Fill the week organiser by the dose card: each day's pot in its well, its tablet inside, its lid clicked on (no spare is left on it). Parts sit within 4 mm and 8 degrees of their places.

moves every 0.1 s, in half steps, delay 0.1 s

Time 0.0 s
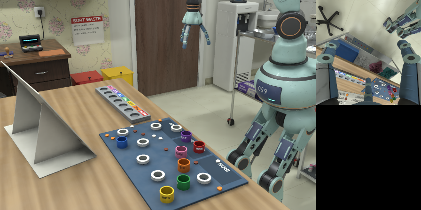C524 R540585634499600500550500413142t500418647i571541647m429541647e605472605

hold
B504500500
B514500500
B527499500
B540498500
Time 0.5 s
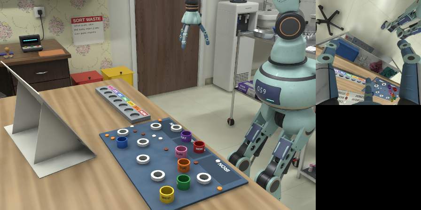C524 R536585631499600500550500413142t500418647i571541647m429541647e600472602

B551498501
B558498501
B561498500
B562498500
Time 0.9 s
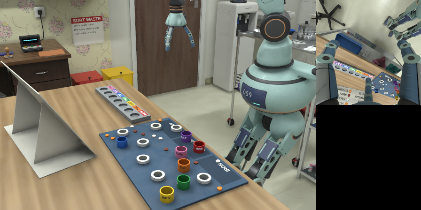C524 R517585621499600500550500413142t500418647i571541647m429541647e585472594

B559498501
B553498501
B543499500
B532499500
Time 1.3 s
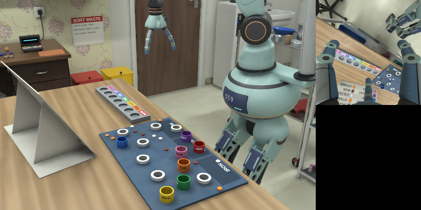C524 R493585608499600500550500413142t500418647i571541647m429541647e558472580

B518500500
hold
hold
R508502491t500502500i498499500m502499500 B500500500
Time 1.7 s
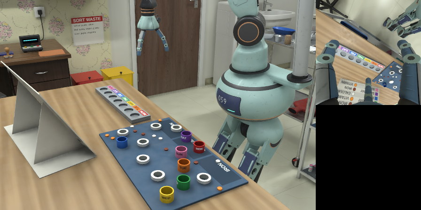C524 R489585606499600500550500413142t500418647i571541647m429541647e554472577

R509506477t500512500i490494500m510494500
R509510457i490494500m510494500
R518512442t500510499i491495499m509495499
R527516428t500507499i491495499m509495499
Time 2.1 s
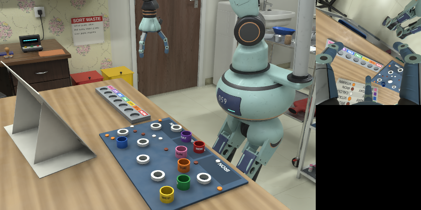C524 R491587599499600500550501413125t500429647i561535647m439535647e555472575

R529520416t500506500i490495500m510495500
R528522410t500506500i489494500m511494500
R528522410t500506500i489494500m511494500
R530522410t500507500i490494500m510494500
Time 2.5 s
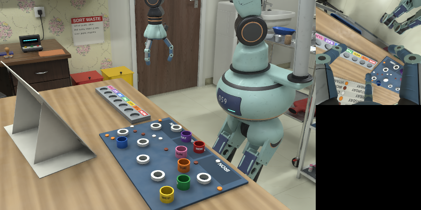C524 R498592579499600500550501413100t500438646i548528647m452528647e560470568

R530522410t500508500i490494500m510494500
R531522408t500508500i490494500m510494500
R530522410t500509500i490494500m510494500
R530522410t500509500i490494500m510494500
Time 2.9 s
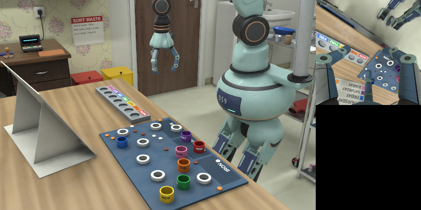C524 R504596561499600500550501413079t500446646i538522647m462522647e562469565

R528522410t500510500i496497500m504497500
R528522410t500512500i496497500m504497500
R529524408t500512500i498499500m502499500
R530524410t500503500i493496499m507496499
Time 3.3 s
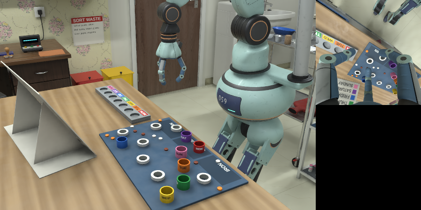C524 R510601541499600500550501413060t500459647i532518647m468518647e562470559

R528524412t500512496i481489493m519489493
R528524410t500504499i496498499m504498499
R528524410t500502500i505503501m495503501
R530526410t500497502
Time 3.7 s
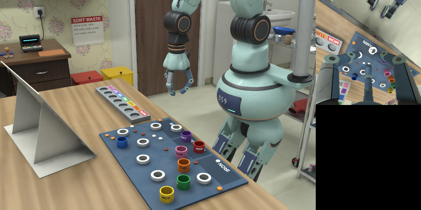C524 R516606522499600500550501413037t500468645i521512644m479512644e559473551

R528528410
R528528412
R528528412
R528530412500500500500
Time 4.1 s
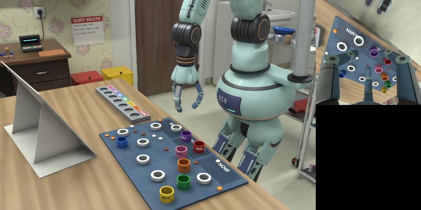C524 R524613499499600500550500413053t500465646i530517646m470517646e556479537

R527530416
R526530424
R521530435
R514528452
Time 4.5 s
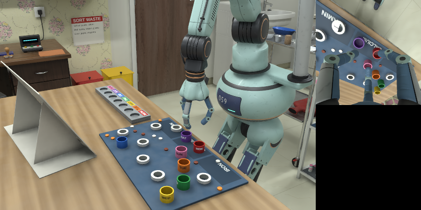C524 R529619484499600501550501413053t500465646i530517646m470517646e555484528

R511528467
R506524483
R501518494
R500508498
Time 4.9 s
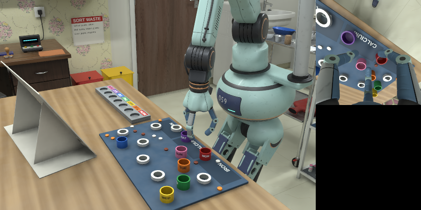C524 R531624478500600500550501413053t500465646i530517646m470517646e554490521

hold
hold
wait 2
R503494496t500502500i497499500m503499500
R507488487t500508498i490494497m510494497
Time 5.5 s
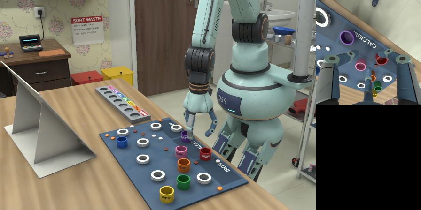C524 R531625478500600500550500413053t500466646i530517646m470517646e554490520

R517490469t500503499i496498499m504498499
R523500456t500510497i488493496m512493496
R523514456t500497502i504502502m496502502
R519522465498500498500t500496502i505503502m495503502
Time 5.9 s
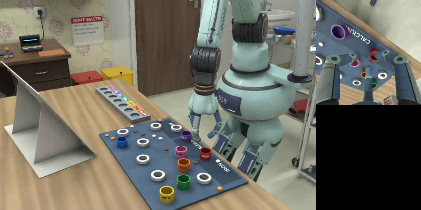C524 R535624471499600500550500413034t500473644i521512644m479512644e556491518

R512522480t500494502
R504518493
hold
hold
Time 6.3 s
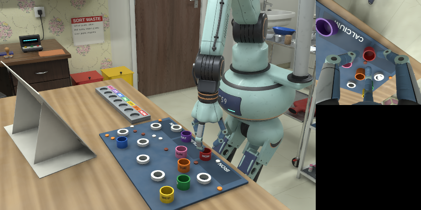C524 R537628467501600500550499413048t500468647i528516646m472516646e556495513

R500500500
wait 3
R500502500
R500506500
R498510498
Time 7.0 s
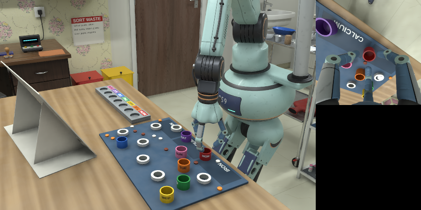C524 R537629467501600500550499413048t500468647i528516646m472516646e556495513

R498510498502500502500
R498510500
R500510500
R500510498
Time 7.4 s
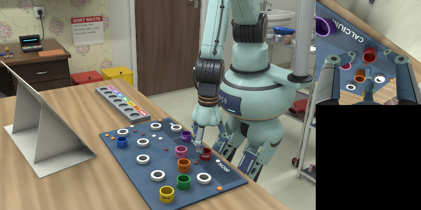C524 R536631467500600500550500413048t500468647i528516646m472516646e555497511

R500510498
R500510500
R500510500
R500510500
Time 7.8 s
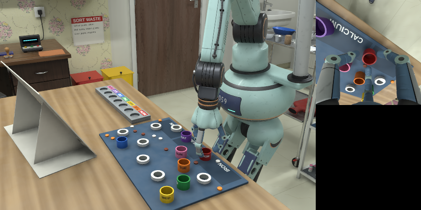C524 R537633467500600500550500413048t500468647i528516646m472516646e555498510

R500510500
hold
R500502500
hold
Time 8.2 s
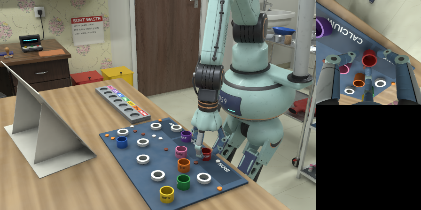C524 R537635467500600500550500413048t500468647i528516646m472516646e555499510

hold
Rt500505500i496498500m504498500
hold
Rt500505500i496498500m504498500
Rt500505500i496498500m504498500
Rt500505500i496498500m504498500
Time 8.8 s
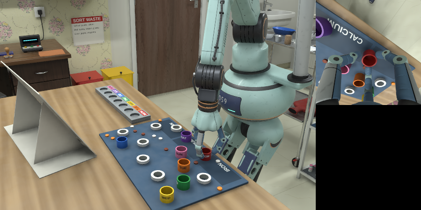C524 R537635467500600500550500413039t500473647i524514646m476514646e554499510

Rt500505500i496497500m504497500
Rt500505500i501500500m499500500
Rt500503499i495497498m505497498
Rt500507496i489494495m511494495
R500502500t500510495i484491493m516491493
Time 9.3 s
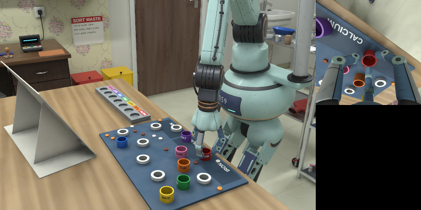C524 R537635467500600500550500413034t500477647i523513647m477513647e555499510

R500494502i485492494m514492494
R498482502
R490472510i486493494m514493494
R476464526
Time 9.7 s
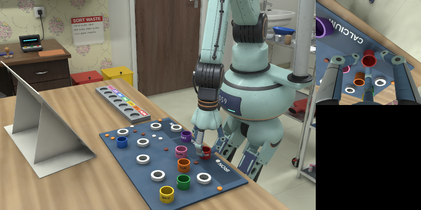C524 R536633467499600500550500413032t500478646i522512646m478512646e555498511

R460464545
R445470562
R434478572
R432484576
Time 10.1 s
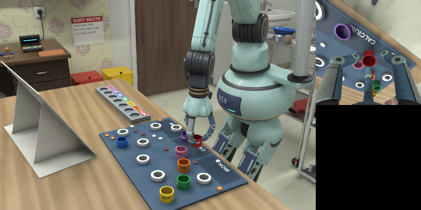C524 R528626476500600500550500413032t500478646i522512646m478512646e552492519

R432488576500500498500
R431490578
R431492578
R432494576
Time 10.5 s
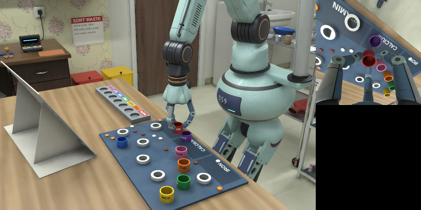C524 R511623495501600499550499413032t500478646i522512646m478512646e544488531

R432496574
R432496576
R432498576m515494494
R429500578
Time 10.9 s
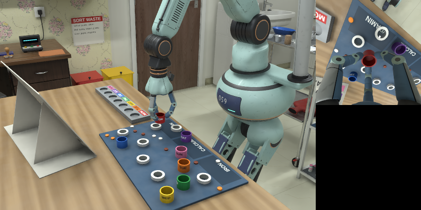C524 R498622509501600500550499413032t500478646i522512646m478512646e539489538

R432502576
R432504576
R437506571
R442510564
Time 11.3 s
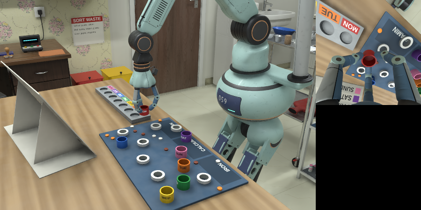C524 R481622528501600500550499413032t500478646i522512646m479513646e530492548

R450514553
R463520542
R479520524
R490520510500500500500
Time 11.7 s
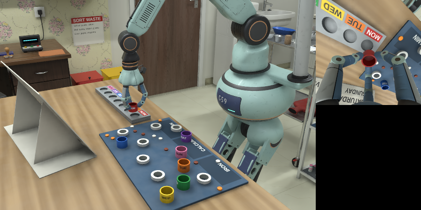C524 R472625539500600500550500413032t500478646i522512646m479513646e526496551

R495514503
hold
Ri485494494
hold
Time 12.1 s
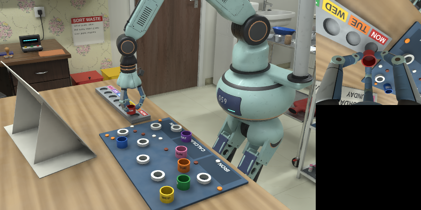C524 R471628540501600500550500413032t500478646i522512646m479513646e523498552

hold
hold
R504500501
R505502503
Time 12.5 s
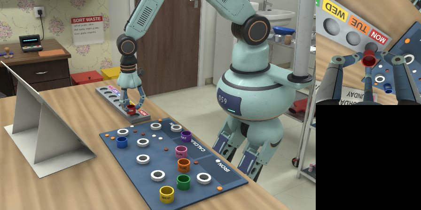C524 R471628540500600500550500413032t500478646i521513646m478513646e523498552

R507504506
R509506506
R509506506
R509506506
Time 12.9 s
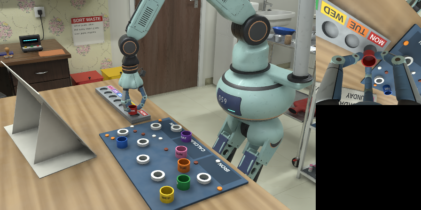C524 R473629541500600500550500413032t500478646i521513646m478513646e524497552

R507506506
R507506506
R505508503
R504510501
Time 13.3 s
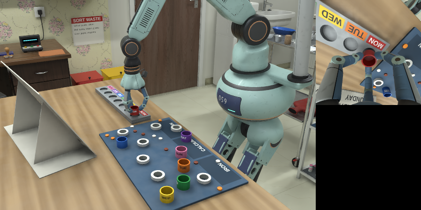C524 R474630542500600500550500413032t500478646i521513646m478513646e524497552

R502510500
R500510500t500509497m515495494
R498510500
R500512500
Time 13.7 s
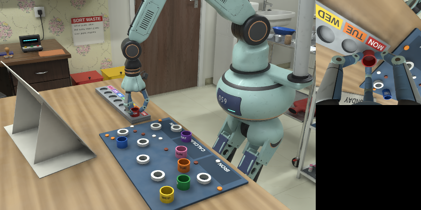C524 R474633542500600500550500413032t500478646i522513646m479513646e523499552

R500508500
R500504500
hold
hold
hold
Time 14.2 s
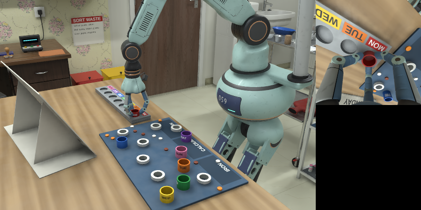C524 R474634542500600500550500413032t500478646i522513646m479513646e522500552

Rt500504498i492497497m508497497
Rt500499500i499500500m501500500
Rt500498500i502501500m498501500
Rt500496500i503502500m497502500
Rt500493500i505503500m495503500
Rt500493500m495502500
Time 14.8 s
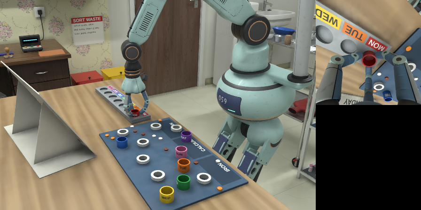C524 R474634542500600500550500413038t500475646i524514647m476515646e522500552

Ri502501500m498501500
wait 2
Rm500499500
R500498500
hold
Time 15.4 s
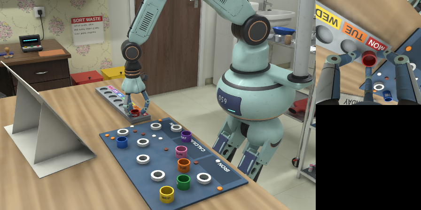C524 R474634542500600500550500413046t500469646i527516647m473516647e522500552

R500492500
R500480500
R503466495
R509456484
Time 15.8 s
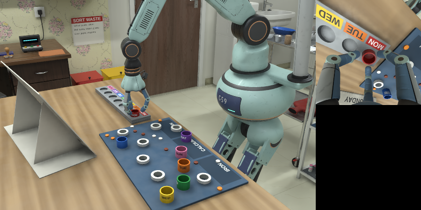C524 R475630542500600500550500413046t500469646i527516647m473515647e524497552

R518456461
R530462433
R538472414
R543482407
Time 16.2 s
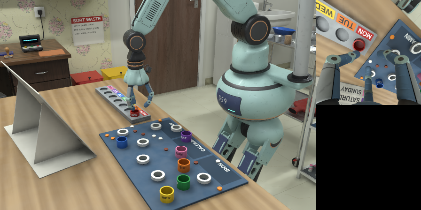C524 R481622529500600500550500413046t500469646i527516647m473515647e531491547

R544488403500500500500
R545492399
R545494399
R545496401
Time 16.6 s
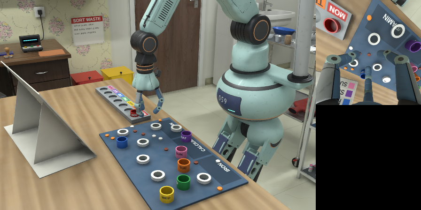C524 R489620510500600500550500413046t500469646i527516647m473515647e536490540

R545498401
R545500401
R545502401
R545502401
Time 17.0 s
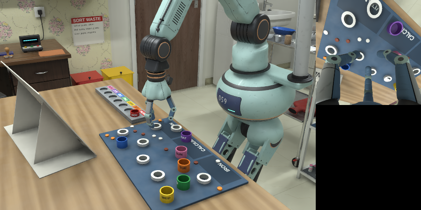C524 R499619488500600501550500413046t500469646i527516647m473515647e541492529

R545506401
R544508403500500502500
R544514405
R540518412
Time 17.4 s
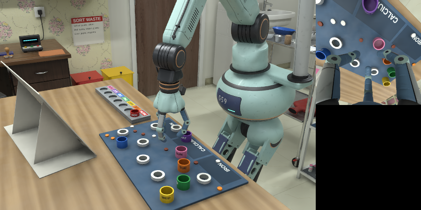C524 R510621464499600501550501413046t500469646i527516647m473515647e546499515

R533524429
R522530449
R512530470
R507526487
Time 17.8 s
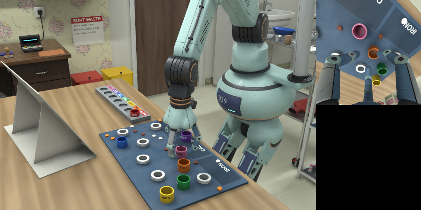C524 R515627452500600501550501413046t500469646i527516647m473515647e548507508

R503518496
hold
hold
hold
hold
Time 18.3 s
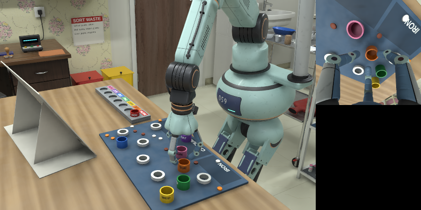C524 R516629451500600500550501413046t500469646i527516647m473515647e547508507

hold
Rt500499500i501500500m499501500
R504502499
R509506498
R509506498
R509506498498500498500
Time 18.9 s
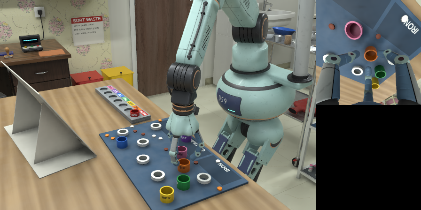C524 R517630451500600500550501413048t500468646i528516647m472516647e548508506

R508508500
R504510499
R502510498
R502510500
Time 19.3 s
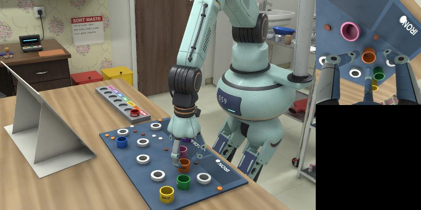C524 R518632451501600500550499413048t500468646i528516647m472516647e548509506

R500510500
R500510500
R500510500
R500508500
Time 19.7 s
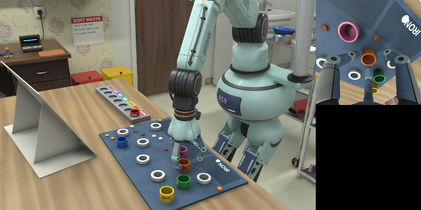C524 R518634451501600500550499413048t500468646i528516647m472516647e547510505

hold
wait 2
Rt500504500i495497500m504498500
hold
Rt500504500i495497500m504498500
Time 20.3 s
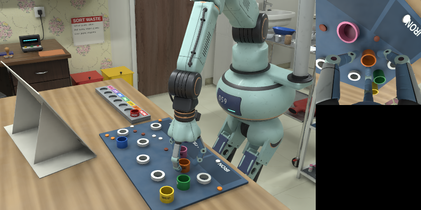C524 R518635451501600500550499413047t500469646i528516647m472516647e547511505

Rt500504500i495497500m504497500
Rt500504500i495497500m504497500
Rt500504500i495497500m504497500
Rt500501500i498499499m501499499
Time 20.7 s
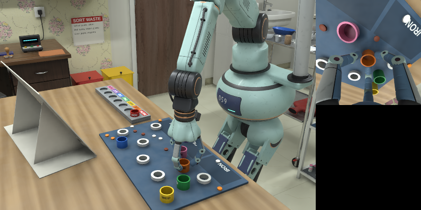C524 R518635451501600500550499413035t500474646i521512647m477513647e547511505

Rt500504498i493496496m507497497
Rt500508497i488493494m512494495
Rt500511496i486492493m514492494
R500492500
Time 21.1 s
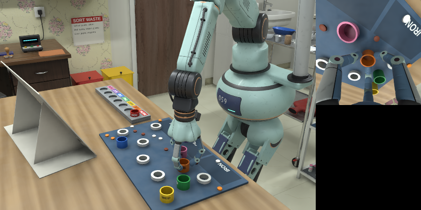C524 R518635451501600500550499413033t500475646i520511646m478512646e547511505

R500478500i487493494
R496464507
R490456518
R480454541
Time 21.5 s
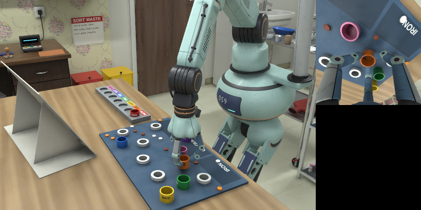C524 R518630451501600500550499413032t500475646i520511646m478512646e548508506

R466462567
R456472585
R450480594
R450484598
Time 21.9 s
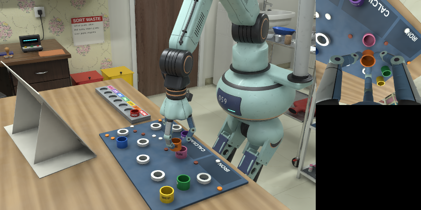C524 R511622464500600499550499413032t500475646i520511646m478512646e546499516

R452488598
R449492600
R447494600
R449496600
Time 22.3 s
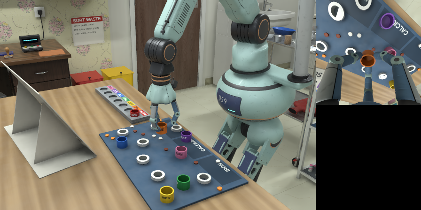C524 R500619486500600499550499413032t500475646i520511646m478512646e542493527

R450496598
R449498600
R449500600
R447500600
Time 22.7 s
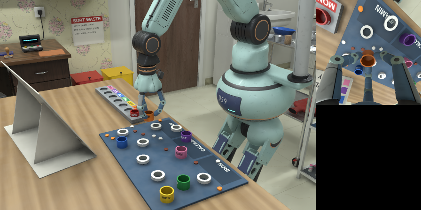C524 R489619508501600499550499413032t500475646i520511646m478512646e537490538

R450502598
R450506598
R450508598
R450512594
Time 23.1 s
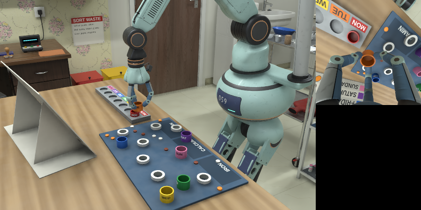C524 R478619529500600499550499413032t500475646i520511646m478512646e531491548

R456516587
R463522572
R473528552
R483530533
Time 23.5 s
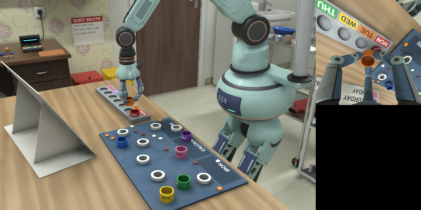C524 R468623548501600499550499413032t500475646i520511646m478512646e525495556

R493524513
R497516504
hold
Rt500510496i488493495m512491494
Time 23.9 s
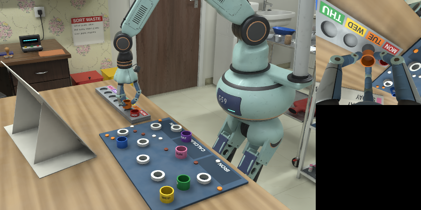C524 R466628553500600500550500413032t500475646i520511646m478512646e521499558

hold
hold
hold
R502502500
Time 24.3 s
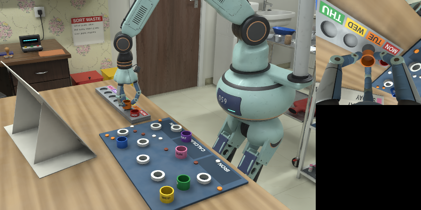C524 R466628553500600500550500413032t500475646i520511646m478512646e521499558

R504504503
R505506507
R505506507
R505508505
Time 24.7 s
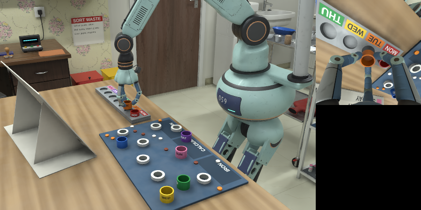C524 R467629554500600500550500413032t500475646i520511646m478512646e521499558

R505508505
R504510503
R502510502
R500510500
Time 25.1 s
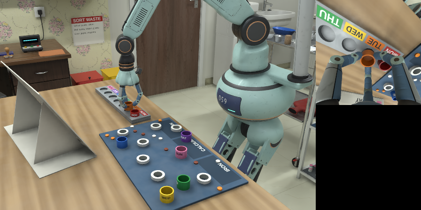C524 R468631555500600500550500413032t500475646i520511646m478512646e520500559

R500510500
R500510500
R500510500t500511495i489492495m513493494
R500508500
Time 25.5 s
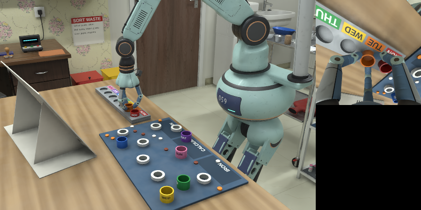C524 R468633555500600500550500413032t500475646i520511646m478512646e519501559

hold
R500502500
hold
hold
Rt500505498i494496497m506496497
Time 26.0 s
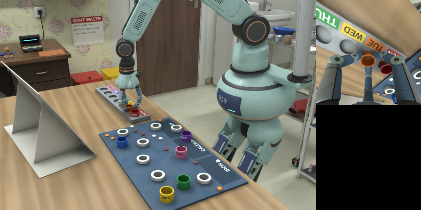C524 R467634555500600500550500413032t500475646i520511646m479513646e519502559

Rt500500501i499500500m501500500
Rt500498500i502501500m498501500
Rt500496500i503502500m496502500
Ri503502500
hold
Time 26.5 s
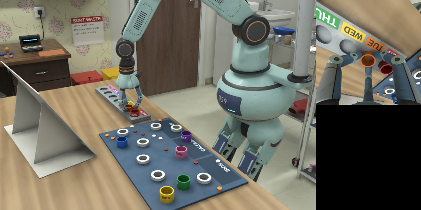C524 R467634555500600500550500413037t500473646i522512647m477514646e519502559

Ri504502500
Rt500499500i503502500m499501500
hold
R500498500
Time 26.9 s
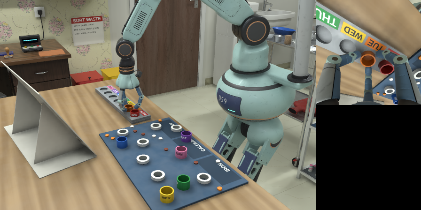C524 R467634555500600500550500413043t500470646i526515647m474515646e519502559

Rt500499501
hold
R500494500
R500482500
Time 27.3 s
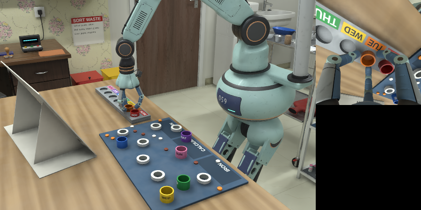C524 R467634555500600500550500413045t500469647i527515647m474515646e519502559

R501468494
R504458482
R510458461
R517466436
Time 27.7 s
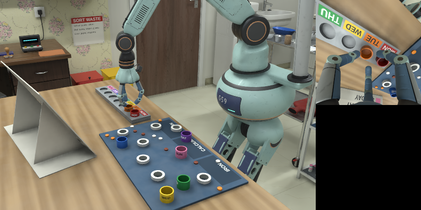C524 R468627552500600500550500413045t500469647i527515647m474515646e522498558

R521474415
R526482403500500500500
R526488401
R526490401
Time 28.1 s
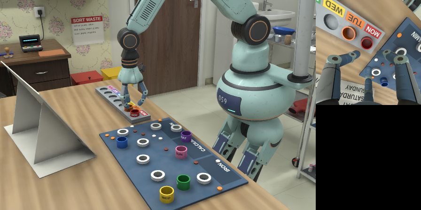C524 R473621533500600500550501413045t500469647i527515647m474515646e528494550

R526492399
R526494399
R527496397
R525496397
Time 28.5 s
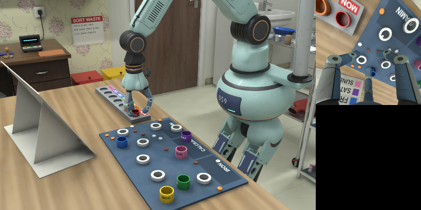C524 R479620511500600500550501413045t500469647i527515647m474516646e532494540

R527496397
R526498399
R527500397
R527500397
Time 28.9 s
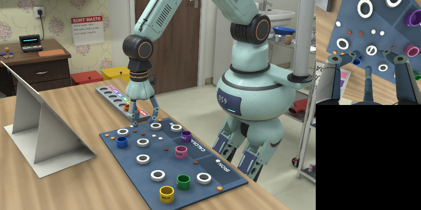C524 R485619488500600500550500413045t500469647i527515647m474516646e535498530

R526500399
R526502399500500502500
R527502397
R527504397
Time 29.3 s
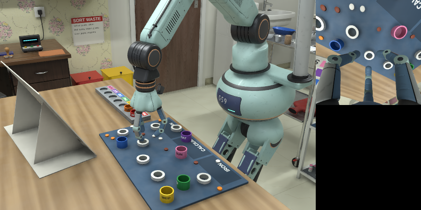C524 R491619466499600501550501413045t500469647i527515647m474516646e537504519

R527506397
R526506399
R525506399
R525510399
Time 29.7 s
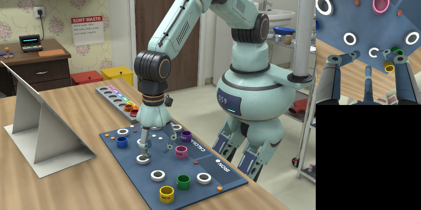C524 R497620444500600501550501413045t500469647i527515647m474516646e541515507

R526514403
R522518413
R518522430
R512528449
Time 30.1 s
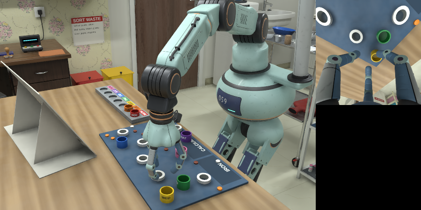C524 R502623424500600501550501413045t500469647i527515647m474516646e544533496

R507526467
R501522484
R501514496
R500508500
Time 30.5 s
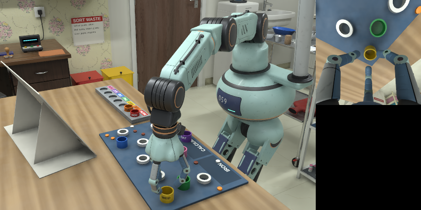C524 R503628418500600500550500413045t500469647i527515647m474516646e545548492

hold
hold
hold
hold
R502500500t500498500i501501500m498501501
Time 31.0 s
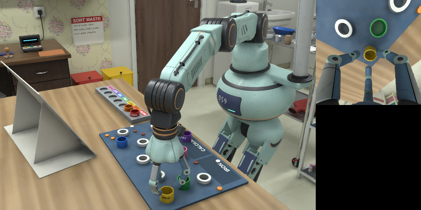C524 R503629418500600500550500413045t500469647i527515647m474516646e545548492

R504504499
R506508499
R506510499m499500500
R504508499
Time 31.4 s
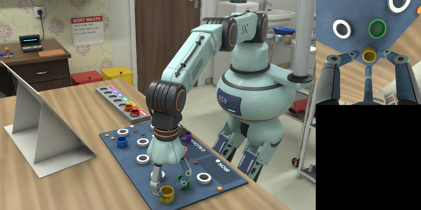C524 R504630418499600500550500413048t500467647i528516647m472516647e546547491

R504510499500500498500
R502512500
R500512500
R500510500
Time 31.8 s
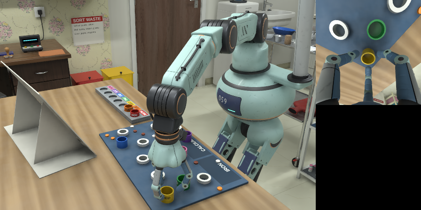C524 R505633418500600500550500413048t500467647i528516647m472516647e546550491

R500510500
R500510500
hold
hold
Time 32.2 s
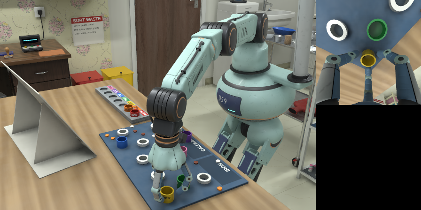C524 R505634418500600500550500413049t500467647i528516647m472516647e546551491

hold
Rt500506500i495497500m505497500
hold
Rt500506500m505497500
Rt500506500i495497500m505497500
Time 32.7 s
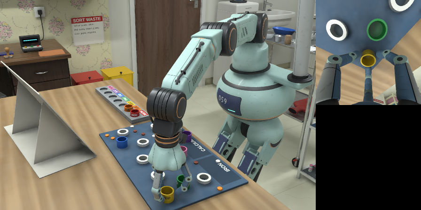C524 R505634418500600500550500413041t500471647i525514647m475514647e546551491

Rt500506500i495497500m505497500
Rt500501500i495497500m502499500
Rt500504498i496498498m505497498
Rt500508496i491495495m510494495
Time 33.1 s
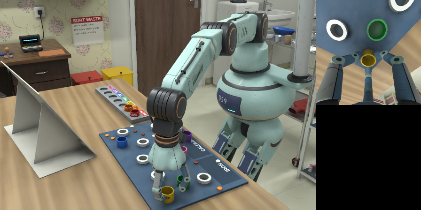C524 R505634418500600500550500413034t500475648i522512648m478513648e546551491

Rt500513495i486492493m515491493
Rt500512495i486492493m515491493
R500492500
R500480500
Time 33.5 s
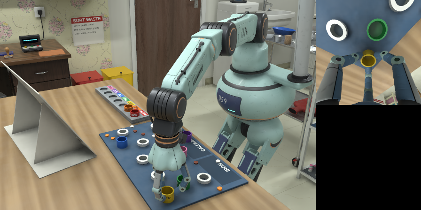C524 R505634418500600500550500413032t500476647i521512646m479512647e546551491

R499468506
R494458517
R486458538
R479464565
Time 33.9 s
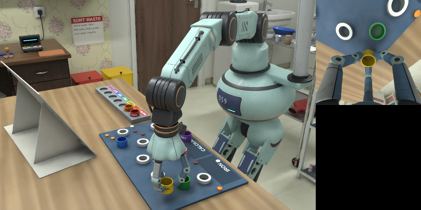C524 R504626422500600500550500413032t500476646i521512646m479513647e545539494

R474472589
R472478596
R469484602
R467488603
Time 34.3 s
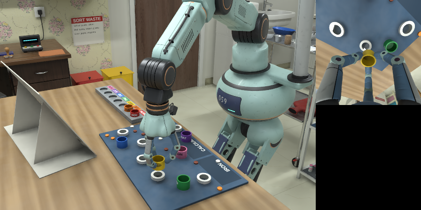C524 R497621442500600499550500413032t500476646i521512646m479512647e541518505

R467492603
R470494600
R469494602
R469494602
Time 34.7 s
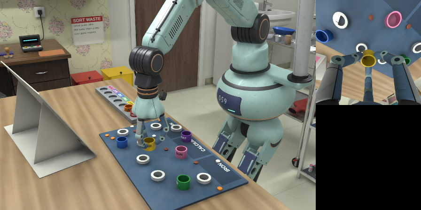C524 R491620461500600500550500413032t500476646i521512646m479512647e538509514

R469496602
R468496600
R467496602
R467498602500500500500
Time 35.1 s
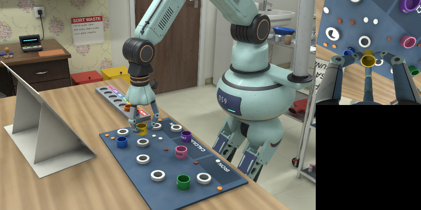C524 R484619483500600500550500413032t500476646i521512646m479512647e535501525

R469500604
R469500602
R470500600
R467500602
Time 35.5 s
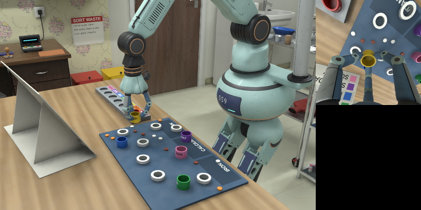C524 R477619506500600499550499413032t500476646i521512646m479512647e532496536

R468502600
R467504602
R468504600
R470504600
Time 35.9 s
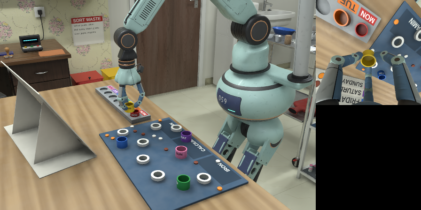C524 R469620531500600499550500413032t500476646i521512646m479512647e527495549

R469506602
R469510602
R470514596
R472516588500500500500
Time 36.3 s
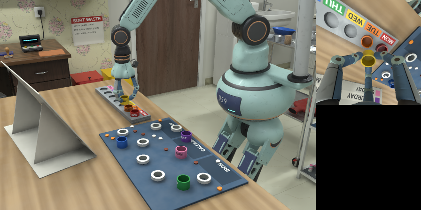C524 R463622553500600499550500413032t500476646i521512646m479512647e523497559

R478520571
R483526552
R489526533
R495522513
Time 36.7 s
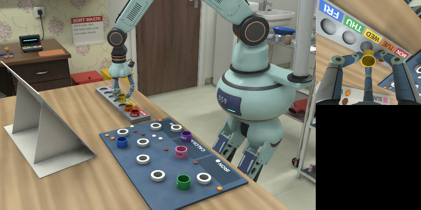C524 R459626564500600499550499413032t500476646i521512646m479512647e519500564

R500514502
hold
hold
R500500500
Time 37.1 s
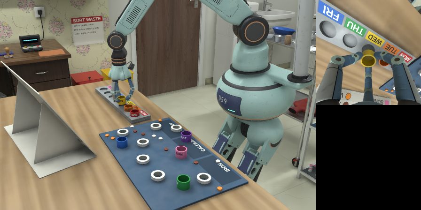C524 R459629565500600500550500413032t500476646i521512646m479512647e517502565

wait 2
R500502502
R501504504
R503504507
R505506507m515490492
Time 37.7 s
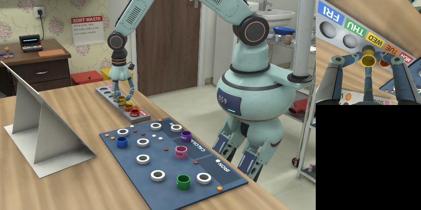C524 R459629566500600500550500413032t500476646i521512646m479512647e517502565

R505508507
R503508505
R502508502
R500510502
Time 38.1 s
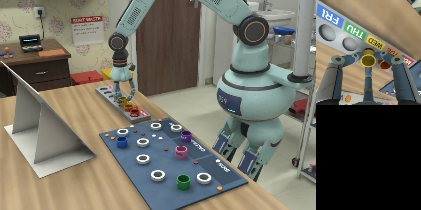C524 R460631567500600500550500413032t500476647i521512646m479512646e517503566

R500510502
R500510500
R500510500
R500510500
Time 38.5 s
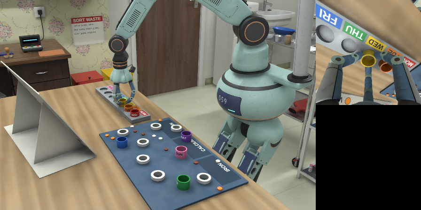C524 R460633567500600500550500413032t500476647i521512646m479512646e516504566

R500508500
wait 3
Rt500506498i493496497m507495497
Rt500499500i499500500m501500500
Rt500498500i502501500m498501500
Rt500496500i504502500m497502500
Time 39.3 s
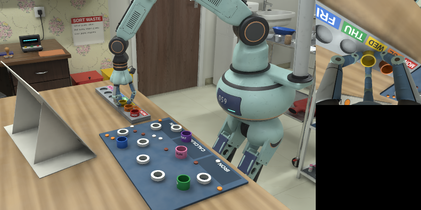C524 R460634567500600500550500413033t500475647i521512646m478512647e515505566

Rt500495500i505503500m495503500
Rt500495500
Rt500497500m498501500
hold
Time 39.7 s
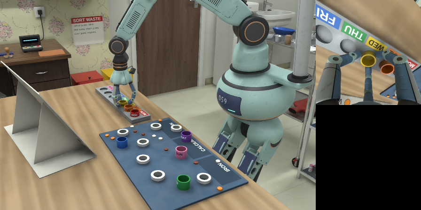C524 R460634567500600500550500413044t500470647i526515647m474515647e515505566

R500498500
hold
hold
hold
R500492500
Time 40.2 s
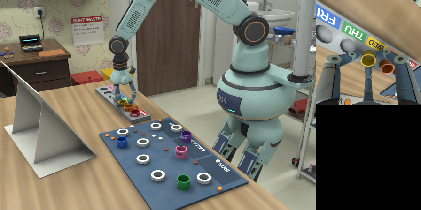C524 R460634567500600500550500413046t500469647i527515647m473515647e515505566

R500480500
R504468493
R510458482
R517458458
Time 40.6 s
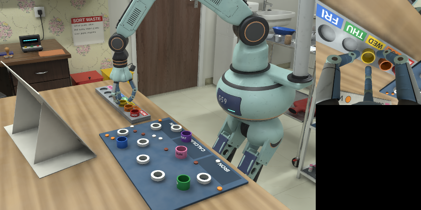C524 R460629566500600500550500413046t500469647i527515647m473515647e519500565

R528466432
R535476415
R540480404500502500500
R543486398
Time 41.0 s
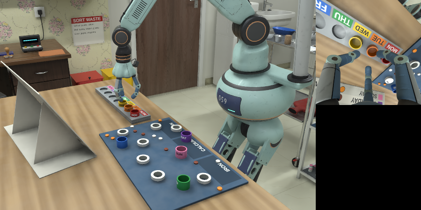C524 R466622551500600500550500413046t500469647i527515647m473515647e525494556

R543490398
R541492400500502500500
R541494398
R541494398
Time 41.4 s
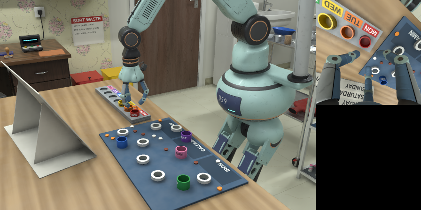C524 R475620532499600500549501413046t500469647i527515647m473515647e530492549

R541496398498502500500
R543496398
R543498400
R543500398500502498500
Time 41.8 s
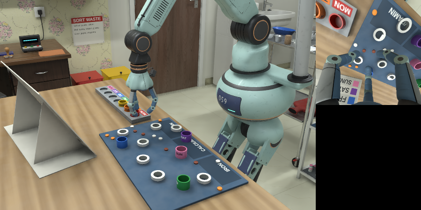C524 R484619509499600500547500412046t500469647i527515647m473515647e535492538

R541500400
R541500398498502500500
R541500400
R543502398500502500500
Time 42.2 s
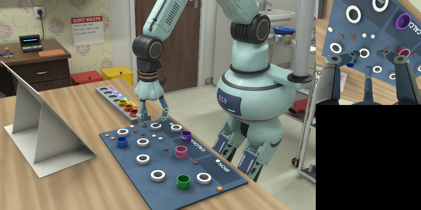C524 R493619487500600500546500411046t500469647i527515647m473515647e539495528

R543504400
R541506400
R541506400498502500500
R541508400
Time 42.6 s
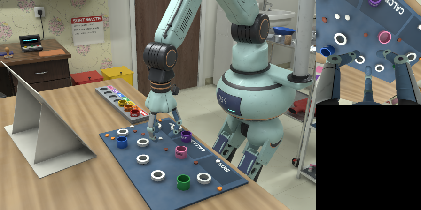C524 R502619465500600501545501411046t500469647i527515647m473515647e543501516

R541510400
R540512404
R536516411
R531522429498502502500
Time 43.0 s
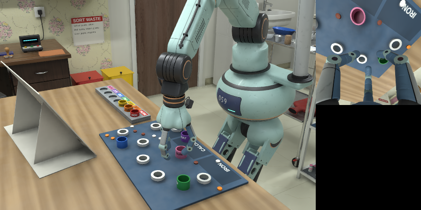C524 R511621443500600501544501410046t500469647i527515647m473515647e547511505

R523528446
R513528466
R505522485
R501516496
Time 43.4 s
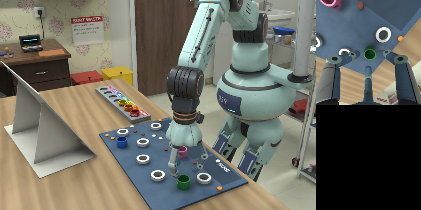C524 R516627431499600500544501410046t500469647i527515647m473515647e550520498

R500508500500500500500
hold
hold
hold
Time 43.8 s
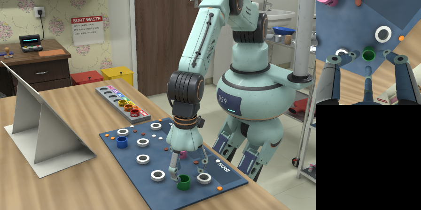C524 R517629430500600500544500410046t500469647i527515647m473515647e550522497

hold
R500502500t500499500i501501500m499501500
R502506500
R502510500500500498500
R502510500
R500510500
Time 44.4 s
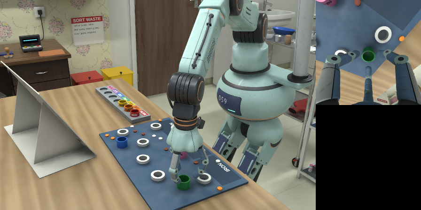C524 R517630430500600500544500410048t500468647i528516647m472516647e549523497

R500510500498500500500
R500510500
R500510500
R500510500
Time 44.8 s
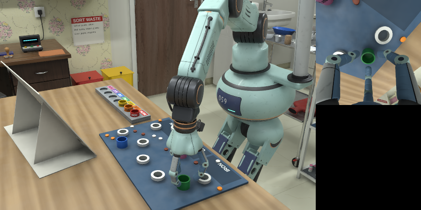C524 R517632430501600500544499410048t500468647i528516647m472516647e549524496

R500510500
R500508500
hold
hold
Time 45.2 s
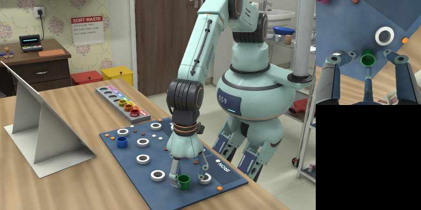C524 R517634430501600500544499410048t500468647i528516647m472516647e549525496

R500500500
hold
Rt500506500i495497500m505497500
hold
Rt500506500
Rt500506500i495497500m505497500
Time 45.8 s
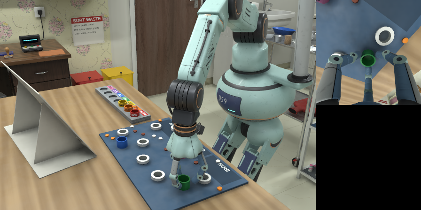C524 R517634430501600500544499410039t500473647i524514647m476514647e549525496

Rt500506500i495497500m505497500
Rt500501500i495497500m501499500
Rt500504498i495497498m506497498
Rt500509496i490494495m511494495
hold
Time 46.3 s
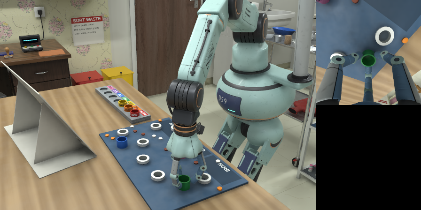C524 R517634430501600500544499410034t500475647i521512647m478513647e549525496

Rm511494495
R500492500t500508497
R500480500
R496468507m510494496
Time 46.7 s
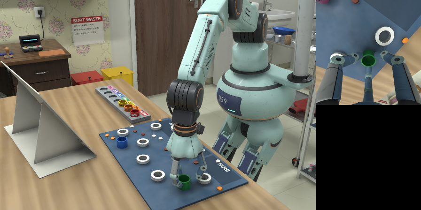C524 R517634430501600500544499410033t500476647i521512647m479513647e549525496

R492460519
R481458541
R470466567
R460472588
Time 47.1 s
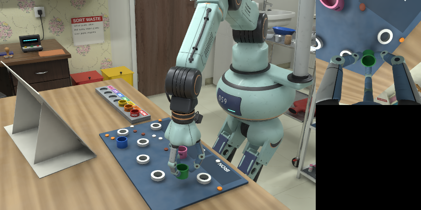C524 R515626435500600499544499410033t500476647i521512647m479513647e548517500

R456480597
R455486599
R455488601
R455490601
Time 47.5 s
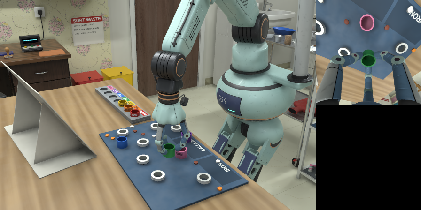C524 R506621455500600499544499410033t500476647i521512647m479513647e544505512

R455492601
R455494599t500509496i489494495m511493495
R455494601t500510496i488494494
R455494601i487493494m512492494
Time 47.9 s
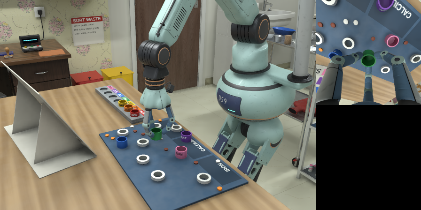C524 R496620477500600499544499410032t500476647i521512647m478512647e540498523

R455496601i488493494
R455498601t500508497i491494496m511494495
R453498601m510495496
R455498601m511494495
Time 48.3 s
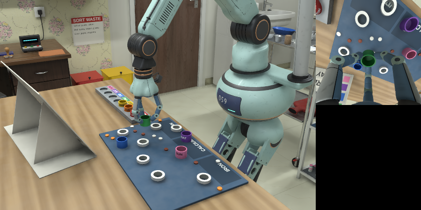C524 R486619499500600499544499410032t500476646i521512646m478512647e536494534

R455500599t500509497i489494496m512494495
R455500601t500508497i491495496m510494496
R456500597i490494496m511494496
R455500599i489494495m511493495
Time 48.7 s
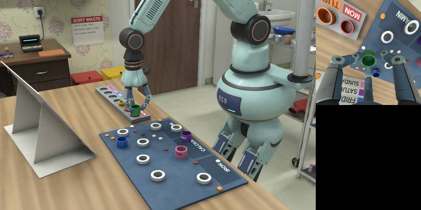C524 R476619521500600499544499410032t500476647i521512646m478513647e531493544

R455502599t500509497
R455504601t500508497i491495496m510494496
R455506599i490494496m511494495
R455506601t500509497m512494495
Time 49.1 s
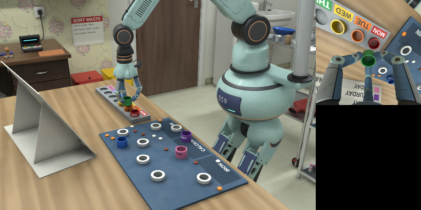C524 R466619543500600499544499410032t500476647i521512646m478512647e526494554

R454508599t500509496i489493495
R456510595t500510496i488493495m513493494
R460516588i487493494m513492494
R467520571t500509497i488494495m512493495
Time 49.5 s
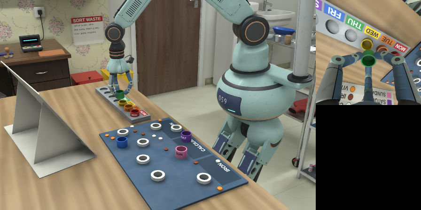C524 R457621565500600500544500410032t500477646i521512646m479513647e520499565

R475526554t500508497i490494496m510494496
R485526534t500507497i491495496
R495524515
R497514504
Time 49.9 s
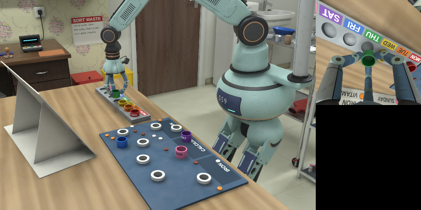C524 R451626577500600500544500410032t500476646i521512646m478512647e515505571

R500508500
hold
hold
hold
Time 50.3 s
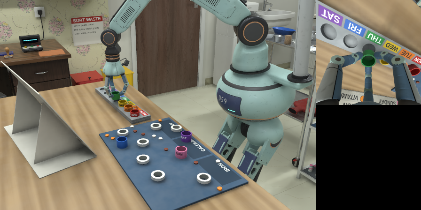C524 R451628578500600500544500410033t500476646i521512646m478512647e514506571

hold
R502500500
R503502505
R505504507
R507506507
R505508505
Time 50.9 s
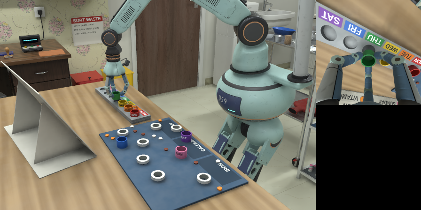C524 R452628579500600500544500410033t500476646i521512646m478512647e514506572

R505508505
R505510505
R504510503
R500510500
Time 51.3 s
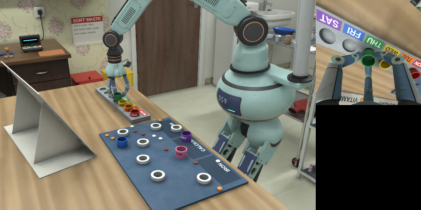C524 R453631580500600500544500410033t500476646i521512646m478512647e514507572

R500510500
R500512500
R500512500
R500508500
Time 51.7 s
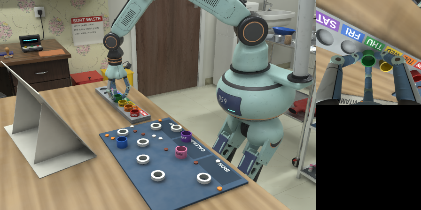C524 R453633580500600500544500410033t500476646i521512646m478512647e513508572

R500504500
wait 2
Rt500506498i493496497m508496497
Rt500502499i498499499m503498499
Rt500499500i501501500m499500500
Rt500497500i503501500m497501500
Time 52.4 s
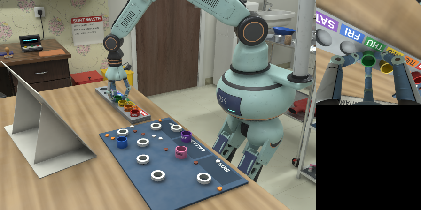C524 R453634580500600500544500410034t500476646i522513646m478513647e513509572

Rt500495500i504502500m496502500
Rt500494500i504502500m496503500
Rt500496500m497502500
hold
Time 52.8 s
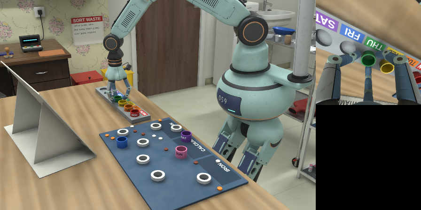C524 R453634580500600500544500410044t500470646i526515646m474515647e513509572

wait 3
R500498500
R500496500
R500486500
R500474498
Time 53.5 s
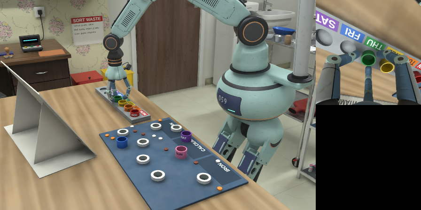C524 R453633580500600500544500410046t500469646i527515647m473516647e513509572

R502462490
R503456474
R509458447
R512468423
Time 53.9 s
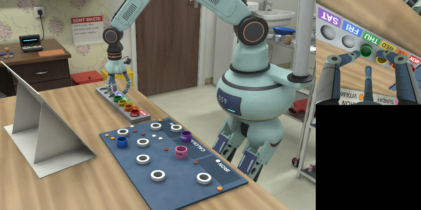C524 R453625576500600500544500410046t500469646i527515647m473516647e516504571

R515476407
R514484399
R515488397
R517492395
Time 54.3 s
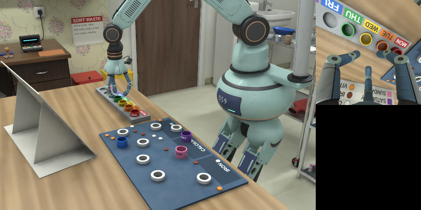C524 R456620555500600500544501410046t500469646i527515647m473516647e520499561

R517494395
R515496395
R515498395
R515500395
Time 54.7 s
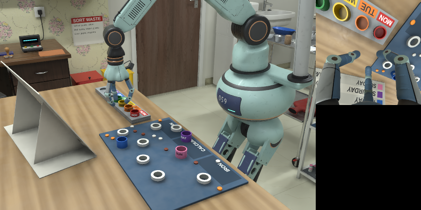C524 R460619532500600500544500410046t500469646i527515647m473516647e523499551

R517504395
R517506395
R514508399
R516510399
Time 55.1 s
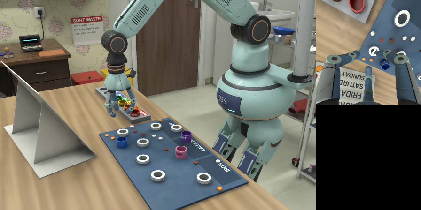C524 R464619509500600500544500410046t500469646i527515647m473516647e525502540

R515514407
R512520419
R508528440
R506532460
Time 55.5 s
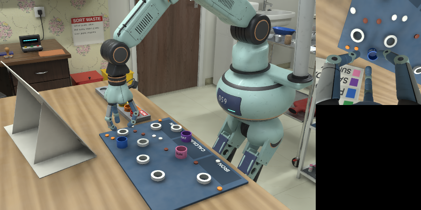C524 R467624489500600500544500410046t500469646i527515647m473516647e525511528

R504528480
R501520494
R500510500
hold
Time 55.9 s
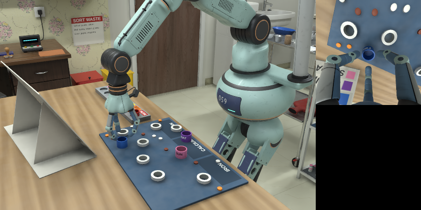C524 R467629486500600500544500410046t500469646i527515647m473516647e524514526

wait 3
R500502502t500498500i501501500m499501500
R500506500
R500510500502498500500t500499500
R502512500
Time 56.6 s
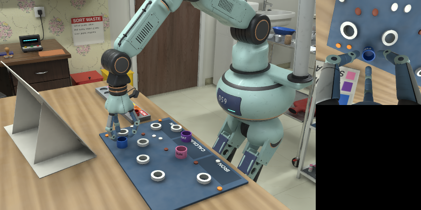C524 R467629486500600500544500410048t500468646i527516647m472516647e524514526

R502512500
R500512500
R500510500
R500510500
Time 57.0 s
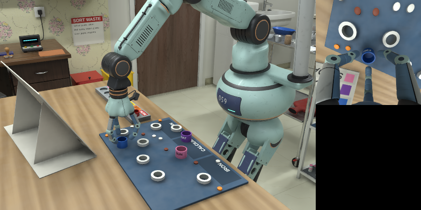C524 R467632486500600501545501410048t500468646i528516647m472517647e523516525

R500510500
R500512500
R500508500
R500504500
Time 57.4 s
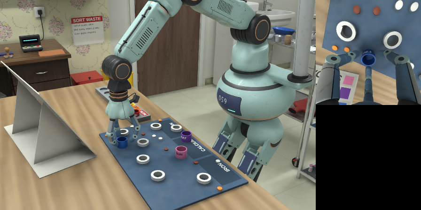C524 R467634486500600501544501410048t500468646i528516647m472517647e523517524

hold
hold
Rt500505500i496497500m505497500
hold
Rt500505500i496498500
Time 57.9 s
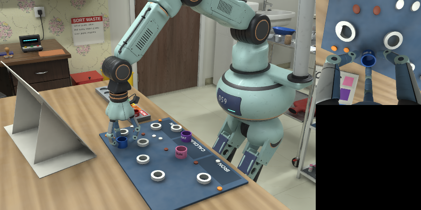C524 R467635486500600501544501410044t500470646i526515647m474515647e523517524

Rt500505500i496498500m505497500
Rt500505500i496498500m505497500
Rt500505500i496498500m505497500
Rt500502499i498499499m503498498
Rt500505498i492496497m508495496
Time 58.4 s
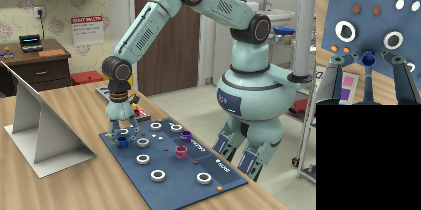C524 R467634486500600501544501410035t500475647i523513647m478513648e523517524

Rt500509496i487493494m513492493
Rt500511495i486492493m514491493
R500494500m514492494
R500482500i487492494
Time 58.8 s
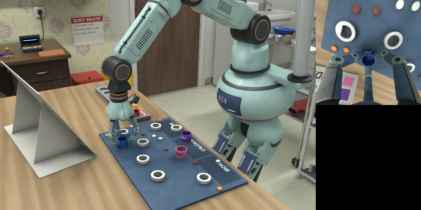C524 R467635486500600501544501410032t500476646i521512646m479512646e523517524

R498470510
R495460525
R489460547t500507498i492494497m509495497
R483466572
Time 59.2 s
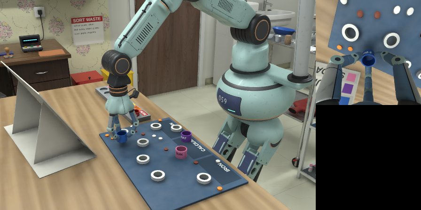C524 R467629489500600501544501410032t500476646i521512646m479512646e524513527

R480476590m510495496
R478482598500502500500
R478486600
R480490600
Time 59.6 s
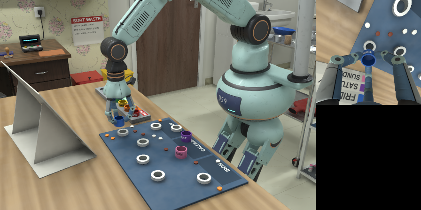C524 R463623507500600500544500410033t500475646i522512646m480512647e523506537

R479492602
R477494602500500500500
R478496600
R477496602
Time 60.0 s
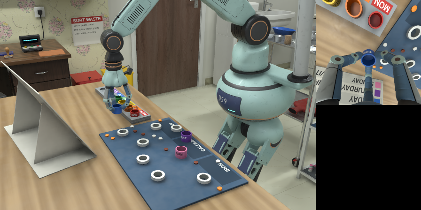C524 R458621529500600500544500410033t500475646i522512646m480512646e521502548

R477498602
R477500602
R478500600
R480502600
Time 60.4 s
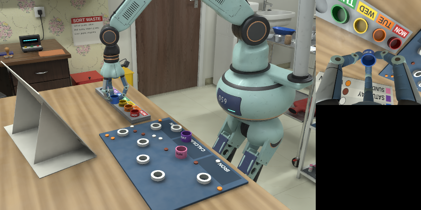C524 R453621552500600500544500410033t500475646i522512646m480512646e519502559

R479504602t500508497m508494496
R478506600500502500500
R479510594
R481514584
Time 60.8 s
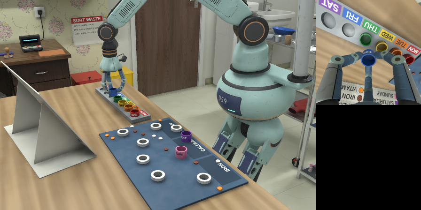C524 R448621574500600499543500410033t500475646i522512646m480512646e516504569

R484518568
R488524551
R494524531
R497520514
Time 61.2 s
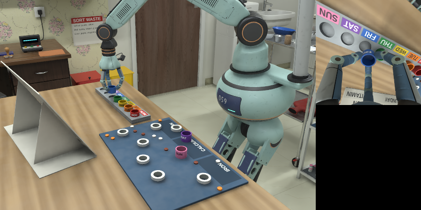C524 R445625589500600499543499410033t500475646i522512646m480512646e512509577

R499516504
hold
hold
hold
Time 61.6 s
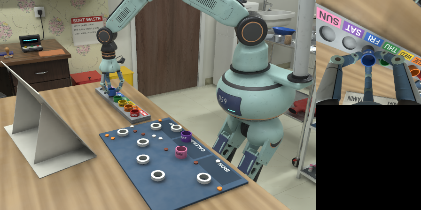C524 R445629591500600500543500410033t500475646i522512646m480512646e511512579

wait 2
R502502502
R501504504502500498500
R501506504504500499500
R501508504504500499500
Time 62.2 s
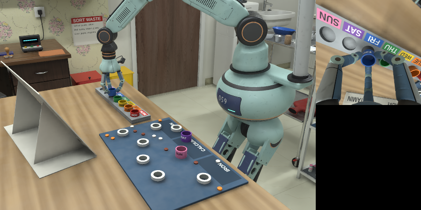C524 R445629591500600501543500410033t500475646i522512646m480512646e511512579

R501510504502500498500
R502510502
R502512500
R500512500
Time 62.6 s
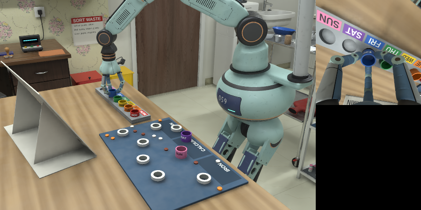C524 R445631592501600502543502410033t500475646i522512646m480512646e510513578

R500510500
R500510500
R500508500i490494496m508495497
hold
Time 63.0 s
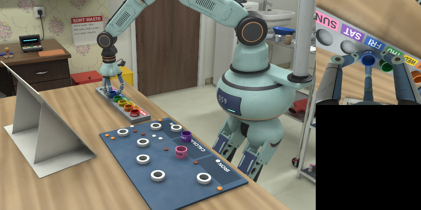C524 R445634592501600502543502410033t500475646i522512646m480512646e509515579

hold
Rt500506498i493496497m506496498
Rt500502499i498498499m502499499
Rt500499500i501500500m499500500
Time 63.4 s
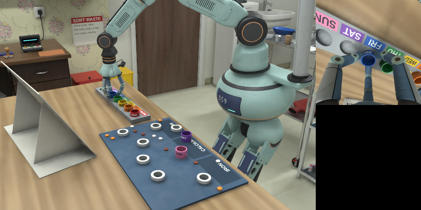C524 R445634592501600502543502410033t500475646i522512646m479512647e509515579

Rt500497500i503501500m497502500
Rt500495500i504502500m496502500
Rt500494500i505503500m495503500
Rt500497500i503502500
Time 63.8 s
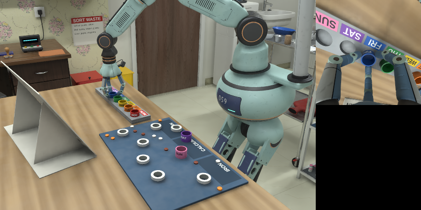C524 R445634592501600502543502410040t500471647i525514647m476514647e509515579

Ri501501500m498501500
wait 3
R500498500
R500496500
R500486500
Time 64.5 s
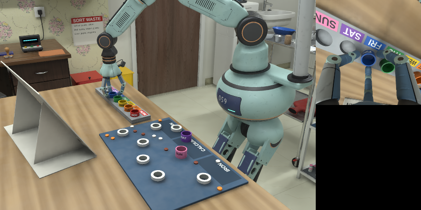C524 R445634592501600502543502410046t500469647i527515647m473515647e509515579

R500474498
R508462489
R519456477
R538460455
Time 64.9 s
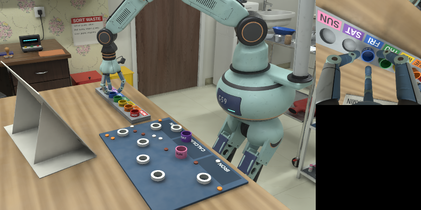C524 R446629591501600502543502410046t500469647i527515647m473515647e511511578

R554470433
R563476419
R568484416
R570488414
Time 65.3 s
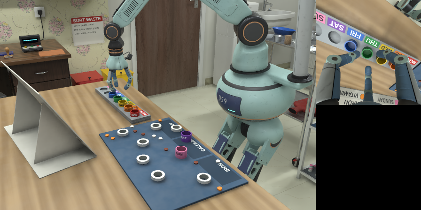C524 R456621578500600503543502410046t500469647i527515647m473515647e519500570

R568490416
R570492414498500500500
R570494416
R568496416
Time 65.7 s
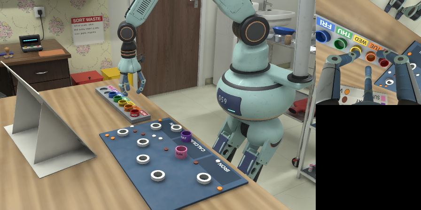C524 R472619560500600502543502410046t500469647i527515647m473515647e528491561

R568498414
R570500414
R568500416498500500500
R570500416
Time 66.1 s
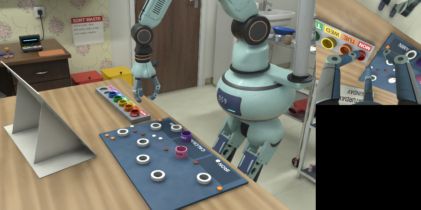C524 R487619541500600502543502410046t500469647i527515647m473515647e536486552

R568502418
R568502416
R568504414496500499500
R570508414
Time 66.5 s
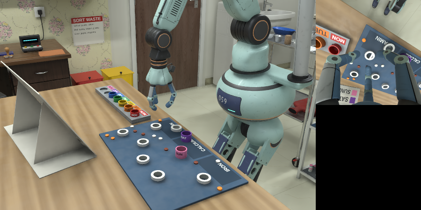C524 R502619522500600502543502410046t500469647i527515647m473515647e543484544

R570512416
R563514421
R555518431
R543526448
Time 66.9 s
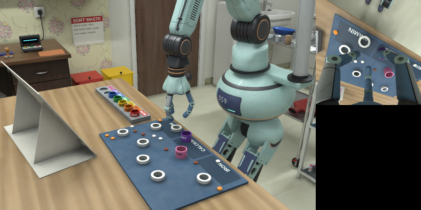C524 R518622502500600501543501410046t500469647i527515647m473515647e549485532

R530530463
R514526480
R505522495
hold
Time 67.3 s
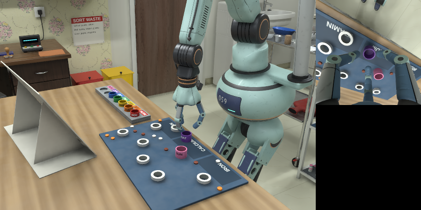C524 R524628495500600500543500410046t500469647i527515647m473515647e548489527

R502504500
hold
R500500500
hold
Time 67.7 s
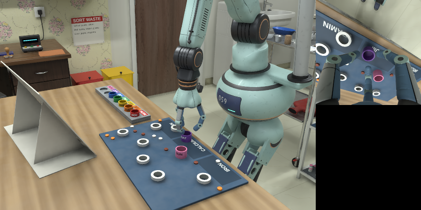C524 R524629495500600500543500410046t500469647i527515647m473515647e548489527

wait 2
R500502500t500498500i501501500m499501500
R500508500
R500510500500498502500
R500510500
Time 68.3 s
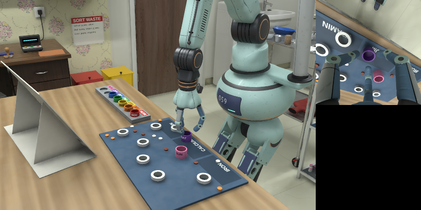C524 R524630495500600500543500410048t500468647i528516647m472516647e547489526

R500510498
R500512500
R500512500
R500512500
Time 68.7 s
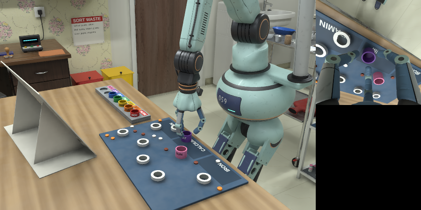C524 R524632495500600500544500410048t500467647i528516647m472516647e546491525

R500510500
R500510500
R500508500
hold
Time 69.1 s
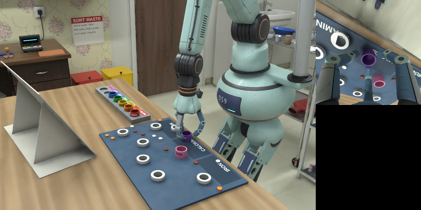C524 R524634495499600500544500410048t500467647i528516647m472516647e546493524

R500502500
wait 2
Rt500505500i495497500m505497500
hold
Rt500505500m505497500
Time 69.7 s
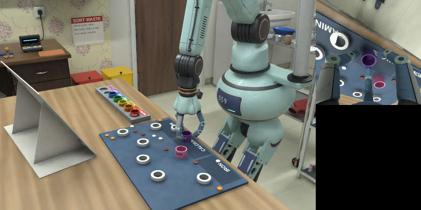C524 R524635495499600500544500410047t500468647i527516647m473516647e545493523

Rt500505500i495497500m505497500
Rt500505500i495497500m505497500
Rt500505500m505497500
Rt500502499i496498498m504498498
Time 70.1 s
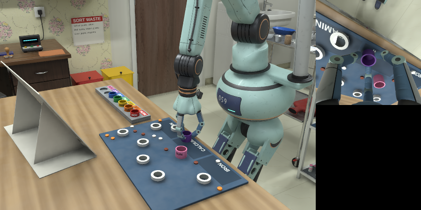C524 R524635495499600500544500410035t500474647i522513647m478513648e545493523

Rt500506497i491495495m510495495
Rt500510495i486492493m514492492
Rt500511496m514492493
R500492500t500511496
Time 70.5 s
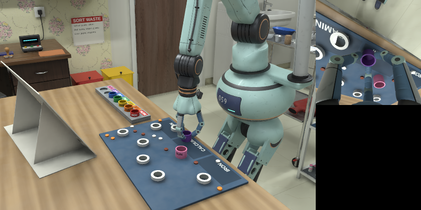C524 R524635495499600500544500410032t500475646i521512646m480512646e545493523

R500478500
R495466505
R487456516
R472456535
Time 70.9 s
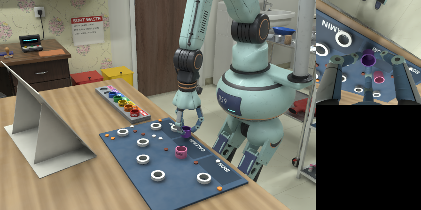C524 R523629496499600500544500410032t500475646i521512646m480512646e547490526

R454464558
R440474574
R433480580
R430486586
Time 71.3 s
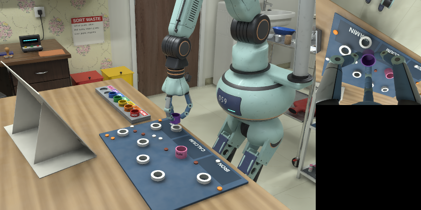C524 R510621512500600499544500410032t500475646i521512646m480512646e545484539

R432490586
R432492586
R430494586
R430496584502502498500
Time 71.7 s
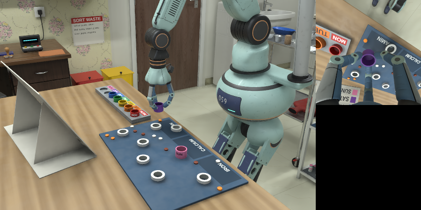C524 R497620528500600499544500410032t500475646i521512646m480512646e541484546

R430496586
R432496586
R432498586
R432500586
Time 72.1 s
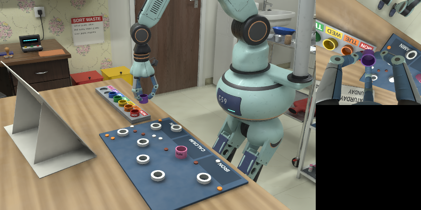C524 R482619547501600500543500410032t500475646i521512646m480512646e534487555

R432500586
R430502584i486493494m512491494
R430502586
R429504588
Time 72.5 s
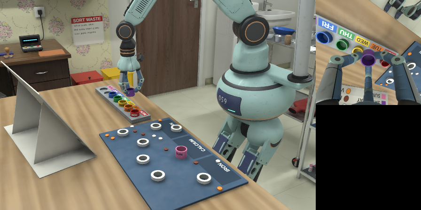C524 R467619566501600500543500410032t500475646i521512646m480512646e526492564

R432504586
R432506584
R430508584
R432514582
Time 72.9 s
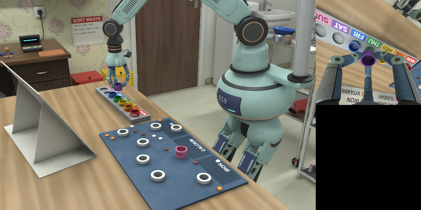C524 R452620585501600500543500410032t500475646i521512646m479511646e518501574

R437518577
R450522563
R462526547
R476528528
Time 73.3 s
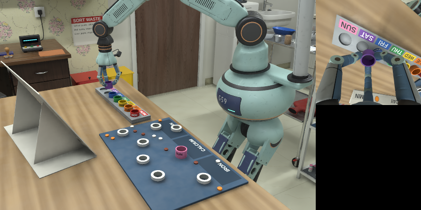C524 R439624601501600500543500410032t500475646i521512646m479511646e511513583

R491524513i488492494m514493494
R497516504
R500506500
hold
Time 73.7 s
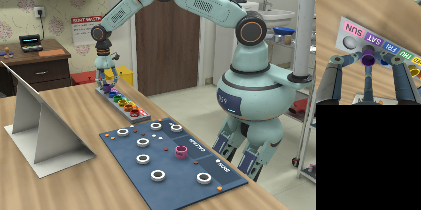C524 R437628604500600501543500410032t500475646i521511646m480512646e508519585

hold
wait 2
R500502500
R501506504i487493494m512491494
R503508507
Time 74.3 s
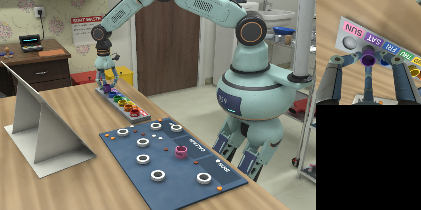C524 R437629604500600501543501410032t500475646i521511646m480512646e508519585

R503508505498500500500
R504510503
R502510502
R502512502
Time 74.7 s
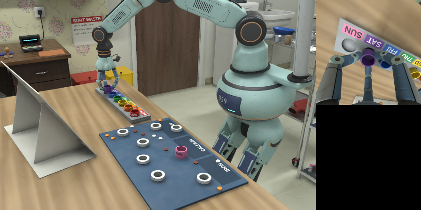C524 R438631605500600500543500410032t500475646i521512646m479511646e508520586

R500512500
R500510500
R500510500
R500508500
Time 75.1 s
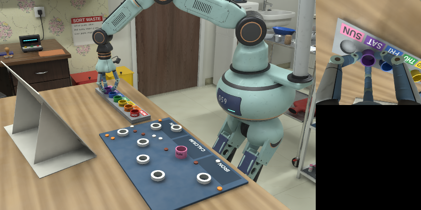C524 R438633605500600500543500410032t500475646i521512646m479511646e507522586

hold
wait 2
Rt500506498i494496498m507496498
Rt500499500i499500500m501500500
Rt500498500i502501500m498501500
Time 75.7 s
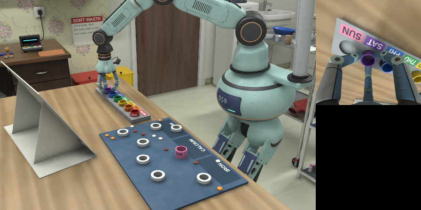C524 R438634605500600500543500410033t500475646i521512646m479512647e507522586

Rt500496500i503502500m497502500
Rt500496500i504502500m496502500
Ri503502500
Rm497502500
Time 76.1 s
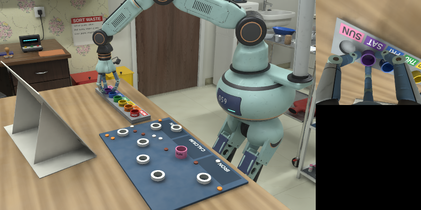C524 R438634605500600500543500410040t500471647i524513646m476513647e507522586

Ri501501500
Ri501501500
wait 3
R500492500
R500480500
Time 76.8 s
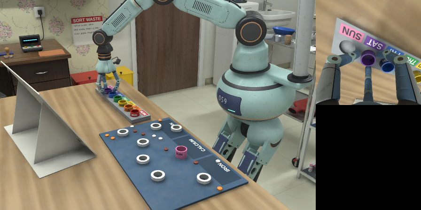C524 R438633605500600500543500410045t500469647i526515647m473515647e507522586

R503468495
R509458484
R522460462
R537466438
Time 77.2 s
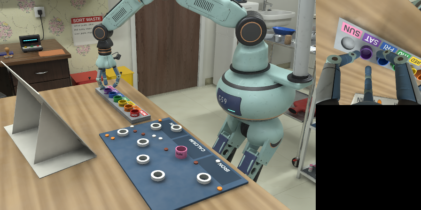C524 R439626602500600500543500410045t500469647i526515647m473515647e509517585

R549474420
R553482411
R554486407
R553490409
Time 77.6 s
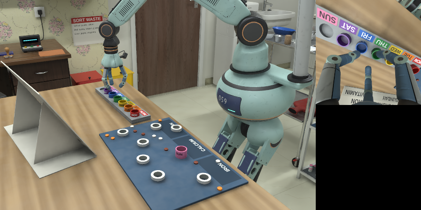C524 R450621584500600500543500410045t500469647i526515647m473515647e515505576

R555492409
R555494407
R555494409
R555496409
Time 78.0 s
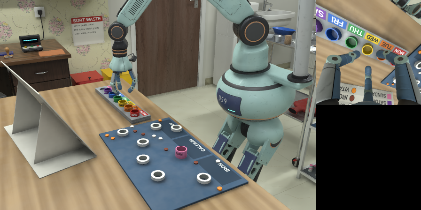C524 R462620564500600500543500410045t500469647i526515647m473515647e522496565

R554496407500500500500
R553498409
R555500409
R555498407
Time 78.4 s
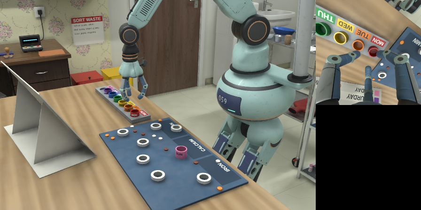C524 R474619544500600501543501410045t500469647i526515647m473515647e529491556

R553500409
R553500409
R555502409
R553502409
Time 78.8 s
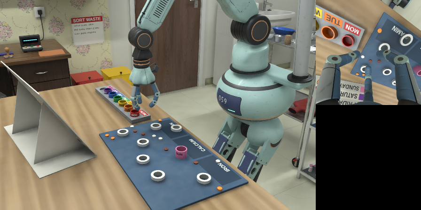C524 R486619524500600500543501410045t500469647i526515647m473515647e535489546

R555502407
R555504409500500500500
R555504407
R553506409
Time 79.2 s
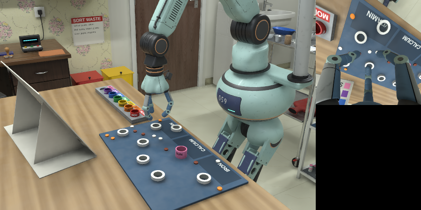C524 R498620503499600501543501410045t500469647i526515647m473515647e540489536

R554508407
R554510407
R550512412
R546516422
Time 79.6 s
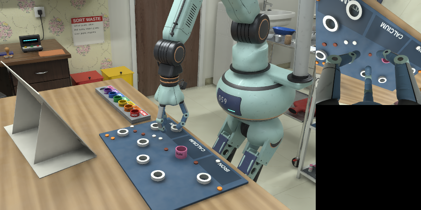C524 R509622483500600501543501410045t500469647i526515647m473515647e545492526

R540522435
R528526451
R518526471
R509522487
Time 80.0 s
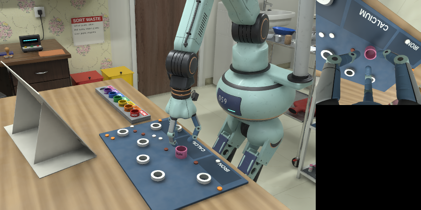C524 R517627470500600501543501410045t500469647i526515647m473515647e547497517

R500516498
hold
R500502500
hold
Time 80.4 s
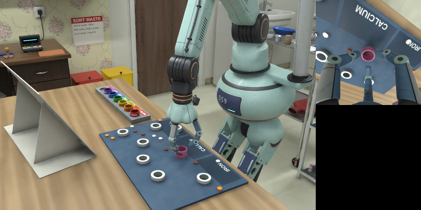C524 R518629469500600500543500410045t500469647i526515647m473515647e547499515

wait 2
R500502500t500498500i502501500m499501500
R500506502
R500508502
R500510502
R500510500
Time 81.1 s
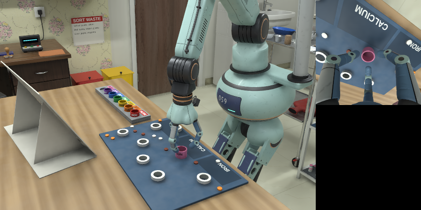C524 R518631469500600500543500410048t500468647i528516647m472516647e546500514

R500510500
R500508500
R500510500
R500510500
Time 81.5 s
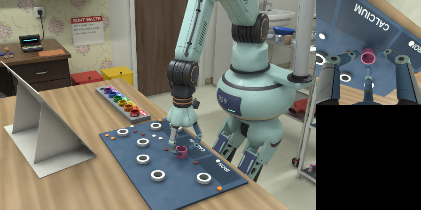C524 R518633469500600500543500410049t500467647i528516647m472516647e546501514

R500510500
R500508500
hold
hold
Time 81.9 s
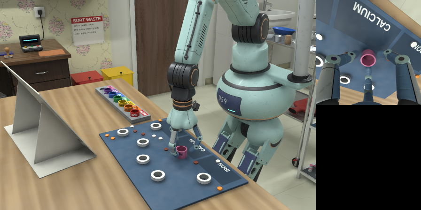C524 R518635469500600500543500410049t500467647i528516647m472516647e545502513

hold
Rt500505500i496497500m505497500
hold
Rt500505500i496498500m505497500
Rt500505500i495498500m505497500
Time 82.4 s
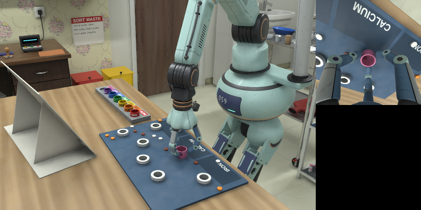C524 R518635469500600500543500410040t500472647i525514647m476514647e545503513

Rt500505500i495498500m505497500
Rt500505500m505497500
Rt500502499i498498499m504498498
Rt500506498i493495497m509495496
Rt500510496i487492494m514492493
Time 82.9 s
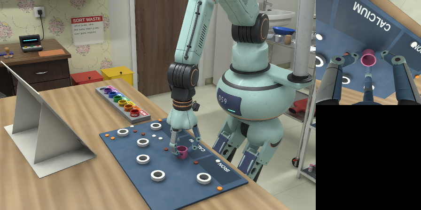C524 R518635469500600500543500410034t500475647i523513647m479512648e545502513

Rt500512495i485492493m514491493
R500492500
R500480500
R497466505
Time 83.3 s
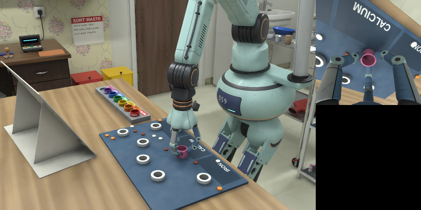C524 R518634469500600500543500410032t500476646i522513646m480512647e546502513

R491458516
R478458538
R463466562
R452474578
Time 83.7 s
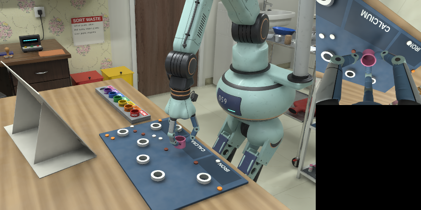C524 R515626473500600500543500410032t500476646i522513646m480512647e547496518

R446482587
R445486593
R445488593
R445490593
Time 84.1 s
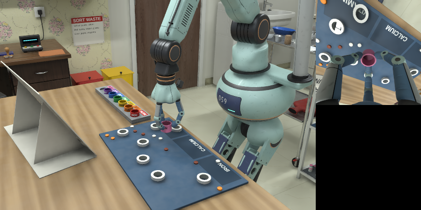C524 R504621492500600500543500410032t500476646i522513646m480512647e543491529

R445492593
R445494591500500500500
R445496591
R443498592
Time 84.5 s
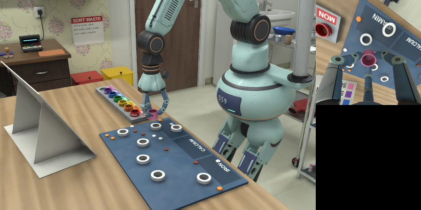C524 R490619515500600499543499410032t500476646i522513646m480512647e537489542

R445498593
R443498592
R443498592
R445498593
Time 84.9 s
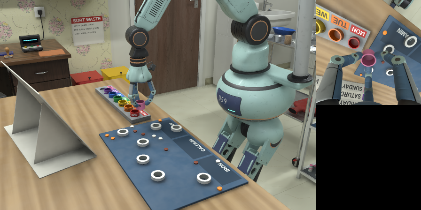C524 R479619533500600499543499410032t500476646i522513646m480512647e532490550

R445498593
R443500592
R442502594
R442502594
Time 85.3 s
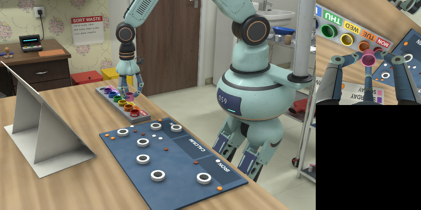C524 R467619553500600500543499410032t500476646i522513646m480512647e526493559

R443502592
R445502591500500500500
R445504591
R445506591
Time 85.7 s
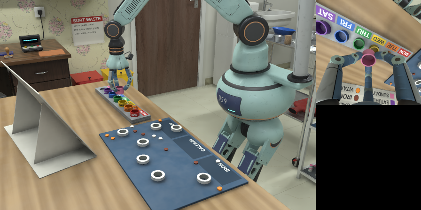C524 R455619574500600499543499410032t500476646i522513646m480512647e519499569

R443506590
R443508590
R445510593
R448512587
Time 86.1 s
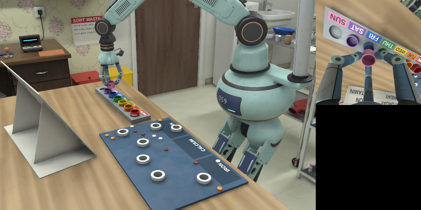C524 R442620594501600499543499410032t500476646i522513646m480512647e513509580

R451516580i487491494m513491494
R458522565
R470526549
R482526531
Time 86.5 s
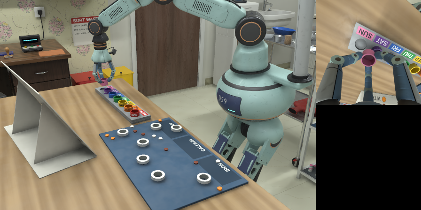C524 R432624612501600499543499410032t500476646i522512646m480511647e507524590

R491524516
R497516504
hold
hold
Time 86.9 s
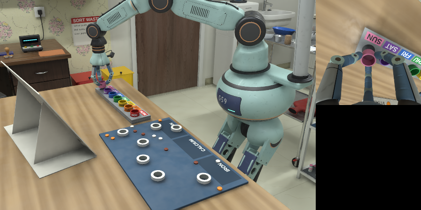C524 R429628616500600500543500410032t500476646i522512646m480511647e505531593

hold
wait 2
R500502500
R503504505
R505506507
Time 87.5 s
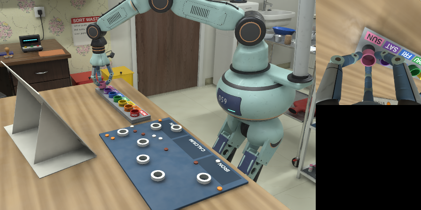C524 R429629616500600500543500410032t500476646i522512646m480511647e505531593

R505508507
R503510505
R502510502
R502510500
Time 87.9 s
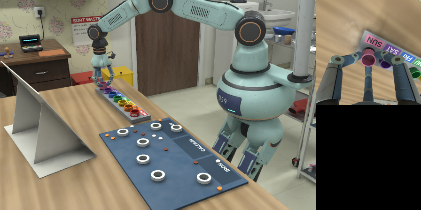C524 R430630617500600500543500410032t500476646i522512646m480511647e505531593

R500510500
R500510500
R500510500
R500508500
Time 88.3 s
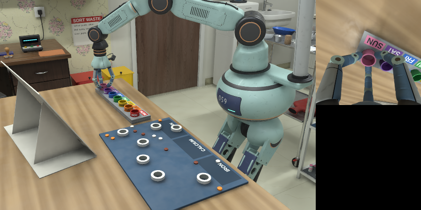C524 R430633617500600500543500410032t500476646i522512646m480511647e505533594

hold
R500502500
hold
hold
Rt500506498i493496497m506495497
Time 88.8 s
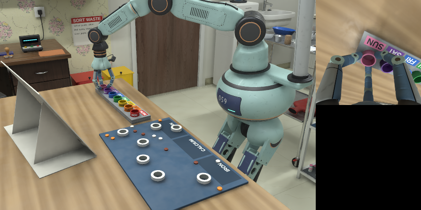C524 R430634617500600500543500410032t500476646i522512646m480511647e505533594

Rt500501500i499500500m501500500
Rt500498500i502501500m498501500
Rt500496500i504502500m497502500
Rt500494500i505503500m494503500
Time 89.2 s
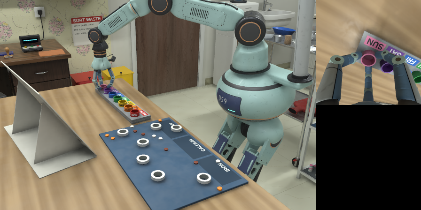C524 R430634617500600500543500410037t500473647i524514647m478513647e505533594

Rm494503500
Ri502501500m496502500
hold
hold
R500498500t500501500
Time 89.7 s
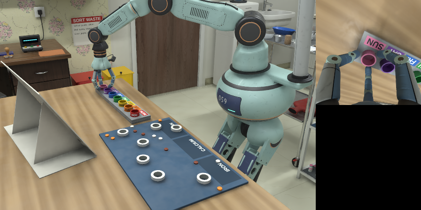C524 R430634617500600500543500410046t500469647i527516647m473515647e505533594

hold
hold
R500494500
R500482500
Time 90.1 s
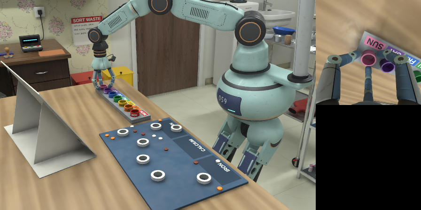C524 R430633617500600500543500410046t500469647i527516647m473515647e505533594

R501466496
R504450491
R508448481
R511458474
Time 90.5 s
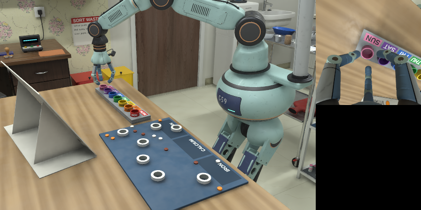C524 R431625616500600500543500410046t500469647i527516647m473515647e506528593

R512472472
R509484477
R504492489
R503498496
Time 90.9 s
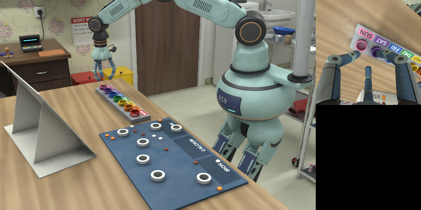C524 R433620611500600500543500410046t500469647i527516647m473515647e509520589

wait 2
Rt500499500
Rt500492502i506504502m494504502
Rt500477504i520512504m480512504
Rt500461502i535520502m465520502
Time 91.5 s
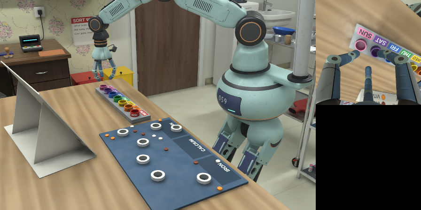C524 R434620610500600500543500410053t500465648i530517648m470517648e509520589

Rt500456498i537521498m463521498
Rt500471496i527515496m473515496
Rt500485496m486508496
Rt500496498i505503498
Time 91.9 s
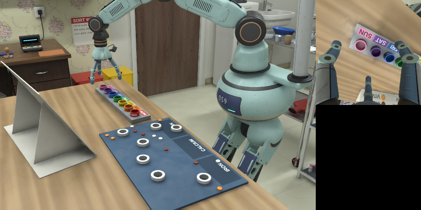C524 R434620610500600500543500410142t500420648i568539648m432539648e509520589

hold
hold
R501500494t500511500i491495500m509495500
R504498489t500513500i490494500m510494500
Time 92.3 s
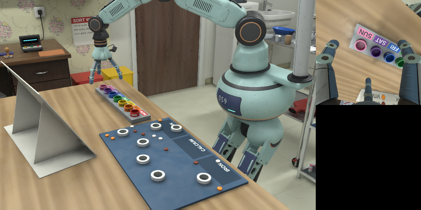C524 R434620610500600500543500410142t500418646i571541647m429541647e509520589

R508498481t500512500i490495500m509495500
R511500474t500508499i491495499m509495499
R516502462500496500500t500506500i490495500m509495500
R519502455500494500500t500505500i490494500m509495500
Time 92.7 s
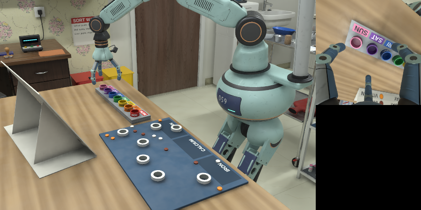C524 R435620606500600500544500410116t500433647i557533647m442533647e509517587

R523502447500494500500t500505500i490494500m510495500
R526504440500492500500t500507500i490494500m510495500
R527504438500490500500t500508500i490494500m509495500
R529504437500490500500t500508500i490494498m510494500
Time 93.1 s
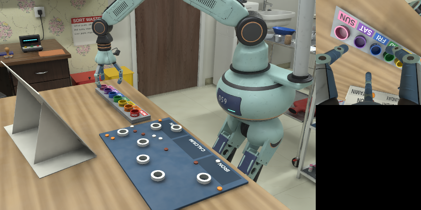C524 R441621593500600500549500413094t500441647i545526647m454527647e512511581

R529504438498490500500t500508500i490494494m510494496
R527504438498490500500t500508500i490494490m510494492
R527506438500490500500t500508500i489494488m510494488
R527506436500488500500t500511495i490494491m510494489
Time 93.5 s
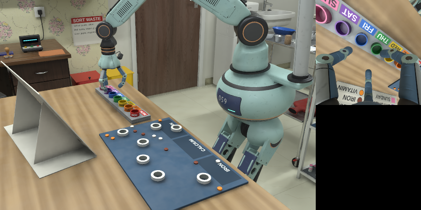C524 R447622580499600500555500417068t500450647i532519639m466520642e514506573

R527506436500488498500t500512491i490495495m510494493
R527504438500488498500t500512489i491495499m509494497
R528506440498488500500t500513490i495497500m506497499
R527506438498488500500i496497500m505497500
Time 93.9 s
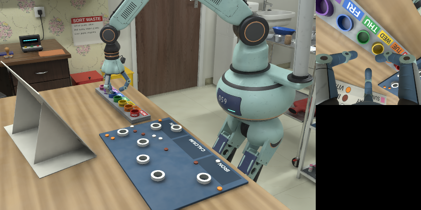C524 R453623565500600500563500423038t500467636i520512633m478512633e518502565

R527506436500488500500t500507497m504498500
R527506438500488500500t500505500
R527506438500488500500t500505500
R527506438500488500500t500505500
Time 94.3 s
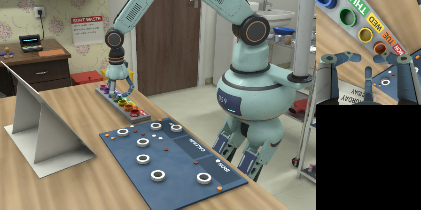C524 R458624553500600500569500428029t500474633i518510633m482511633e519501559

R527508436498488500500t500504499i498499499m502499499
R527508436498488500500t500504498i495497497m505497497
R527510438500488500500t500501500i500501500m499500500
R527510438500488500500i501501501m499501501
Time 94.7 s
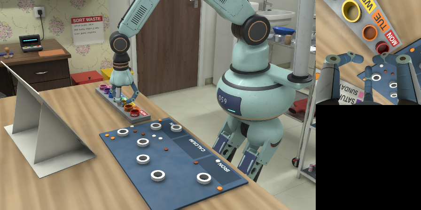C524 R465626537499600500576500435021t500480632i515509631m485509631e522500551

R527510438500488500500
R529512438500490500500
R526512442498492500500
R524514444498492500500
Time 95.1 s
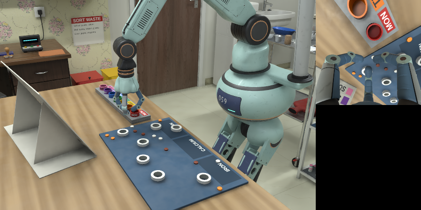C524 R470628525499600500581501441024t500479633i517510633m483510633e524500545

R522514451500492500500
R519514457500494500500
R515516464500496500500
R512520472500496500500
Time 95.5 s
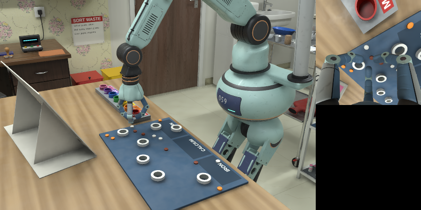C524 R475631515499600500584501445024t500479633i517510633m483510633e525502539

R508522481
R504520491
R503514496
R500510498
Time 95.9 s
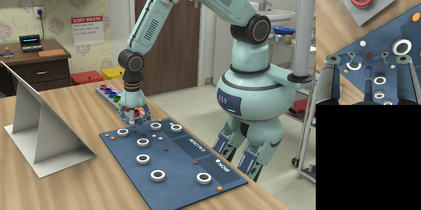C524 R476636511499600500584501446024t500479633i517510633m483510633e524505536

hold
hold
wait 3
R500502500
R502504502
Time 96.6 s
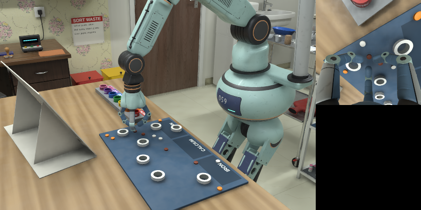C524 R476637511499600500584501446024t500479633i517510633m483510633e524506535

R502506502
R502508502500500498500
R502508500
R502508500
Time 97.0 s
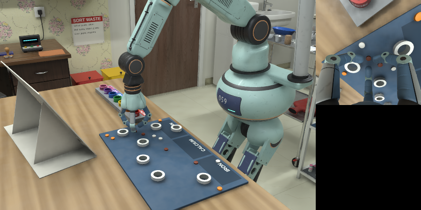C524 R477638511500600500584500446024t500479633i517510633m483510633e523507535

R502508500
R500508502
R500508502
R500508500
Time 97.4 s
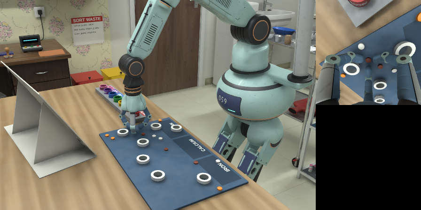C524 R477640512500600500584500446024t500479633i517510633m483510633e522508535

R500508500
R500508500
R500508500
R500508500
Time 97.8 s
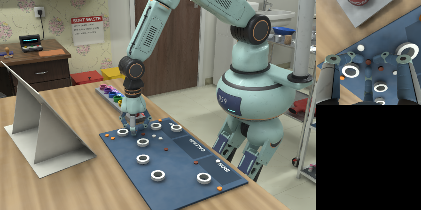C524 R477642512500600500584500446024t500479633i517510633m483510633e522509535

R500508500
R500500500m499500500
hold
hold
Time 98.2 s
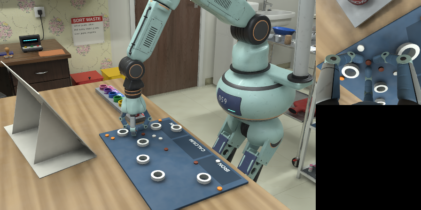C524 R477642512500600500584500446025t500479633i518510633m483510632e522509535

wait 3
Rt500505500i496497500m504498500
hold
Rt500505500i495497500m504497500
Rt500504500i495497500m504497500
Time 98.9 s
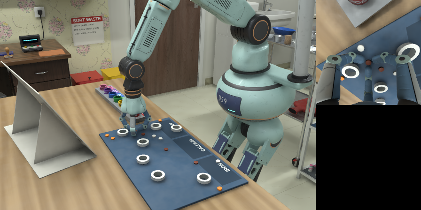C524 R477642512500600500584500446019t500483633i515509633m485509633e522509535

Rt500504500i495498500m504497500
Rt500504500i495497500m504498500
Rt500504500i498499500m502499500
Rt500501499i497498498m503499498
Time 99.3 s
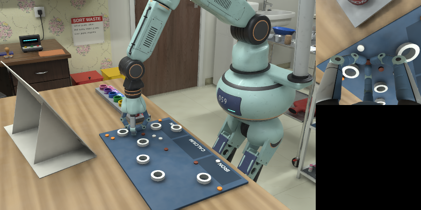C524 R477642512500600500584500446010t500487633i511506633m488507633e522509535

R500498500t500502497i495497495m505497496
R500488500
R500474502i496498497m504498497
R499454506t500503498m504497497
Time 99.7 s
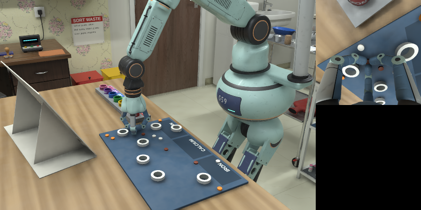C524 R477641512500600500584500446008t500487632i510505632m489506632e522508535

R499438516i496498498m505497497
R498436538t500504497i495497497m506496496
R496446560
R494464578498498500500t500505497i494496496m507495495
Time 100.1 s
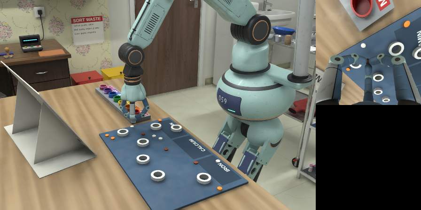C524 R477629516500600500584500446008t500487632i509505632m489506632e527500539

R492480590t500506496i493496495m508495494
R493496586
R496510573
R498522553
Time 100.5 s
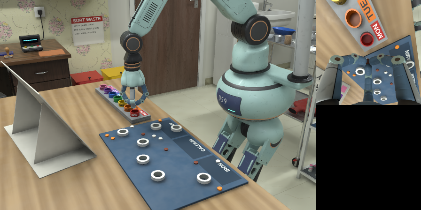C524 R475624534500600499585499447008t500487632i509505632m489506632e528494549

R498530532
R499528516
R499520504
hold
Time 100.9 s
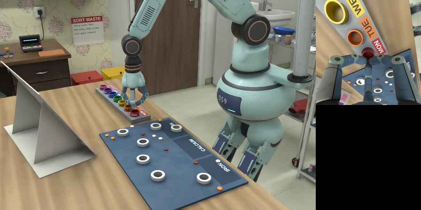C524 R475629542500600499585499447008t500487632i509505632m489506632e524497553

R500502500m508494493
hold
hold
hold
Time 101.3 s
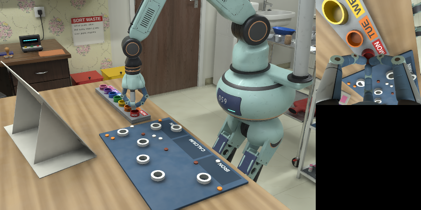C524 R475631542500600499585500447008t500487632i509505632m489506632e524497552

R500508498
R502516498502502500500
R502516500
R500510500
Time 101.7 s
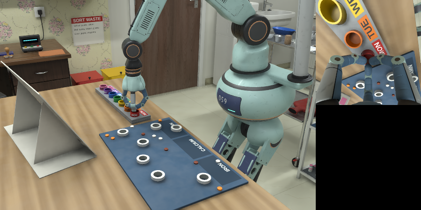C524 R475633542500600500584500446008t500487632i509505632m489506632e523498552

R500506500i494496496m507493493
R500502500
hold
hold
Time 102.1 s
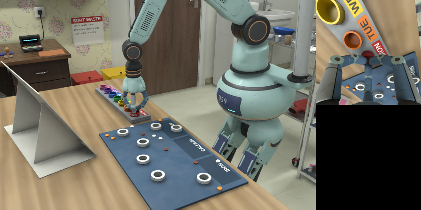C524 R475634542500600500584500446008t500487632i509505632m489506632e522499552

Rt500503498i497498498m504497497
Rt500501500i499500500m501500500
Rt500498500i502501500m498501500
Rt500495500i504502500m496502500
Rt500492500i508505500m493504500
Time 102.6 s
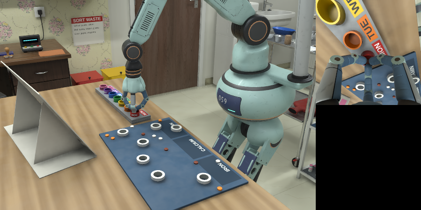C524 R475634542500600500584500446009t500486632i510505632m488506632e522499552

Rt500495500
hold
hold
hold
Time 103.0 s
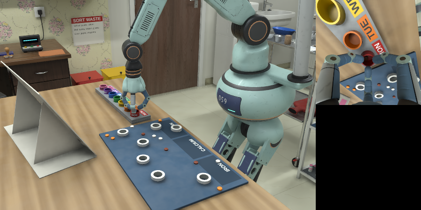C524 R475634542500600500584500446024t500480632i517510632m482510632e522499552

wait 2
R500488500
R498476498
R498468487500496500500
R498468471500492500500
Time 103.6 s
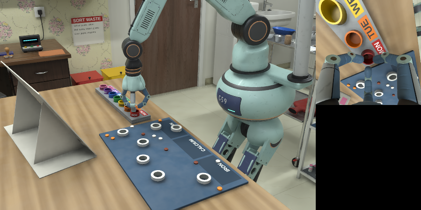C524 R475631542500600500584500446024t500480632i517510632m482510632e524498552

R496482450500488500500
R493498433500482498500
R494518429500480498500
R495528434498482500500
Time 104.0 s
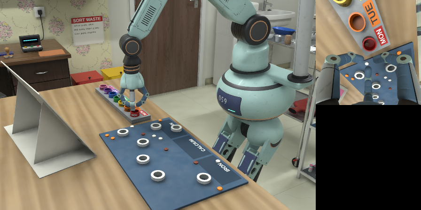C524 R474628530500600501590500456024t500480632i517510632m482510632e525499545

R495536452498486500500
R498536471498490500500
R499530485
R499520496
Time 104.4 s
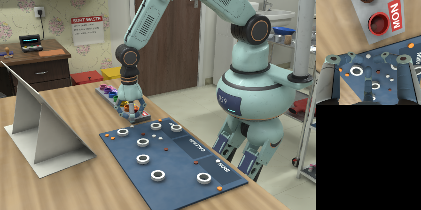C524 R473634521501600500593499464024t500480632i517510632m482510632e522504541

hold
hold
hold
hold
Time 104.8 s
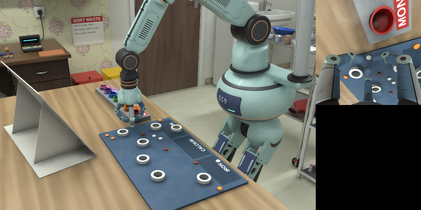C524 R473637521501600500594499465024t500480632i517510632m482510632e521506541

hold
R502502500
R502508500502498502500
R502510500
R502510500
R502512502
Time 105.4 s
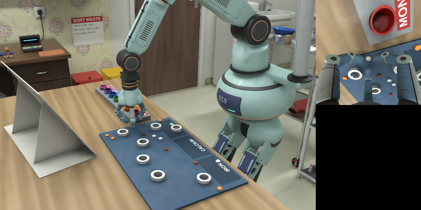C524 R473638521500600500594500466024t500480632i517510632m482510632e521506540

R500512502
R500512500
R500512500
R500508500
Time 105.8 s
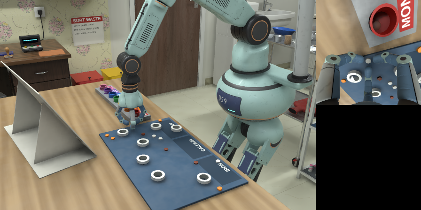C524 R473641521500600500594500465024t500480632i517510632m482510632e520508540

hold
hold
Rt500505500i496498500m504498500
hold
Rt500505500i496498500m504498500
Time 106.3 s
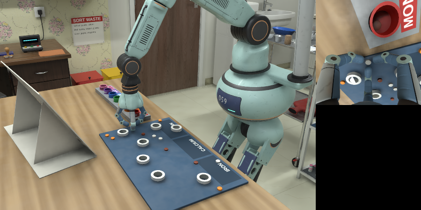C524 R473642521500600500594500465021t500482632i516509632m483509632e520508540

Rt500504500i496497500m504498500
Rt500503500i496497500m504498500
Rt500504500i496497500m504498500
Rt500504500i496498500m504498500
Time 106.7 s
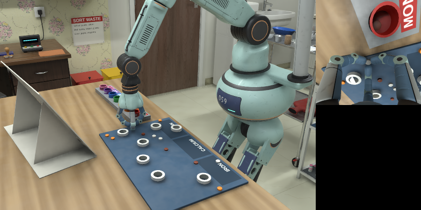C524 R473642521500600500594500465012t500487632i512507632m487507633e520508540

Rt500499500i499500500m501500500
Rt500501498i496498497m504498496
R500504500m505497496
R500500500t500503498i495498497
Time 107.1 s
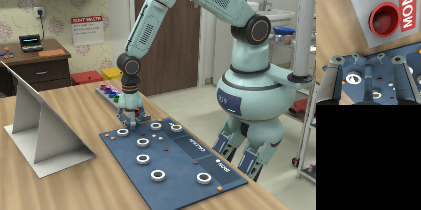C524 R473641521500600500594500465008t500488632i510506632m489506633e520508540

R500490500t500504498i495497497m505497497
R500474502500502500500t500505498m506497497
R498456508500510500500i494496496m507496496
R497442516500518500500t500506497i493496495
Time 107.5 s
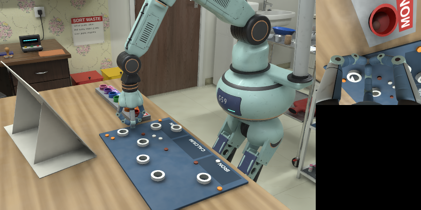C524 R473639521500600500594500465008t500488632i510506632m489506632e521506540

R495442534500526500500t500506496i492495494m508495494
R492450551500532500500
R490466561500534500500
R489478565500534500500
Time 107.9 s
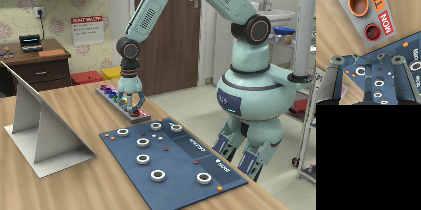C524 R472627528499600500586501448008t500488633i510506632m489506633e525498546

R490488569500536498500
R488494571500536498500
R488504569500532500500
R489512563500526500500t500507495i491495494m509494494
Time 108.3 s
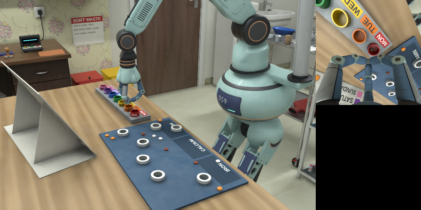C524 R470624543500600500569500427008t500488633i510506632m489506633e525495554

R492522547502520500500
R495528534502514500500
R498528518500508500500
R499520506
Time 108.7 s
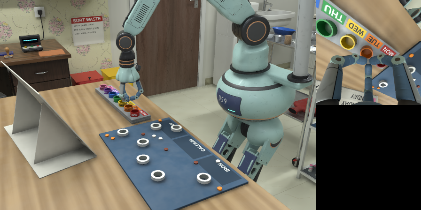C524 R468628554500600500556500417008t500488633i510506633m489506633e522498559

R500510502
R500504500
hold
hold
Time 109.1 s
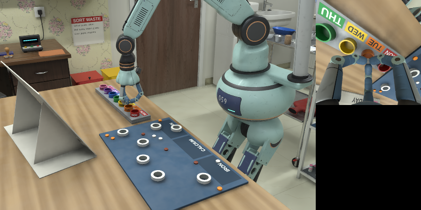C524 R468631555500600499555500417008t500488633i510506633m489506633e520499559

hold
R498508500
R498514498502500500500
R498514498
R498510498
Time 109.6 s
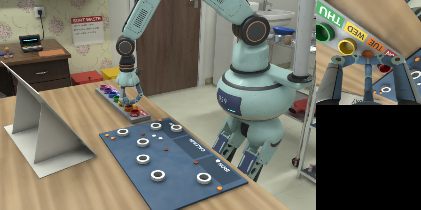C524 R468633555500600500555500417008t500488633i510506633m489506633e519501559

hold
hold
hold
Rt500504498i496497497m504497497
Rt500499500i499500500m501500500
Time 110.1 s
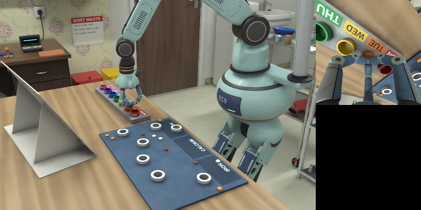C524 R467634555500600500555501417008t500488633i510506633m489506633e519501558

Rt500498500i502501500m498501500
Rt500495500i504502500m496502500
Rt500492500i508505500m492504500
Ri507504500m494503500
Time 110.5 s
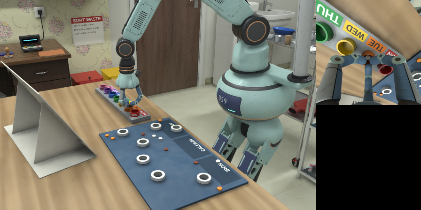C524 R467634555500600500555501417013t500485633i512507633m487507633e519501558

hold
hold
hold
hold
hold
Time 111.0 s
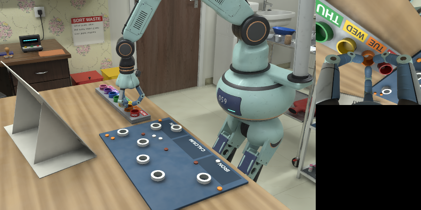C524 R467634555500600500555501417025t500479633i518510633m482510633e519501558

hold
R502488498
R504476493500502500500
R513470476500508500500
R523472456500514500500
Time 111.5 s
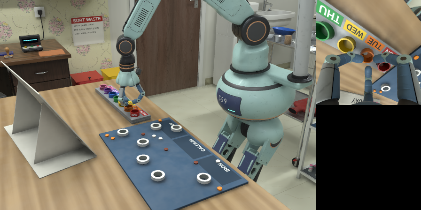C524 R468630553500600500554501416025t500479633i518510633m482510633e520500558

R532478435500522500500
R538486422500528498500
R541492418500532498500
R541498420500534500500
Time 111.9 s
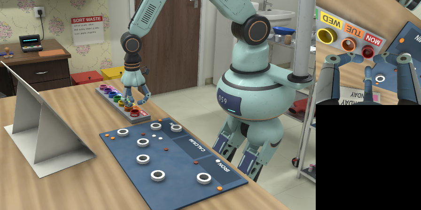C524 R476626539500600501539501408025t500479633i518510633m482510633e526495552

R538500424500536500500
R537500428498536500500
R537502430498536500500
R537504430500536500500
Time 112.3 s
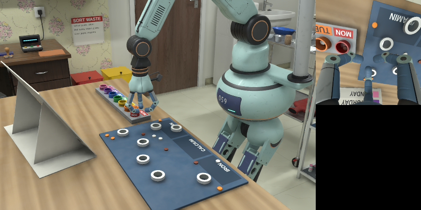C524 R484626522500600500513500401025t500479633i518510633m482510633e530494544

R537506430500536500500
R535506428500536500500
R535506428498534500500
R537508428498534500500
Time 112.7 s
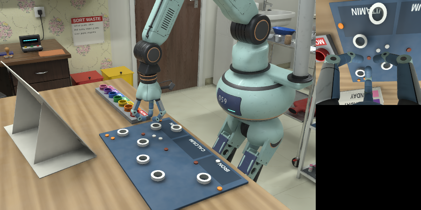C524 R492627506500600501486501401025t500479633i518510633m482510633e534495535

R539510426500536500500
R540512422500534500500
R537516426498530500500
R534520431498526500500
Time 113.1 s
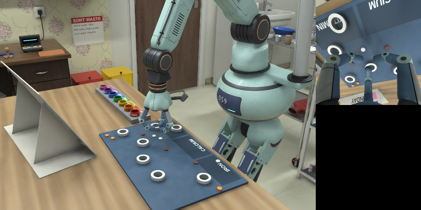C524 R500630490500600501461501408025t500479633i518510633m482510633e537497527

R527522446500520500500
R520524461500514500500
R511524478
R504520493
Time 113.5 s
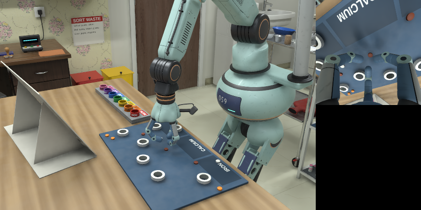C524 R506635479500600501449501414025t500479633i518510633m482510633e539502519

hold
R500502500
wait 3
R500502500
R498506500
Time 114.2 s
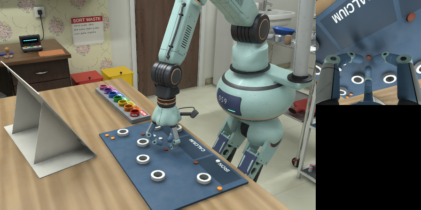C524 R506637479500600500449500414025t500479633i518510633m482510633e539504518

R496508497
R498510498
R498510500
R498508500
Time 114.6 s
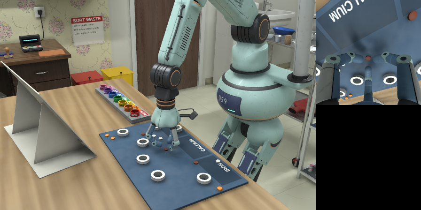C524 R506638478500600500449500414025t500479633i518510633m482510633e538505517

R500508500
R500510500
R500510500
R500510500
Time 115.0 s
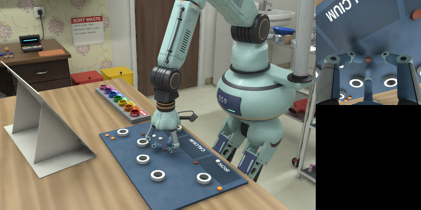C524 R505640478500600500449500414025t500479633i518510633m482510633e537507516

R500508500
hold
hold
hold
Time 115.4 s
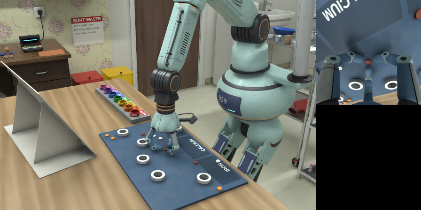C524 R505642478500600500449500414025t500479633i518510633m482510633e537508516

Rt500506500i496498500m505497500
hold
Ri496498500
Rt500504500i495497500m505497500
Rt500504500m505497500
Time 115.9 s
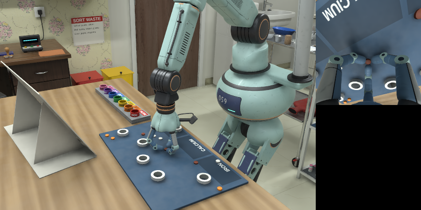C524 R505642478500600500449500414014t500485633i514508633m487507633e537508516

Rt500504500i496497500m505497500
Rt500499500i498499500m501500499
Rt500502498i496498497m504498496
Rt500503497i495497496m505497495
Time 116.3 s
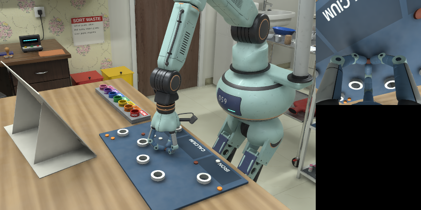C524 R505642478500600500449500414009t500486633i511506633m490506633e537508516

Rt500504497
R500494500t500504498m504497498
R500482502i495497497m505497498
R496466509t500505497i494496496m506496497
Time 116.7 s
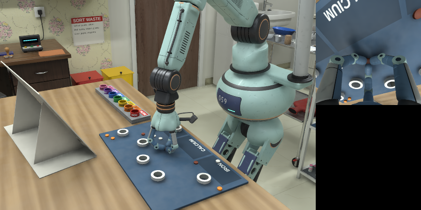C524 R505640478500600500449500414008t500487632i511506632m490505633e537506516

R489452522500502502500m506496496
R477448542
R466452567500502500500
R457464583500504498500
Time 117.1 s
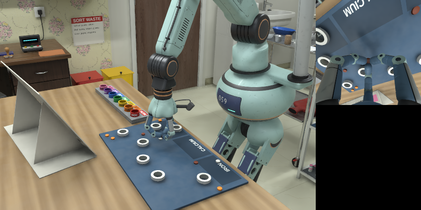C524 R502631485499600500449499414008t500487632i511506632m490505633e539500522

R453474591500506498500
R453484592500504500500
R452488594500504500500
R450490596502504500500
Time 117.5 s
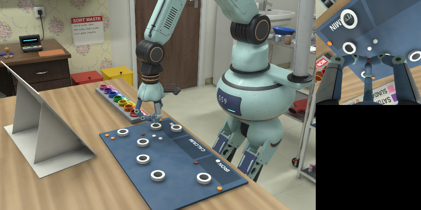C524 R492625505500600499446499416008t500487632i511506632m490505633e536494533

R451494592502506500500
R450496594
R450496596500504500500t500505497m506496495
R450498594500506500500
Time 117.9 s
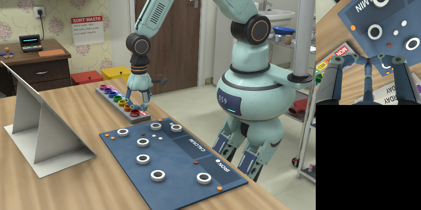C524 R481624526500600499443499418008t500487632i511506632m490505633e531493544

R453502592502506500500
R452504594502504500500
R450506596502504502500
R451508590502504502500
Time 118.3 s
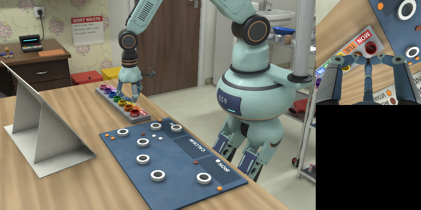C524 R470624547500600499440499420008t500487633i511506632m490505633e526495554

R459512581500504500500i494495495
R467514565t500506496m506495495
R474520550t500505497i494496496
R483522533502502500500m505496496
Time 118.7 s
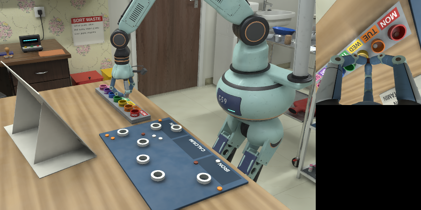C524 R461628565500600499438499421008t500487633i511506632m491505633e519501565

R493520515
R497516504
hold
hold
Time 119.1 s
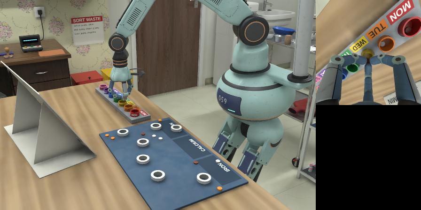C524 R460631567500600500438500422008t500487633i511506633m490505633e517503565

hold
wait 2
R498508500
R498514498
R498514498
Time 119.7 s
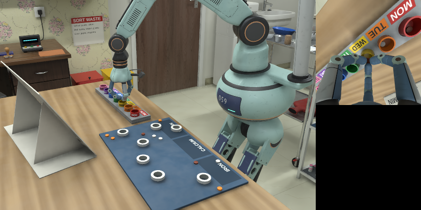C524 R460633567500600500438500422008t500487633i511506633m490505633e516504565

R498508498
R498504500
hold
R500500500
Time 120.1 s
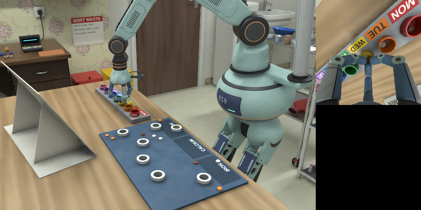C524 R459634566500600500438500422008t500487633i511506633m490505633e515505565

hold
Ri495495496
hold
Rt500504497i496496497m504497497
Rt500501499i499499499m501499499
Rt500499500i501501500m499501500
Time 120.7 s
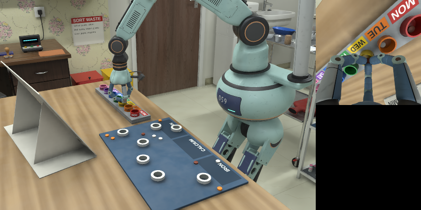C524 R459634566500600500438500422008t500487633i511505633m490505633e515505565

Rt500496500i502503500m497502500
Rt500494500i504504500m495503500
Rt500493500i506504500m492505500
Rm494504500
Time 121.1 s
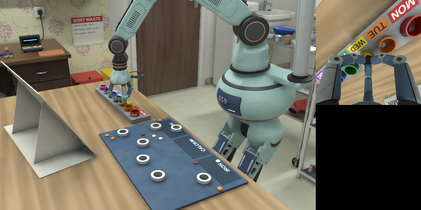C524 R459634566500600500438500422013t500484633i513507632m488506633e515505565

Rt500498500
hold
hold
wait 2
R502488498
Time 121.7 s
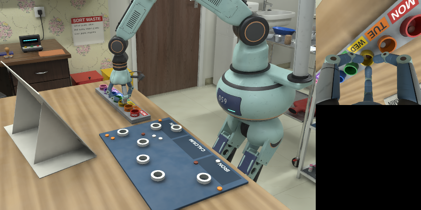C524 R459634566500600500438500422025t500479633i518510632m482510633e515505565

R505476497
R519468486
R537470471500498500500
R556476454
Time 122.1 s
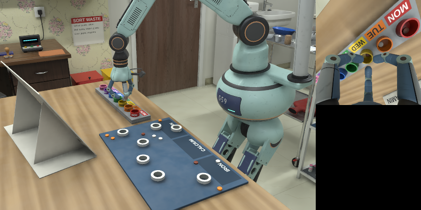C524 R461630565500600500437500422025t500479633i518510632m482510633e518501565

R570488445
R578498436
R581506435
R581512435500500500500
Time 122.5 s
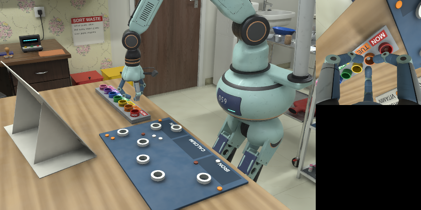C524 R476626553499600500438499421025t500479633i518510632m482510633e526493558

R580516437
R571518443
R561522451500500498500
R546528464
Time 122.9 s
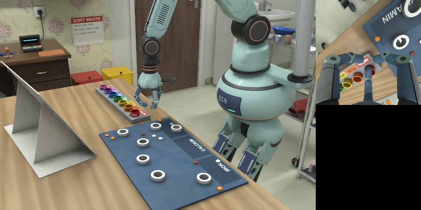C524 R493630539499600500438499421025t500479633i518510632m482510633e531490550

R531532476
R517528487
R505520495
R502510498
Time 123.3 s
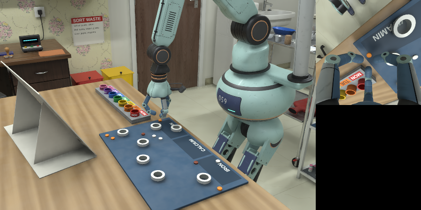C524 R500636534500600501438500421025t500479633i518510632m482510633e531493545

hold
hold
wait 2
R498502500
R498506498500502500500
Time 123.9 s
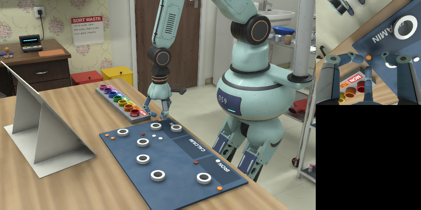C524 R500637533500600500438500421025t500479633i518510632m482510633e530494544

R500510498
R500510498
R500510500
R500510500
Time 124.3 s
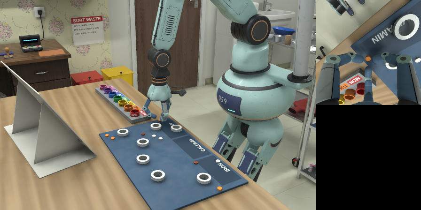C524 R500639533500600500437500422025t500479633i518510632m482510633e529495544

R500510500
R500510500
R500508500
hold
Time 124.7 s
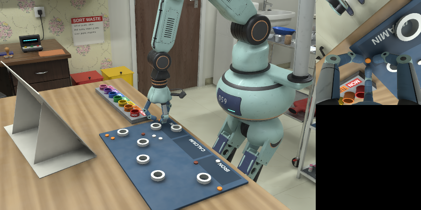C524 R500641533500600500437500422025t500479633i518510632m482510633e527497543

hold
hold
Rt500506500i496498500m505497500
hold
Rt500506500i496498500
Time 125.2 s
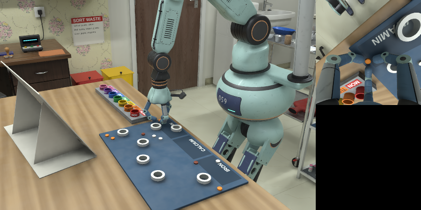C524 R500642533500600500437500422021t500482633i516509633m484509633e527497543

Rt500504500i496498500m505497500
Rt500504500i496498500m505497500
Rt500504500i496497500m505497500
Rt500504500i496497500m505497500
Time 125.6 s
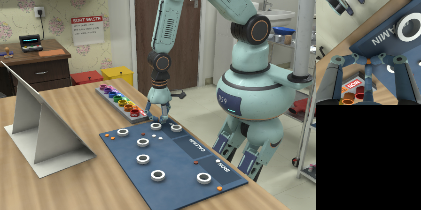C524 R500642533500600500437500422009t500488633i512507633m489506633e527497543

Rt500501499i498499499m503499498
Rt500502497i495497496m505497495
R500504500
R500496500t500503497
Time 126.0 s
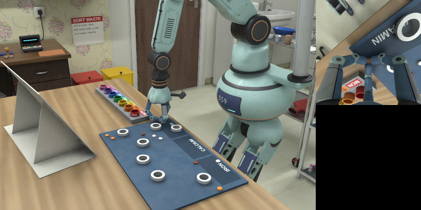C524 R500642533500600500437500422008t500488632i511506633m490505633e527497543

R500482500t500504497i494497496
R493462507t500505497m506497496
R482446517i493496495m507497495
R465442534498502500500
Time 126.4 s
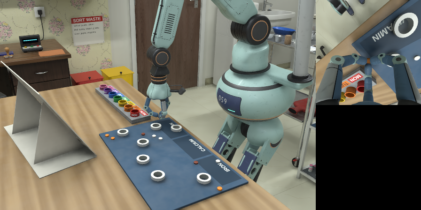C524 R498634535500600500437500422008t500488632i511506633m490505633e531492546

R445450552t500506496i492495494m508496494
R432464566500504500500
R424476572
R419484578500504500500
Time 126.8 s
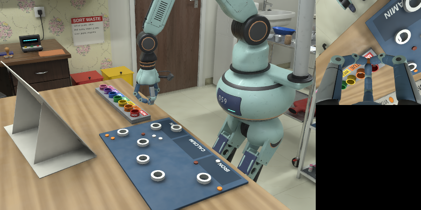C524 R487626546500600499436499423008t500488632i511506633m490505633e532489553

R419492578500504500500
R421498576502504500500
R419500576502504500500
R422506574t500507496i491495493
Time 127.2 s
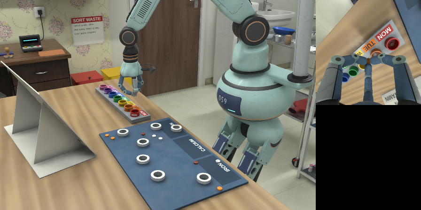C524 R469624563500600499434500425008t500488632i511506633m490505633e525493562

R429512569500502500500
R442518556
R455522542502502502500
R472524525
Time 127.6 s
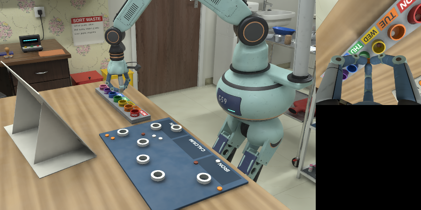C524 R455627577501600499433500426008t500488633i511507633m490505633e517503570

R487524512
R497518504
hold
hold
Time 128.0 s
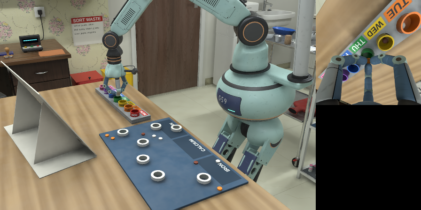C524 R452631579500600500432500426008t500488633i511507633m490505633e513507572

hold
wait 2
R500506500
R500514500500502500500
R498514500
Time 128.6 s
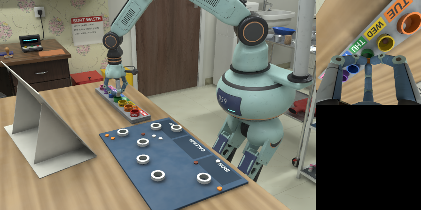C524 R452632579500600500432500426008t500488633i511507633m490505633e513508572

R498510500
R500504500
hold
hold
Rt500503498i495497497m504498498
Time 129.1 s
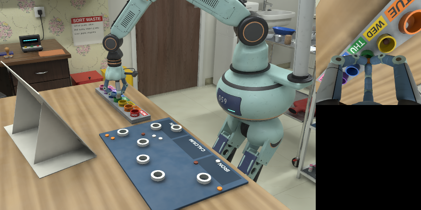C524 R452634579500600500432500427008t500488633i511507633m490505633e512509572

Rt500500501i499500500m501500500
Rt500498500i502501500m498501500
Rt500495500i504502500m496502500
Rt500492499i508504500m492505500
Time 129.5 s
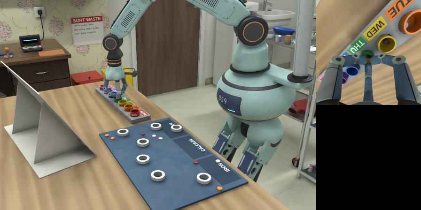C524 R452634579500600500432500427008t500488633i511507633m490506633e512509572

Ri505503500m493504500
Rt500496500
Ri501501500
hold
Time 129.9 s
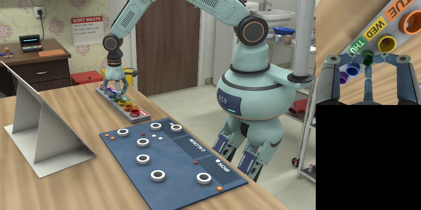C524 R452634579500600500432500427024t500480632i517510633m483510633e512509572

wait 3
R503488496
R508476491
R522474474
R536476454
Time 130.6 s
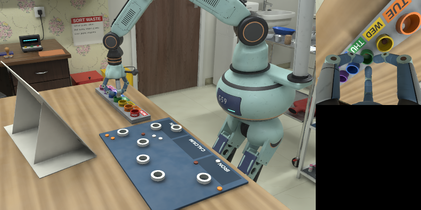C524 R453631578500600500432500427025t500479633i518510633m482510633e514507572

R552480435
R563486421
R566490415
R566494417
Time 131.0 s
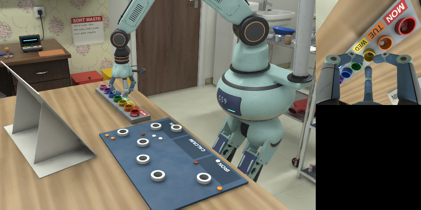C524 R463627565499600500432499427025t500479633i518510633m482510633e520499564

R566496417
R568498418
R568498416
R566500417
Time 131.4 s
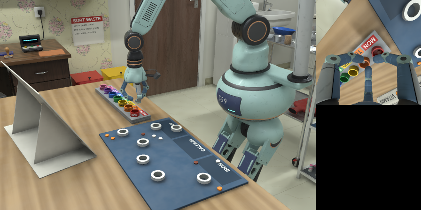C524 R478626547499600500432499427025t500479633i518510633m482510633e528492555

R566500417
R566502417
R566502417
R566502417
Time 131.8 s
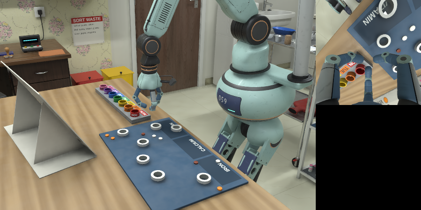C524 R492626528499600500432500427025t500479633i518510633m482510633e534489545

R566502417
R566504417
R568504416
R566506417
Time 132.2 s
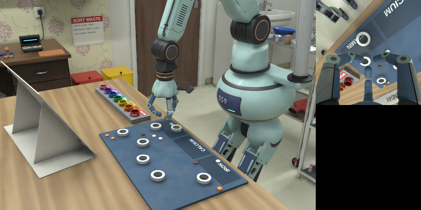C524 R507627510500600500432500427025t500479633i518510633m482510633e541489536

R566506415
R566506417
R566508417
R566508417
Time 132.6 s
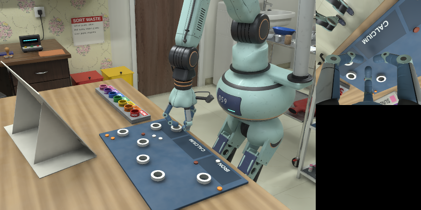C524 R522628492500600500432500427025t500479633i518510633m482510633e548490525

R566510417
R563512419500498500500
R560514424
R552514433
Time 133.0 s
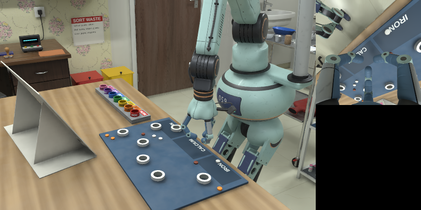C524 R536630473500600500432500427025t500479633i518510633m482510633e555494515

R541518447
R530522461
R519522477
R508518491
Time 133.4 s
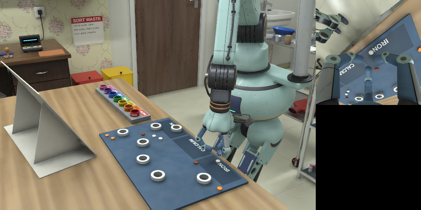C524 R546634461500600500432500426025t500479633i518510633m482510633e559499507

R500510498
hold
hold
hold
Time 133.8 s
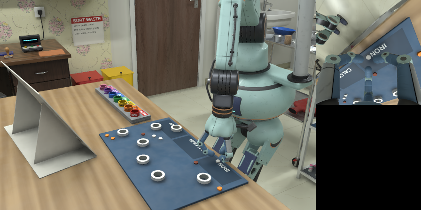C524 R546637460500600500432500426025t500479633i518510633m482510633e559501505

hold
R500502500
R498506500500502500500
R498508498
R498508498
R498510500
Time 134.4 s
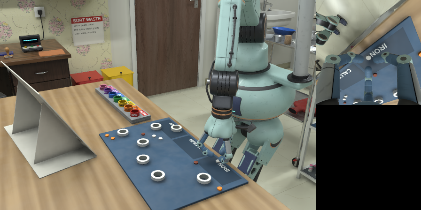C524 R546638460500600500432500427025t500479633i518510633m482510633e559502505

R500510500
R500510500
R500510500
R500510500
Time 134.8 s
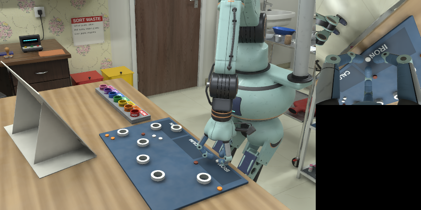C524 R546640460500600500432500427025t500479633i518510633m482510633e559504503

R500508500
R500506500
R500504500
hold
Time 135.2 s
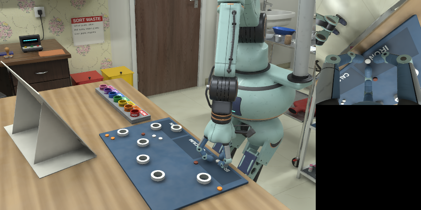C524 R546641460500600500432500427025t500479633i518510633m482510633e558505503

hold
Rt500506500i496497500m504498500
hold
Ri496497500m504497500
Rt500504500i495498500m505497500
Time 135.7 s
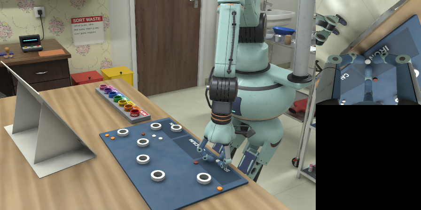C524 R546642460500600500432500427018t500484633i515509633m485509633e558505503

Rt500504500i495498500
Rt500504500i495498500m505498500
Rt500505500i495497500m505497500
Rt500501498i497498497m504498497
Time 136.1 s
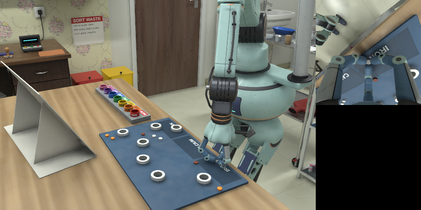C524 R546642460500600500432500427009t500488633i511507633m488506633e558505503

R500500500t500502497i495497495m505497495
R500490502t500502497
R497474505
R486458520t500504497i495497496
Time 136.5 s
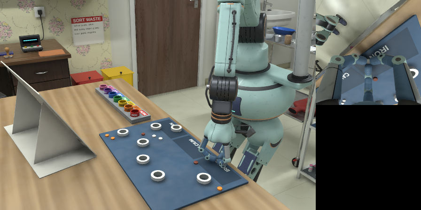C524 R546641460500600500432500427008t500487633i510506632m490506632e559504503

R470452537t500505497m505497496
R454456558i494496496m506497496
R442466576t500506496i493495495m507496495
R436474583
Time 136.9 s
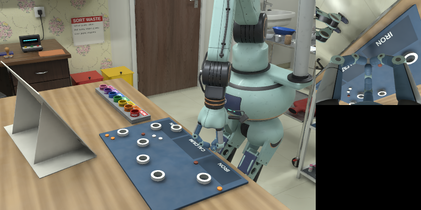C524 R540631468500600500432500427008t500487633i510506632m490506632e557496512

R434480585
R433486589
R434488587
R434490587
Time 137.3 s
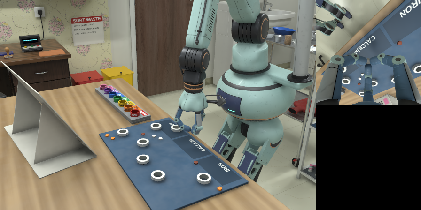C524 R526627486500600499432500427008t500488633i510506632m490506632e550490524

R436492585
R434494587
R431496588
R434496587
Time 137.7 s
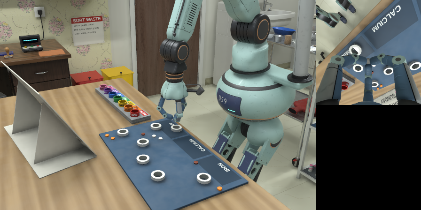C524 R511625506500600499432499427008t500488633i510506632m490506632e544487534

R431496588
R431496588
R433498589t500507495i493494494m507495495
R434500585
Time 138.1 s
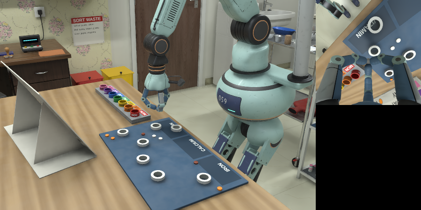C524 R496624525500600499432500427008t500488633i510506632m490506632e537487544

R434500585
R434500585
R433500589
R431502588
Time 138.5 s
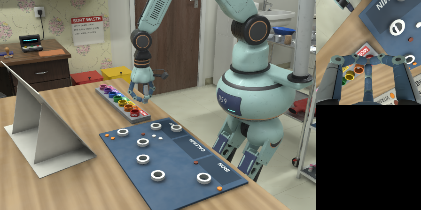C524 R482624544500600500432500427008t500487633i510506632m490506632e530490554

R431502588500500500500
R434504587
R433504589
R434506587502500500500
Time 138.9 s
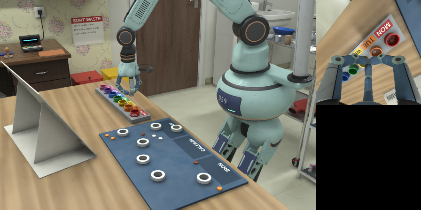C524 R465624566501600499432500427008t500487633i510506632m490506632e521497566

R434508587
R439510580
R445512572
R456516556
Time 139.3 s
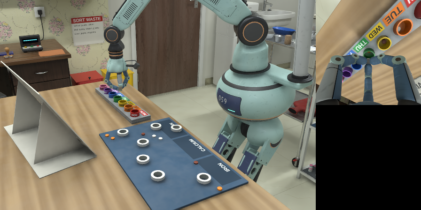C524 R453626582501600500432500427008t500487633i510506632m490506632e516504573

R467520542
R481520525
R492518511
hold
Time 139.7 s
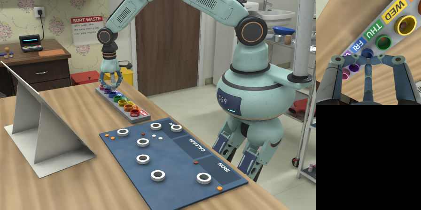C524 R446630592501600500432500427008t500487633i510506632m490506632e511512579

R500504500
hold
hold
hold
R500508498
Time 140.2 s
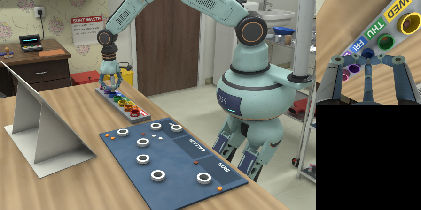C524 R445631592500600500432500427008t500487633i510506632m490506632e510513579

R500514498
R498514498
R498510498
hold
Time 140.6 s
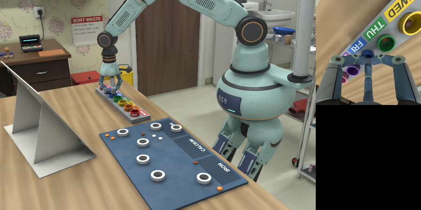C524 R445633592500600500432500427008t500487633i510506632m490506632e510514579

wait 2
Rt500504497i497496497m503497498
Rt500501500i499500500m501500500
Rt500498500i502501500m498501500
Rt500495500i504503500m496502500
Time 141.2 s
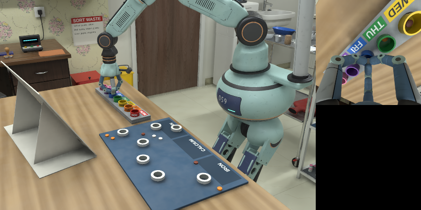C524 R445634592500600500432500427008t500488632i511506632m489506633e510515579

Rt500491500i507505500m493504500
Rt500494500i506504500m494504500
hold
Rt500499500
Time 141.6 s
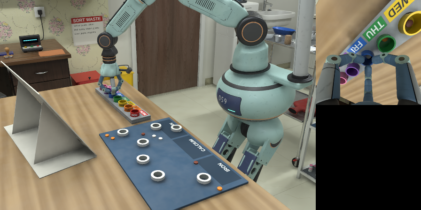C524 R445634592500600500432500427021t500480633i516510632m484509632e510515579

hold
hold
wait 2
R502488498
R504474491
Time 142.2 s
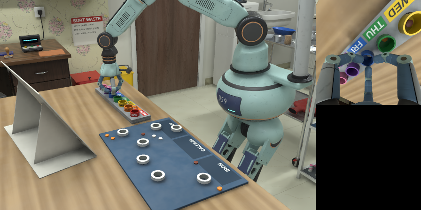C524 R445634591500600500432500427025t500479633i518511632m482510632e510515579

R514468470500506500500
R525472446500510500500
R534478421500514500500
R543488409500518500500
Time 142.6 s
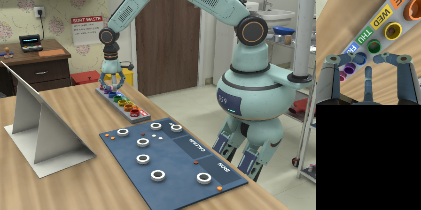C524 R449627583500600500428500430025t500479633i518511632m482510632e513508575

R546494401500522500500
R546498401500524500500
R545500401498526500500
R545502399498528500500
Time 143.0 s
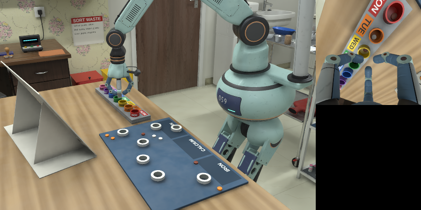C524 R459626562499600500417500444025t500479633i518511632m482510632e518501564

R545504401500528500500
R546506403500526500500
R545506401498526500500
R544508403498526500500
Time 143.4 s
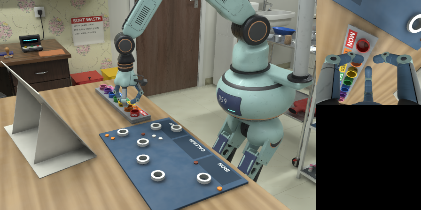C524 R469627540499600500408499462025t500479633i518511632m482510632e523498553

R546510403498526500500
R544512405498524500500
R541516408500520500500
R537520418500516498500
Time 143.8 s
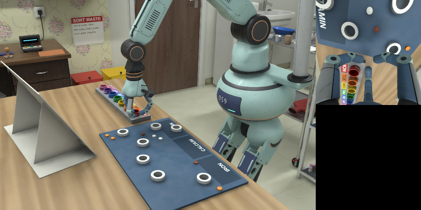C524 R478630519499600500402499480025t500479633i518511632m482510632e527498542

R529522437498512500500
R522526453498510500500
R513524474
R504520491
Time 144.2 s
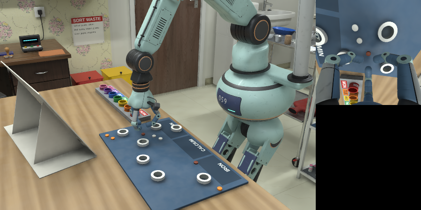C524 R484635505500600500401500488025t500479633i518511632m482510632e528503532

R500512498
hold
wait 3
R500502500
R498506500
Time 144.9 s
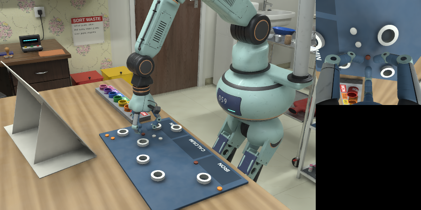C524 R484637505500600500401500488025t500479633i518511632m482510632e527504532

R498510500
R498512502
R500512502
R500512500
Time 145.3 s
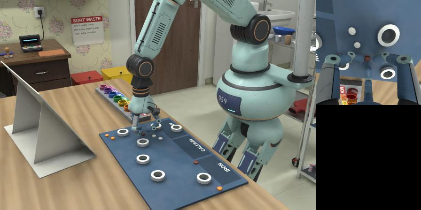C524 R484639505500600500401500488025t500479633i518511632m482510632e526506531

R500510500
R500510500
R500508500
hold
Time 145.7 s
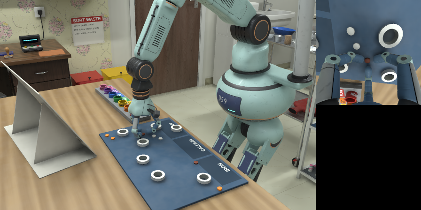C524 R484641505500600500401500488025t500479633i518511632m482510632e525507531

hold
hold
Rt500506500i496497500m504498500
hold
Rm504498500
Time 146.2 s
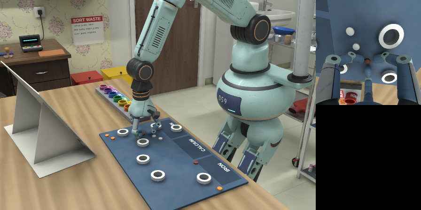C524 R484642505500600500401500488021t500482633i516510632m484509632e525507531

Rt500504500i496498500m504498500
Rt500504500i496498500m504498500
Rt500504500i496498500m504497500
Rt500504500i496498500m504497500
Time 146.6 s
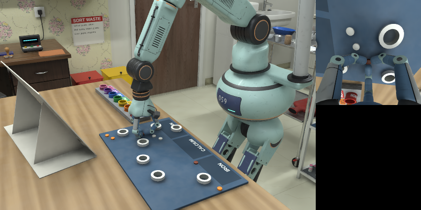C524 R484642505500600500401500488010t500488633i512507632m488507632e525507531

Rt500500499i499500500m500499500
Rt500502498i496498497m504498497
Rt500503497i496497496m505497495
R500496500t500503498m504498497
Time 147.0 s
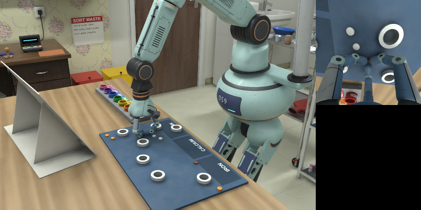C524 R484641505500600500401500488008t500488632i511506632m489506633e525507531

R500482500i496497497m505498497
R496464509500502500500i494497496m505497496
R487450526500508500500t500504497m506497496
R476450548500514500500
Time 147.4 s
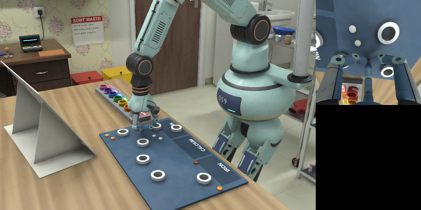C524 R484636507500600500401500489008t500488632i511506632m489506632e527504532

R465456572500520500500
R460468588502524498500
R454476595502528500500
R455484593500530500500
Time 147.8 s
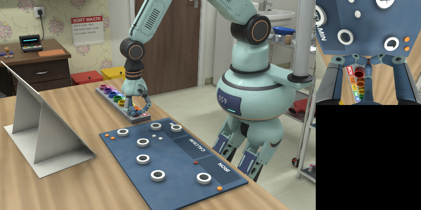C524 R474627526500600500400500508008t500488632i511506632m489506632e526497545

R457488593500530500500
R457490593502530500500
R457492591502530500500
R457496589502532500500
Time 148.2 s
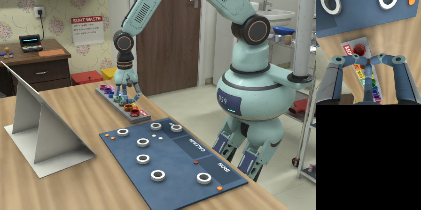C524 R466624543500600500404500528008t500488632i511506632m489506632e524497553

R457496589502532500500
R457496591500532500500
R457500591500530500500
R455502593502530500500
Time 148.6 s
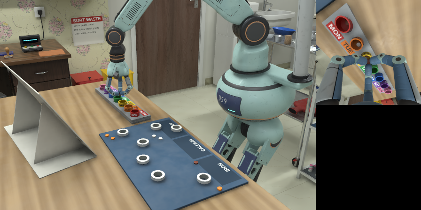C524 R457624563500600499413501550008t500488632i511506632m489506632e519500563

R455502593502530500500
R455502593502530500500
R456504595502528500500
R457508591502526502500
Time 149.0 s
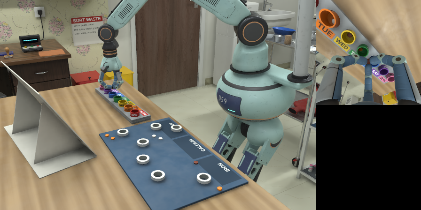C524 R447624584501600500427500568008t500488632i511506632m489506632e514506573

R461512584500522502500
R467516571500516500500t500505497i492496494m507496495
R475520554502512500500
R483522535
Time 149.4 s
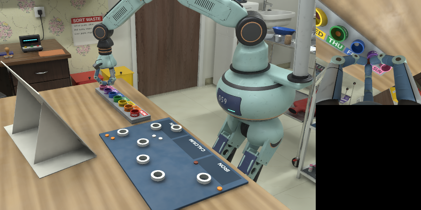C524 R439628603501600500439500579008t500488632i511506632m489506632e509518585

R491520516
R497514505
R500506500
hold
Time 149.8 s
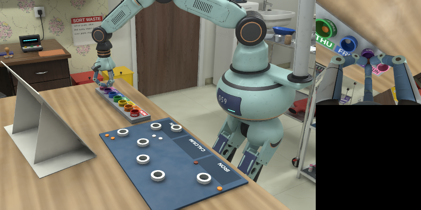C524 R437631605500600500439500579008t500488632i511506632m489506632e508521586

hold
hold
hold
R500510502500502500500
R498518502
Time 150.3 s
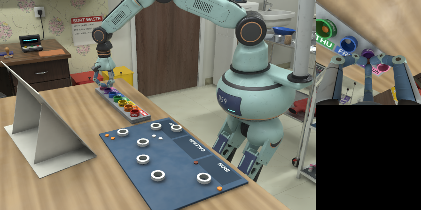C524 R437631605500600501439500579008t500488632i511506632m489506632e508520586

R498516502498502500500
R500510502
hold
hold
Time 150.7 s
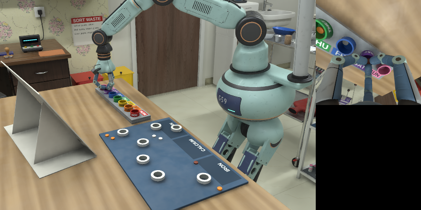C524 R437634605500600500440500580008t500488632i511506632m489506632e507523587

hold
Rt500502499i496498498m504498498
Rt500501500i499500500m501500500
Rt500498500i502501500m498501500
Rt500495500i504502500m496502500
Rt500491500i507504500m493504500
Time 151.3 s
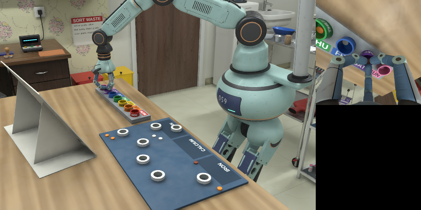C524 R437634605500600500440500580011t500487632i512507632m488507632e507523587

hold
hold
hold
hold
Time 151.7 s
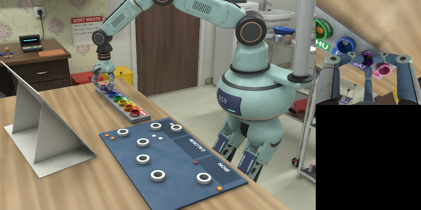C524 R437634605500600500440500580024t500480632i518510633m483510632e507523587

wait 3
R501488496
R502474488
R507468467500496500500
R510472441500494500500
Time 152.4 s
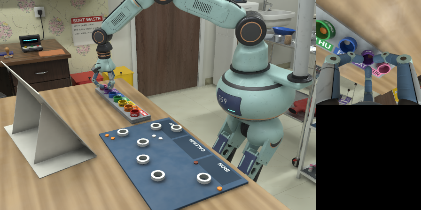C524 R438631604500600500440500580025t500479633i518510633m482510633e507521586

R515480413500490500500
R519486398500488500500
R522492392500488500500
R522496390500486500500
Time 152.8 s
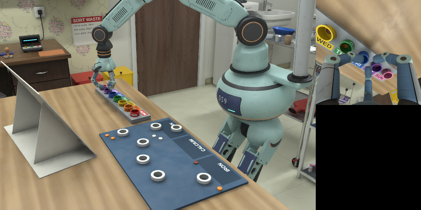C524 R441626584500600500434500575025t500479633i518510633m482510633e511512573

R520500390500484500500
R519502394500484500500
R520502390498482500500
R522502390498482500500
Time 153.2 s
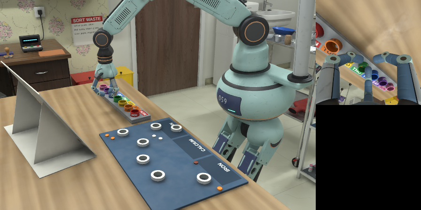C524 R445626563499600501427499568025t500479633i518510633m482510633e513509564

R522506392500484500500
R520506390500484500500
R520508392498484500500
R520510392498484500500
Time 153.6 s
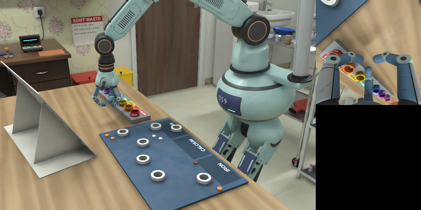C524 R450627539499600501419499558025t500479633i518510633m482510633e515509552

R519512394500484500500
R522512392500486500500
R518514400500488500500
R518518412498490500500
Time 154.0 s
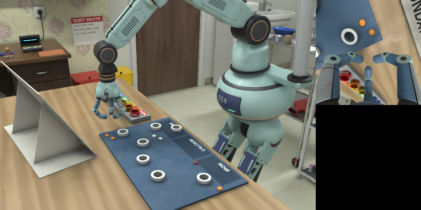C524 R454630516499600501413499548025t500479633i518510633m482510633e517512540

R514522429498492500500
R510526449
R504524470500498500500
R500520488
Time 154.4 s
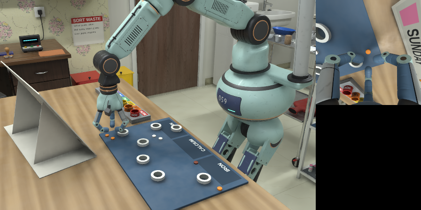C524 R457634500500600500410500543025t500479633i518510633m482510633e518518531

hold
R500504502
hold
hold
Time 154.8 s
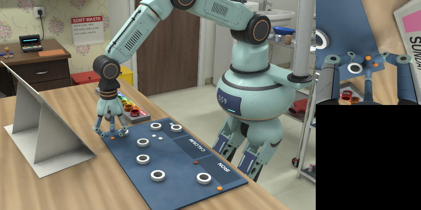C524 R457637498500600500410500543025t500479633i518510633m482510633e517521530

hold
R500502500
R500506500
R498510502498500500500
R498510502
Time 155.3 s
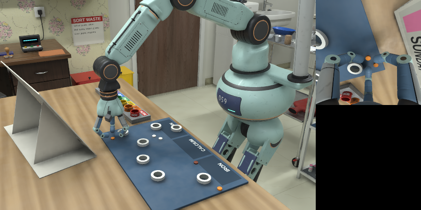C524 R457638498500600500410500543025t500479633i518510633m482510633e517521530

R498510502
R500510500
R500512500
R500512500
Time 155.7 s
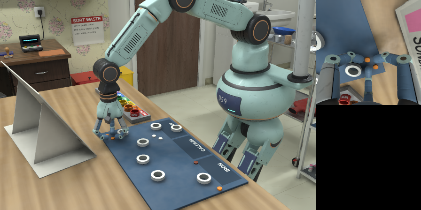C524 R457640498500600500410500543025t500479633i518510633m482510633e516523530

R500508500
hold
hold
Rt500506500i496498500m504498500
hold
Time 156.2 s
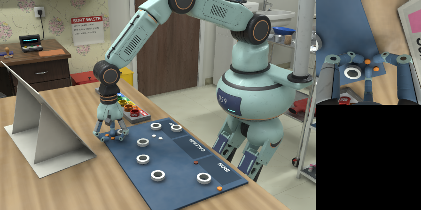C524 R457642498500600500410500543025t500479633i518510633m482510633e516524530

Ri496498500m504498500
Rt500504500i495498500m504497500
Rt500504500i496498500m504497500
Rt500504500i496497500m504497500
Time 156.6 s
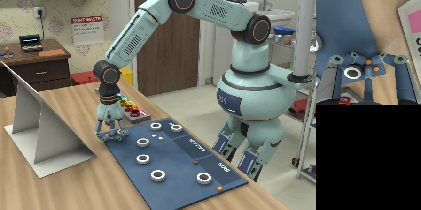C524 R457642498500600500410500543013t500486633i513508633m487507633e516524530

Rt500504500i496497500m505498500
Rt500501499i498499498m502499498
Rt500503497i495497496m505498496
hold
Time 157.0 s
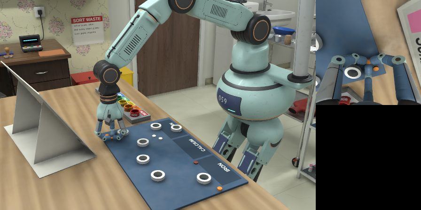C524 R457641498500600500410500543009t500488633i511506633m489506633e516524530

R500500500t500502498i496498497
R500490500m504497497
R499476504t500503498i495497497m505497497
R496458518t500504497i495497496m505496496
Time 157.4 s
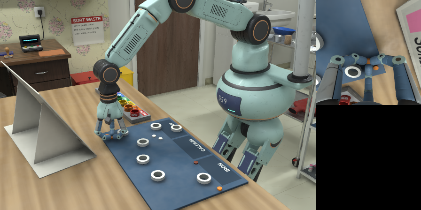C524 R457640498500600499410500543008t500488632i510506632m489506632e516523530

R492450537t500505497i494496496m506496496
R485452562i493496495m506496495
R481462586
R476470597
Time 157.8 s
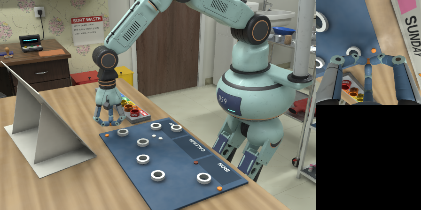C524 R455630508500600499410500543008t500488632i511506632m489506632e517515536

R475478601t500504497i495497496m505497496
R477486602
R477488602
R477492602
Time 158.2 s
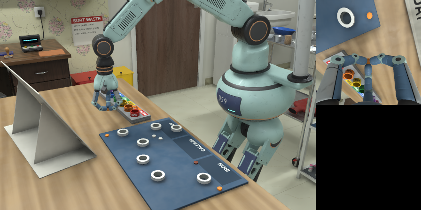C524 R450626531500600499410500543008t500488632i511506632m489506632e516510547

R475494603
R475494603
R477496604
R477498602
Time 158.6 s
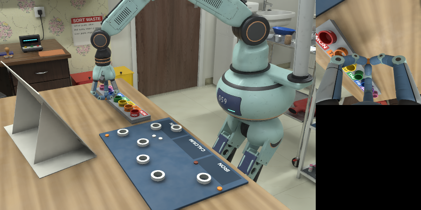C524 R444624553500600499410500543008t500488632i511506632m489506632e514509558

R477498604
R475498603
R475500603
R477502604
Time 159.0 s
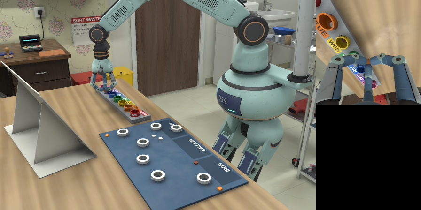C524 R439624576500600499410500543008t500488632i511506632m489506632e511511570

R477504604
R475506603
R475508601
R479510594
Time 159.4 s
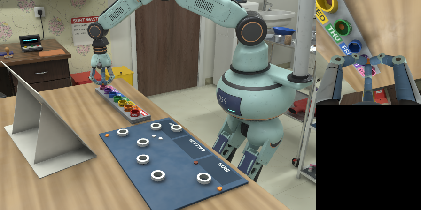C524 R434625601500600499410500543008t500488632i511506632m489506632e507520584

R481512582
R485516564
R489520547
R492522527
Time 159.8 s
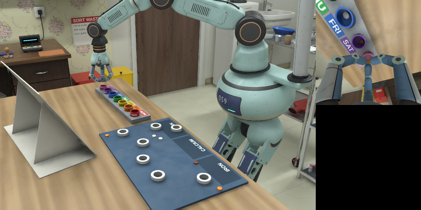C524 R430628616500600500410500543008t500488632i511506632m489506632e506529593

R496518509
R500510502
hold
hold
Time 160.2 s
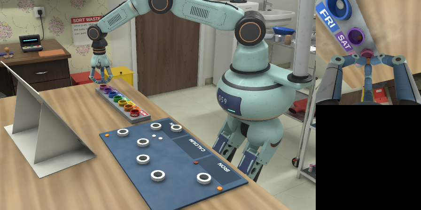C524 R430631618500600500410500543008t500488632i511506632m489506632e505532594

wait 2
R500508498
R500516498
R500516500500502500500i495496497m504496497
R500510500
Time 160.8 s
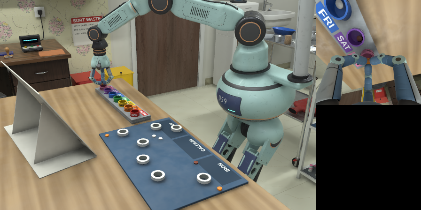C524 R430632617500600500410500543008t500488632i511506632m489506632e505533593

R500506500
hold
hold
hold
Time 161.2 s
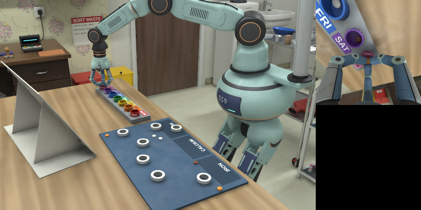C524 R430634617500600500410500543008t500488632i510506632m489505632e504534594

Rt500503498i498498498m502498498
Rt500501500i499500500m501500500
Rt500498500i502501500m498501500
Rt500495500i504502500m496502500
Rt500492500i508504500m493504500
Ri506504500
Rm496503500
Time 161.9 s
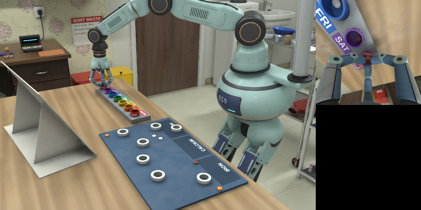C524 R430634617500600500410500543016t500483632i514508632m486507632e505533594

hold
hold
hold
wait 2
R500490500
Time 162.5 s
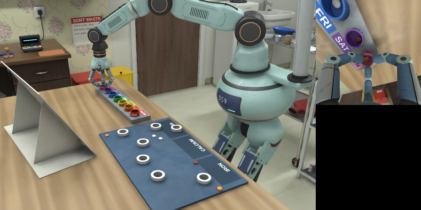C524 R430634617500600500410500543025t500479633i517510632m482510632e505533594

R500478500
R500464500
R500456500
R500456500
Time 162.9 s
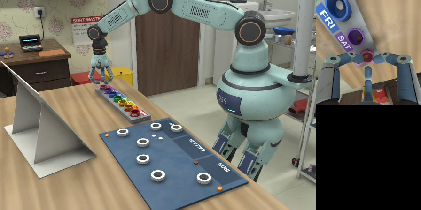C524 R430629617500600500410500543025t500479633i517510632m482510632e505531593

R500462500
R500472500
R500482500
hold
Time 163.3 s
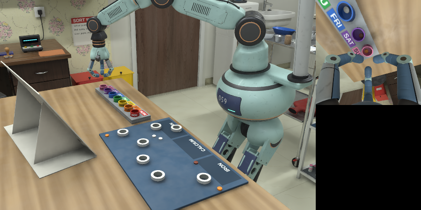C524 R430621617500600500410500543025t500479633i517510632m482510632e507526593

hold
hold
Rt500498502i503501502m498502502
Rt500485511i514507511m487508511
Rt500466516i533519517m468519517
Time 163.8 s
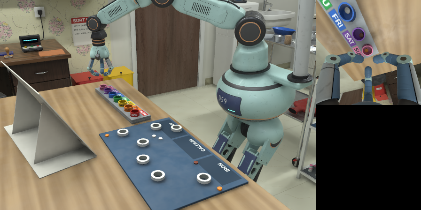C524 R430620617500600500410500543025t500479633i518511633m482510632e507526593

Rt500449512i546526512m454527512
Rt500458505i541524504m459524504
Rt500470498
Ri510506497
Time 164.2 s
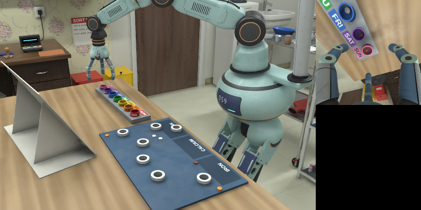C524 R430620617500600500410500543123t500431649i561535649m440535649e507526593

hold
hold
R505500507t500512500i491495500m510494500
R511502515t500513500i490494500
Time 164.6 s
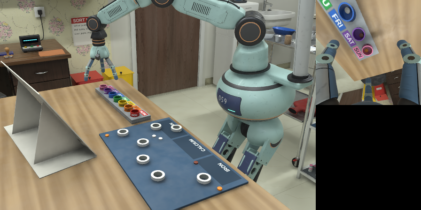C524 R430620617500600500410500543142t500418647i570540647m429541647e507525593

R520504522t500511499i490494499
R525508529t500507499i491495499m508496499
R526512534t500506500i496498500m502499499
R526516532500500498500t500505500i496498500m503498499
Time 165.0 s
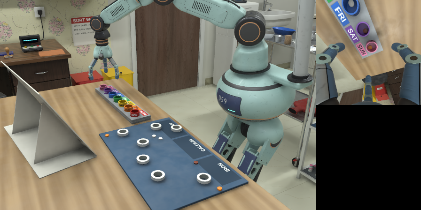C524 R434622623500600500410500543117t500433646i557533646m442534647e509523596

R520520524t500500501
R511522515t500498501i492496501m507496501
R505518505t500501500i499500500m502499500
R502512502i496497501m505497501
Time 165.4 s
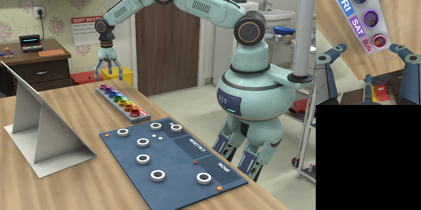C524 R438626627500600500410500543110t500434647i552530647m446531647e509524598

R500508500t500509500i492495500m510494500
Rt500501500i502501500m499501500
R500500500
hold
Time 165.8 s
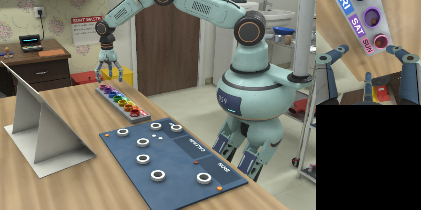C524 R438627627500600500410500543100t500440647i549528647m450529647e509524598

hold
hold
R506490499
R512480500
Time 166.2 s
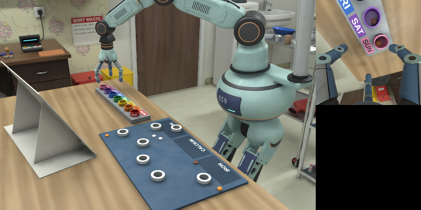C524 R438627627500600500410500543108t500438647i554531647m446532647e509524598

R518476500
R522484500
R518504500
R512526500
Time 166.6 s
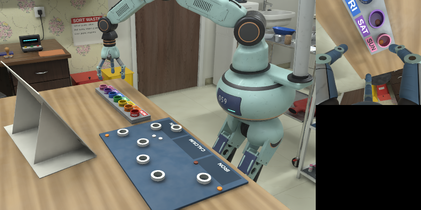C524 R442623627500600500410500544108t500438647i554531647m446532647e511518597

R506542499
R504544499
R502536498
R500522500500500502500
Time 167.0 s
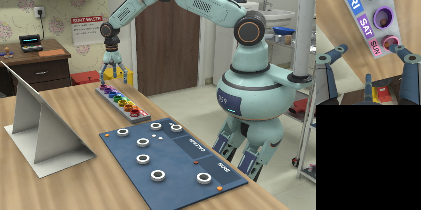C524 R444631627501600500410500543108t500438647i554531647m446532647e510521598

R500510500
hold
hold
hold
R500502500
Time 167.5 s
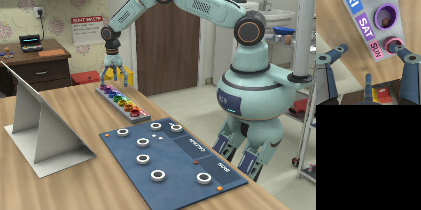C524 R444633627500600500410500543108t500438647i554531647m446532647e510523598

R500504500
R500506500
R498506500
R498506500
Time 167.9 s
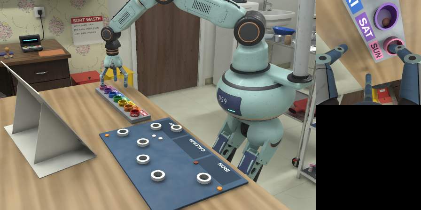C524 R444634627500600500410500543108t500438647i554531647m446532647e509523598

R500506500
R500506500
R500506500
R500500500
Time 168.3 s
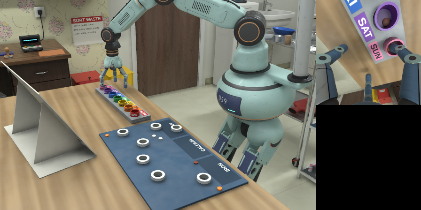C524 R443635627499600500410500543109t500438647i554531647m446532647e509524599

Ri501500500
hold
hold
hold
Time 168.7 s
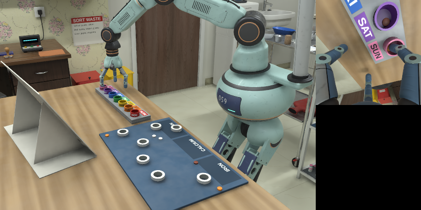C524 R443635627500600500410500543109t500438647i555531647m446532647e509524599

hold
hold
R502500500
R502502500500498498500
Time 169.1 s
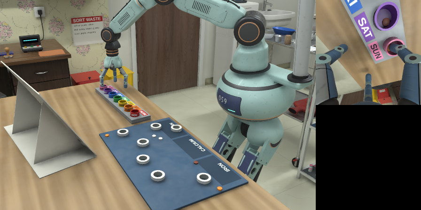C524 R443635627500600500410500543109t500438647i555531647m446532647e509524599

R500502498i500500499
R497502493
R498502491
R497500493i499500500
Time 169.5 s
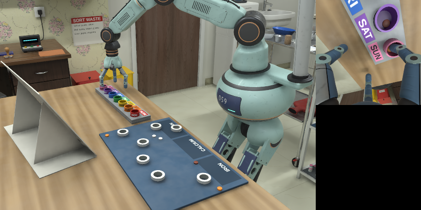C524 R443635627500600500410500543109t500438647i555532646m446532647e509524598

R497500493
R497500493
R497500495i500500501
R498498498
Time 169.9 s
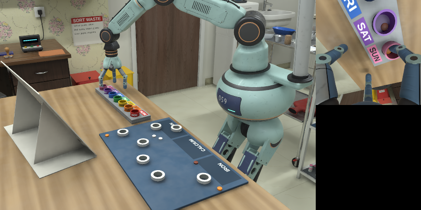C524 R443636625500600500410500543109t500438647i554532646m446532647e509524597

R500492500
R502482502
R503476505
R501472506
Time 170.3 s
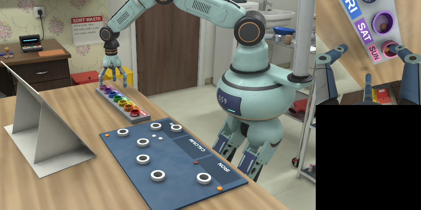C524 R443633625500600500410500543109t500438647i554532647m446532647e509523597

R488472508
R475476511
R476486509
R483496505
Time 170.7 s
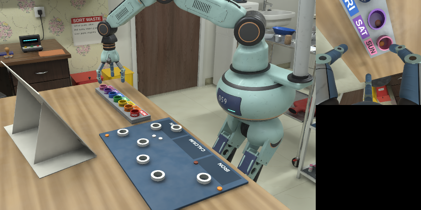C524 R439627627501600500410500543109t500438647i554532647m446532647e509523598

R490500500
hold
hold
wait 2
R506492501
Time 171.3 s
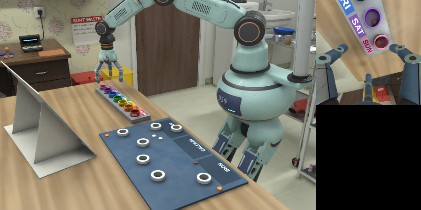C524 R438627627500600500410500543109t500438647i554532647m446532647e509524598

R512484500
R520484500
R525492499
R520514500
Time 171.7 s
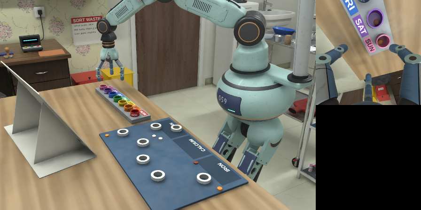C524 R441625627500600500410500543109t500438647i554532647m446532647e511519598

R513536498
R506546499498500500500
R502542498
R500532500500500502500
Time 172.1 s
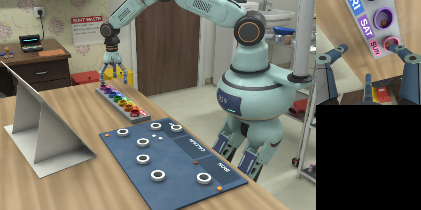C524 R444631627501600500410501543109t500438647i554532647m446532647e510521598

R500520500
R500508500
hold
R500504498
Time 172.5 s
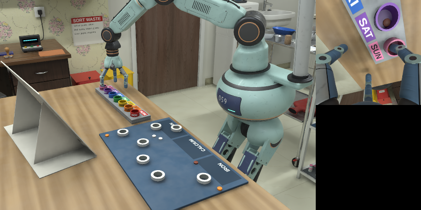C524 R444635627499600499410500543109t500438647i555532647m446532647e509524599

R497502495
R495502493i500499500
R496502491
R498502491
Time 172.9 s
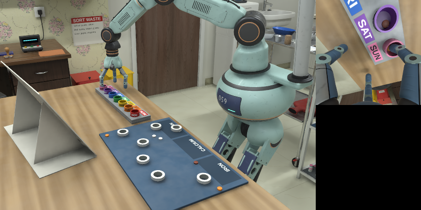C524 R443636626499600499410500543109t500438647i554532647m446532647e509524598

R497502493
hold
R500498500
R500490502
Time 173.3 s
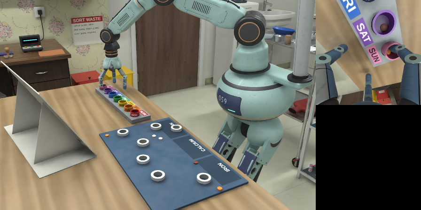C524 R443636625500600499410500543109t500438647i554531647m446532647e509524598

R502480502
R502474502
R499472504
R488474508
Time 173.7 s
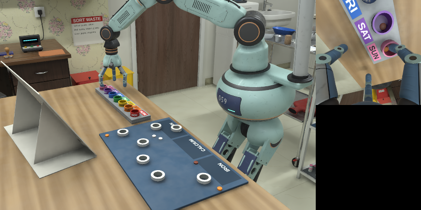C524 R443632625499600500410500543109t500438647i554531647m446532647e510522597

R478476510
R476486507
R483496505
R489500502
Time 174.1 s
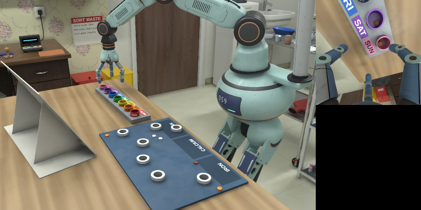C524 R439627627500600499410500543109t500438647i554531647m446532647e509523598

hold
hold
hold
hold
R506490499
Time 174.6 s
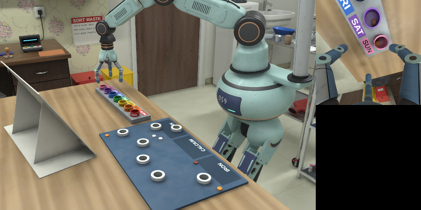C524 R438627627500600499410500543109t500438647i554531647m446532647e509524598

R513480498
R520476500
R524482501
R522502500
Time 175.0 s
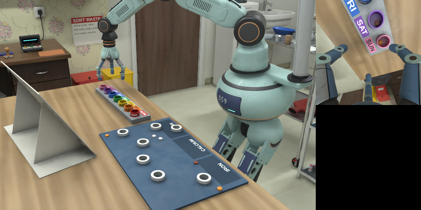C524 R442623627499600500410500543109t500438647i554531647m446532647e511518598

R516526499500500498500
R508540500
R502544498
R502534498
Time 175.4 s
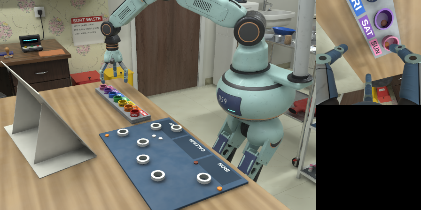C524 R444629627500600500410500543109t500438647i554531647m446532647e511519598

R500522500
R500512500
hold
hold
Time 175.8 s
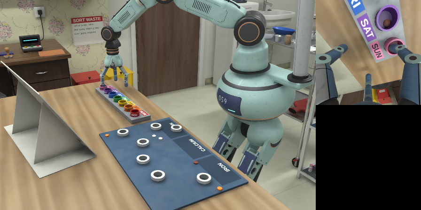C524 R444634627500600500410500543109t500438647i554531647m446532647e510522598

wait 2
R500502502
R500504502502500500500
R502506500
R500506500
R500506500
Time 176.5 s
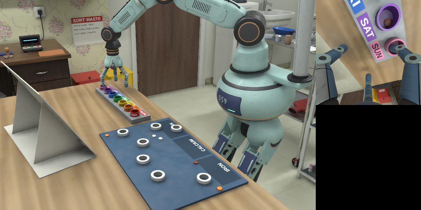C524 R444634627500600501410500543109t500438647i554531647m446532647e510523598

R500506500
R500504500
R500500500
Ri499500500
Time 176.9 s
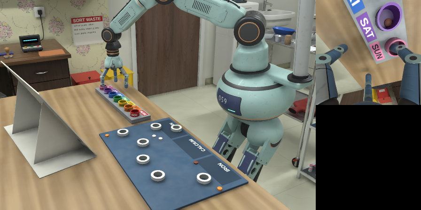C524 R444635627500600500410500543109t500438647i555531646m446532647e509523598

hold
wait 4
R500502500
R498502498498500500500
R497502493
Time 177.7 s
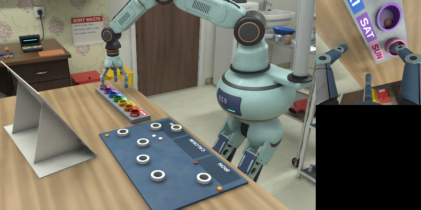C524 R444635627500600500410500543109t500438647i555531646m446532647e509523598

R495502493
R495500493
R495500493i500500501
R495500493
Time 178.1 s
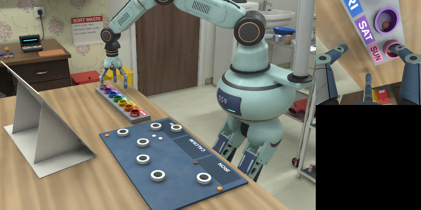C524 R443635626500600500410500543109t500438647i554531646m446532647e509524598

hold
R500498498
R502492500
R502482502
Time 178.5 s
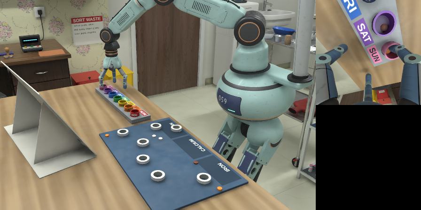C524 R443635625500600500410500543109t500438647i554531647m446532647e509523597

R501476504
R501474504
R490474508
R478476510
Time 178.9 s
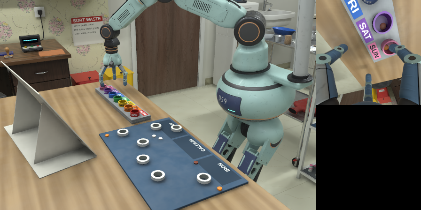C524 R443630626500600500410500543109t500438647i554531647m446532647e510521597

R476486507
R481496504
hold
hold
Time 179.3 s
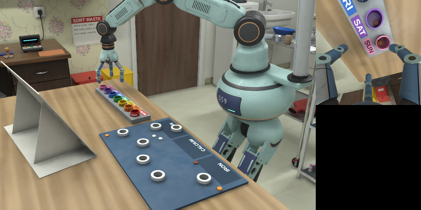C524 R439627627500600500410500543109t500438647i554531647m446532647e509524598

hold
hold
hold
R504490501
R512482500
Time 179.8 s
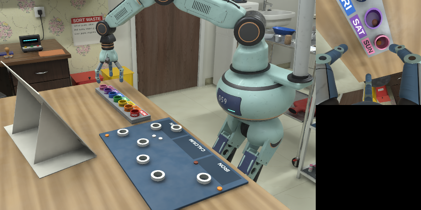C524 R439627627500600500410500543109t500438647i554531647m446532647e509524598

R522482502
R526490503
R522510502
R516534499
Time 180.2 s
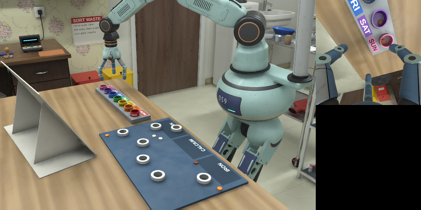C524 R444625628500600500410500543109t500438647i554531647m446532647e512518598

R508544500502500500500
R502544500
R502534500
R500520500
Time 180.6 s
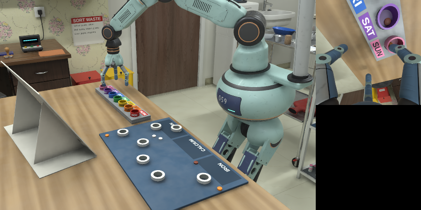C524 R445634628500600500410500543109t500438647i554531647m446532647e510522598

R500510500
Ri500500499
hold
hold
hold
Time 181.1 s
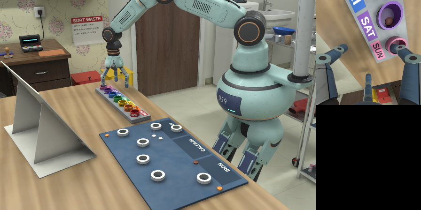C524 R445635628499600500410499543109t500438647i555532646m446532647e510523599

R501502496500500498500
R499504494
R497504493500498498500
R497504495i500499501
R498504498500500498500
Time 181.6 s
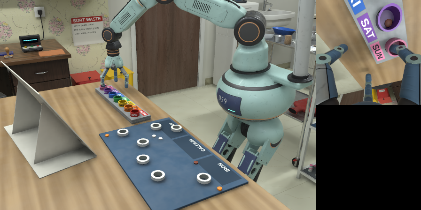C524 R444635627500600500409500542109t500438647i554532646m446532647e509523598

Ri500499501
hold
Ri501499501
hold
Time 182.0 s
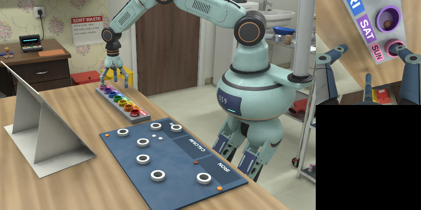C524 R444635627499600500409500542109t500438647i554532646m446532647e509523598

hold
R498506498i501499501
R497506495503500496500
R497506493
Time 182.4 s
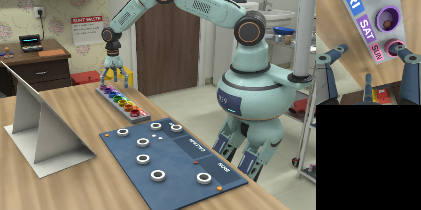C524 R444635626499600500409499543109t500438647i554532647m446532647e509523598

R497504495
hold
Ri499499500
hold
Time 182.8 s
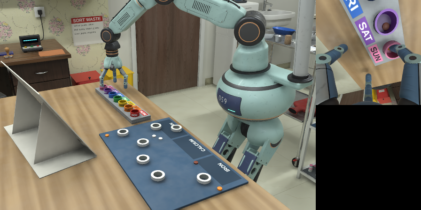C524 R443635626500600500409500542110t500437647i555531647m446532647e509523597

hold
R500500500
R500494502i498499501
R500488502500500498500
R500482502i499500500
R502478502
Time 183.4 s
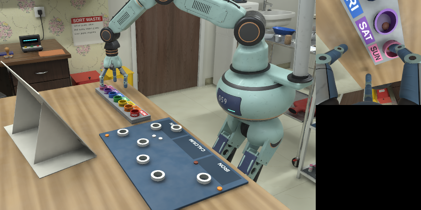C524 R443634626501600500409501542108t500438647i554530647m446532647e509522597

R500478502
R487478504
R474478507i501501500
R476488505
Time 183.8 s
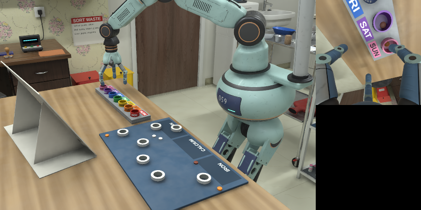C524 R442629626501600500409501542108t500438647i554531647m446532647e510521597

R483498503
R489500502
hold
R500500500
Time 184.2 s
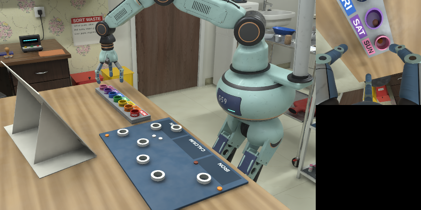C524 R439628627501600500409501542109t500437647i554531647m446532647e509524598

hold
hold
R500492498
R503482495
R512476482
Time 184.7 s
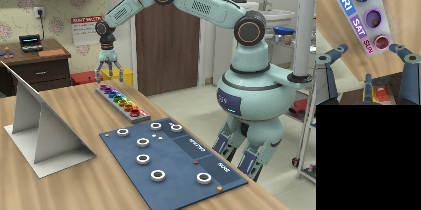C524 R439626626501600500409501542109t500437647i554531647m446532647e509523597

R518478469
R525486456
R528498453
R524510462498500502500
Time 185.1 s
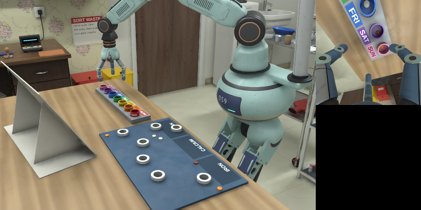C524 R443623619501600501409500542109t500437647i554531647m446532647e511516594

R515518475
R507518487
R503516495
hold
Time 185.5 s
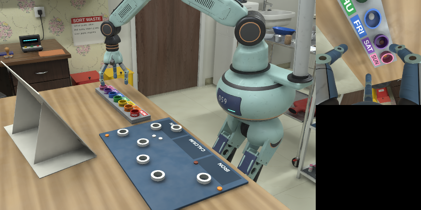C524 R446626614500600500409500542109t500437647i554531647m446532647e512513591

hold
hold
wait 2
R504492501
R510484502
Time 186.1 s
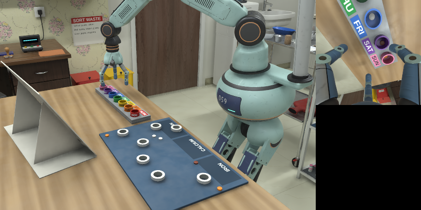C524 R446627614500600500409500542109t500437647i554531647m446532647e512513591

R514484503
R516494503
R512516502
R508536502
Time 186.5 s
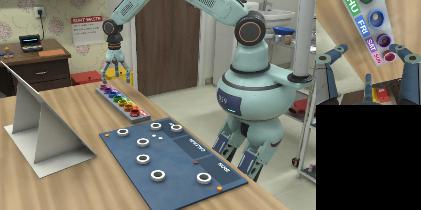C524 R449624615500600500409500542109t500437647i554531647m446532647e514510591

R504544501
R502542500
R500532498
R500522500
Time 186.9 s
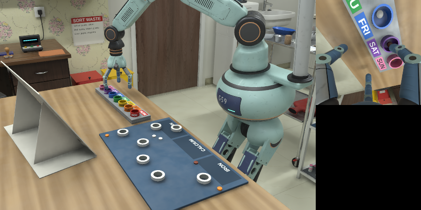C524 R450633615500600500409500542109t500437647i554531647m446532647e512514592

R500508500502500500500
R502504500
R502504498i499500500
R505504497
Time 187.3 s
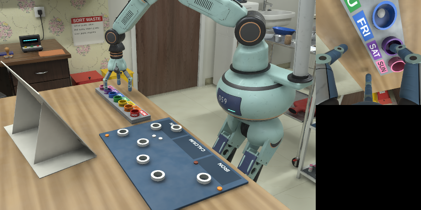C524 R450635615499600500409499542110t500437647i555532647m446532647e511516592

R507502495
R507502493
R507502495
R507502495i499498501
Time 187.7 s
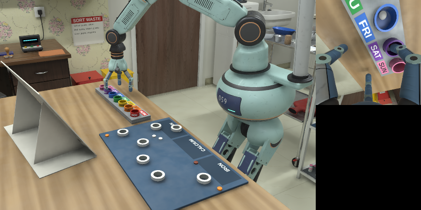C524 R451635614499600500409499542110t500438647i555532646m446532647e512514591

Ri498498501
hold
R502494500
R500484502i498498500
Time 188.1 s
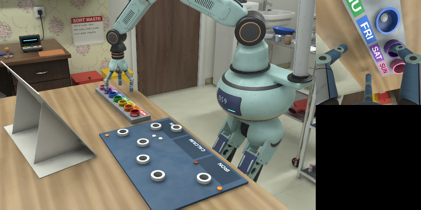C524 R451635614499600500409499542109t500438647i555532647m446532647e512514591

R500476502i500499500
R495472503i501500500
R483472505i501501500
R471476504
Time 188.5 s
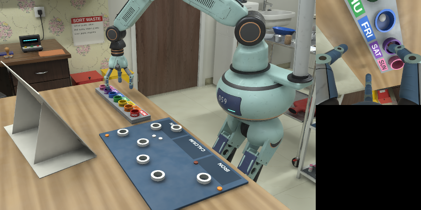C524 R451630614500600500409500542108t500437647i554530647m446532647e513512591

R473486505
R481496502
R489500502
hold
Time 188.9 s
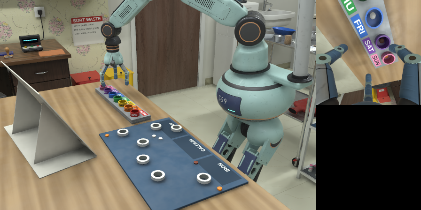C524 R446627615500600500409500542109t500437647i554531647m446532647e512514591

R500500500
hold
hold
R500492498
R503482495
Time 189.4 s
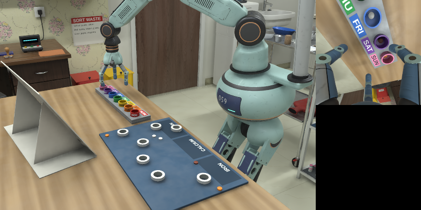C524 R446627615500600500409500542109t500437647i554531647m446532647e512514591

R512478480
R521480466
R527488457
R528498455498500500500
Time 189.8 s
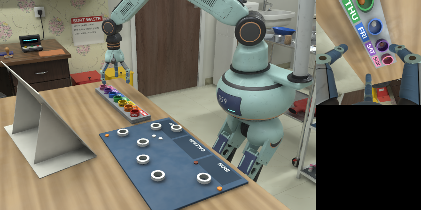C524 R449623610500600500409500543109t500437647i554531647m446532647e514509588

R522512464
R515520475
R507520487
R503514495
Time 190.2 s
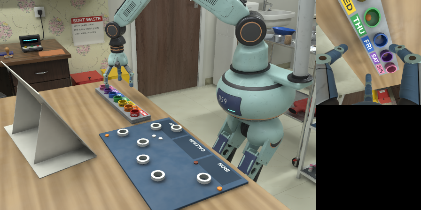C524 R453626602500600500410500543109t500437647i554531647m446532647e516506584

R500508500
hold
hold
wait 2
R507490497
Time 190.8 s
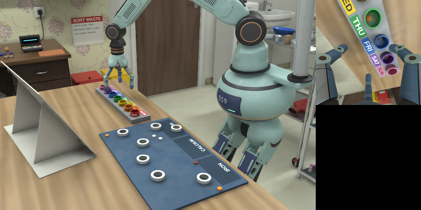C524 R453627602500600499410500543109t500437647i554531647m446532647e515507584

R513482495
R520484492
R524494493
R520516494
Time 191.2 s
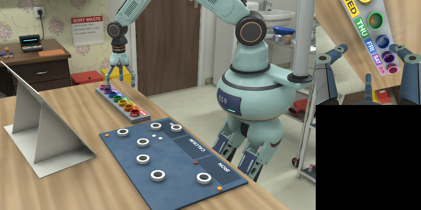C524 R456624601500600500410500543109t500437647i554531647m446532647e518502583

R513538495
R507546497
R502540498502500500500
R502532498
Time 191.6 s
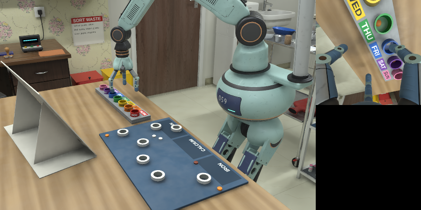C524 R459631600500600500410500543109t500437647i554531647m446532647e516505583

R502520500
R500510500
hold
R499504504
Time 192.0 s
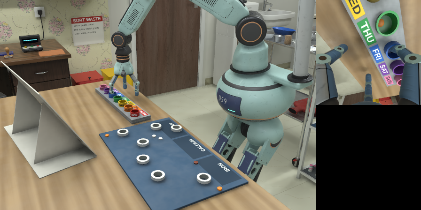C524 R459635600499600500410499543109t500437647i554531647m446532647e514508583

R498504508
R498504510
R498504510
R496502509i498501500
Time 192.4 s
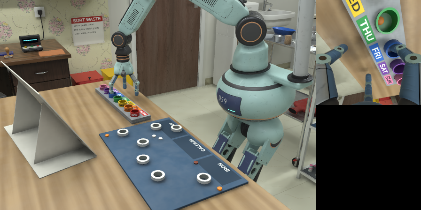C524 R459635601499600500409499542110t500437647i556531646m446532647e514508584

R496502507
R499502506
hold
R500494500i498500501
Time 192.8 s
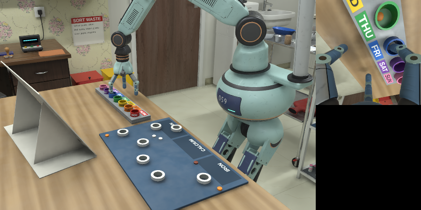C524 R458635603499600500409499542110t500438647i555532646m446532647e514508585

R500484498
R500474498
R498472498i500499500
R486472497
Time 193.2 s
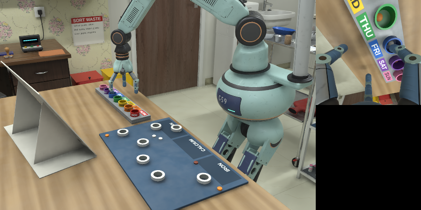C524 R458632602500600500410500543109t500438647i554532647m446532647e515506584

R476476499
R475486501
R482496500
R490500500
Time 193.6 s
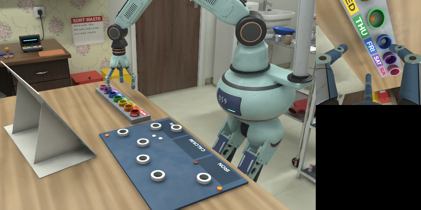C524 R454627602500600500410500543109t500437647i554531647m446532647e515506584

hold
hold
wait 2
R497488495
R494478491500498500500
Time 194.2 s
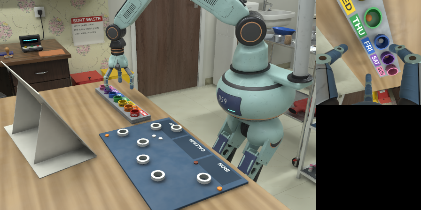C524 R453627602500600500410500543109t500437647i554531647m446532647e515507584

R487476481500492500500
R481482472500484502500
R477486465500474502500
R473488460500468502500
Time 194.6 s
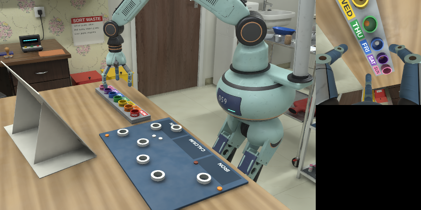C524 R451623598499600500407499537109t500437647i554531647m446532647e516505582

R472490458499464504500
R473494460499464504500
R475500460501466504500
R477506463501470504500
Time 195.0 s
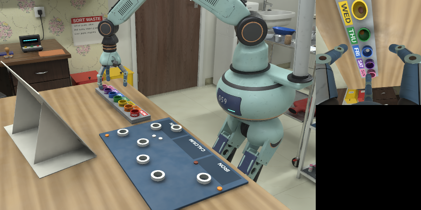C524 R445621589497600500401497512109t500437647i554531647m446532647e515506577

R481514472500476502500
R487522481500482502500
R494524489
R497520495
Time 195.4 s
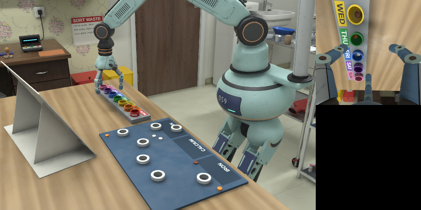C524 R441624583495600500400495493109t500437647i554531647m446532647e512509574

R498512500500500500500
hold
hold
hold
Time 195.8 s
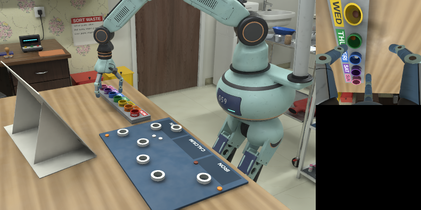C524 R440626582495600500400495492109t500437647i554531647m446532647e511511574

hold
R499490496
R496482489
R493484484
R493496482
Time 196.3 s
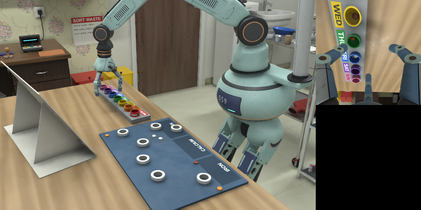C524 R439624580495600500400495492109t500437647i554531647m446532647e512510573

R495518487
R496538491
R497546493
R498540498
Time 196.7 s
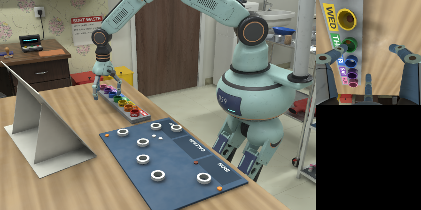C524 R438629578495600500400495492109t500437647i554531647m446532647e510513572

R500530500
R500520500
R500510500
hold
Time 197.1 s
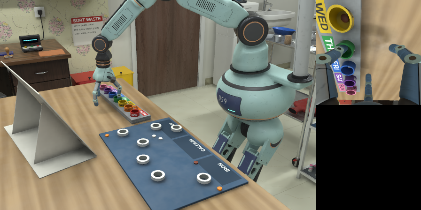C524 R438635578495600500400495492109t500437647i554531647m446532647e508517572

R498502502
R493502503
R491502504
R489502504t500501500
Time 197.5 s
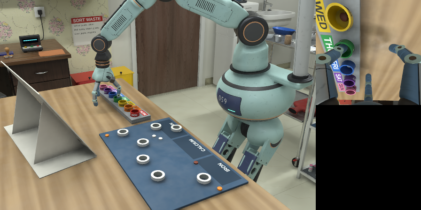C524 R437635578495600500400495492109t500437647i554531647m446532647e508518572

R489502502
R491502502
hold
R498500502t500501500
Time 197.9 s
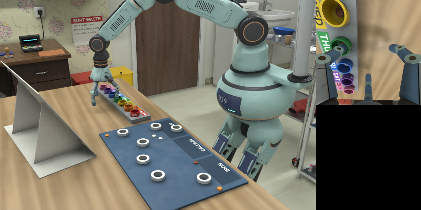C524 R435635579496600500400496492109t500437647i554531647m446532647e507520573

R500492500
R500482498
R502476498
R506474501
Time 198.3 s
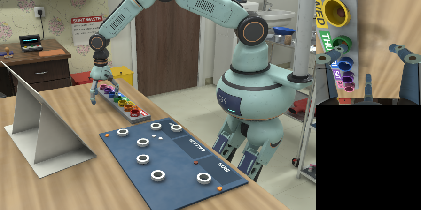C524 R436632579495600500400495492109t500438647i554531647m446532647e508518573

R514472509
R525474517
R521484518
R513496515
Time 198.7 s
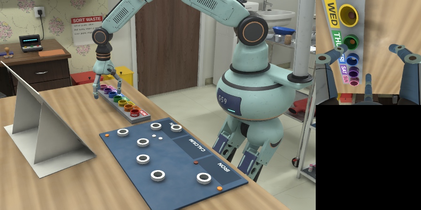C524 R439627581495600500400495492109t500438647i554531647m446532647e511512573

R507500507500500500500
hold
hold
hold
hold
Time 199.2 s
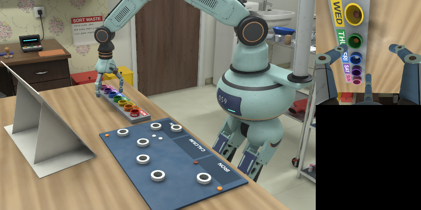C524 R440626583495600500400495492109t500438647i554531647m446532647e512511574

R503490495
R507480485
R519480467
R528486451
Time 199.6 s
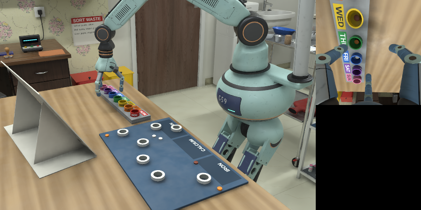C524 R442624580495600500400494492109t500438647i554531647m446532647e513509573

R529500449
R523512458
R513518476
R506518491
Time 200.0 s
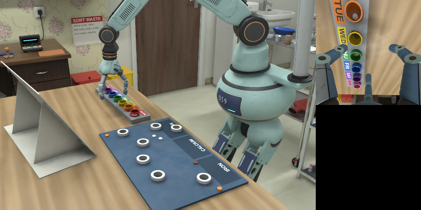C524 R447625570494600500400494492109t500438647i554531647m446532647e515505568

hold
R500504500
hold
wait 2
R495492495
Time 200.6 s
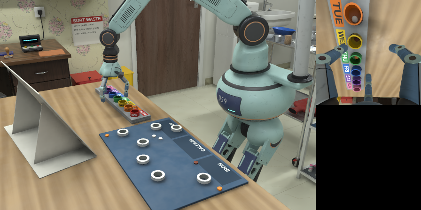C524 R448627570495600500400495492109t500438647i554531647m446532647e515506567

R492484490
R487484483
R484494478
R486516481
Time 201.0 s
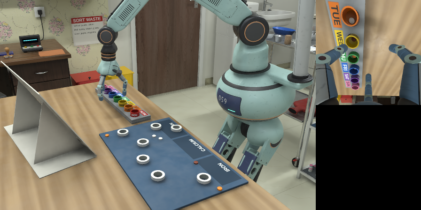C524 R445624567495600500400495492109t500438647i554531647m446532647e515505567

R490538488500500498500
R495546495
R498544498
R500530498
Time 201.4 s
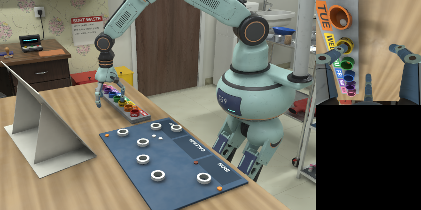C524 R444633565496600500400496492109t500438647i554531647m446532647e511512565

R502520498
R500510500
hold
R499504504
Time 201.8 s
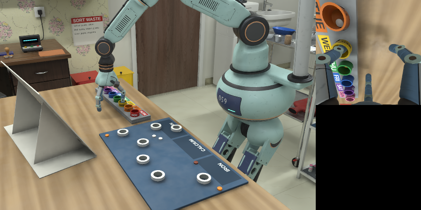C524 R444635565496600500400496492109t500437647i554531647m446532647e510514565

R501504506
R501502506
R501502506
R499502506
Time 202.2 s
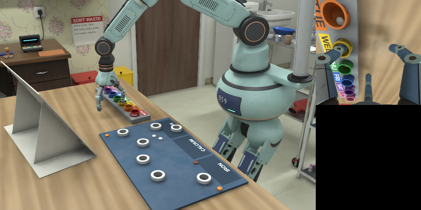C524 R444635566496600500400496492109t500437647i554531647m446532647e510514565

R499504506
hold
R501502504
R500494502
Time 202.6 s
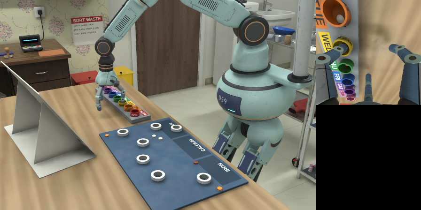C524 R443635567496600500400496492109t500437647i554531647m446532647e510514566

R500484500
R500476498
R502472500
R511472508t500499500
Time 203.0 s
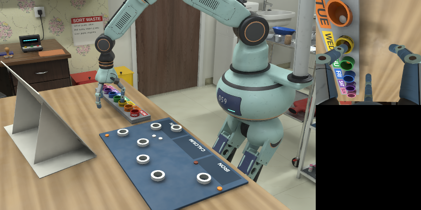C524 R444631567496600500400495492109t500438647i554531647m446532647e511512566

R519474518
R517484518
R512494513
R507500506
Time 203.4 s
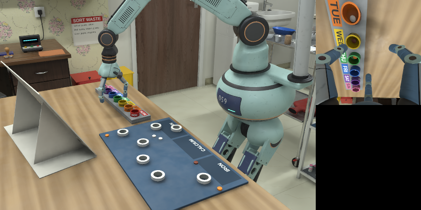C524 R447627570495600500400495492109t500437647i554531647m446532647e514507567

hold
hold
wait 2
R500492498
R504484493
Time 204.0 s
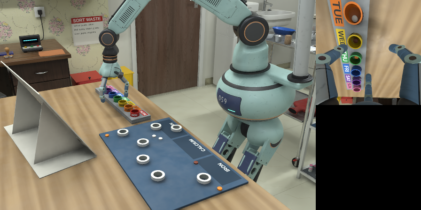C524 R447627570495600500400495492109t500437647i554531647m446532647e514506568

R512480480
R521482466
R527488457500500502500
R528496455
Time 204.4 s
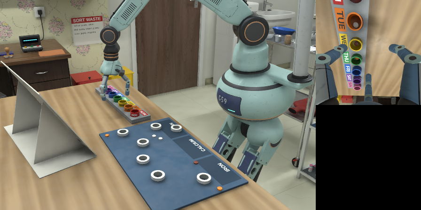C524 R450623566495600500400495492109t500437647i554531647m446532647e517503565

R522508464
R515518476
R506518489
R503514496
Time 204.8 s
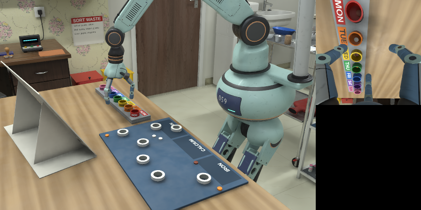C524 R455625558494600500400494492109t500437647i554531647m446532647e519501561

hold
R500504500
hold
hold
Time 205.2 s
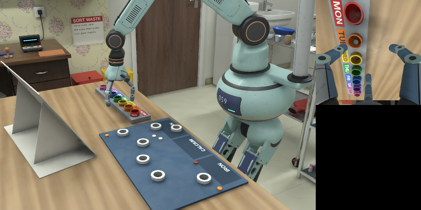C524 R455626558495600500400495492109t500437647i554531647m446532647e518502561

hold
R495490497
R489482494
R486486491
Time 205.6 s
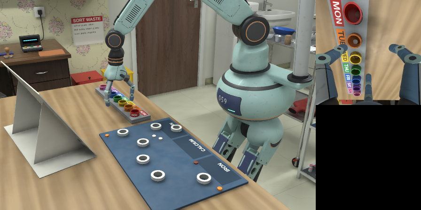C524 R454625557495600500400495492109t500437647i554531647m446532647e518501561

R482496488
R484518489
R489538492
R495544497
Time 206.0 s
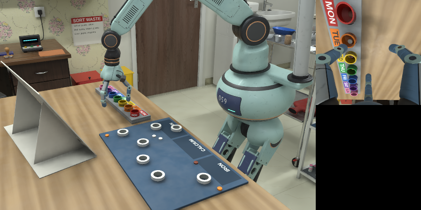C524 R451627555495600500400495492109t500437647i554531647m446532647e517503560

R498540500
R500532500
R500520500
hold
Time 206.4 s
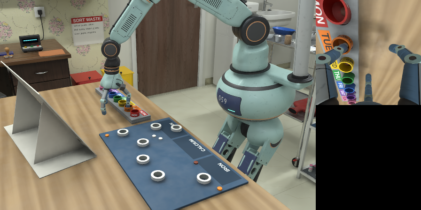C524 R450635555495600500400495492109t500437647i554531647m446532647e514509559

R502504500
R502504498
R503504495
R506504493t500501500
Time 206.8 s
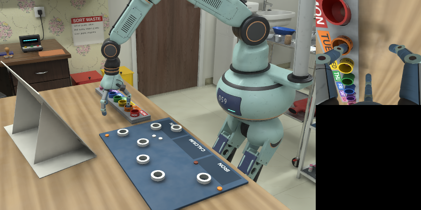C524 R451635554495600500400495492109t500437647i554531647m446532647e513510559

R505504495t500501500
R503504495
R504504493
hold
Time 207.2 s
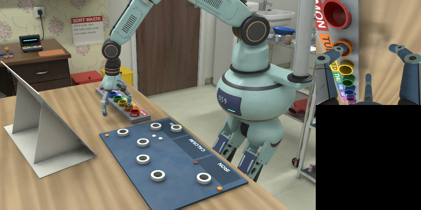C524 R452635553496600500400495492109t500437646i554531647m446532647e514509558

R500502498
R500494500
R500484500t500501501
R500474502
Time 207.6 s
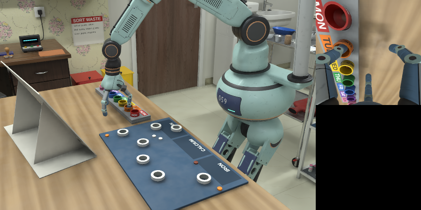C524 R452634553495600500400495492109t500437646i554531647m446532647e514509558

R499470504
R507472514
R516476524t500499500
R516486522
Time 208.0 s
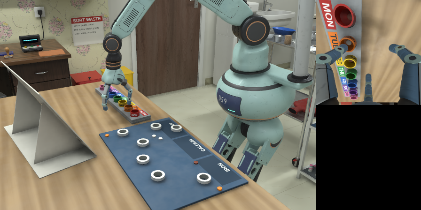C524 R453627555494600499400494492109t500438647i554531647m446532647e517503560

R511496515
R505500507
R502500502
hold
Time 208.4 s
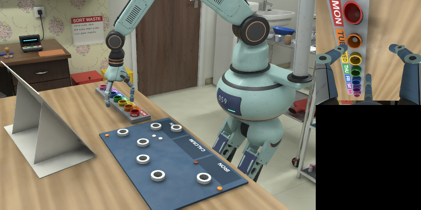C524 R455627558495600500400495492109t500437647i554531647m446532647e518502561

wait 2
R506490499
R517480497
R536478493500508498500
R553480490499518496500
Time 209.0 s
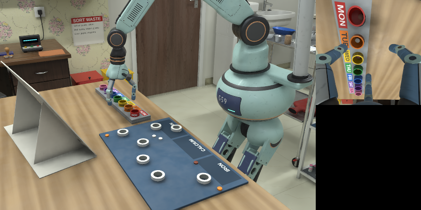C524 R459624557495600500400495494109t500437647i554531647m446532647e521498561

R565484491499526496500
R571488490499530494500
R567496489501530494500
R559504490501528494500
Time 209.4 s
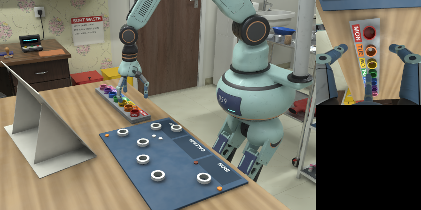C524 R472621555498600500401498512109t500437647i554531647m446532647e527492560

R544516493501520496500
R531526496500514498500
R517526497
R506520499
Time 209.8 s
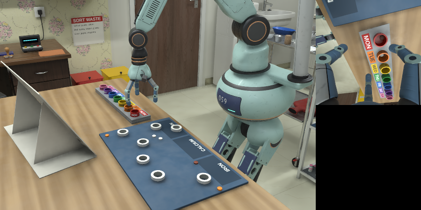C524 R481626553500600500404500526109t500437647i554531647m446532647e528491558

hold
R500504500
hold
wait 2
R504490499
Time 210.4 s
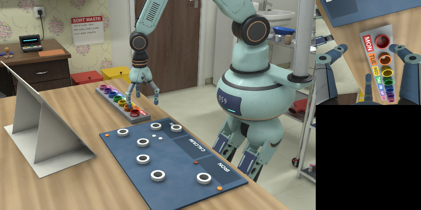C524 R481627553500600500404500526109t500437647i554531647m446532647e528492558

R509482498
R513486496
R515498495
R511518496
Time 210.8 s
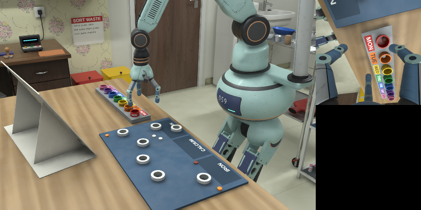C524 R483625553500600500403500526109t500437647i554531647m446532647e530490558

R507536497
R504544499
R502540498498500500500
R502532500
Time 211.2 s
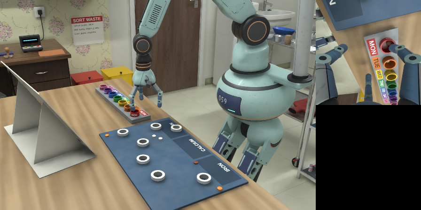C524 R484632552500600500403500526109t500437647i554531647m446532647e525494556

R500520502
R500508500
R502504500
R504504503
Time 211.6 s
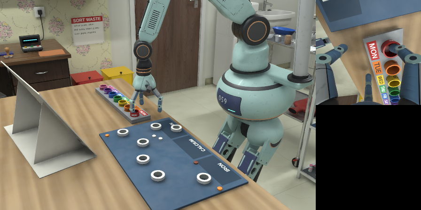C524 R485635552500600499404500526109t500437647i554531646m446532647e524496557

R505504505i501500500
R507502506
R509502506i499499501
R509502506i498498501
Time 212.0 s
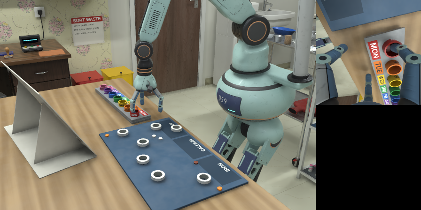C524 R485636553499600499403500526111t500437647i556533646m446532647e524495557

R507502506i497498501
R505502503
Ri496498501
R500494500
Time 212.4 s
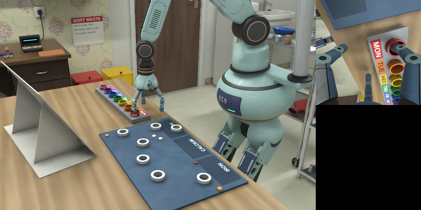C524 R487636554499600499403500526111t500437647i556532646m446532647e525495557

R500484500i496498501
R498476500i499499500
R495472497i501500500
R482472496i501501499
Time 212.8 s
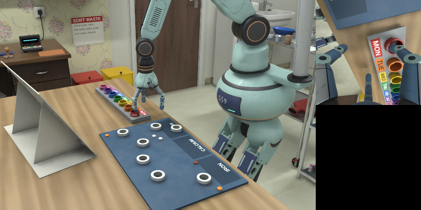C524 R486632554500600499403500526108t500437647i553530647m446532647e527492558

R470476496
R470486496
R480496498
hold
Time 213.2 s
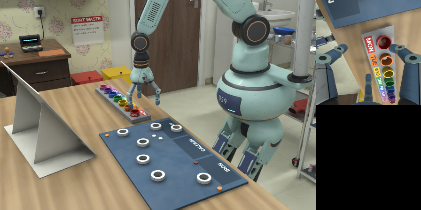C524 R482628553500600499403500526109t500437647i554531646m446532647e528492558

R498500500
hold
hold
hold
R504492501
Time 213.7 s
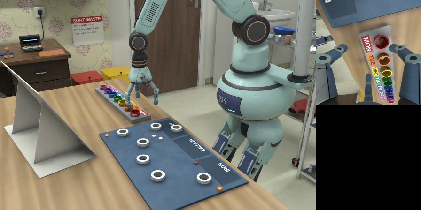C524 R480628553500600500403500526109t500437647i554531646m446532647e527492558

R510482500
R517484497
R519494496
R515516497
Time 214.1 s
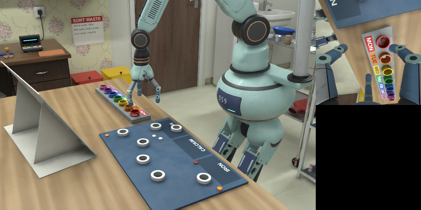C524 R483625553500600500403500526109t500437647i554531646m446532647e530490558

R511534498
R506544499
R504542501
R502532500
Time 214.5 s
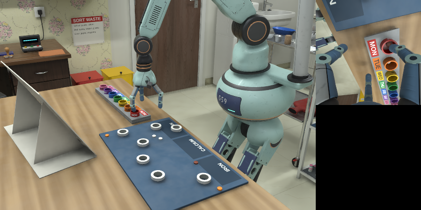C524 R485632552500600500403500526109t500437647i554531646m446532647e527493557

R500520500
R500510500502500500500
hold
R502504502i500500501
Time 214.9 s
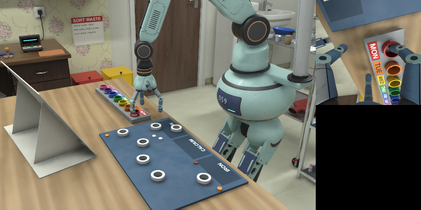C524 R485636552500600500403500526110t500437647i555532646m446532647e524496556

R504504503
R503502505
R503502505
R503504505i497499501
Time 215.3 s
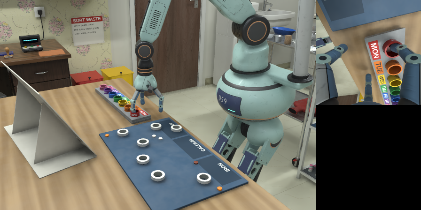C524 R486636553499600500403499526111t500437647i557533646m446532647e524495557

R503504505i496498501
R504502503
Ri495497501
R502494500i495498501
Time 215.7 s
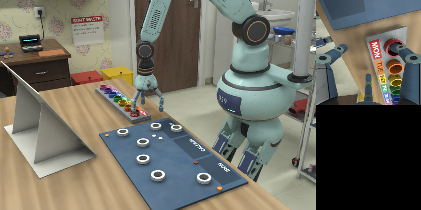C524 R486635554499600500403499526111t500437647i556532646m446532647e524495557

R500484500i495497501
R500476500i498499500
R496472499i501501500
R484472499
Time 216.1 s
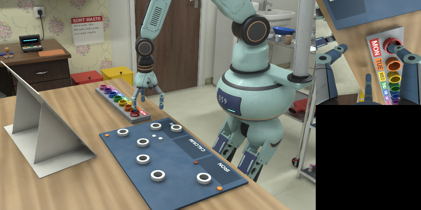C524 R486632554500600500403500526108t500437647i552530647m446532647e526493557

R472476498i502501500
R474486497
R480496498
R490500500
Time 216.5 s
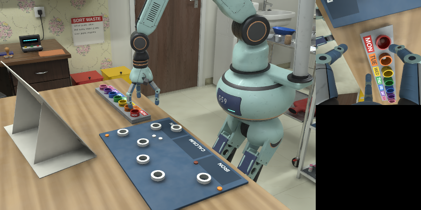C524 R481628553500600500403500526109t500437647i554531647m446532647e528492558

hold
hold
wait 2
R500494498t500512500i491495500m509494500
R503488495
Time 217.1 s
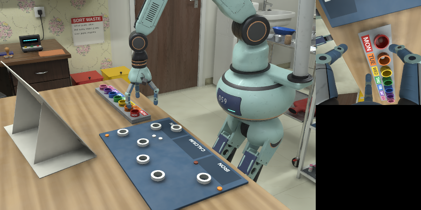C524 R480627553500600500403500526109t500437647i554531647m446532647e527492558

R507486483500502500500t500511499i491495499m509494499
R512486470500504500500t500505499i491494499m510495499
R519490457500508500500t500503500i490494500m510494500
R523494446500514500500t500503500i490494500m511494500
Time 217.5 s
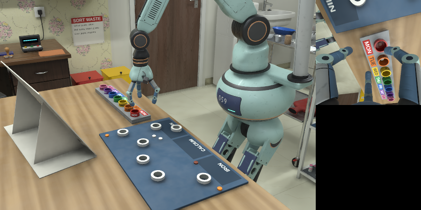C524 R482624548500600500404500528082t500450646i542524646m458524646e530490556

R527498438500518500500t500509500i490494500m510494500
R527502436498520500500t500512500i496498500m504498500
R528504434498522500500t500512500i496498500m504498500
R527506436500522500500t500501500i497498500m503498500
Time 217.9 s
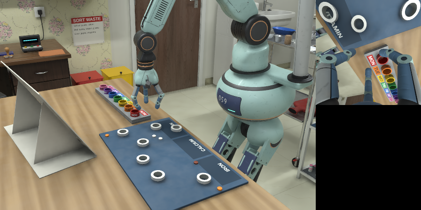C524 R488624535500600500409500541061t500460647i533519647m467519646e533489550

R526510440500520500500t500503499i491495498m509495498
R525512446498516500500t500502500i498499500m502499500
R522516453498514500500t500508499i495497499m505497499
R515520464500510500500t500501500i500500501m500500501
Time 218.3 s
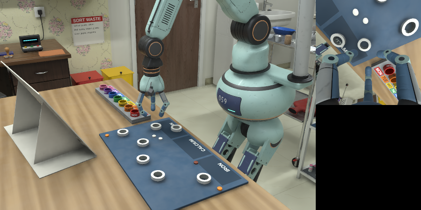C524 R494627522500600500416500554050t500464646i528516646m473516646e535490543

R509524475500506500500t500501500i502501501m498501501
R505524487500504500500
R503518496
R502512500
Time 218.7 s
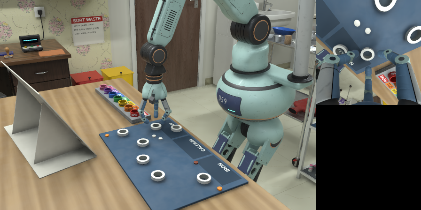C524 R496632517500600500418500558051t500466646i529517647m471517647e533493538

R500506500
hold
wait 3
R500502500
R502506500
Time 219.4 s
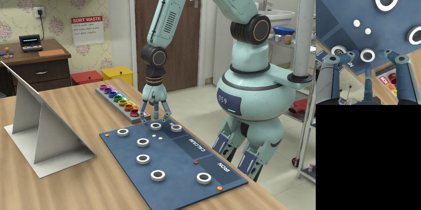C524 R496633517500600500418500558051t500466646i529517647m471517647e533494538

R502510500
R502510500
R502510498
R502510498
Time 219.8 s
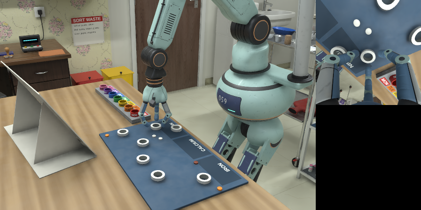C524 R496635517500600500418500558051t500466646i529517647m471517647e532496537

R500510500
R500510500
R500510500
R500508500
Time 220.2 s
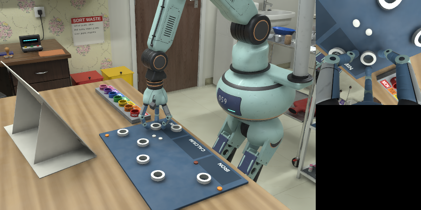C524 R496637517500600500418500558051t500466646i529517647m471517647e531497537

R500506500
R500504500
hold
hold
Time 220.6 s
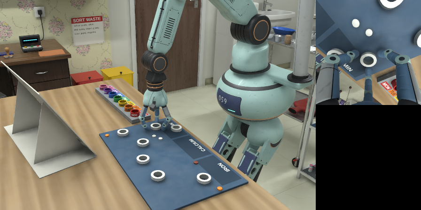C524 R496638517500600500418500558051t500466646i529517647m471517647e530498536

Rt500504500i495497500m505497500
hold
Rt500504500i495497500
Rt500504501i495497500m505497500
Rt500504500i495497500m505497500
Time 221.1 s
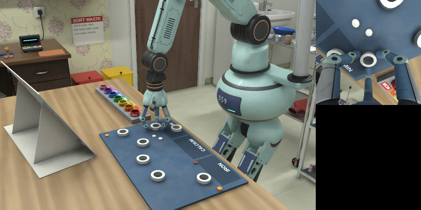C524 R496638517500600500418500558042t500470646i525514647m475514647e530498536

Rt500505500i495497500m505497500
Rt500503499i496498498m504498498
Rt500509496i488493494m512493494
Rt500515494i481489490m519489490
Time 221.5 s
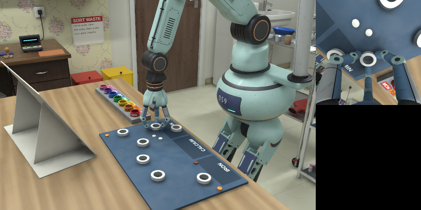C524 R496638517500600500418500558037t500473647i523513647m477513647e530498536

Rt500517493i478488489m521488489
R500498500
R500488500
R498476502
R492458509
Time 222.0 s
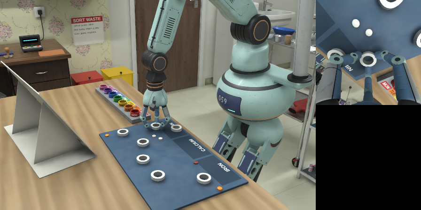C524 R496637517500600500418500558035t500474646i522512646m478512646e531497537

R484446519
R469446541
R454452558498500500500
R443468568
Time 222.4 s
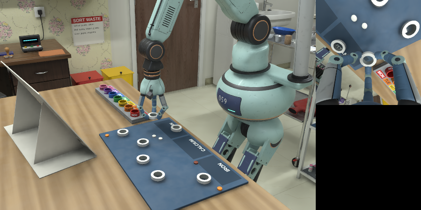C524 R493627522500600500418500558035t500474646i522512646m478512646e534491542

R440480574
R445494569
R452504558
R465516544
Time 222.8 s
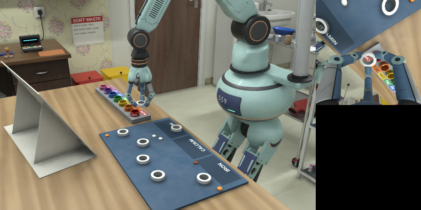C524 R479622539500600499418501558035t500474646i522513646m478512646e530491553

R478526528m521490490
R487524514
R495518503
R500510500
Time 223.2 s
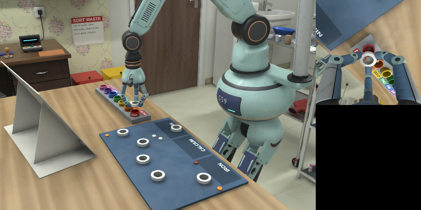C524 R475626544500600499418501558035t500474646i522513646m478512646e526494554

hold
hold
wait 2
R500502498
R501506496
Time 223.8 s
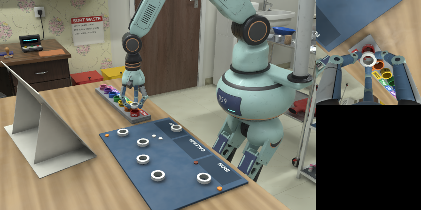C524 R475627544500600499418500558035t500474646i522513646m478512646e525495554

R499510494
R499510494
R499510496
R501510496
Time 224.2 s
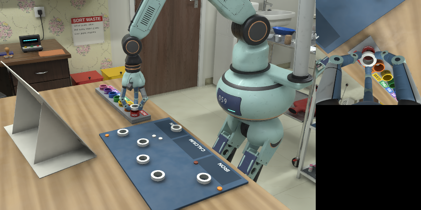C524 R475629543500600499418501558035t500474646i522513646m478512646e524496553

R501510496
R500510498
R500512500
R500512500
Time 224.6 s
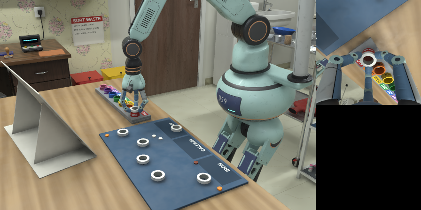C524 R475631542500600499418500558035t500474646i522513646m478512646e523498552

R500512500
R500518500
R500522500
R500524500
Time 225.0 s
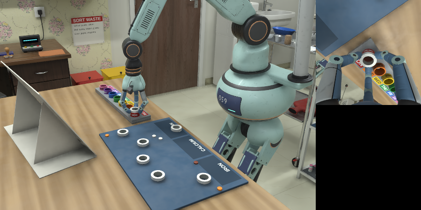C524 R475632542500600499418500558034t500474646i522513646m478512646e523498552

R498500500
hold
Ri479488489m520488490
hold
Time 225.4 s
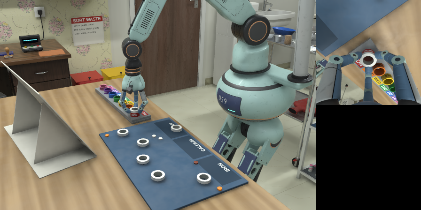C524 R474632542500600499418500558034t500474646i522513646m478513646e523498552

hold
hold
R502500500t500510497i487493495m513493495
R502498500t500502499i498499499m502499499
Rt500498500i501501500m499501500
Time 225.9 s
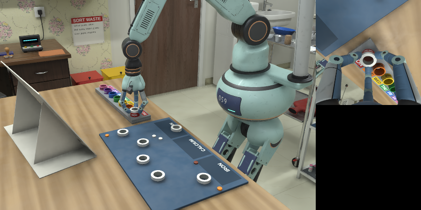C524 R475632542500600499418500558035t500474646i522513646m478512646e523498552

R500498502t500496500i503502500m497502500
Rt500496500i503502500m497502500
R500496500
R500486500i503502500m497502500
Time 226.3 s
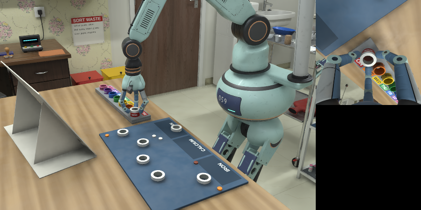C524 R475632542500600499418500558043t500470646i525515647m475514646e523498552

R500472498t500499500
R498460489
R493454474502500500500
R486464448504500499500t500499500
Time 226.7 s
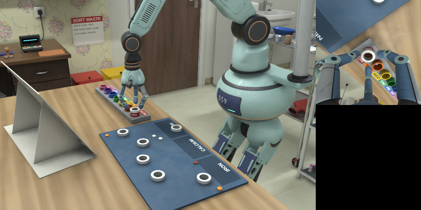C524 R474625541500600499418500558047t500468646i527516647m473516646e526495553

R479478420506500499500
R475496403506500499500
R474506397506500499500
R476520405506500499500
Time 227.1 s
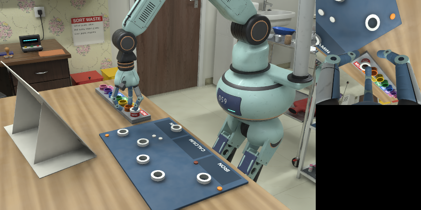C524 R470621523501600504418498558048t500468646i528516647m472516646e527496545

R480530416506500501500
R486540440504500501500
R491544465
R497536485
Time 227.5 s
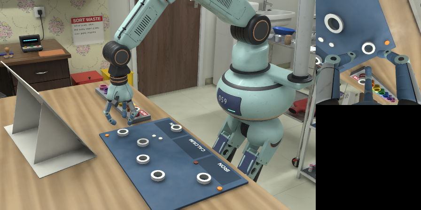C524 R466628507501600508418496558048t500468646i528516647m472516646e523507534

R499524496
R500512500
hold
hold
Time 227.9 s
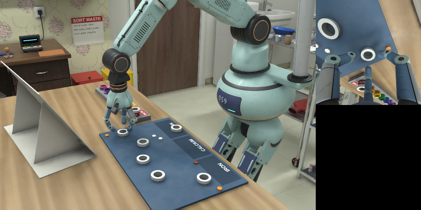C524 R466632506501600508418496558048t500468646i528516647m472516646e521512532

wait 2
R500502500t500499500i502501500m498501500
R500506500
R500510500
R500512500
R500510498500498500500
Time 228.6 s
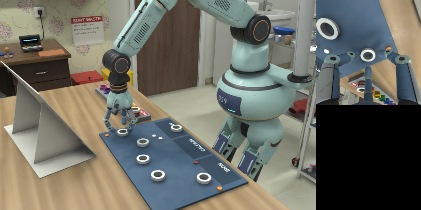C524 R466634506501600508418496558051t500467646i529517647m471517646e521513532

R500510498
R500510500
R500510500
R500510500
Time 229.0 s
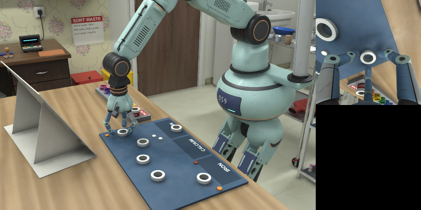C524 R466636506501600508418496557051t500467646i529517647m471517646e520514532

R502510500
R500508500
R500504500
hold
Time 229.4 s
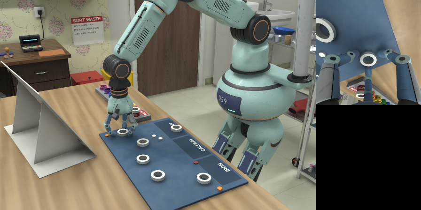C524 R466638506501600508418496557051t500467646i529517646m471517646e520515531

hold
Rt500504500i496498500m504498500
hold
Rt500504500m504498500
Rt500504500i496497500m504498500
Rt500504500i496497500m504498500
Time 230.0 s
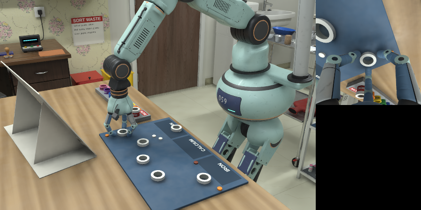C524 R466638506500600508418496557045t500470646i527516646m474515646e520515531

Rt500504500i496497500m504498500
Rt500499500i496497500m499500500
Rt500499500i496497500m499500500
Ri495497500
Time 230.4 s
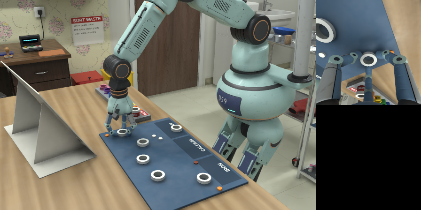C524 R466638506500600508418496557040t500472647i524514647m476514647e520515531

hold
Ri497498500
Rt500506498i492495496m508495497
Rt500512495i484491492m516491493
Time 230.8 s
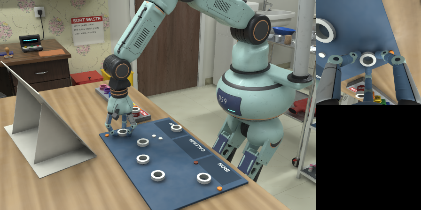C524 R466638506500600507418496557039t500472647i523513647m475514647e520515531

Rt500517493i479488488m521488490
R500494500i480488490
R500482502m519489491
R500466510
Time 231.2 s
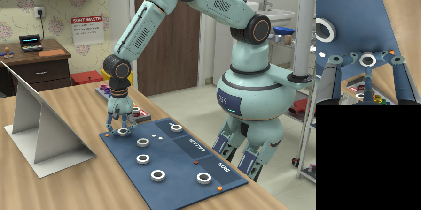C524 R466637506501600508418496557035t500474646i521512646m478513646e520515531

R500450522500498500500i481489490
R501446547500494500500
R502454572500490498500
R504464593500488498500
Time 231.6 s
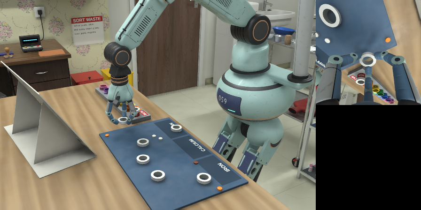C524 R466627514500600507416496554035t500474646i521512646m477513646e523507536

R503474598500488500500
R502482600502488500500
R504488603502488498500
R502496600500488498500
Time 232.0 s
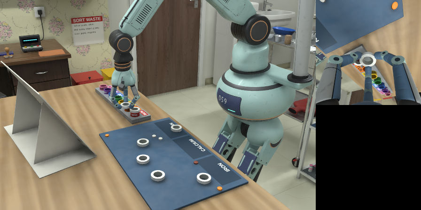C524 R467622538500600508411496545035t500474646i521512646m477513646e525497549

R502502590500490500500
R501510574502492500500
R502520551i482488491
R502526531500498500500
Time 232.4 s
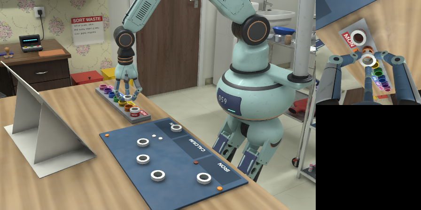C524 R467623553499600508408496540035t500474646i521512646m477513646e525495556

R502522513500498500500
R501514504
R500506500
hold
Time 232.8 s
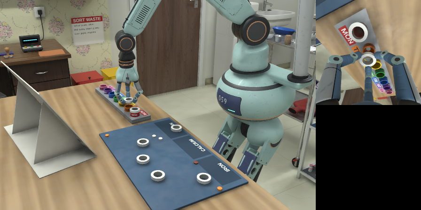C524 R467627556499600508408496539035t500474646i521512646m478513646e522498557

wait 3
R500502500
R499506496
R499508494
R499508494
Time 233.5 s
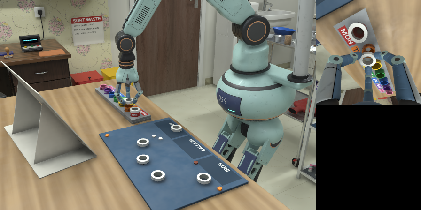C524 R467628556499600508408496539035t500474646i521512646m478513646e522498557

R499508496
R499510496
R499510496
R500510498m518488491
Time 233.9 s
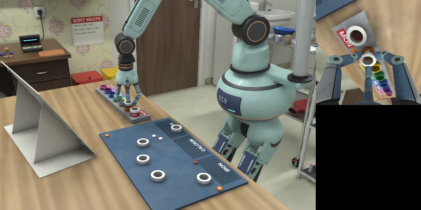C524 R467630555499600508408496539035t500474646i521512646m478513646e521499556

R500510500
R500510500
R500510500
R500510500
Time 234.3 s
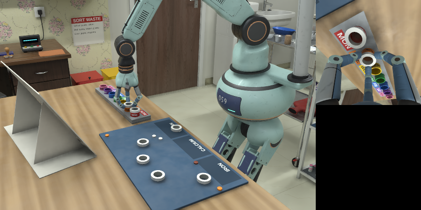C524 R467632555499600508408496539035t500474646i521512646m478513646e520501556

R500514500
R500518500
R500522500
R500524500i481489490m519489491
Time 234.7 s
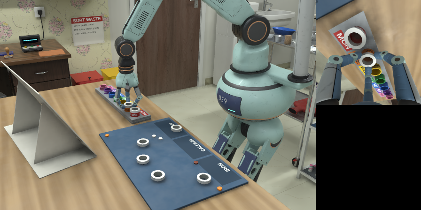C524 R467632555499600508408496539034t500474646i521512646m478513646e520501556

R498500500
R500500500
hold
hold
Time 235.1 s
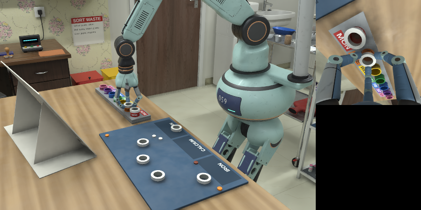C524 R467632554499600508408496539034t500474646i520512645m477513646e520501556

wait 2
R500500500t500511496i486492494m514492494
R500498500t500503499i496498499m504498499
R500498500t500499500i501501500m499501500
Rt500497500i503502500m497502500
Rt500497500
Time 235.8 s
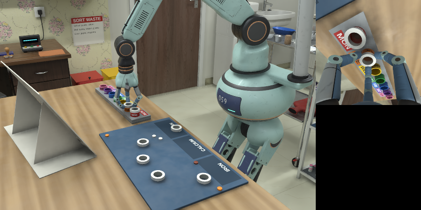C524 R467632554499600508408496539037t500473646i522513646m476513646e520501556

R500496500
R500484500i503502500m499501500
R502472498t500499500i504502500m498501500
R512462492t500498500
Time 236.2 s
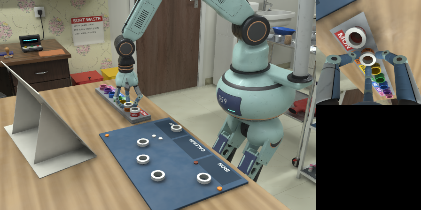C524 R467630554499600508408496539043t500470646i524514646m474515646e521500556

R522458482t500498501
R544464462498502500500m499501501
R566476446498504500500i501500501
R576486436496504499500
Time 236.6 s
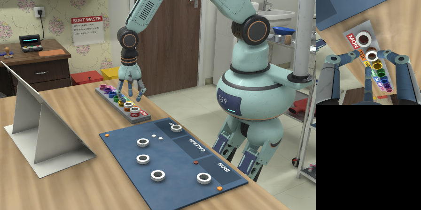C524 R472622550499600507408496540048t500468647i527516646m472516646e527493555

R584494429496504499500
R584500429496504499500
R584504429494504499500
R583510431
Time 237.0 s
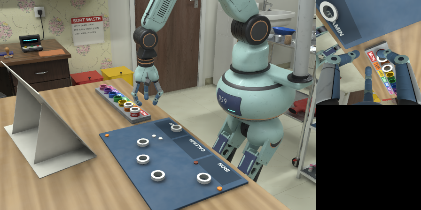C524 R490620535499600505410497542049t500468647i528516647m472516647e537486548

R583514433494504499500
R576520436
R566526444496502499500
R549534459496502497500
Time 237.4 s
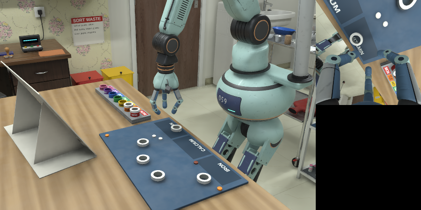C524 R508623520499600502411498545049t500468647i528516647m472516647e543485541

R532538474
R515532487
R505524495
R500512500
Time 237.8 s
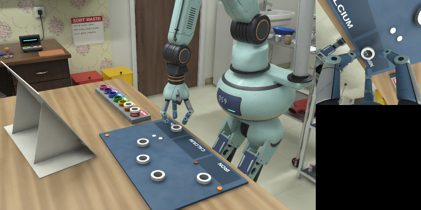C524 R515631513500600501411500546049t500468647i528516647m472516647e542489535

hold
hold
hold
hold
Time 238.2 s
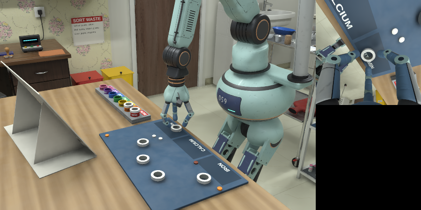C524 R515632513500600500411500546049t500468647i528516647m472516647e541490534

R500502500t500499500i501501500m499501500
R500506500500500502500
R502508500
R502510500t500499500
R500510500
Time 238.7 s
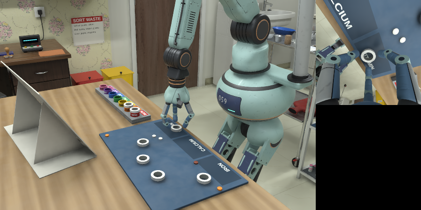C524 R516634513500600500411499546051t500467647i529517647m471517647e540490533

R500510500
R500510500
R500510500
R500510500
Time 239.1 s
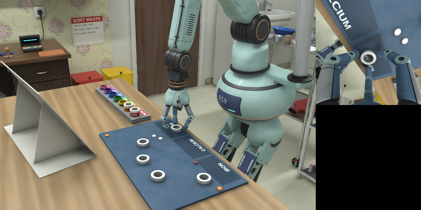C524 R516636513500600500411499546051t500466647i529517647m471517647e539492532

R500510500
R500508500
hold
hold
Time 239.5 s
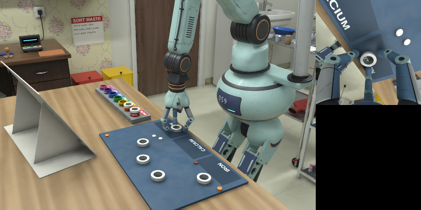C524 R516638513499600500411499546051t500466647i529517647m471517647e538493532

hold
Rt500506500i495497500m505497500
hold
Rt500506500i495497500m505497500
Rt500506500i495497500m505497500
Rt500506500i495497500m505497500
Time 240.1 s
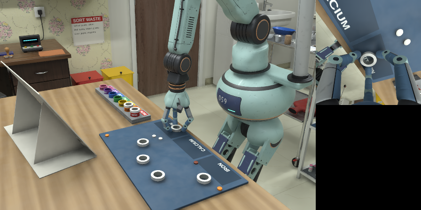C524 R516638513499600500411499546041t500472647i525514647m475515647e538493532

Rt500501500i498498500m501499500
Rt500506497i492495496m508495496
Rt500513494i484491492m516490492
Rt500518492i478488488m522487488
Ri479489489m521488489
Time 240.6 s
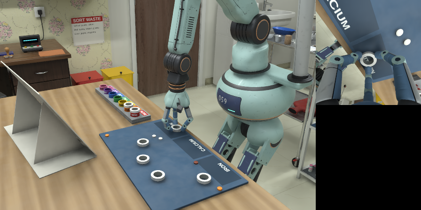C524 R516638513499600500411499546035t500475646i522513646m477513647e538493532

R500494500
R498480502t500516493i480489490
R490466510
R477454522
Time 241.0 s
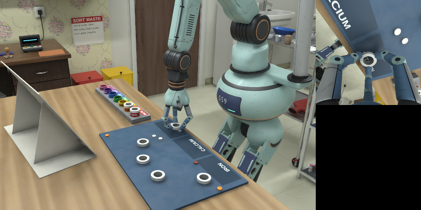C524 R515635514499600500411499546034t500475646i522513646m478513646e539492532

R459452541
R441460560
R429470569
R424478574500500500500
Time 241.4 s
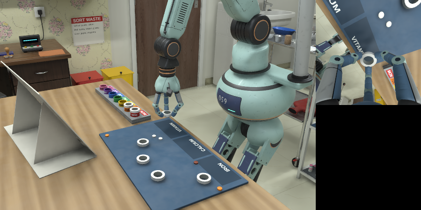C524 R505626524500600500411500546034t500475646i522513646m478513646e540486541

R423484576
R423488576500500500500
R421492576
R423494576
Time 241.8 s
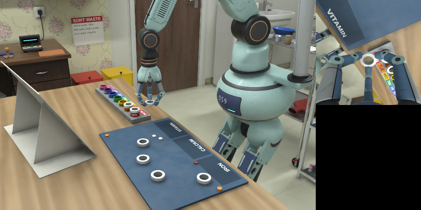C524 R486622542500600499411500545034t500475646i522513646m478513646e534487553

R421496578
R421500576
R428504571
R436508565
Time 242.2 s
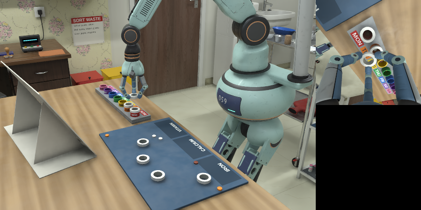C524 R470622559500600499411500545034t500475646i522513646m478513646e526493562

R444512554500500500500
R454520544
R472524527
R487522512
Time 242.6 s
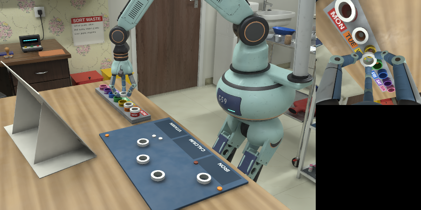C524 R461625569501600499411501545034t500475646i522513646m478513646e520498566

R497514504
R500506500
hold
hold
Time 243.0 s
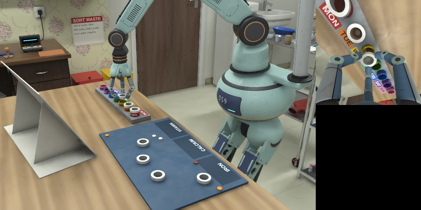C524 R460627569500600499411500545034t500475646i522513646m478513646e518501567

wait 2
R500502498
R501506496
R501508494
R501508494
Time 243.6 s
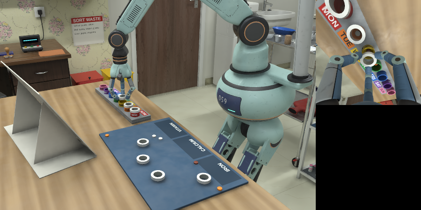C524 R460628569500600499411500545034t500475646i522513646m478513646e518501567

R501510494
R501510494
R499510496
R498510498
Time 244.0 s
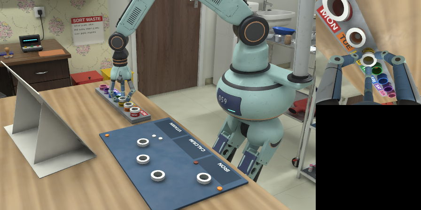C524 R460631567500600499411500545034t500475646i522513646m478513646e517503566

R500510500
R500510500
R502514500
R502516500
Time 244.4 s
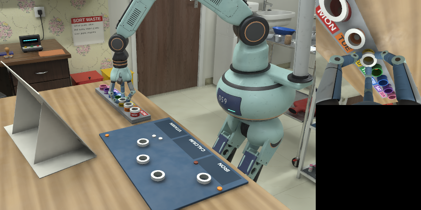C524 R460632567500600499411500545034t500475646i522513646m478513646e516504566

R500520500
R500524500
R498502500500500500500
R500500500
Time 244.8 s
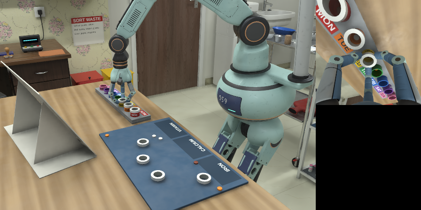C524 R460632567499600499411500545034t500475646i522512646m478513645e516504566

hold
hold
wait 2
R502504500500500498500t500515494i481489491m519489491
R502502500t500507497i491495496m510494496
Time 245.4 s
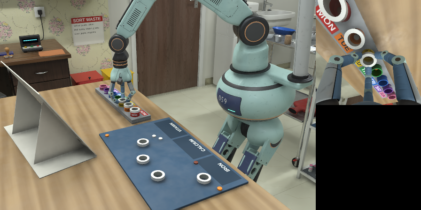C524 R460632567499600499411500545034t500475646i522512646m478513646e516504566

R502498500t500499500i500500501m500500501
Rt500498500i502501500m498501500
Rt500496500i503502500m496502500
R500500500i503502499
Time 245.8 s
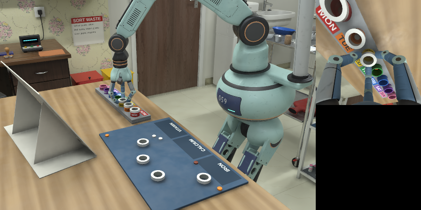C524 R460632567500600499411500545039t500473646i524513647m476514646e516503566

R500498500
R500486500t500498500i502502500
R500474498i502501500m499501500
R502464490t500498501i502501501
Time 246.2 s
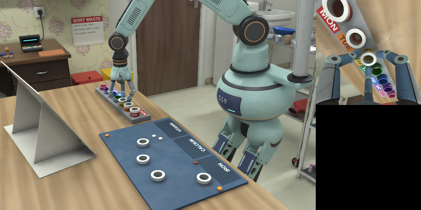C524 R460630567500600499411500545045t500470646i526515646m473515646e517503566

R507460475
R517466448
R524476423m499500500
R529484408
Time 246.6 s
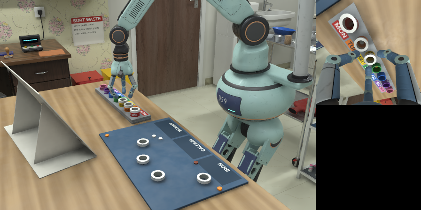C524 R462622559500600499411500545048t500468647i528516647m473516646e521497563

R532490402
R533496398
R533500398
R533502398
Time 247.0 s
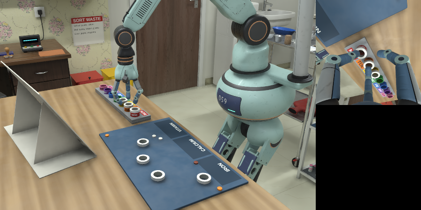C524 R470620535500600500411500545048t500468647i528516647m472516646e527494550

R533502398500500500500
R533506398
R533508398
R533512398
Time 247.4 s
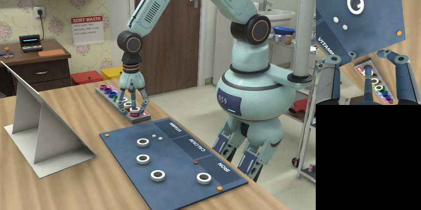C524 R477621515500600500411500546048t500468647i528516647m472516646e530495542

R532514402500500498500
R528518412
R526524422
R520532443
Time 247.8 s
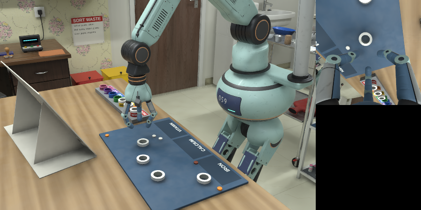C524 R483625495501600501411500546048t500468647i528516647m472516646e532500531

R514536462
R506528483
R501520494
R500512500
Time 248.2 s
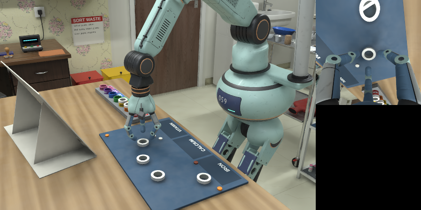C524 R486631488501600501411501546048t500468647i528516647m472516646e531505525

hold
hold
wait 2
R500502500t500498500i501501500m499501501
R500506500500500502500
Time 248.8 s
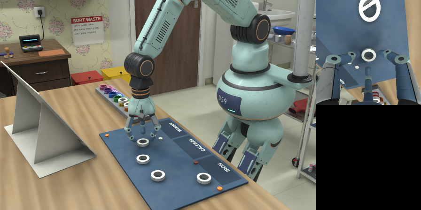C524 R486632488501600500411501546048t500468647i528516647m472516646e531506525

R498510500m499501500
R498510500
R500510500
R500510500
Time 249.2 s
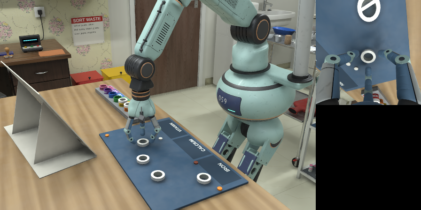C524 R485634488500600500411500546051t500466647i529517647m471517646e530507524

R500512500
R500512502
R500510500
R500510500
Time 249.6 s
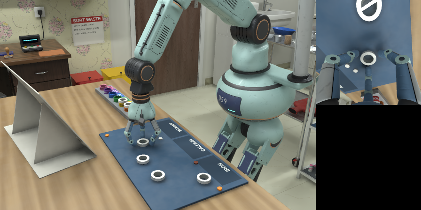C524 R485637488500600500411500546051t500466647i529517647m471517646e529508524

R500508500
hold
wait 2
Rt500506500i495497500m504498500
hold
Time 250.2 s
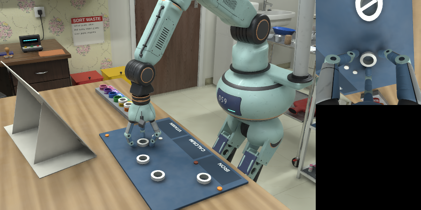C524 R485638488500600500411500546051t500466647i529517647m471517646e529509523

Rt500506500m504498500
Rt500506500i495497500m504498500
Rt500506500i495497500m504498500
Rt500506500i495497500
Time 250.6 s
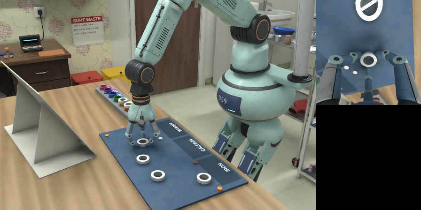C524 R485638488500600500411500546040t500473647i524514647m475515646e529509523

Rt500504498i496497498m503498499
Rt500510495i488493494m511493495
Rt500515493i480488490m519488491
Rt500517493i479487489m521488490
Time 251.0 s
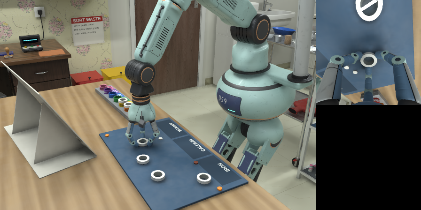C524 R485638488500600500411500546036t500476646i522513647m476514646e529509523

R500494500m520488490
R500480502t500516493
R496468511
R490458531
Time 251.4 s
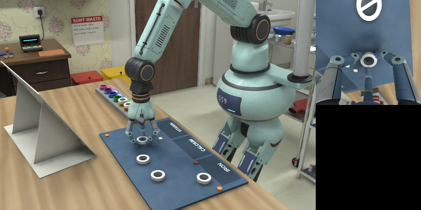C524 R485635488500600500411500545035t500476646i522513646m477514646e529508524

R481456555
R472460576
R469472592500500500500
R466478597
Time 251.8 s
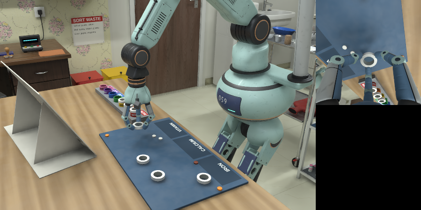C524 R480626501500600500411500546035t500476646i522513646m477514646e530501531

R466484597500500500500
R466486599
R466490599
R464492599
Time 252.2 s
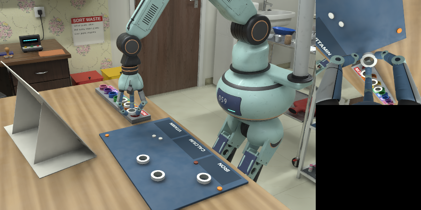C524 R472623526500600499411500545035t500476646i522513646m477514646e527496546

R464494599
R465494601
R466496599
R464498597
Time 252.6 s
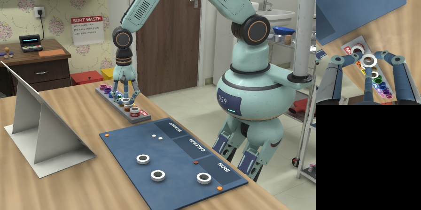C524 R464622548500600499411500545035t500476646i522513646m477514646e524496556

R464500597500500500500
R466502599
R467506593
R470508586
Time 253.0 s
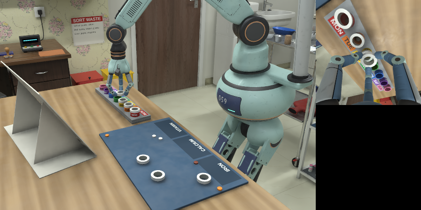C524 R458622566500600499411501545035t500476646i522513646m477514646e520498564

R476514571i479489489
R481520553
R489522534
R495520515
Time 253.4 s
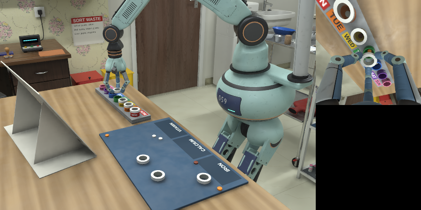C524 R453625581500600499411500545034t500476646i521513646m477514646e516503572

R497514504t500511496i486492494m514492494
hold
hold
hold
hold
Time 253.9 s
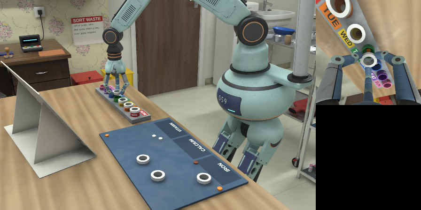C524 R452628582500600499411500545035t500476647i522513647m477514646e515505573

hold
R500502498
R503506496
R503508495
R501508494
R501510494
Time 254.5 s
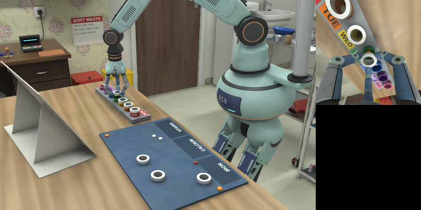C524 R453629581500600499411500545035t500476647i522513647m477514646e515506573

R501510494
R501510496
R500510498
R500510498
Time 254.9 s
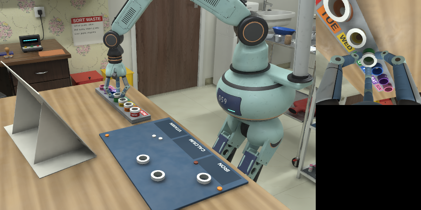C524 R453631580500600499411500545035t500476647i522513647m477514646e514507573

R500510500
R500514500t500512495i485491492m516492493
R500516500t500514494i483489491m518491492
R500520500t500515493i481489490m519490491
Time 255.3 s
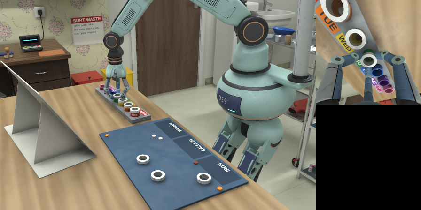C524 R453632580499600500411500545035t500476646i522513646m477513646e513508573

R502524500t500516494i480488491m520490491
R502526500t500516493i480489490m519489491
R498502500m519489492
R500500500
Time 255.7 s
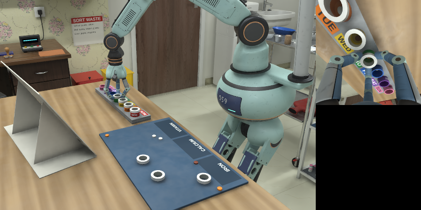C524 R453633580499600500411499545034t500476646i522512645m477513645e513508573

hold
hold
hold
hold
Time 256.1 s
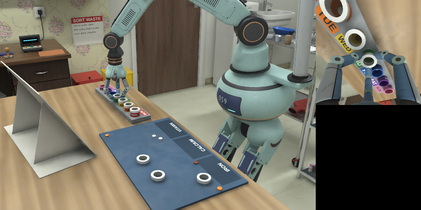C524 R453632580500600500411500545034t500476646i522513646m477513645e513508572

R502502500t500512496i485491494m515491494
R502498500t500504498i495497498m505497498
Rt500499500i501500500m499500500
Rt500497500i502502500m497502500
Rt500496500i503502500m496502500
R500498500
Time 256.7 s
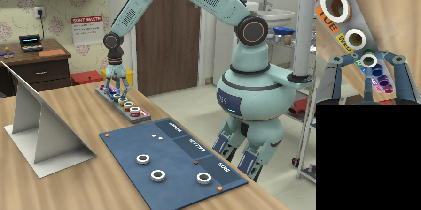C524 R453632580500600499411500545040t500473646i524514646m475515646e513508573

R500486500t500497500m499500500
R500472498t500497500i502501500
R502458492i502501500m500500501
R506454481
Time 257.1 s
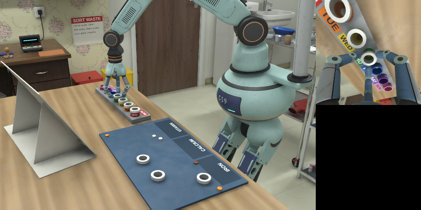C524 R453629580500600499411500545045t500470646i526515646m473515646e515506572

R513460454m499501501
R521472425t500499500i501500500
R527482407
R529486396
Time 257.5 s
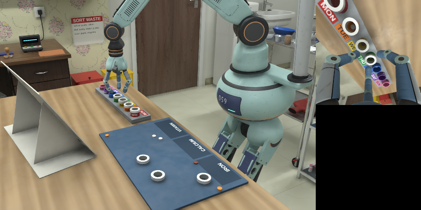C524 R456621570500600499411500545047t500468646i527516646m472516647e520499567

R530492394
R529496396
R531498396
R532498394
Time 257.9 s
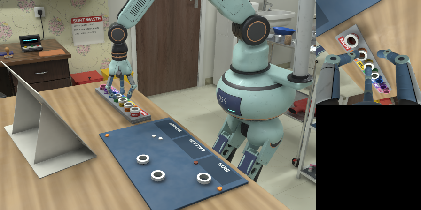C524 R463618544500600500411500545048t500468646i528516646m472516647e525495553

R532500394
R530504394
R530504394498500498500
R530504392
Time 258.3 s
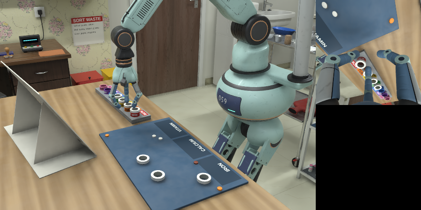C524 R469619524500600500411500545048t500468646i528516646m472516647e528496545

R532506392
R532508394
R529510396
R529510396
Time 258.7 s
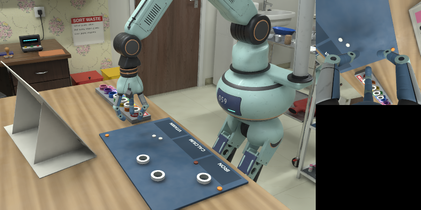C524 R477620497501600500411501546048t500468646i528516646m472516647e531500531

R532514394
R531516396
R528520404
R523526415
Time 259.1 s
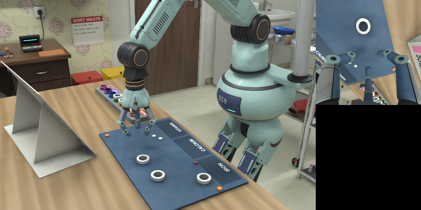C524 R483623477501600499411501546048t500468646i528516646m472516647e533506522

R517532436
R512536460
R506532479
R502522492
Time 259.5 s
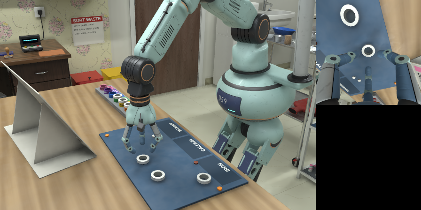C524 R487629462501600499411501546048t500468646i528516646m472516647e533515514

R500510498
hold
hold
hold
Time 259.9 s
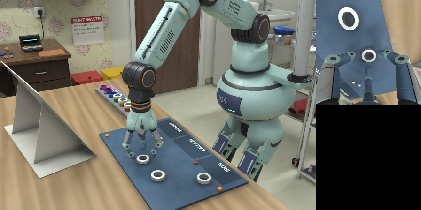C524 R487632461501600499411501546048t500468646i528516646m472516647e533517513

hold
R500502502t500499500i502501500m499501500
R500508502498500500500
R498510502
R498510502500500502500m499500500
R500510500
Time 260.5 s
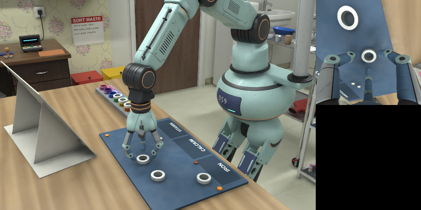C524 R487633462501600498411502546051t500467646i529517646m471517647e532517513

R500512500
R500510500
R500510500
R500510500
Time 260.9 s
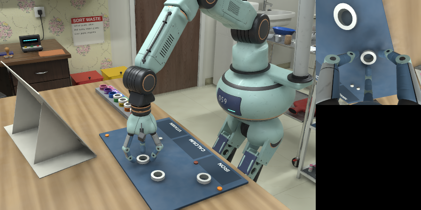C524 R487636462500600498411501546051t500467646i530517646m471517647e532518512

R500510500
R500508500
hold
hold
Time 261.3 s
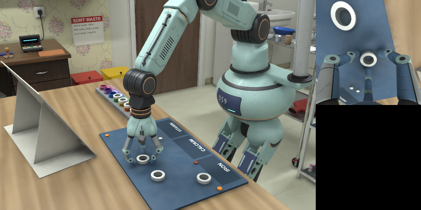C524 R487638462500600498411501546051t500467646i530517646m471517647e532520512

hold
Rt500504500i496498500m505497500
hold
hold
Rt500504501i496498501m505497500
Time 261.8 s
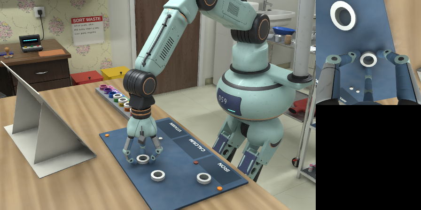C524 R487638462500600498411501546043t500470646i526515646m475514647e532520512

Rt500504501m505497500
Rt500504500i496498500m505497500
Rt500501500i495497500m501500500
Rt500507498i492495497m508496497
Rt500513495i484491493m516491492
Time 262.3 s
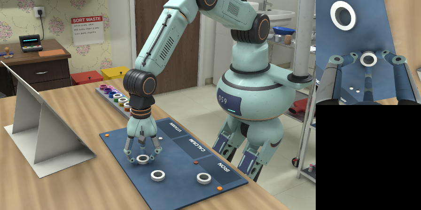C524 R487638462500600498411501546038t500473647i524514648m477513647e532520512

hold
R500494500
R500480502
R495468515
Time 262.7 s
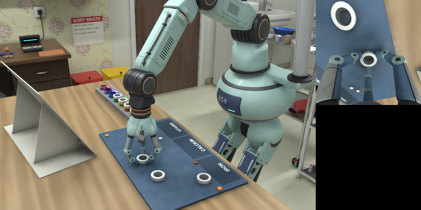C524 R487637462500600498411501546035t500474647i523513647m479512646e532519512

R487460536i485491493
R479460561
R473464582
R470474596
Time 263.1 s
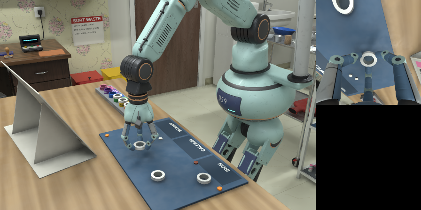C524 R483628474500600498411501546035t500474647i523513647m479512646e531509520

R469480602
R467484603500500498500
R467488603
R467490602
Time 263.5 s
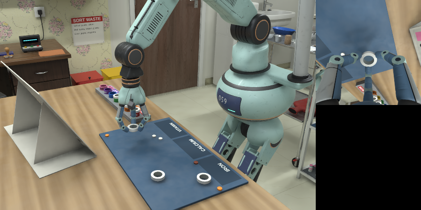C524 R477625494501600497411502545035t500474647i523513647m479512646e529503529

R467490602
R467492602
R468494600
R467494602
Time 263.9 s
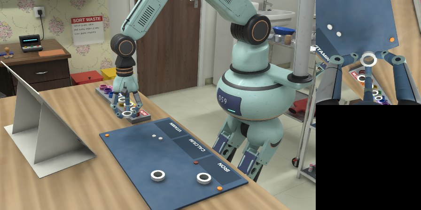C524 R469623519501600497411502545035t500474647i523513647m479512646e525499543

R469496604
R469496602
R467496602
R467498602
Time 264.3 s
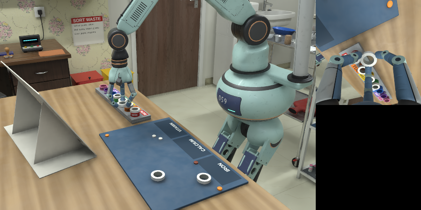C524 R462622539501600498411502545035t500474647i523513647m479512646e523498551

R468500600
R467500602
R467500602
R467502602
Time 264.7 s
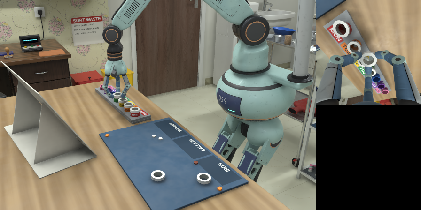C524 R455621561501600498411502545035t500474647i523513647m479512646e519500562

R467504602
R468506600
R472508588
R477512573
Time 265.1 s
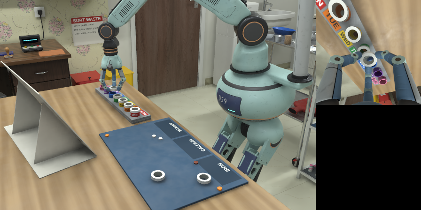C524 R448622583501600498411502545035t500474647i523513647m479512646e515505573

R482518558
R489520536
R494520519
R499514506
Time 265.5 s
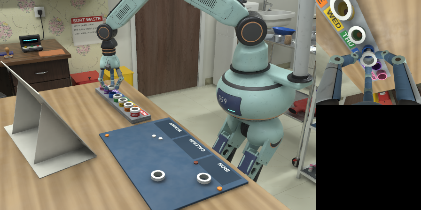C524 R445626594501600498411502545035t500474647i523513647m479512646e512510580

hold
hold
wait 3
R500502498
R501506496
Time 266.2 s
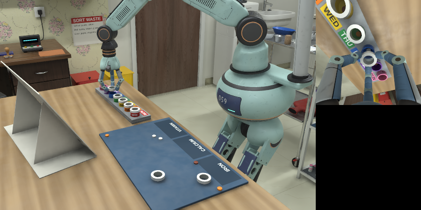C524 R445627594501600498411501545035t500474647i523513647m479512646e511512581

R501510496
R501510496
R501510496
R503510496
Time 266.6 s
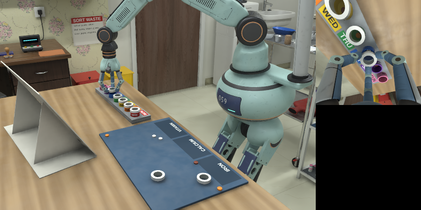C524 R445629593501600498411501545035t500474647i523513647m479512646e511512580

R503512496
R500512498
R500510500
R500510500
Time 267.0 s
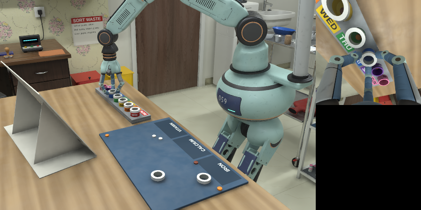C524 R445631593501600498411501545035t500474647i523513647m479512646e510514580

R500514500t500513495i483491492m516490493
R500516500t500515494i481489491m518489492
R500520500t500517493i479488489m520489490
R500524500
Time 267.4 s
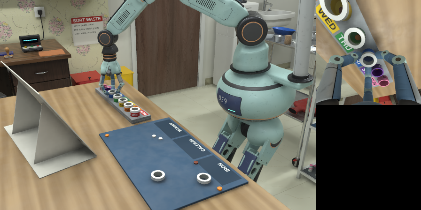C524 R445632593500600498411501545034t500474646i522513646m479511646e510514580

R500526500i480488490
R498502500
R500500500
hold
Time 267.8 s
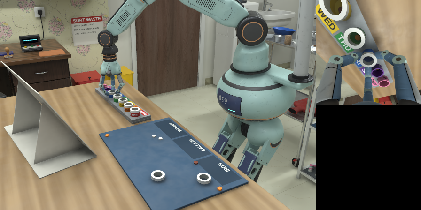C524 R445632593501600498411501545034t500474646i523513646m479511646e510514580

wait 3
R500500500t500513495i484491493m516491493
R500498500t500504498i494497498m506497498
Rt500499500i501500500m499500500
Rt500497500i503501500m497501500
R500498500t500495500i504502500m496502500
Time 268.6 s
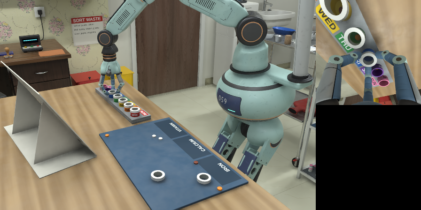C524 R445632593501600498411501545037t500473646i524514646m478512646e510514580

R500496500
R500486500m497502500
R500474498m497502500
R503464495m498502500
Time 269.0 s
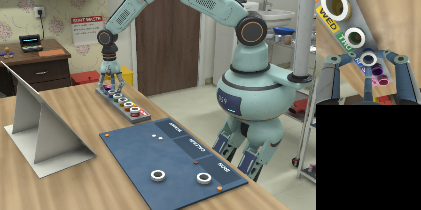C524 R445631593500600498411501545045t500468646i527515646m474514646e511513580

R507460485
R514462460i501501500
R521470435
R529480416t500499500
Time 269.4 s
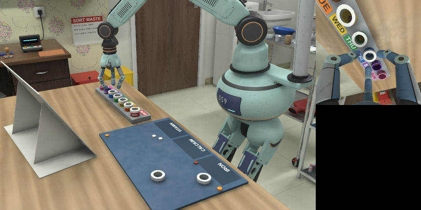C524 R447622589500600498411501545047t500468646i528516646m472516646e514507577

R534486405
R537490399
R534492401
R534496401
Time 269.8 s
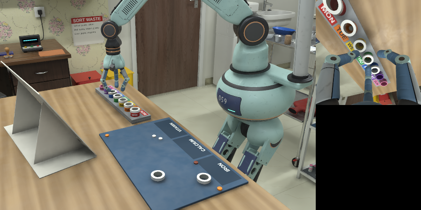C524 R455619566500600499411501545049t500467646i528516646m472516646e520498564

R536498401
R536496403
R536498401
R534500401
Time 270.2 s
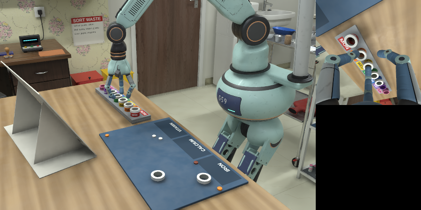C524 R462618547500600499411501545049t500467646i528516646m472516646e524496557

R535500399
R534500401
R537502399
R534502401
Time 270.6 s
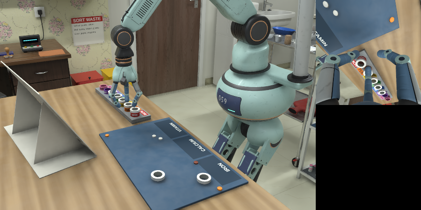C524 R469618525501600499411501545049t500467646i528516646m472516646e528495546

R534502401
R536504401
R536504403
R534504403
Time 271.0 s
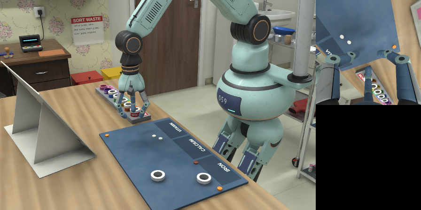C524 R477619503501600499411501546049t500467646i528516646m472516646e531497536

R534506401
R534508401
R535508399
R537508399
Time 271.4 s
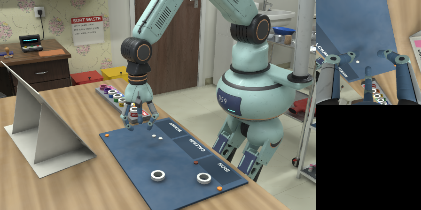C524 R485620481501600498411502546049t500467646i528516646m472516646e534501525

R536510401
R534514403
R534516403
R530518412
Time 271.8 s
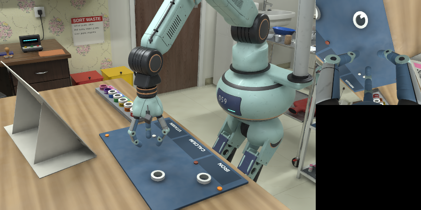C524 R493622459501600498411502546049t500467646i528516646m472516646e538509514

R528522422
R520528443
R514532462
R508528481
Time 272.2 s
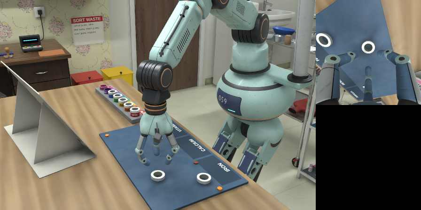C524 R498627443501600498411502546049t500467646i528516646m472516646e540519505

R501520494
R498512500
hold
R500500500
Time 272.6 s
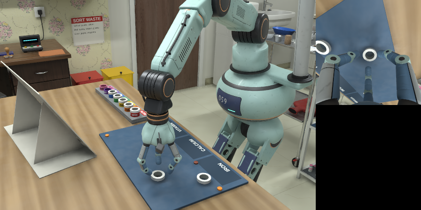C524 R499632440501600498411502545049t500467646i528516646m472516646e540523502

hold
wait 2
R498502500t500499500i501501500m498501500
R498504500
R498508500502498500500
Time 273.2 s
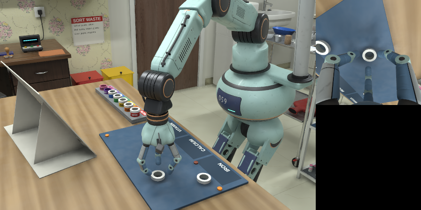C524 R499632440501600498411502545050t500467646i529517646m471516646e540524502

R496510499
R498510500
R498510502
R500510502
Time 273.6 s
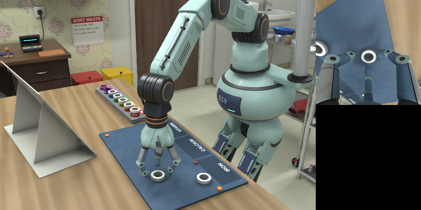C524 R499634440501600499411502545051t500466646i529517646m470517646e540525502

R500510500
R500508500
R500508500
R500510500
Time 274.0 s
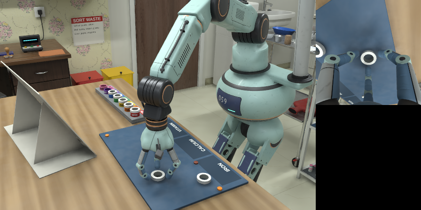C524 R499636440501600499411502545051t500466646i529517646m470517646e539527501

R498510500
R500508500
R500504500
hold
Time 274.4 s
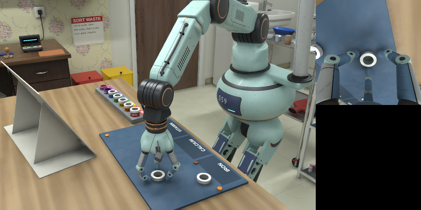C524 R499638440501600499411502545051t500466646i529517646m470517646e539528501

hold
Rt500504500i496498500m504498500
hold
Rt500504500i496498500m504498500
Rt500504500i496498500m504498500
Rt500504500i496498500m504498500
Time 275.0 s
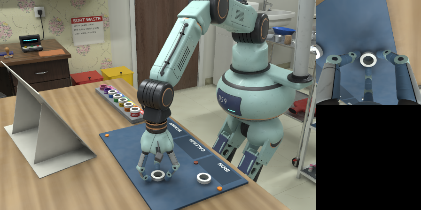C524 R499638440501600499411502545044t500470646i526515646m474515646e539528501

Rt500504500i496497500m504498500
Rt500504500i496497500m504498500
Rt500503499i496497498m504497498
Rt500509497i488493495m512493495
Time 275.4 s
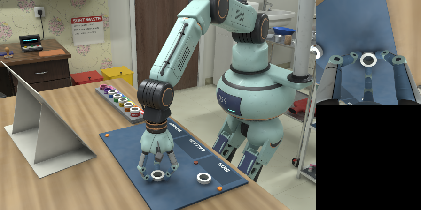C524 R499638440501600499411502545038t500473647i523514647m476514647e539528501

Rt500515493i481489490m519489490
R500494502t500516493i480489490m520489490
R499480504
R494468517
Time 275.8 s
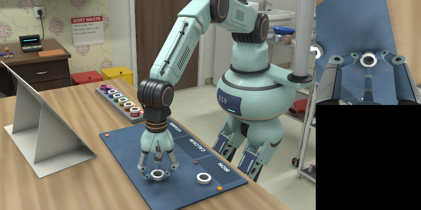C524 R498636440501600499411502545035t500475646i522513646m478513646e539526502

R486462538
R477462563
R468468585
R464476597
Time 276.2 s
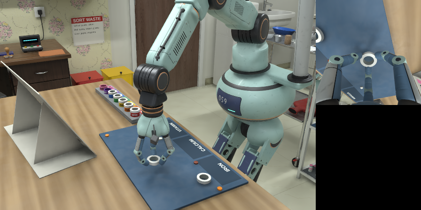C524 R495629451501600498411501545035t500475646i522513646m478513646e538518507

R466482599
R465484603
R463486603
R461488602
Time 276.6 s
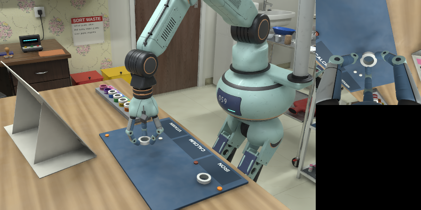C524 R487625472501600498411502545035t500475646i522513646m478513646e535507518

R463490603
R463492603
R463492603
R463494601
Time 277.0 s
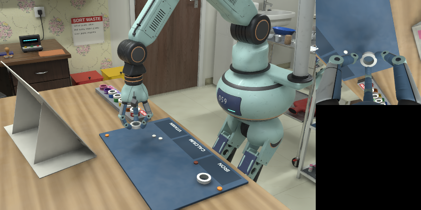C524 R478623498501600498411501545035t500475646i522513646m478513646e530500533

R463494603
R463494601500502500500
R463496601
R463496603
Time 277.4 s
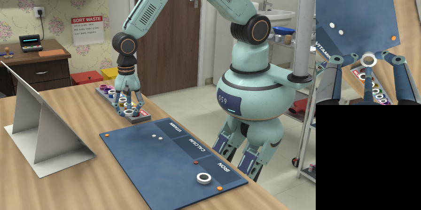C524 R471622517501600498411502545035t500475646i522513646m478513646e527498541

R463496603
R463496605
R465498601
R463498603
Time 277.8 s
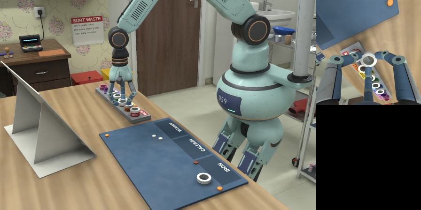C524 R463621540501600498411502545035t500475646i522513646m478513646e524498552

R461498602
R463500603
R463500601
R463500601
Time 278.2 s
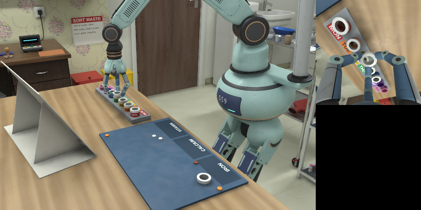C524 R455621562501600498411502545035t500475646i522513646m478513646e519500563

R463502603
R463504603
R463504603
R465506595
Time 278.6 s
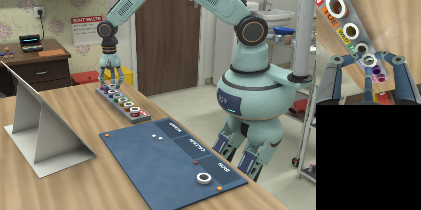C524 R446621588501600498411502545035t500475646i522513646m478513646e514507577

R466508587
R473512574
R480516559
R486518538
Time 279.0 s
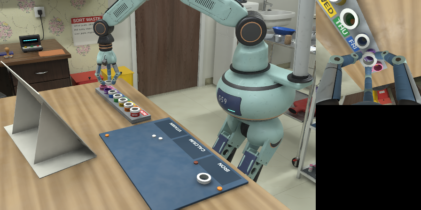C524 R440623604501600498411501545035t500475646i522513646m478513646e510515586

R492520521
R496514507
hold
Ri481488490m520491491
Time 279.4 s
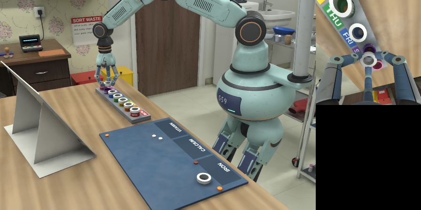C524 R438626607501600499411501545035t500475646i522513646m478513646e509518588

hold
hold
hold
R500502498
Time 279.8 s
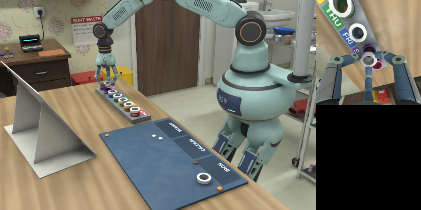C524 R438626607500600499411501545035t500475646i522513646m478513646e509518588

R499506496
R499508494
R500508492m519489491
R499508494
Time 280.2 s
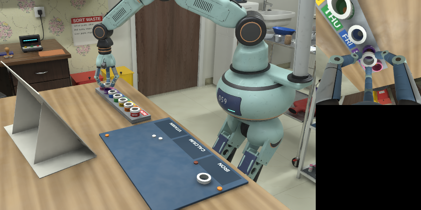C524 R438628606500600499411501545035t500475646i522513646m478513646e509519587

R499510496
R499510496
R499510496
R498510498
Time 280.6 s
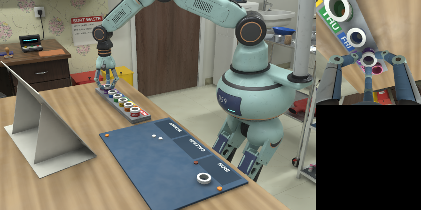C524 R438630605500600499411501545035t500475646i522513646m478513646e508520587

R500512500
R500512500
R500510500
R500514500
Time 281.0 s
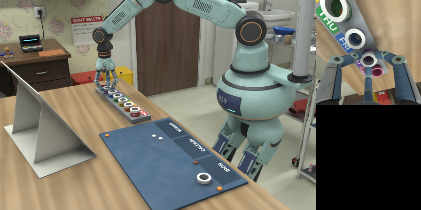C524 R438632605500600499411501545034t500475646i522513646m478513646e507521587

R500518500
R502520500
R502524498i481490491m519490491
R500528498
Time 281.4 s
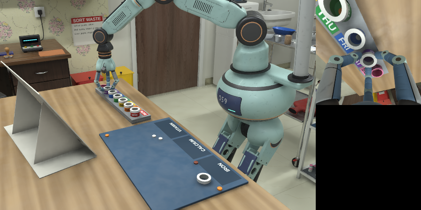C524 R438632605500600499411500545034t500475646i522513645m478513645e507522587

R498502500500500500500
hold
hold
hold
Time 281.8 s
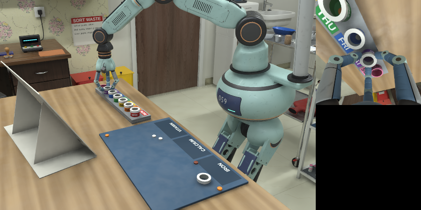C524 R438632605500600499411500545035t500475646i522513645m478512645e507521587

R500504500
hold
Rt500512495i485491493m516491493
R500502498t500505499i494496498m506497498
R502498498t500499500i501500500m499500500
Rt500497500i502501500m498501500
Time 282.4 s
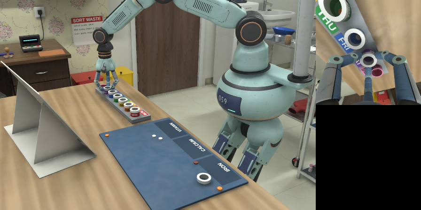C524 R438632605500600499411500545036t500474646i523513646m477513646e508521587

R500500500t500496500i503502500m497502500
hold
R500496500t500499500
R500486500t500499500i502501500m498501500
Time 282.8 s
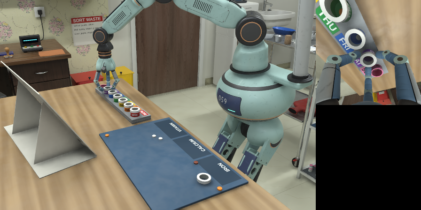C524 R438632605500600499411500545042t500470646i525515646m475514646e508521587

R500474500t500498500
R503464495i502501501m498501501
R509458486
R522464462
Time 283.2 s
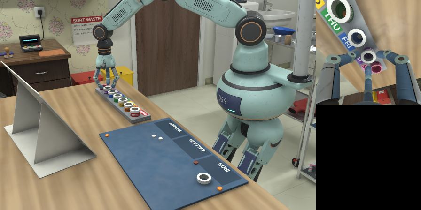C524 R438627604500600499411500545046t500469646i527516646m473515646e509517586

R535472438
R545480417t500499501
R549486410498498498500
R552490406
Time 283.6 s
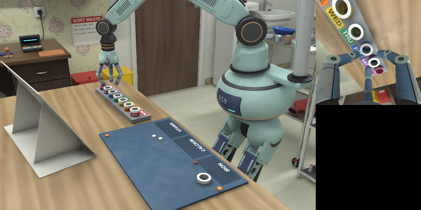C524 R447620589499600499411500545048t500468646i528516647m472516647e516504576

R554492405500498498500
R554494405500498500500
R554496403500498500500
R554496403
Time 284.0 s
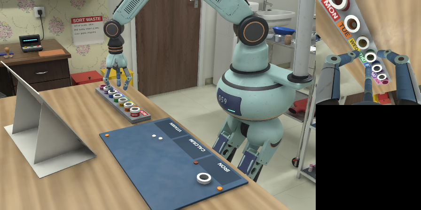C524 R457618571500600499410500544049t500467647i528516647m472516647e521498568

R552498402500498498500
R552498404498496498500
R552498406498496500500
R554500405
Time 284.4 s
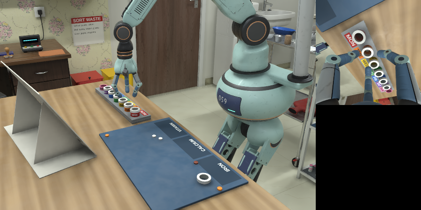C524 R470618548500600499409501542049t500467647i528516647m472516647e529491555

R554500403500498500500
R554502405500496500500
R552500404
R552502406498498498500
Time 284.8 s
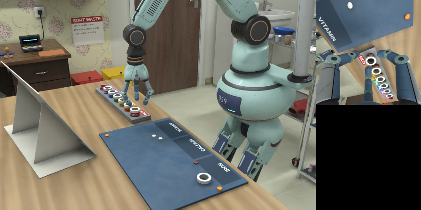C524 R480618529499600500408500540049t500467647i528516647m472516647e533489548

R554502403498498498500
R554502403500496500500
R552502404
R552504404498498500500
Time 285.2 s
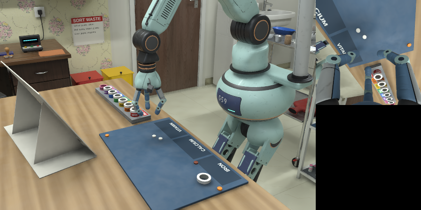C524 R493618505500600500408500538049t500467647i528516647m472516647e540490536

R552506404498498498500
R554506405500496498500
R552506406
R552506404498498500500
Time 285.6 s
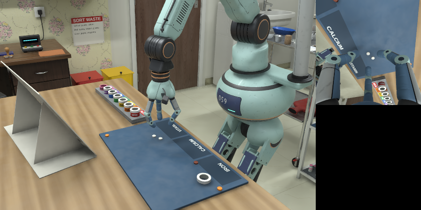C524 R503619487500600500407500537049t500467647i528516647m472516647e543492528

R552506404498498500500
R554508403
R554510407500498500500
R552512406
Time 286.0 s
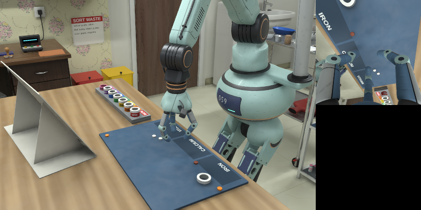C524 R515621466501600500406500535049t500467647i528516647m472516647e548497517

R552514406498498500500
R546518413498498500500
R543522421498498500500
R533526439
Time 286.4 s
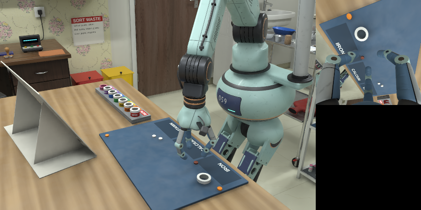C524 R526624446500600500406500534049t500467647i528516647m472516647e553505505

R523530458
R513528478
R504522493
hold
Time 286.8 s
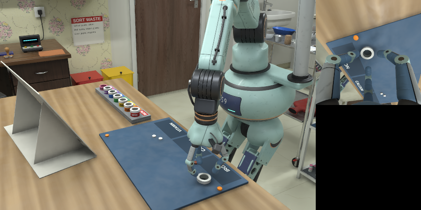C524 R531630436501600500406501533049t500467647i528516647m472516647e555514498

R500504500
hold
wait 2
R502500502t500499500i501501500m499501500
R502504502500498500500
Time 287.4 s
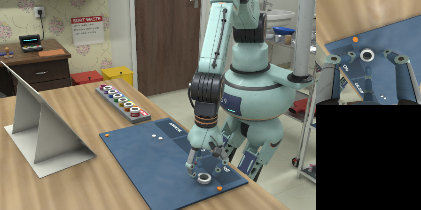C524 R531631436501600500406501533049t500467647i528516647m472516647e555514498

R502508502
R504510503i501500500
R504510503500498502500
R502510500
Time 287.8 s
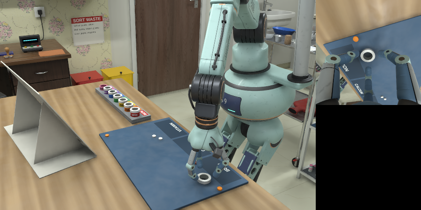C524 R532633436501600500405501532051t500466647i529517647m471517647e555514498

R502510500
R500510500
R500510500
R500512500
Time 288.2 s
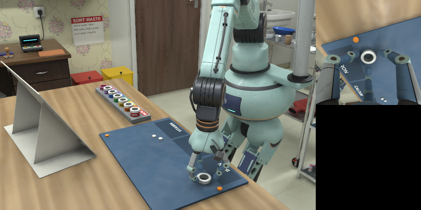C524 R532635436500600500405500532051t500466647i529517647m471517647e555515497

R500512500
R500510500
R500508500
hold
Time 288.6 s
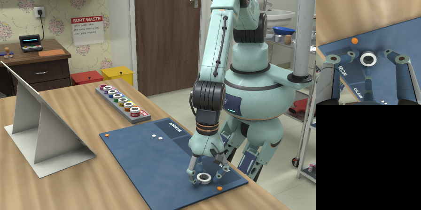C524 R532637436500600500405500532051t500466647i529517647m471517647e555517497

hold
hold
Rt500506500i495497500m505497500
hold
Rt500506500i495497500
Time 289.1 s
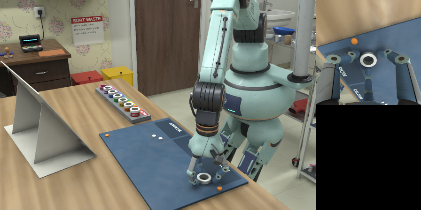C524 R532638436500600499405500532044t500471647i526515647m474515647e555517496

Rt500506500i495497500m505497500
Rt500506500i495497500m505497500
Rt500501500i498499500m501500500
Rt500506497i492496496m508496496
Rt500513494i484491492m516491492
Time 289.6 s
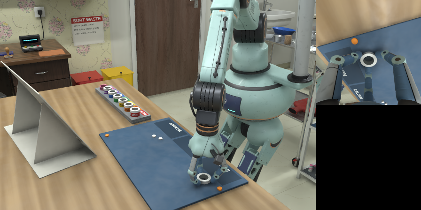C524 R532638436500600499405500532037t500474647i523513647m476514647e555517497

Rt500518492i479488489m522487489
hold
R500494502t500516493m520488490
R499482504
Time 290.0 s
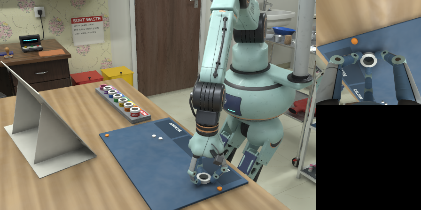C524 R532638436500600500405500532035t500475646i522513646m478513646e555517496

R493470513
R481464533
R469464555
R458470575
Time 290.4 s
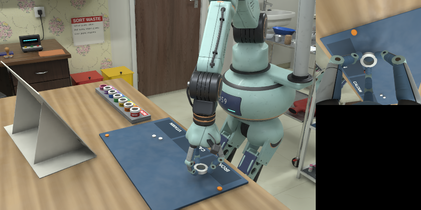C524 R529631441500600499405500532035t500476646i522513646m478513646e554512500

R452476588
R448480594
R449484592
R448486594
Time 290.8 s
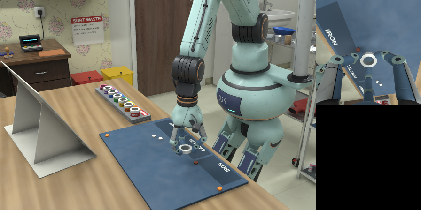C524 R519626460500600499405500532035t500476646i522513646m478513646e549501511

R448490594
R449490592
R449492592502500498500
R449492592
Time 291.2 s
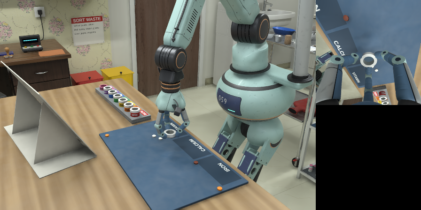C524 R506624483500600499405500532034t500476646i522513646m478513646e543494524

R446492593502502500500
R448494594
R448494594i479490490m520487490
R449494592
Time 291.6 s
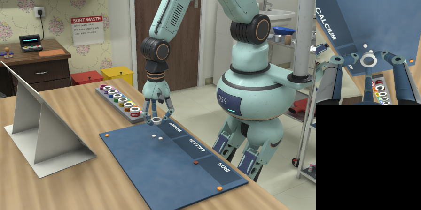C524 R495622504500600500405500532034t500476646i522513646m478513646e538491535

R448496594
R448496594
R448496594
R448496594
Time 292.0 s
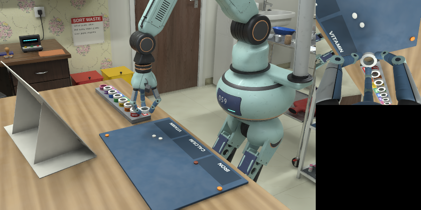C524 R483621525500600500405500532034t500476646i522513646m477513646e533491545

R449498592
R449498592
R446498593
R446498593
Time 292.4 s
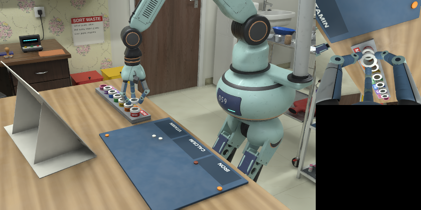C524 R474621542500600500405500532034t500476646i522513646m477513646e529492552

R448498594
R448498594
R448498594
R448500594
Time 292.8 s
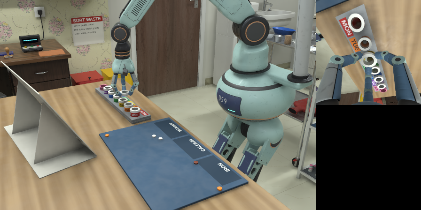C524 R462620563500600500405500532034t500476646i522513646m477513646e523495562

R449502592
R446502593i480488490m521488489
R449502592
R449502592
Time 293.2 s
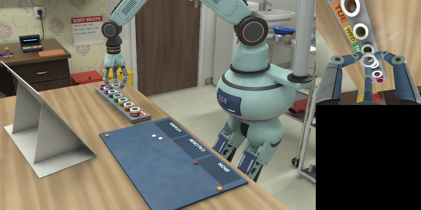C524 R451620584500600500405500532034t500476646i522513646m477513646e517502573

R449504592
R448506594
R449508590
R455508581500502500500
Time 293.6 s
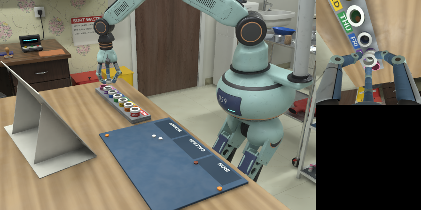C524 R440621604500600500405500532034t500475646i522513646m478513646e512512584

R461510572
R469516555
R478518538
R488518520
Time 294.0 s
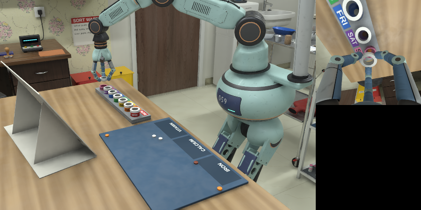C524 R432624618501600500406501533034t500475646i522513646m478513646e507525593

R496512507
R500508502
R500502500
hold
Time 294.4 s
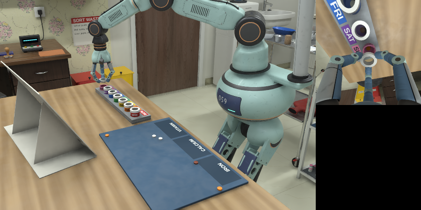C524 R431626620500600500406500533034t500475646i522513646m478513646e506529594

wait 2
R500500498i479490490m520487490
R499504494
R500508492
R500508492
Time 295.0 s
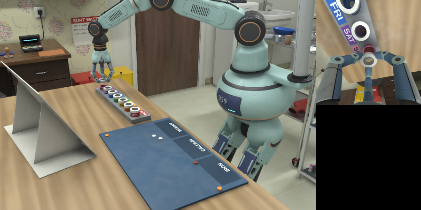C524 R431627619500600500406500533034t500476646i522513646m477513646e506529594

R501508494
R501510494
R499510494
R499510496
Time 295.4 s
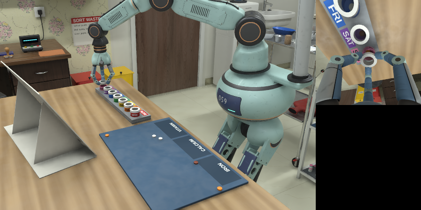C524 R431629618500600500406500533034t500476646i522513646m477513646e506529593

R500510498
R500512498
R500512498
R500512500
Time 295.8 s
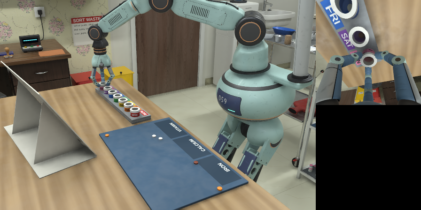C524 R431631617500600500406500533034t500476646i522513646m477513646e505531593

R500512500
R500516500i481489490
R500520500
R502524500
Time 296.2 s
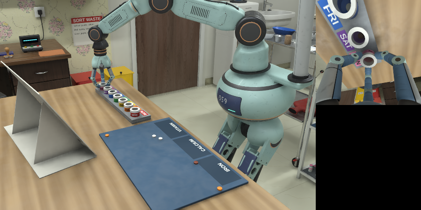C524 R431632617500600500406499533034t500475646i521513646m477513646e505531593

R502528500
R500530500
R500502500
R500500500
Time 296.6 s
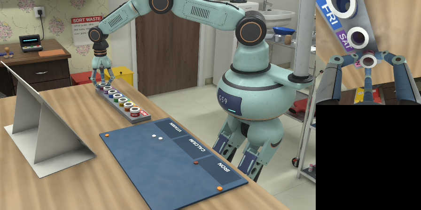C524 R431632617499600501406499533034t500475646i521512645m477512646e505532593

hold
hold
hold
hold
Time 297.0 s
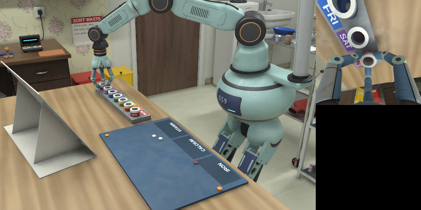C524 R431632617500600500406500533034t500475646i521512645m477512646e505532593

R502502500t500509497i490494496m511494496
R502500500t500501500i499500500m501500500
R500500500t500498500i502501500m498501500
R500500500t500496500i503502500m496502500
Rt500496500i503502500
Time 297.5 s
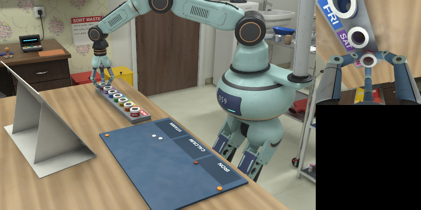C524 R431632617500600500406500533039t500473646i523513646m475514646e505531593

R500496500t500497500
R500486500t500498500i502501500m499501500
R502470498t500498500m499501500
R514452491i502501500
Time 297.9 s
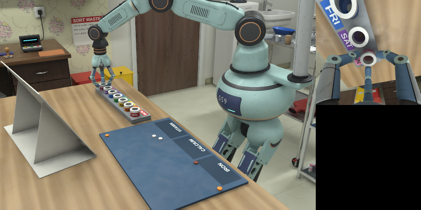C524 R431630617500600500406500533045t500469646i526515646m473515646e505530593

R530434482i502501501
R549426469
R565426460m500501500
R572428455
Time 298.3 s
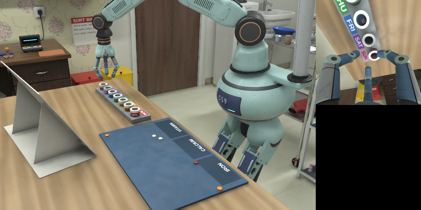C524 R439616612499600500406499533048t500468646i528516647m472516646e511516590

R572434455
R570442459
R565448462
R553460468
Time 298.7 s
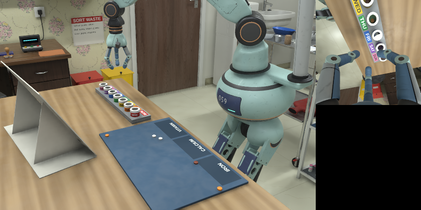C524 R454602603499600500406499533048t500468646i528516647m472516646e523495583

R540472475
R526484483
R514494491
R507498495
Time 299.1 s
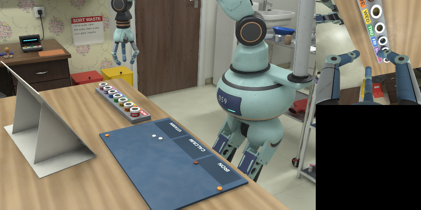C524 R462597598500600500406499533048t500468646i528516647m472516646e532487579

hold
R500500500
hold
hold
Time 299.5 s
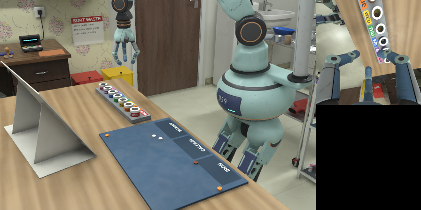C524 R463597597500600500406500533048t500468646i528516647m472516646e532486578

hold
hold
hold
hold
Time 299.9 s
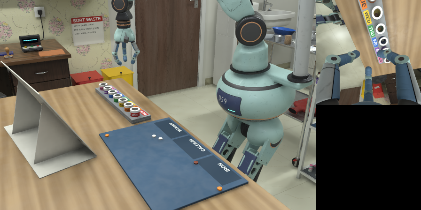C524 R463597597500600500406500533048t500468646i528516647m472516646e532486578

done
